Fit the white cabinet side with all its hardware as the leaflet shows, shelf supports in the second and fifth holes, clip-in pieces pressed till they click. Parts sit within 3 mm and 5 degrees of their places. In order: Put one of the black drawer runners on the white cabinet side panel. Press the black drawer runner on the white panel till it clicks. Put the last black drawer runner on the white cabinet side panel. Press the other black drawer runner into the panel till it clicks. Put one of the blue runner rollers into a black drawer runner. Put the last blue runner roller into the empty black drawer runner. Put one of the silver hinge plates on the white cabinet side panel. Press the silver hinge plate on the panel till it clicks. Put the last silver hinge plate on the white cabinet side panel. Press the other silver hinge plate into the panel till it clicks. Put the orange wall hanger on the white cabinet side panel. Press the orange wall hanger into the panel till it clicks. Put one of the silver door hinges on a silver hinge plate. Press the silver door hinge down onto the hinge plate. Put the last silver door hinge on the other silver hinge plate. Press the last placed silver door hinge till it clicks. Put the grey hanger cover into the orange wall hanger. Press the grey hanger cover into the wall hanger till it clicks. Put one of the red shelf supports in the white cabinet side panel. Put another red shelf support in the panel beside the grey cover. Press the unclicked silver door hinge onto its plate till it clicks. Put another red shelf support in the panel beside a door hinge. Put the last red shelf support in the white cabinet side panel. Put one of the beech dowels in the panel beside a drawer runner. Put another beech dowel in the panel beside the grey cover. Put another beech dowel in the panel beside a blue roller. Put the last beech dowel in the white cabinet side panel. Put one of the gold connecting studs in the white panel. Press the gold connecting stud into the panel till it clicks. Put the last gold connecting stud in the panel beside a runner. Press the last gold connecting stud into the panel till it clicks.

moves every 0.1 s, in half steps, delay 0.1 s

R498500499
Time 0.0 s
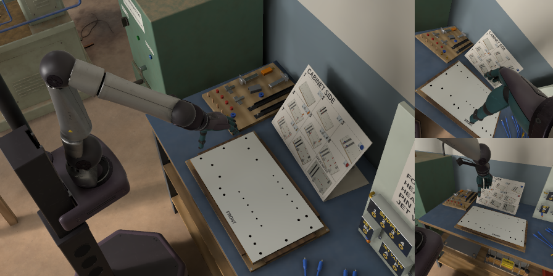C550 R480807503500600500580500560096t515488623i521606624m504606625r487607622l472604602e383712490

hold
Ri501500500r500489501l500498501
Ri502500500m501500500r500458494l502476507
Rm502500500r502436467l506446496
Rm502500500r503448447l507438468
Ri501500500r502476456l504462454
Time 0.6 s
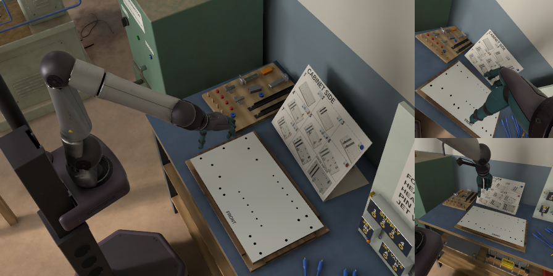C550 R480807503500600500580500560096t515488623i523605624m505606625r488564614l474578609e383712490

Rl502488462
Rl500500484
Rr500501495l501500494
Rr500500498 B503495494
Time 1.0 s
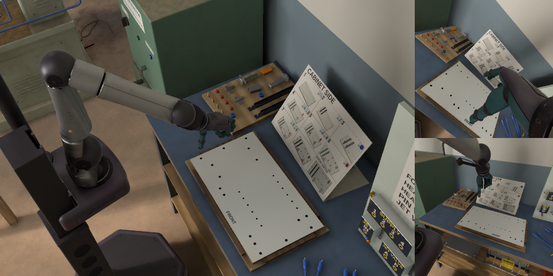C550 R480807503500600500580500560096t515488623i524605624m506606625r490540570l479539562e383712490

Rr500500498 B509484480
Rr500500498 B518470462
Rr500500498 B523460449
B524457446
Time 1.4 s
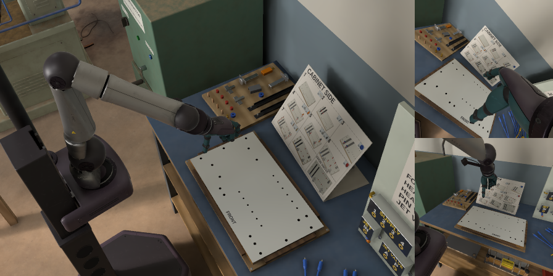C550 R486806495500600500583500555096t515488623i524605624m506606625r490540567l479539559e390712486

B520464454
B513478472
hold
hold
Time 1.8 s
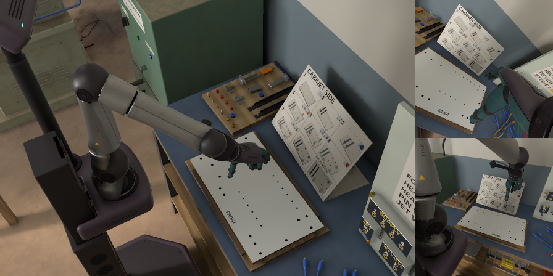C550 R504807470499600500590500544096t515488623i524605624m506606625r490540566l479539559e406712475

hold
hold
hold
hold
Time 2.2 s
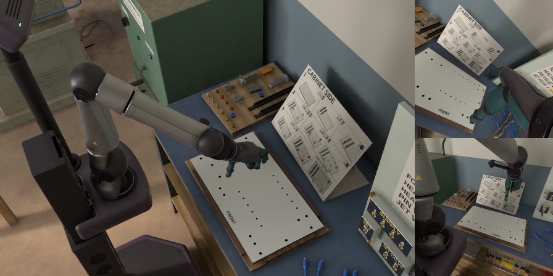C550 R502807472500600500590500544096t515488623i524605624m506606625r490540566l479539559e405712476

hold
hold
hold
R498506499
R498516499e500516500
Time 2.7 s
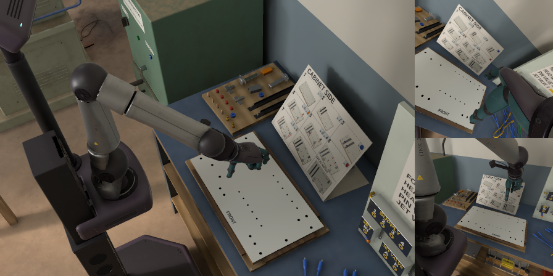C550 R503807471500600500590500544096t515488623i524605624m506606625r490540566l479539559e406712476

R498532499e500534500
R498548499e500550500
R498560499e503556500
R498568499e506558499
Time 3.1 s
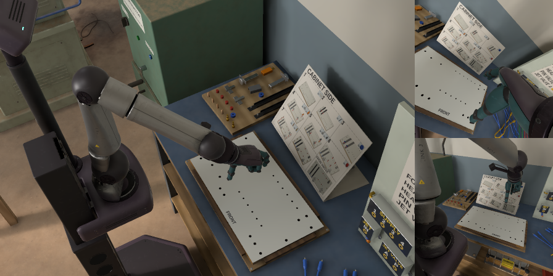C550 R503811471500600500590500544096t515488623i524605624m506606625r490540566l479539559e406716476

R498566499e506558499
R498562499e503558500
R500558500e500558500
R498556499e500558500
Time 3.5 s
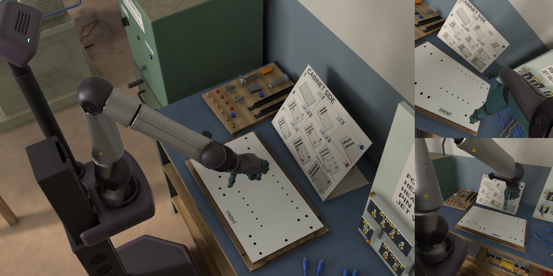C550 R503821471500600500590500544096t515488623i524605624m506606625r490540566l479539559e407725475

R498556499e500558500
R498556499e500558500
R498556499e500558500
R500556500e500558500
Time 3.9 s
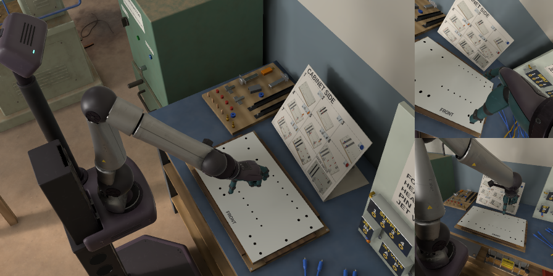C550 R503830471500600500590500544096t515488623i524605624m506606625r490540566l479539559e407734475

R500556500e500558500
R500556500e500558500
R498554499e497558500
R498548499e494558501
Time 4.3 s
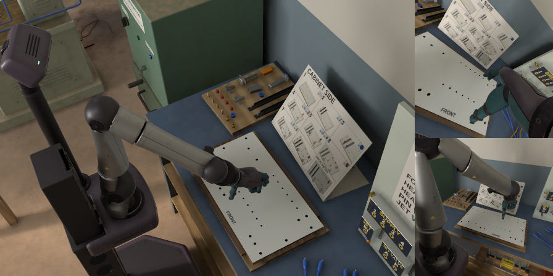C550 R503839471500600500590500544096t515488623i524605624m506606625r490540566l479539559e407743475

R498534499e492548501
hold
hold
hold
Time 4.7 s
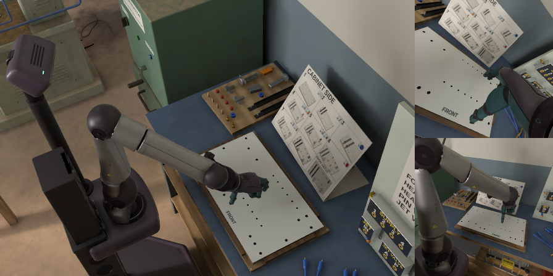C550 R503846471500600500590500544096t515488623i524605624m506606625r490540566l479539559e406751476

hold
R498502506500498500500
R498502516500496500500t500505501i500493501m500494500
R499502540500488500500t500512501i500485501m500488500
R501500567500482500500t500512501i500486501m500488500
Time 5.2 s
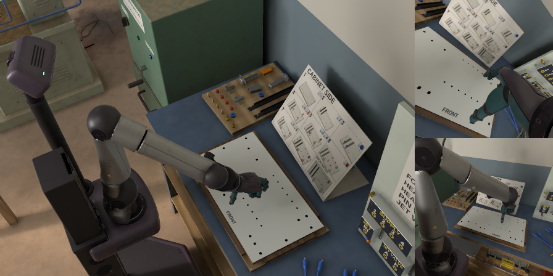C550 R503846472500600500589500545096t515489623i524604625m506605625r490540566l479539559e406751476

R500500597500474500500t500513500i500489500m500488500
R501500618500468500500t500512500i500489500m500488500
R500500630500464500500t500513500i500489500m500488500
R502500634500462500500t500513500i500489500m500488500
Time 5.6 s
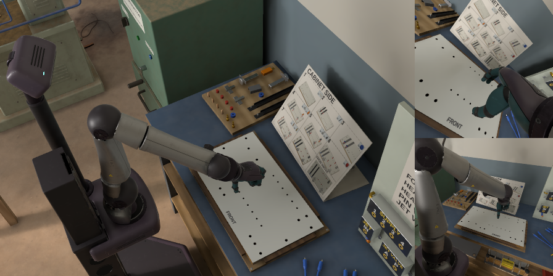C550 R503846484500600500583500555068t515505624i524586626m506589625r490540566l479539559e406751476

R501500635500462500500t500511500i500488500m500488500
R501498635500462500500t500510500i500489500m500488500
R501498635500462500500t500509500i500494500m500495500
R501498635502462501500t500502500i500497500m500495500
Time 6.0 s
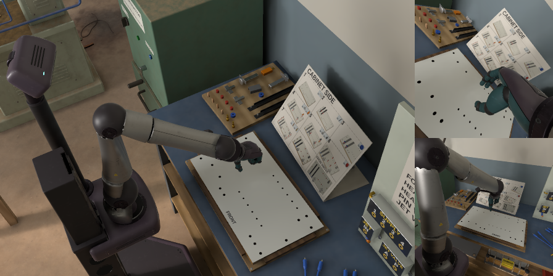C550 R504846506500600499570501571039t515519624i524572626m506574625r490540566l479539559e410752478

R501500635502464501500t500503500
R501500635500464500500t500502499i500497499m500497499
R501500635500464500500t501511497i499494498m500495498r500501498l500501499
R501498635500462500500t500503500i500498500m500498500r500501500l500501500
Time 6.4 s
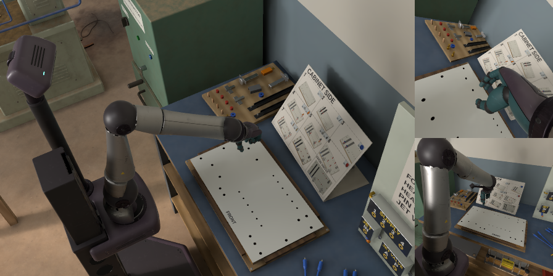C550 R504846527499600499555501584030t515524624i524568626m506569625r490540566l479539559e417753481

R501500635500462500500t500507499i500497499m500496499r500501498l500500499
R501498635500462500500t501510498i500496499m500494499r500500497l500500497
R499498634500462500500t500496501i500503501m500502501r500500501l500500501
R499500634500462500500r500500502
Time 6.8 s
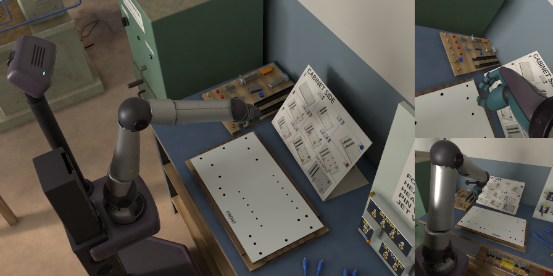C550 R505846548499600498537502593016t516533623i523563624m506564624r490541564l479539558e427757487

R500508632500464500500r500500502l500500502
R501520635502464501500i500502500
R501538635502464501500
R501556635501462498500
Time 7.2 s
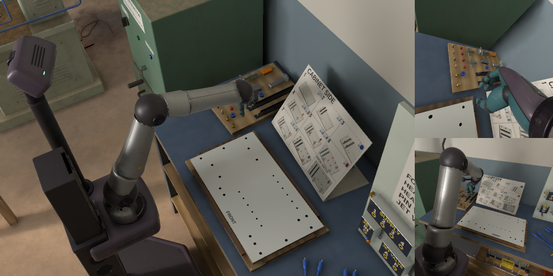C550 R505847569499600497517503598027t515526624i523568626m506568625r490541566l478539559e437763495

R500570632501462498500
R500578632501462498500
R500580632500462500500
R500580632500464500500
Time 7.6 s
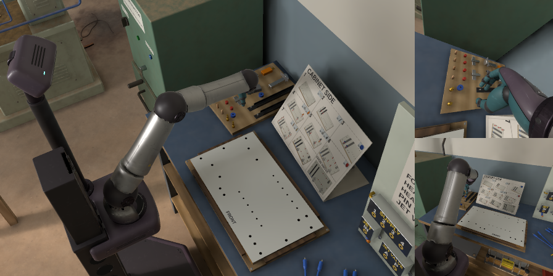C550 R505857591500600497497503600028t515525624i523568625m506568626r490540566l478539559e449775508

R501580622500466500500
R500576607501470498500
R499562576501478498500
R499542547
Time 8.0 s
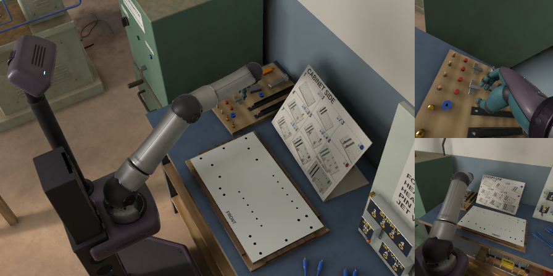C550 R505870611500600496478504597028t515525624i523568625m506568626r490540566l478539559e457795523

R500524523503494500500
hold
hold
R498500499
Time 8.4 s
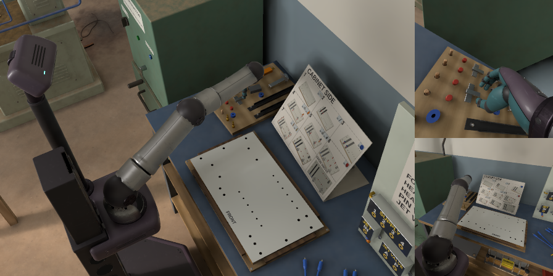C550 R506875617501600497472503596028t515525624i523568625m506568626r490540566l478539559e459805528

R498500499500500500500
hold
hold
R498498496
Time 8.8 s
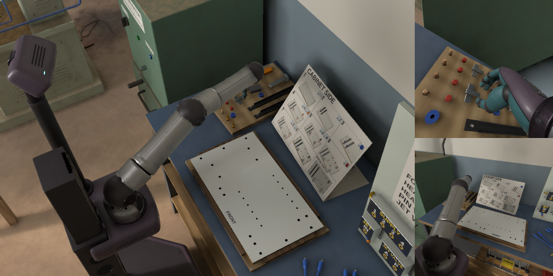C550 R506876618501600497472503596028t515525624i523568625m506568626r490540566l478539559e459805528

hold
hold
R501504496
R501512496500498500500
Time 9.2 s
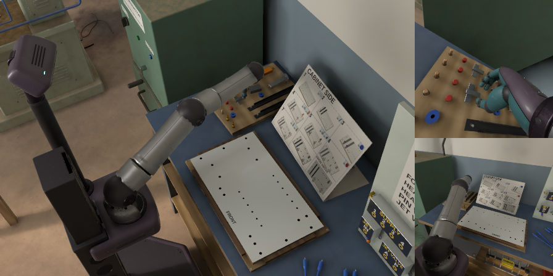C550 R506876617501600497472503596028t515525624i523568625m506568626r490540566l478539559e459805528

R501520496
R499524494
R498522496
R498518496
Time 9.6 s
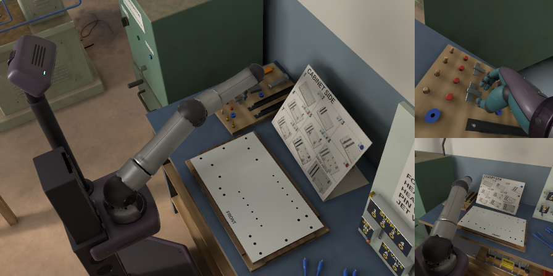C550 R506878617501600497471503596028t515525624i523568625m506568626r490540566l478539559e460807529

R497512498
R492506494
R480506487
R465506480e485458490
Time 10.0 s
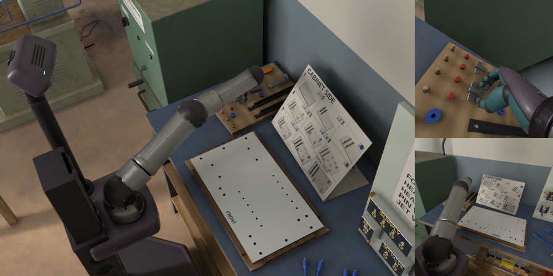C550 R506881617501600497471503596027t515525624i523568625m506568625r490540566l478539559e460807528

R447504471m501501500
R430504463i501501500
R416504457
R412504454
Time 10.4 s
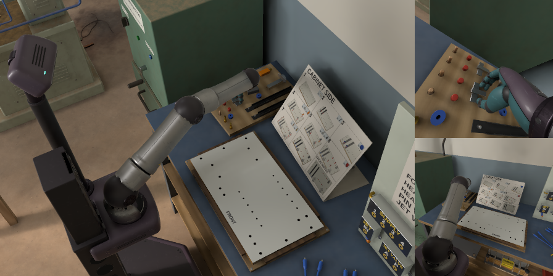C550 R500881614501600498471502596027t513526624i523568625m507568625r490540566l478539559e457798526

R410504452t503499500i502501501
R409504454
R407504453m499501500
R407504453m499500500
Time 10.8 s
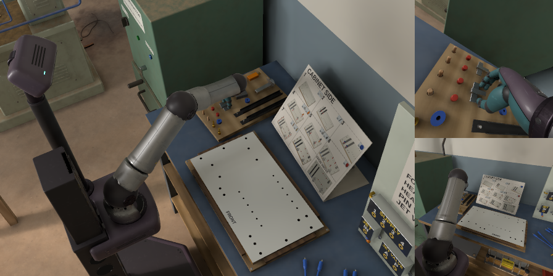C550 R487881608501600498472502596027t514526624i524568625m507568625r490540566l478539559e453787520

R407504453t504499501
R410504452i501502501
R410504452
R413506455i501503500
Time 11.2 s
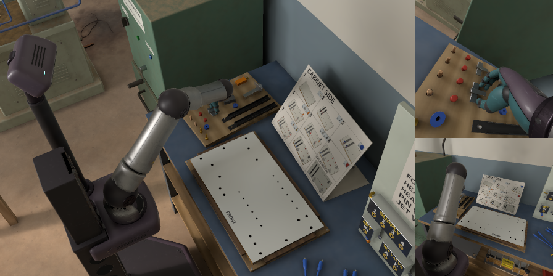C550 R474880602501600498471502596028t514525624i524567625m506569625r490540566l478539559e448778514

R421506458t504499500
R433506465t505499500
R451504475
R466504481
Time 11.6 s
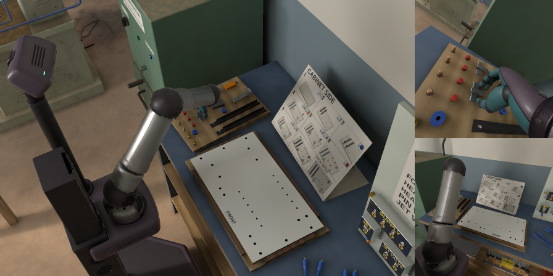C550 R463881596501600498471502596027t514526624i524568625m506568625r490540566l478539559e444772510

Ri500502501
hold
Rt505498500m501500500
hold
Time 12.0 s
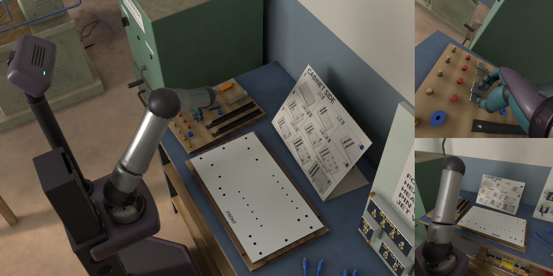C550 R459881594501600498471502596027t514526624i524568625m506568625r490540566l478539559e443771508

hold
Rt506498501i500503501
hold
hold
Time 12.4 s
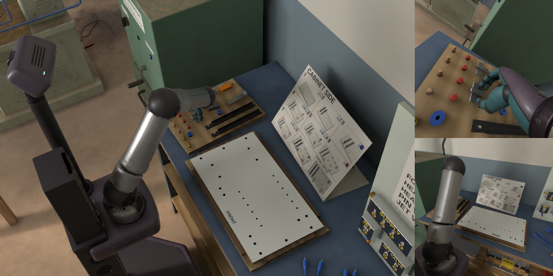C550 R459881594501600498471502596028t515525624i524568625m507568625r490540566l478539559e443771508

R501502498
R510498503
R513492503
R512484501
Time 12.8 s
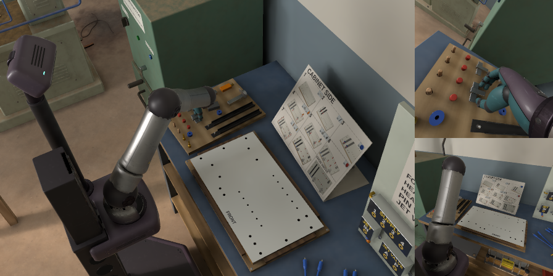C550 R459880594501600498471502596028t516525625i524568626m507568625r490540566l478539559e443771509

R512470497t499500500e484490500
R518454494500498500500t496501499i500498499
R540452488501494498500t495501499
R566462481500488500500
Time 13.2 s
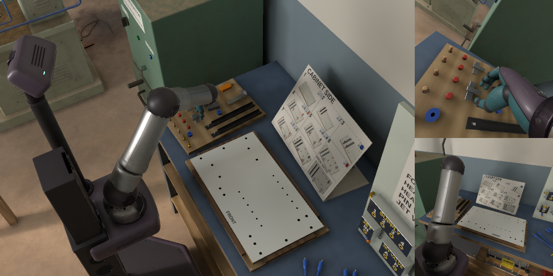C550 R461877594501600497471503596030t518524625i524570626m507568625r490540566l478539559e441770508

R595478470502484501500
R617490464502482501500
R628496460502480501500
R630498460503478500500
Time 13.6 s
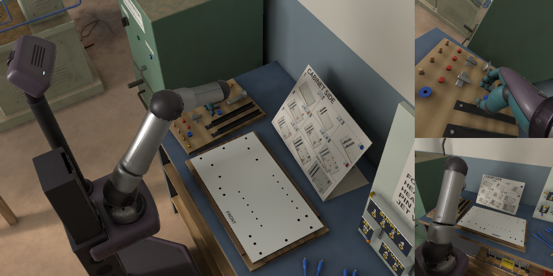C550 R474872591501600498464502593028t515525624i524568625m507568625r490540566l478539559e446772506

R622502461503480500500
R610508464503482500500
R586514471502486501500
R557516479500490500500
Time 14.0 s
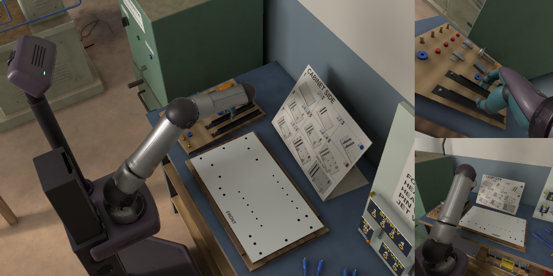C550 R493873586501600499454501589028t515525624i524568625m507568625r490540566l478539559e456781505

R530514488
hold
R505504497
hold
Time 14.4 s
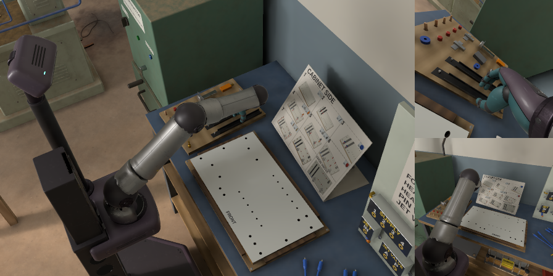C550 R501875584500600499450501587028t515525624i524568625m507568625r490540566l478539559e461786505

hold
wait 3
R497498498
R497496498
hold
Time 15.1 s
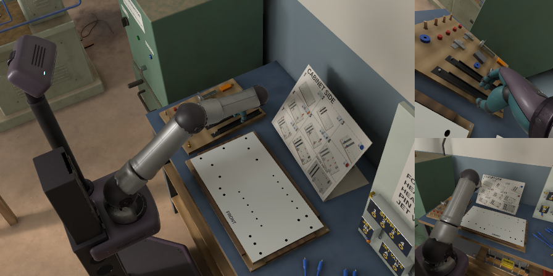C550 R501876583501600499450501587028t515525624i524568625m507568625r490540566l478539559e461786506

hold
R498498496
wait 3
R498506499
R497514498
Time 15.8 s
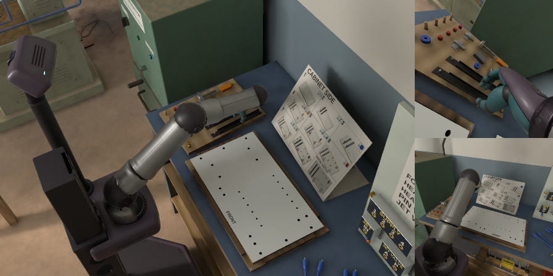C550 R501875583501600499450501587028t515525624i524568625m507568625r490540566l478539559e461786505

R497522498
R498526496t500504500i500495500m499495500
R500524497
R500520497i500495500m500495500
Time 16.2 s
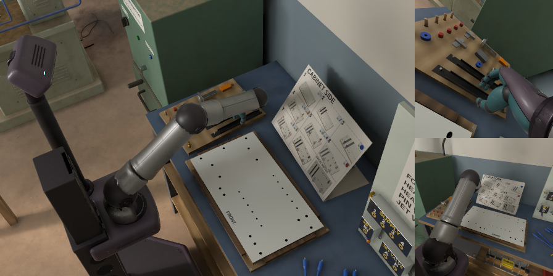C550 R501879583500600499450501587024t515527624i524566625m506566625r490540566l478539559e462787506

Rt500503500i500495500m501500500
Rt500503500i499500500m500501500
Rt500501500i499499500m500498500l501500500
R500500497t501506499i499497499m499496499r500500498l501500499
R500492497t501509497i499494498m500494498r500500497l501500497
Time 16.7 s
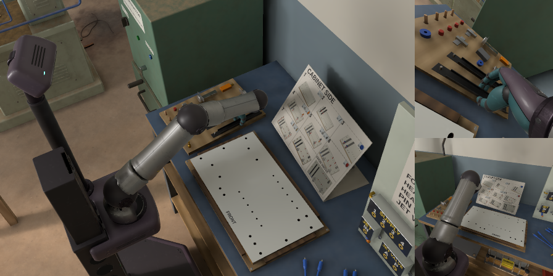C550 R501881583501600499450501587020t515529624i523564626m506564625r490540566l479539559e462788506

R498480496t501510497
R497456485t501510497i499493498m500494498r500500497
R492434468500502500500r500500497l501500498e473456479
R485436438l501501498e466442458
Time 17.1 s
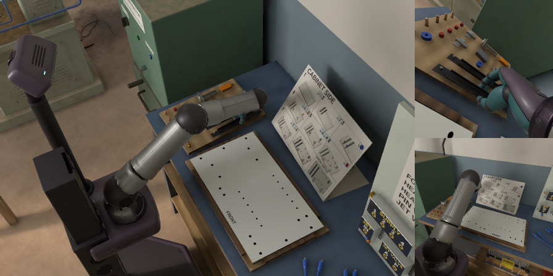C550 R500877582500600499450501587018t515530624i523563625m507563625r490540562l479539556e462787505

R476450407500504500500t500510497r500500497l500501498e462434442
R471472378500504500500e460434425
R466486362502506501500r500501497l500500498e457436418
R464494352500506500500
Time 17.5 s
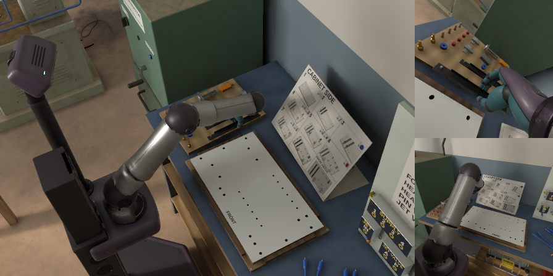C550 R497870569501600499452501588018t515530624i523562625m507562625r490540559l479540554e456777497

R464498352500506500500r500501498l500501498
R465500363499506502500
R470504380
R477506413r499501499l500501499
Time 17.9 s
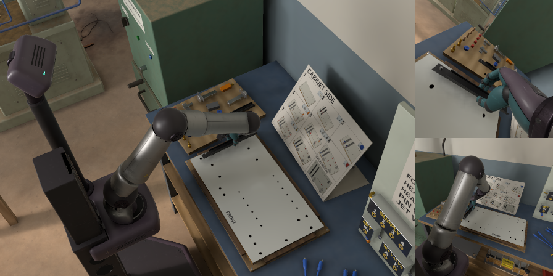C550 R492870546501600500455501589018t515530624i523562625m507562625r490541557l478541552e449768484

R486508443
R492508471
hold
hold
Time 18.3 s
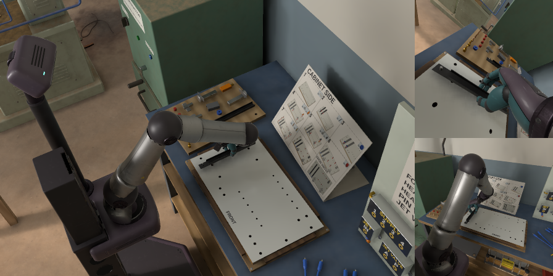C550 R490871537500600499456501590018t515530624i523562625m507562625r490542556l478542551e445765479

hold
hold
R497504500
R497508500499500502500
R496510502499500504500
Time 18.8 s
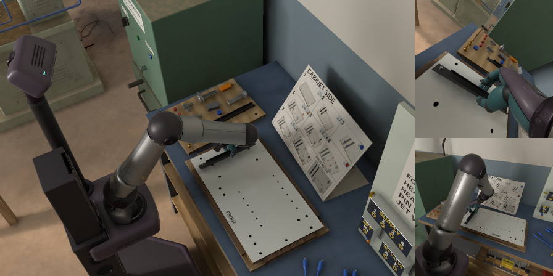C550 R490872537500600499456501590018t515530624i523562625m507562625r490542556l478542551e446765479

R496510502t499511497i500495498r500501499
R497508500
hold
R498502499
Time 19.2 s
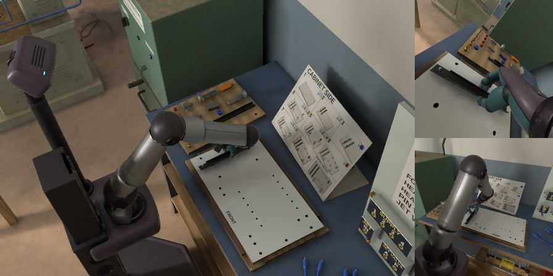C550 R489874537498600499456500590018t514530624i524562625m507563625r490543556l478542551e447767480

R498502499
hold
Rt502510498
hold
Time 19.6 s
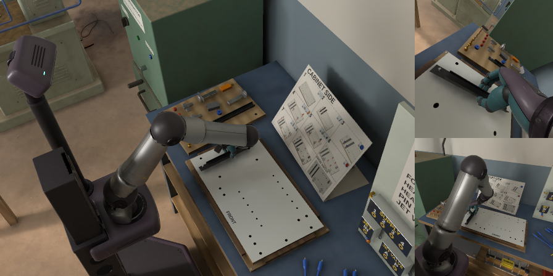C550 R489874537498600499456500590018t514530624i524562625m507563625r490543556l478542551e448767480

hold
R498498499500502500500
R500496497501504498500
R500496497502506497500
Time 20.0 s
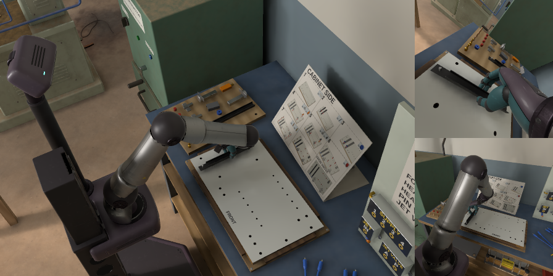C550 R489874537498600499456500590018t515530624i524562625m507563625r490543556l478542551e448767480

R498494496502508497500
R497496498
R498498499
hold
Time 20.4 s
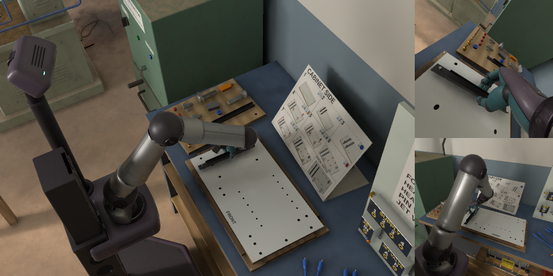C550 R489874537499600500459500591018t515530624i524562625m507563625r490543556l478542551e446766479

R498502499
R498500499
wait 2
R498496499500498497500
R498496499500496497500
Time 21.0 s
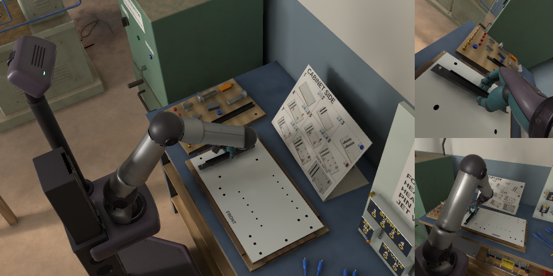C550 R489874537499600500459500591018t515530624i524562625m507563625r490543556l478542551e446766479

hold
hold
R500500500500498500500
hold
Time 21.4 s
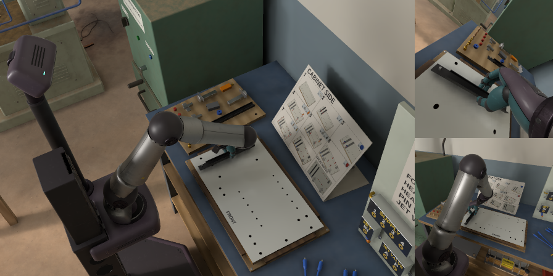C550 R489874537500600500458501591018t515530624i524562625m507563625r490543556l478542551e446766479

hold
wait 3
R498500499
Rt502511497i499496500m499494498
R498504499
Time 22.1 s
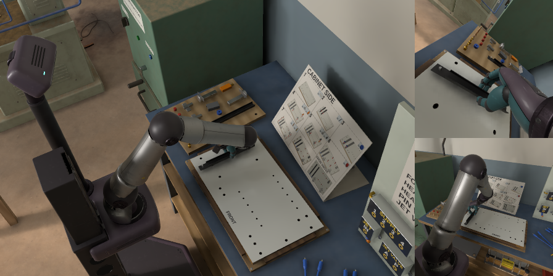C550 R489874537500600499457501590018t515530624i524562625m507563625r490543556l478542551e446766479

R498506499
R498506499
hold
hold
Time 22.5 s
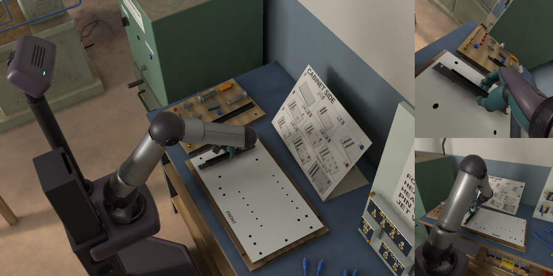C550 R489875537500600500457501590018t515530624i524563626m506562625r490543556l478542551e447766479

R500498497
R500492497
R498490499
hold
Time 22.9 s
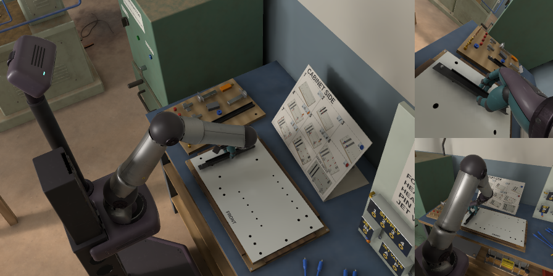C550 R489874537500600499457501590018t516530624i524563626m506562625r490543556l478542551e447766479

R498494499500500497500t500510497i500494498
hold
hold
R498500499500500500500
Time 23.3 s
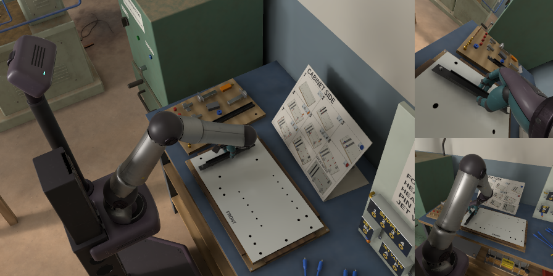C550 R489874537501600499457501590018t515530624i524562626m506562625r490543556l478542551e446766479

hold
hold
R498500499
hold
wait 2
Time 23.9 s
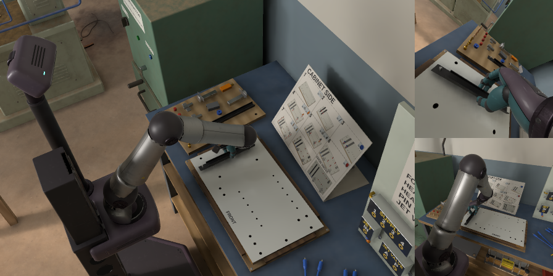C550 R489874537501600499457501590018t515529624i524562625m506562625r490543556l478542551e446766479

R498498499500500503500
hold
R498496499501498506500
R498496499501498506500
hold
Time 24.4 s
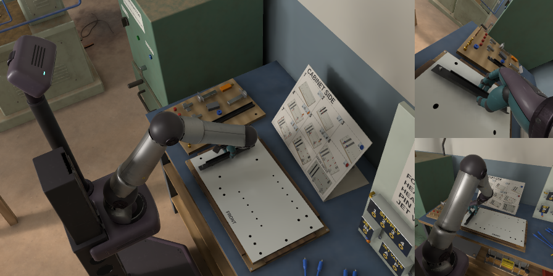C550 R489874537499600499457500590018t515529624i524562625m506562625r490543556l478542551e447766479

R498500499
hold
hold
R498500499
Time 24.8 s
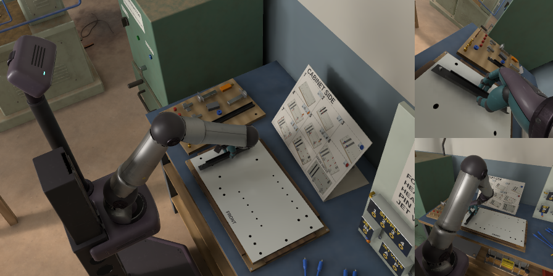C550 R489874537498600499456499590018t515529624i524562625m506562625r490543556l478542551e447767479

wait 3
R500500497
R500500497499500502500
R500502497
R500504497
R498506499
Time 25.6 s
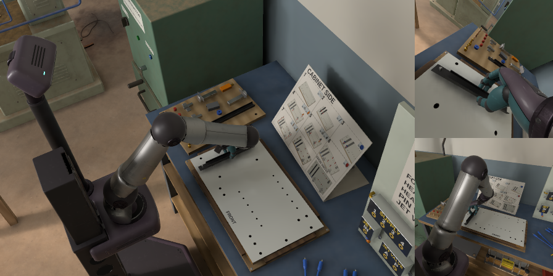C550 R489874537497600499456500590018t515529624i524562625m506562625r490543556l478542551e448767479

R498506499
hold
hold
hold
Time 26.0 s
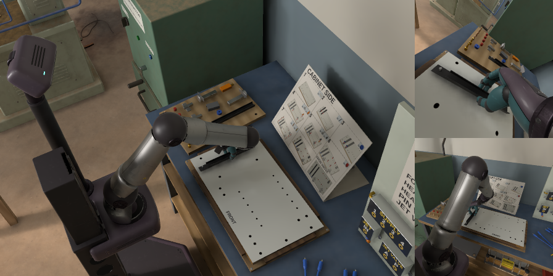C550 R489875537497600499457500590018t515530624i524562625m506562625r490543556l478542551e449767479

hold
R498502499
R498504499
R498506499
R498506499t501508498i499496499m500496498
Rt500503500i500499500m500499500
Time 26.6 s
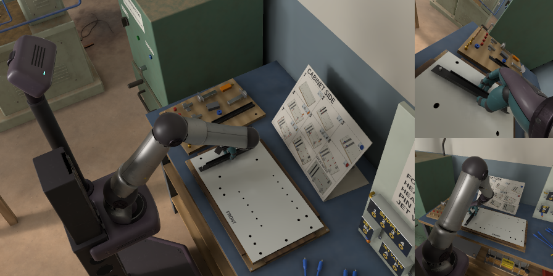C550 R489876537497600499457500590018t515529624i524562625m506562625r490543556l478542551e449768480

R498498499t500499500i500501500m500501500
R498492499t500497500i500503500m500503500
R500486497t500496500i500504500m500504500
R501480496
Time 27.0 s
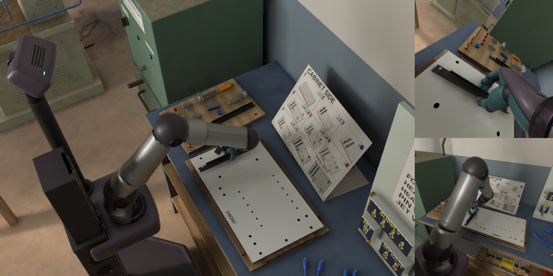C550 R489876537497600499457500590021t515527624i524564626m506564626r490543556l478542551e449768480

R502476494t500499500i500504500m500503500r500498502l500499502
R507478485497500498500r500499503l500499503
R510484477495500496500r500498507l501498506
R511494473492498497500i499500500l501499503
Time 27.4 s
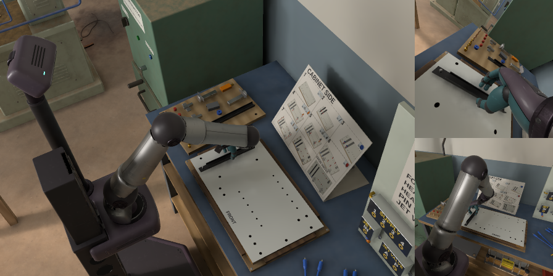C550 R490873537497600499456500590028t515525624i524568626m506568625r490541557l478541552e448767479

R510502475492498497500l501498504
R506506482r500500502l501499503
R503510490r500500502
R501512496r500500502l500500502
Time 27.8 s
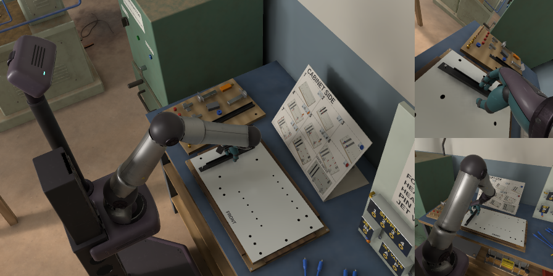C550 R491873533499600495456504590028t515525624i523568626m506568625r490540563l479539557e447766479

R500514497r500500502
R498516499
R498516499
R498518499
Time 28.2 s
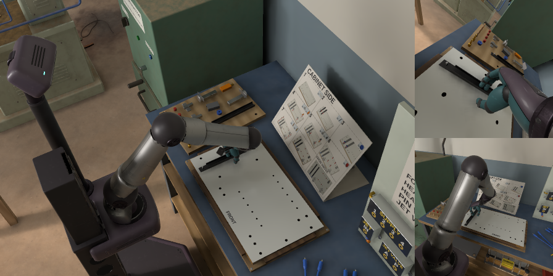C550 R492875532499600494456505590028t515525624i523568626m506568625r490540566l478539559e448767479

R498522499
R500528497m501503501
R500532497
R498534496m500505503
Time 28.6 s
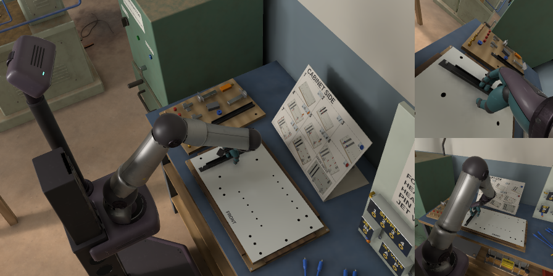C550 R492876533499600496456503590026t515525624i523568626m506565623r490540566l478539559e449768479

R498534496m500507504
hold
R499534494i501503500m500509505
Rm500510505
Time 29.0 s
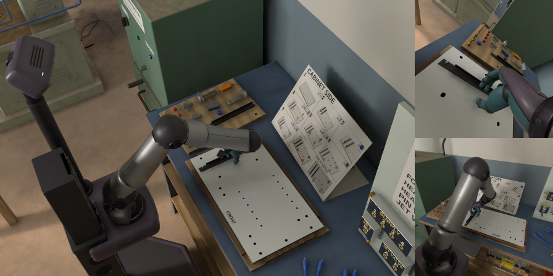C550 R492877533499600498456501590025t515525624i523566625m506563622r490540566l478539559e450768478

Rm500511506
Ri501504501m500512507
Rm500513507
Rm500514507
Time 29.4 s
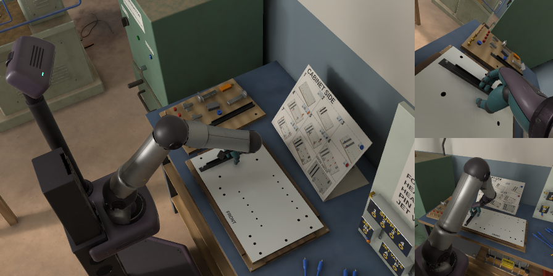C550 R492877533499600499456501590025t515525624i524567625m506564623r490540566l478539559e450768478

R497532498m500514506
R497524498m500515506
R496516499m500515506
R496504499m500516505
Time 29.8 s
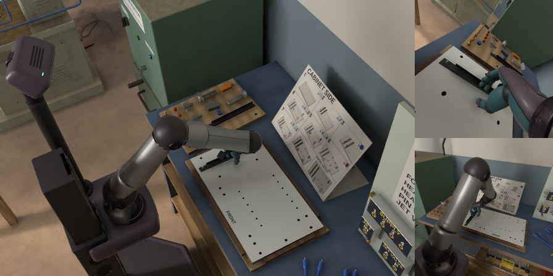C550 R492877532499600499456501590027t515525624i524569625m506565625r490540566l478539559e450768478

R494494501i499499500
R494484501m500515504
R495476506
R496464522i500499500m500512502
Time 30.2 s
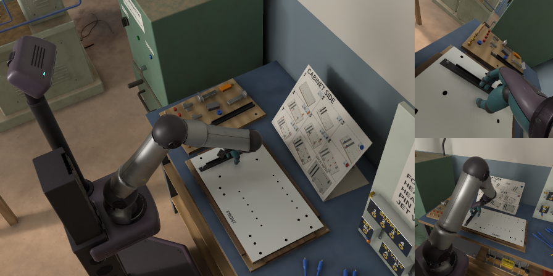C550 R492876532499600496456503590029t515525624i524570626m506569628r490540566l478539559e449768478

R497460543e486490525
R500468578501498498500m500505500e499502537
R504480608501496498500m500493497
R503492632503496500500m500489496
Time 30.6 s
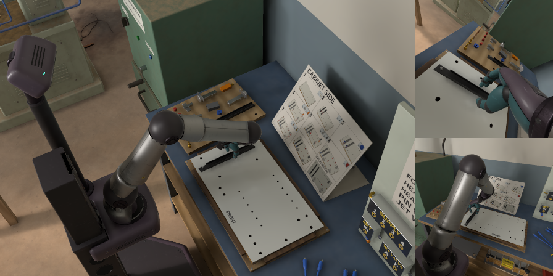C550 R492870537499600495456504590034t515525624i524569626m506580629r490540566l478539559e446766481

R505498646503496500500m500490497
R504500651504496498500
R506500652504496498500
R504500651504494498500
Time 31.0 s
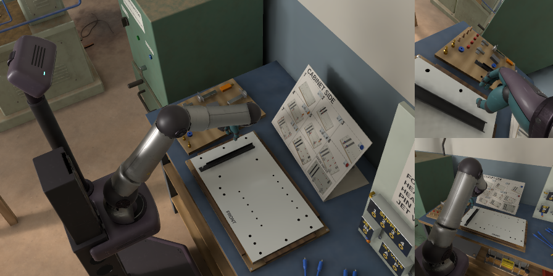C550 R493869559499600496454503589029t515525624i524569626m506569626r490540566l478539559e451771491

R504502648
R504514638506496499500
R503526619
R502532585504498498500
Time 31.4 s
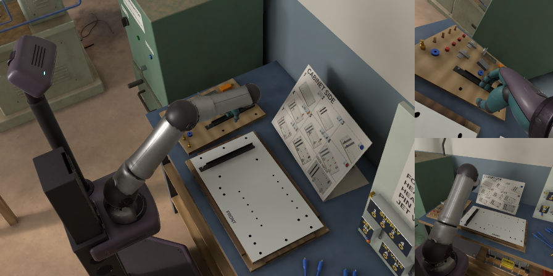C550 R494870582500600497451502587028t515525624i524569626m506569626r490540566l478539559e456780504

R502530552
R501520524
hold
R499504502
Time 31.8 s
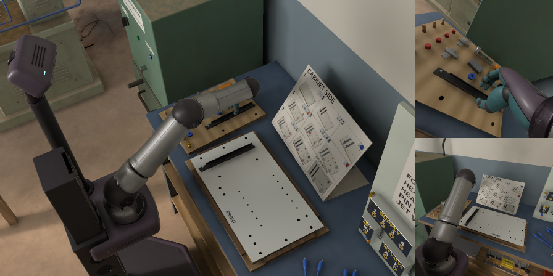C550 R494875594500600498450502587028t515525624i524569626m506569626r490540566l478539559e459787511

R498500499
hold
hold
R498506496
R498514496502500501500
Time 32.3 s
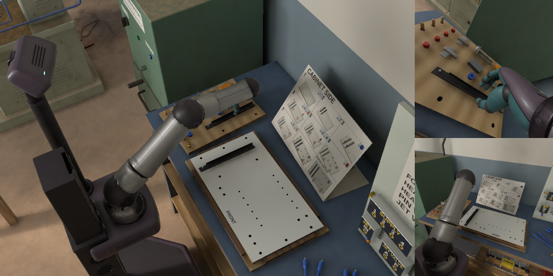C550 R494876594501600499450501587028t515525624i524569626m506569626r490540566l478539559e459787511

R498522496
R497524498t500504500i500494500m500494500
R498522499
R498518499i500494500m500494500
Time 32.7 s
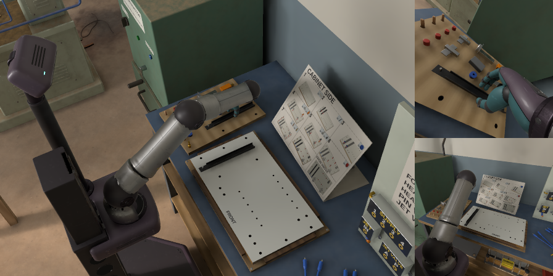C550 R494879594500600499450501587024t515527624i524566626m506566626r490540566l478539559e460789511

R500512497t500504500i500494499m500494499
Rt501500500i500498499m500499499
Rt501505499i500497499m500498499
R498500496t501510497i499496499m500496498r500500497l501500497
R498492496t501512497i499495499m500495498
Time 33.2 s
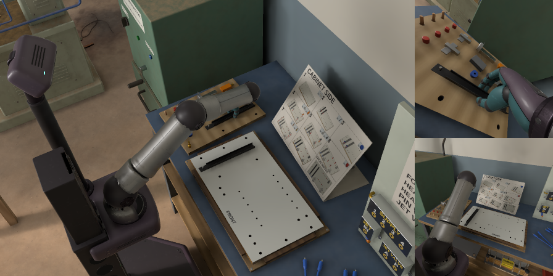C550 R494881594500600500450500587019t515528624i524562625m506562625r490540566l478539559e461790511

R499480494r500500497e490490503
R500454484i499494498m500494498r500500497l501501497
R500428467
R503422434i499493498r500500497
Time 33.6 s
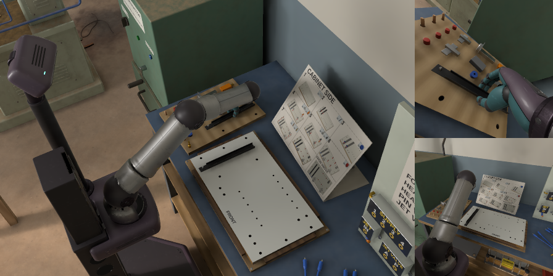C550 R494879594500600499450500587018t515530624i524562626m506562625r490540562l479539556e460788511

R502432403500502500500r500501497l500500498
R503456376500504500500
R501476359t501511497i499494498r500501497l500500498
R502490349499504502500
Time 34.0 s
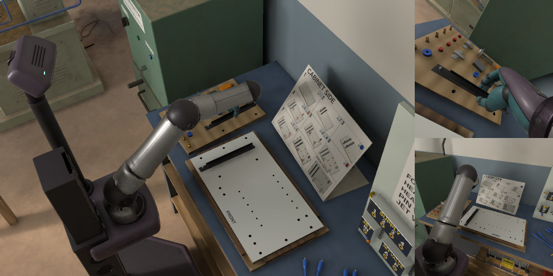C550 R495868582500600500451501587018t515529624i524562625m507562625r490541559l479540553e456779502

R501496346499504502500
R503498344r500501499l500501499
R504498346500504500500
R504498346500504500500e469468435
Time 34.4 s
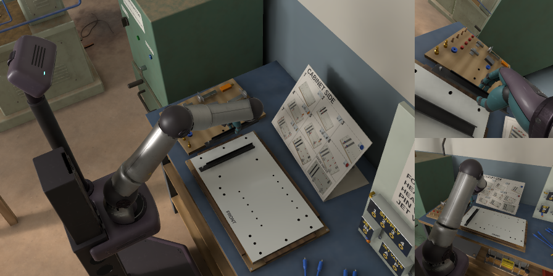C550 R495867558500600499453501588018t515529624i524562625m507562625r490541557l479540552e452771489

R502500349
R501510359499504502500
R501520379
R500526409
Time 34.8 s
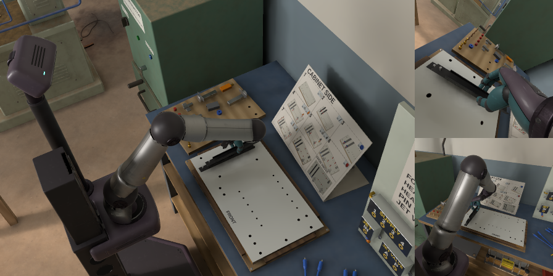C550 R496867535500600500455500589018t515529624i524562625m507562625r490542556l478541551e447766479

R500524442
R498518470
hold
R499504494
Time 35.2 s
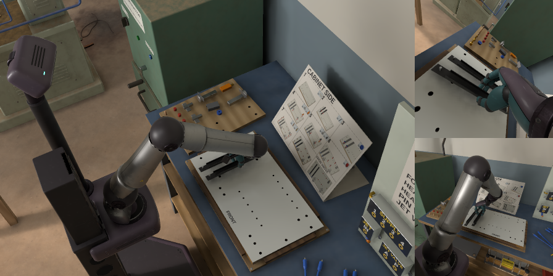C550 R496871523500600499456500590018t515529624i524562625m507562625r490542556l478541551e447766474

hold
hold
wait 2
R499502502498502499500
R499506502
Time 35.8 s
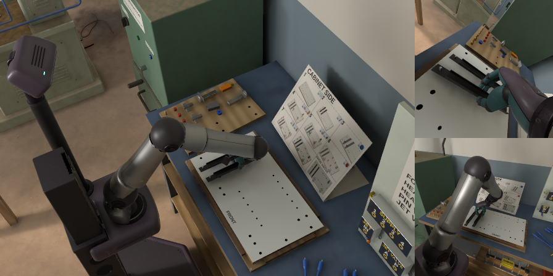C550 R496872523500600499456501590018t515529624i524562625m507562625r490542556l478541551e447767474

R498510503
R499510502
R497508500501502498500
hold
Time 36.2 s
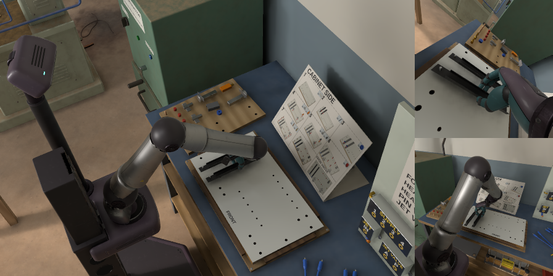C550 R496873523500600498456501590018t515529624i524562625m507562625r490542556l478541551e448767474

R497502500
hold
hold
R498500499
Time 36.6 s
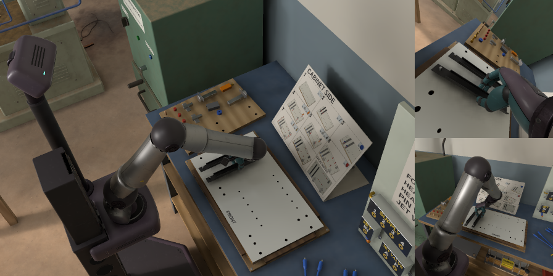C550 R496874523501600499457501590018t515529624i524562625m507562625r490542556l478541551e448767474

hold
R498500499
R498500499
R498500499
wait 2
R498496499
R498494499
R498494499499498502500
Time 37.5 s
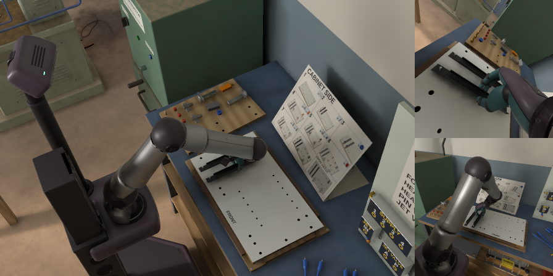C550 R496874523501600499457501590018t515529624i524562625m507562625r490542556l478541551e448767474

hold
R499498502499498504500
R499498502499498504500
hold
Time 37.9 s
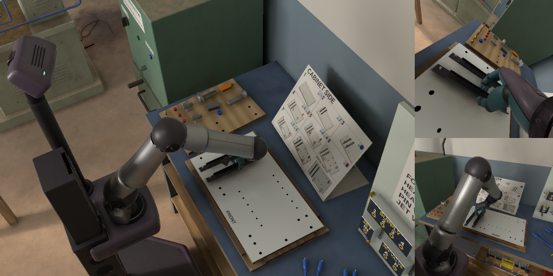C550 R496874523499600498456501590018t515529624i524562625m507562625r490542556l478541551e448767474

R498500499
hold
R498502499
hold
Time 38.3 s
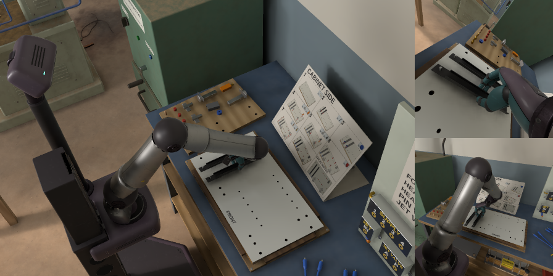C550 R496874523498600498456501590018t515529624i524562625m507562625r490542556l478541551e449768475

hold
hold
R498498499503500500500
R500498500
R500500500t500512497i499495499m499496499r499501499l500501499
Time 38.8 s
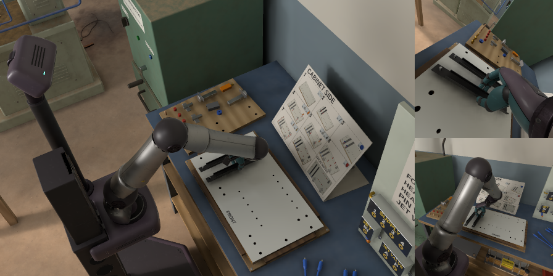C550 R496874524498600499456500590018t515529624i524562625m507562625r490542556l478541551e449768475

R500502500502500501500
R498506499
R498506499
hold
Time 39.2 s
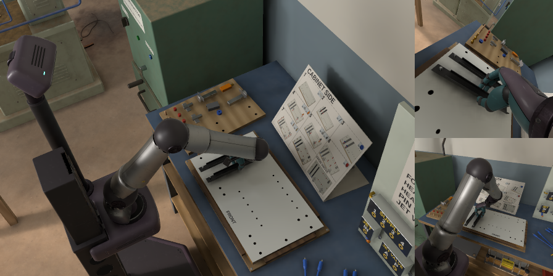C550 R496875524498600500456499590018t515530624i524562626m506563626r490543556l478542550e450768474

hold
hold
hold
hold
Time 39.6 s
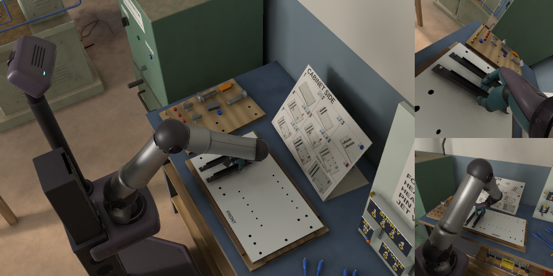C550 R496875524498600500456499590018t515530624i524563626m506563626r490543556l478542550e450769474

hold
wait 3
R499502502
R499504502
R499506502
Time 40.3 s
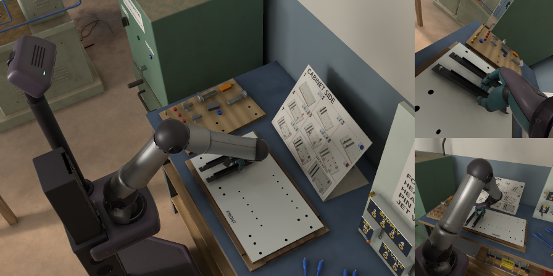C550 R496876524498600500456499590018t515530624i524562626m506563626r490543556l478542550e450769474

R498506499t500508498i500495499
Rt500503499i500498499m500499499
R498500499t500499500i500501500m500501500
R500492500t500497500i499504500m500504500
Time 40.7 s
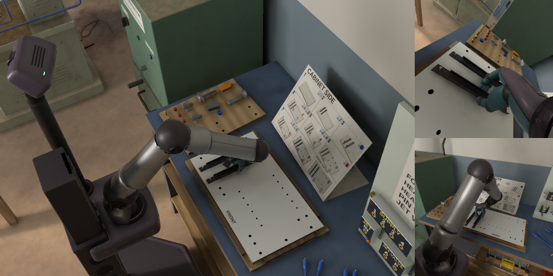C550 R496877524498600500456499590019t515529624i524562626m506562626r490543556l478542550e451769474

R498486499t500496500i500506500m500505500
R500478497
R501476493498500499500t500499500i500504500m500504500r500499502l500499501
R504478485497500498500i500501500m500502500r500499504l500499503
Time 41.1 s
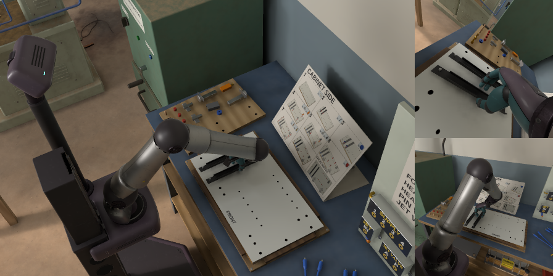C550 R496875524498600500456499590028t515525624i524568626m506567626r490543556l478542550e450769474

R510486477494500495500m500501500l501498506
R511494473492500497500r500499506l501499504
R510502475492500497500
R506508482r500500503l500500502
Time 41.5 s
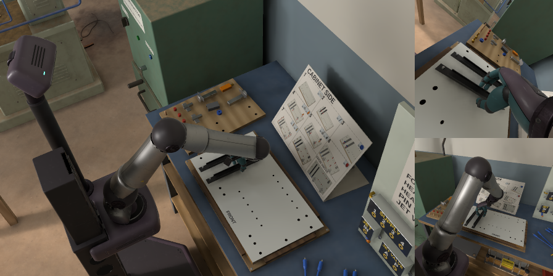C550 R498872521500600497456503590029t515525624i524569626m506569626r490541561l478540556e448767474

R503510490r500500502
R501512496r500500502
R500514497l500500502
R498516499r500500502
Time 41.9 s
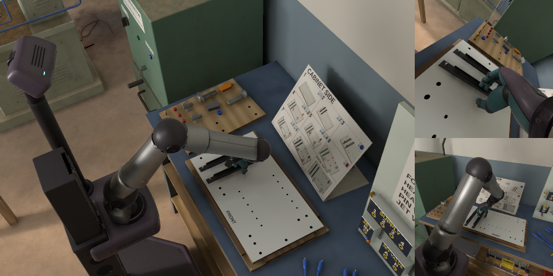C550 R499874519500600495456504590029t515525624i524569626m506569626r490541564l478540557e449768474

R498516499r500499501l501500501
R498518499r500499501
R498524499m501501500l501499501
R498528499m501502501
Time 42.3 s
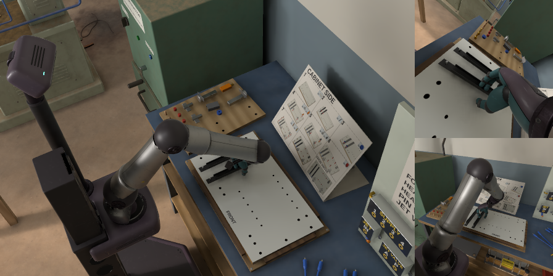C550 R499876519500600496456504590027t515525624i524569626m506566624r490540566l479540559e450768474

R498532499
R497532498m500505503
R498534496i500501500
R498534496m500507504
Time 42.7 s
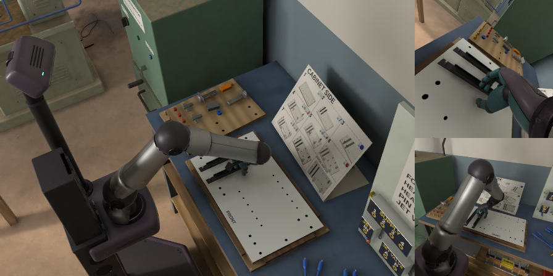C550 R499876519500600498456502590025t515525624i524567625m506564623r490540566l479539560e451769473

Ri500502500m500508505
Rm500509505
Ri500503501m500511506
Rm500512506
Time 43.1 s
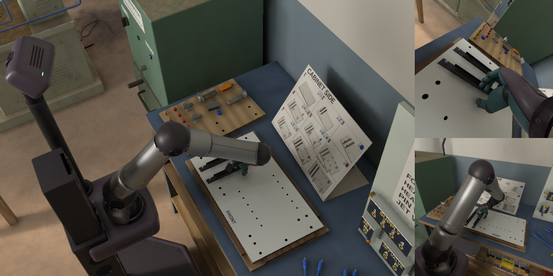C550 R499877519500600499456501590025t515525624i524567625m506563623r490540566l479539560e451770473

Rm500513506
Ri500504501m500513506
Rm500514506
R498524499m500515506
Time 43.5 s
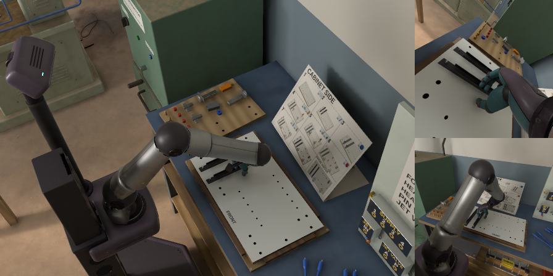C550 R499877519500600499456501590025t515525624i523567625m506564624r490540566l479539560e451770473

R497514500m500516506
R497504500
R496492502m500516505
R495486503i500499500
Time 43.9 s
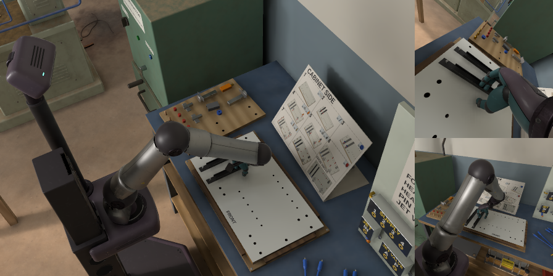C550 R499876518500600498456502590028t515525624i524570626m506567626r490540566l479539560e451769473

R491476508m500514503
R481466518497496500500i500498499
R468462531498492499500t500502500i500497499
R447468555500484500500i500498500m501506501
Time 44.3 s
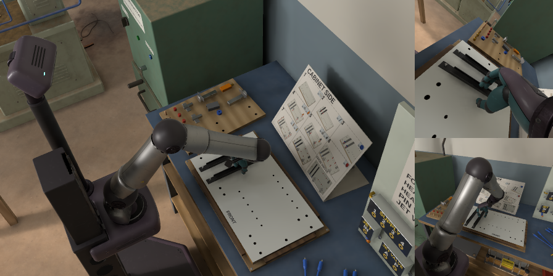C550 R498873520500600496455504589032t515525624i523569625m506577629r490540566l479539560e449768474

R426482574500478500500m500492498e473480532
R410492592502472501500m500488497e475484539
R401498600503470500500m500489496
R396498604503468500500
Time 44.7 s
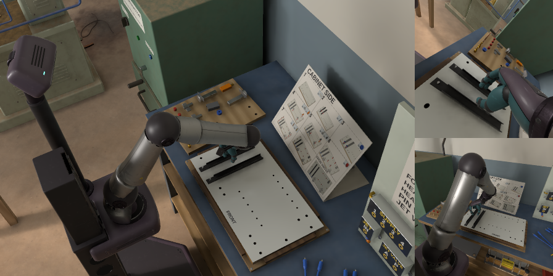C550 R487870531501600496445504584027t515527624i523567626m506571627r490540566l479539560e444764478

R395498605503468500500m500497499
R395498605503468500500
R396500607503468500500
R396500607503470500500
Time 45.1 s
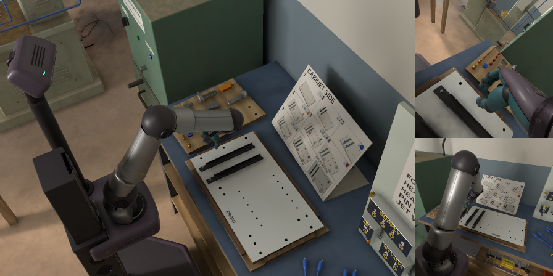C550 R471869548502600497432503573025t515527624i523567626m506567626r490540566l479539560e441763484

R397504602502470501500
R406514594502472501500
R420526579502476501500
R443532557503482500500
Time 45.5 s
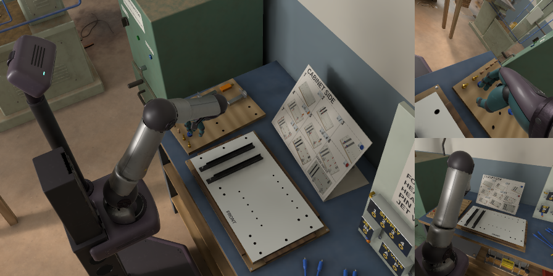C550 R456871564502600498421503561025t515527624i523567626m506567626r490540566l479539560e441764491

R463528534
R479520517
hold
hold
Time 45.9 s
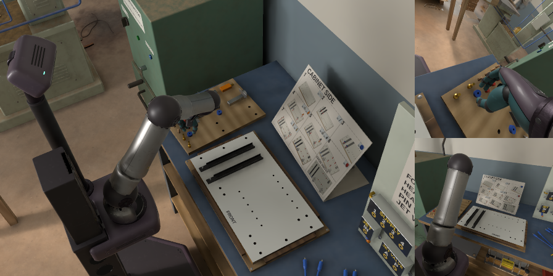C550 R450875570502600499417502556025t515527624i523567626m506567626r490540566l479539560e444767496

hold
R500500497
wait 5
R501498496
hold
hold
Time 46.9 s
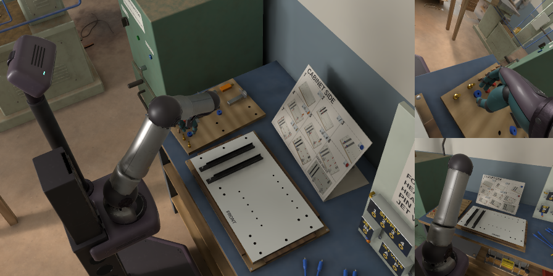C550 R450876570502600499417502556025t515527624i523567626m506567626r490540566l479539560e444768497

hold
R498500499
R498506499
R497514498
R498522496
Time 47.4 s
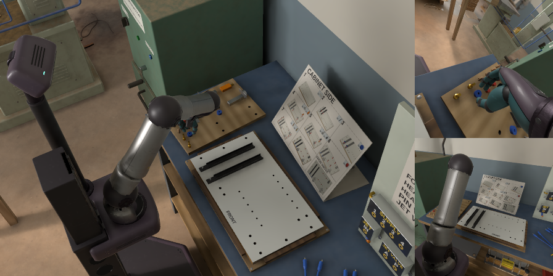C550 R450876570502600499417502556025t515527624i523567626m506567626r490540566l479539560e444768497

R498526496t500504500i500494500m500494500
R500524497
R498520499t500504500i500494500m500494500
R500512500t500504500i500494499m500494499
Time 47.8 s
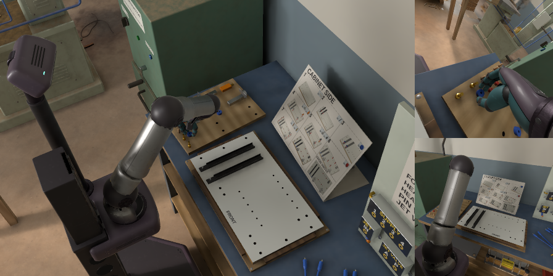C550 R450879570502600499417502556018t515530624i524563626m506562626r490540566l479539560e446769498

Rt500501499i500498499m500499499
Rt501507498i500497499m500498499r500501498l500500498
R501504496r500500497
Rl501500497
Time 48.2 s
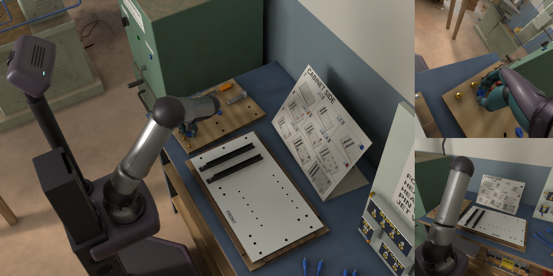C550 R450881570502600499417502556015t515530624i524561625m506560625r490540565l479539559e447770498

R501502496i499497499r500500497
R500494497r500500497l501501498
R499480494
R501452488500502500500r500501498l500501498
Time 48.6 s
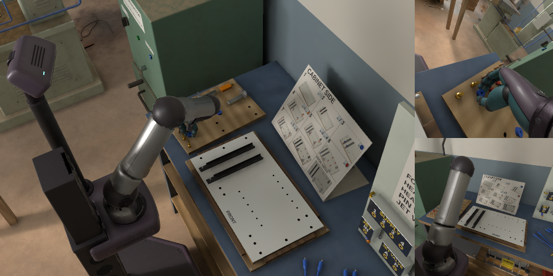C550 R450880570502600499417502556015t515531624i524561625m507560625r490540562l479540556e447770498

R504428475500506500500e455462470
R515426446500516500500e441452452
R524438414500528500500r500501498l500500499
R533462383500538500500
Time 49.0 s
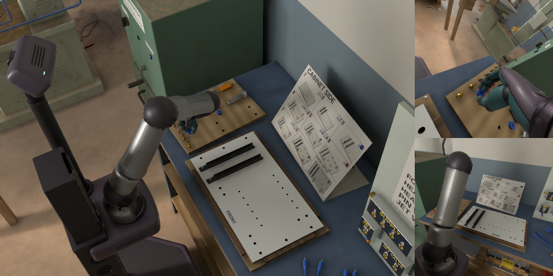C550 R451871566502600499420502560015t515531624i524561625m507560625r490541560l479540554e441765494

R539480363500544500500
R542492352499548502500
R543500348499548502500
R538506357499546502500
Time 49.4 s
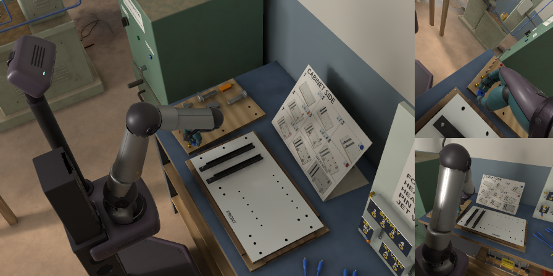C550 R457867545501600499436502577015t515531624i524561625m507560625r490542559l478540554e431758482

R533514373500540500500
R523520406500530500500
R515522438500520500500
R507518468
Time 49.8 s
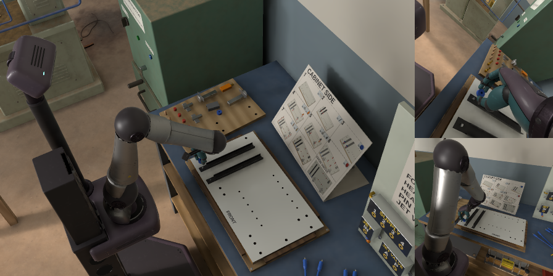C550 R462870527501600499453501588015t515531624i524561625m507560625r490542559l478540554e424755475

R504512485
hold
hold
R498500499
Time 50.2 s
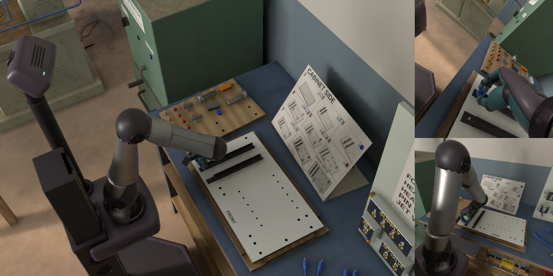C550 R463872524500600498456502590015t515531624i524561625m507560625r490542559l478540554e425755475

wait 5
R497500500
hold
hold
hold
hold
R498502499504500498500
R498504499507500498500
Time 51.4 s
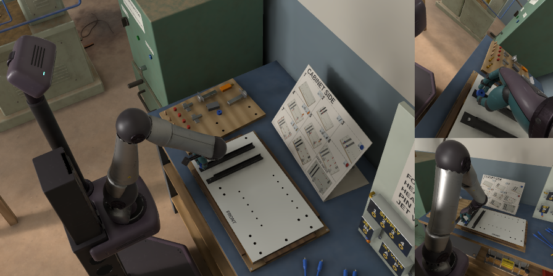C550 R463872524500600498456502590015t515531624i524561625m507560625r490542559l478540554e425755475

hold
R498504499
hold
R498502499
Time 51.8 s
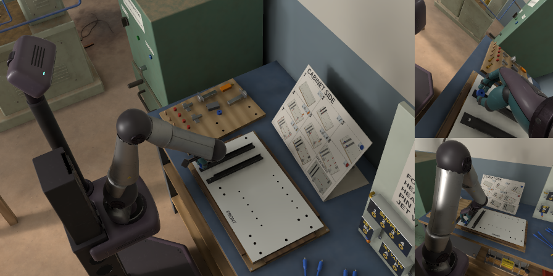C550 R463872524501600501456499590015t515531624i524561625m507560625r490542559l478540554e426756474

hold
hold
R498502499
R498502499502500501500
R500504500
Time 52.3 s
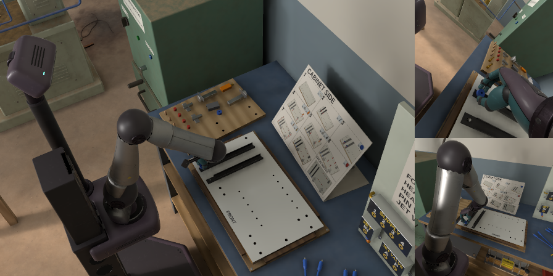C550 R463873524501600501456499590015t515531624i524561625m507560625r490542559l478540554e426756474

R500504500
R500506500
R500506500
hold
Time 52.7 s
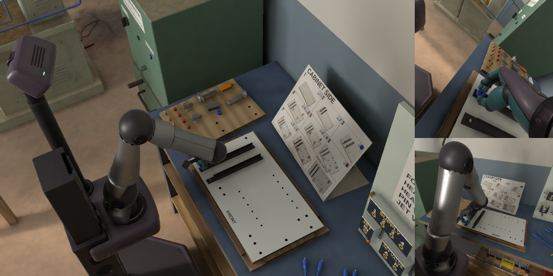C550 R463874525501600502456499590015t515531624i524561625m507560625r490542559l478540554e427756474

R498502499
hold
hold
R498506499
R498510499
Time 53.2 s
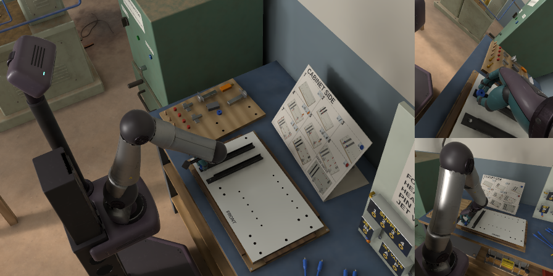C550 R463874525501600502456499590015t515531624i524561625m507560625r490542559l478540554e428756474

R498512499
R498510499t501504499i499497499
Rt500501500i500499500m500499500
R498500499t500499500i500501500m500501500
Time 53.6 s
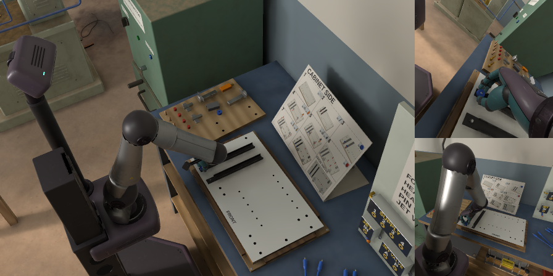C550 R463876525501600502456499590015t515531624i524561625m506560625r490542559l478540554e429757474

R498488499t500497500i500503500m500504500
R499478502t500496500i500504500m500505500
R501464511500506500500
R504458524500514500500t500499500i500503500m500504500r500500502l500500502
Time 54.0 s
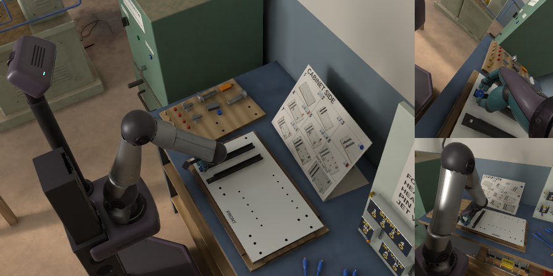C550 R463875525501600502456499590022t515527624i524564625m507564626r490542559l478540554e428757474

R510464546500526500500r500500503l501498503
R515478568500536500500m500501500r500500504
R519490586500544500500l501499503
R522496596500550500500r500500502l500500502
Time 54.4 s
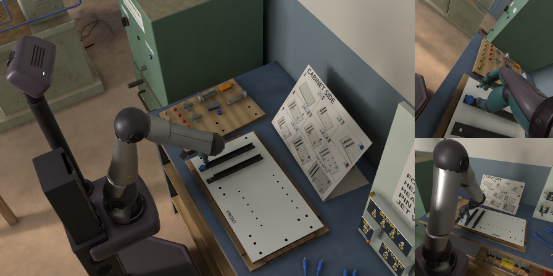C550 R465870532501600501469499595025t515527624i524567625m507567626r490541562l479538556e424755475

R522496598498552499500r500500502
R522498601498552499500l500500501
R522498601498552499500r500500502l500500501
R522498601500554500500r500499501
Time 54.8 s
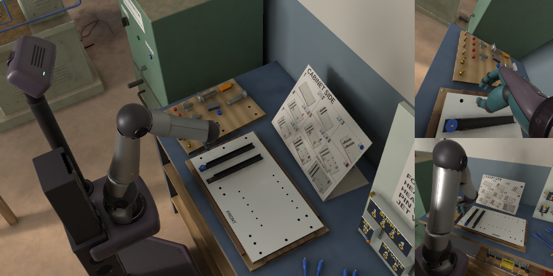C550 R468870548501600500496500600025t515527624i524567625m507567626r490541564l479539558e425756479

R522498601500554500500r500499501l500501501
R522498601500554500500r500499501
R522498601500554500500
R522498601500554500500
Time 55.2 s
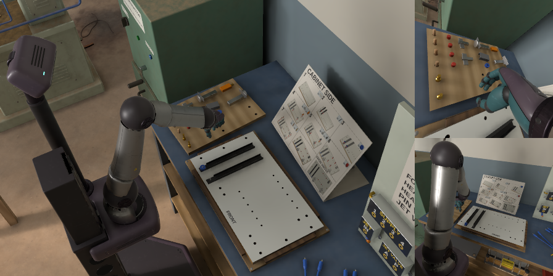C550 R472870564500600499525501597025t515527624i524567625m507567626r490540566l479539559e426757487

R522498601500554500500
R522498601500552500500
R522498601500552500500
R522498601501552498500
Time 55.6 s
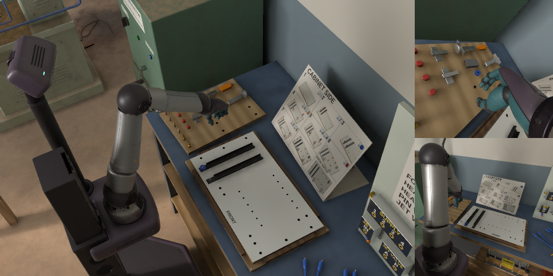C550 R476870579499600498551502586025t515527624i524567625m507567626r490540566l479539560e422759503

R518508593501548498500
R515520581501542498500
R513528558501532498500
R507528536501522498500
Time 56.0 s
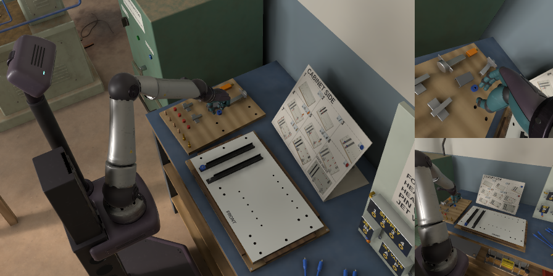C550 R479872594498600498571502571025t515527624i524567625m507567626r490540566l479539560e411766523

R504520518
R501512506
hold
R500502497500500500500
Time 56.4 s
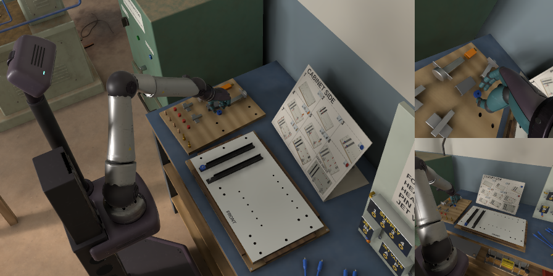C550 R480875598499600499576502565025t515527624i524567625m507567626r490540566l479539560e408771531

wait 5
R500496497
hold
hold
R500504497
R500514497
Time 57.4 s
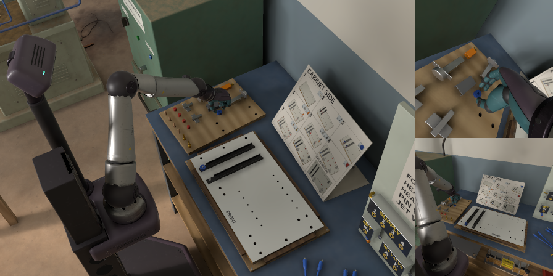C550 R480876597498600499576502565025t515527624i524567625m507567626r490540566l479539560e408771531

R500522497
R498526499t500505500i500495500m500494500
R498524499
R498520499i500495500m500494500
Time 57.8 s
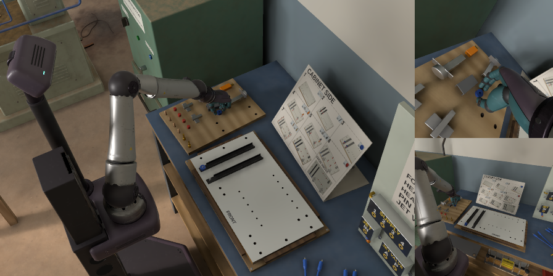C550 R480879598498600499576502565020t515529624i524564626m507564626r490540566l479539560e409772532

R500512497t500504500i500494500m500494500
Rt500501499i500499499m500499499
Rt501506498i499498499m500498498r500500498l500500498
Rt501507498r500500497
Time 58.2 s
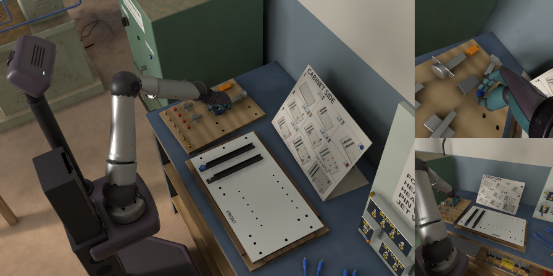C550 R480881598499600499576502565016t515530624i524561625m507560625r490540566l479539560e410773532

Ri499497500l501500497
R498500496r500500497
R498492496r500500497l501501498
R499480494l500500498
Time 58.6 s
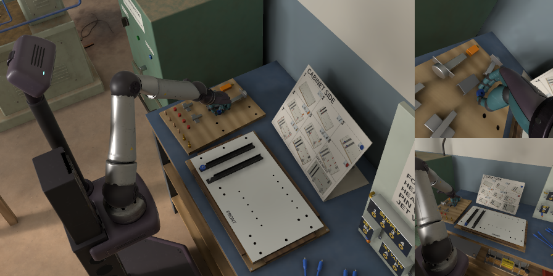C550 R480880598499600499576502565015t515531624i524561626m507560625r490540562l479540556e410773532

R499456489500496500500e484482482
R497432478500492500500t500505499m500497500r499501498l500501498e487466462
R494432452500480500500
R491446427500470500500
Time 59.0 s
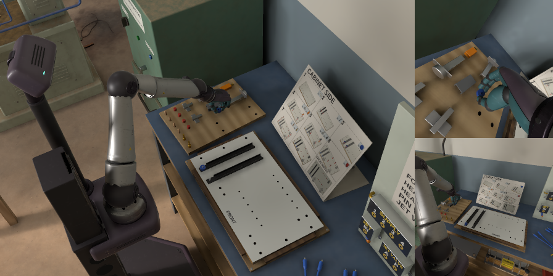C550 R480874596499600499574502567015t515531624i524562626m507560625r490541560l479540554e408771530

R489470400500460500500
R486484385500452500500
R484492378500448500500e570458362
R484492378500446500500e557468369
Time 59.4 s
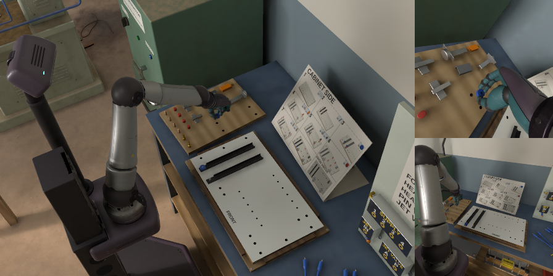C550 R478870581499600498558502581015t515531624i524562626m507560626r490541559l479541554e416761513

R484494378500446500500
R483496375500446500500
R485498374500446500500
R484498371503444500500
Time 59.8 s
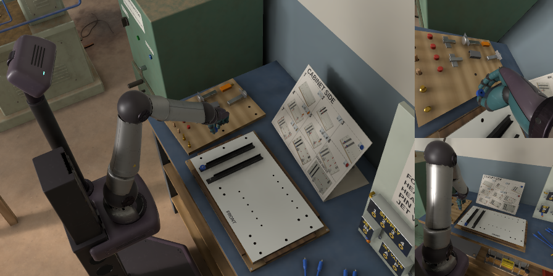C550 R476869562499600497533503594015t515531624i524561626m507560626r490541559l479541554e424757493

R484498371502444501500
R484498371502444501500
R486498372500444500500
R484500371500444500500
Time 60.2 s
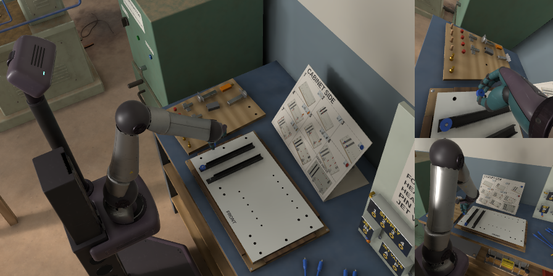C550 R474869543500600498504502600015t515531624i524561626m507560626r490541559l479541554e424755482

R486500369500446500500
R486500369499446502500
R487504378499450502500
R488508392499454502500
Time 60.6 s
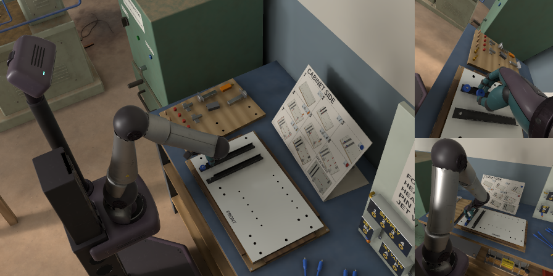C550 R471869523501600499475501597015t515531624i524561626m507560626r490541559l479541554e423755477

R490512419499466502500
R495516445497478500500
R495512471497488500500
R498510486
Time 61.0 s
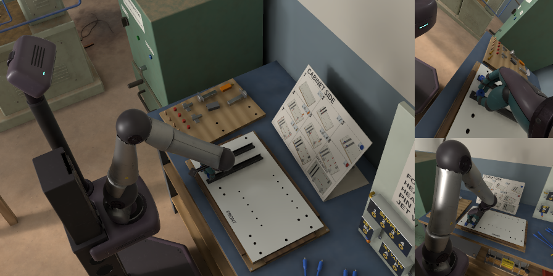C550 R470871511501600499458502591015t515531624i524561626m507560626r490541559l479541554e425755474

hold
hold
hold
hold
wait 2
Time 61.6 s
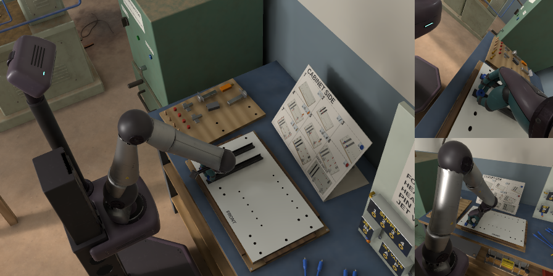C550 R470872510501600498456502590015t515531624i524561626m507560626r490541559l479541554e426756474

R497500500
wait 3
R500502500505500504500
R500504500511500506500
R500506500
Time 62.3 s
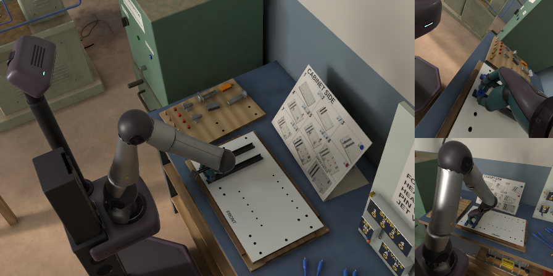C550 R470872510500600498456502590015t515531624i524561626m507560626r490541559l479541554e427756474

R500506500506500505500
hold
R498502499
hold
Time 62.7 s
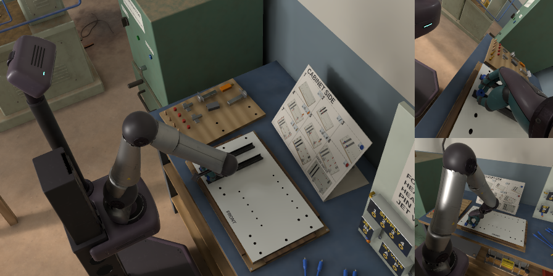C550 R470873510497600502456497590015t515531624i524561626m507560626r490541559l479541554e430757473

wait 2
R498500499
R500502500
R502504501
R500506500
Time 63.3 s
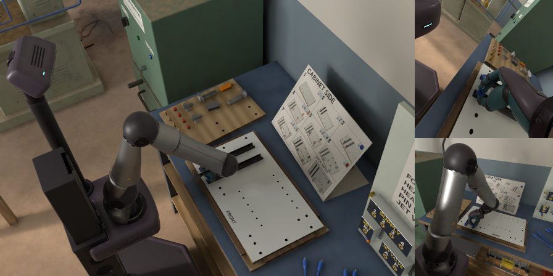C550 R470873510497600502456497590015t515531624i524561626m507560626r490541559l479541554e430757473

R500506500
hold
hold
hold
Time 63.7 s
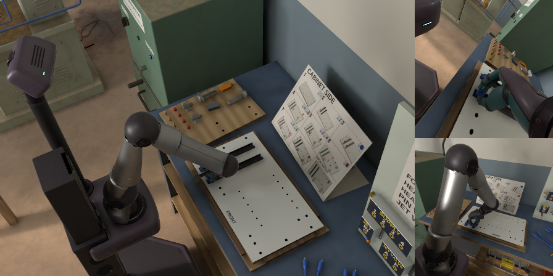C550 R470874510497600502456497590015t515531624i524561626m507560626r490541559l479541554e431758473

R498500499
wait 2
R498504499
R497510498
R497512498
R498510499t501504499m499499499
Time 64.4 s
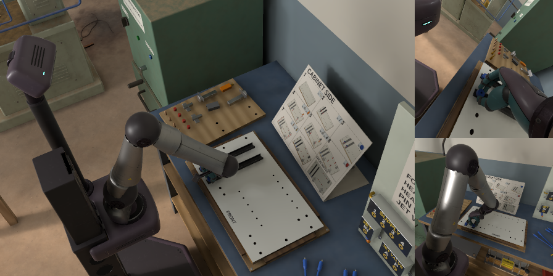C550 R470875510497600502456497590015t515531624i524561626m507560626r490541559l479541554e432758473

Rt500501500i500499500m500499500
R498498499t500499500i500501500m500501500
R498488499t500497500i500503500m501503500
R498476499t500495500i500505500m500505500
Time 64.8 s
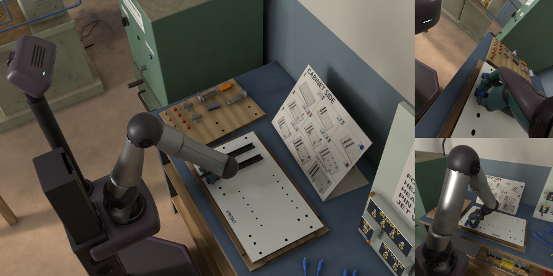C550 R470876510497600502456497590016t515530624i524562626m506561626r490541559l479541554e433758473

R498462499
R498456499t500499500i500503500m500505500r500500502l500500502
R498464499m500503500r500501503
R498478499i500500499r500500504
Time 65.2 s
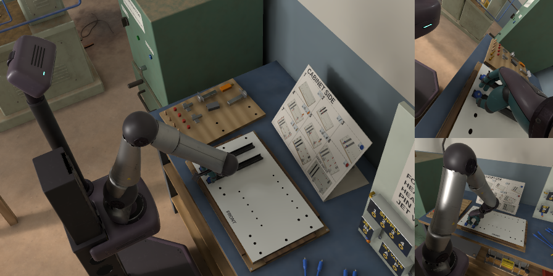C550 R470872510497600502456497590025t515526624i524567626m507566626r490541560l478541554e429757473

Rm500500499r500501503l500500502
Rr500500502
Rr500500502l500500502
R498500499
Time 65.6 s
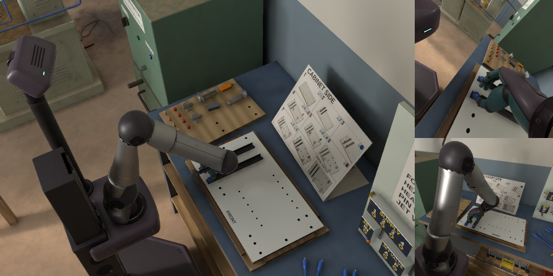C550 R470869510497600502456497590025t515527624i524567625m507567625r490541564l478541557e427756473

Rl500499501
Rr500499501
hold
Rr500499501l501499501
hold
Rt500496501i500506502m499496498
Rt500484502i498519503m498484486
Rt500471501i497531501m499477469
Rt500467498i493531497m501482457
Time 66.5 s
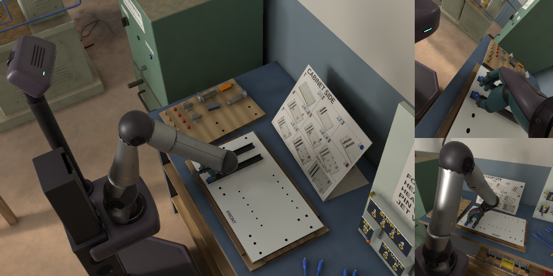C550 R470869510497600502456497590030t515522625i524574627m505561621r490540566l479539559e427756473

Rt500475497m501493466
Ri495509497m501499482
Rm500500493
hold
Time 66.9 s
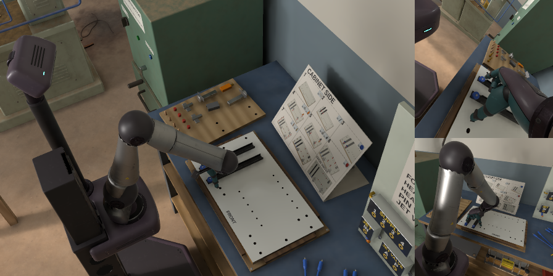C550 R470869510497600502456497590069t515489623i517604625m506544577r490540566l479539559e427756473

hold
R499498504
R499496512t500511502i499495502
R495494532t500518502i499489502
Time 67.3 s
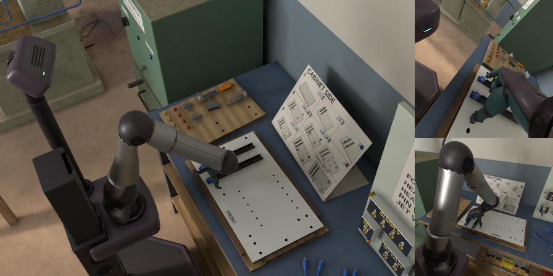C550 R470869511497600502456497590071t515488623i516606624m506543574r490540566l479539559e427756473

R492492552499502502500i499489501
R489494575t500512500i500487500
R487496594499502504500t500511500i500490500
R486498606t500513500i500488500e514506531
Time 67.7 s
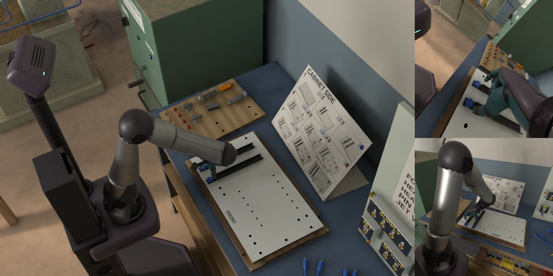C550 R469868519497600502457497590045t515507625i515590625m506543574r490540566l479539559e427756474

R485498610500502503500t500514500i500488500
R485498610500504503500i500489500
R485498610500504503500t500509500i500488500
R485498610500504503500t500508500i500488500
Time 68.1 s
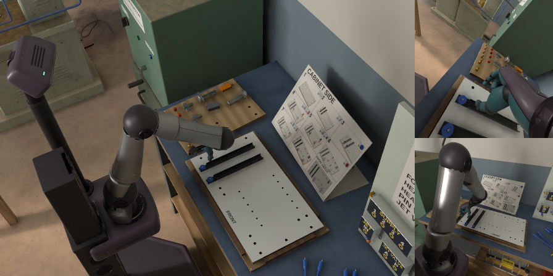C550 R467868536494600501458497591023t515521625i515576626m506543574r490540566l479539559e429757479

R485498610500502503500t501502499i501495499r500500499
R485500610500502503500t500502500i500495500r500501500
R485498610500502503500t500503499i500496499
R486498609500504503500t500506499i500493499m500500497r500500497l500500498
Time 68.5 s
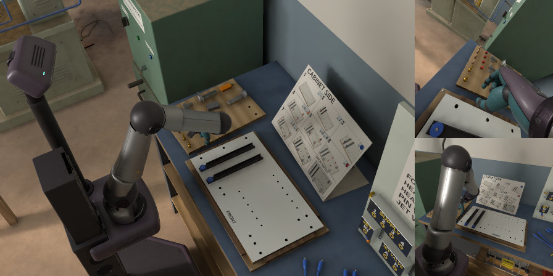C550 R465868554493600501460496591014t515526624i515568625m506543574r490540566l479539559e433759485

R485498610t500501500i500499500m500501500r500499500l500500501
R485498610500504503500t500503499i500496499m500501499r500500499l500500499
R485500610t500499500i500501500m500500502r500500501l501500501
R486504609500504503500t500504499i500496499m500500499r500501499l501500499
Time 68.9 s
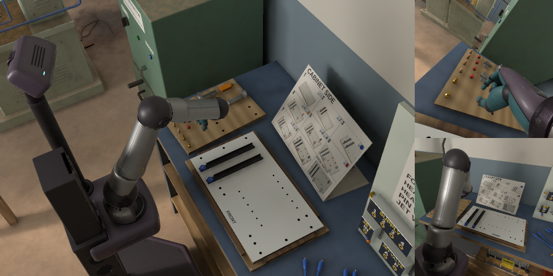C550 R463868571491600500461496592008t515530624i515563625m506544573r490540565l478539559e438763492

R487510607t500500501i500501500m500500501r500500501l500500501
R486522599500502503500t500503500i500497500m500500498r500500498l500500499e524538567
R489532585500502503500t500497501i500503501m500500502r500500501l500500501e523538564
R490532561r500500501e519532550
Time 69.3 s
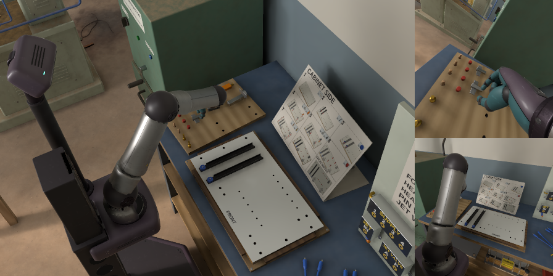C550 R461870588489599500462496593006t515532624i516562625m506543572r490540564l479539558e442768502

R495524539e514524531
R496514518e508514516
hold
R498504499
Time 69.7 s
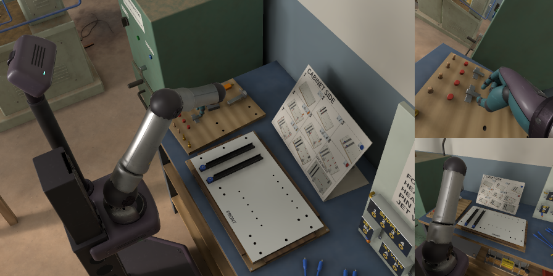C550 R460874594489599500463496593010t515529624i516565625m506543574r490540566l479539559e444772508

R500502497
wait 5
R500496497
hold
hold
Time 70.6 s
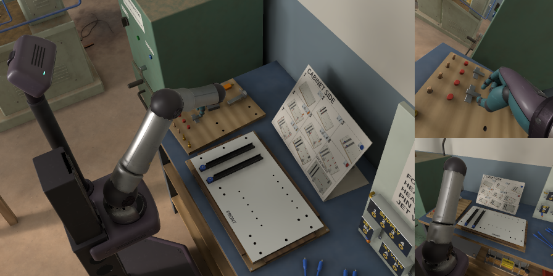C550 R460875594489599500463496593010t515529624i516565625m506543574r490540566l479539559e444772509

R500506497502506501500
R500514497502512501500
R498522496
R498524496
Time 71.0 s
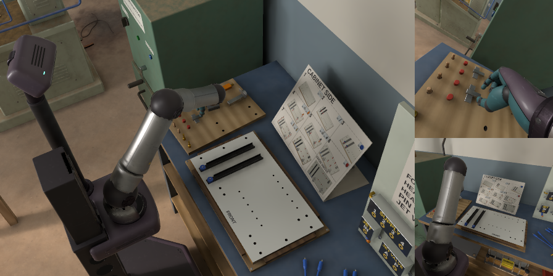C550 R460876594488599501465495594010t515529624i516565625m506543574r490540566l479539559e444772508

R498522496
R500518497501502498500t500505500i500496500
R500514497
R500512497t500505500i500496500
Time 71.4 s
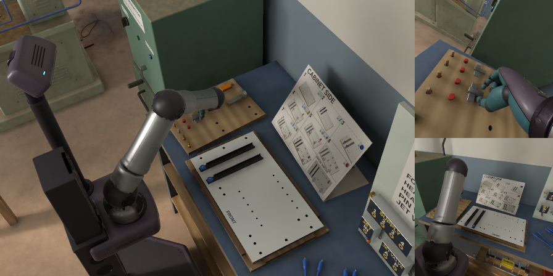C550 R460879594488599501468495595010t515529624i516565625m506543574r490540566l479539559e446773509

R500508497500500500500t500504500i500496500
Rt500504500i500496500
Ri500495500
Rt500501500i500499500
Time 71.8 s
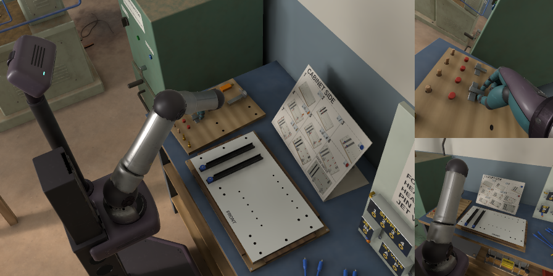C550 R460880594489599502468495595002t515534625i516560626m506543574r490540566l479539559e446774509

Rt500506498i501494498m500500499r500500499l500500499
Rt501512496i502489496m500500497r500500497l500500497
R498502499t501515495i502486495l501500497
R498498499i502487495m500500497r500500497
R498492499t501514495i502487495m500500497r500500497l501501498
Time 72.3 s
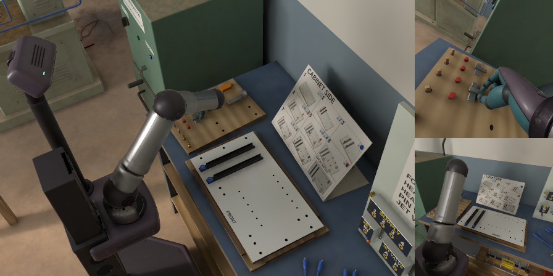C550 R460881594489599501468495595000t515536624i516558625m506543572r490540563l479539557e446774509

R500480497m500500497l501500498
R503458487t501515495m500500497r500500497l500500498
R507436472t501514495m500500497r500500497l500500498
R514428443
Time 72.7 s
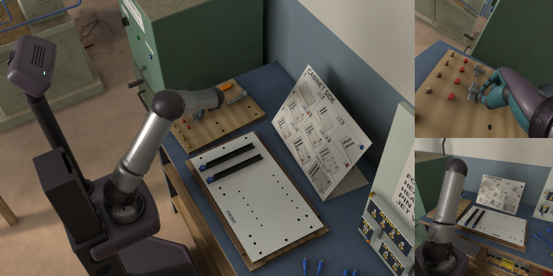C550 R460877594489599501468495595000t515536624i516558625m506544569r490540560l479540554e445773508

R521432415m500500497r500501497l500501498
R528452390
R532472375m500500497l500501498e475464435
R534488366
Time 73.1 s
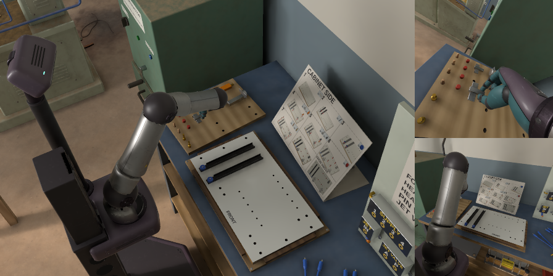C550 R464868581489599502468495595000t515536624i516558625m507544565r490541557l479541552e441766499

R535496365500502500500m500501498r499501499l500501499
R535498362
R535498362
R535498362r500502500
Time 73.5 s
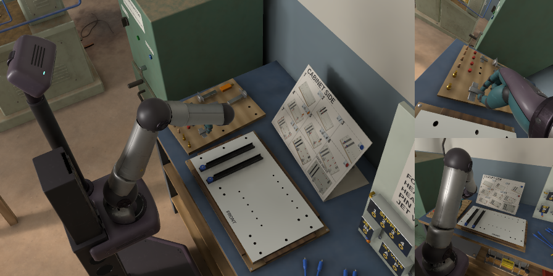C550 R469867560489599502469495595000t515536624i516558625m507545563r490542556l478542551e437762489

R536500363
R535500365
R535500365
R533500363
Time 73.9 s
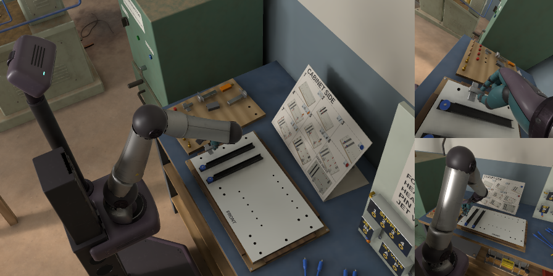C550 R475867539489599502469494595000t515536624i516558625m507545563r490543556l478542551e435760481

R535498362
R535498362499502502500
R535500365
R531510377e515510474
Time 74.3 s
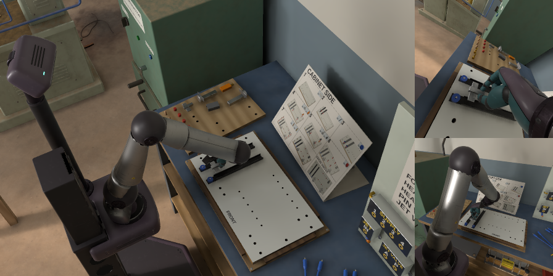C550 R481867518489599502470495595000t515536624i516558625m507545563r490543556l478542551e435759475

R527520394
R519526424
R511524450
R504516472
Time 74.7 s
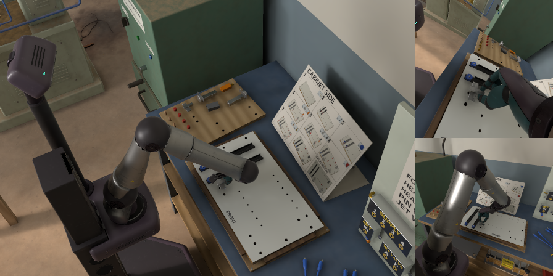C550 R485870502488599502470494595000t515536624i516558625m507545563r490543556l478542551e438761471

R500510487
hold
hold
hold
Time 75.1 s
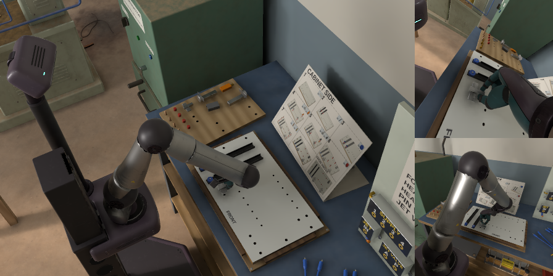C550 R486872500488599502470495595000t515536624i516558625m507545563r490543556l478542551e440762470

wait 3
R499500502
hold
hold
R499502502
R499506502502498501500
R499510502502498504500
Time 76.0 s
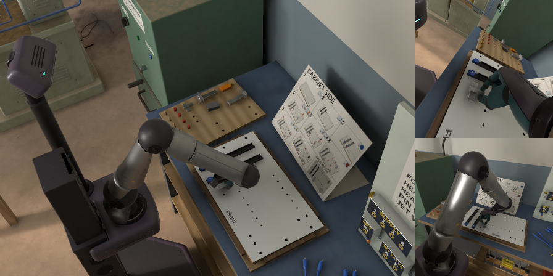C550 R486872500488599502470495595000t515536624i516558625m507545563r490543556l478542551e440762470

R498510499
R498508499502498504500
R498504499
hold
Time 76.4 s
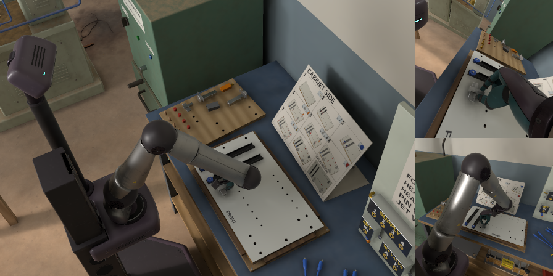C550 R486874500486599503469493595000t515536624i516558625m507545563r490543556l478542551e442763470

R498502499
hold
hold
hold
hold
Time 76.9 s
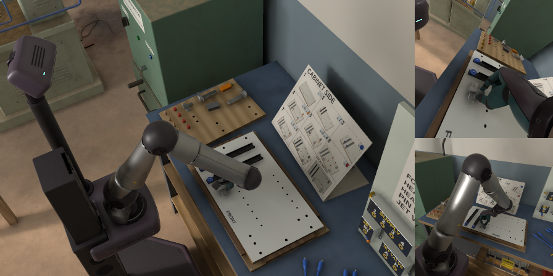C550 R485874500486599503469493595000t515536624i516558625m507545563r490543556l478542551e443764469

hold
R500500497
R501502498
R501504498
R500506500
R498506499
hold
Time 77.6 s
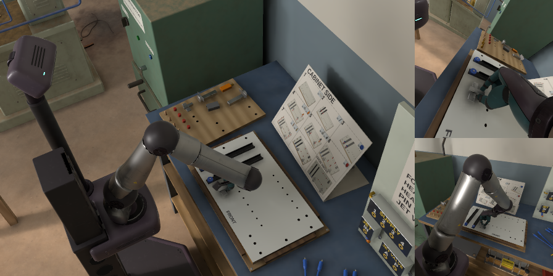C550 R486875500486599503469493595000t515536624i516558625m507545563r490543556l478542551e443764469

Rt502514495
hold
hold
R497502500
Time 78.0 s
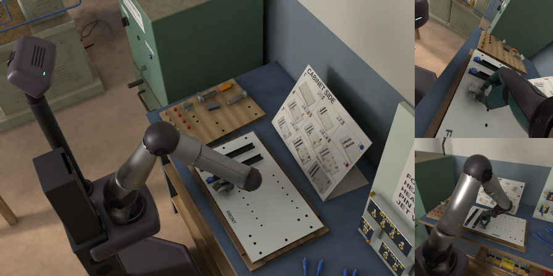C550 R486876500486599503469493595000t516536624i516558625m507545563r490543556l478542551e444765469

R497506500
R497508500
R498506499t502510497i502490497
R498504499t501503499i501496499
Rt500499500i500501500
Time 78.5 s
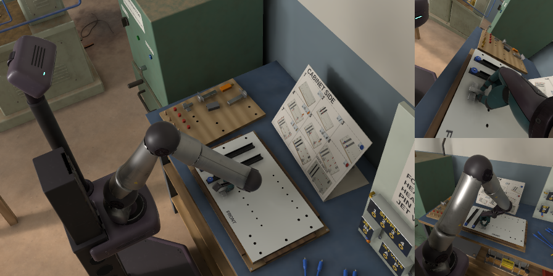C550 R486877500486599503469493595000t516536624i516558625m507545563r490543556l478542551e444765469

Rt500497500i499503500
Rt500495500i499505500
Rt500493500i499506500m500498503r500498503l500498504
Rt500495500i500504500m500498505r500499503l500499503
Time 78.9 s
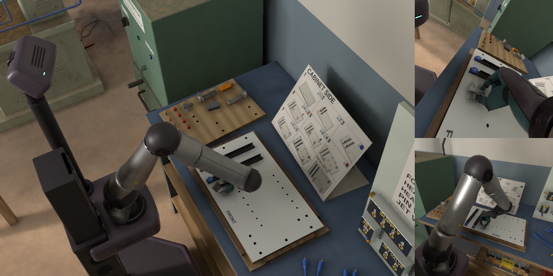C550 R486877500486599503469493595005t515533624i515561626m507545563r490543556l478542551e444765469

Ri500502500m500499508r500498506l501498506
R500498500t500498501r500499503
R500494500m500500504r500500502l500500503
R498488499t499498501m500500502r500500502l500500502
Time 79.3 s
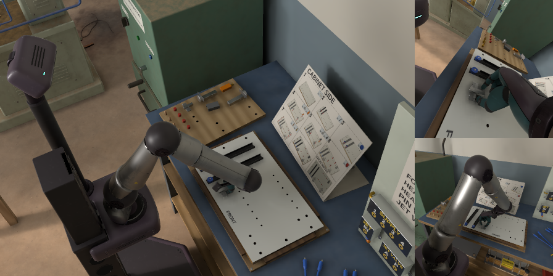C550 R486877500486599503469493595010t515529624i515566626m507543571r490541562l479539557e444765469

R497480500m500500502l500500502
R493476502t500500499r500500502
R484478508m499501502r500500502
R475486513t500501500
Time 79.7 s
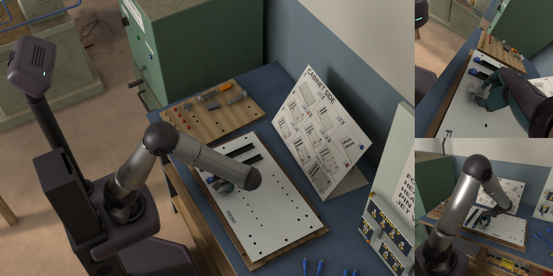C550 R486875500486599503469493595012t515527625i515566626m507543573r490541564l478539559e443764469

R470494515
R472502513r500499501
R481508508
R489512504
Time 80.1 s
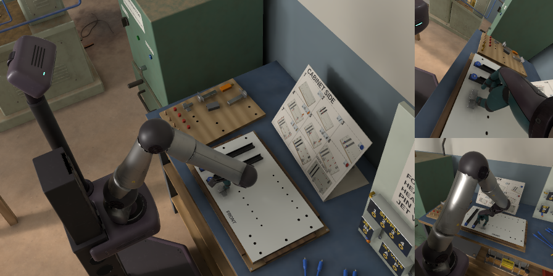C550 R482873502486599503469493595011t515528625i515566626m506544574r490541565l478539559e440762470

R496516502
R497522500
R497528500
R497532500
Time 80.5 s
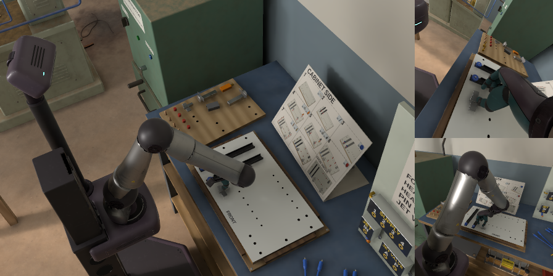C550 R481874503486599502469493595011t515528625i515566626m506544574r490540566l478539559e440762470

R496534502t500499500
R496534502
R495534503
hold
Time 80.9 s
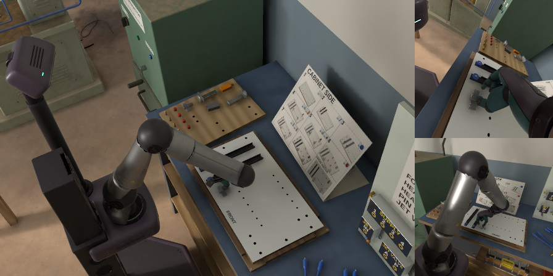C550 R481875502488599501469495595010t516530623i515566626m506544574r490540566l478539559e440762470

Rt499497502
hold
Rt499496503
hold
Rt499495503
R495532503
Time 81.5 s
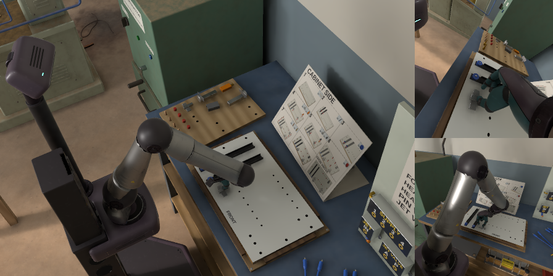C550 R481874502488599501469495595010t516530623i515566626m506544574r490540566l478539559e440762471

R495526503
R495518503t499494503
R495512503
R496506502t499494502
R495490503t499495501
R494476508
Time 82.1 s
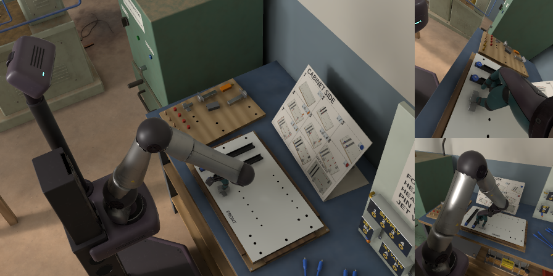C550 R481874503487599501469495595012t515528626i515566626m506544574r490540566l478539559e439762471

R489466527
R485464549t500501499
R478476574t501504499
R473486593500498500500
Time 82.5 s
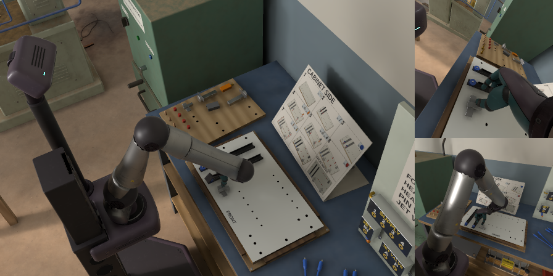C550 R480870506486599503469493595015t514524626i515566626m506544574r490540566l478539559e437761471

R468494602t501502499
R466498608t500501499
R466500608501498498500
R466500611
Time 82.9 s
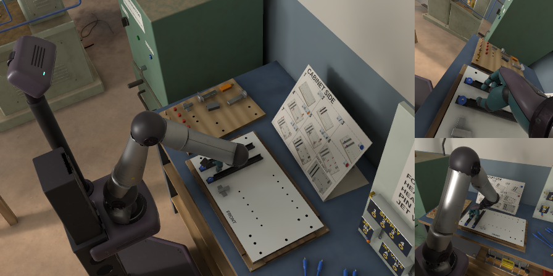C550 R476868521486599502468493595011t515528625i515566626m506544574r490540566l478539559e435759475

R468500609500498497500
R468498609
R468498609e504504541
R468498609
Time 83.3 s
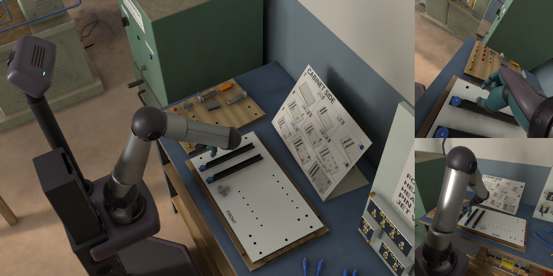C550 R471869539487599502467494594011t515528624i515566626m506544574r490540566l478539559e435760480

R465500610501498498500
R466500608
R466498608
R468498609
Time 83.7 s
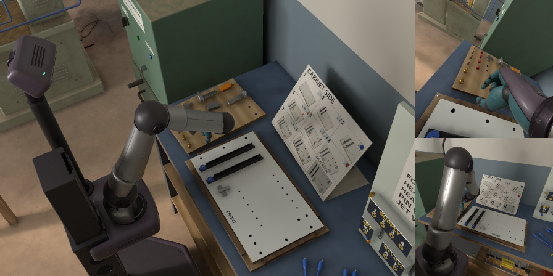C550 R466869556487599501466494594011t515528624i515566626m506544574r490540566l478539559e436761487

R468498609501498498500
R468500609
R466500608
R468500609
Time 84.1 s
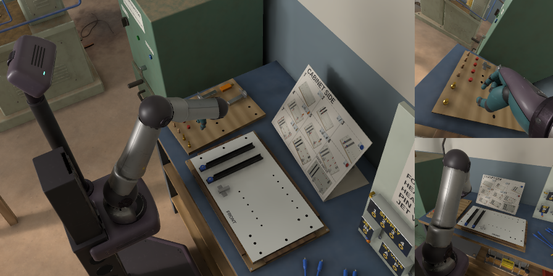C550 R461869573487599501465495594011t515528624i515566626m506544574r490540566l478539559e439764494

R468498609500500497500
R468498609
R469502608500498497500e499530573
R469510605e500534574
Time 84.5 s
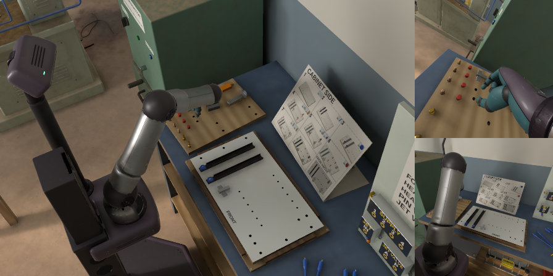C550 R456869591488599501465495593011t515528624i515566626m506544574r490540566l478539559e440767504

R470522596e503540574
R474530581e505540565
R482530559
R487522536
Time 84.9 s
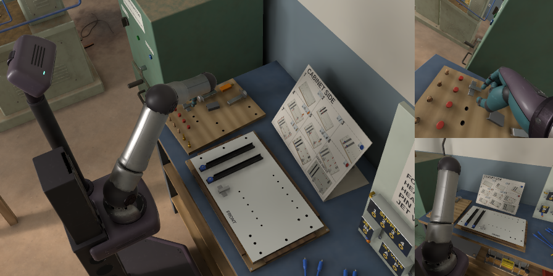C550 R452871607489599500464496593011t515528624i515566626m506544574r490540566l478539559e440773515

R495514516
hold
hold
R498500499
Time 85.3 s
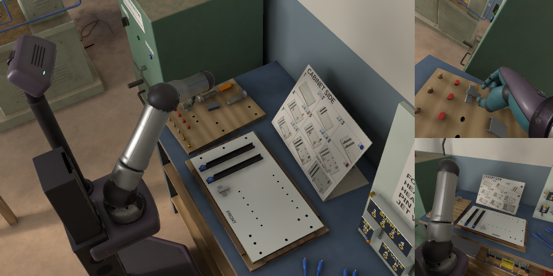C550 R450875611489599500464496593011t515528624i515566626m506544574r490540566l478539559e441776519

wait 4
R501498496
hold
hold
hold
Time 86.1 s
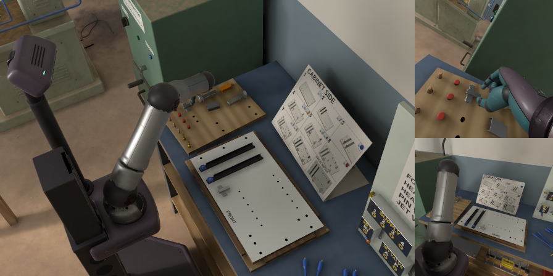C550 R450875611489599501464495593011t515528624i515566626m506544574r490540566l478539559e441776519

hold
R500506497500498500500
R500514497
R500522497
R500524497
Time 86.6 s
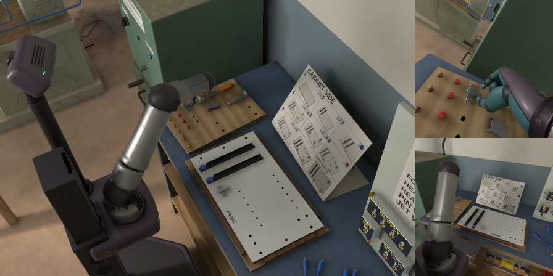C550 R450876611489599500464496593011t515528624i515566626m506544574r490540566l478539559e441776519

R498522499
R498520499t500505500i500495500
R498516499
R500512497i500494500
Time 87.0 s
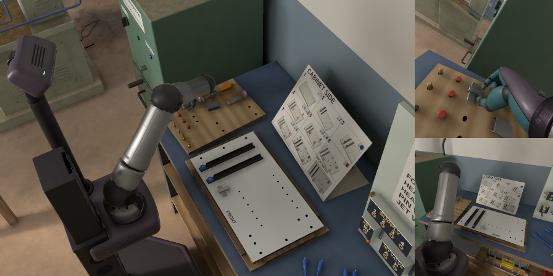C550 R450880611489599500463496593008t515530624i515564626m506544574r490540566l478539559e443778520

Rt500504500i500494500
Rt500504500i501494500
Rt500504500i501494500
Rt500503500i500499499
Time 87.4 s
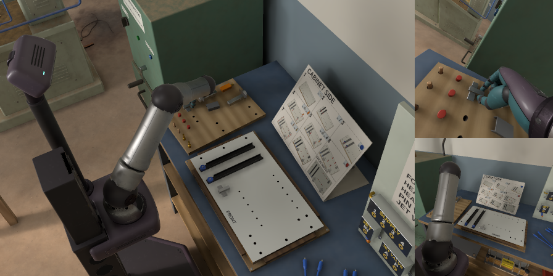C550 R451880611489599500463496593003t515533625i516558626m506544574r490540566l478539559e443779520

Rt500506498i501492497m500500499
Rt501511496i502488495m501500497r500500497l501500498
R497504498t501515495i503484494
R497500498m500500497r500500497l501501497
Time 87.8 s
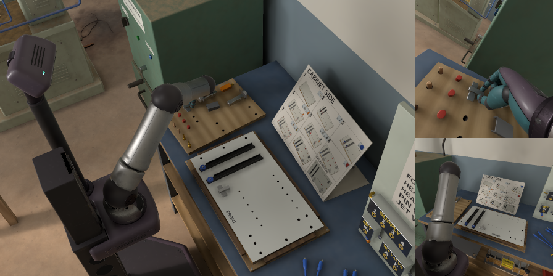C550 R451881611489599500463496593001t516534624i516557626m506544572r490540564l479539558e443779521

R498492496m500500497r500500497
R499480494m500500497r500500497l500500498
R502456484m500500497r500500497l500500498
R509432469
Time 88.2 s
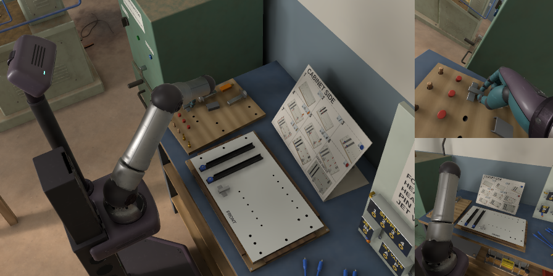C550 R450880611489599500463496593000t515535624i517557626m506544569r490540561l479540555e443778520

R523424439m500500497r500501497l500501498
R532432411
R542454385
R546476371500502500500m500500497r500501498l500501498e492458420
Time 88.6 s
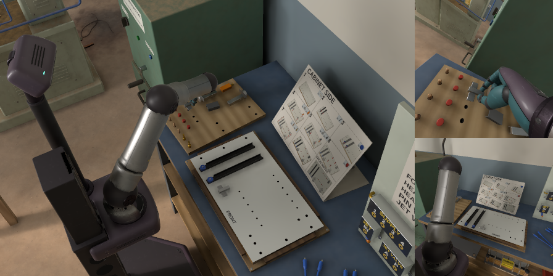C550 R454869602489599501463495593001t515535624i517556626m506544566r490541558l478541553e441772513

R549490363e492464423
R547496362e491470427
R549498360t502514495m500501499r499501499e493474431
R549498360500502500500
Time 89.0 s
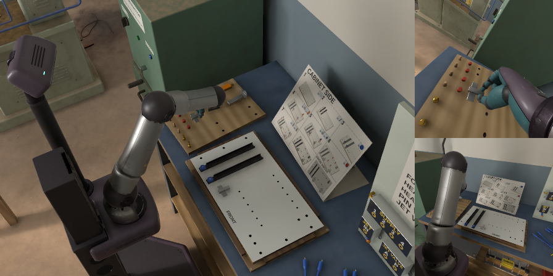C550 R462867582489599501464495593001t515535624i517556626m507544563r490542556l478542551e439766500

R549498360
R549498360
R550498359
R550500359499502502500
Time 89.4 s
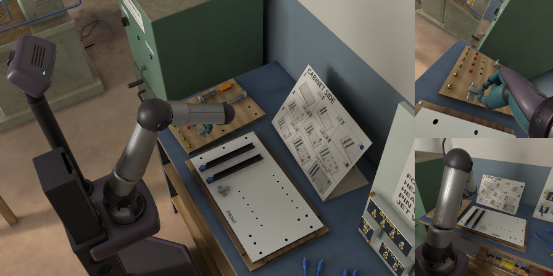C550 R469867560489599501465495594001t516535624i517556626m507545563r490542556l478542551e438762490

R549500360
R549500360
R549498360
R549498360500502500500
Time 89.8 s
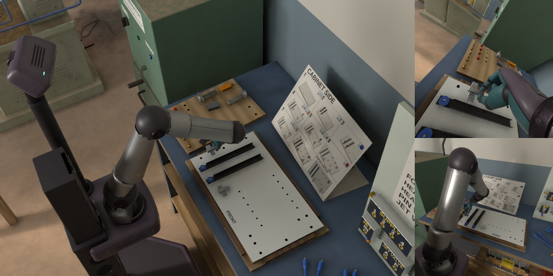C550 R477867538489599501466495594001t516535624i517556626m507545563r490542556l478542551e437761481

R550498361
R550500361e513508467
R550500361
R549500360
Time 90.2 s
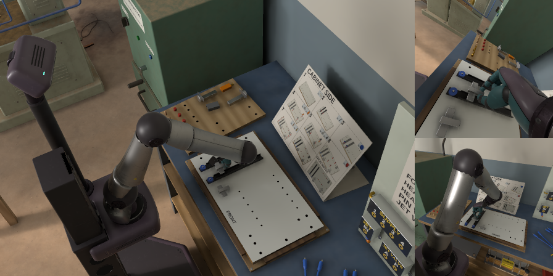C550 R485867517489599502467495594001t516535624i517556626m507545563r490542556l478542551e438761475

R549498360499502502500
R549498360
R549500360
R549500360498502499500
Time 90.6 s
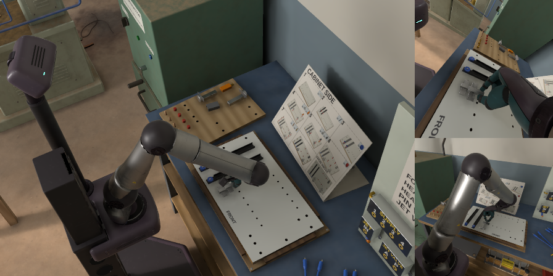C550 R493867495488599502468494594001t516535624i517556626m507545563r490542556l478542551e442763469

R549500360
R547498362498502499500
R547498362
R548502365500502500500
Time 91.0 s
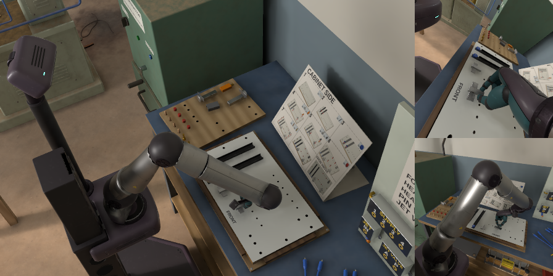C550 R501867474489599502468495595001t516535624i517556626m507545563r490542556l478542551e447768462

R543510374e544548453
R538520390500502500500
R526524419
R516524447
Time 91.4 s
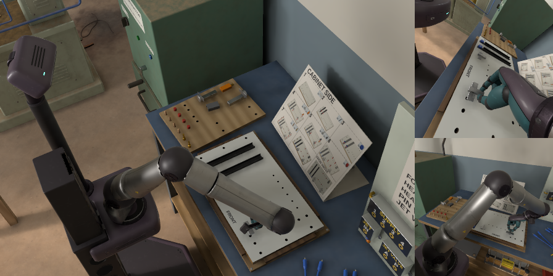C550 R508869454489599502469494595001t516535624i517556626m507545563r490542556l478542551e454775454

R508518473
hold
R500504497
hold
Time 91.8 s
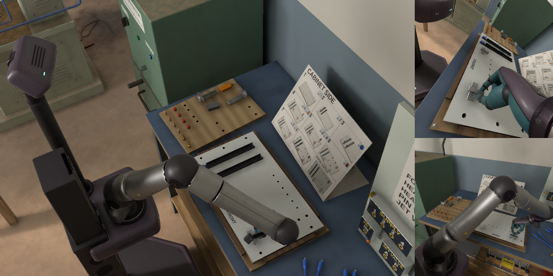C550 R510872449489599502470495595001t516535624i517556626m507545563r490542556l478542551e457779451

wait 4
R498498503
R496498505t503514495r500501500
hold
hold
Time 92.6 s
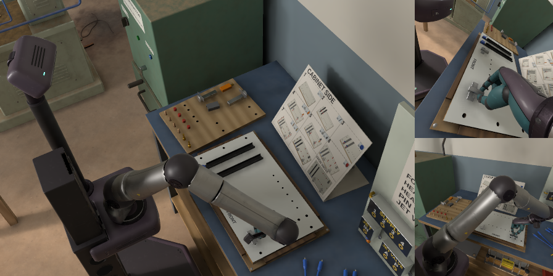C550 R510872450489599502470495595001t516535624i517556626m507545563r490543556l478542551e457779451

hold
hold
R500504503496494502500
R502510504495488503500
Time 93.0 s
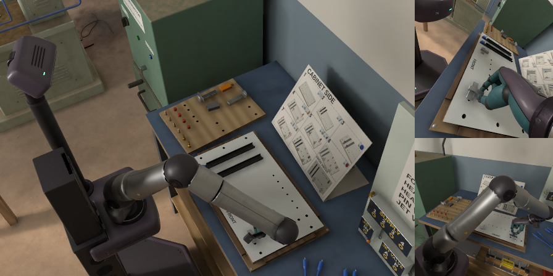C550 R510872450489599502470495595001t517535624i517556626m507545563r490543556l478542551e457779451

R502512504495488503500
hold
R497504500
hold
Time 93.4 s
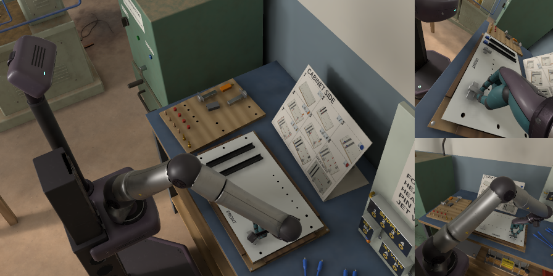C550 R510874450487599499465497593001t517535624i517556626m507545563r490543556l478542551e459780452

hold
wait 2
R499496502500494500500
R499496502501488498500
Rt500514496
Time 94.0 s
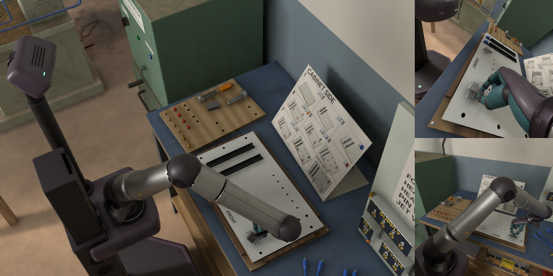C550 R510874450487599499464497593001t517535624i517556626m507545563r490543556l478542551e459781452

hold
R497500500
R497500500500498500500
hold
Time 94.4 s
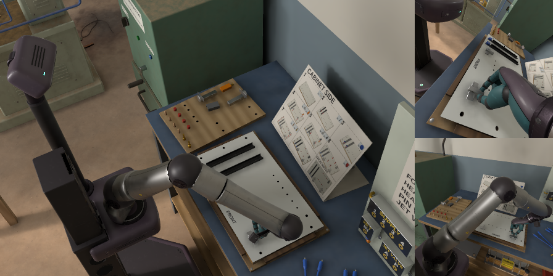C550 R510874450488599498460496591001t516535624i517556626m507545563r490543556l478542551e459781452

hold
R497500500500502500500
hold
R497502500500504500500
R499504502
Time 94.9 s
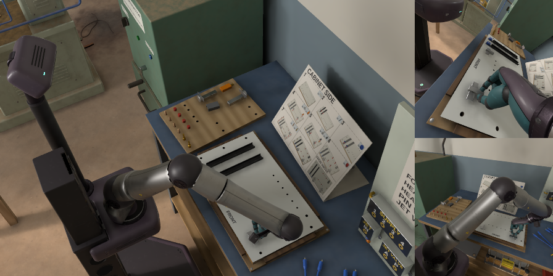C550 R510874450488599498460496591001t516535624i517556626m507545563r490543556l478542551e459781452

R499506502
R499508502
hold
hold
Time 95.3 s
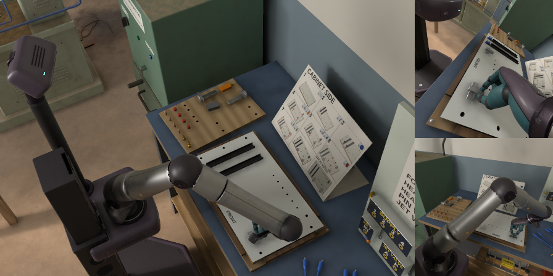C550 R510875450488599499461496592001t516535624i517556626m507545563r490543556l478542551e459781452

hold
hold
R498502499
R498504499
R498506499
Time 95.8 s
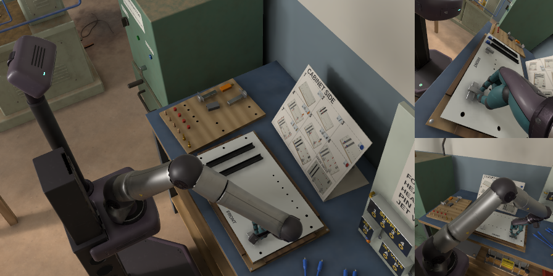C550 R510876450488599499461496592001t516535624i517556626m507545563r490543556l478542551e460782452

R497506500t501511496i501489496
Rt500504499i500496499
Rt500499500i500501500
Rt500497500i500503500
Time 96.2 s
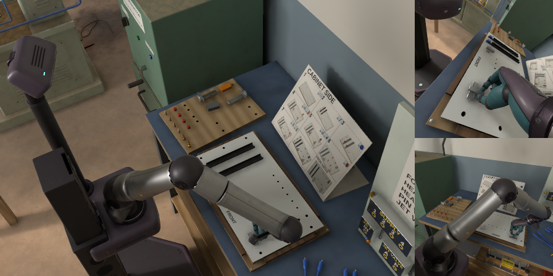C550 R510877450488599499461496592002t516534624i516557626m507545563r490543556l478542551e460782451

Rt500495500i500505500
Rt499493500i499508500m500498503r500498503l501498502
Rt499496500m500499503r500497504l500499503
Ri499503500m500499507r500499505l501498506
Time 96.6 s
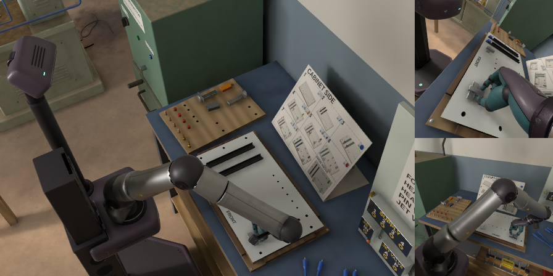C550 R510877450488599499461496592011t516528625i516564626m507544564r490542558l478541552e460782451

Rt500501500m500500504r500500503
Rr500500502l500500503
Rm500500502r500500502l500500502
R497494500r500500502l500500502
R497488500m500500502r500500502
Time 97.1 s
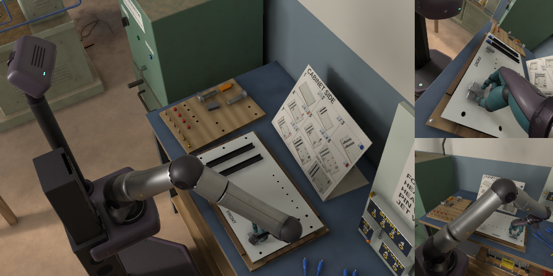C550 R510877450488599499461496592011t515528625i515565626m507543570r490541563l478540558e460782451

R496482502m500500502r500500502
R492478504m500500502r500500502
R482480506m499500502
R473484509m499500502
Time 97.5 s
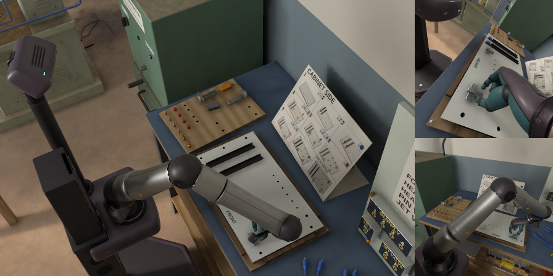C550 R510874451488599499461496592011t515528625i515565626m507543572r490541565l478539559e459781452

R469492511
R470502512
R478508508r500499501
R488512506
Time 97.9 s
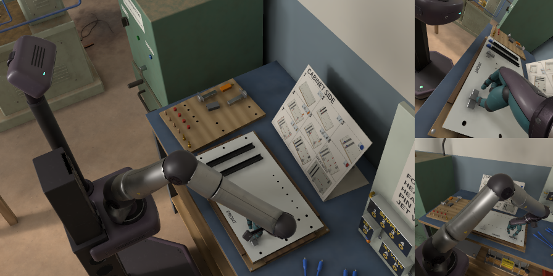C550 R506873452488599499461496592011t515528625i515565626m506543574r490541565l478539559e456778453

R493516502
R497520500
R497526500
R496532502
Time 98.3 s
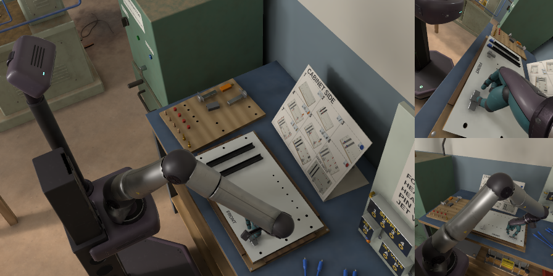C550 R505874452488599498461497592010t515529624i515565626m506543574r490540566l478539559e456777453

R496534502
Rt500498501
R495534503
hold
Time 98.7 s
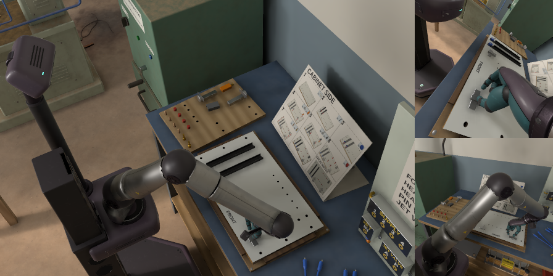C550 R505875452490599497461499592009t515530623i515565626m506543574r490540566l478539559e456777453

Rt499496502
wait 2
R495532503t499495502
R495526503
R495516503
R496506502t500495502
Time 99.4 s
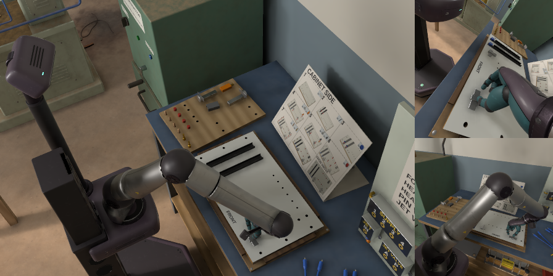C550 R505875452490599496461499592010t515530624i515565626m506543574r490540566l478539559e455777453

R496494502t500495502
R497478500
R497464500
R498462499502500501500t500499500
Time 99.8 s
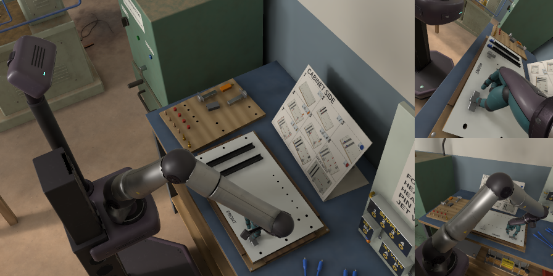C550 R505873453488599498461497592014t515525626i515565626m506543574r490540566l478539559e455777453

Rt500503499
hold
R499498502
hold
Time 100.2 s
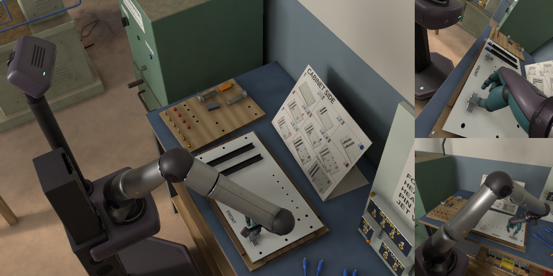C550 R505869453488599498461497592012t515528625i515565626m506543574r490540566l478539559e454775453

hold
hold
R497500500
hold
R497502498
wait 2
R497500500
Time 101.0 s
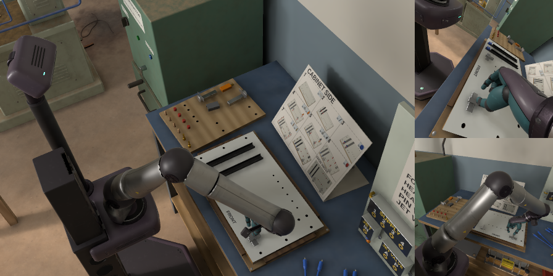C550 R505870452488599498461497592011t515528625i515565626m506543574r490540566l478539559e454775453

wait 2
Rt500499500i500502500m500500501
Rt500491501i500512502m500501512
Rt500477502i502525502m499513534
Rt500466499i506533499m498544548
Rt500469497i505527497m498558538
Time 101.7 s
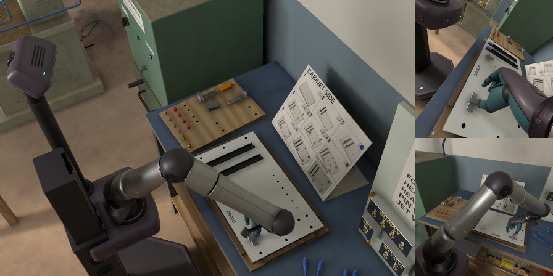C550 R505870452488599498461497592027t515519626i515578628m506544588r490540566l478539559e454775453

Ri507516496m501545517
Rm502527502
Ri503503499
hold
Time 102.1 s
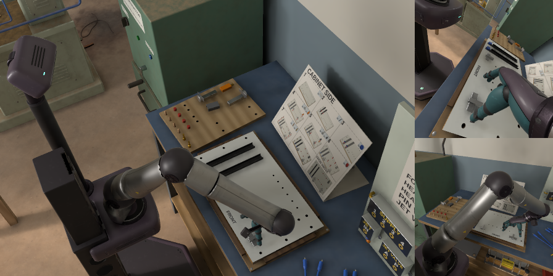C550 R505870452488599498461497592096t515489623i523602625m505601626r490540566l478539559e454775453

hold
R499498504
R499498512t500502501i500499500m500499500
R494498536t500516501i500489500m500488500
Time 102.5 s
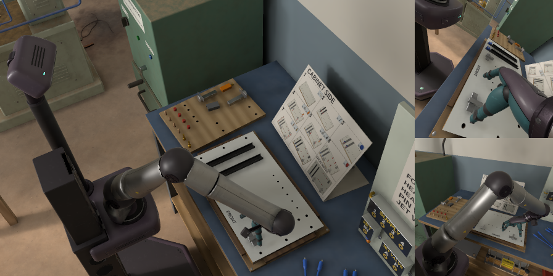C550 R505870453488599498461497592096t515488623i524603625m506607625r490540566l478539559e454775453

R491498567500498497500t500513501e490482533
R487498601501498496500t501512501m500489500e484474546
R486498629501496493500i500492499m500488500
R482500646501498493500i500488500m500488500
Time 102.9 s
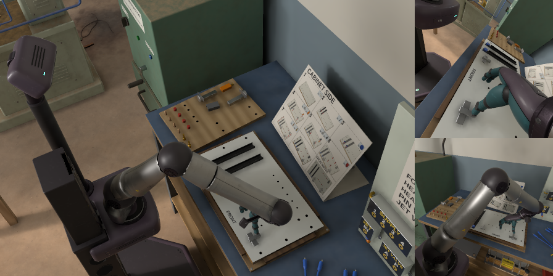C550 R504870463489599498460497592075t515503627i524592625m506594626r490540566l478539559e453773457

R482498653501498493500t500501498i500488500m500488500
R482498656501498493500t499507499i500488500m500488500
R482498656503496492500t500509500i500488500m500488500
R482498656503496492500t500510500i500495500m500493500
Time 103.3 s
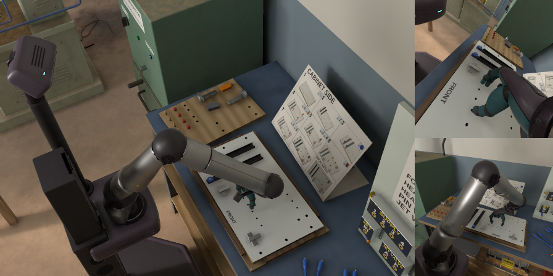C550 R502870487493600498459499591055t515507625i524577625m506578626r490540566l478539559e449769465

R482498656503498492500t500511500i500495500m500494500
R482498656503498492500t500510500
R482498656503498492500t500500499i500498500
R482500656502498494500t500505499i500496500m500496499r500501498l501500499
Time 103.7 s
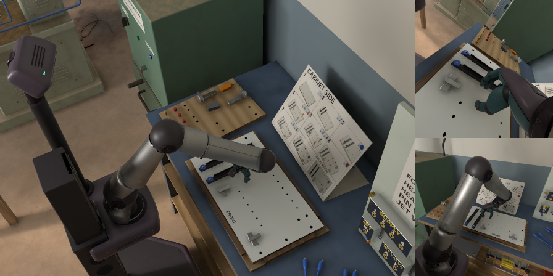C550 R500870511496600499457499590036t515520625i524570625m506570626r490540566l478539559e447767473

R482498656501498493500t500502500i500499500m500499500r500500499l501500500e502504560
R482498656501498493500t500509499i500497499m500497499r500500499l500500499e505506562
R482498656502496491500t500503500i500502500m500502500r500500501l500500501e506510563
R482498656503496492500e509516563
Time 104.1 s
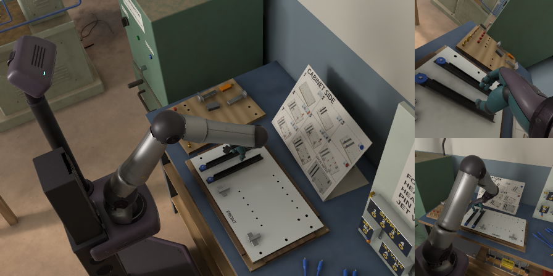C550 R497870536500600499456501590028t515524624i524567625m506568625r490540565l479539559e448767481

R483498654503496492500
R483498654503498492500
R483498654503498492500
R482498656503498492500
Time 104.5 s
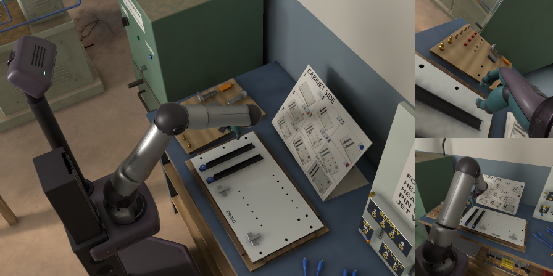C550 R495870560504600500454501589031t515524624i524570625m506570625r490540566l479539560e449770492

R482500656503498492500
R482500656503498492500
R483498654503498492500
R483498654503496492500
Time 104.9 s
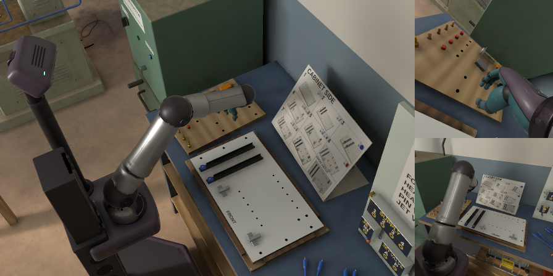C550 R493870585507600501453502588031t515524624i524570625m506570625r490540566l479539560e451775503

R483498654503496492500e495560600
R482498653503496492500
R482498653503498492500
R483506644503498492500
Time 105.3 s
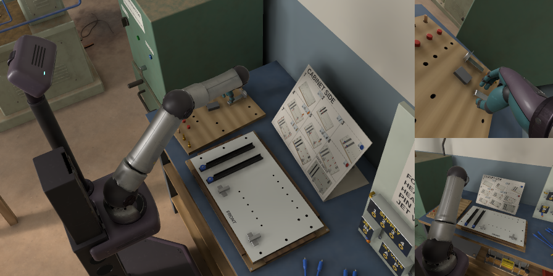C550 R490870609511599503451503587031t515524624i524570625m506570625r490540566l479539560e451784519

R485518633502498494500
R487528604502498494500
R490530571
R496524538
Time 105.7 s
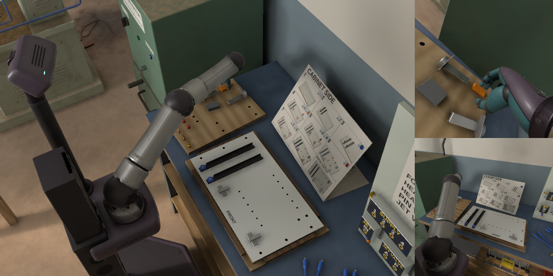C550 R488873630514599503450504587031t515524624i524570625m506570625r490540566l479539560e450799533

R498514516
hold
hold
hold
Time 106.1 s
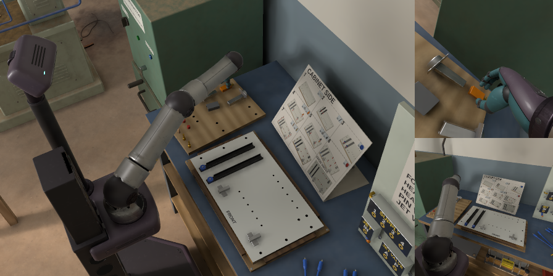C550 R488876634514599504450504587031t515524624i524570625m506570625r490540566l479539560e449804537

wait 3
R501496496
R502496494
hold
R499496494
hold
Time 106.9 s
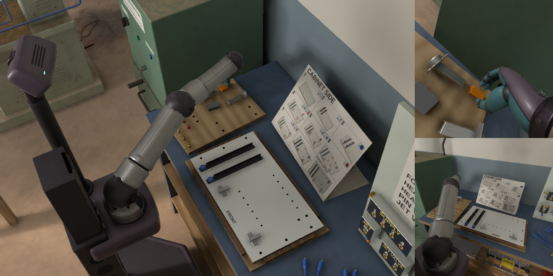C550 R488875633514599504450504587031t515524624i524570625m506570625r490540566l479539560e450804537

hold
hold
R498506499
R498514499
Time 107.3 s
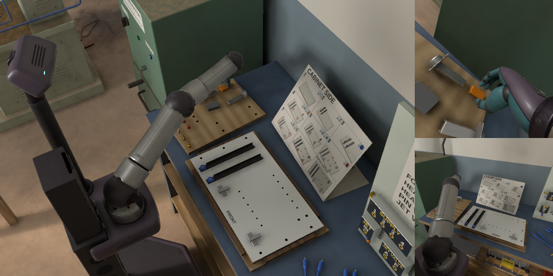C550 R488875633514599504450504587031t515524624i524570625m506570625r490540566l479539560e449804537

R498522499
R498524499t500504500i500495500m500495500
R500520497
R500516497i500495500
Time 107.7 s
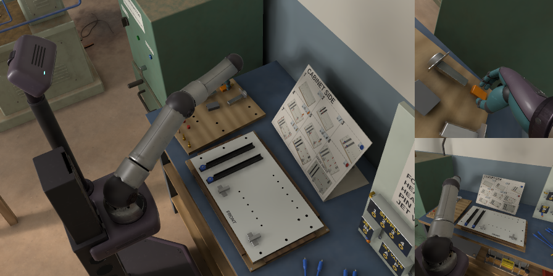C550 R488878633514599504450504587027t515526624i524568625m506568625r490540566l479539560e450805537

Rt500503500i500495500m500495500
Rt500498500i500495500
Rt500499500i500499500m501500500
Rt500505499i500498499m500499499r500500499l500500499
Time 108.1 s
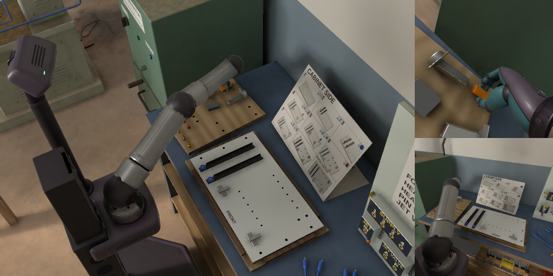C550 R488880633514599504450504587022t515526624i524563626m506564626r490540566l479539560e450806537

R500492497t501510498i499496498m500497498r500500497l500500497
R499480494t501511497i499495498m500495498
R502452484i499494498r500500497l501501497
R510428467501502498500i499493498r500500497l501501498
R522424436t500509498r500500497l501501498
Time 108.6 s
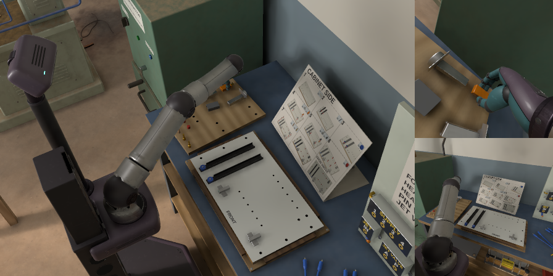C550 R488878633514599504450504587020t515529624i524564625m507564625r490540563l479540557e450805537

R533434406r500500497l500500498
R543458381r500500497l500500498
R546476366
R550490359499502502500t501510498i499495499r500501497l500501498e515438416
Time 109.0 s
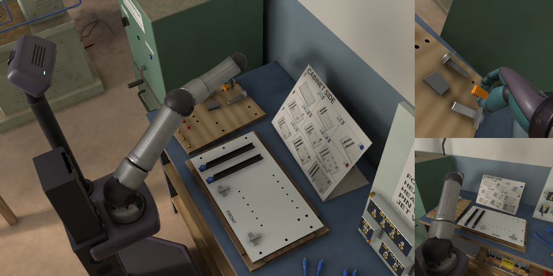C550 R493868621515599504451504587020t515528624i523563625m507563625r490540560l479540554e451793528

R550496356e514446417
R551496354e512454420
R551498354
R551498354500502500500r499501499l500500499
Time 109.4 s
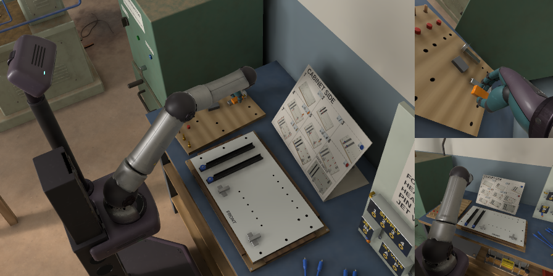C550 R501867600515599504452504588020t515528624i523563625m507563625r490541557l478541552e453783514

R552498355
R551498354
R551498354r500502499
R551498354
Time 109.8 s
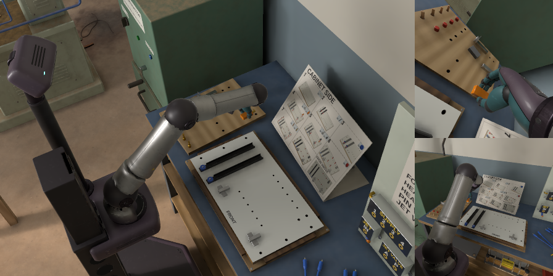C550 R509867577515599504453504588020t515528624i523563625m507563625r490542556l478542551e455778502

R551498357500502500500
R551498357e510494442
R550498356
R551500354499502502500
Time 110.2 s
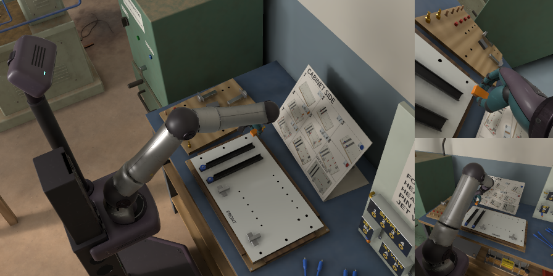C550 R517866555515599504453503588020t515528624i523563625m507563625r490543556l478541551e457776490

R551500354
R552500355
R551498357500502500500
R551498357
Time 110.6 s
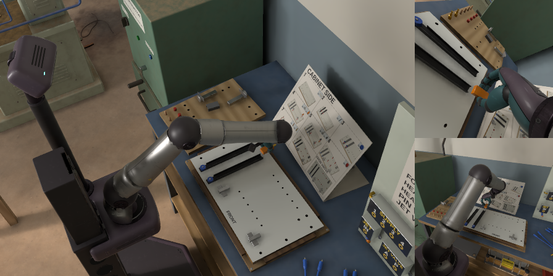C550 R525867533515599504454503589020t515528624i523563625m507563625r490543556l478541551e459776481

R551498354
R551500354
R551500354e527534453
R550498356498502499500t502510497
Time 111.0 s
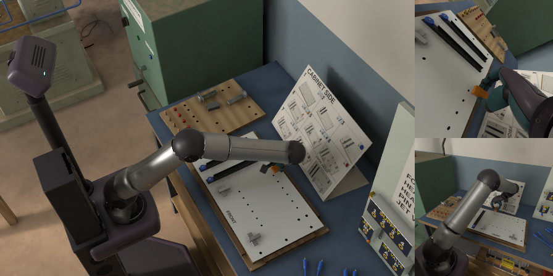C550 R534867510515599504455503589020t515528624i523563625m507563625r490543556l478541551e462780472

R550498359
R551500357
R550502359500502500500
R546512371
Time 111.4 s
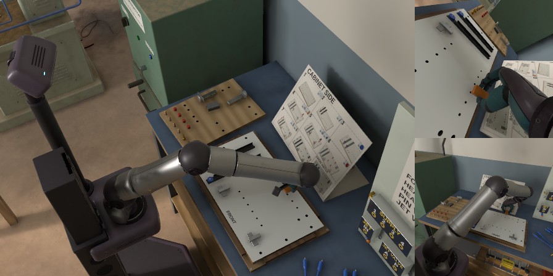C550 R542866488515599504455504589020t515529624i523563625m507563625r490543556l478541551e467786464

R539524386
R527530417
R516530447
R507520475
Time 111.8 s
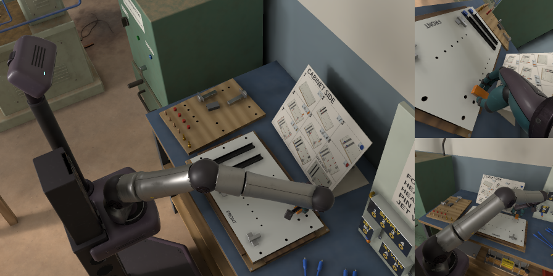C550 R549869469515599504456503590020t515529624i523563625m507563625r490543556l478541551e472797457

hold
R500504497
hold
hold
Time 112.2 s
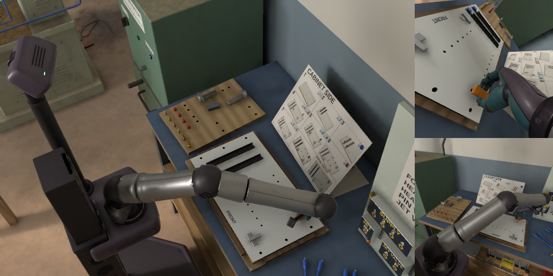C550 R550872466515599504456503590020t515529624i523563625m507563625r490543556l478541551e473800455

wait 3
R496498502
R495498503
R496498505
R496498505
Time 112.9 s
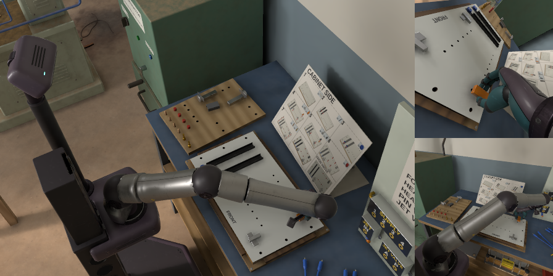C550 R550872466515599504456503590020t515529624i523563625m507563625r490543556l478541551e473800455

hold
hold
hold
R497502500498500503500
R497504500498500506500
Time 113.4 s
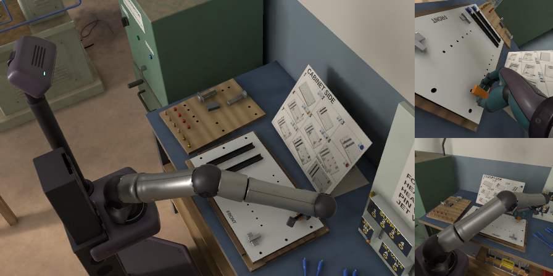C550 R550872466515599504456503590020t515529624i523563625m507563625r490543556l478541551e473800455

Rt500510498
R499504502
hold
hold
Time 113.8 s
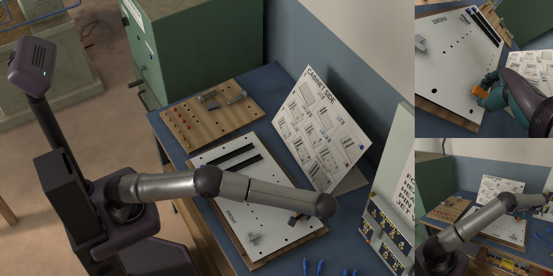C550 R550873466512599503456503590020t515528624i523563625m507563625r490543556l478541551e474802456

R497500500
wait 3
R497498500500502500500
R497498500500504500500
R499500502
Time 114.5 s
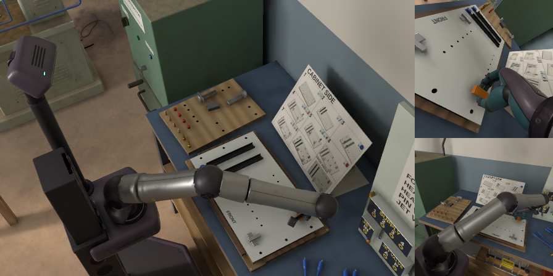C550 R550874467512599503456503590020t515528624i523563625m507564625r490543556l478541551e474802456

R498502503
R498504503
R496506502
hold
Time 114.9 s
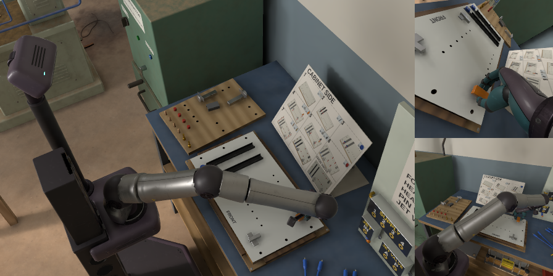C550 R550874467512599503457503590020t515528624i523563625m507564625r490543556l478541551e474802456

hold
hold
hold
R497502500
R497504500
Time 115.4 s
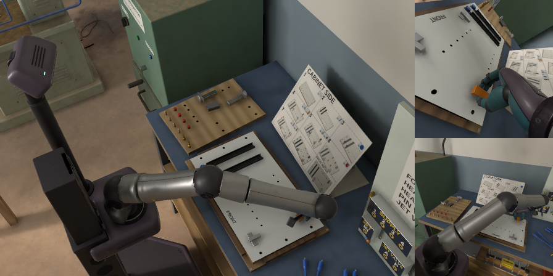C550 R550875467512599503457503590020t515528624i523563625m507564625r490543556l478541551e474802456

R497506500
R497506500t501508498i500496499m499497499
R497502500t500503500i500499500m500499500
R497498500t500499500i500501500m500501500
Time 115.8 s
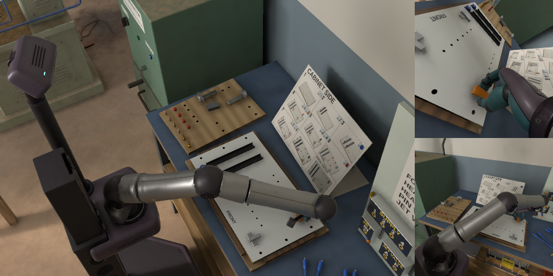C550 R550876467512599503457503590020t515528624i523563625m506564625r490543556l478541551e474802456

R497492500t500497500i500503500m501503500
R499488502t500496500i500505500m500504500
R498482503i500504500
R495480506i500504500m500503500r500498502l500499502
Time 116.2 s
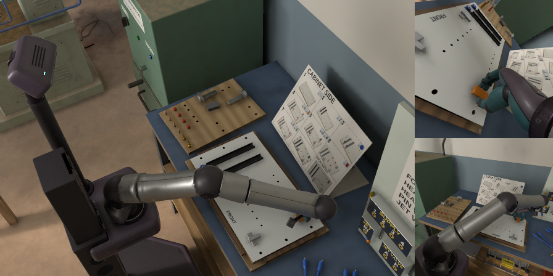C550 R550876467512599503457503590026t514526624i523566626m507566625r490543556l478541551e474802456

R490480515m500502500r500499504l500499503
R487486523t501500500i500501500r500498507l501497504
R485494526l501499505
R486502525r500500504
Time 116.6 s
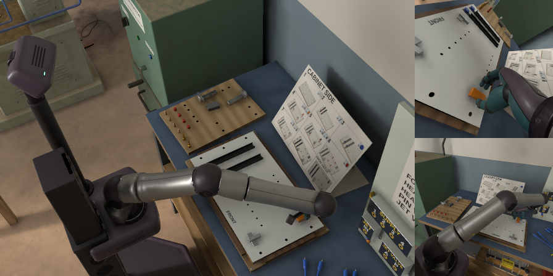C550 R549873468512599503457503590031t514524624i524570626m507569625r490542560l478540554e473799456

R489506517r500500502l500500503
R494510511r500500502
R496516505l500500502
R498520503r500500502
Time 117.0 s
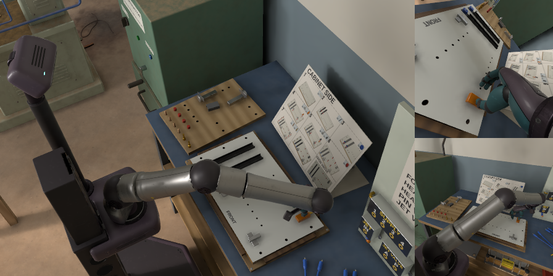C550 R547873471512599502458503590031t515524624i523570626m507570625r490541564l478539558e472797457

R497526500r500499501
R497530500t500501500r500499501
R497532500
R499534502
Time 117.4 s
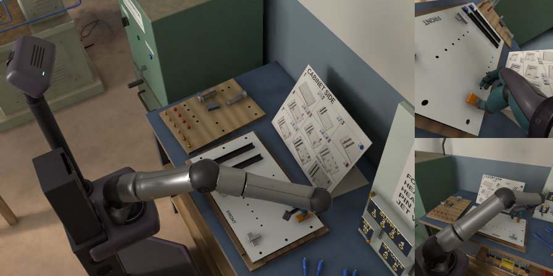C550 R547874471514599502458504591031t515523624i523570626m507570625r490540566l478539559e472797458

Rt501501501
hold
hold
R499524502
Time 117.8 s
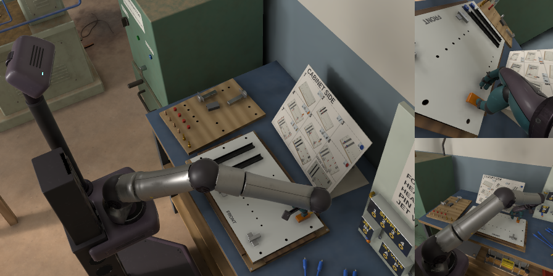C550 R547874471514599500458506591031t515524624i523570626m507570625r490540566l478539559e472796458

R499516502
R498506503
R496496505t501501501
R492480517
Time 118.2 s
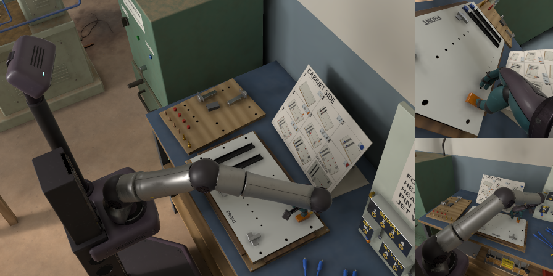C550 R547874472513599501458505590031t515523624i523570626m507570625r490540566l478539559e472796458

R486468537504498501500i500499500
R473466570t500507498i500496499m500497499r500500499e480456532
R461474602503496500500t500510498i500494499m500495499r500500497l501500498e474446546
R454486627t499501500i500499500m500498500r500500501l501500500
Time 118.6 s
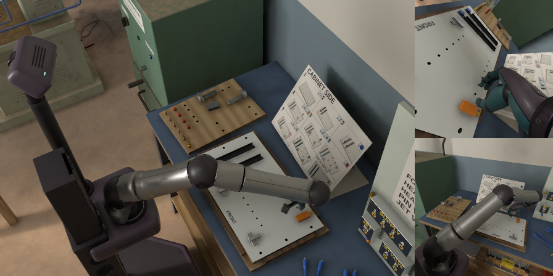C550 R545870478513599503457503590026t516527624i523567625m507568625r490540566l478539559e471793459

R450494641501496498500r500500501
R448498647501496498500
R446498650t500498500
R446498650501496498500
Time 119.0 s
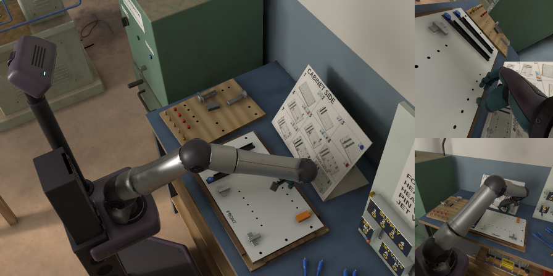C550 R538869500513599503455503589025t515527625i523567625m507567625r490540566l479539559e466785468

R446498650
R447498649501496498500
R447498649501496498500
R447498649501496498500e484488566
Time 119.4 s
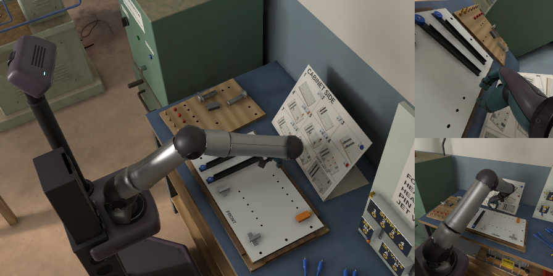C550 R530869523514599504454503588026t515526624i523567625m507567625r490540566l479539559e463780477

R447500649501496498500
R447498649501496498500
R447498649501496498500
R445498648501496498500
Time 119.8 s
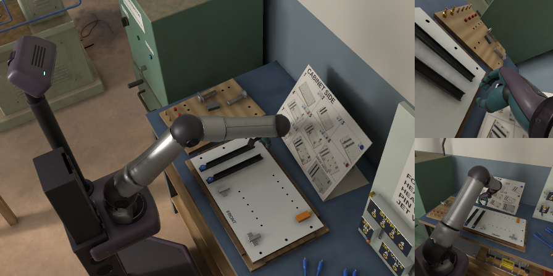C550 R522869547514599504452503587026t515526624i523567625m507567625r490540566l479539559e460778487

R447500649501496498500
R447500649501496498500
R447498649
R447498649501496498500
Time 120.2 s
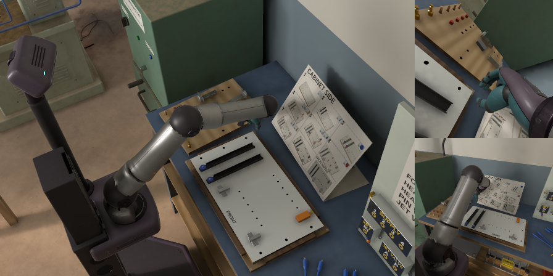C550 R514869570515599505450503586026t515526624i523567625m507567625r490540566l479539559e459780497

R447498649e486530586
R448498647501496498500
R446498646501496498500
R451500634
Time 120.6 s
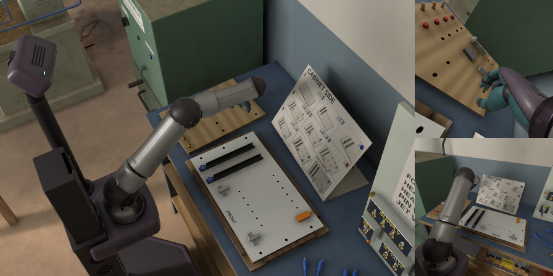C550 R506869594515599505448504585026t515526624i523567625m507567625r490540566l479539559e457784510

R456502621501496498500
R468506587
R480508555
R489508527
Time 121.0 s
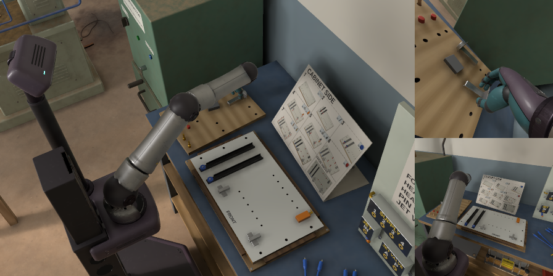C550 R500870612515599505446504584026t515526624i523567625m507567625r490540566l479539559e455792522

hold
hold
R498500499501500498500
hold
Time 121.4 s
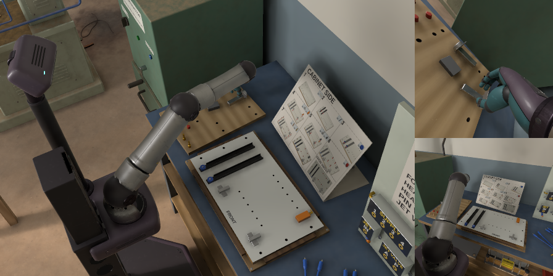C550 R499871614516599506446504584026t515526624i523567625m507567625r490540566l479539559e455794524

hold
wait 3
R499498494
hold
R501496493
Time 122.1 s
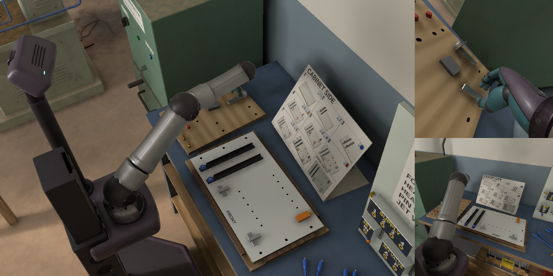C550 R499871614516599506446504584026t515526624i523567625m507567625r490540566l479539559e455794524

hold
R500498497
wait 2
R500498497
R500502497
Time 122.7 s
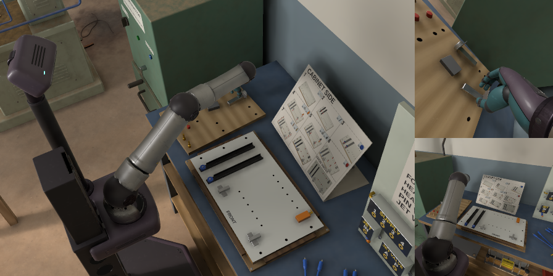C550 R499871614516599506446504584026t515526624i523567625m507567625r490540566l479539559e455793524

R498510499
R497522500
R497532500
R498536499
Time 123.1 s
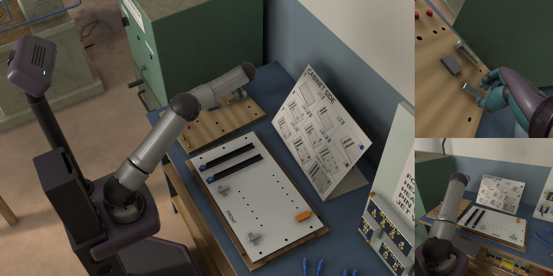C550 R499873614516599506446504584026t515526624i523567625m507567625r490540566l479539559e455794524

R497536498
R498530496t500505500i500495500m500496500
R500520497
R500510497t500505500i500495500m500495500
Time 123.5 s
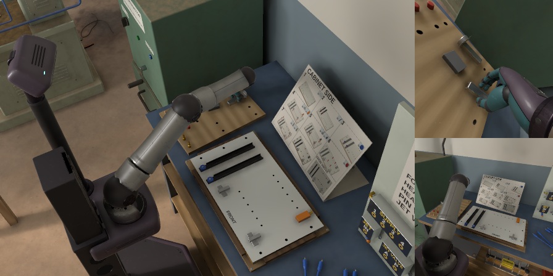C550 R499879614516599506446504584022t515529624i524565625m507565625r490540566l479539559e456796525

R500504497t500504500i500495500m500495500
Rt500499500i500499500
Rt501504499i500499499m500500499
R500496497500502500500t501509498i499498499m499499499r500500498l500500499
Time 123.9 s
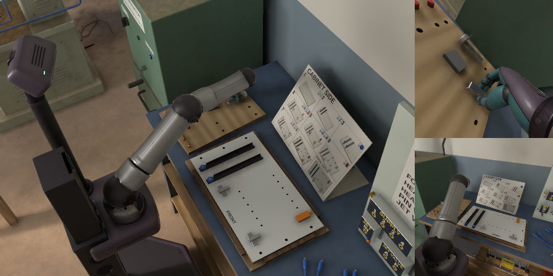C550 R499880614516598506446504584017t515529625i524561626m507561625r490540566l479539559e457797525

R499486494502504501500t502514496i499496498m499497498r500500497l500500497
R497468488502510501500t501512497i499495499
R494442475500518500500i499493498m500494498r500500497
R492434461500530500500r500500497l501501498
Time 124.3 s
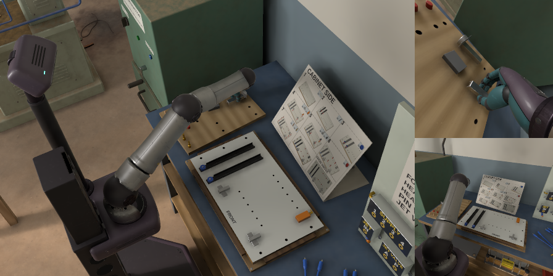C550 R499878614516599506449503586015t515533624i523563625m506562625r490540563l479539557e456795524

R491442447500540500500l501501498
R488462437500548500500m500495498r500500497l501501498e448416459
R488480435500552500500l500500498e444424464
R486490433500552500500r500501497l500500498e443432468
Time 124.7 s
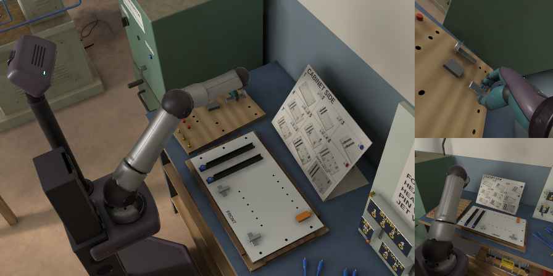C550 R497870606517599502468503595015t515532624i523562625m506562625r490540560l479540554e450783518

R486496433500552500500
R487496432500552500500r500501498l500501498
R489498430500552500500
R487498432500554500500
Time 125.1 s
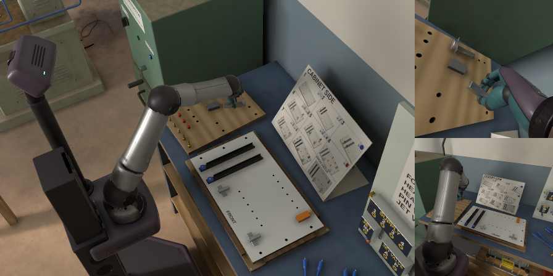C550 R495869596516599497496503600015t515532624i523562625m506562625r490541557l479541552e442773513

R487498432500554500500r499501499l500501499
R487498432498554499500
R487498432498552499500
R487498432498552499500r500502499
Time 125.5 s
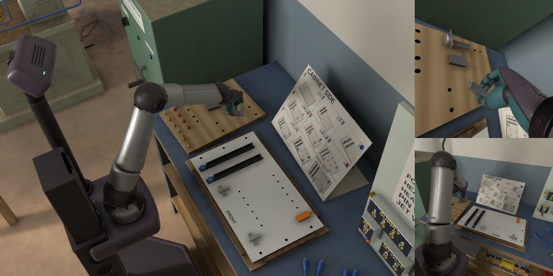C550 R494869585515599493525503597015t515532624i523562625m506562625r490542556l478542551e432766511

R489496433500552500500
R489496433500552500500
R489496433500552500500
R489498433500554500500
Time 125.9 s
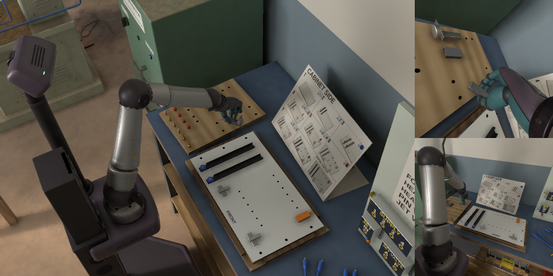C550 R492869575512599489551504586015t515532624i523562625m506562625r490543556l478542551e422762511

R489498433498554499500
R487498432498554499500
R487498432498552499500
R490498431500552500500e416518546
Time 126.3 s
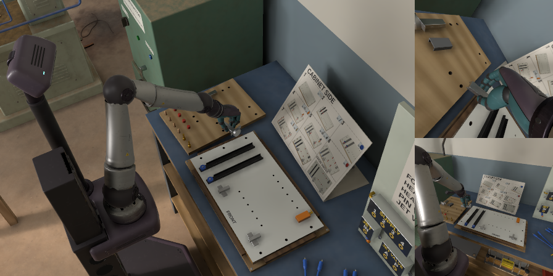C550 R490869564508599485573504568015t515532624i523562625m506562625r490543556l478542551e409761516

R490496431500554500500e419524548
R490498431500554500500e421530550
R489496433500554497500t500511497
R490496431500552497500
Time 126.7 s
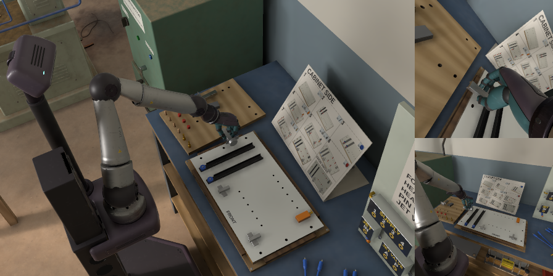C550 R488869554504599484589504545015t515532624i523562625m506562625r490543556l478542551e397764522

R490496431498552499500
R490496431500552500500
R489498430500554500500
R487498432500554500500
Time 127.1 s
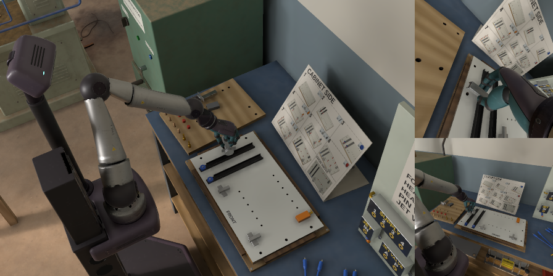C550 R487869544500599483598503518015t514532624i523562625m506562625r490543556l478542551e387770529

R487498432498554499500
R489498433497552500500
R490498431500552500500
R490500431500552500500
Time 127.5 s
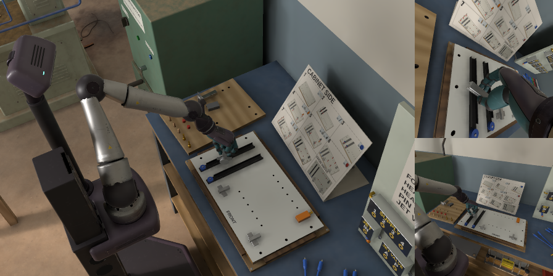C550 R485869533495599484599503489015t514532624i523562625m506562625r490543556l478542551e381777536

R489500430500554500500
R489500430500554500500
R489498430500554500500
R489498430500552500500
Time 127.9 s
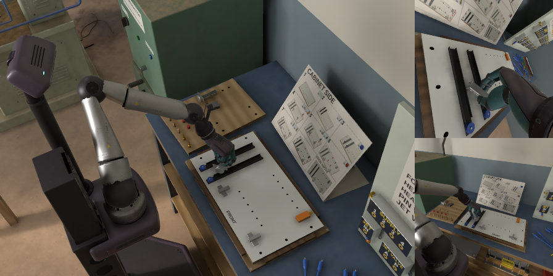C550 R483869523491599486592503461015t514532624i523562625m506562625r490543556l478542551e379783541

R489498430499552502500i500495499
R489498430499552502500
R489498430499554502500
R489498430500552500500e531538532
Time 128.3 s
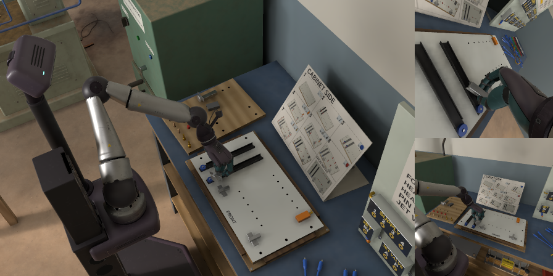C550 R481869512487599489577504437015t514532624i524562626m507562625r490543556l478542551e381789546

R489498430500552500500e536536528
R489502433500550500500e540532526
R490506439500546500500
R491510450500538500500
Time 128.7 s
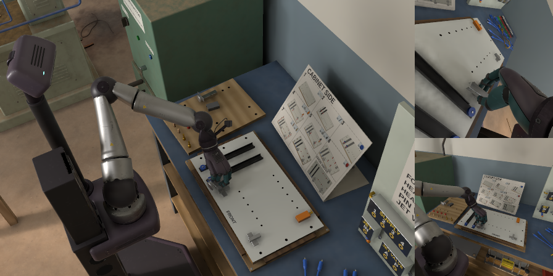C550 R479869502484599494557504418015t514532624i524562626m507562625r490543556l478542551e386794550

R494514465500526500500
R496514479
R499512489
R499506494500502500500
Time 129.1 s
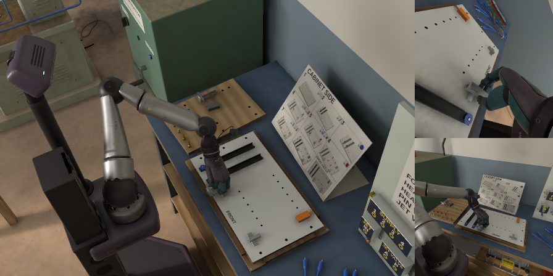C550 R478871497484599496544504410015t514532624i524562626m507562625r490543556l478542551e391797552

hold
hold
hold
R498500499496502499500
R500502500492502497500
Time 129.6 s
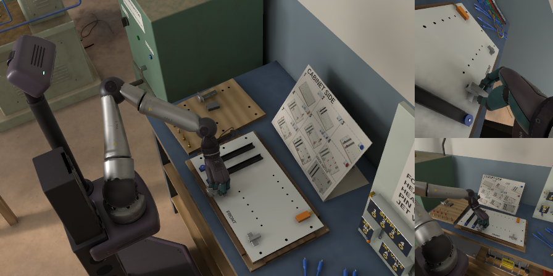C550 R479872497484599496544503410015t514532624i524562626m507562625r490543556l478542551e392797553

R500502503489502494500
R502504504489500494500t502511497i499494498
R500502503491500495500
R500502500
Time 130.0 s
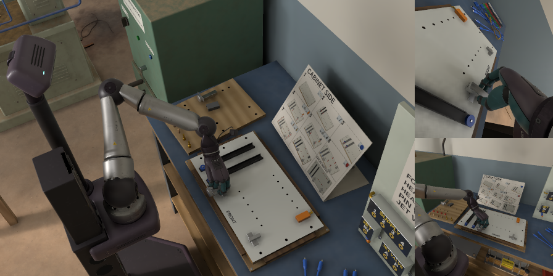C550 R479872497486599491543497410015t515532624i524561625m507562625r490543556l478542551e390801554

R501502498
R500502497
hold
hold
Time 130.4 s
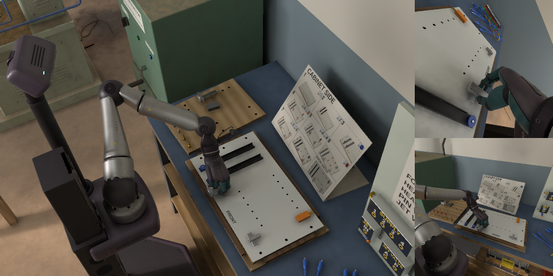C550 R479873497487598489543496410015t515532624i524561625m507562625r490543556l478542551e390803555

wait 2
R498500499503498500500
R498502499503496500500
R498504499
R500504497
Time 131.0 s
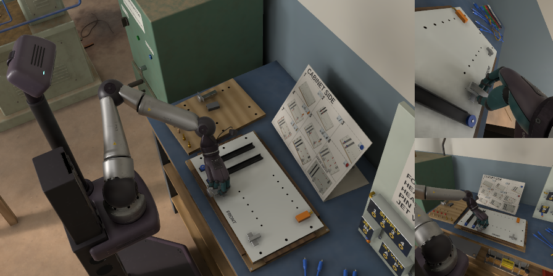C550 R479873498487599490544496410015t515532624i524561625m507562625r490543556l478542551e390802555

R501504496
R502502494
R501502493
R501502493
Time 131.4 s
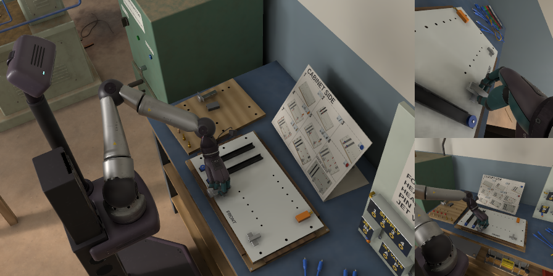C550 R479874497487599490545496411015t515532624i524561625m507562625r490543556l478542551e390802555

hold
R500502497
hold
hold
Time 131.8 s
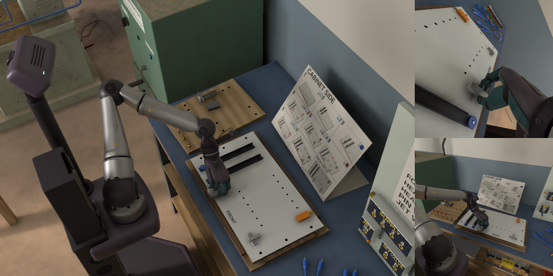C550 R479874497487599490545497411015t515532624i524561625m507562625r490543556l478542551e390802555

R498500499
hold
hold
hold
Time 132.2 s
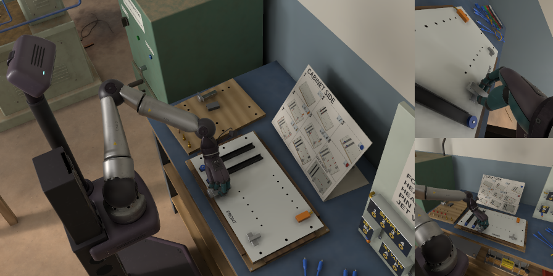C550 R479875497487599490545497411015t515532624i524561625m507562625r490543556l478542551e390802555

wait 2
R498500499t501509498i499496499m500496499
Rt500503499i500499499m500499499
R498498499t500499500i500501500m500501500
R500492497t500497500i500503500m500503500
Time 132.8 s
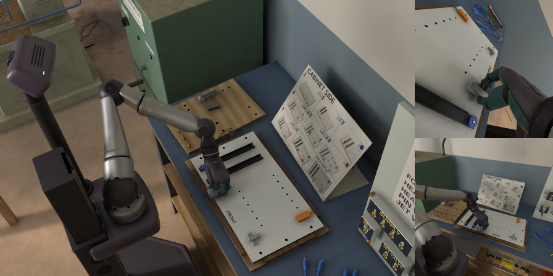C550 R479875497487599490545496411015t515532625i524562625m507562625r490543556l478542551e390802555

R500486497t500495500i500505500m500505500
R502480497
R507478495m500502500r500499502l500499501
R514480488r500498506l501498505
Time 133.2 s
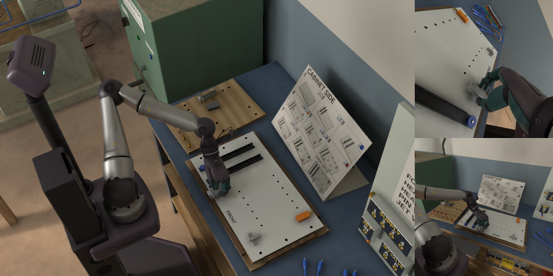C550 R479873497487599490545496411024t515527625i524566625m507567625r490543556l478542551e390802555

R524486483r500498504l500498504
R526494480r500497504l501498504
R525502481r500498504l500499504
R515508487l501499504
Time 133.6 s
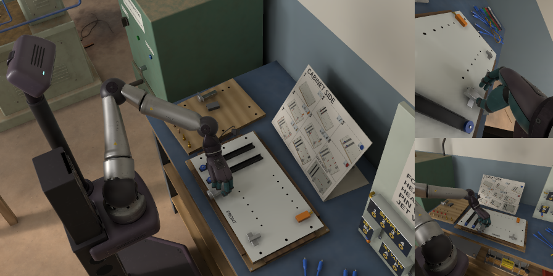C550 R482871496487599490545497411026t515526624i524567625m507567625r490541561l478540555e393800554

R509512492l500500503
R504516495r500500502
R500518497
R500524497r500501501
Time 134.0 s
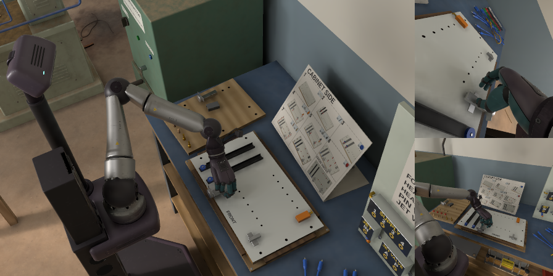C550 R484872494487599490545497411027t514525624i524567625m507567625r490539564l478539559e396800555

R497530498t502501500r500501501
R497532498t503501500
R495534496t505501501
Rt506501501
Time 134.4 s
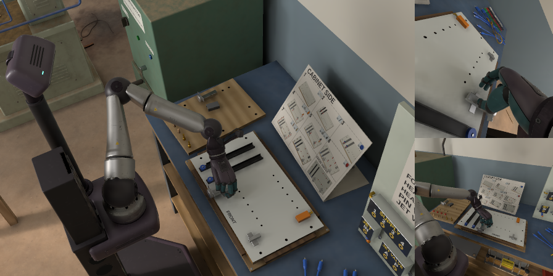C550 R485872495487599491545498411026t511526623i524567625m507567625r490540566l478539559e397800554

Rt507501502
Rt508501502
Rt509502502
R494532495t510502502
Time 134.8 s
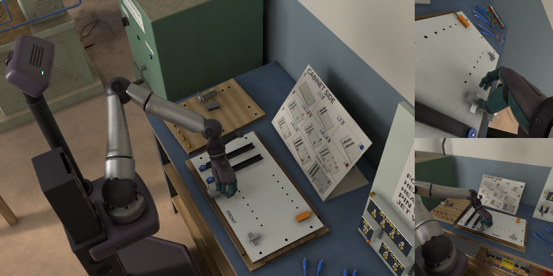C550 R485872495487599492545499411026t511526623i524567625m507567625r490540566l478539559e398799554

Rt511502502
R494532495
R494526495t512502501
R495518496t512502501
R495510496t512502501
R497498500494498498500
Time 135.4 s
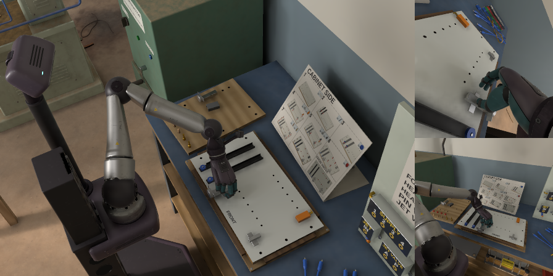C550 R484872494486599492545499411026t513526625i524567625m507567625r490540566l478539559e398798554

R497484508494494498500t511503500
R498470519495486496500
R496468535497476498500t504501499
R492476549500464497500t494499499
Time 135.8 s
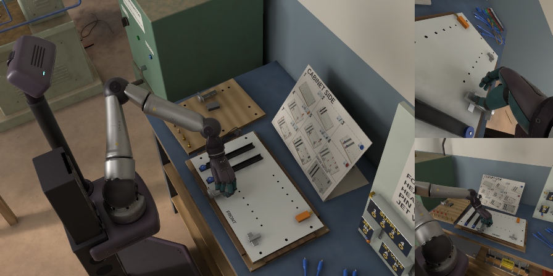C550 R484870495487599490547497412024t524528625i524567625m507567625r490540566l478539559e395799553

R489488560501456498500t491498499e431478481
R488496567501450498500e430476476
R488498570503448500500t496499500e434472471
R489500573503446500500
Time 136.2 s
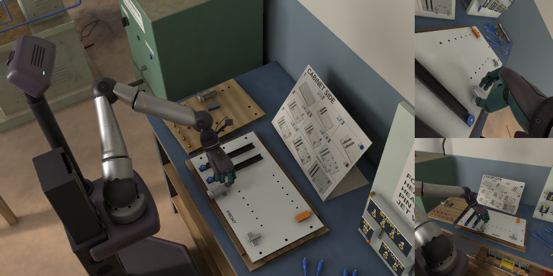C550 R483867504490599488565497424025t516527624i524567625m507567625r490540566l478539559e385795551

R489500573504446498500
R487500571504448498500
R488500570504448498500
R490500571504448501500
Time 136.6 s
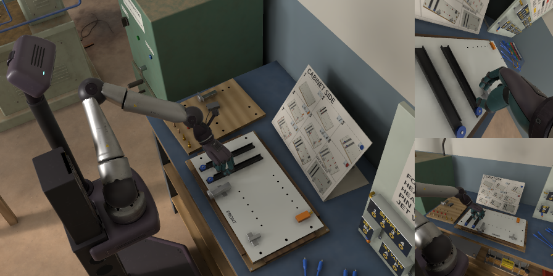C550 R482867515495599487584497445026t515526624i524567625m507567625r490540566l478539559e376790545

R490500571504446501500
R490500571504446501500
R489498573504446501500
R489500573503448500500
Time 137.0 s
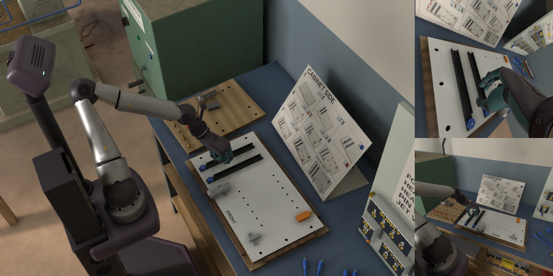C550 R480867527498599488596498471026t515526624i524567625m507567625r490540566l478539559e372782538

R489498573503448500500
R490500571504448501500
R490498571504446501500
R491498569504446501500
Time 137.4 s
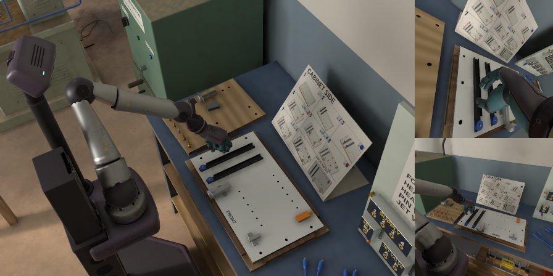C550 R479867538501599489600499499026t515526624i524567625m507567625r490540566l478539559e374774530

R490498571504446501500
R490500571503448502500
R490500571503448502500
R492498572503448502500
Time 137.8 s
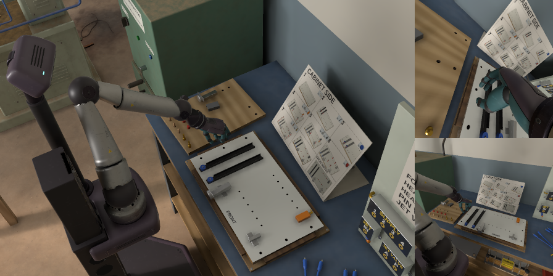C550 R477867550503600491596500528026t515526624i524567625m507567625r490540566l478539559e381766521

R490498571503446502500
R492496572503446502500
R490496571503446502500
R490496571503448502500
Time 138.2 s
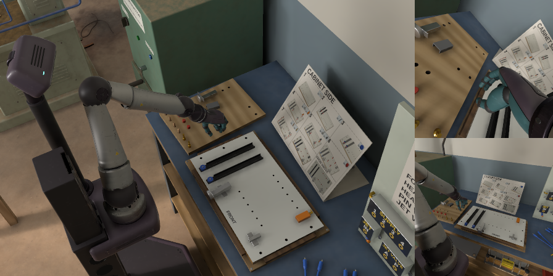C550 R476868561504600492584501554026t515526624i524567625m507567625r490540566l478539559e393760514

R490496571503448502500
R492496572503448502500
R492496572503446502500
R490496571503446502500
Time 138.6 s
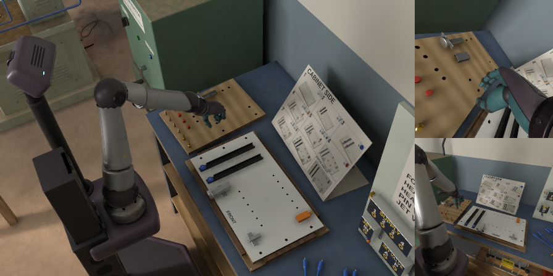C550 R475868573504600494565502576026t515526624i524567625m507567625r490540566l478539559e406758509

R489496573502446504500e574514497
R487498571502446504500e569518506
R489498573502446504500
R490498571502448504500
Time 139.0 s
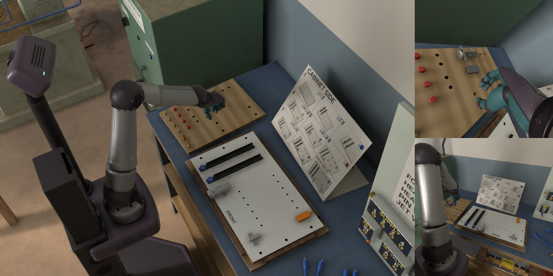C550 R473867584504600496541502591026t515526624i524567625m507567625r490540566l478539559e417760508

R490498571502448504500
R490498571502448504500
R490498571500446503500
R492498572500446503500
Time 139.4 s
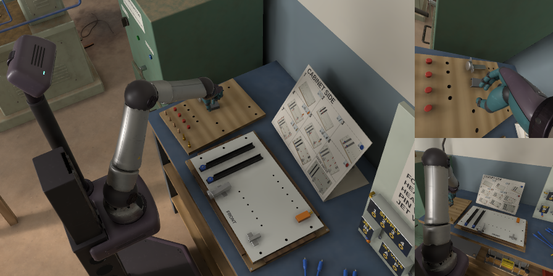C550 R472867596503600497513503599026t515526624i524567625m507567625r490540566l478539559e427764511

R490498571499446504500
R491500569499448504500
R491498569500448503500
R491500569499448502500
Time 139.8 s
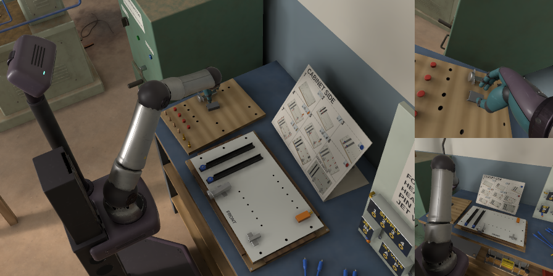C550 R470867608502600497484503599026t515526624i524567625m507567625r490540566l478539559e435772518

R492506565499452502500
R491514557499458502500
R495518539499470502500
R496520525500480500500
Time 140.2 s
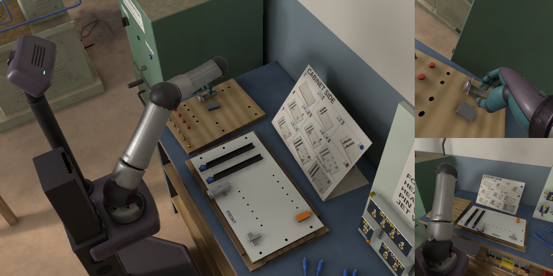C550 R469868618502600497459504591026t515526624i524567625m507567625r490540566l478539559e442782526

R497514510
R498510503
R498504499
hold
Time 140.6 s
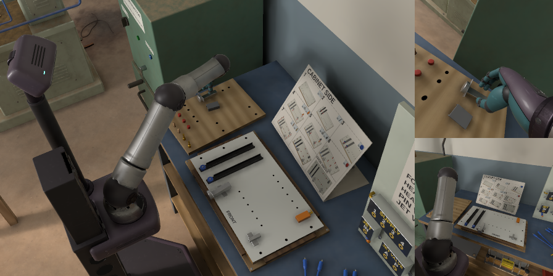C550 R469871622502600496451504587026t515526624i524567625m507567625r490540566l478539559e444787529

hold
R498506499
R497516500502500501500
R497528500
R498536499
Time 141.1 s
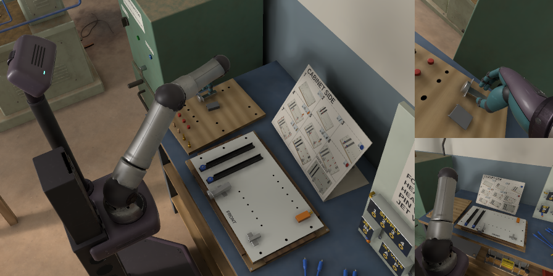C550 R469872622502600497451504587026t515526624i524567625m507567625r490540566l478539559e444787530

R500536497
R500532497t500505500i500495500m500495500e501516511
R500524497
R498516499t500505500i500495500m500495500
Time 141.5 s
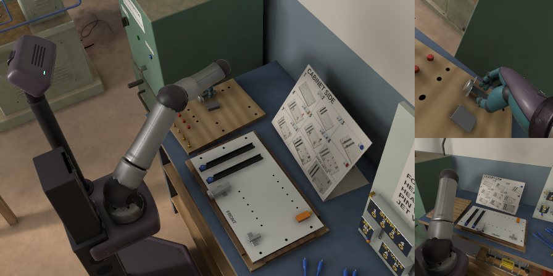C550 R469878622501600497451503587024t515527624i524566625m507566625r490540566l478539559e445790531

Rt500504500i500495500m500495500
Rt500499500i500495500m499500500
Rt500503499i499499500m499499500
R500500497t501509498i499498499m500498499r500500498l501500499
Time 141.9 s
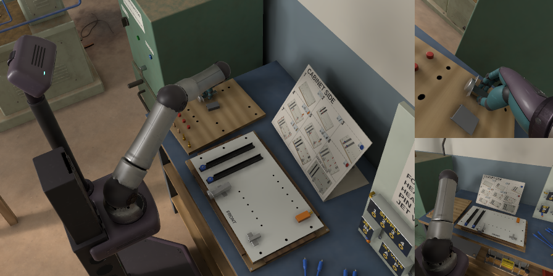C550 R469880622501600497451503587017t515529625i524561626m506562625r490540566l478539559e445791531

R501492493t501513496i499497498m500495498r500500497l501500497
R500480487i499496498
R505454468t501512496i499494498m500494497r500500497
R510430442t501511497i499493498r500500497l501501498
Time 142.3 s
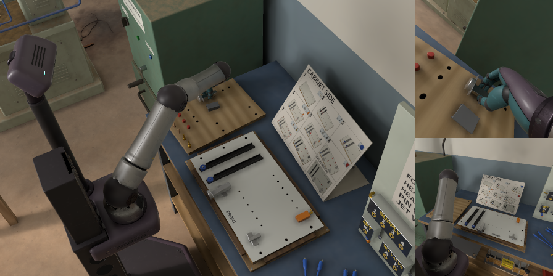C550 R469879621501600497451503587015t515532624i524562625m506562625r490540563l479539557e445790531

R517426407l501501498
R523436380500502500500m499494498r500500497l500501498
R523458363
R527476356r500501497l500500498
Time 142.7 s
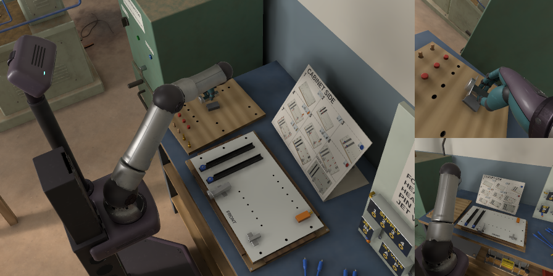C550 R472869608502600498451503587015t515532624i524561625m506561625r490540560l479540554e444780521

R526490353
R526496353l500501498e490454421
R526498353499502502500r499501498e487458426
R526498353
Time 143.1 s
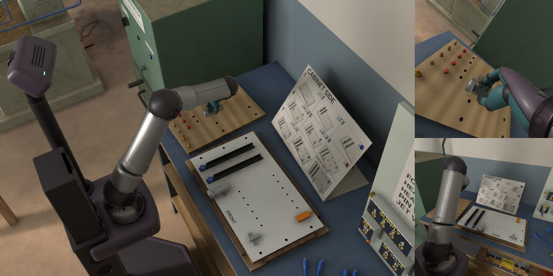C550 R476867586502600498452503587015t515532624i524561625m506561625r490541557l479541552e443771507

R528498351
R528498351r500502499l500501499
R526498350500502500500
R525498352
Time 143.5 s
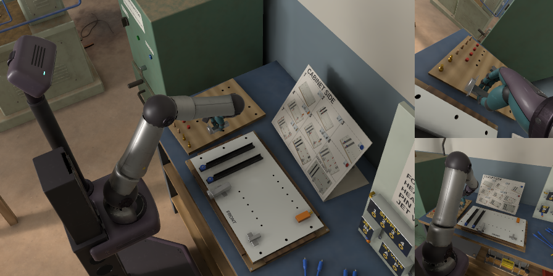C550 R480867563501600497452503588015t515532624i524561625m506561625r490542556l478542551e441765496

R526498353
R526500353
R526500353
R526498353499502502500
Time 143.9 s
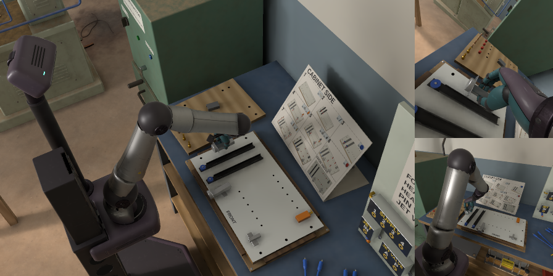C550 R485867540502600498453503588015t515532624i524561625m506561625r490543556l478542551e439762486

R526498353e493492464
R526498353
R526500353498502499500
R526500353
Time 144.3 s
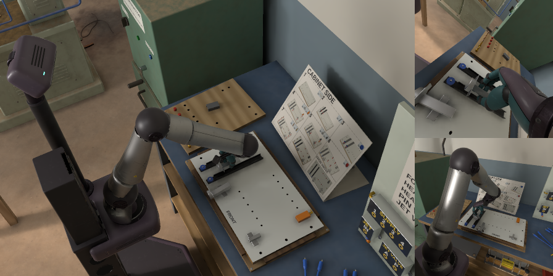C550 R489867517501600498454503589015t515532624i524561625m506561625r490543556l478542551e437761479

R526498353
R526498353499502502500
R526498353
R526500353
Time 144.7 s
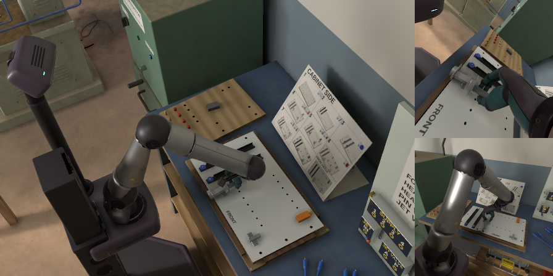C550 R494867494502600497455503589015t515532624i524561625m506561625r490543556l478542551e438761473

R526500353500502500500
R526500353
R526500353
R524502356
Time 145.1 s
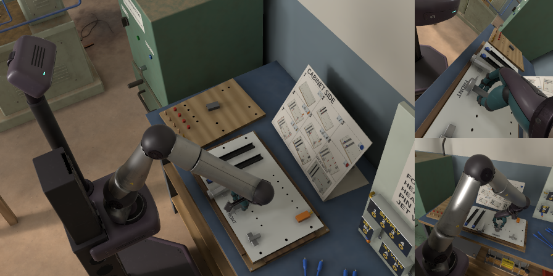C550 R498867472501600498456503590015t515532624i524561625m506561625r490543556l478542551e442764466

R522510368
R519522385498502499500e536536460
R513528416
R508526445
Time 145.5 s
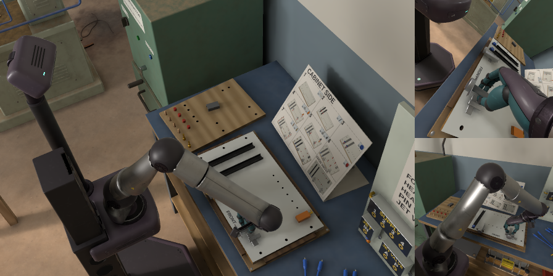C550 R502869451501600498456503590015t515532624i524561625m506561625r490543556l478542551e448769458

R502518471
hold
R500504497
hold
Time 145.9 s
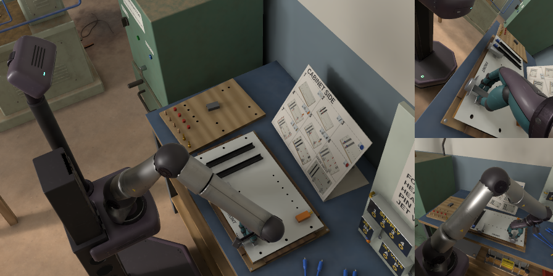C550 R503872446501600497457503590015t515532624i524561625m506561625r490543556l478542551e451772455

hold
hold
Rt500511497
hold
hold
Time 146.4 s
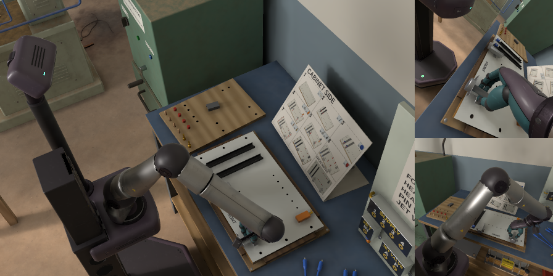C550 R503872446502600497457503590015t515532624i524561625m506561625r490543556l478542551e451772455

hold
R496498502
R495500503
hold
hold
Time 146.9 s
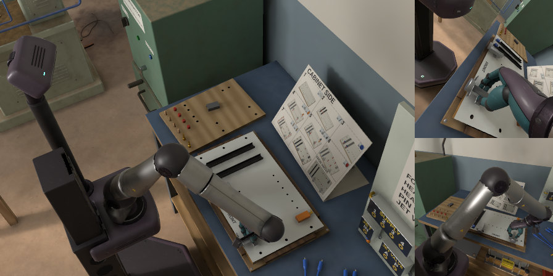C550 R503872446501600497457503590015t515532624i524561625m506561625r490543556l478542551e451772455

R499498502
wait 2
R498500499502498504500
R501500498502498507500
R501502498
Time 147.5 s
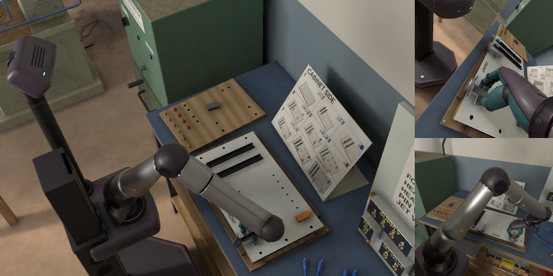C550 R503872447501600497456503590015t515532624i524561625m506561625r490543556l478542551e451772455

R500502500
hold
R497500500
R497500500
hold
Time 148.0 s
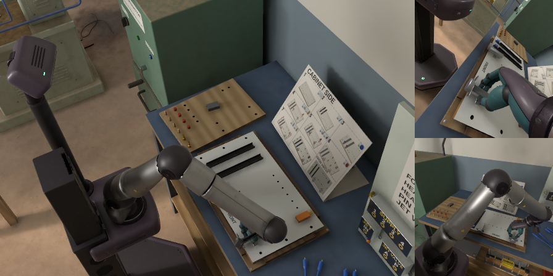C550 R503873446498600498456501590015t515532624i524561625m506561625r490543556l478542551e452774455

hold
R497502500
R497504500
R499506502
R499504502
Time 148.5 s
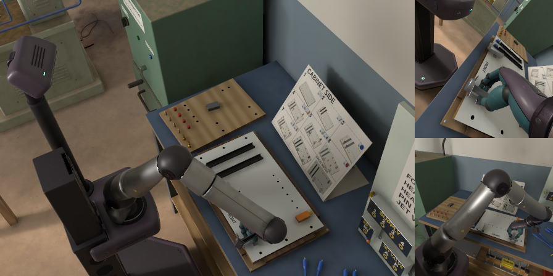C550 R503874446498600498456501590015t515532624i524561625m506561625r490543556l478542551e453774455

R498504503
R496504505
R495504506
hold
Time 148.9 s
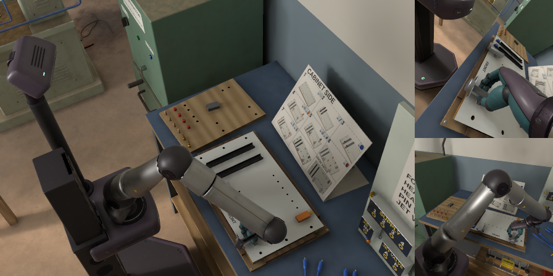C550 R503874447498600498456501590014t515531624i524560625m506560625r490543556l478542551e453774455

R496504505t501512497i500496499
R499504502
R498504499
hold
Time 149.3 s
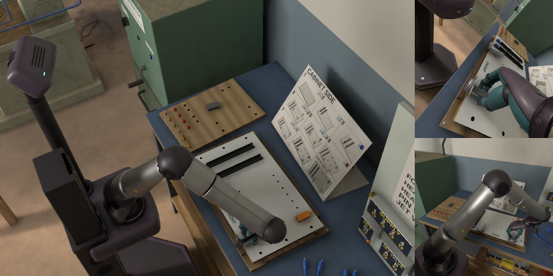C550 R503875447498600498456501590015t515531624i524561625m506560625r490543556l478542551e453774455

hold
R497498500
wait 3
R498500499t501509498i499496499m500496499
Rt500503500i500499500m500499500
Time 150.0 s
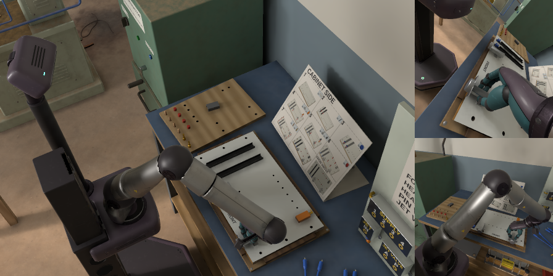C550 R503875447498600498456501590015t515531624i524561625m506561625r490543556l478542551e453774455

R498498499t500499500i500501500m500501500
R497492500t500497500i500503500m500503500
R497484500t500495500i500505500m500505500
R500476500
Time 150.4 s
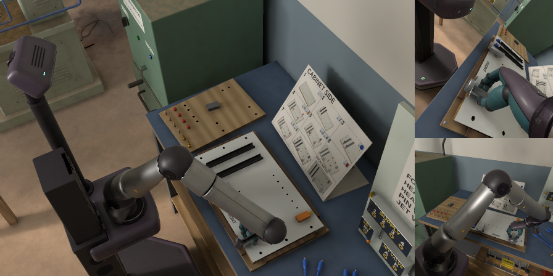C550 R503875447498600498456501590019t515529625i524563625m506563626r490543556l478542551e453774454

R505472497t500498500i500503500r500499502l500499501
R515476491r500498506l501498505
R524484486m500501500r500499504l500498503
R528494484r500497504l501498505
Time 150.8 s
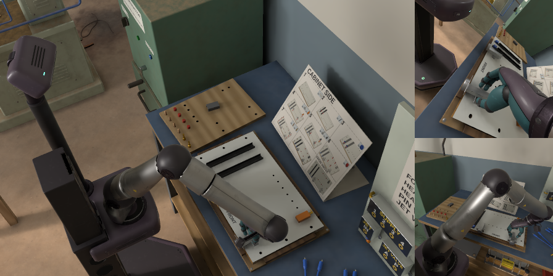C550 R504871446499600498456501590026t515526625i524567625m506567626r490542559l478541554e452773455

R525502484i499500500r500498504l500500503
R517508488
R509514492m500497499l500500502
R504518495m500494498r500500502
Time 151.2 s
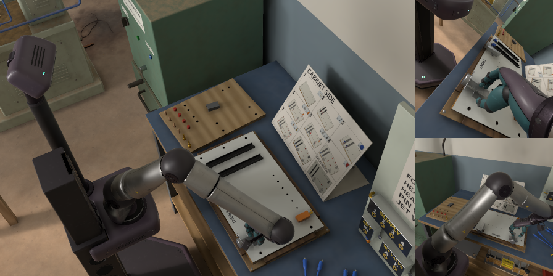C550 R508871444498600498455501590029t515526625i524567625m507573627r490539564l478540557e455776453

R501522496m499491497r500501501
R501526496497500500500m499489497r500501501l501500501
R501530496m499488497
R502532494i501502500m499487497
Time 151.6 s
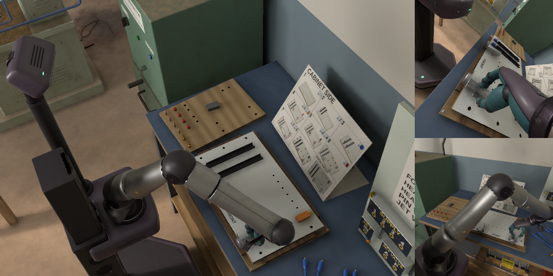C550 R508872445498600499455500589029t515526625i523566625m507574626r490540565l479539559e456777453

R503534492i501503501m499487497
Rm499486498
Ri501505502m499486498
Rm498485498
Ri501506503
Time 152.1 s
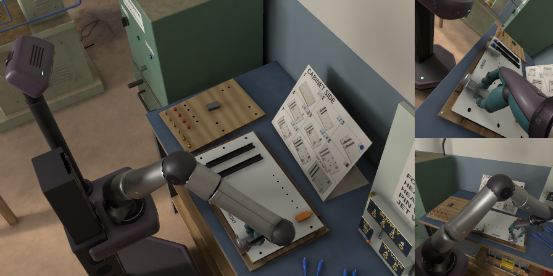C550 R507873445497600500455498589027t515526625i523564624m507571625r490540565l479540559e457778452

Ri501507503m498484497
Ri502508503m499483497
R506530489i502509503
R506524489i502510503m499482496
R504516488m498481496
R503506490i502511502m498480495
R503496492i502512502m498479494
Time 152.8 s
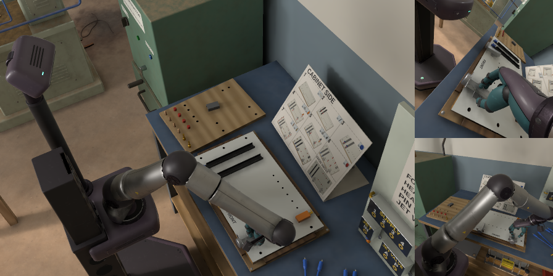C550 R508872445497600500455498589027t515526625i523565626m507572627r490540565l479540559e456778452

R502482504m499478493
R498468522t500496500i500505499m499483493
R492466555495504496500t500495499i499499498m499485492r500500501
R478476592t501495500i499498499m500509501
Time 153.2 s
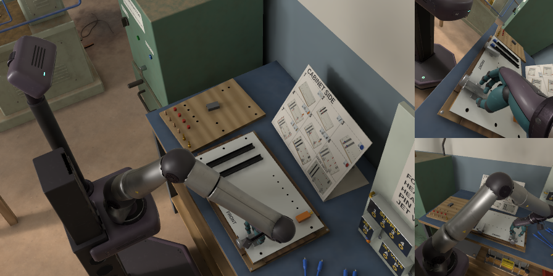C550 R508869446497600498455501589026t514524625i525576627m505555621r490540565l479540559e455776453

R472488623500504497500i499497499m501516504e466456557
R467496639500504497500m501515504
R465498645501504498500m501509502
R465498648500504500500
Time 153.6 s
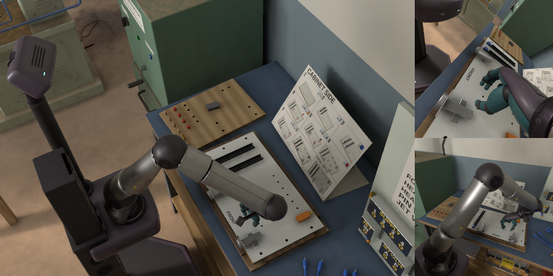C550 R504867464499600497457502590036t515520625i524573625m506570625r490540566l479540559e450770461

R465498648500504500500
R465498648500504500500
R465500648501504498500
R465500648501504498500
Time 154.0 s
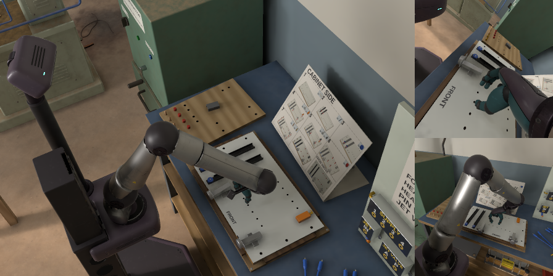C550 R499867488499600497459502591037t515520625i524572625m506573625r490540566l479540559e444765469

R465500648501504498500
R465498648501506498500
R465498648
R465498648501504498500
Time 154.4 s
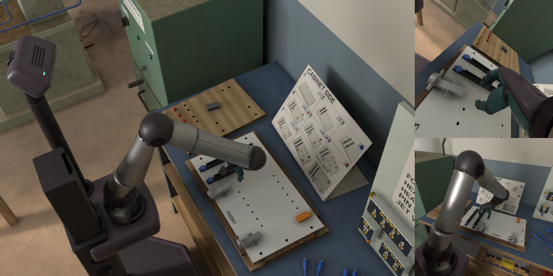C550 R494867511499600497461502592037t515520625i524572625m506573625r490540566l479540559e440762476

R468498648501504498500e493498551
R467498649501504498500
R466500647498504499500
R465500648500504500500
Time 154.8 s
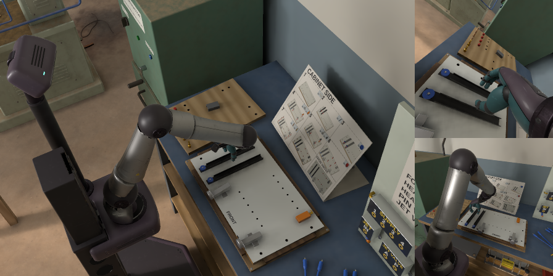C550 R489867534500600497463503593037t515520625i524572625m506573625r490540566l479540559e439762483

R466500647501504498500
R467498649501504498500
R466498647501504498500
R466498647501506498500
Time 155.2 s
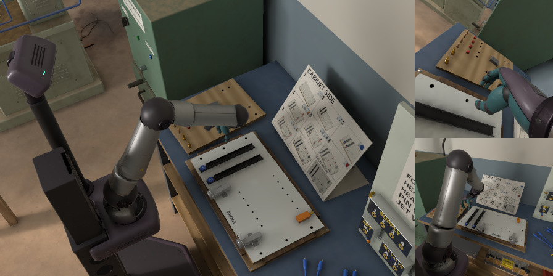C550 R484867557500600496465503594037t515520625i524572625m506573625r490540566l479540559e440763491

R466498647
R466498647501504498500
R466500647501504498500e501534582
R468504645501504498500
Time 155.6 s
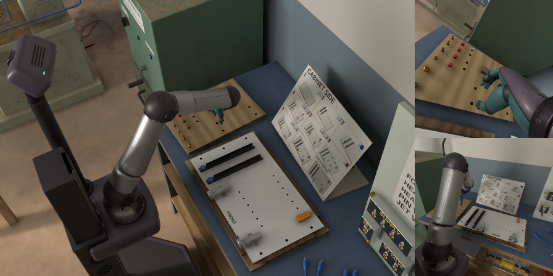C550 R479867581500600496467504594037t515520625i524572625m506573625r490540566l479540559e441767501

R469518633501504498500
R473530616501504498500
R480536584
R486532553
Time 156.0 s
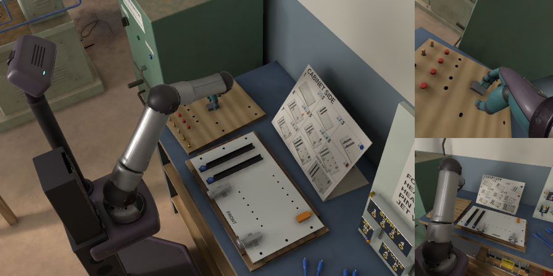C550 R475870601500600496469504595037t515520625i524572625m506573625r490540566l479540559e441773515

R492522527
hold
R499504502
hold
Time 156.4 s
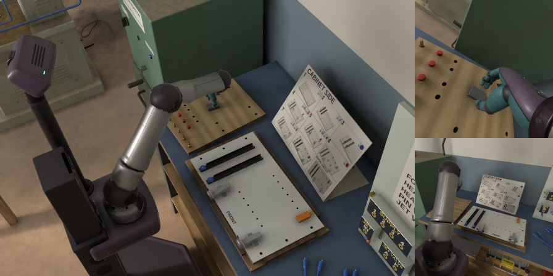C550 R474874607501600496470504595037t515520625i524572625m506573625r490540566l479540559e442777520

hold
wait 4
R499498494
hold
hold
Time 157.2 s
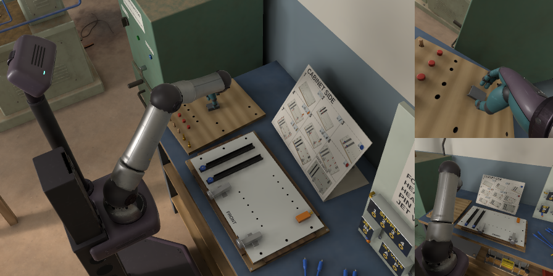C550 R474874606501600497470503595037t515520625i524572625m506573625r490540566l479540559e443777520

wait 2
R500506497
R498516499500502500500
R498524499
R498528499t500507500i500496500m500495500
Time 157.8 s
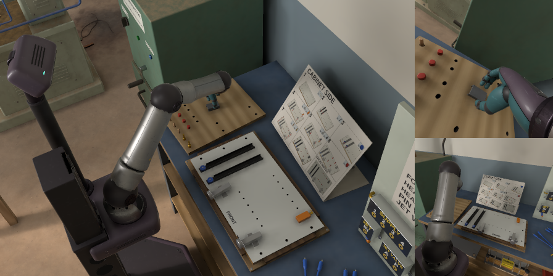C550 R474875606501600497470503595037t515520625i524572625m506573625r490540566l479540559e443778520

R498522499
R500516497i500496500m500495500
Rt500505500i500496500m500495500
Rt499500500i500496500m500501500
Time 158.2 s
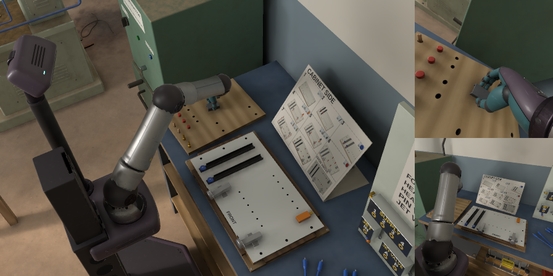C550 R474879606501600496471504596028t515526625i524569625m506568625r490540566l479540559e444779520

Rt500503499i499500500m500499500
Rt500508498i499499500m500497499r500500498l500500499
R499492494t501513497i499497499m500494498r500500497l500500497
R503478490500504500500t501512497i500495499
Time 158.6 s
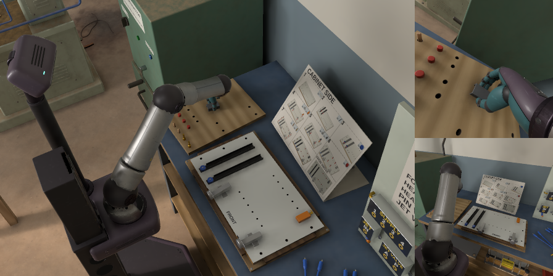C550 R474880606501600497471503596027t515526625i523568625m506568625r490540566l479540559e444779520

R510454477501512498500t501512497i500494499m500493498r500500497
R521434460501524498500r500500497l501501498
R531434441501536498500l501501498
R538450426500544500500i499494498r500500497l500501498
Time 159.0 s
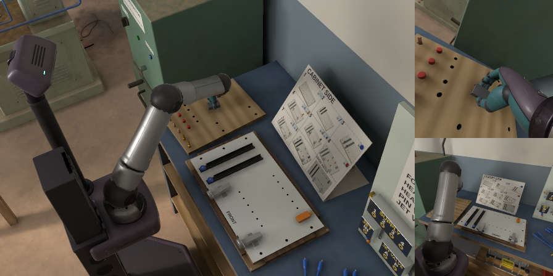C550 R475875604501600497475503597025t515528624i524568626m507568625r490540562l479540556e442776518

R543472416500550500500
R545486413499552502500r500501497l500500498e466462463
R546494412500552500500e465466467
R546496409498552499500r500501498l500501498e467470471
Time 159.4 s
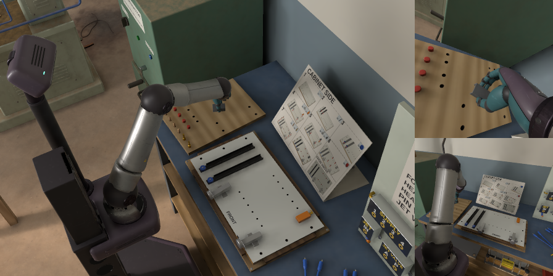C550 R481869592500600497500503600025t515527624i523568625m507568625r490540559l479541554e437768510

R546498409498554499500e469474471
R546498409500554500500r499501499l500501498e473476473
R548498410500554500500
R548498410500554500500
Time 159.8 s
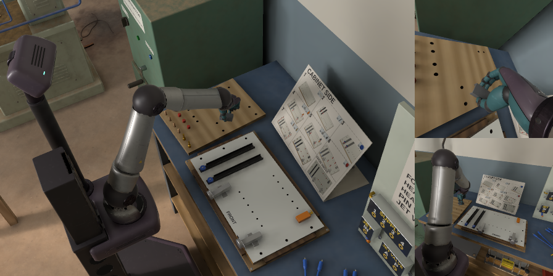C550 R489868579499600496529504596025t515527624i523568625m507568625r490541557l478542552e432764505

R548498410500554500500i500495499r500501499
R546498409500554500500
R546498409498552499500
R546498409498552499500
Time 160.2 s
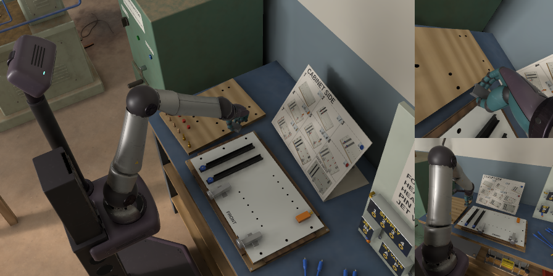C550 R496868565498600497555504583025t515528624i524568625m507568625r490542556l478542551e428761502

R546498412498552499500
R546498412500554500500
R548498410500554500500
R546498409500554500500
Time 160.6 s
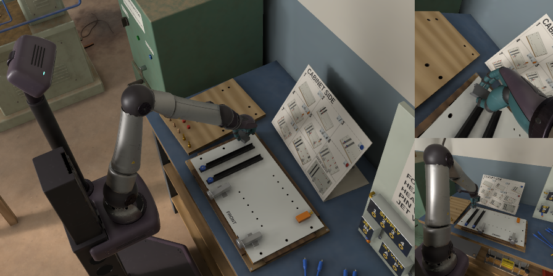C550 R504868551497600498577504564025t515528624i524568625m507568625r490542556l478542551e425760503

R546498409500554500500
R546500409498554499500
R548500410498554499500
R548500410498552499500e495522552
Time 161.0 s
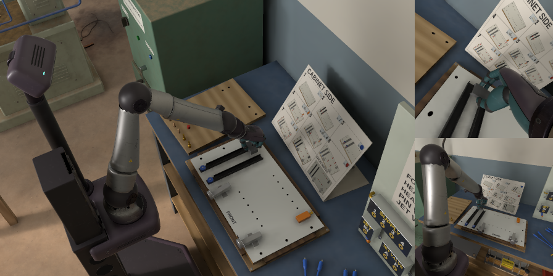C550 R511868538496600499592504539025t515528624i524568625m507568625r490542556l478542551e422760506

R546498412500552500500
R545498411500554500500
R545496411498554499500
R548498410498554499500
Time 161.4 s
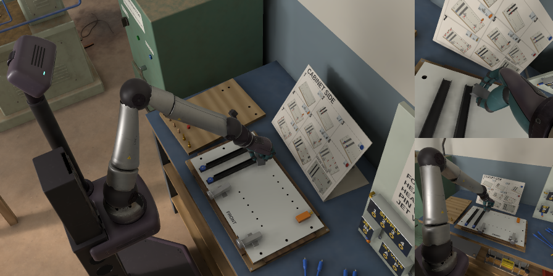C550 R518869524496600500599504512025t515528624i524568625m507568625r490543556l478542551e422764514

R548498410498554499500
R548498410500554500500
R546498409500554500500
R545498411500554500500
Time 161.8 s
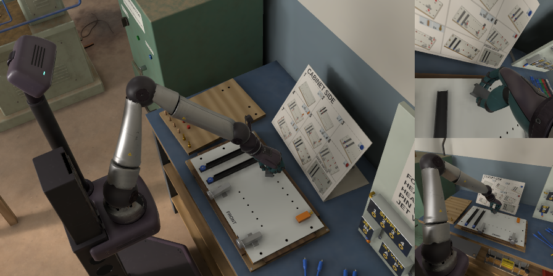C550 R526868510496600500598504482025t515528624i524568625m507568625r490543556l478542551e425770522

R545500411498552499500
R546498412498552499500t502511497m499493497r500501500
R546500409498554499500
R546500409500554500500e565572528
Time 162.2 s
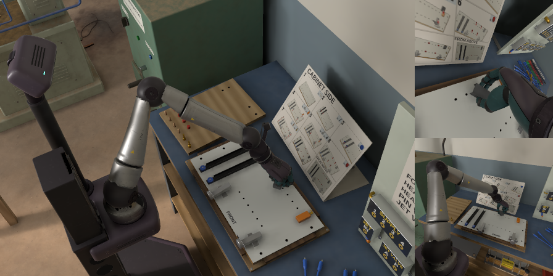C550 R533868497496600501589504455025t516527624i524568625m507568625r490543556l478542551e432778529

R545500411500554500500
R546498412500554500500
R545498411498554499500
R545500411498552499500
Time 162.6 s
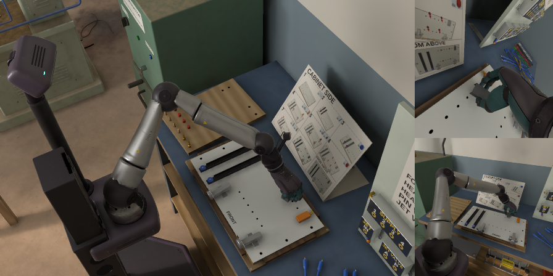C550 R541868483497600502572504431025t517527624i524568625m506567625r490543556l478542551e443789532

R540504417498548499500
R537508427501542498500
R526512447501532498500
R517514465500520500500
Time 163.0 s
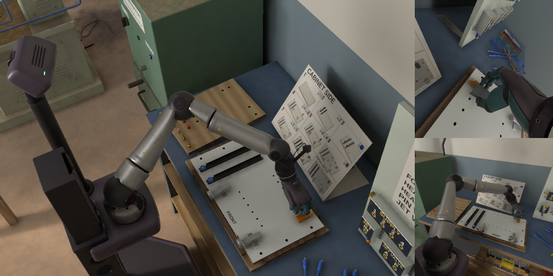C550 R548869470498600503552503414025t517527624i524568625m506567625r490543556l478542551e454799530

R506512482500510500500t500512497m500494498
hold
R500504497
hold
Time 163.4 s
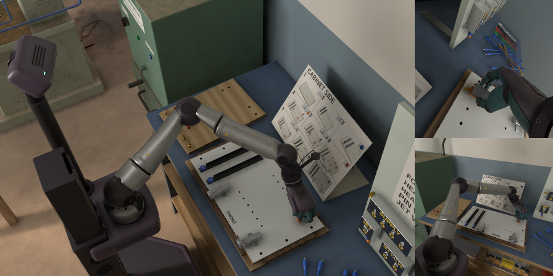C550 R550871466498600503544504410025t516527624i524568625m506567625r490543556l478542551e458802528

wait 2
R498498499
hold
Rt499511497
hold
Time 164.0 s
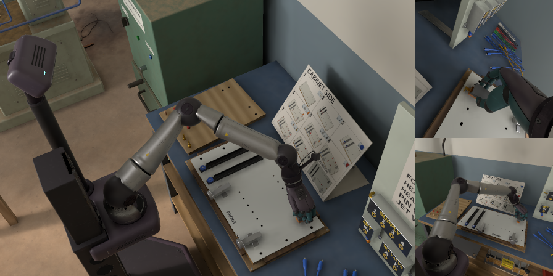C550 R550871466498600503544504410025t516527624i524568625m506567625r490543556l478542551e458803528

hold
R497498500
hold
hold
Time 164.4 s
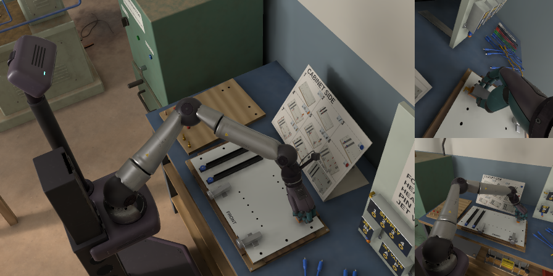C550 R550871466498600503544504410025t515527624i524567625m506567625r490543556l478542551e458803528

hold
hold
R498502499502498497500
R498504499504496495500
hold
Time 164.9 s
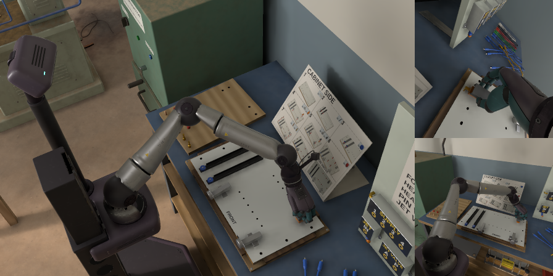C550 R550871466499600504544504410025t515527624i524567625m506567625r490543556l478542551e458802528

R498502499
R498502499
hold
hold
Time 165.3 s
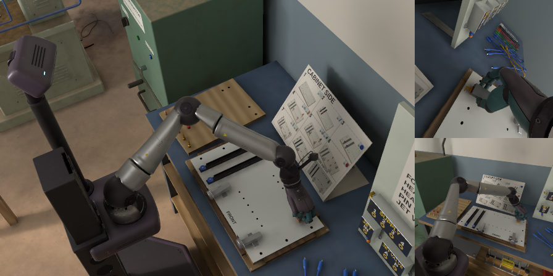C550 R550872466500600505545504411025t515527624i524567625m506567625r490543556l478542551e457801528

hold
R497502498500498500500
R497504498
R497504498
R497504498
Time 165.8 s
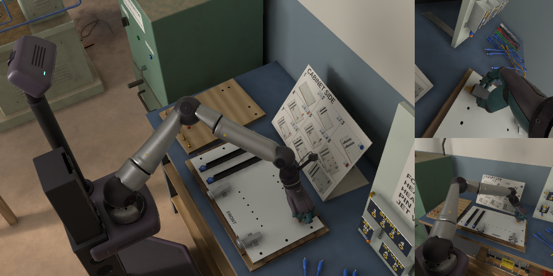C550 R550872466500600505546504411025t515527624i524567625m506567625r490543556l478542551e457801528

R498504496
R499504494t501512498i499495499
R501504493
hold
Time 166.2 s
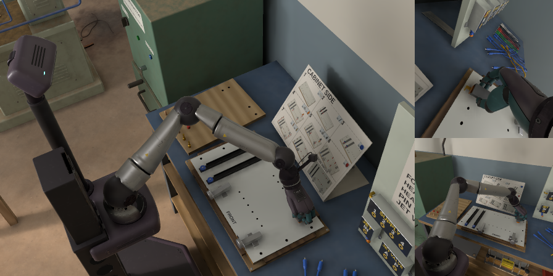C550 R550873466500600504546504411025t515526625i524567625m506567625r490543556l478542551e457801528

R500504497
hold
hold
R500506500
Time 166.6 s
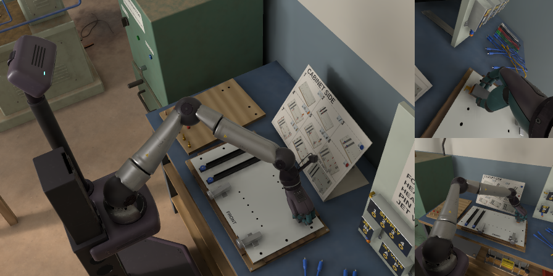C550 R550874466500600505546504411025t516527625i523567625m506567625r490543556l478542551e458802527

R502510501
R502512501
R500512500t501509498i500496499m500496499
R498506499t500503500i500499500m500499500
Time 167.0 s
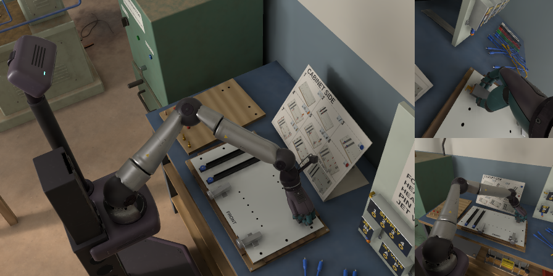C550 R550875466500600505546504411025t516527625i523567625m506567625r490543556l478542551e458802527

R498500499t500499500i500501500m500501500
R498492499t500497500i500503500m500503500
R497486500t500495500i500505500m500505500e498502503
R496478502t500494499i500506500m500506500r500498503l500498504
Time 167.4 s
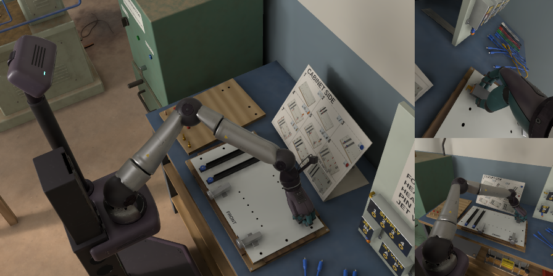C550 R550875466500600505546504411030t515524625i524569625m506569625r490543556l478542551e458803527

R495474506t500496499i500503500m500503500r500499503l500499503
R490478515t500499499r500498507l501498506
R486484525i500499500r500500504l500499503
R485494529r500500504
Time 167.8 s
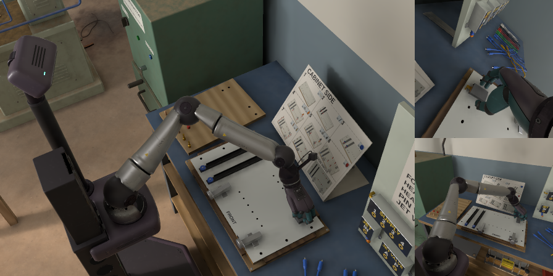C550 R549872467500600505546504411038t515520624i524573625m507573625r490541561l479540555e457802528

R486500527r500500502l500500502
R489508517r500500502
R493512509
R496516502r500499501l501500502
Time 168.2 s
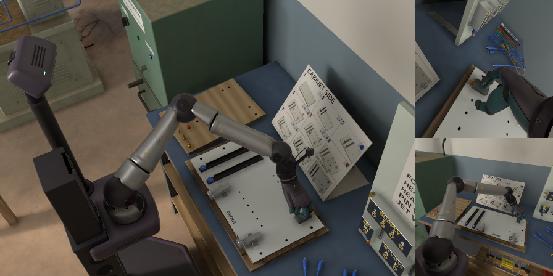C550 R547872471500600504546504411037t515520624i524573625m507573625r490541564l478539558e454801531

R497520500r500499501
R497526500
R497532500r500500501
R497534500m500501501r500500501
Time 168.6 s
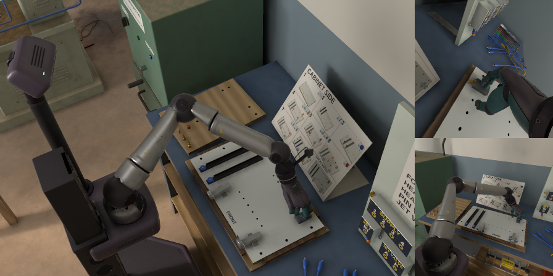C550 R547873471502600503546502411036t515520624i524572625m506572624r490540565l479539559e454802532

R496534502i500502501
Rm500503502
Ri501504502
Rm500504503
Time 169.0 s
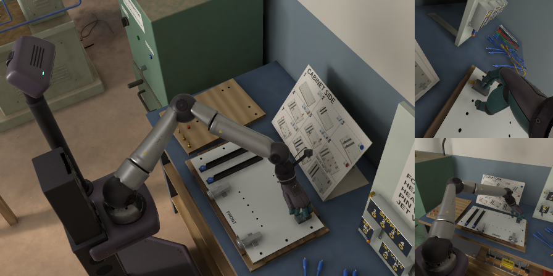C550 R548873471503600502546501411035t515520624i523570624m506571624r490540566l479539559e454803532

Ri501505502
Rm500505503
hold
Ri501506501m501506503
R496524502
R496516502i501507501
R498508503i501507502m500506504
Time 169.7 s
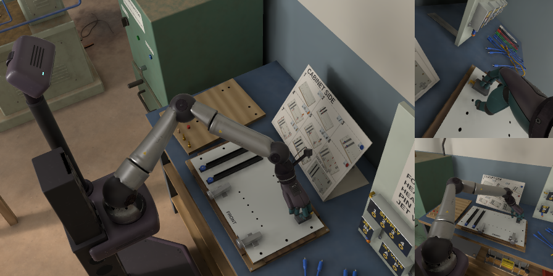C550 R547873471502600502546501411036t515520624i523571625m506572624r490540566l479539559e454803532

R496498502
R490484510506496502500m500505503
R480470520504490501500t500505500i500494500m500496501
R458468541503478500500t500510500i500490499m500492499e447454519
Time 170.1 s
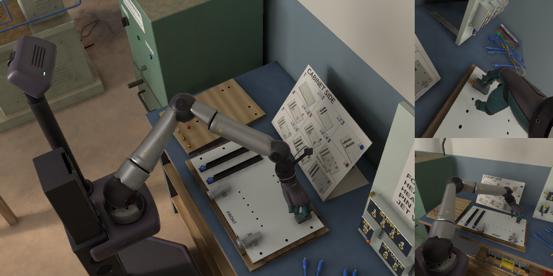C550 R547872472501600504547503412041t515521624i524578627m506576627r490540566l479539559e453802532

R438474563502468501500i499489499m500490498
R419488584500458500500t499503500i500492499m500493498
R409496596500454500500t499502500m500496499
R404500603500450500500t500502499i500497499m500497499r500500499
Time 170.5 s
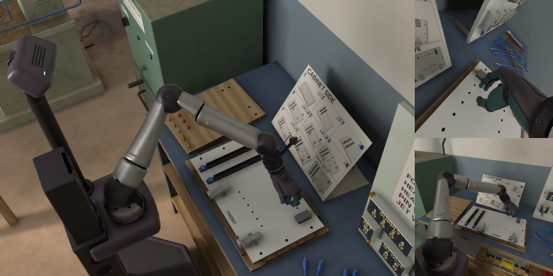C550 R538868482500600504561503421021t515529624i524565626m506565625r490540566l479539559e443793535

R402500606499450502500t500501500i500499500m500499500r500499500
R402500606499448502500t500501500i499498500m500499500r500500499
R400500605499448502500i500500501r500500501e383440490
R400500605500448500500t500502500i500498500m500498500r499500500
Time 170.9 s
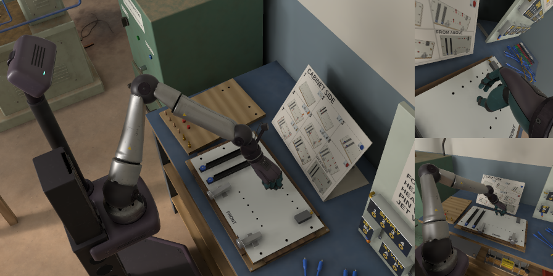C550 R522868499499600503580503440018t515530624i524562625m506563625r490540566l479539559e424782537

R400500605500448500500t500500501i500501500m500501500
R400500605500450500500m500501500
R400500605499450502500t500499500
R400500605500450500500r501500500
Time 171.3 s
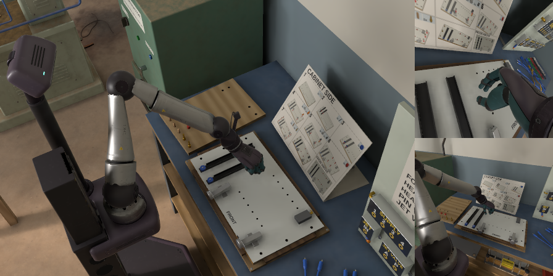C550 R507868516498600502594503465018t515530625i524563626m506563625r490540566l479539560e407773533

R402500606500448500500
R402500606500448500500
R400500605500448500500
R400500605500448500500
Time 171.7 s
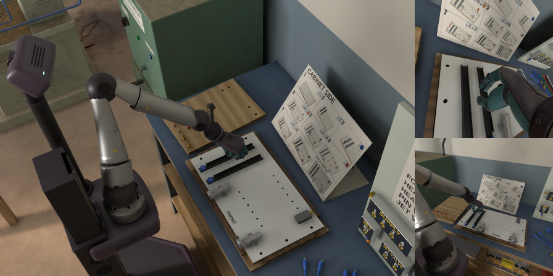C550 R492868533498600501600502492018t515530624i524563626m506564625r491540566l479539560e393767527

R400498605500448500500
R400498605500448500500
R400498605500448500500
R400500605500448500500
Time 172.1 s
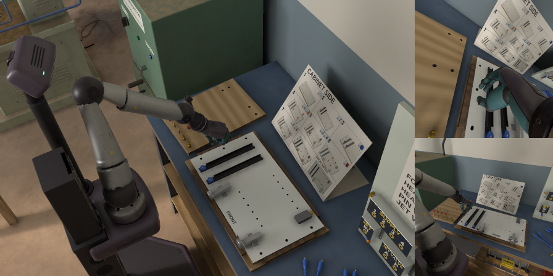C550 R476868549498600500598502520018t515530624i524563626m506564625r491540566l479539560e384764519

R402500606500450500500
R402500606500450500500
R404504603500450500500
R410518595502452501500
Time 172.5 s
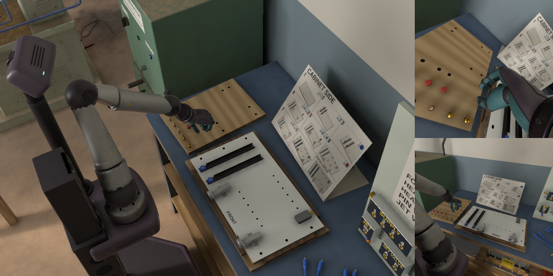C550 R461869566499600499589502546018t515530624i524563626m506564625r491540566l479539560e380762514

R421532581502458501500
R443538560502470501500
R463534537502482501500
R481522518
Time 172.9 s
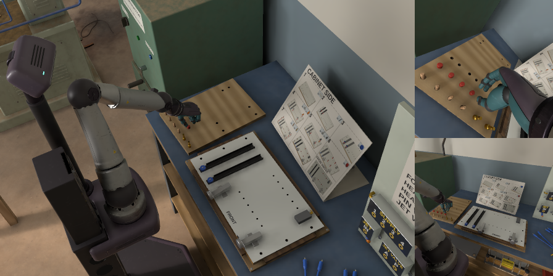C550 R449873579499600498577502564018t515530624i524563626m506564625r491540566l479539560e382762514

R492512507
R497506500500498500500
hold
hold
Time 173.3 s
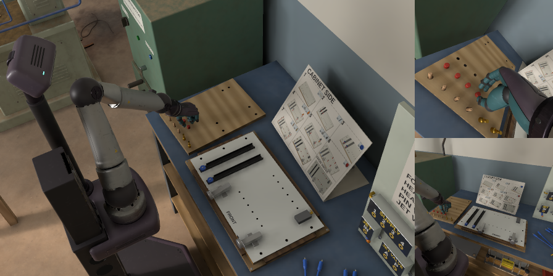C550 R448876580498600499575502566018t515530624i524563626m506564625r491540566l479539560e384762516

hold
R500498497
hold
R500502497
R498510496501500498500
R498518496
R501524496
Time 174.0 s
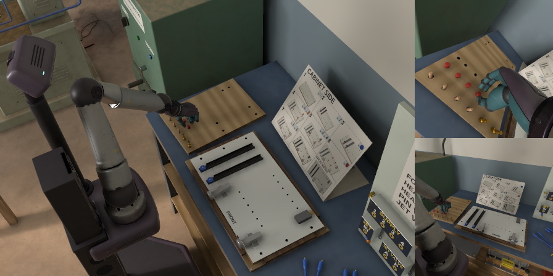C550 R448876580498600499575502566018t515530624i524563626m506564625r491540566l479539560e384762516

R500524497t500504500i500494500m500495500
R500520497
R500514497t500504500i500494500m500495500
Rt500504500i500494499m500495500
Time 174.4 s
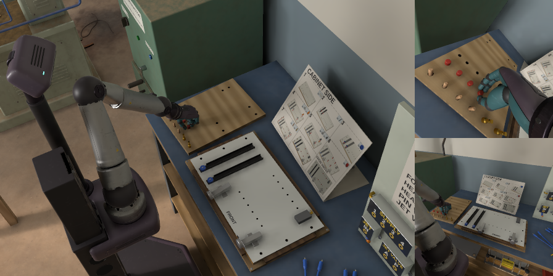C550 R448880580499600499575501566012t515533624i524559626m506560625r491540566l479539560e385763519

Ri500494500m500495500
Rt500499500i500497500m500499500
Rt500505499i499498499m500499499r500500499l500500499
Rt500506498r500500497l500500497
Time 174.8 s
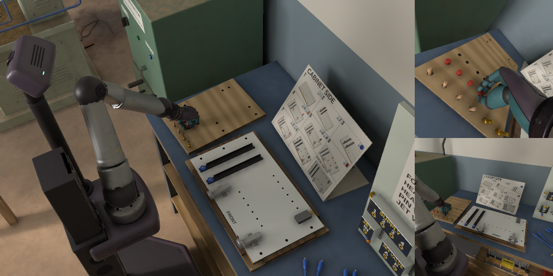C550 R448880580499600499575501566007t515534625i524555626m506557626r491540566l479539560e386763519

R497496498t501508498i499497499m500497499
R498486496t501506498r500500497
R505466491r499500497l500501498
R519438482
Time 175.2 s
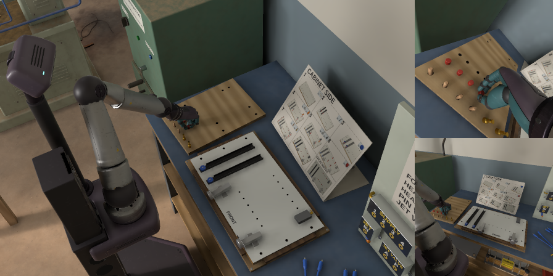C550 R448880580499600499575501566006t515535624i524556626m506557626r491540563l479539557e385763519

R540424462t500505499m500496498r500501498l500501498
R567430438e535464433
R590452418e562466434
R605474405e584470439
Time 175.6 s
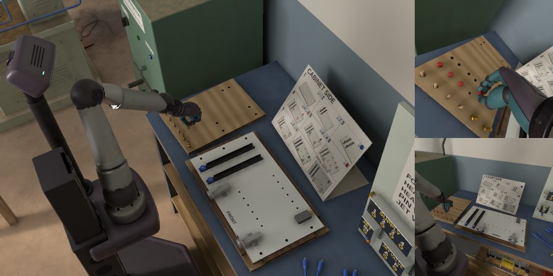C550 R452870576499600499575501566006t515535624i524555626m506557625r490541560l478541555e386759511

R612488400e590478444
R614494396501500498500e587484451
R614496394e579490458
R616498390e575494462
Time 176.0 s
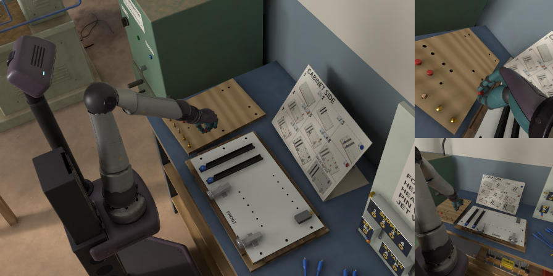C550 R469867561499600499575502566006t515535625i524555626m506556625r490541560l478541554e400755502

R619498390500500497500
R619498390
R619498390
R619498390
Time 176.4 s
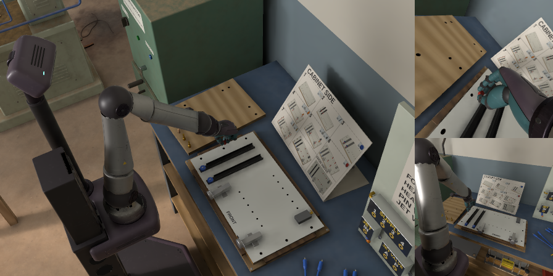C550 R487867545499600499575501566006t515535625i524555626m506556625r490541560l478541554e412755497

R619498390
R618498392501500498500
R616498390
R616498390
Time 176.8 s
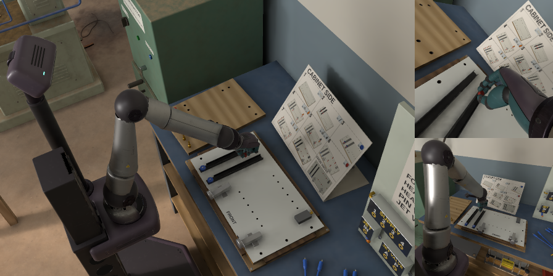C550 R506867528500600499575501566006t515535625i524555626m506556625r490541560l478541554e423757494

R613504395500500497500
R604516403
R586528420
R558532442
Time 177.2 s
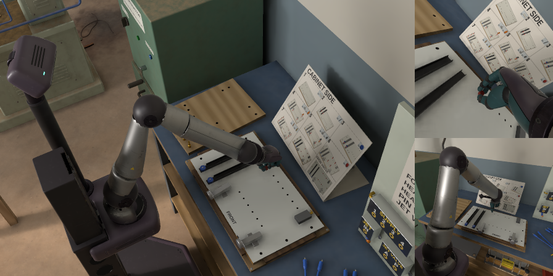C550 R524868512501600499575500566006t515535625i524555626m506556625r490541560l478541554e436762492

R534526466
R515518484
hold
hold
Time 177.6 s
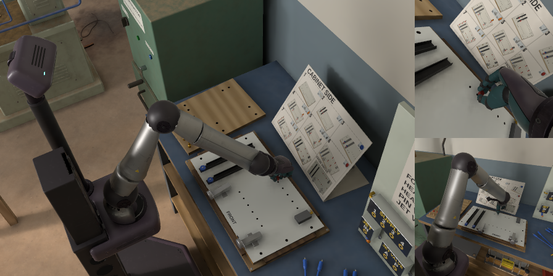C550 R532872505501600499575500566006t515535625i524555626m506556625r490541560l478541554e444766490

hold
hold
R500504500504500501500
R501506498508500503500
R501508498m500498499
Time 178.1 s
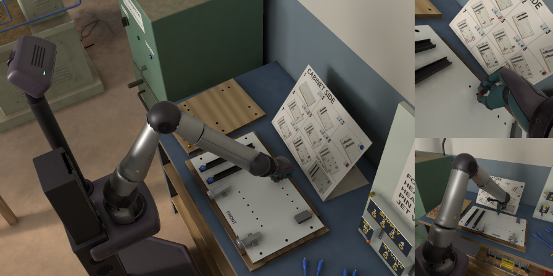C550 R532873505501600500575499566006t515535625i524555626m506556625r490541560l478541554e445766490

R501506498
hold
R498502499
hold
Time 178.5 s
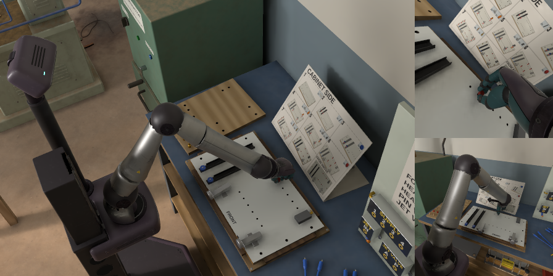C550 R533874505500600502575499566006t515535624i524555626m507557625r490541560l478541554e446767489

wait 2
R497498500
hold
R497500500
R498502499
R498506499
R498506499
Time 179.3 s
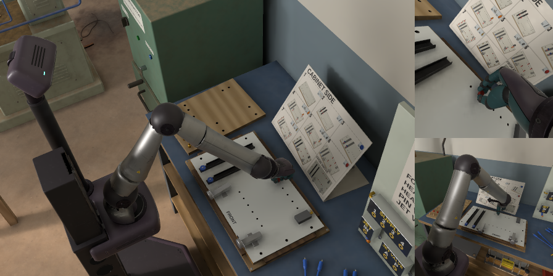C550 R532875505499600502575499566006t515535624i524555626m507557625r490541560l478541554e447767489

hold
hold
R498500499
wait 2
R498502499
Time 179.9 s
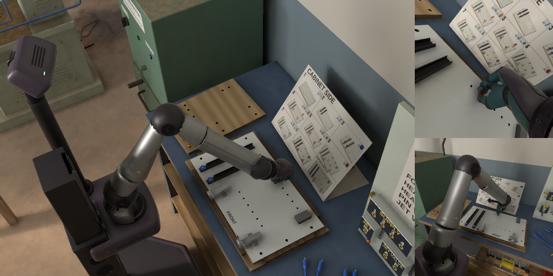C550 R532876505499600502575499566006t515535624i524555626m507557625r490541560l478541554e447768489

R498506499
R498508499
Rt501505499i500498499
Rt500502500i500499500m500499500
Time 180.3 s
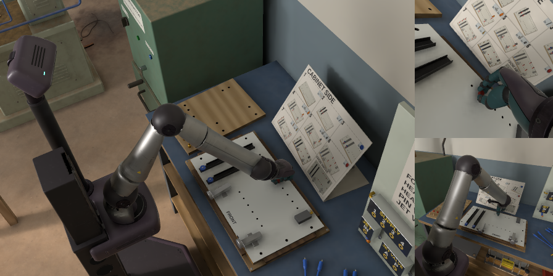C550 R532877505500600502575499566006t515535624i524555626m507557625r490541560l478541554e448768489

R498496499t500499500i500501500m500501500
R498488499t500497500i500503500m500503500
R496478502t500495500i500505500m500505500
R487464510500496500500t500494499i500509499m500506499r500500502l500500502
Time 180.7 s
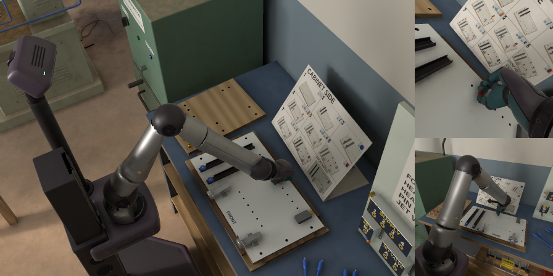C550 R532876505499600502575499566010t515533625i524557626m507559626r490541560l478541554e448768489

R474456523500490500500t500498500i500506500m500504500r500499504
R449464546499480502500r500499505
R427476567499470502500r500500502l500500502e457476512
R407490587499460502500t500501500r500500502e455476513
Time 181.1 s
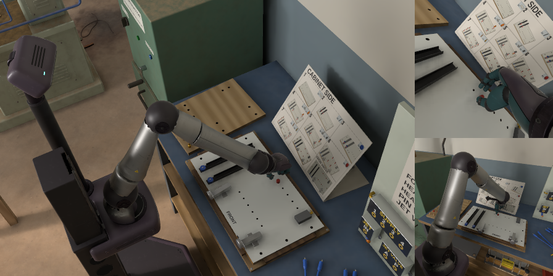C550 R528871509499600502571499570019t515529625i524564626m507564625r491540564l478541556e443765489

R395496598500454500500l501498503e455478513
R387498605500452500500
R385498605500452500500l500499501
R385498605500452500500
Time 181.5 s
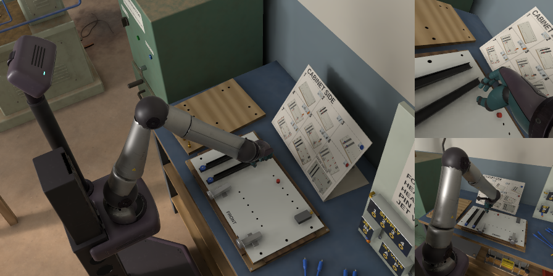C550 R512870524499600501553500585019t515530625i524564626m507564625r491540566l479539559e436761491

R385500605500452500500
R385500605499452502500
R385498605498452499500
R385498605498452499500
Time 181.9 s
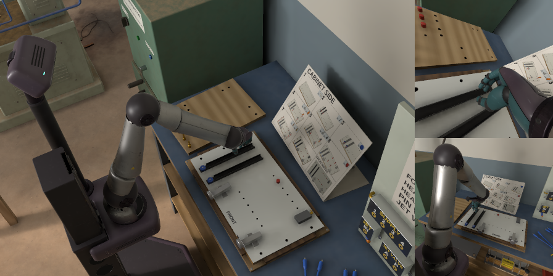C550 R494870541499600500529500596019t515530625i524564626m507564625r491540566l478539559e430759492

R386498604498452499500
R386498604500452500500
R386498604500452500500e484502530
R385498605500452500500e487504536
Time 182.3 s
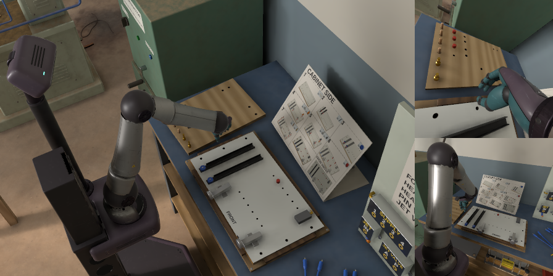C550 R477870558499600499503501600019t515530625i524564626m507564625r491540566l478539559e426758495

R385498605500452500500e489508540
R385500605500452500500e492510542
R388502600500454500500
R396512594500458500500
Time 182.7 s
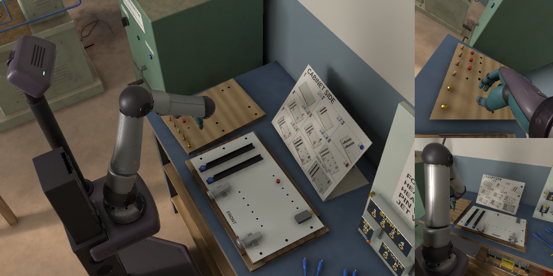C550 R459870574500600498477502597019t515530625i524564626m507564625r491540566l478539559e424759500

R407522582500462500500
R432528561500472500500
R455528538500482500500
R478520518
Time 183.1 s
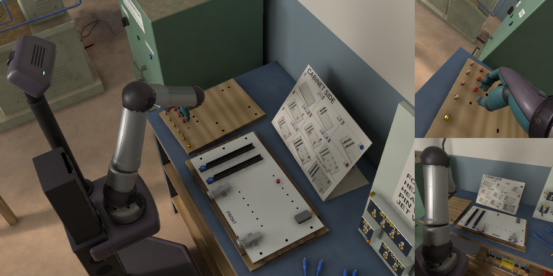C550 R445873587501600498459502591019t515530625i524564626m507564625r491540566l478539559e425762508

R491512505503496500500
hold
hold
R500500497500500500500
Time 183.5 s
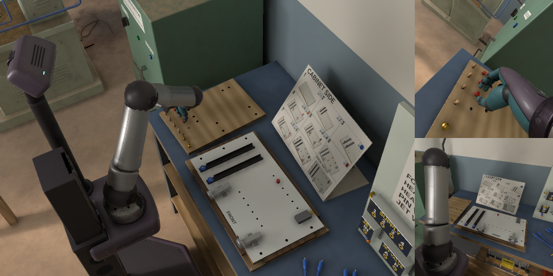C550 R443876589501600498456502590019t515530625i524564626m507564625r491540566l478539559e426763510

hold
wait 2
R498506496
R498512496
R498520496
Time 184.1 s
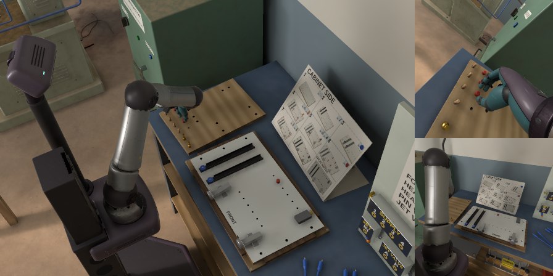C550 R443876589501600498456502590019t515530625i524564626m507564625r491540566l478539559e426763511

R498524496t500506500i500493500m500494500
R500522497
R500518497t500506500i500492499m500494500
R498510499t500505500i500492499m500494500
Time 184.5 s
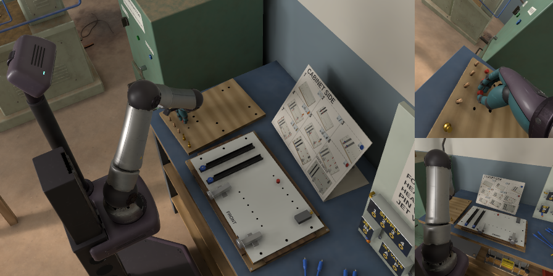C550 R443880589501600498456502590009t515535625i524558626m507559626r491540566l478539559e428765512

Rt500501499i499498499m500499499
Rt501506498i499498499m499498499r499500499
Rt501507497r500500497l501501498
R500502497
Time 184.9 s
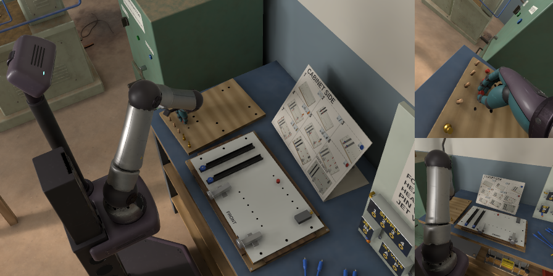C550 R443881589501600498456502590006t515535625i524556625m506557625r490540565l478539559e429765512

R500500497m500498499r500500497l501500497
R500492497t500505499r500500497l500500498
R501480496
R510454487t499504499r500501498l500501498
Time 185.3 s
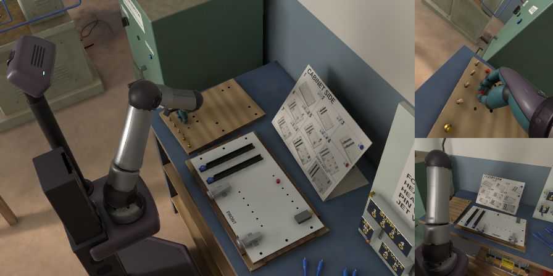C550 R443880589501600498457502590006t515536624i524556625m506558625r490540561l479540556e429765512

R521430473502502501500
R546424447
R568436423500506500500t500504499e481472450
R588460404500506500500e495482455
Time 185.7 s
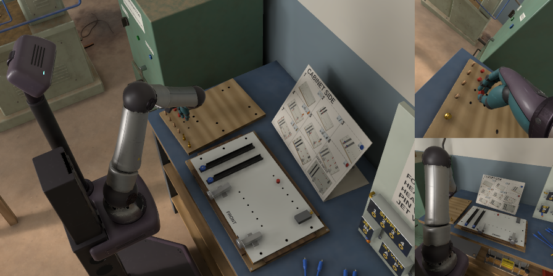C550 R447871584500600499457501590006t514536624i524556625m506558625r490541560l479541554e425762507

R597480396500508500500
R602492389500508500500
R604496386500508500500
R606498385501508498500
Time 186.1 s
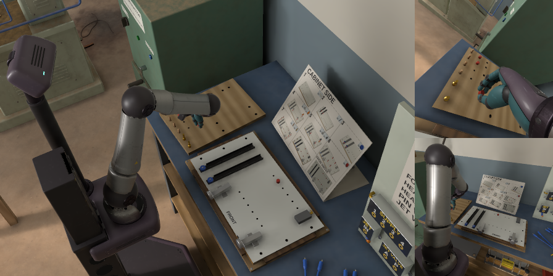C550 R462867569500600499461501592006t514536624i524556625m506558625r490541560l479541554e426759500

R606498385501508498500
R606500385500508500500
R606500385500508500500
R604500386500508500500e545516482
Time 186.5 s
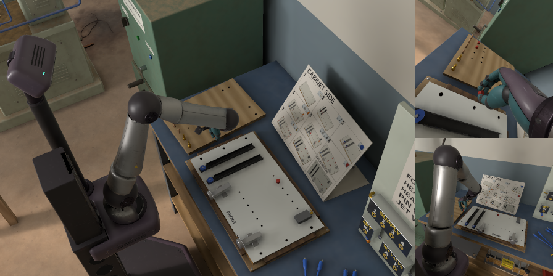C550 R479867551501600499465501594006t514536624i524556625m506558625r490541560l479541554e431760495

R604498386500508500500e548520481
R603498385500508500500e552522482
R604498383500508500500e557526479
R604500383501508498500e560530476
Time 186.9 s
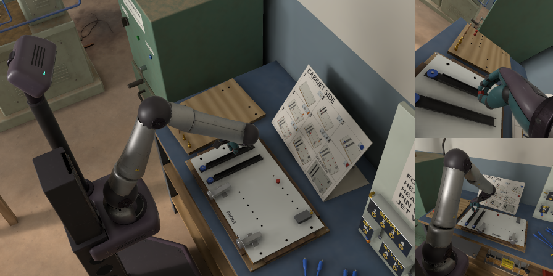C550 R496867534500600500469500595006t514536624i524556625m506558625r490541560l479541554e438763492

R604500386501508498500
R604500386501508498500
R604500386500508500500
R604500386500508500500
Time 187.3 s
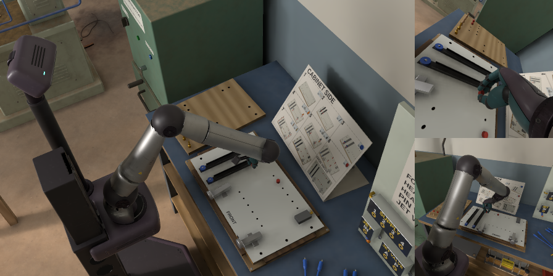C550 R512867516501600500473500596006t514536624i524556625m506558625r490541560l479541554e448768488

R604500386500508500500
R604500386500508500500
R602502387501508498500e572572457
R594512396501508498500
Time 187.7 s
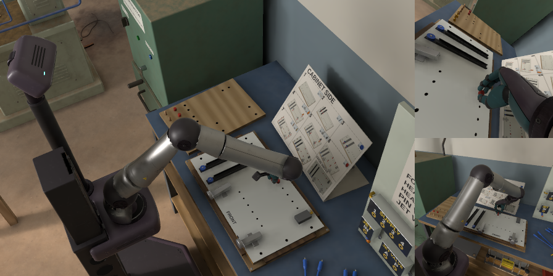C550 R529867498500600501477500597006t514536624i524556625m506558625r490541560l479541554e459776481

R582524409
R559530434498504499500
R536528457
R517520478
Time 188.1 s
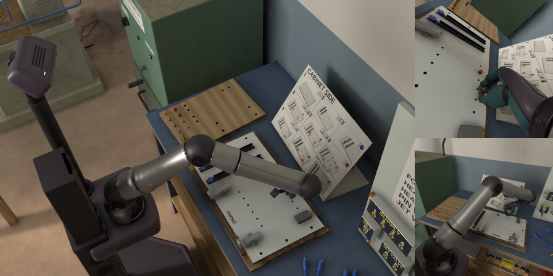C550 R542871485501600501480499598006t514536624i524556625m506558625r490541560l479541554e469788475

hold
R501506498
hold
hold
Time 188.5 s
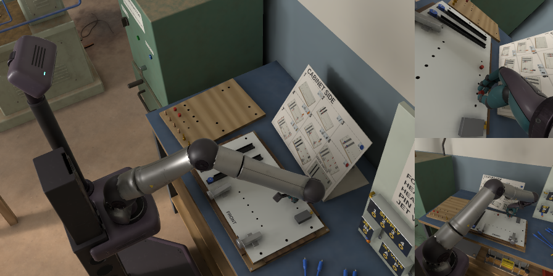C550 R543873483501600500481500598006t514536624i524556625m506558625r490541560l479541554e471791473

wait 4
R497498500
hold
hold
R497500500499500502500
R496502499496500505500
R496504499
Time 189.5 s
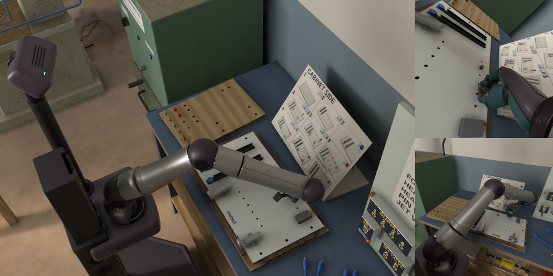C550 R543873483501600500481500598006t514536624i524556625m506558625r490541560l479541554e471791473

hold
R498502499
R498502499
hold
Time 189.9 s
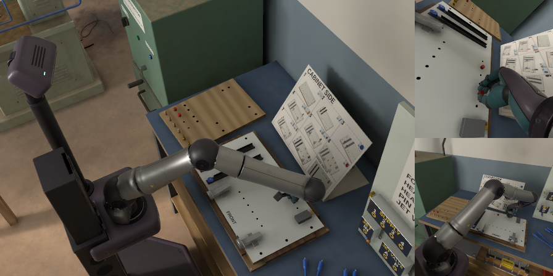C550 R543874483499600499481501598006t514536624i524556625m506558625r490541560l479541554e472792474

hold
hold
R497500500498500499500
R498502503497500500500
R498504503
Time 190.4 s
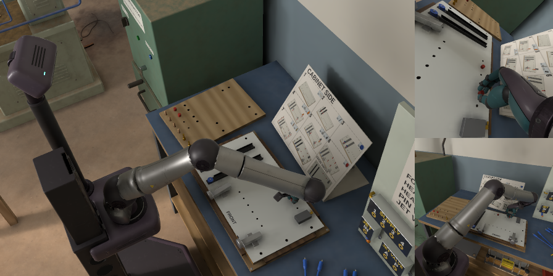C550 R543874483499600498481501598006t514536624i524556625m506558625r490541560l479541554e472792474

R499504504
R500506503
R499506502
hold
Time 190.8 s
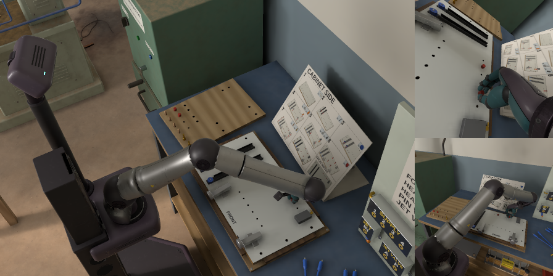C550 R543875483499600497481502598006t514536624i524556625m506558625r490541560l479541554e472792474

R497502500
hold
hold
R497502500
R498506499
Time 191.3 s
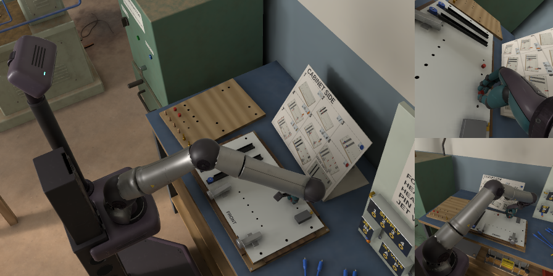C550 R543876483499600497481502598006t514536624i524556625m506558625r490541560l479541554e472793474

R498508499
Rt501503499
Rt500501500i500499500m500499500
R497498500t500499500i500501500m500501500
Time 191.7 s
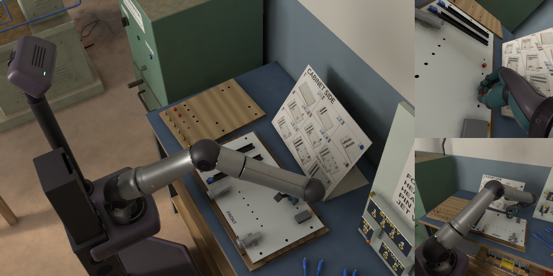C550 R543877483499600497481502598006t515535624i524556625m506558625r490541560l479541554e472793474

R497490500t500497500i500503500m500504500
R494480501t500495500i500506500m500506500
R486458502t500495500i500507500m500506500r500500502l500500502
R472440506500498497500t500496500i500507500r500501503
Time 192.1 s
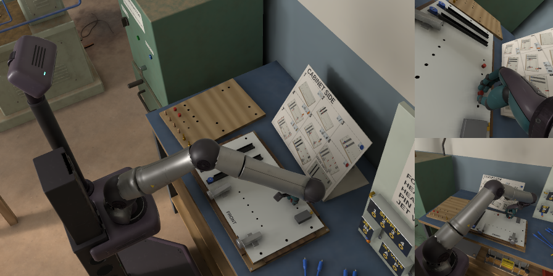C550 R543876483499600497481502598014t515532624i524560626m506562625r490541560l479541554e472793474

R445438512501494496500t500495500i500506500m500504500r500500504l500500503
R414448519501490493500
R387468524502488491500l500500502
R371482526502486491500r499500502l500499501e409406522
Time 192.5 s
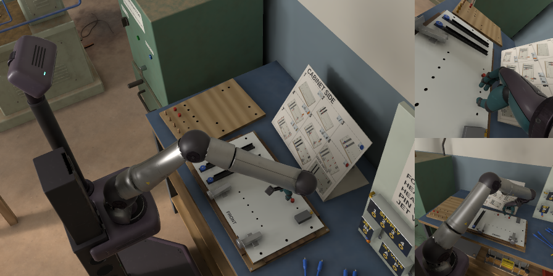C550 R534867485501600498478503597025t514527624i524567626m506567625r491541564l479541557e465783475

R361492528503484492500
R358496529503484492500l500499501
R357498527503484492500r500500501
R357500527503484490500
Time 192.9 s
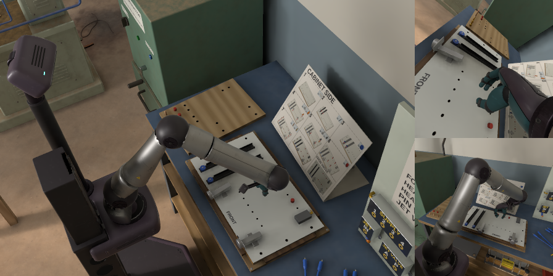C550 R514866490507600499470502595026t514526624i524567626m506567625r490541566l478540559e451769478

R355500529503484490500
R359500527503484492500l501500501
R371504526503484492500
R390508520504486495500
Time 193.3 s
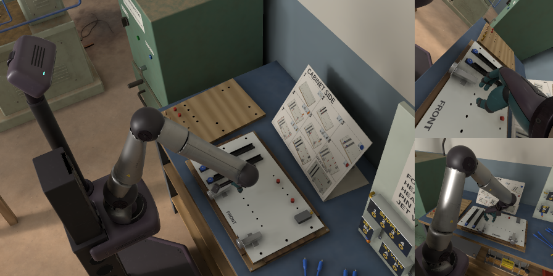C550 R492866494512599502462503593026t514526624i524567626m506567625r490540566l479539559e434759478

R419512515502490497500
R448512508501494498500
R473510505
R489506501
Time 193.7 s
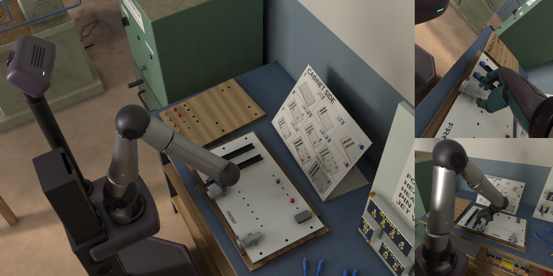C550 R480867497514599504457503590026t514526624i524567626m506567625r490541566l479539560e425755478

hold
hold
R498500499
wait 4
R500500497
hold
hold
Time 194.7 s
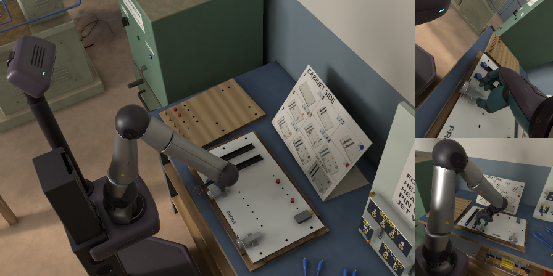C550 R479868497514599504457503590026t514526624i524567626m506567625r490541566l479539560e424755478

R498508496500500497500
R498516496501500496500
R497526498
R497530498
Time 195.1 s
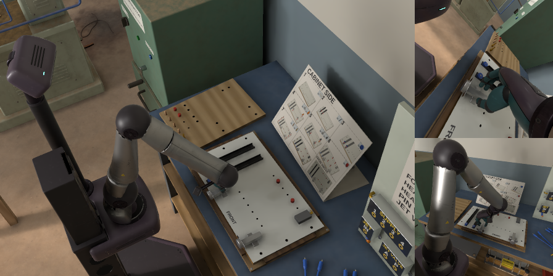C550 R479870496515599504457503590026t514526624i524567626m506567625r490541566l479539560e425755478

R497530498
R498526499t501506500i500494500m500495500
R498518499
R498512499i500494500m500495500
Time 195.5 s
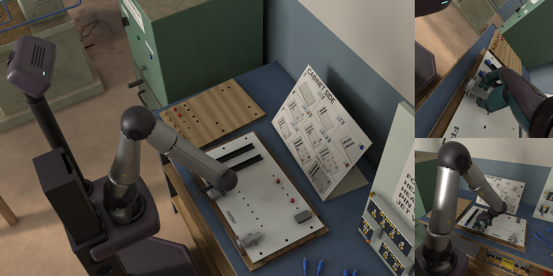C550 R479874496516599504457503590021t515528625i524565626m506565626r490541566l479539560e428756478

Rt500505500i499499500m500499500
Rt500502499i499498499m500499499
Rt500506498i499496498m500497498r500500498l500500499
Rt501509497i499493498m500494498r500500497l500500497
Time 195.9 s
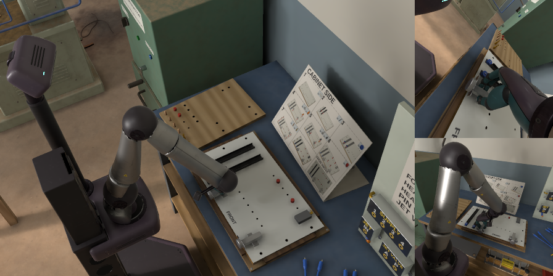C550 R479875496516599504457503590016t515532624i524563626m506563625r490541566l479539560e429757478

R500498500498498503500t501510497i499493498m500494498
R500496500495500509500r500500497l501500497
R500496500492500514500t501510497r500500497l501501498
R500496500491500518500l501501498
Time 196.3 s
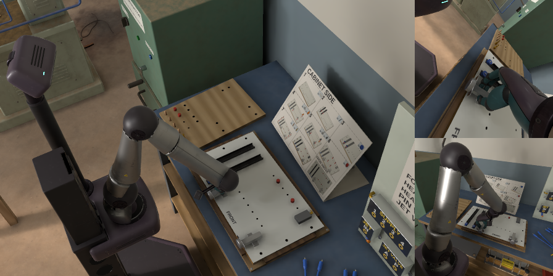C550 R479875496513599503457503590015t515532624i524562625m506562625r490540563l479540556e430757478

R500496500491500518500r500500497l500500498
R500496500491500518500
R498498499r500501497l500500498
Re509504512
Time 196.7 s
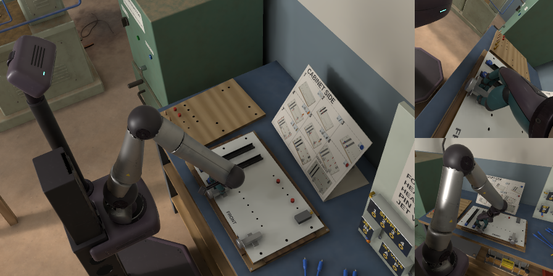C550 R479875496504600498457503590015t515532624i524562625m506562625r490540560l479540554e432758479

Rr500501497l500501498
hold
hold
Rr500501499l500501499
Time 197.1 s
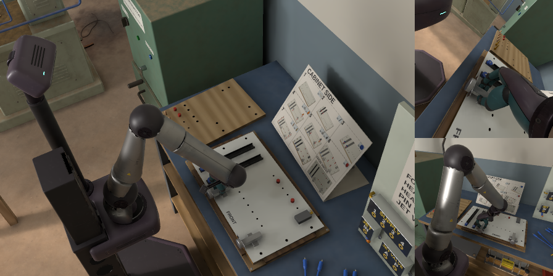C550 R479875496502600497456504590015t515532624i524562625m506562625r490541557l478541552e433759481

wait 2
R498500499500500503500
R498502499t501507498i500495499m500496499r500501500
R498500499500502503500t500502500i500498500m500499500
R498498499t500499500i500501500m500501500r500499500
R498490499t500497500i499504500m500503500r500499500
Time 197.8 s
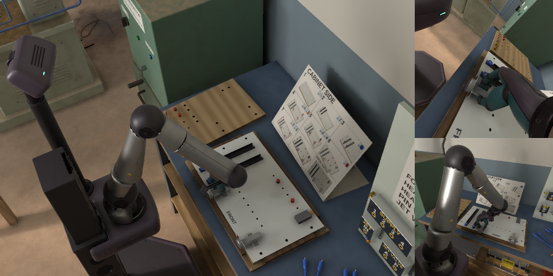C550 R479875496501600497457503590015t515532624i524562626m506563625r490543556l478542551e434759481

R498484499t500497500i500504500m500504500
R501474498
R505472497t500498500i500502500r500499502l500499502
R515476491t500498500r500499504l501498503
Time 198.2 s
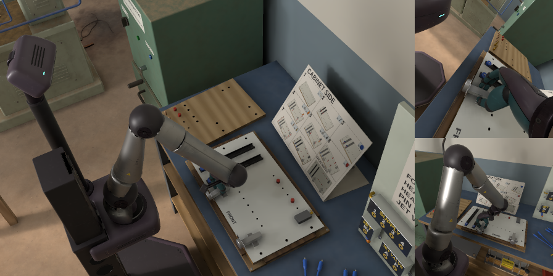C550 R479873496500600497457503590022t515529624i524566626m506566625r490542556l478542551e433758481

R524484486l501498506
R526494483r500499506
R525502484l500500503
R517508488r500500504l500500502
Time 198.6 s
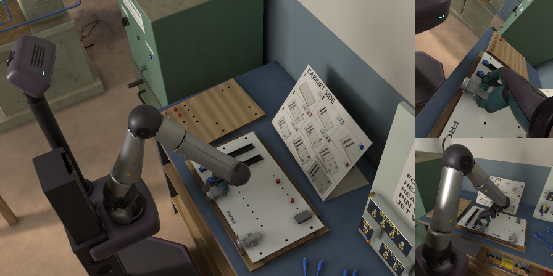C550 R482870495500600497457503590025t515527624i524567626m507568626r491540561l479539556e433758480

R509514492500500500500l500500502
R505520494m499494498
R504524495m499491497
R502526494m499490497
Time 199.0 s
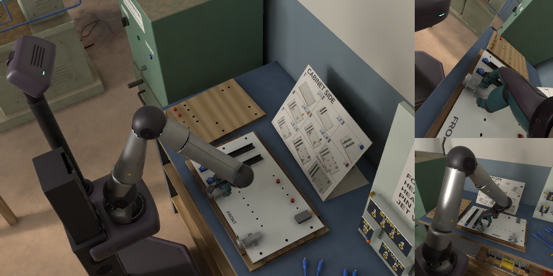C550 R483872494500600498457502590029t515527624i523567626m507574627r491540565l479540559e436760480

R503530492m499489497
R503532492m499488497
R506532492i501502501m499487497
Ri501503501m499487497
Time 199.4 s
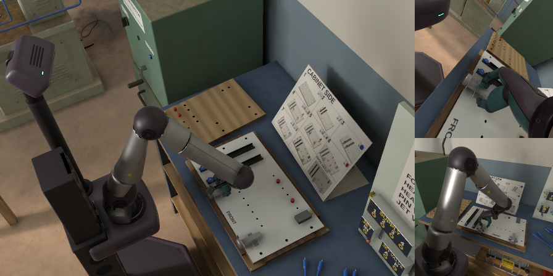C550 R483872495499600499457500590027t515527624i523565624m507572625r491540565l479540559e437760480

Ri501504502m499487498
Ri501505502m499486497
R507530488i501506503
Ri501507503m499485497
Ri501508503
R507530488m499484497
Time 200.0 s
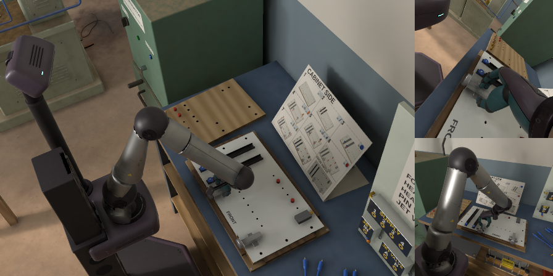C550 R483872495498600500456499590026t515527624i523564624m507571626r491540565l479540559e437761480

R507522488i501509503
R507514488i501510503m498482496
R506504489
R505494494i502510502m498480495
R499480507i502510502m499479494
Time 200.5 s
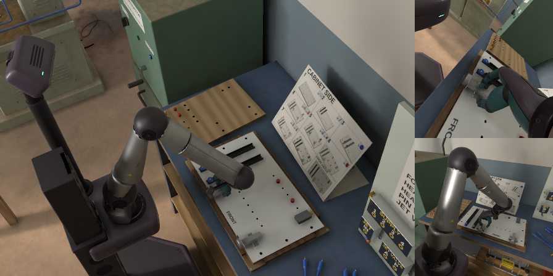C550 R483872495499600500456500590027t515527624i523566626m506573627r491540565l479540559e437760480

R492468527t500504500i501498500m500487496r500500501
R477468561t501504499i499490498m501491496
R456478595t501510498i498486497m501503500r499500498l500500498
R442492622t500501500i499495499m501505502r499500500l500499501
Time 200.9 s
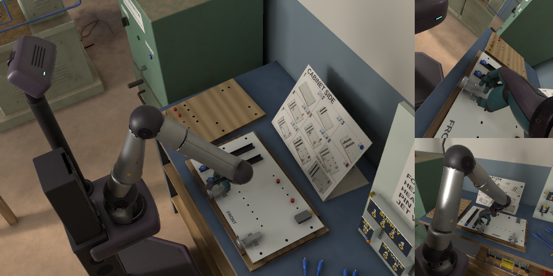C550 R482868497500600498457502590019t515529624i525569627m506559623r491540566l479540559e432758481

R438496634t500501500i500497500m500501501l500499500
R435498642t500503499i500497499m500498500r500500499l501500499
R433500643t500498501i500501500m500501500r500500501l501500501
R435500645i500502500
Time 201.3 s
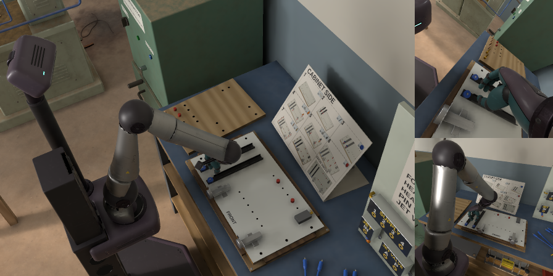C550 R474867517500600497457503590014t515533623i524561625m506562625r490540565l478539559e425756484

R433500643503498500500e480500532
R433498643
R433498643
R435498642
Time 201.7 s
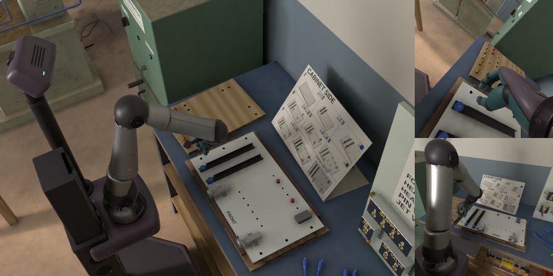C550 R463868540500600497456503590018t515530625i524563625m506563625r490540566l479539560e422755488

R436500643
R435500642
R435498645
R433500643
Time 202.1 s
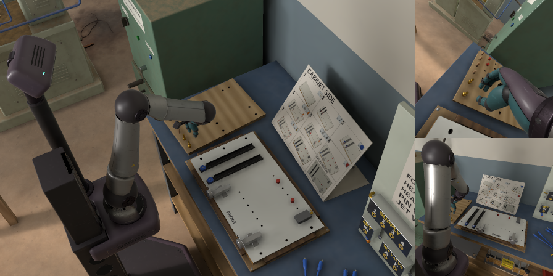C550 R454868563500600497456503590018t515530625i524563625m506563625r490540566l479539560e422757495

R435504642
R439522630504500498500e508530577
R446538615
R460544583
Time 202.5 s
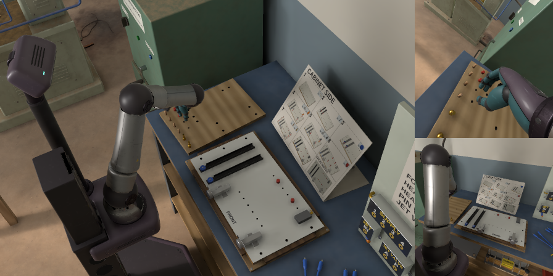C550 R444868586500600497456503590018t515530625i524563625m506563625r490540566l479539560e424760505

R474538553
R487526526
hold
hold
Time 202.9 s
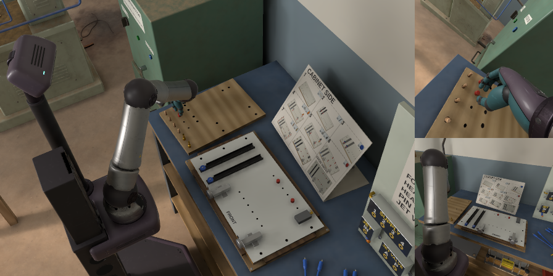C550 R438875597501600498456502590018t515530625i524563625m506563625r490540566l479539560e425765514

R498502499500500500500
R500500497
hold
hold
hold
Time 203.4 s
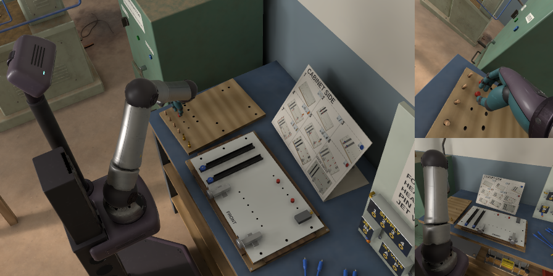C550 R438876597501600498456502590018t515530625i524563625m506563625r490540566l479539560e426765515

hold
R500498497
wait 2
R500506497
R500512497
R500520497
R500524497t500506500i500496500m500496500
R500522497
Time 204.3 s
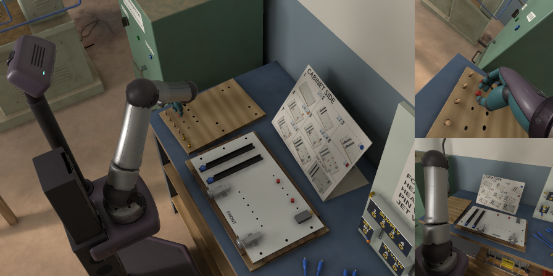C550 R438877597501600498456502590018t515530625i524563625m506563625r490540566l479539560e426766515

R500518497t500506500i500496500m500496500
Rt500505500i500495500m500496500
Rt500503500m500496500
Rt500502499i500499500m499500500
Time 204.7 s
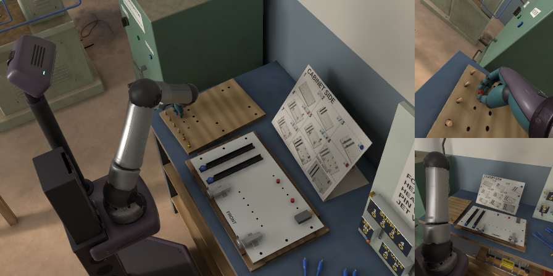C550 R439881597501600498456502590008t515536625i524559625m506559625r490540566l479539560e428767516

Rt500506498i499499499m500499499r500500498l500501498
Rr500500497l500500497
Rt501507498i499497499m500497499
R500492497r500500497l500500497
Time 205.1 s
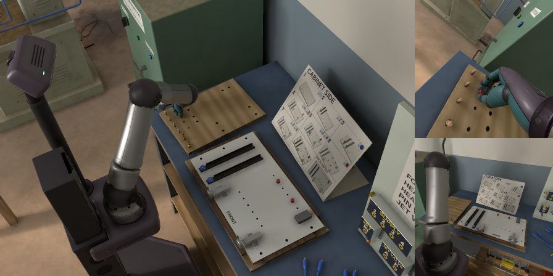C550 R438881597501600498456502590007t515537625i524559625m506559625r490540565l479539558e428767516

R499478494
R506450482
R517428465r500501498l500501498
R536426434
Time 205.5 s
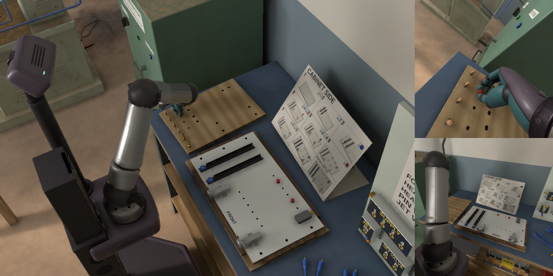C550 R439878597501600498456502590006t515537624i524559625m506558625r490540562l478539556e427766515

R553438407
R566462384
R571480370502500501500
R575492363e497482442
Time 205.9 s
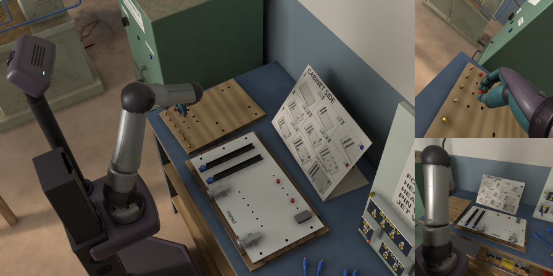C550 R446868585501600499456502590006t515537624i524559625m506558625r490541560l478540554e424760504

R576496361
R576498361
R576498361
R577500360500500500500
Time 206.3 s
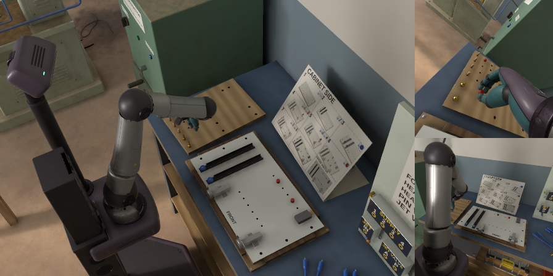C550 R458867564501600500456501590006t515537624i524559625m506558625r490541560l478540554e424758495

R577500360
R577500360
R577500360
R576498361500500500500
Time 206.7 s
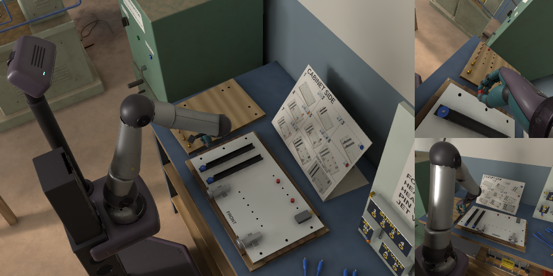C550 R470867543501600500456500590006t515537624i524559625m506558625r490541560l478540554e427757489

R574498360
R576498361e540514478
R575500358500500500500e547518479
R576500361
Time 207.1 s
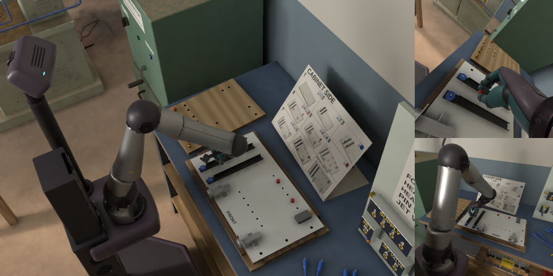C550 R482867521501600500456500590006t515537624i524559625m506558625r490541560l478540554e432759485

R575502363
R570512372501500498500
R562524386
R545530416
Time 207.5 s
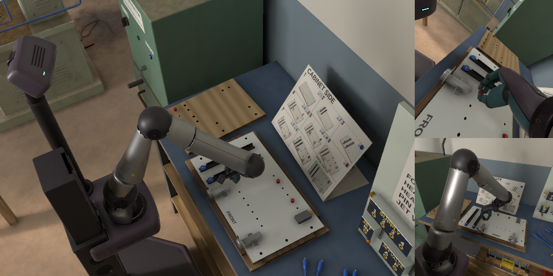C550 R494868500501600501456500590006t515537624i524559625m506558625r490541560l478540554e440762481

R528530445
R514522473t500505499
hold
hold
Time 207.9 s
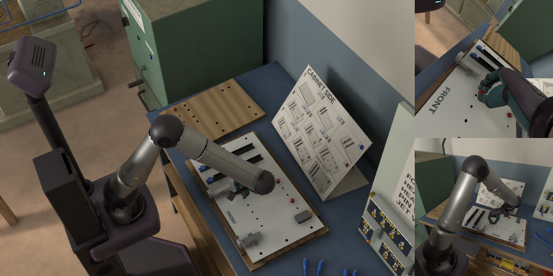C550 R500872489501600502456499590006t515537625i524559625m506558625r490541560l478540554e447767477

hold
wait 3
R497500500
R496500502
hold
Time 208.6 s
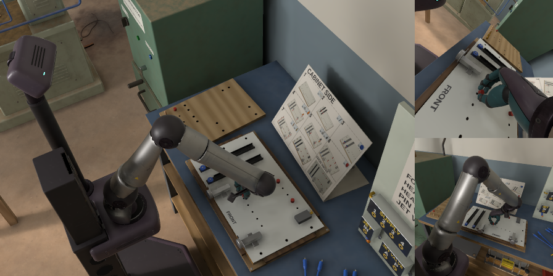C550 R500873489501600501456500590006t515537625i524559625m506558625r490541560l478540554e448767477

hold
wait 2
R498502496500500503500
R498504496498500506500
R499506494
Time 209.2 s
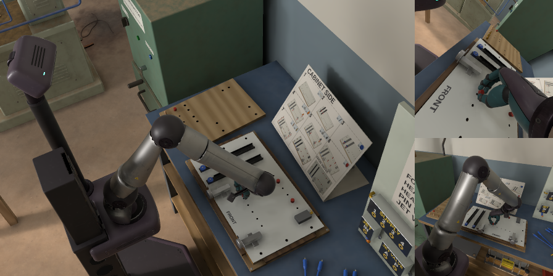C550 R500873489501600501456499590006t515537625i524559625m506558625r490541560l478540554e448767477

hold
R498502499
R498502499
hold
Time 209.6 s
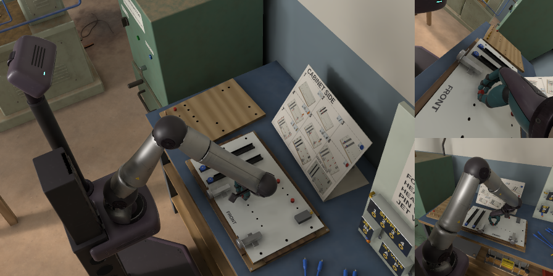C550 R500874488499600500456499590006t515537625i524559625m506558625r490541560l478540554e449768477

R498500499
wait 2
R498498499502500501500
R500500500
R500502503
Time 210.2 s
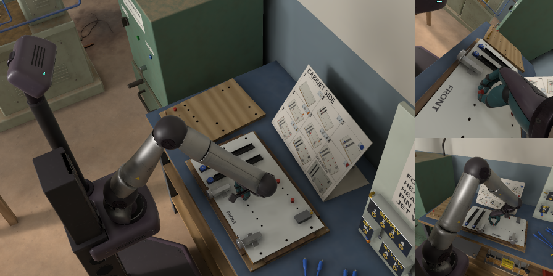C550 R500874488498600500456499590006t515537625i524559625m506558625r490541560l478540554e449768477

R500504503
R499506502
R497506500
R498506499
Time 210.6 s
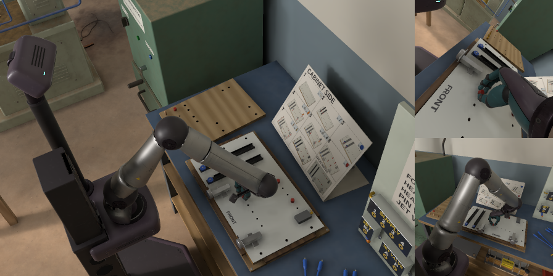C550 R500875489498600501456498590006t515537625i524558625m506558625r490541560l478540554e450768477

hold
hold
hold
hold
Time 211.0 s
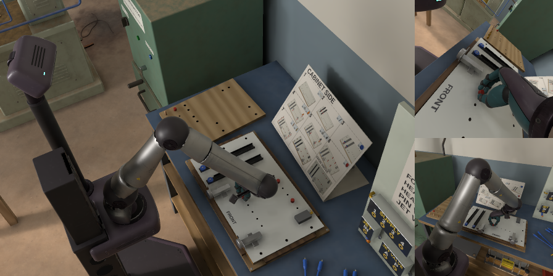C550 R500876489498600501456498590006t515537625i524558625m506558625r490541560l478540554e450769477

R497502500
R498504499
R498506499
R498506499t500504498m500498499
Rt500501500i500499500m500499500
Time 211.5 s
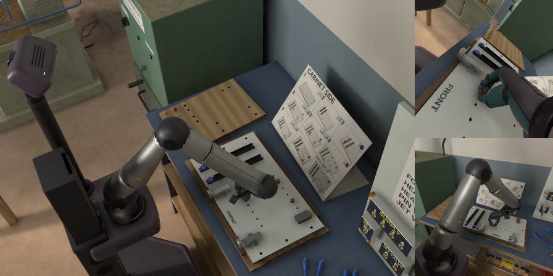C550 R500877488498600501456498590006t515537625i524558625m506558625r490541560l478540554e451769477

R497498500t500499500i500501500m500501500
R497488500t500497500i500504500m500504500
R496476502t500495500i500505500m500505500
R490458515t500494500i500506500m500506500r500500502l500500502e473480512
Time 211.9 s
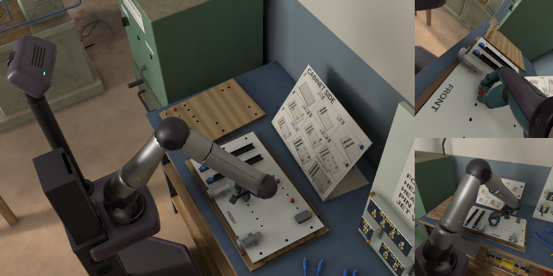C550 R500876489498600501456498590011t515535625i524561625m506560625r490541560l478540554e451769477

R480444532501498498500i500502500m500502500e460472519
R463450563501496498500t500498500
R447466590500494500500r500500502l500500502
R434482613500492500500i500499500r500500502
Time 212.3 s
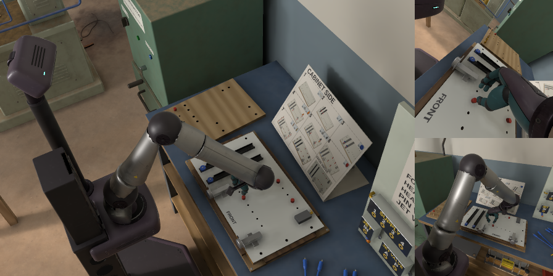C550 R497869494499600501455498589019t515530625i524564625m506564625r490541562l478540556e446765479

R426492627498492499500r500500502
R422496632498492499500r500500502l501500501
R421498634498492499500l501500501
R421500634500492500500
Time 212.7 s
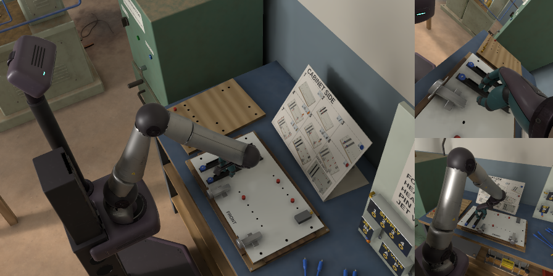C550 R486868514499600500451499587019t515530625i524563625m506563625r490541565l478540558e437761484

R421500634501492498500r500499501l500499501
R421500634501492498500
R421498634501490498500e472494536
R419498632500490500500l501500501
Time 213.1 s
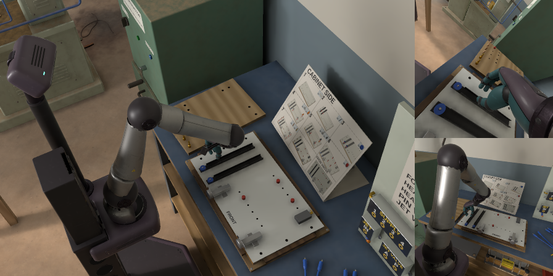C550 R474868535500600500447500585019t515530625i524563625m506563625r490540566l478539559e431759488

R421498634500492500500
R421498634500492500500
R422498632501492498500
R421498634501492498500
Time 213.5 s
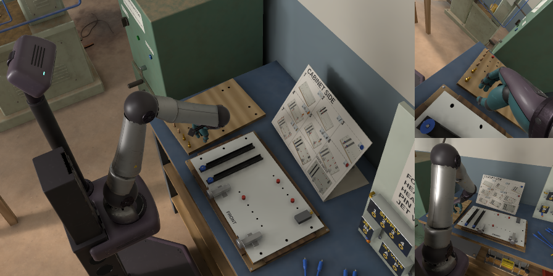C550 R462868556500600499443501582019t515530625i524563625m506563625r490540566l479539560e428759494

R421498634501492498500
R421498634501492498500
R422498632501490498500e495522565
R422500632501490498500e493526571
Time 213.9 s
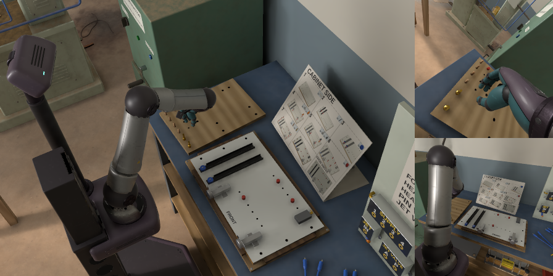C550 R450868577500600499440501580019t515530625i524563625m506563625r490540566l479539560e428761502

R423504630501492498500
R428520621500492500500
R437536606500494500500
R452542577
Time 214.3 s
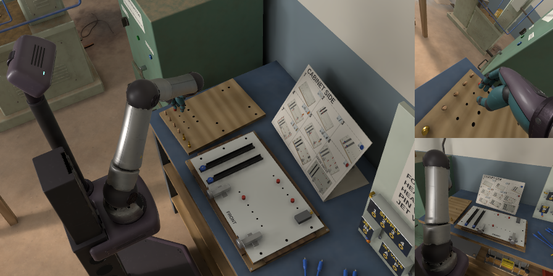C550 R438869598501600498436502577019t515530625i524563625m506563625r490540566l479539560e427765513

R469538549
R484524523503498500500
hold
R497506500
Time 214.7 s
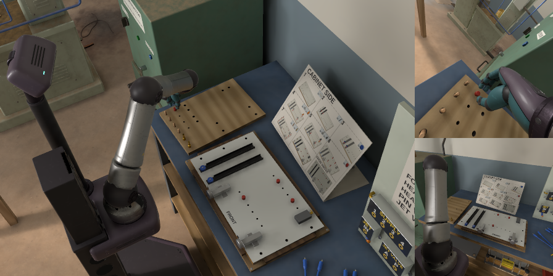C550 R433875606501600498435502576019t515530625i524563625m506563625r490540566l479539560e428770522

hold
hold
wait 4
R501496496
hold
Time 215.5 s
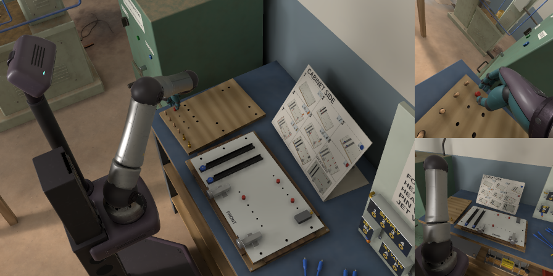C550 R433876606501600499434501575019t515530625i524563625m506563625r490540566l479539560e429771522

hold
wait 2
R500506497
R500514497
R500522497
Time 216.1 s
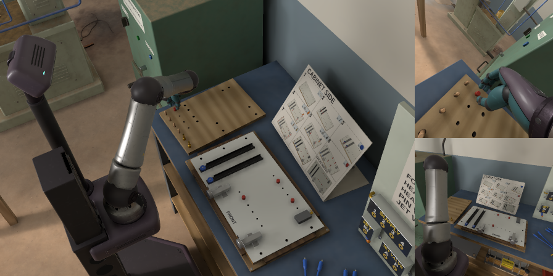C550 R434876606501600499434501575019t515530625i524563625m506563625r490540566l479539560e429771522

R498524499t500507499i500495500m500495500
R498522499
R498518499i500494500m500495500
R500510497t500504500i500494500m500495500
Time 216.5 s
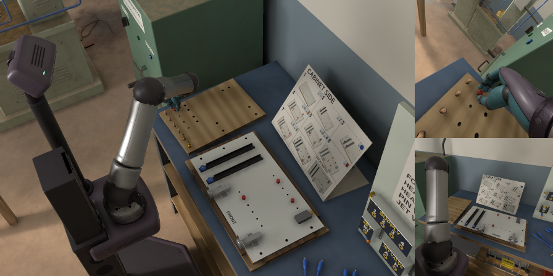C550 R434879606501600499434501575011t515534624i524560626m506560625r490540566l479539560e430772523

Rt500499500i500499500m500495500
Rt501502499i499498499m500499499
R500502497498500499500t501505498r500501498l500500498
Ri499498499r500500497
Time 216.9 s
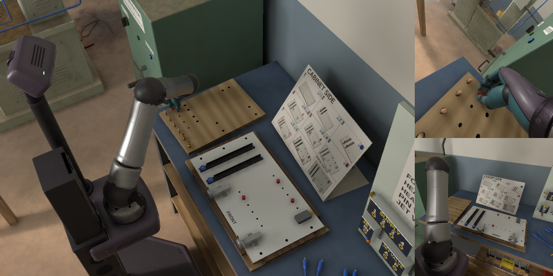C550 R433880606501600499434501575007t515534624i524557626m506556626r490540566l479539560e430773523

R500500497t501506499i500497499m500499500l500500497
R500492497m500498500r500500497
R502478494l500500498
R506452482
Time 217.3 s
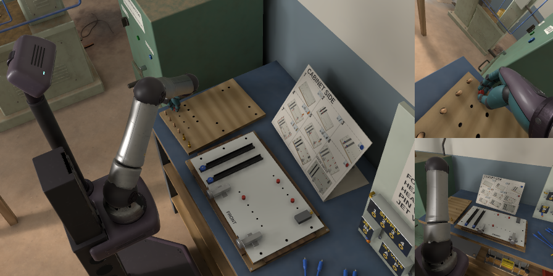C550 R434881606501600498434502575006t515536624i524557625m506558625r490540563l479539557e430773524

R516428467500502500500t500504499r500501498l500501498e476462459
R532424436500504500500e477454441
R549436409502506501500e483452428
R562458386502506501500
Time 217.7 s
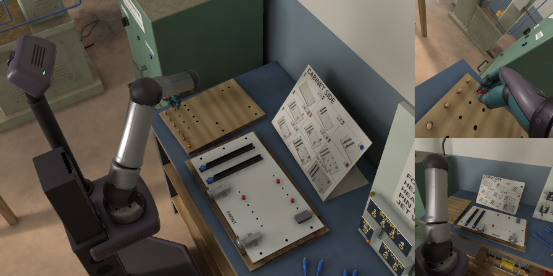C550 R436872602502600498435502576006t515536624i524557625m506558625r490541560l478540555e427768518

R570478372500506500500
R573492364500506500500
R573498362500508500500
R573498362500508500500
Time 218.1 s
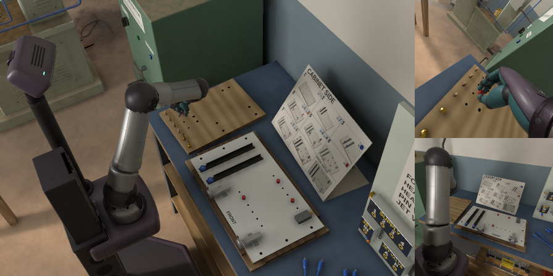C550 R446867584501600499438501578006t515536624i524557625m506558625r490541560l478540554e427762506

R573498362500508500500
R573498362500506500500
R575500363500506500500e502490458
R575500363500508500500e504492465
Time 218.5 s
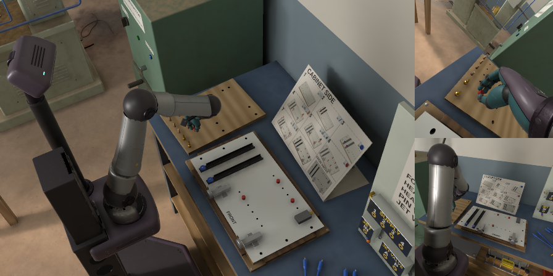C550 R458867563501600500441501581006t515536624i524557625m506558625r490541560l478540554e427759496

R575500363500508500500
R573498362500508500500
R574498360500506500500
R573498362500506500500
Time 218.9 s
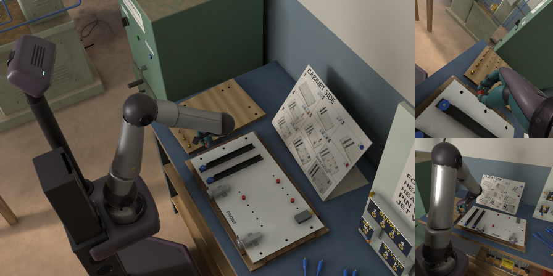C550 R470867541501600500444501583006t515536624i524557625m506558625r490541560l478540554e428758491

R575500363500508500500
R575500363500508500500
R573500362500508500500
R573500362500508500500
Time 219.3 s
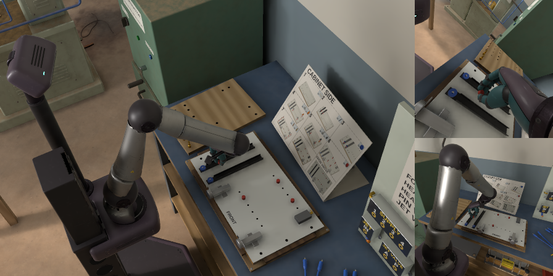C550 R481867520501600501448500585006t515536624i524557625m506558625r490541560l478540554e433759485

R573500362e549524473
R575500363500506500500e553528471
R575500363498506499500e557532469
R575500363498508499500e558536462
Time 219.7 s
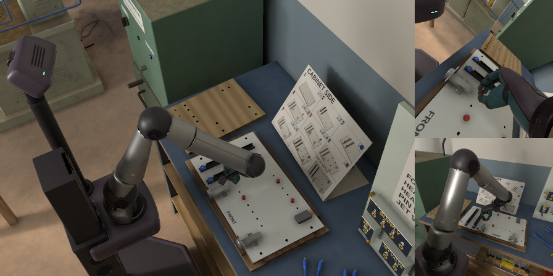C550 R493867499501600501451500587006t515536624i524557625m506558625r490541560l478540554e440762481

R572502363500508500500t501505498m500497498e561540458
R566512374500508500500
R558524388500506500500
R541532418
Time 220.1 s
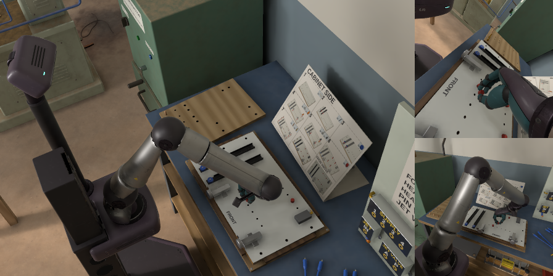C550 R505867478501600501454500589006t515536624i524557625m506557625r490541560l478540554e450768474

R526530447
R513522474
hold
hold
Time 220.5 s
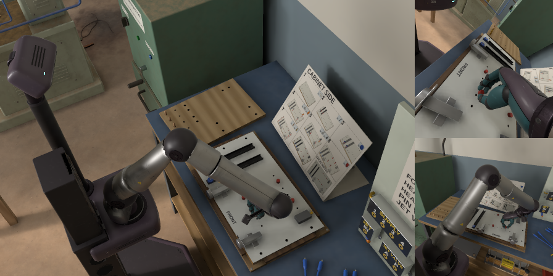C550 R511872467501600501456499590006t515536624i524557625m506557625r490541560l478540554e456774470

hold
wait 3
R498500503
hold
hold
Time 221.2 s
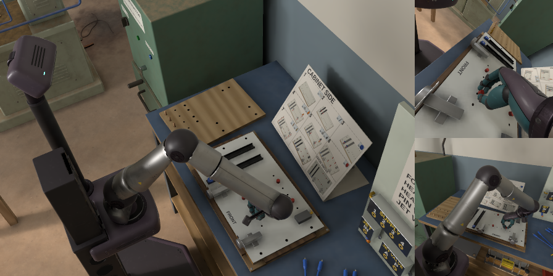C550 R511873467501600501456500590006t515536624i524557625m506557625r490541560l478540554e457774469

hold
R497498500
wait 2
R497502498497502500500
R498504496495502503500
R498506496
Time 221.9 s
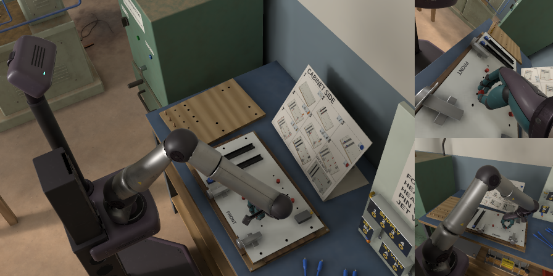C550 R511873467501600500456500590006t515536624i524557625m506557625r490541560l478540554e457774470

R498504499496500502500
R498504499
hold
Rt501505499i499496499m500498500
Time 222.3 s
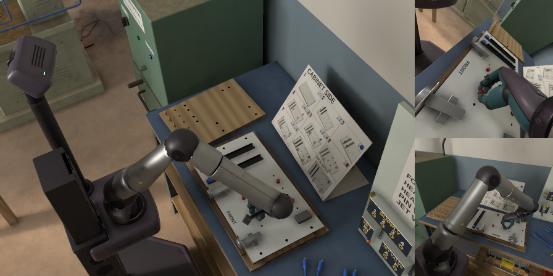C550 R511874467500600498456502590006t515536624i524557625m506557625r490541560l478540554e457775470

hold
hold
R497500500
R498500503
R498502503
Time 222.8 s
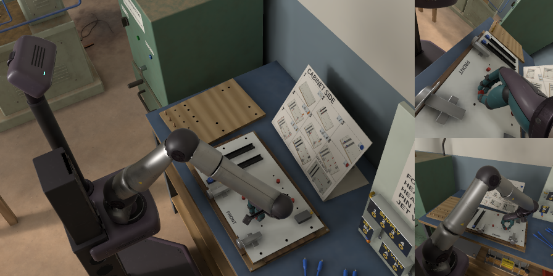C550 R511874467500600498456502590006t515536624i524557626m506557625r490541560l478540554e457775470

R498502506
R498504503
R499506502
hold
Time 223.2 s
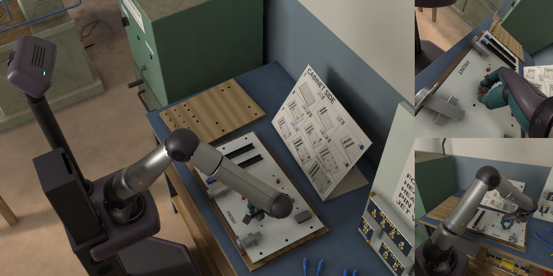C550 R511875467500600498456502590006t515536624i524557626m506557625r490541560l478540554e457775470

hold
hold
hold
R497504500
R498506499
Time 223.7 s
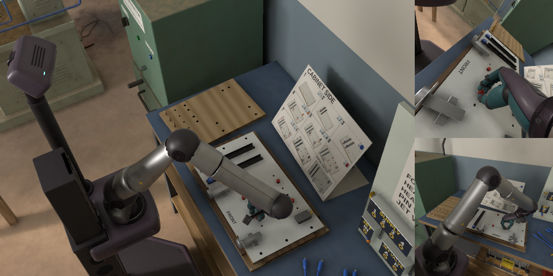C550 R511876467500600498456502590006t515536624i524557626m506557625r490541560l478540554e458775470

R498508499
R498506499t501504499i499498499
Rt500501500i500499500m500499500
R497498500t500499500i500501500m500501500
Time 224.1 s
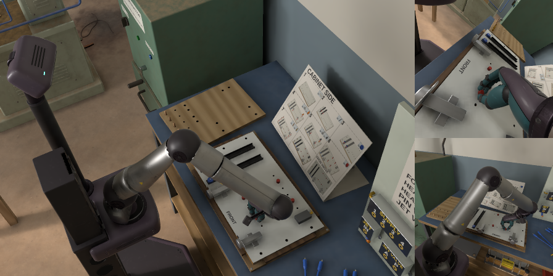C550 R511877467500600498456502590006t515536624i524557626m506557625r490541560l478540554e458776470

R497488500t500497500i500503500m500503500
R496476502t500495500i500505500m500506500
R489458511m500505500
R479444527500498500500t500501500i500501500m500501500r500500502l500500502
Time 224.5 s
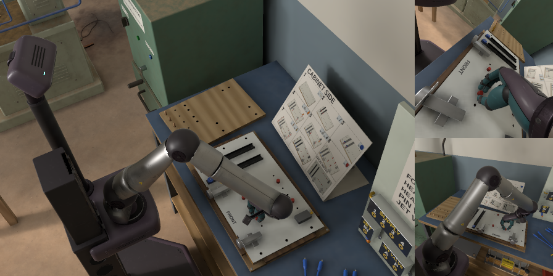C550 R511875467500600498456502590014t515532624i524561626m506561626r490541560l478540554e458775470

R462448554500496500500m500498500r500499503
R445464579500494500500l500500503
R430480603500492500500t500501500r500499503e441456546
R421492614500492500500i500499500
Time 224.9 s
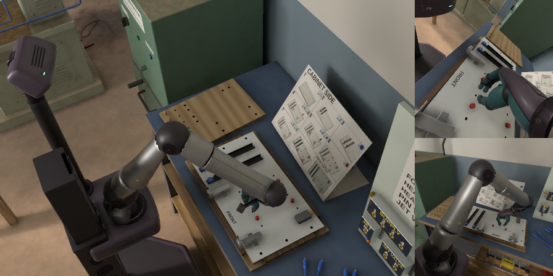C550 R505868476500600498455502589012t515534624i524561626m506561626r490540563l478540557e451769473

R415496621500490500500r500500502l500500501
R414498623500492500500
R413498625500490500500r500501501l501499502
R414498623500492500500
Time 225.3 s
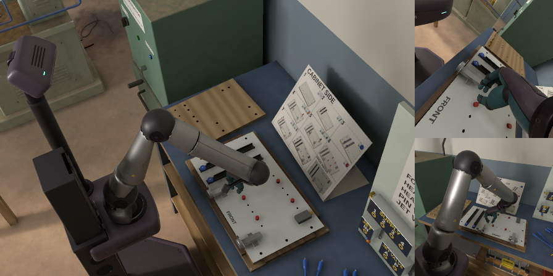C550 R492867494500600497450502587012t515533624i524560626m506560626r490540565l478540558e441763480

R414498623500490500500r500500501l500499501
R414498623500492500500l500499500
R414498623501492498500
R414498623501492498500
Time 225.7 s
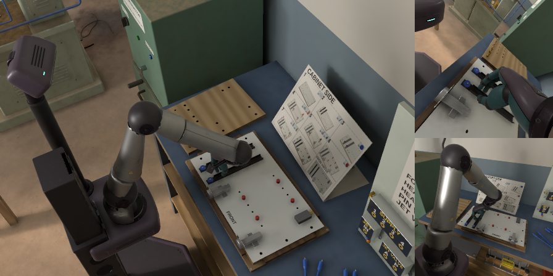C550 R479867514501600497446503584012t515533624i524560626m506560626r490540566l479539559e432758484

R414498623501490498500
R414500623500490500500e468492528
R414500623502490501500
R414500623500492500500
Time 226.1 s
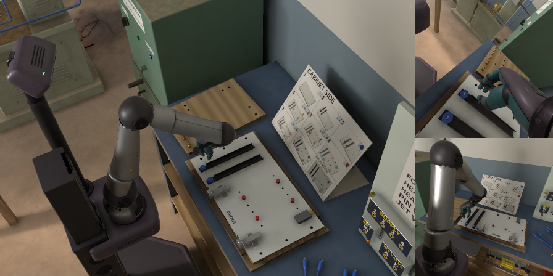C550 R466867534501600497442503581012t515533624i524560626m506560626r490540566l479539559e426756487

R415498621503492500500
R415498621501492498500
R415498621501492498500
R416502620501492498500
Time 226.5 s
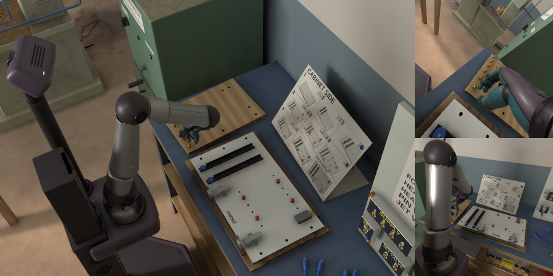C550 R453867553502600497438504579012t515533624i524560626m506560626r490540566l479539559e423756492

R421514611503492500500
R432526597503492500500
R449532569
R468530544
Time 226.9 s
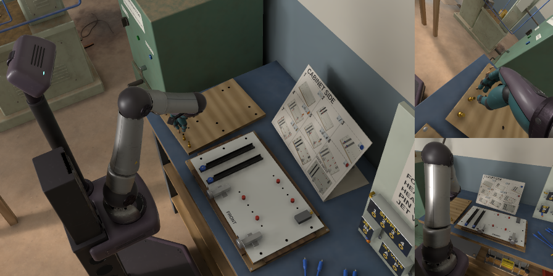C550 R441870570502600497435504576012t515533624i524560626m506560626r490540566l479539559e423758498

R482520519
R493512505
hold
hold
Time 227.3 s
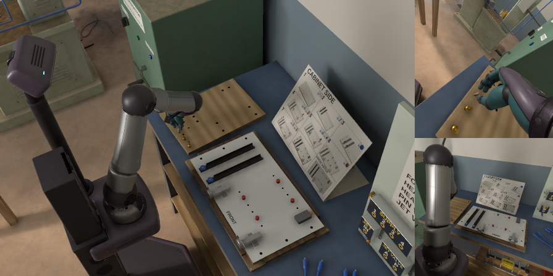C550 R438873574502600498434503575012t515533624i524560626m506560626r490540566l479539559e425760502

R500500497500500500500
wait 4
R500498497
R501498496
hold
hold
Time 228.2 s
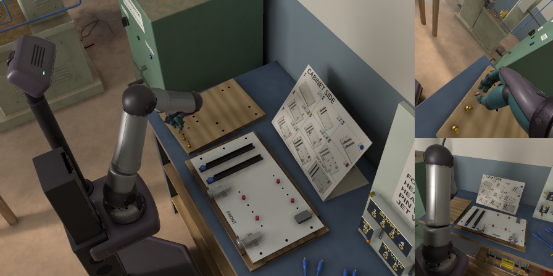C550 R439874574502600498434503575012t515533624i524560626m506560626r490540566l479539559e426760503

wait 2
R497506498
R497512498e501504511
R497520498e505508514
R500524497t500505500i500494500m500494500
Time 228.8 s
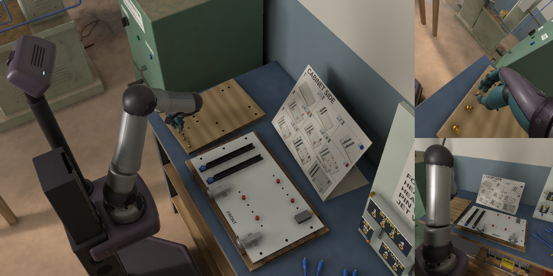C550 R438875574502600498434503575012t515533624i524560626m506560626r490540566l479539559e426760503

R500520497
R500514497t500505500i499493500m500494500
Rt500505500i499494500m500494500
Rt500505500
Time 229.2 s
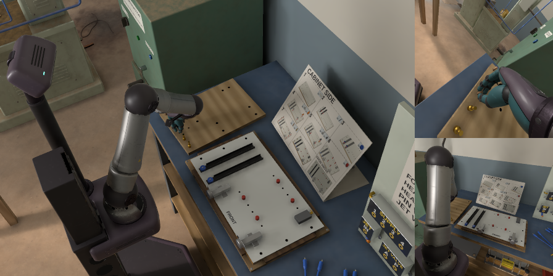C550 R438878574502600497434503575002t515538624i524555626m506555626r490540566l479539559e427761505

R500500497t500502499i500498499m500499499r500500499
Rr500500498l500501499
hold
R500498497l500501498
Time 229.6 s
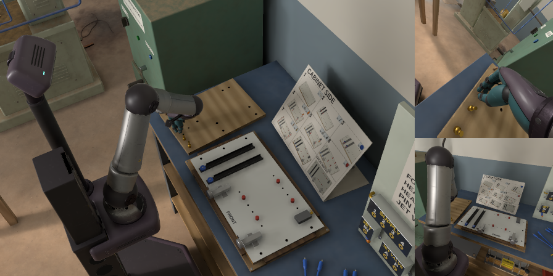C550 R438878574502600498434503575000t515538625i524553626m506553626r490540565l479539559e427762505

R500490497
R502478497
R512456494
R527440491500502500500
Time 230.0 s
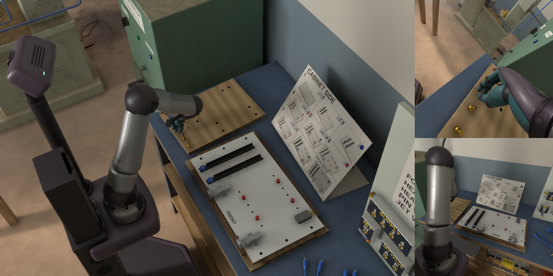C550 R439877574502600498434503575000t515539624i524553626m506553625r490540564l478540557e427761504

R558440484500506500500
R587454477500510500500
R616474472500514500500
R633488467500516500500
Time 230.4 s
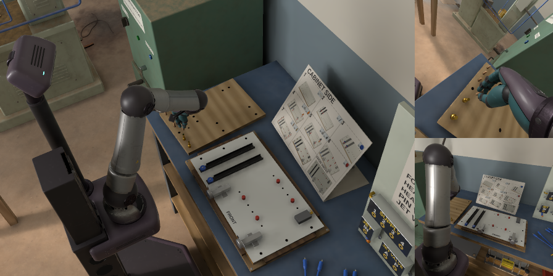C550 R446869572502600498436503577000t515539624i524553626m506553625r490540564l478540557e425759501

R642494464500516500500
R645498464500516500500
R646498462500516500500e560532511
R646498462500516500500
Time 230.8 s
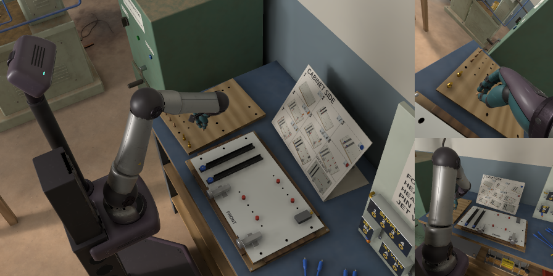C550 R467868568502600497443503582000t515539624i524553626m506553625r490540564l478540557e433762501

R645498464500516500500
R642500464500516500500
R631504466500516500500
R613508469500514500500
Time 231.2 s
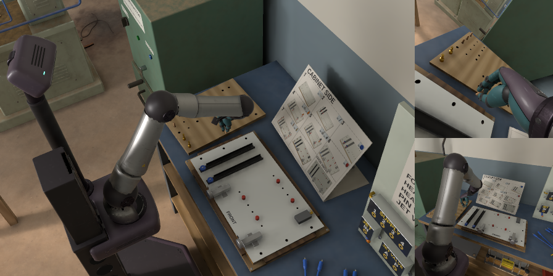C550 R490868562501600497450503587000t515539624i524553626m506553625r490540564l478540557e443768502

R581512477
R552514485500506497500
hold
R511506496
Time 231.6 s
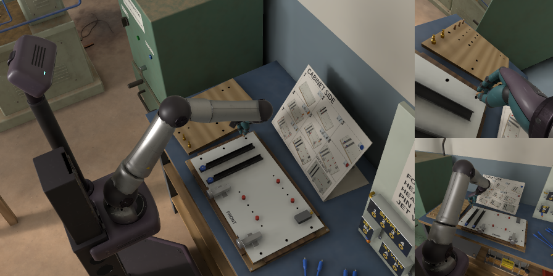C550 R505869559501600497456503590000t515539624i524553626m506553625r490540564l478540557e451775502

hold
hold
hold
R498500499
hold
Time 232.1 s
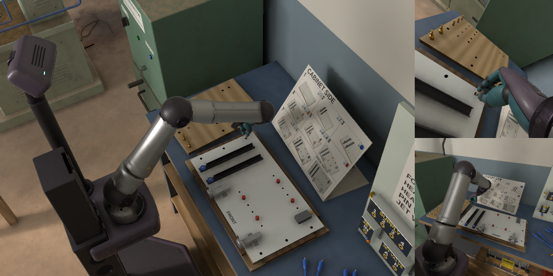C550 R507870558502600497456504590000t515539624i524553626m506553625r490540564l478540557e452775503

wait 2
R498502496505500504500
R499502494509500507500
R499504494509500507500
hold
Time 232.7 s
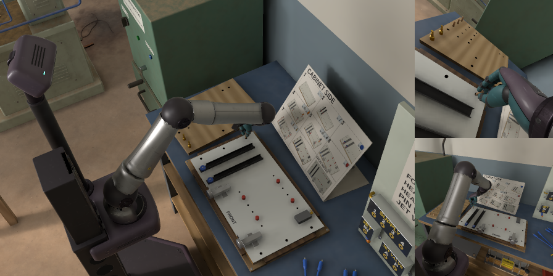C550 R506871558500600499456501590000t515539624i524553626m506553625r490540564l478540557e453776502

R497502498
R497502498
hold
hold
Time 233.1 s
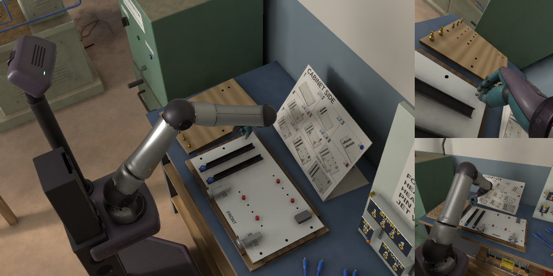C550 R506871558498600501456498590000t515539624i524553626m506553625r490540564l478540557e454776501

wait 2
R500498500
R502500501503500500500
R500502503
R500504503
R500504500
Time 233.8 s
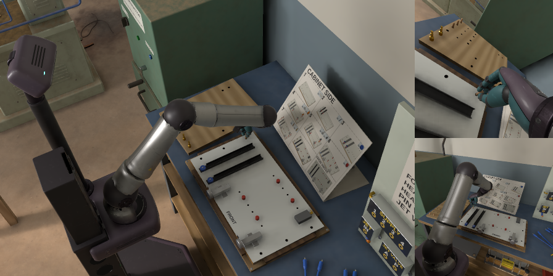C550 R506872558498600502456498590000t515539624i524553626m506553625r490540564l478540557e454777501

R500506500
hold
hold
hold
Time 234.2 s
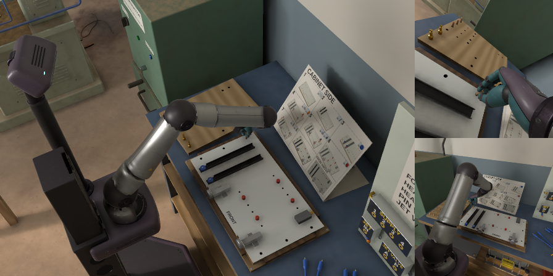C550 R507873559498600502456497590000t515539624i524553626m506553625r490540564l478540557e455777501

hold
R498504496
R498510496
R498512496
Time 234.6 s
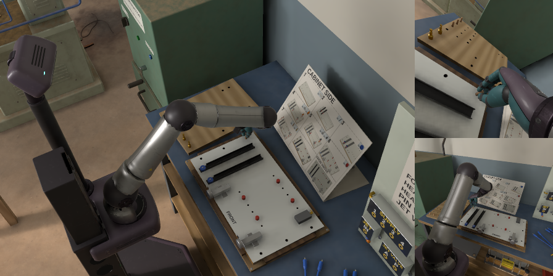C550 R507873559498600502456497590000t515539624i524553626m506553625r490540564l478540557e455777501

R498510499r500501499
Rt501500500i499501500m500501500r500501500
R498498499t500497500i500504500m500505500r500500501l500500501
R500490497t500495500i500507500m500507500r500500502
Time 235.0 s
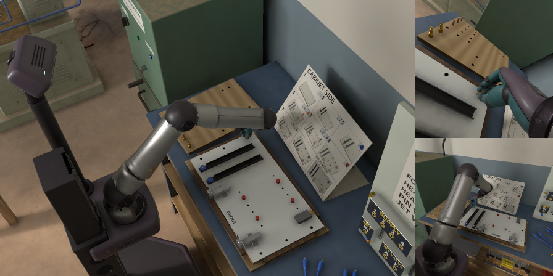C550 R506875559498600502456497590000t515538624i524554626m506554625r491541564l478540557e455778501

R497478498t500495500i500506499m500506500l500500502
R490464500500498500500
R478454506l500499501e472476503
R450458515498494499500
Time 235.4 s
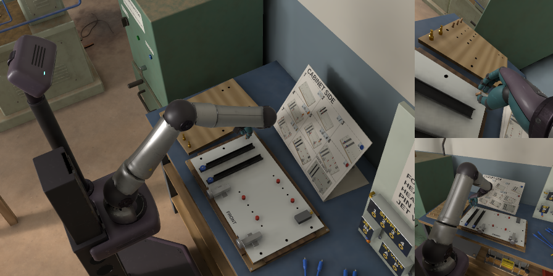C550 R506872559498600502456497590012t515533624i524560625m506560625r490541566l478540559e454777501

R423470524498492499500
R394484534498488499500l501500500
R377494541498488499500
R367498543497486498500
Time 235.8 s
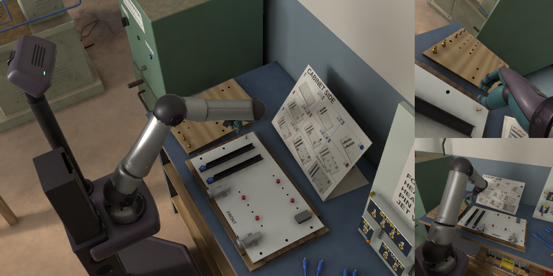C550 R494867563499600501452498588012t515533624i524560625m506561625r491541566l479539559e447771502

R363498542497486498500
R360498543497486498500
R361498541498486499500
R361498544498486499500
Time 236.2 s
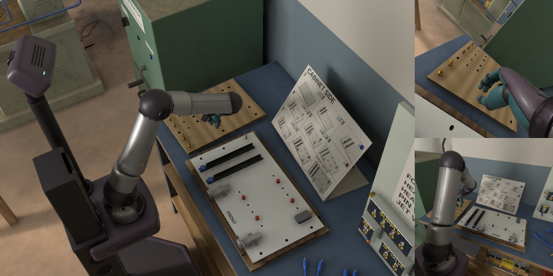C550 R473867570500600500446501584012t515533624i524560625m506561625r491541566l479539559e438765502

R363498542498486499500
R361500544498486499500e446482511
R364504541498486499500
R374516538498486499500
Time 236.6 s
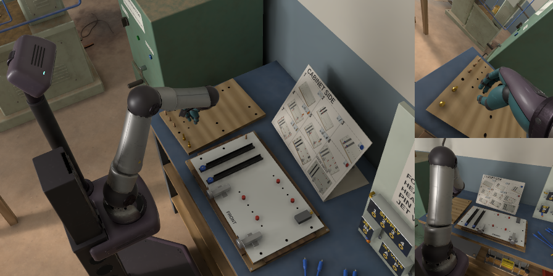C550 R452867577501600499439502580012t515533624i524560625m506561625r491541566l479539559e429761503

R391528532498488499500
R422534522
R450530515
R475520506500498500500
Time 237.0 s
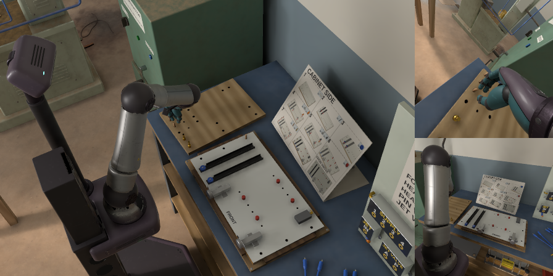C550 R436871582502600498435503576012t515533624i524560625m506561625r491541566l479539559e424761506

R489512501
hold
hold
hold
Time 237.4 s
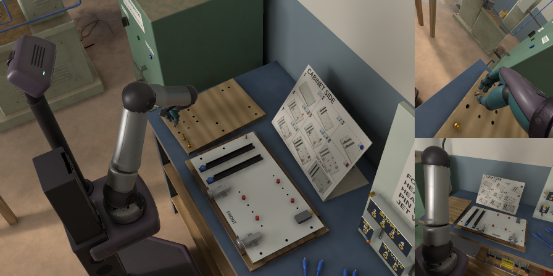C550 R434874583502600497434503575012t515533624i524560625m506561625r491541566l479539559e425762507

R500498497
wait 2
R500506497
R500514497
R498522496
R500524497t500505500i500497500m500495500
R500520497
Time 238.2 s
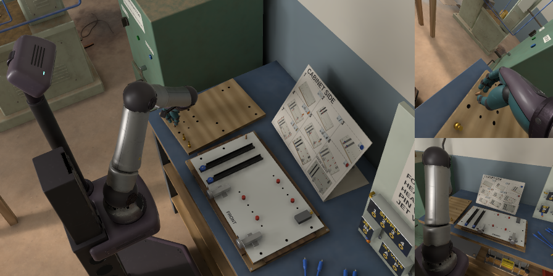C550 R434875583502600497434503575012t515533624i524560625m506561625r491541566l479539559e426762508

R498514499i500496500m500495500
Rt500504500i500496500m500495500
Rt500504500i500496500m500495500
Rt500504500i500496500
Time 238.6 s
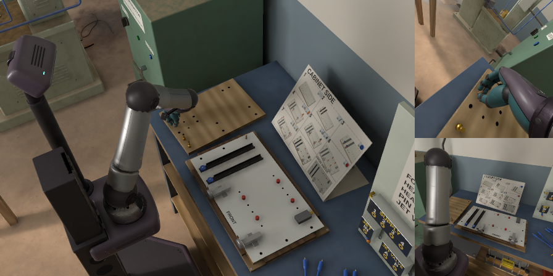C550 R433878583502600497434503575002t515538624i524556625m506555625r491541566l479539559e427763509

Rt500501499i499500500m500499499
Rt500502499r500500499l500500499
R500498497
R500490497i500499500r500500498l500500498
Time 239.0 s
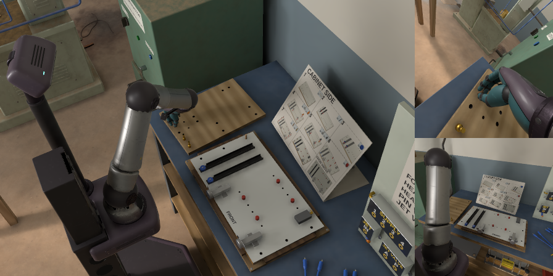C550 R433878583502600497434503575000t515539624i524556625m506553625r491541566l479539559e427763509

R501478496t500501500
R509452489501502498500
R520430478500506500500i500498499m500499500
R541422454500514500500t500502499
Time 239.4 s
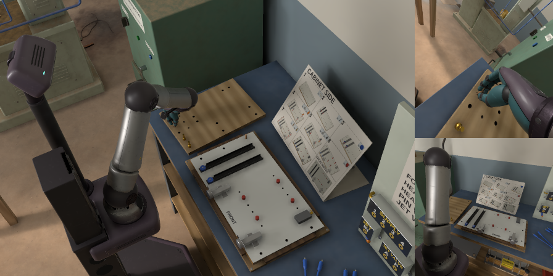C550 R434876582502600498434503575000t515539624i524556626m506553625r491540564l479539557e426762508

R563428430500520500500m500498500
R583450410500526500500
R595472399500530500500
R600488393500530500500
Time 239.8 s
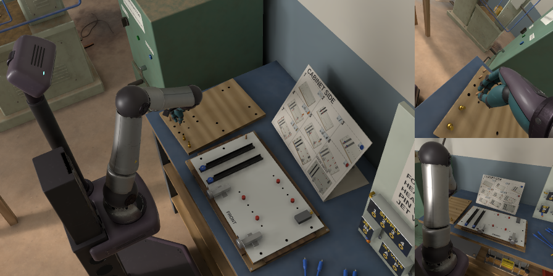C550 R442865574502600498441503581000t515539624i524555625m506552625r491540564l479539557e421757498

R602496389500532500500e496492466
R603498388500532500500
R603498388500532500500
R603498388500532500500
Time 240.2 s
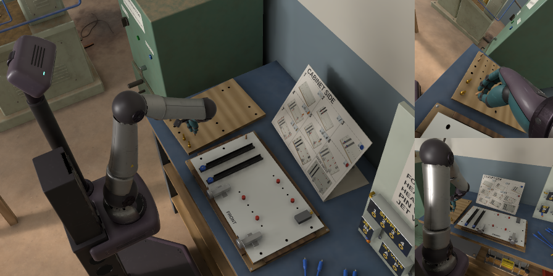C550 R458863558502600498456503590000t515539624i524555625m506552626r491540564l479539557e420756492

R605498389500532500500
R605498389498532499500
R605500389498532499500
R603500388498532499500
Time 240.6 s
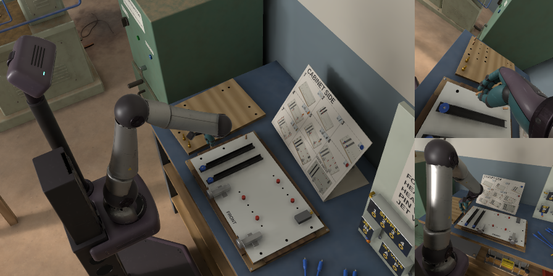C550 R474863541501600498472503596000t515539624i524555625m506552626r491540564l479539557e423756488

R602500389500532500500
R602498389500532500500
R602498389500532500500e547518491
R602498389498532499500
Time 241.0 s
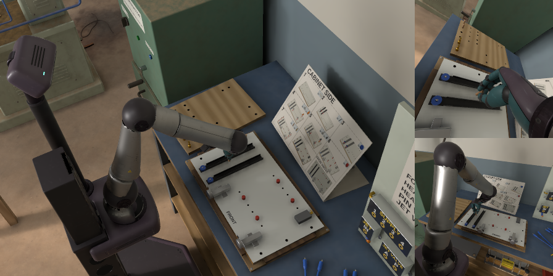C550 R491863524500600497489503599000t515539624i524555625m506552626r491540564l479539557e429757486

R603500388498532499500
R602500389500532500500
R603500388500532500500
R602498389500532500500
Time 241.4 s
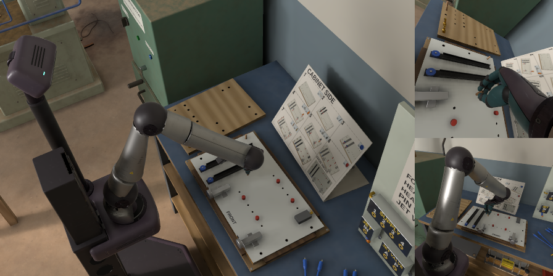C550 R507863507500600497507503600000t515539624i524555625m506552625r491540564l479539557e437761484

R604498391498532499500
R604498391498534499500
R604500391498532499500e567546473
R603500388500532500500e566552471
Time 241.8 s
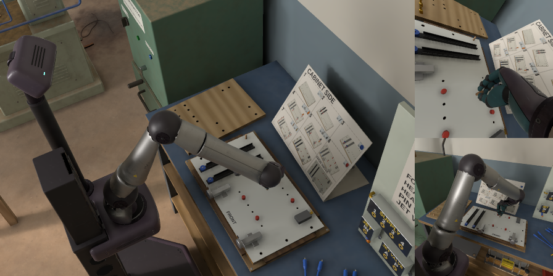C550 R524863490499600497524503597000t515539624i524555625m506552625r491540564l479539557e447766480

R602500389501532498500e567556466
R602500389501532498500
R600504393500532497500
R592518402498530499500
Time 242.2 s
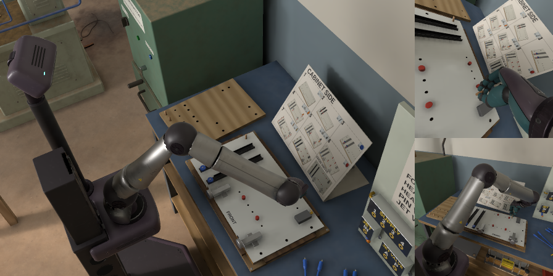C550 R540863472498600497540503591000t515539624i524555625m506552625r491540564l479539557e458775474

R579532415498526499500
R558536439500518500500
R536532460500512500500
R518522481
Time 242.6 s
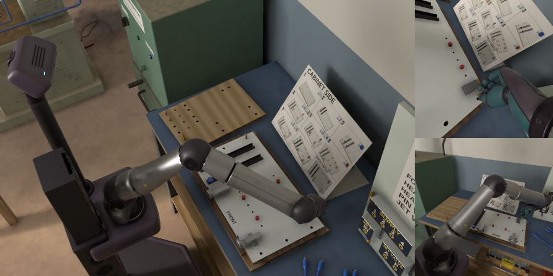C550 R554867458498600497553504584000t515539624i524555625m506552625r491540564l479539557e467786467

hold
R500506497500502497500
hold
R497498500
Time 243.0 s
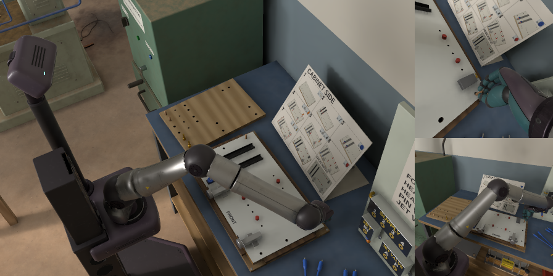C550 R556870456498600497556503583000t515539624i524555625m506552625r491540564l479539557e469789466

hold
hold
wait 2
R496498505
hold
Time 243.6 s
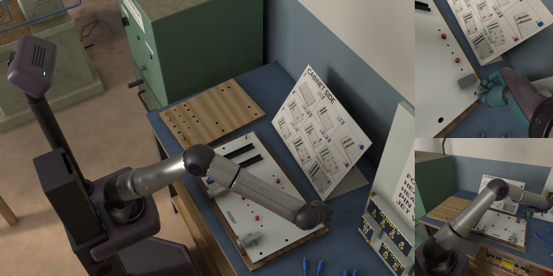C550 R556870456499600497556503583000t515539624i524555625m506552625r491540564l479539557e469788466

hold
hold
hold
R498500499504500498500
R497502498507500495500
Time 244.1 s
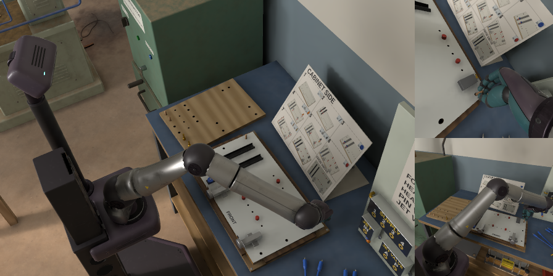C550 R556870456499600497556503583000t515539624i524555625m506552625r491540564l479539557e468788466

R497502498509500495500
R497502498511500493500
R496502499
hold
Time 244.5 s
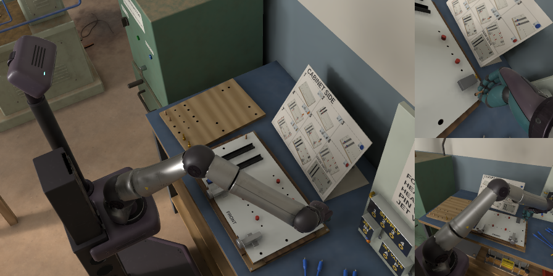C550 R556871456501600501556498583000t515539624i524555625m506552625r491540564l479539557e468788464

R497502500
hold
hold
hold
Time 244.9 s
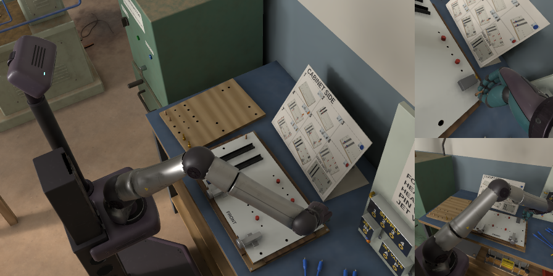C550 R556871456502600503556496583000t515539624i524555625m506552625r491540564l479539557e468788463

R498500499501500498500
R500502500
hold
R502504501
R502504501
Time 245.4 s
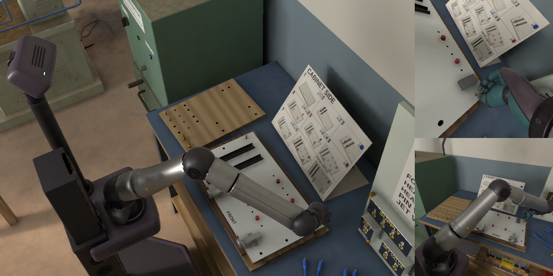C550 R556872456503600504556495583000t515539624i524555625m506552625r491540564l479539557e468788463

R500506500
hold
hold
hold
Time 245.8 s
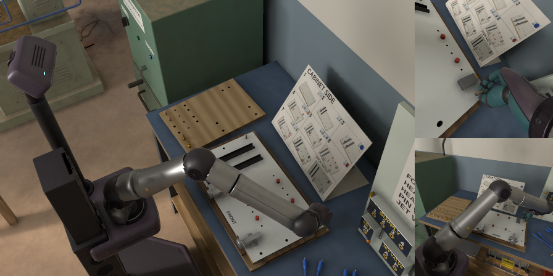C550 R556873456503600504556495583000t515539624i524555625m506552626r491540564l479539557e469789463

hold
R497504500
R497508500
R497512500
R497510500
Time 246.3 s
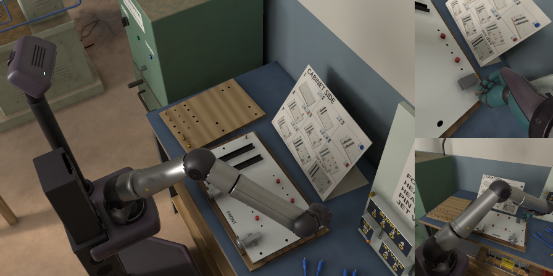C550 R556874456503600504556495583000t515539624i524555625m506552626r491540564l479539557e469789463

Rt500501500i500499500
R497498500t500499500i500501500m500501500
R497486500t500497500i500504500m500504500
R496474502t500495500i500506500m500506500
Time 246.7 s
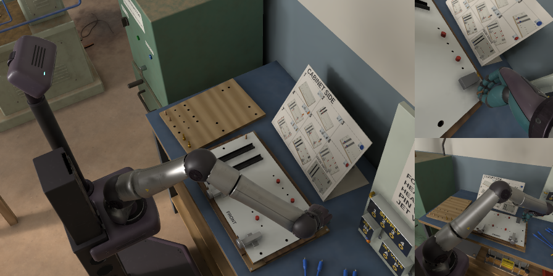C550 R556875456503600504556495583000t515539624i524555625m506552626r491540564l479539557e469790462

R490460510500496500500e489482514
R477450523500494500500i500501500m500505500r500500501l500500501e481470521
R455458548500486500500r500500502e470456532
R430472573500480500500i500499500l500500502e459442539
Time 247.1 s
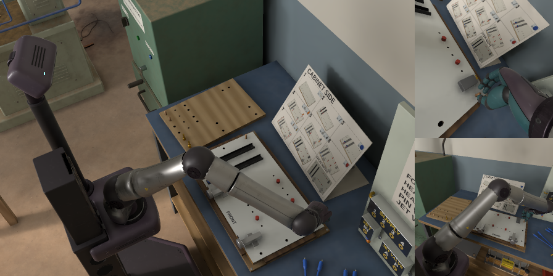C550 R555870457503600504555495583010t515534624i524561625m506558625r491540564l479539558e467787464

R410488595499474502500
R398494608499470502500
R391498613497468500500
R390498614497468500500
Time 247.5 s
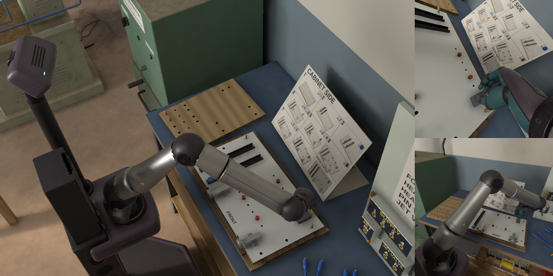C550 R544867470502600504545495589011t515534624i524560625m506560625r491540566l479539559e460778470

R389498616499468502500
R389498616499468502500e438454543
R389498616499468502500
R389498616497468500500
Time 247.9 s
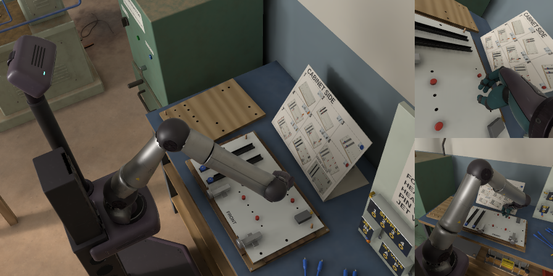C550 R527867488501600503529497596011t515534624i524560625m506560625r491540566l479539559e450768476

R389498616499468502500
R389500616499466502500
R390500614499466502500
R390500614497468500500
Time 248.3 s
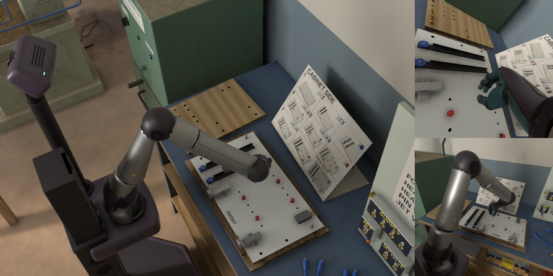C550 R510867506501600502512498599011t515534624i524560625m506560625r491540566l479539559e440762482

R390498614497468500500
R390498614497468500500
R388498613499468502500
R388498613499468502500e459486526
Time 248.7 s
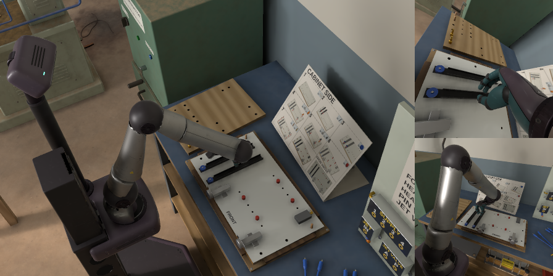C550 R493867524500600501494500600011t515534624i524560625m506560625r491540566l479539559e432759485

R390498614500468500500
R390498614498468499500
R390498614498468499500
R388498613498468499500
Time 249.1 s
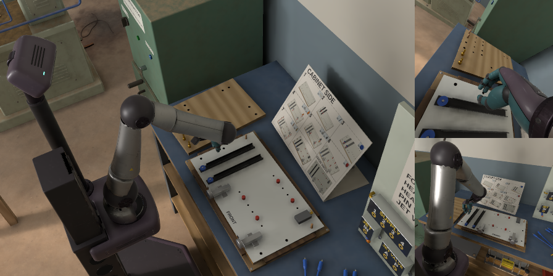C550 R476867542500600500477501597011t515534624i524560625m506560625r491540566l479539559e426757489

R388500613500468500500
R388500613500468500500
R390498614500468500500
R390498614498468499500
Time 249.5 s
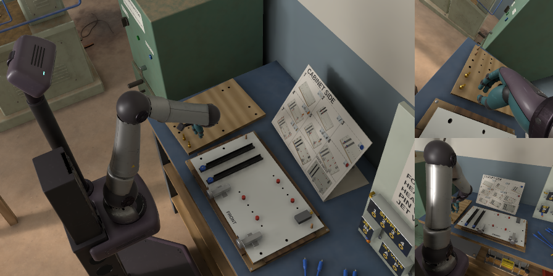C550 R459867560501600498460502592011t515534624i524560625m506560625r491540566l479539559e423757493

R388498613498468499500
R390500612498468499500e496518560
R399514603500470500500e501524567
R410526592500474500500
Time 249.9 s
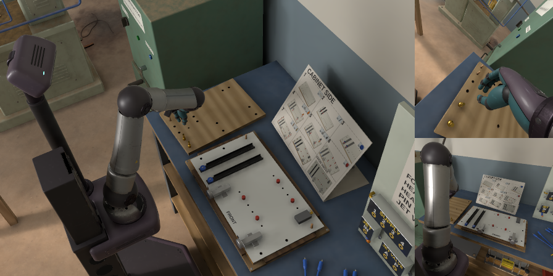C550 R442867578502600497445503583011t515534624i524560625m506560625r491540566l479539559e423759501

R433534567500480500500
R455532541
R477524520
hold
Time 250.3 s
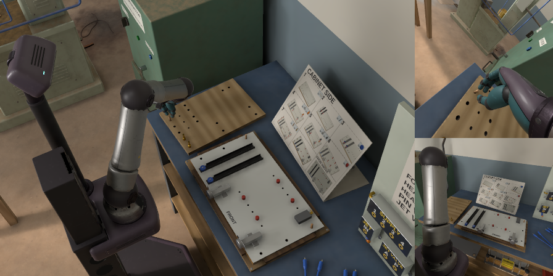C550 R430872591502600497435504576011t515534624i524560625m506560625r491540566l479539559e424763511

hold
hold
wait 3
R501500496
R502500494
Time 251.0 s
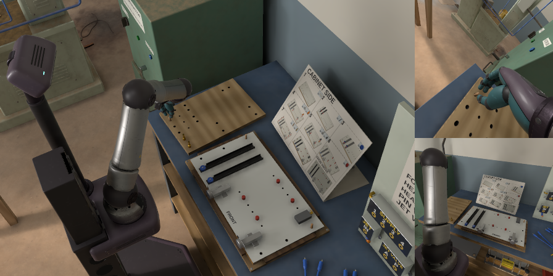C550 R428874592502600497435504575011t515534624i524560625m506560625r491540566l479539559e424764512

hold
hold
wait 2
R498506496
R498512496
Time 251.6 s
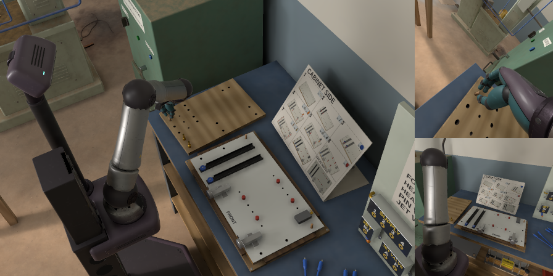C550 R429874591502600497435504576011t515534624i524560625m506560625r491540566l479539559e425764512

R498520496
R497524498t500505500i500495500m500495500
R498520499
R498514499i500495500m500495500
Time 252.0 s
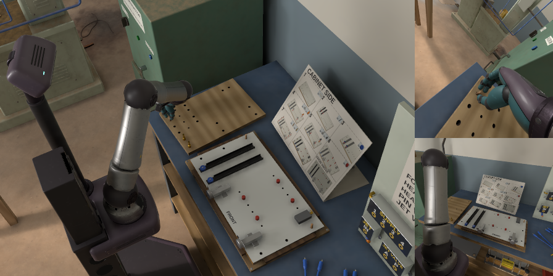C550 R429876591502600497435504576010t515534624i524559625m506559625r491540566l479539559e426765513

R500508497t500504500i499495500m500494500
Rt500504500i499495500
Rt500501499i499499499m500499499
Rr499500499l500500499
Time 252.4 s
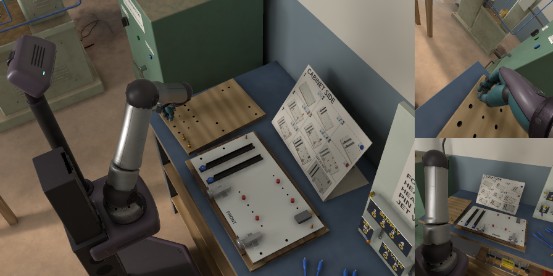C550 R429878591502600497435504575000t515538625i524553626m506553626r491540566l479539559e427765514

Rt500502499
R500498497r500500498l500500498
R500490497i500499500
R500480497
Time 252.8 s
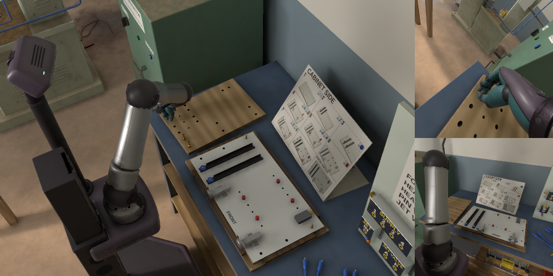C550 R429879591502600497435504576000t515539624i523554625m506554625r490540564l478539558e427765514

R503456490
R512436479
R527422453
R541422428
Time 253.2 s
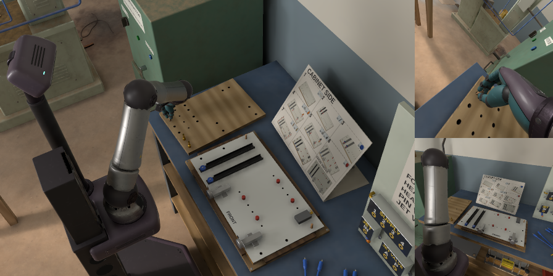C550 R429874590502600497434504575000t515539624i524554625m506554625r490540564l478539557e425763511

R555440404
R564460390
R568480381500498500500e485480445
R571492377
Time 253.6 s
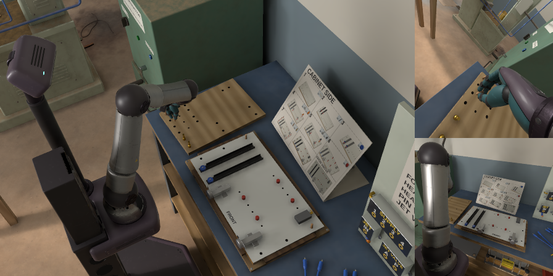C550 R437864578502600498435503576000t515539624i524554625m506554625r490540564l478539557e421758500

R571496377
R571500377
R571502377
R569508379
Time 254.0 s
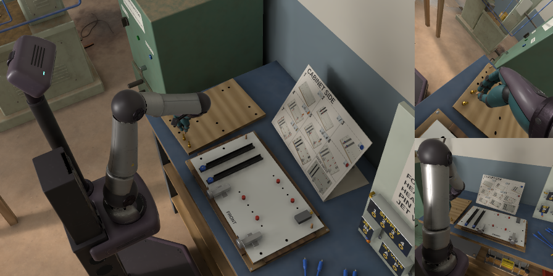C550 R448863559502600498434503575000t515539624i524554625m506554625r490540564l478539557e420756493

R564522390
R554536405
R539540431
R525536456
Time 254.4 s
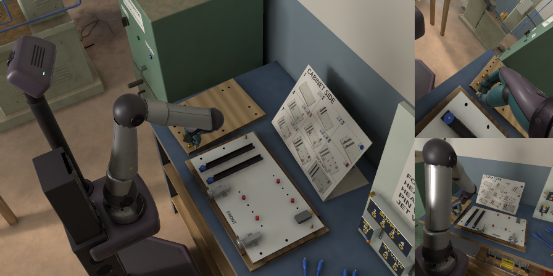C550 R458865542502600498434503575000t515539624i524554625m506554625r490540564l478539557e422756489

R511522476
R504512488
hold
hold
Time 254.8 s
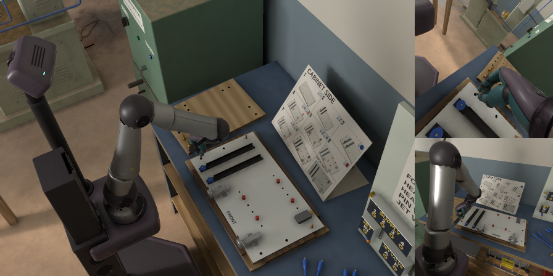C550 R462870537502600498434503575000t515539624i524554625m506554625r490540564l478539557e426757489

hold
hold
R500502497500500503500
R500504497501500506500
R500506497
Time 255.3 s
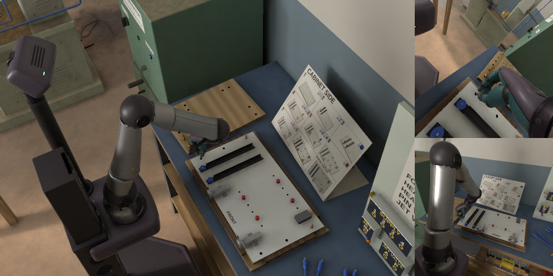C550 R462870536502600497434503575000t515539624i524554625m506554625r490540564l478539557e426757489

R500504497
hold
R498502496
hold
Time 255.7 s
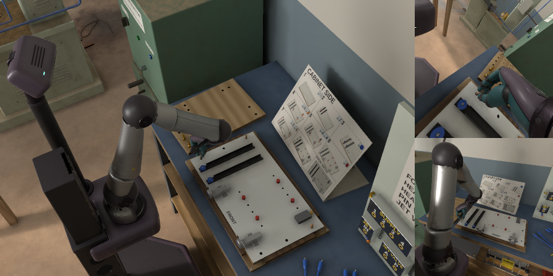C550 R462871536500600498434502575000t515539624i524554625m506554625r490540564l478539557e428758490

Ri500498499
hold
hold
R497500500
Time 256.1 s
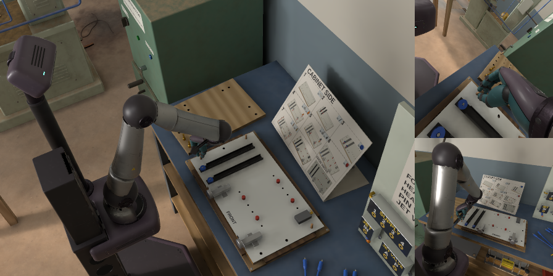C550 R462872536500600498434502575000t515539624i524554625m506554625r490540564l478539557e428758490

Ri499499500
R498502503
R499504502
R499506502
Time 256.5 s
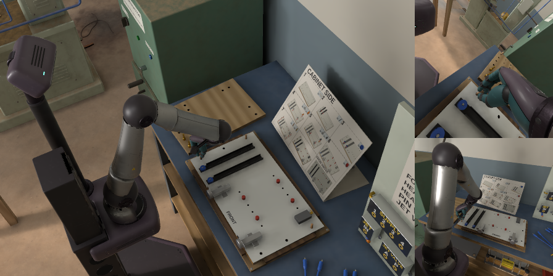C550 R462872536500600498434502575000t515539624i524554625m506554625r490540564l478539557e428758490

R498506499
R498504499
hold
hold
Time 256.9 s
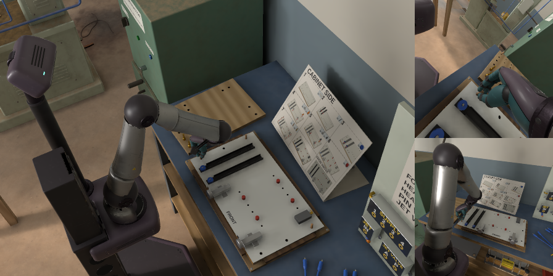C550 R461873537500600498434502575000t515539624i524554625m506554625r490540564l478539557e429758490

hold
R500506497
R500510497
R500512497
R498510499
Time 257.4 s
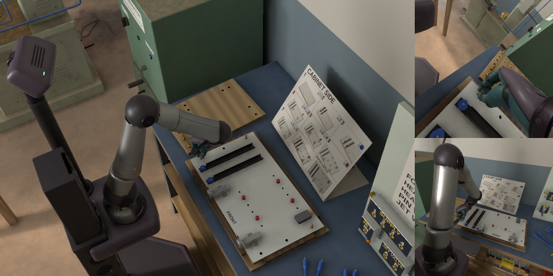C550 R462874537500600498434502575000t515539624i523554625m506554625r490540564l478539557e429758491

Rt500501500i500499500
R498500499t500499500i500501500m500501500
R498488499t500497500i500503500m500504500
R498476499t500495500i500505500m500505500
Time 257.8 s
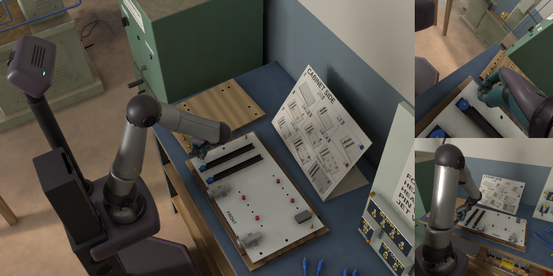C550 R462875537500600498434502575001t515538624i524555626m506554625r490540564l478539557e430759491

R494460508
R484450523i500504500m500503500r500500501l500500501
R466458552i500502500r500500502
R450472580498500499500l500500502
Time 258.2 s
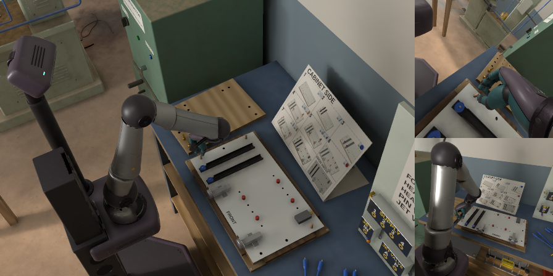C550 R460869539500600498434502575011t515534624i524560625m506559625r490540564l478539558e427757490

R435488606e478498528
R425494622e483502538
R419498629501500498500
R416498633
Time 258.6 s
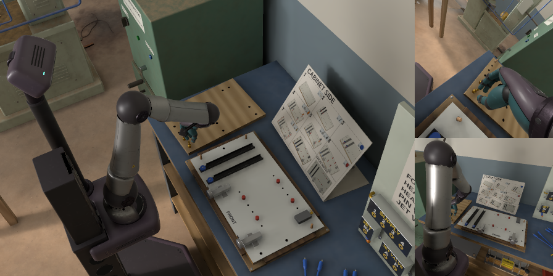C550 R451867555500600497434503575011t515534624i524560625m506560625r490540565l478539559e423757493

R416498633
R416498633501502498500
R416498633
R418502631
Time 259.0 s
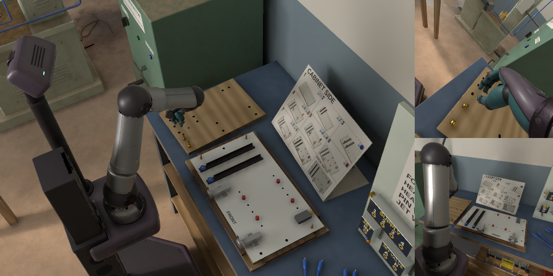C550 R438867576501600496434503575012t515534624i524560625m506560625r490540565l478539559e423758500

R424514623
R433528608502500497500e498532574
R448534579e498530564
R466532550
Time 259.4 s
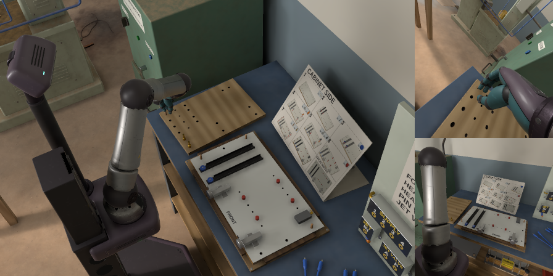C550 R427870595502600496434504575012t515534624i524560625m506560625r490540565l478539559e423763511

R481522524
R494512508
hold
R498502499
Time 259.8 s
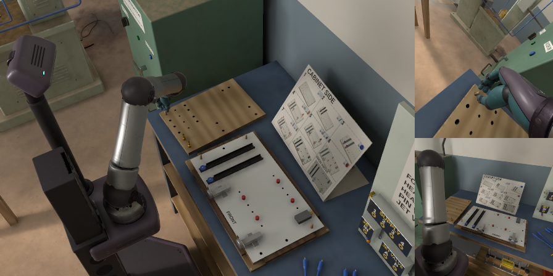C550 R424873600503600497434504575012t515534624i524560625m506560625r490540565l478539559e423766517

hold
hold
hold
R500506497
R500514497500500503500
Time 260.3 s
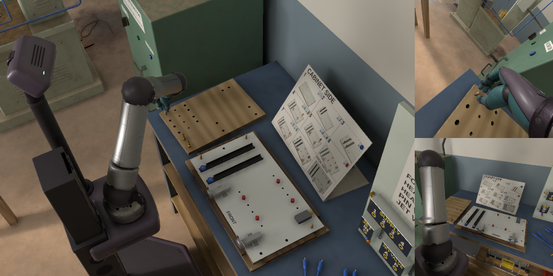C550 R424874600503600497434504575012t515534624i524560625m506560625r490540565l478539559e423766517

R500522497
R500524497t500505500i500495500m500496500
R498520499
R500514497t500505500i500494500m500496500
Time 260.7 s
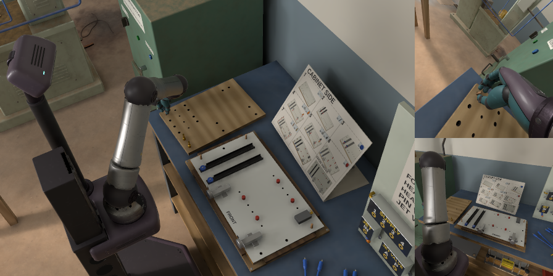C550 R424877600502600497434503575008t515535625i524558626m506558625r490540565l478539559e425767518

Rt500505500i500494500m500495500
R500502497t500505500i500495500
Rt500501499i500497499m500499500
Rt500503499l501500499
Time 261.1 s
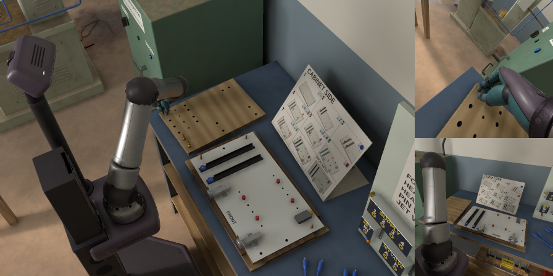C550 R424878600501600497434503575000t515539625i524553626m507554626r490540565l478539559e425768519

Rr500500499
Rr500500498l501500498
R500490497
R501478496
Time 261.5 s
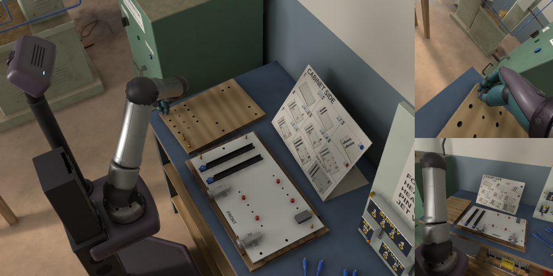C550 R424879600502600497434503575000t515540625i524553625m506555625r490540564l479539558e425768519

R505452487
R512430471501502498500
R527418443500506500500
R541418415500508500500
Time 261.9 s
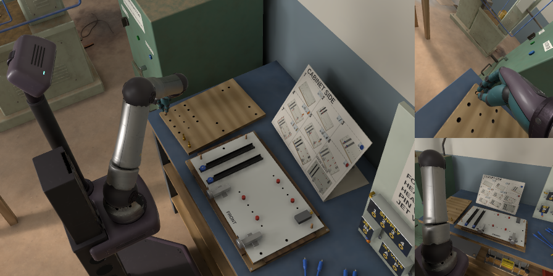C550 R425872598502600498435503576000t515540625i524553625m506555625r491540564l479539557e424765516

R555440391500510500500
R563464377500512500500e473462418
R567484369500512500500e476470427
R568494365499512502500e475476435
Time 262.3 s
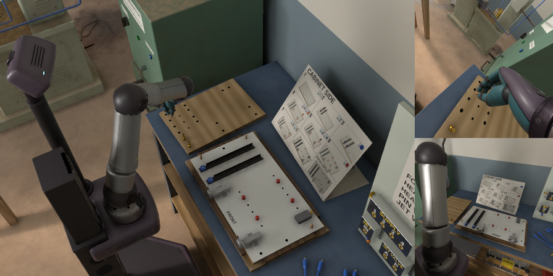C550 R433863582502600498439503579000t515540625i524553625m506555625r491540564l479539557e420758502

R568496365500512500500
R569498363500512500500t501502499m500498499
R569498363498512499500
R569500363497512500500
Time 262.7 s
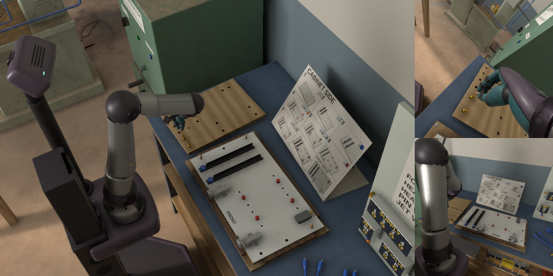C550 R444862561502600498445502583000t515540625i524553625m506555625r491540564l479539557e416755492

R569500363497512500500
R568500365500512500500
R568500365500512500500
R568498365500512500500
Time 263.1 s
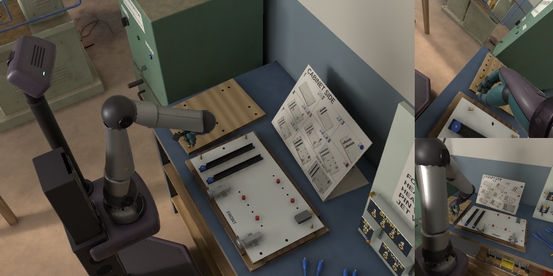C550 R455862540501600498450503587000t516539624i524553625m507555625r491540564l479539557e414753486

R568498365498512499500
R571498365498512499500
R571500365497512500500
R571500365499510502500
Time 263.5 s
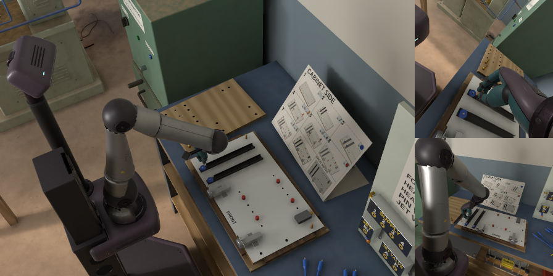C550 R466862520502600498456503590000t516539624i524553625m507555625r491540564l479539557e415753483

R568500365499510502500
R568500365500512500500
R568500365498512499500
R568500365498512499500e561520487
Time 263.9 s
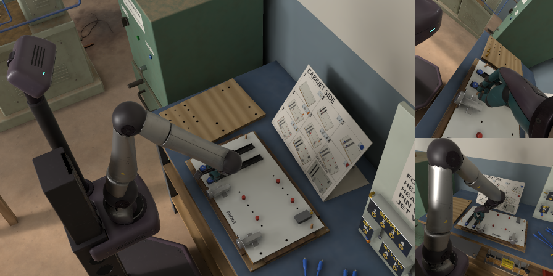C550 R477862499501600497462503592000t516539624i524553625m507555625r491540564l479539557e422755481

R568500365498512499500
R568500365500512500500
R568500365500512500500
R568500365500512500500
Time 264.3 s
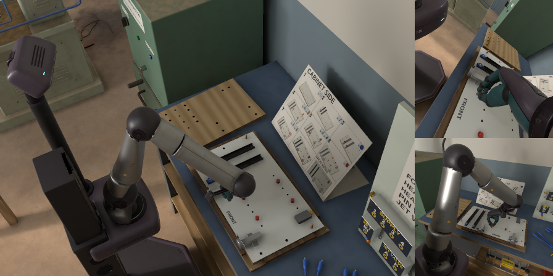C550 R488862478501600497468503595000t516539624i524553625m507555625r491540564l479539557e432758478

R568500365498512499500
R568500365498512499500
R568502365498512499500
R568506368500512500500e574560444
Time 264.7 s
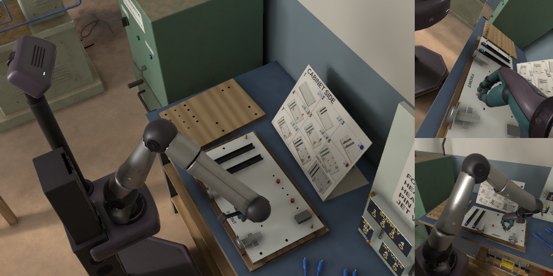C550 R499862457501600497474503596000t516539624i524553625m507555625r491540564l479539557e443764471

R561524377500512500500
R553540394500510500500
R538544423
R524538450498504499500
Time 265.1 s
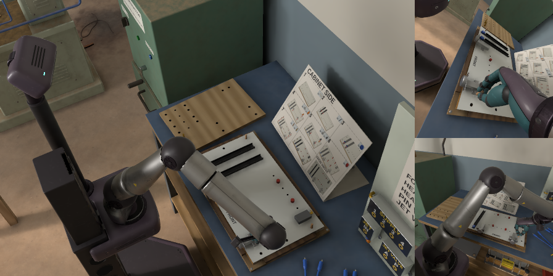C550 R509866438500600497480502598000t516539624i524553625m507555625r491540564l479539557e455774462

R510524475
R503514490
hold
hold
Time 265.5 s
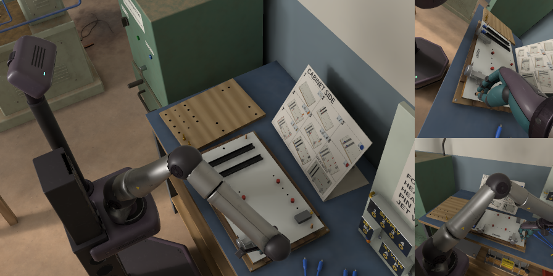C550 R511870434500600497481503598000t516539624i524553625m507555625r491540564l479539557e459779458

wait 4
R496498505
hold
hold
hold
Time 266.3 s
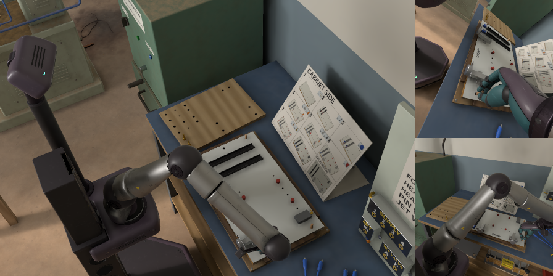C550 R511870434500600497481503598000t516539624i524553625m507555625r491540564l479539557e459779458

hold
R498500499504500501500
R498502496509500502500
R498504496
hold
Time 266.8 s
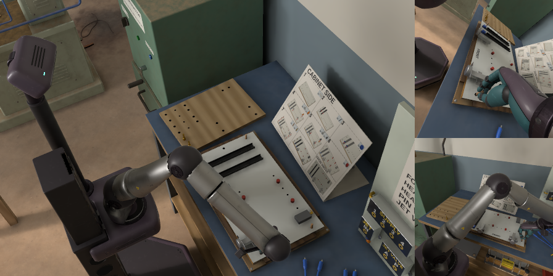C550 R511871434500600498481502598000t516539624i524553625m507555625r491540564l479539557e459779457

R499502502503500500500
hold
hold
R498500499
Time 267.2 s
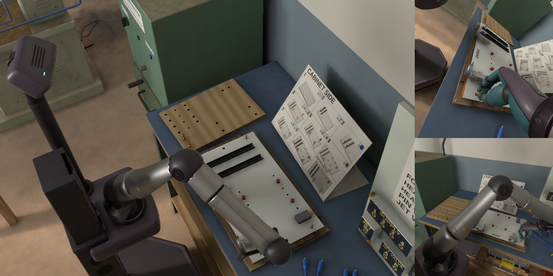C550 R511871434499600501481499598000t516539624i524553625m507555625r491540564l479539557e460780456

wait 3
R497500500
R499502502
R499504502
R500506503
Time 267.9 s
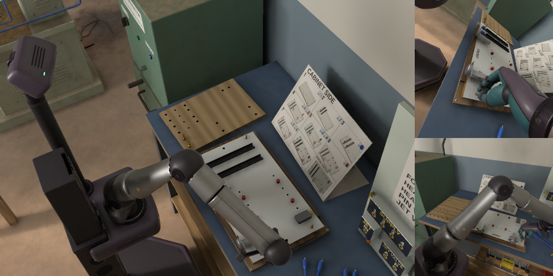C550 R511872434499600501481499598000t516539624i524553625m507555625r491540564l479539557e460781456

R500506503
R499506502
hold
hold
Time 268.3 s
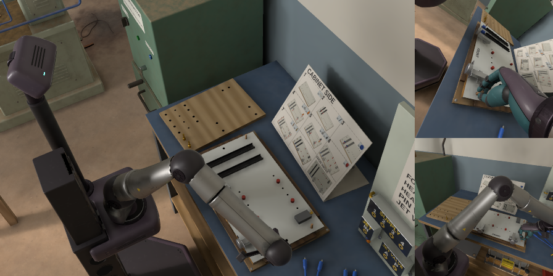C550 R512873434499600501481499598000t516539624i524553625m507555625r491540564l479539557e460781456

R497500500
hold
hold
R497504500
R497510500
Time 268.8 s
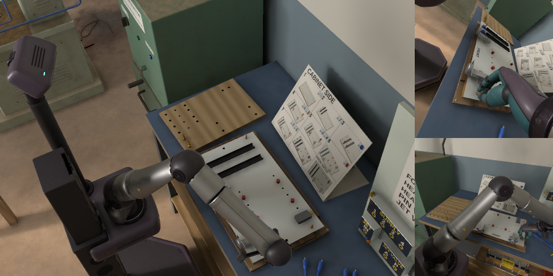C550 R512873434499600501481499598000t516539624i524553625m507555625r491540564l479539557e461781456

R497512500
R497510500t500502500m499500500
Rt499500500i499501500m500501500
R497498500t500497500i500505500m500504500r500500501l500500501
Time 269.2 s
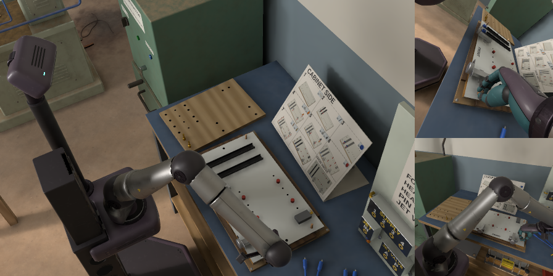C550 R512875434499600501481499598000t516539624i524553625m506555625r491540564l479539557e461782455

R497488500t500494500i500507500m500505500r500500502l500500502
R498476503i500506500m500505500
R493460512
R485450526500498500500t500497500i500504500m500503500
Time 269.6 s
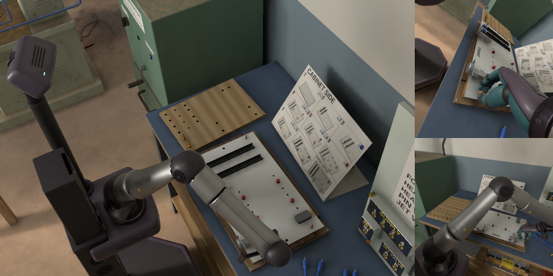C550 R512874434499600501481499598009t515535625i524559625m506559625r491540565l479539559e461781455

R468456557500496500500e467454542
R454470588500494500500i500502500e457444558
R441486614498492499500t500499500e447438568
R432494629498492499500e436438569
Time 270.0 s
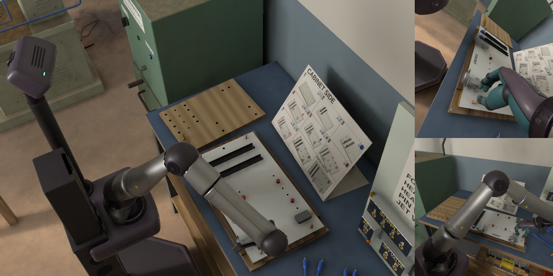C550 R508868441500600501480499598015t515532625i524562625m506562625r491540566l479539559e456775460

R425498637498492499500e431440565
R426498640500492500500e426444562
R425498642500492500500
R426498640500490500500
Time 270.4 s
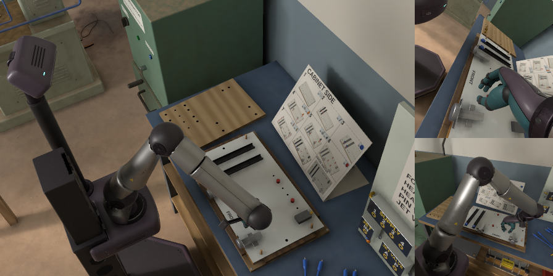C550 R498867461500600500475500597016t515532625i524563625m506562625r491540566l479539559e446766471

R426498640500490500500
R426498640498490499500
R424498639498492499500
R423498640498492499500
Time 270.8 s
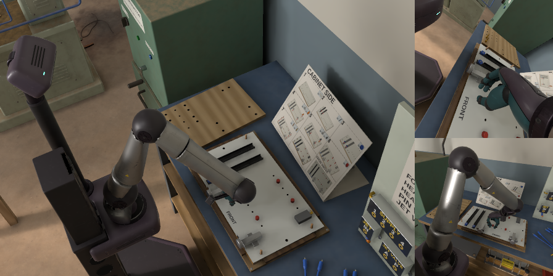C550 R487867483500600499470501596016t515532625i524563625m506562625r491540566l479539559e434759478

R423498640500492500500
R426498640500492500500
R427500638500490500500
R427498638500490500500
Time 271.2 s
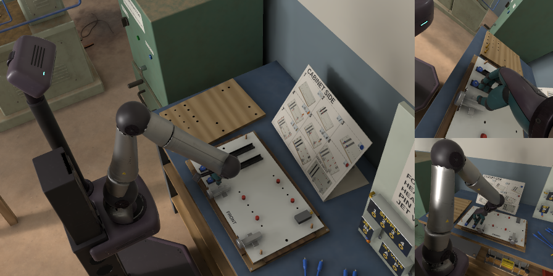C550 R475867505501600498466502594016t515532625i524563625m506562625r491540566l479539559e423755482

R424500639500490500500
R424498639500492500500
R424498639500492500500
R427500636500492500500
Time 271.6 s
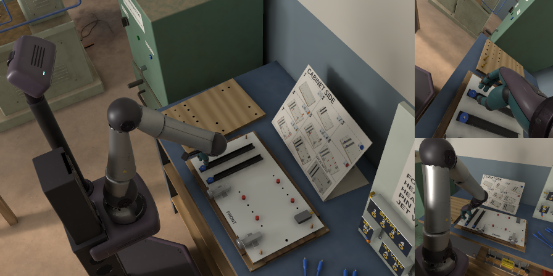C550 R464867527501600497461503592016t515532625i524563625m506562625r491540566l479539559e418754484

R431506627501492498500e497504533
R440516613501494498500
R456522582
R471524553500496500500
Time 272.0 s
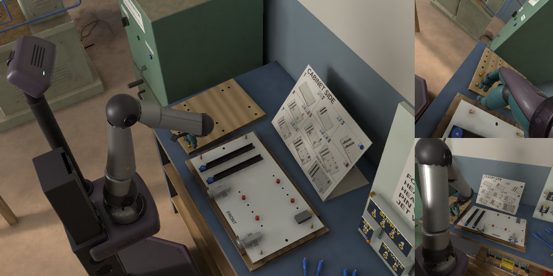C550 R453868548501600497457503590016t515532625i524563625m506562625r491540566l479539559e417754489

R485518526
hold
R497504500
hold
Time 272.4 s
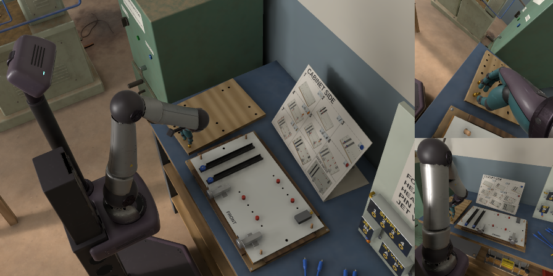C550 R449871555501600496456504590016t515532625i524563625m506562625r491540566l479539559e419755492

hold
hold
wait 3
R501500496
hold
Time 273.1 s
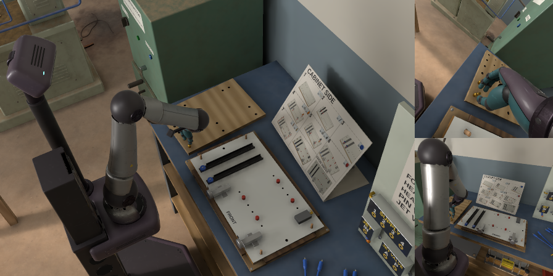C550 R449872555501600497456504590016t515532625i524563625m506562625r491540566l479539559e419755492

hold
hold
R500498497
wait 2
R498506499
R497516498
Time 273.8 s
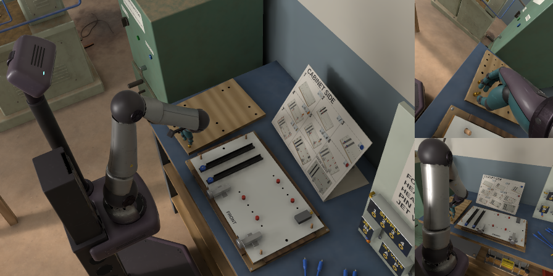C550 R450872554501600497456504590016t515532625i524563625m506562625r491540566l479539559e419755492

R497528498
R497536498
R498538499
R498534499t500506500i500495500m500495500
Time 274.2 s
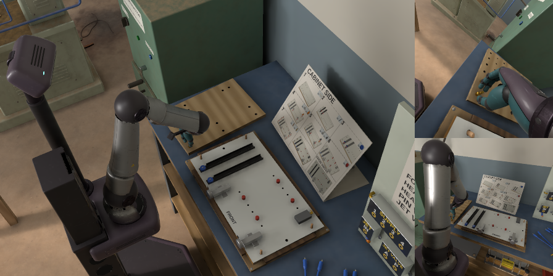C550 R449876555501600497456504590016t515532625i524563625m506562625r491540566l479539559e422756494

R500528497
R500518497t500506500i500494500m500495500
R500510497t500505500i500494500m500495500
Rt500500499i500494500m500501500
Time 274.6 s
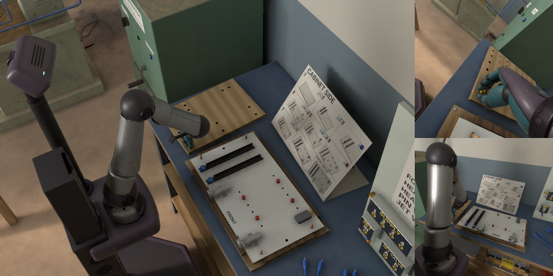C550 R449880555501600497456504590006t515537625i524557626m506558625r491540566l479539559e425758496

Rt500505498i499498499m500499499
Rt500507498m500499499r499500497l500500498
Rt501508498m500497499
Ri499498499r500500497l500500497
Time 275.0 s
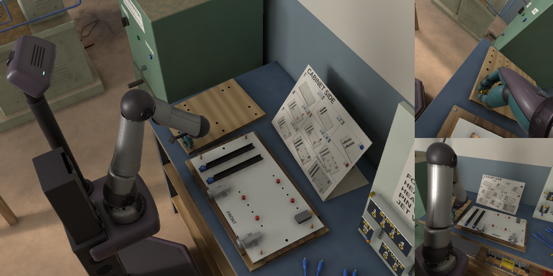C550 R449881555501600497456503590004t515537624i524556626m506558625r490540564l479539558e426758496

R500492497t501506498r500500497
R501480496l501501498
R507456488
R517432475t501505499r500501499l500501498
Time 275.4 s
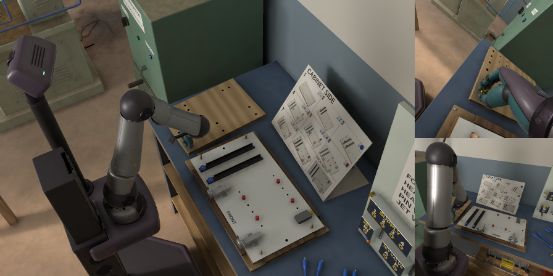C550 R450879554501600497456503590004t515538624i524557626m506558625r490540561l479540556e425758496

R537418450
R555418424
R572438402
R582462389
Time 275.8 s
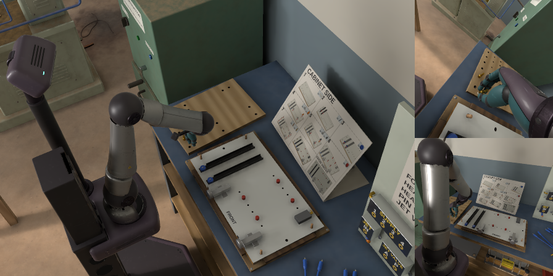C550 R455867547502600497456503590004t515538625i524557626m506557625r490541560l478540554e419755490

R587482383
R588494381
R588498381
R589500379e548514497
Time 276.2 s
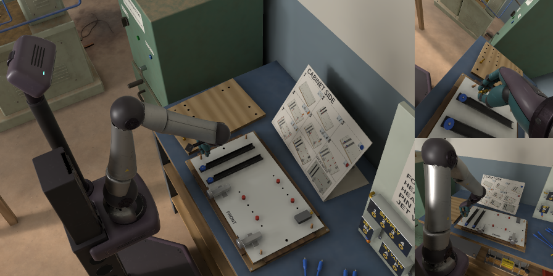C550 R469864529502600497456503590004t515538625i524557626m506557625r490541560l478540554e420754486

R589500379
R588500381
R588500381
R588500381
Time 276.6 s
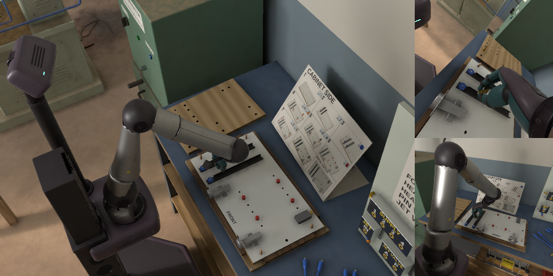C550 R483864511501600497456503590004t515538625i524557626m506557625r490541560l478540554e428757485

R588498381
R588498381
R588498381
R588500381e576546471
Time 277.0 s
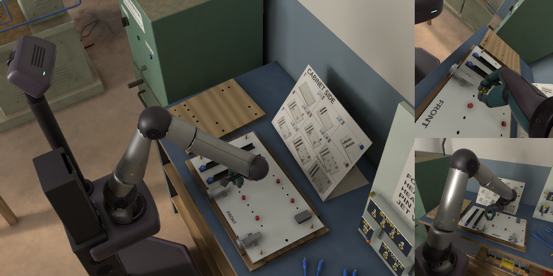C550 R497864493501600497456503590004t515538625i524557626m506557625r490541560l478540554e439762481

R588500381
R588500381
R588500381
R588500381
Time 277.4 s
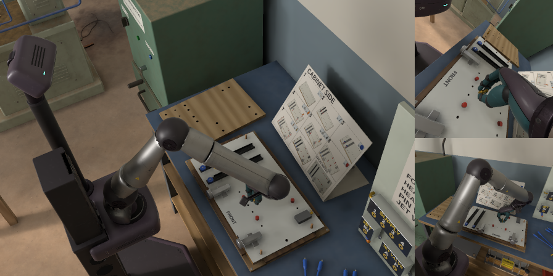C550 R511864474501600497456503590004t515538625i524557626m506557625r490541560l478540554e451769476

R588504381
R586510384e574590438
R578526394e571598439
R567542408e563600443
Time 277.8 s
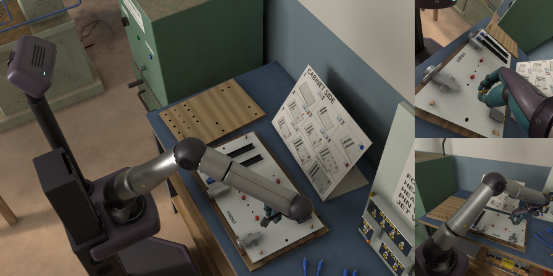C550 R526865456501600497456503590004t515538625i524557626m506557625r490541560l478540554e463781467

R547546433e546582455
R531538458
R514524478
hold
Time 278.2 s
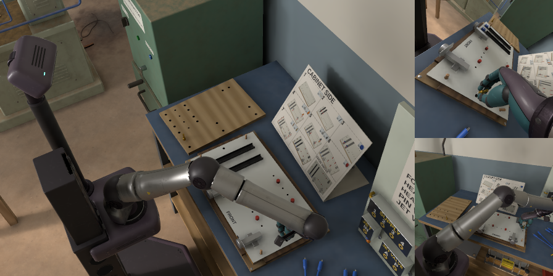C550 R534872445501600497456503590004t515538625i524557626m506557625r490541560l478540554e471795459

hold
R499500502
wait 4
R496498505
hold
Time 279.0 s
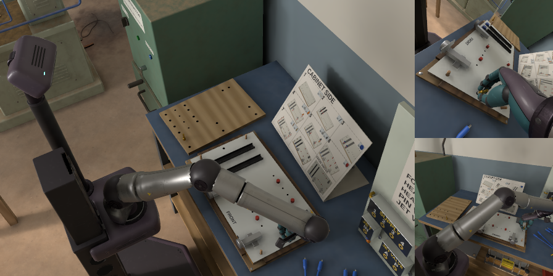C550 R534873445501600497456503590004t515538625i524557626m506557625r490541560l478540554e472797458

hold
hold
hold
R498500499503502500500
R497504498504502498500
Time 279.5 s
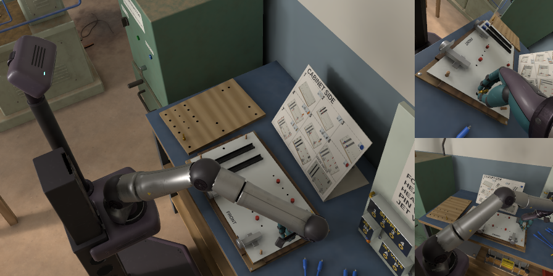C550 R534873445501600497456503590004t515538625i524557626m506557625r490541560l478540554e472796458

hold
R496504499504500498500
R497502500
hold
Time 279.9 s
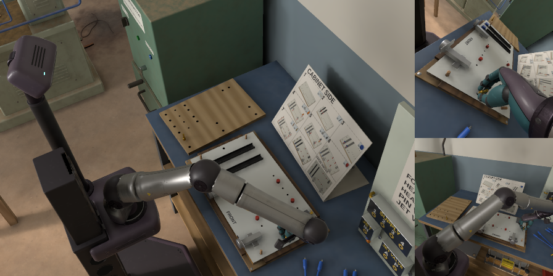C550 R534874445502600499457502590004t515538625i524557626m506557625r490541560l478540554e472796457

hold
hold
R498500499
hold
R500502500
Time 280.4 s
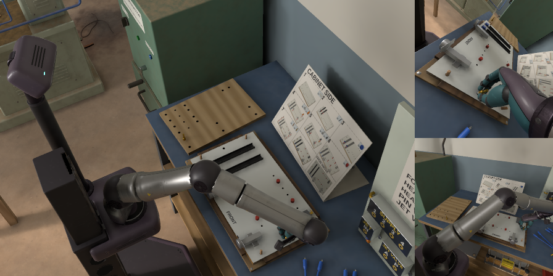C550 R534874445502600500456501590004t515538625i524557626m506557625r490541560l478540554e472797457

R499504502
R498506503
R498506503
hold
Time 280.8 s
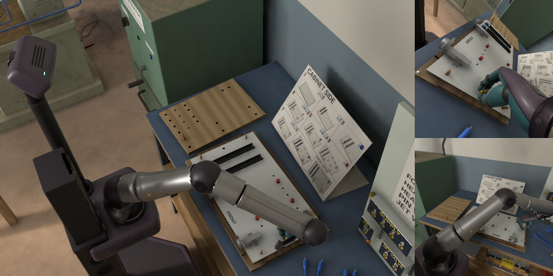C550 R534875445502600500456501590004t515538625i524557626m506557625r490541560l478540554e472797457

R497504500
hold
hold
R497506500t501509497i499495499m500495498r500501499
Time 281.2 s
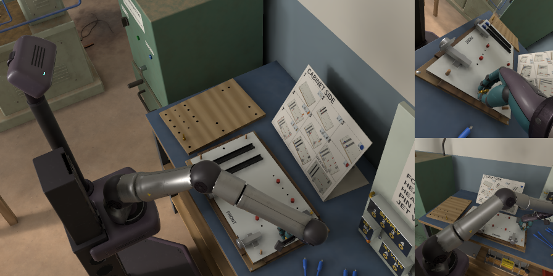C550 R534875445502600500456501590004t515538625i524557625m506557625r490541560l478540554e472797457

R497508500t501514495i499493498m499493497r500501498l500500499
R497512500m499492497l500501498
R498516499t501514495r500501497
R497518500l500501498
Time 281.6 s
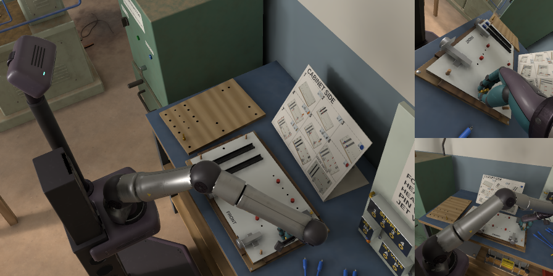C550 R534876445502600500456501590002t515539624i524556626m505556625r490542558l478541553e472797457

R497518500i498493497m500494497
R497516500
R497514500500500503500
R497510500
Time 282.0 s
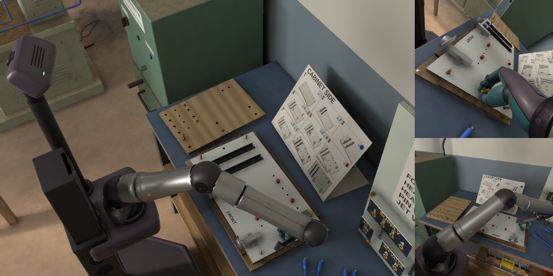C550 R534877445503600500456502590001t515539624i524555625m505555624r490543556l478542551e473798457

R497504500
R497500500
R497498500m500495498
R497496500t501509497i499496499m500497499r500500501l501499501
R497496500t500501499i499500500m501501500r500497503l501497503
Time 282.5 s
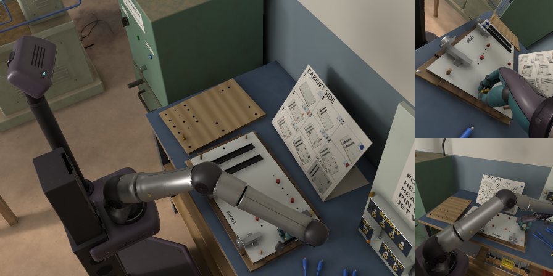C550 R534876445501600500456501590001t515539624i524556625m505556624r490543556l478542551e473798457

R497490500498500499500t500496500i500503500m501503501r500499505l501498507
R496484502496500499500t500495501i500503500m501503501r500499504
R498478503t500495501r500500503
R498476503496500499500t500497500i499501500m501502500r500500502l500500502
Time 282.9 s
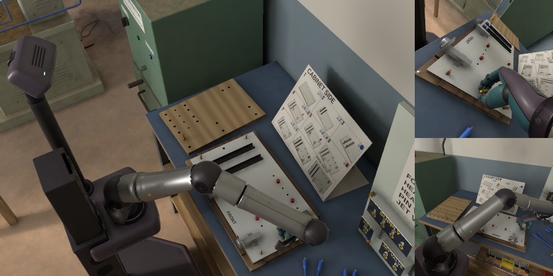C550 R534875445501600499456502590009t515535624i524559626m506559626r490541562l479539558e473798457

Rt500499500m500501500r500500502l500500502
R499488502497500500500r500500502
Rt500501500m500499500r500500502
Rr500500502
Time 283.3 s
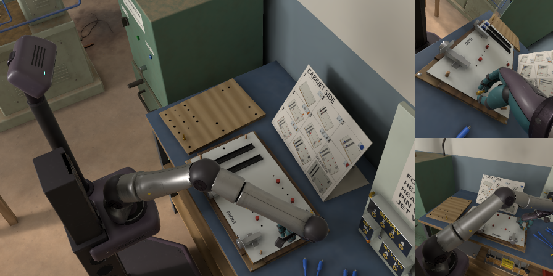C550 R534873445502600497456503590011t515533625i523560626m506560626r490541564l478539560e472796458

Ri501499500
hold
R497500500t500505500i500495500m500494500
Ri500494500
Rt500505500i500494500m500494500
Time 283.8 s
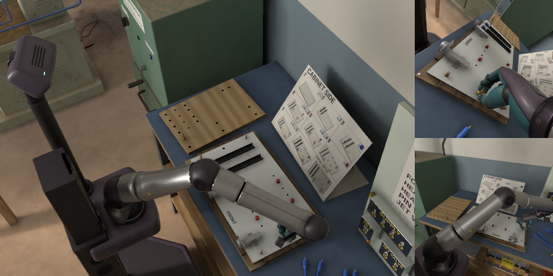C550 R534873445501600497456504590005t515536625i524557626m507556626r490541566l479539560e472796458

Rt500505500i500494500m500495500
Rt500503499i499498499m500498499
Rt500505498i499498498m499498498r500500498l500500498
Rt500507498i499497498m499496498r500500497
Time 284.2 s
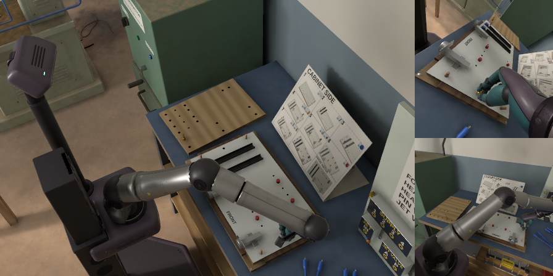C550 R534872445501600497456504590000t515538625i524553626m507552626r490541566l479539560e472796458

R497504500t501508498i499495498m500496499l501500497
R497508500r500500497
R497514500i499495499l500501498
R497518500
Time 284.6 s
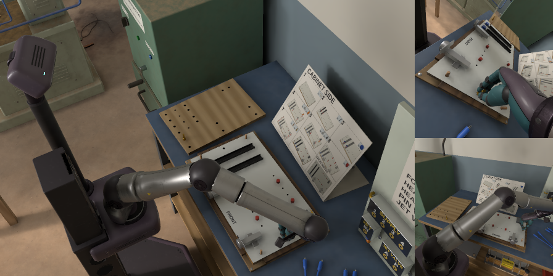C550 R534873445501600497456504590000t514541624i524553626m506549624r490541562l479539557e472796458

R497524500
R498526499
R500528500
R500530500
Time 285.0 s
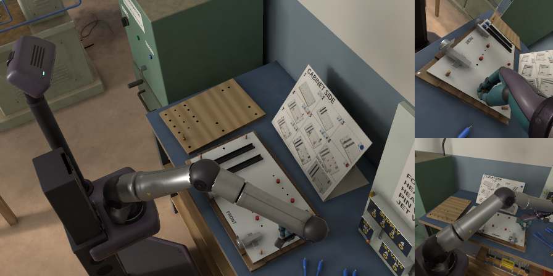C550 R534874445502600497456504590000t515541624i524551626m506546623r490541561l478540556e472796458

R499532502
R499530502l501500499
R497532500
R497534500
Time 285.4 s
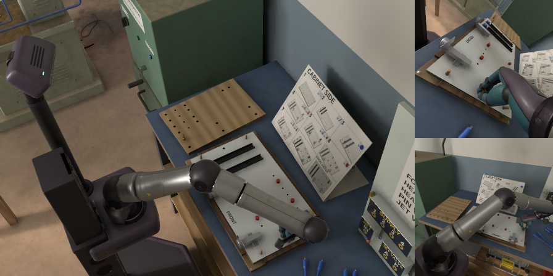C550 R534875445502600497456504590000t515540625i524551626m506546622r491541561l479540555e473797458

hold
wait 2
R498526499
R498518499
R497508500
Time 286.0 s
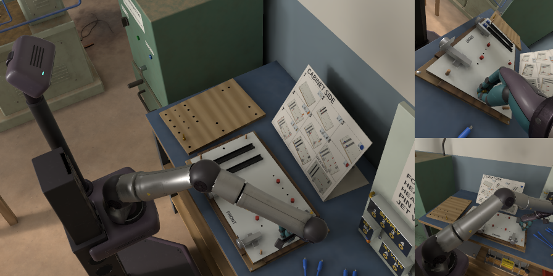C550 R534875445502600496456504590000t515540625i524550625m506545622r491541561l479540555e473797458

R497500500
R497496500t500503499i500501500m500506503r499500501l500500501
R497492500t500496500i501507500m501512503r500500502l500500502
R497486500t500492500i501510500m501515502r500500505
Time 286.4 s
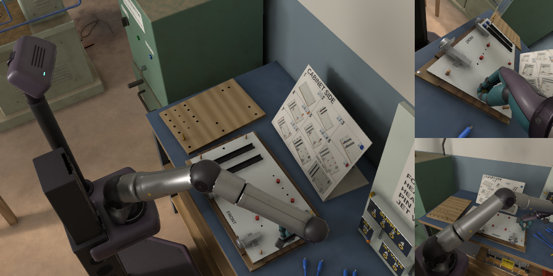C550 R534875445501600496457504590000t515540625i524552626m506547623r490541561l479540555e472797458

R496474502t500491500i501511500m500515502l500500502
R493454505i499508500m500513502r500500502l500500502e491482511
R489438511i499503500m500504501r500500501
R475442531500498500500
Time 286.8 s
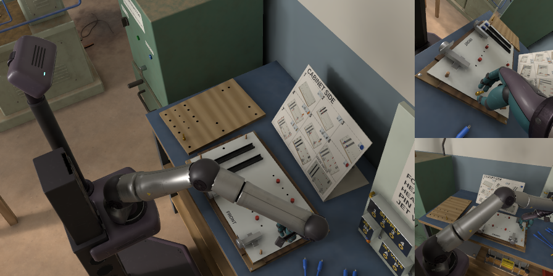C550 R534871445501600497456504590017t515532624i524563626m506564626r490541566l479540558e472796458

R458458554500496500500m500498500l500499501
R437478580500494500500i500499500
R421490601500494500500
R410496615500492500500
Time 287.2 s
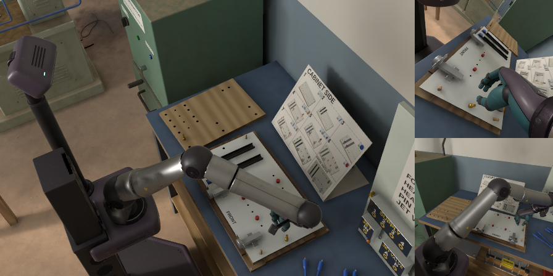C550 R528865454501600497455504589017t515531624i524563626m506563626r490540566l478539559e467787463

R406496620500492500500e430420570
R405498621500492500500
R405498621500492500500
R407498622500492500500
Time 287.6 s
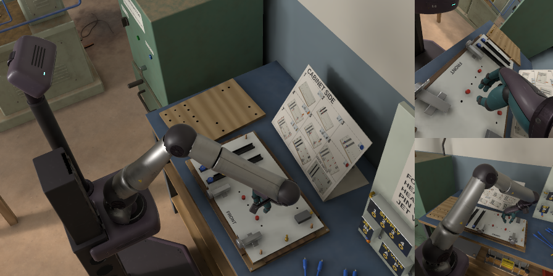C550 R514864472502600496451504587016t515531624i524562626m506563626r490540566l478539559e456774474

R407498622500492500500
R405498621502492501500
R405500621502492501500
R406500620502492501500e433464534
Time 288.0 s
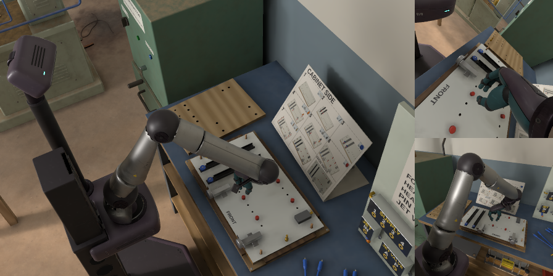C550 R499864491502600496447504585016t515531624i524562626m506563626r490540566l478539559e445765481

R406500620500492500500
R406498620500494500500
R406498620500492500500
R406498620
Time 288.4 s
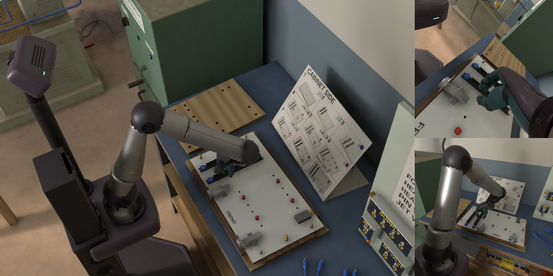C550 R485864510502600496444504583016t515531624i524562626m506563626r490540566l478539559e434759485

R406500620502492501500
R406500620502492501500
R406500620502492501500
R406498620501492498500
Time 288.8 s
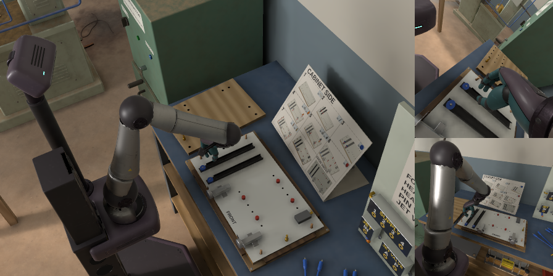C550 R471864529502600496440504580016t515531624i524562626m506563626r490540566l478539559e426756488

R406498620501492498500
R407500618501492498500
R409504616502492501500e484502530
R415518609502494501500
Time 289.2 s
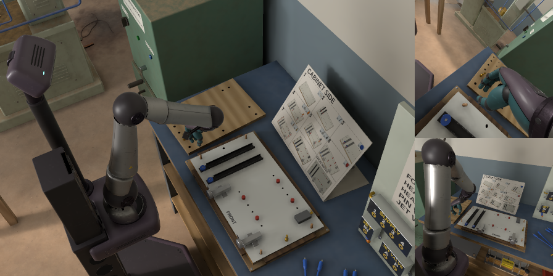C550 R456864548503600496437504578016t515531624i524562626m506563626r490540566l478539559e421755491

R426534594502494501500
R446538569
R467534542
R481522521
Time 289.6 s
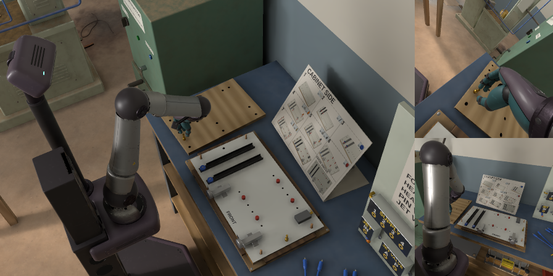C550 R445869563502600496435504576016t515531624i524562626m506563626r490540566l478539559e422757497

R492512507
hold
R498502499
hold
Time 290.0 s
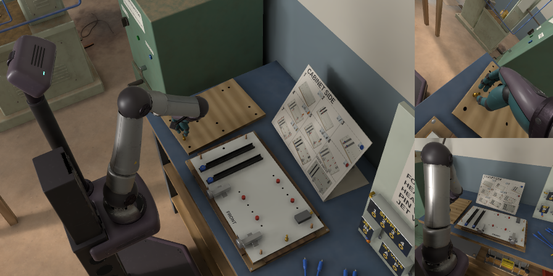C550 R444871565502600497435504576016t515531624i524562626m506563626r490540566l478539559e423758499

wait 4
R499498494
R501498493
hold
hold
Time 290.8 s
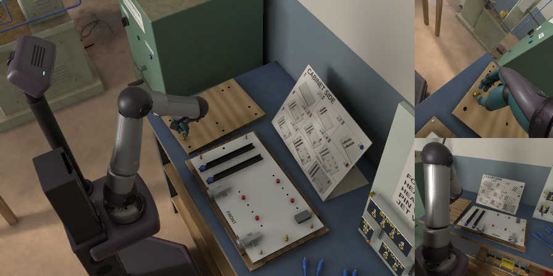C550 R444872565502600497435504576016t515531624i524562626m506563626r490540566l478539559e423758499

hold
hold
R500506497
R500516497
R500528497
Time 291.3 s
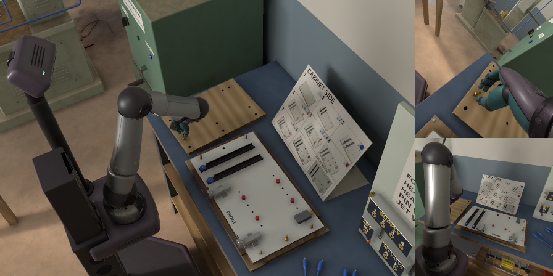C550 R444872564502600497435504576016t515531624i524562626m506563626r490540566l478539559e423758499

R500536497
R498538496
R498534496t500505500i500494500m500494500
R497526498501500498500
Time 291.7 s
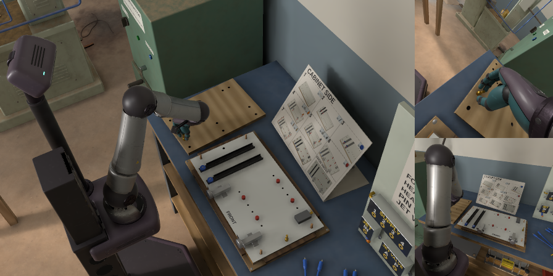C550 R444877564502600497435504576016t515531624i524562626m506563626r490540566l478539559e426760501

R498518499t500505500i500494500m500494500
R500510497t500505500i500494500m500494500
Rt500501500i500494500m500499500
R500502497t500504499i499497499m500498499r500500499
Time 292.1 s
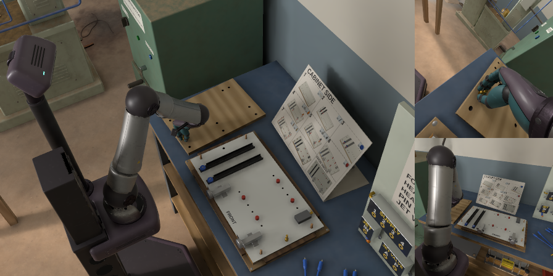C550 R444880564503600497435504576005t515536625i524555626m506556626r490540566l478539559e428761502

Rt500505498m500498498r500500497l501500498
hold
Rr500500497l501500497
R500494497i499498499r500500497
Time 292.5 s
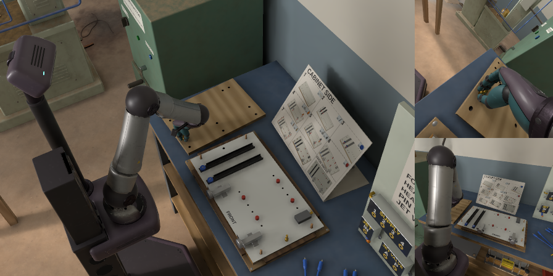C550 R444880564503600497435504576004t515536624i524555626m507556625r491540563l479539558e428761502

R502482497l500500498
R511460493500502500500
R523442487500504500500r499501498l500501499
R550442475500510500500
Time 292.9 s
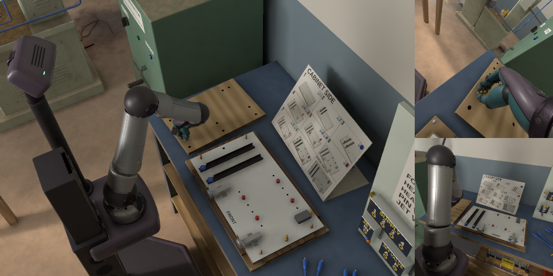C550 R445877564503600497435504576005t515536624i524555626m507556625r491540561l479539555e427760501

R576454465500514500500
R603472453500518500500
R620486447500522500500e528508497
R628494443500524500500
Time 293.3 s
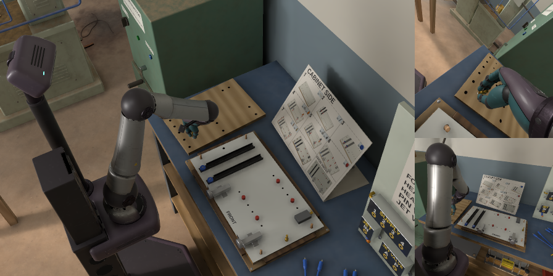C550 R457871559502600497441504580005t515536624i524555626m507556625r490541560l479540555e426759497

R627498442500524500500
R616502446500522500500
R601508452500520500500
R573510466498514499500
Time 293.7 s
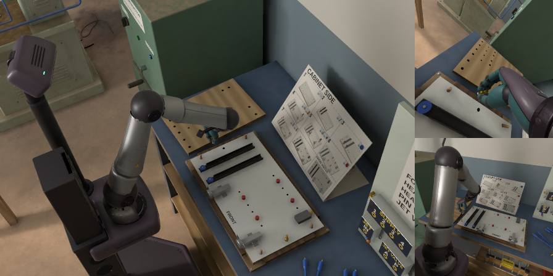C550 R476870551502600497451503587005t515536624i524555626m507556625r490541560l479540555e432761497

R546512477
R521510489
R508506493501502498500
hold
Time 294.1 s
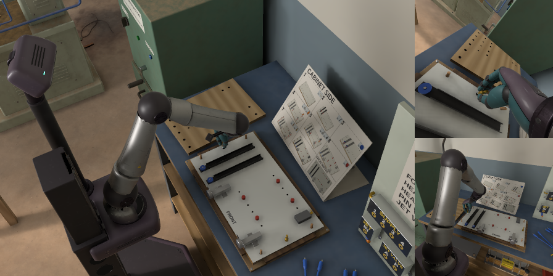C550 R484872547502600496455504589005t515536624i524555626m507556625r490541560l479540555e437763497

hold
R498500499500500500500
hold
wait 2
R496502499502500497500
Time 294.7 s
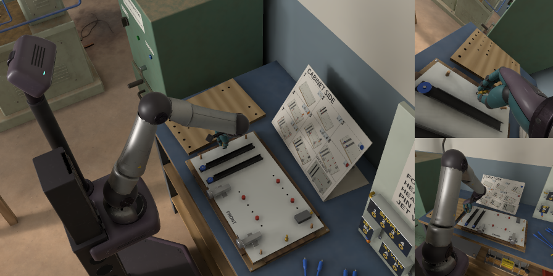C550 R484873547502600497456504590005t515536624i524555626m507556625r490541560l479540555e437764497

R496504499504500495500
R496506499
hold
R498502499
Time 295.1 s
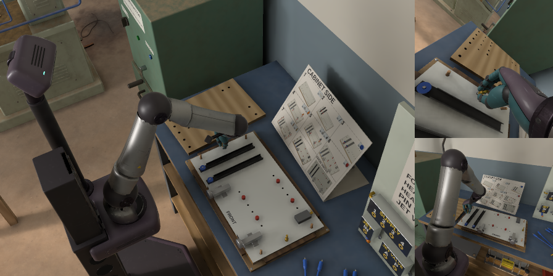C550 R483874547504600498456504590005t515536624i524555626m507556625r490541560l479540555e437763497

R498502499
hold
hold
hold
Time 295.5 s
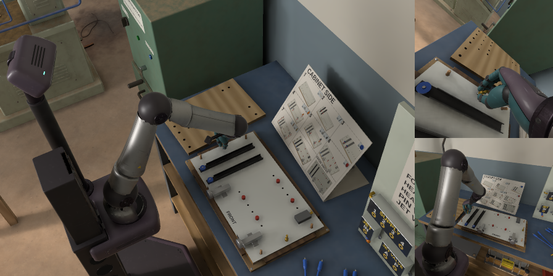C550 R483874548504600498456503590005t515536624i524555626m507556625r490541560l479540555e437763497

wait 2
R500500500
R500502500
R500506500
R500506500
R498506499
hold
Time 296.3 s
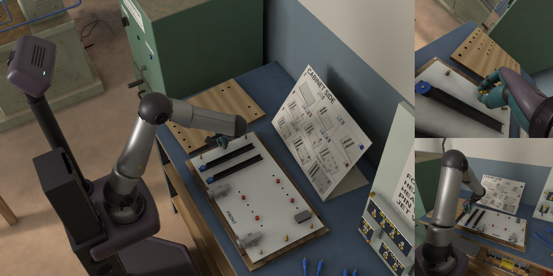C550 R484875548504600498456503590004t515536624i524555626m507556625r490541560l479540555e438764497

hold
hold
R500504497t501506498i499497499m499497499
R500508497t501511497i499495498m499495498l500500499
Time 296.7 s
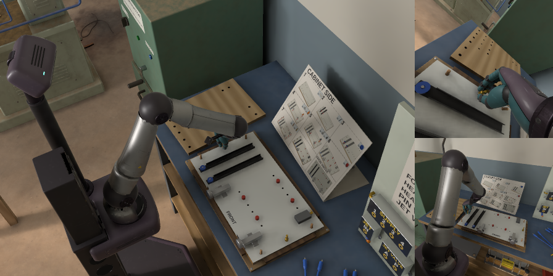C550 R483875548504600498456503590004t515536624i524555626m507556625r490541560l479540555e438764497

R500510497t501513495i499493497m499494497r500501498l500501498
R500514497
R498514496t501513496m500494498r500501498l500501498
R497514498r500501498l500501498
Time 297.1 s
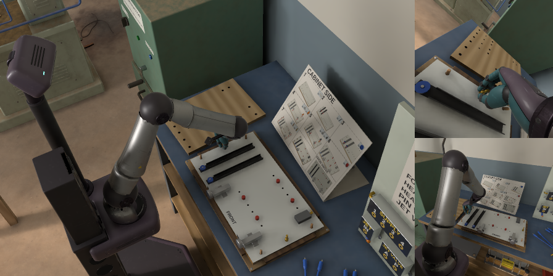C550 R484876548504600498456503590002t515538623i524554625m505555625r490542558l478541553e439764497

R497514498
hold
R497508498
R498502496500500500500
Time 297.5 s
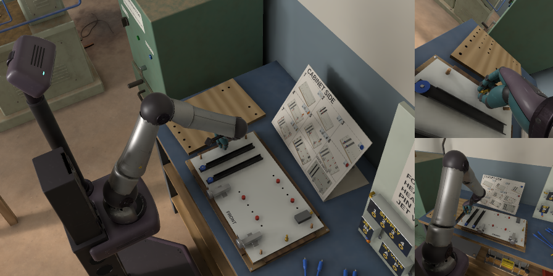C550 R484877548504600498456503590001t515538624i524554625m506555625r490543556l478542551e439765498

R498498496
R498496496t501509497i499496499m500496498
R497494498t500503499i499498499m500498499
R497494498t500499500i500501500m500501500
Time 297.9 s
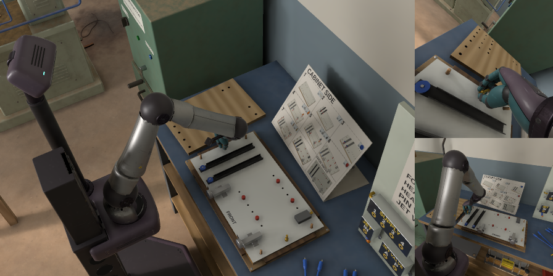C550 R484876548504600498456503590002t515538624i524554625m506556625r490543556l478542551e439764497

R498488499t500497500i500502500m500502500
R500484497500500503500
R500478497499500504500
R501478496496500505500
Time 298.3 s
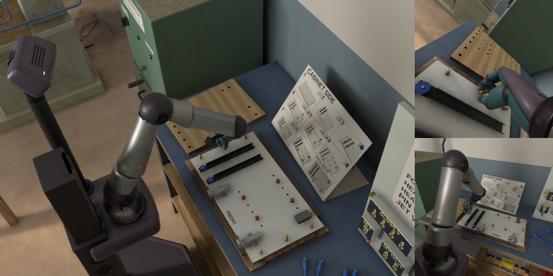C550 R483875548503600498456503590007t515535624i525557625m506558626r490543556l478542551e438764497

R502482497498500503500t500501500
R500490497t500501500i500502500m500501500r500498502l500499501
Rt500500501r500499504l501498505
Rt500499500i499502500r500499504l500499503
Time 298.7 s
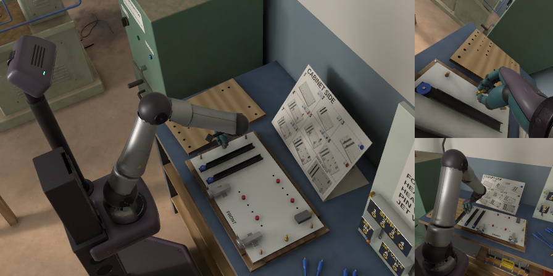C550 R484872548502600497456503590007t515536624i524557625m506558626r490541557l478541552e438763497

Rt500499500l501498505
Rt500499500r500499505l501499504
Rt500504500i500496500m501495500r500499506l501499504
hold
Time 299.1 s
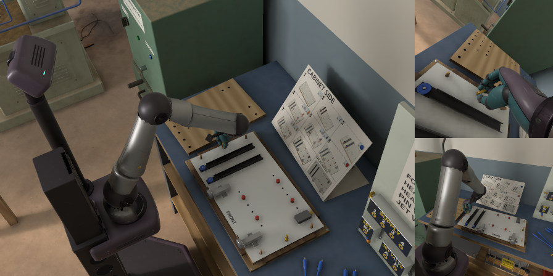C550 R484872548502600497456503590009t515535624i524559625m506559626r490540563l479539558e437763497

Rt500505500i500495500m500494500r500500502
Rt500504500i500495500m500495499l500500501
Rt500504500i500495500m500499499
R498504499t500502499i500499499m500498499
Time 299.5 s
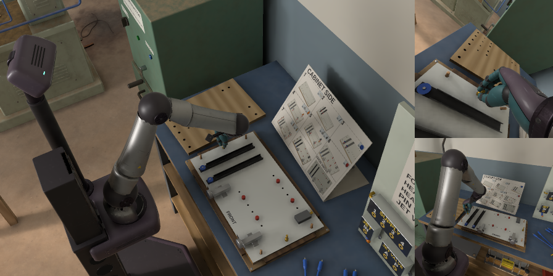C550 R484872548502600497456503590000t515539625i524553626m506553626r490540566l479539559e437763497

R498510499t500503499i499499499m500497499r500500498l500500498
R498516499t500505498i499498499m500495499r500500497
R500520497l501500497
R500524497r500500497l501501497
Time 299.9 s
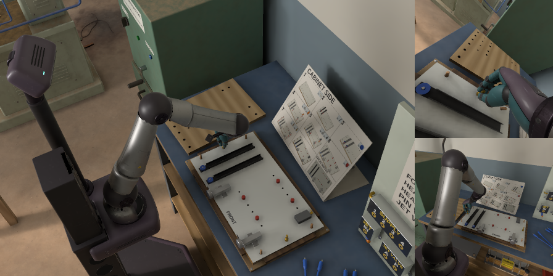C550 R484873548502600497456503590000t515539624i524552625m506551625r490540564l478539558e438764497

R498524496
R498524496
R498526496r500501499
R497524498
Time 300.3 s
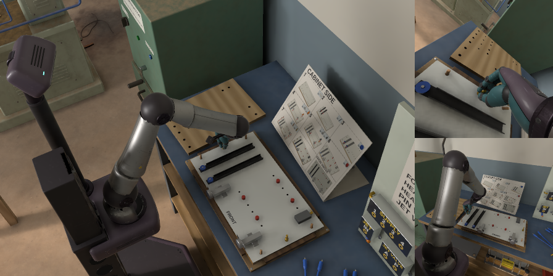C550 R484875548502600497456503590000t515540624i524552625m506546623r490540562l479540555e439765497

R498528496
R498530496
R498532496
R498534496
hold
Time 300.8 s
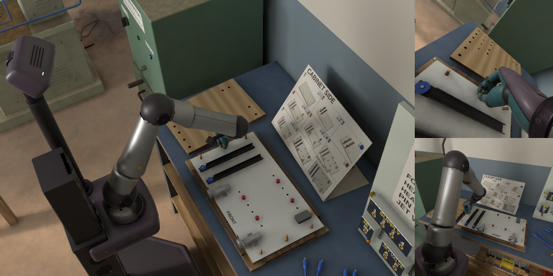C550 R484875548502600498456503590000t515539624i524551625m506545622r490541561l479540555e440765498

hold
R499526494
R499518494
R499508494e499502507
R498498496
R498494496t500503499i500502500m500506502r500500501l500500501
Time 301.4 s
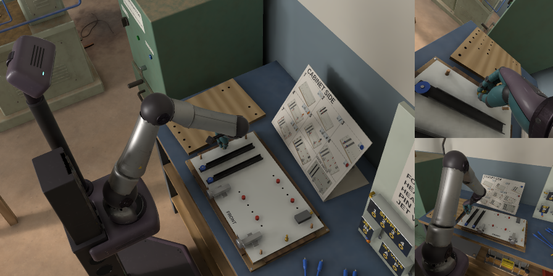C550 R484875548502600497456503590000t515539624i524551625m506546622r490541561l479540555e439765497

R497492498t500496500i500506500m501512502r500500502l500499502
R497486498t500492500i500509500m501515502r500501503l500499504
R496476499t500492500i500509500m500514502r500500502l500499503
R494458501m500510502r500500502
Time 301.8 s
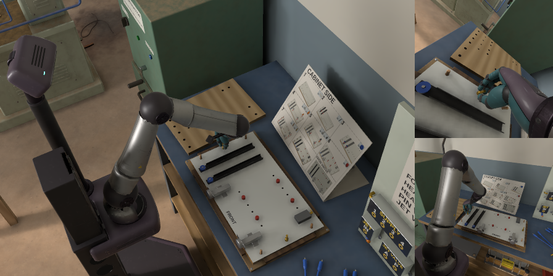C550 R484874548502600497456503590009t515535624i524559625m507558624r490541564l479539558e438764498

R490442503t500495500i500505500m500506501l500500501
R471444511500496500500t500485500i500515500m500515500r500499501
R446456521502494501500t500474500i500526500m500525500r500499501
R414474535502492501500t500477500
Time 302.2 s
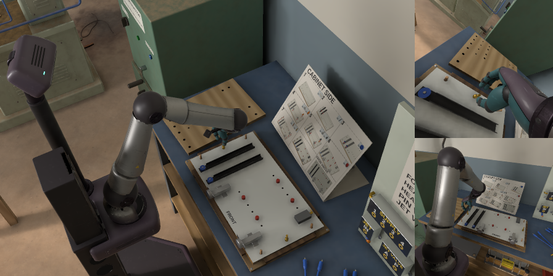C550 R482866549502600497455503589032t515524624i524571625m507572625r490540565l479539560e434761496

R391488544502490501500
R376494551502490501500
R368498554502488501500
R366500555502488501500
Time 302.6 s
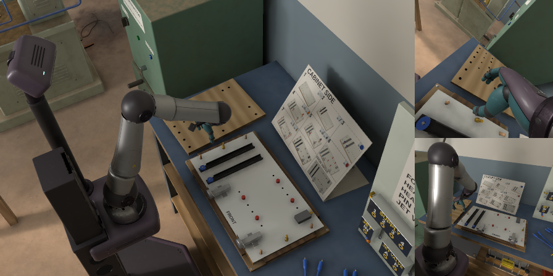C550 R465864556501600498451503587069t515505624i524589625m507589625r490540566l479539560e426758495

R366506555503488502500
R366522555503488502500
R368542554503488502500
R379560550503490500500e499510537
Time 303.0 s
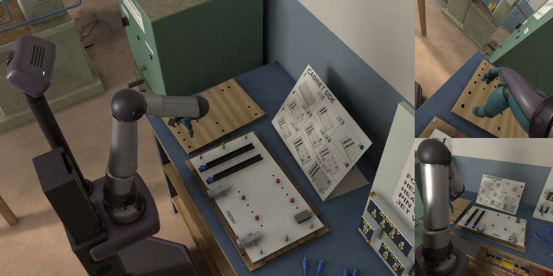C550 R444866565500600499445501584069t515504624i524589625m507589625r490540566l479539560e420756494

R395570543503490500500e510516546
R425560528
R452546516502496501500
R477524507
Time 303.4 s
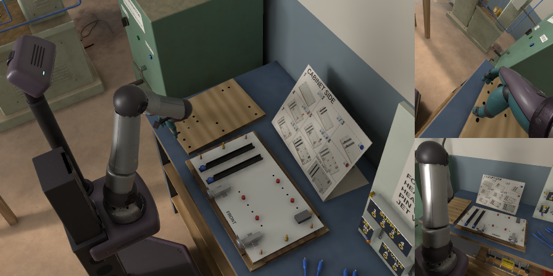C550 R429876572501600500441501581069t515504624i524589625m507589625r490540566l479539560e420757500

R489512501
R496504499
hold
hold
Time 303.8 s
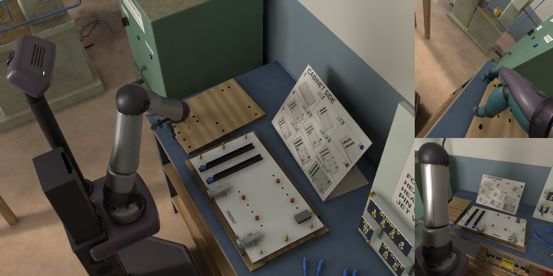C550 R427878572500600500441500581069t515504624i524589625m507589625r490540566l479539560e421759502

hold
R501508496
R501518496
R501526496
R501526498
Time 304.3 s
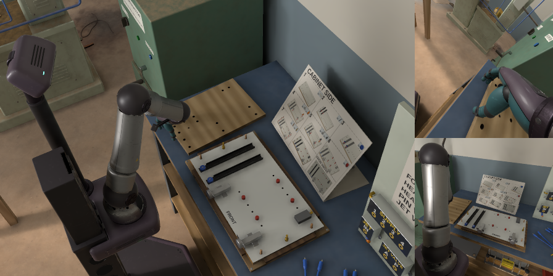C550 R427880572500600500441500581069t515504624i524589625m507589625r490540566l479539560e422759503

R506522499
R510516503
R516508505
R519502508
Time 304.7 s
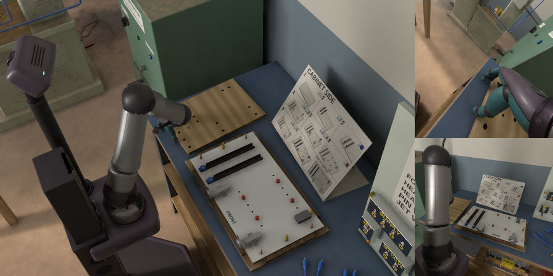C550 R428884573500600500441500581069t515504624i524589625m507589625r490540566l479539560e425761505

R524500509
R530498513
R547498521
R565498531t497499500
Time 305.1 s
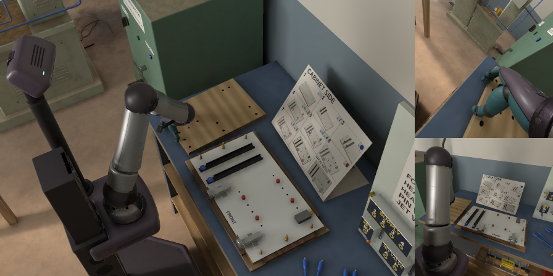C550 R431884574499600500441500581069t518505624i524589625m507589625r490540566l479539560e427762506

R582500539t496499500
R591498543501502498500t495499500m498500500
R598500547t494499500e534534537
R603498547t494499500
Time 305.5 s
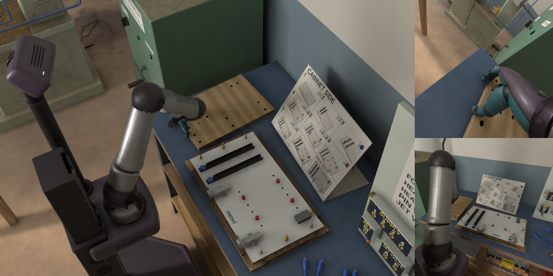C550 R442884580500600500441500581069t518505625i524589625m507590625r490540566l479539560e431765510

R603498547
R600498548501502498500t495499499
R595498544
R588498541t496498499
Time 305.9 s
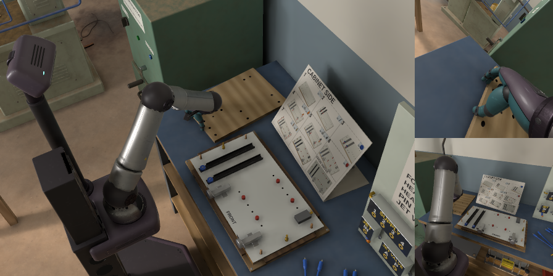C550 R458884588500600500441500581070t515505624i524589625m507590625r490540566l479539560e437771516

R574498532
R559498526498502499500
R539498515
R525498510t498499500
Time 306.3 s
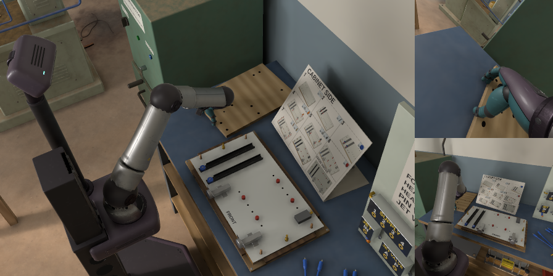C550 R468884593500600500442500581070t514504624i524589625m507590625r490540566l479539560e442777520

R512498504501502498500m498499499
R509498502
Rt499499500m498499500
hold
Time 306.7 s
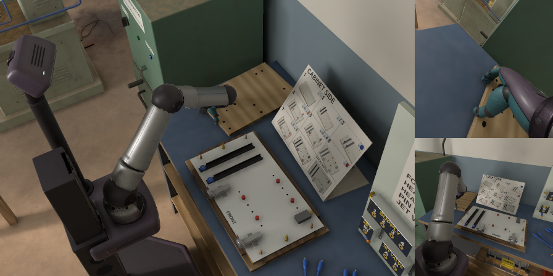C550 R470884594500600500442500582070t513504624i524589625m506589625r490540566l479539560e443779521

hold
Rt501501500
Rt502501500
Rm500499500
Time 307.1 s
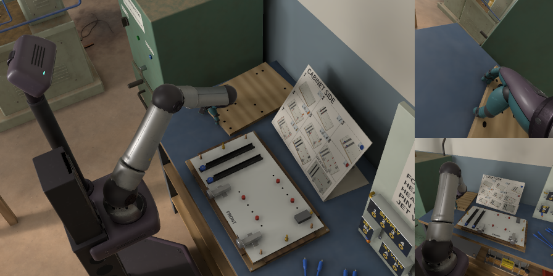C550 R471884594500600500442500582071t513504624i524589625m505590625r490540566l479539560e444779521

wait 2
R495496496
R494492495
R494488495
R494480495m501500500
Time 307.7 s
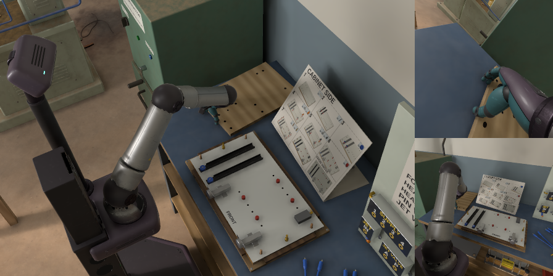C550 R471884594500600500442500582070t515504624i524589625m506589625r490540566l479539560e443779520

R489462494
R479444491t500505500i500495500m501496500e467468487
R457428484i500497500m500498500r500500499l500500499
R434420477i500496500m500496500r499500500l501500500
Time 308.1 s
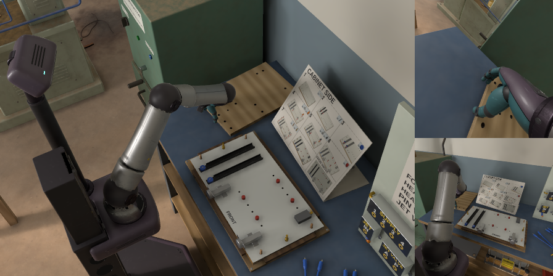C550 R469879593500600500442500582068t515505624i524588625m506588625r490540566l479539560e441776519

R414416471t500504500i500498500
R400414465t500501500i500499500m499500500r500500501
R394414463m500499500
R390416462
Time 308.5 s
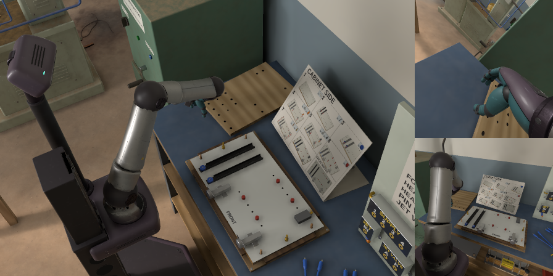C550 R458867590500600500443500582059t515510624i524584625m506585625r490540566l479539560e431766512

R388418461
R390424462
R400440465
R417458470
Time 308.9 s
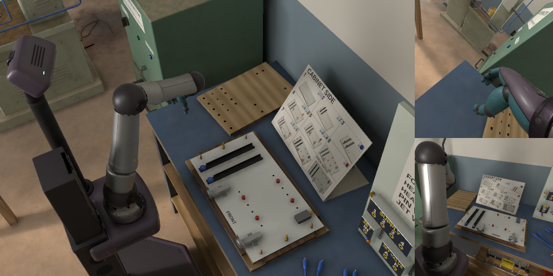C550 R441854584501600500443500582060t515510624i524584625m506584625r490540566l479539560e418757500

R442478477
R465488486
R482496491
R492500497
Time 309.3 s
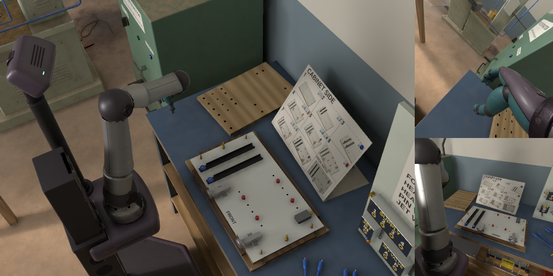C550 R430849580500600500443500582060t515510624i524584625m506584625r490540566l479539560e411754493

hold
hold
hold
hold
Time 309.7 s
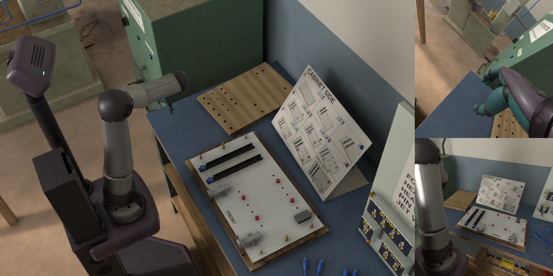C550 R429849580500600500442500582060t515510624i524584625m506584625r490540566l479539560e410754493

hold
hold
hold
hold
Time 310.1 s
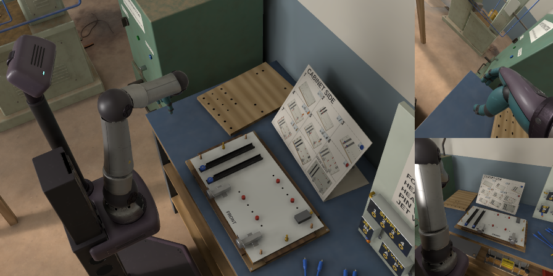C550 R429849580500600500442500582060t515510624i524584625m506584625r490540566l479539560e410754493

hold
hold
hold
hold
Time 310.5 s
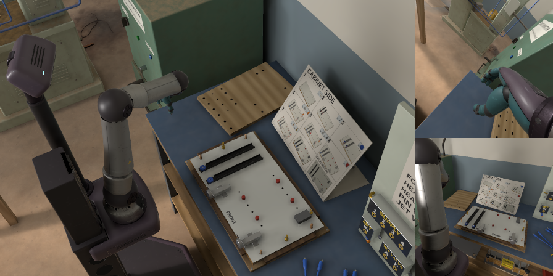C550 R429849580500600500442500582060t515510624i524584625m506584625r490540566l479539560e410754493

done
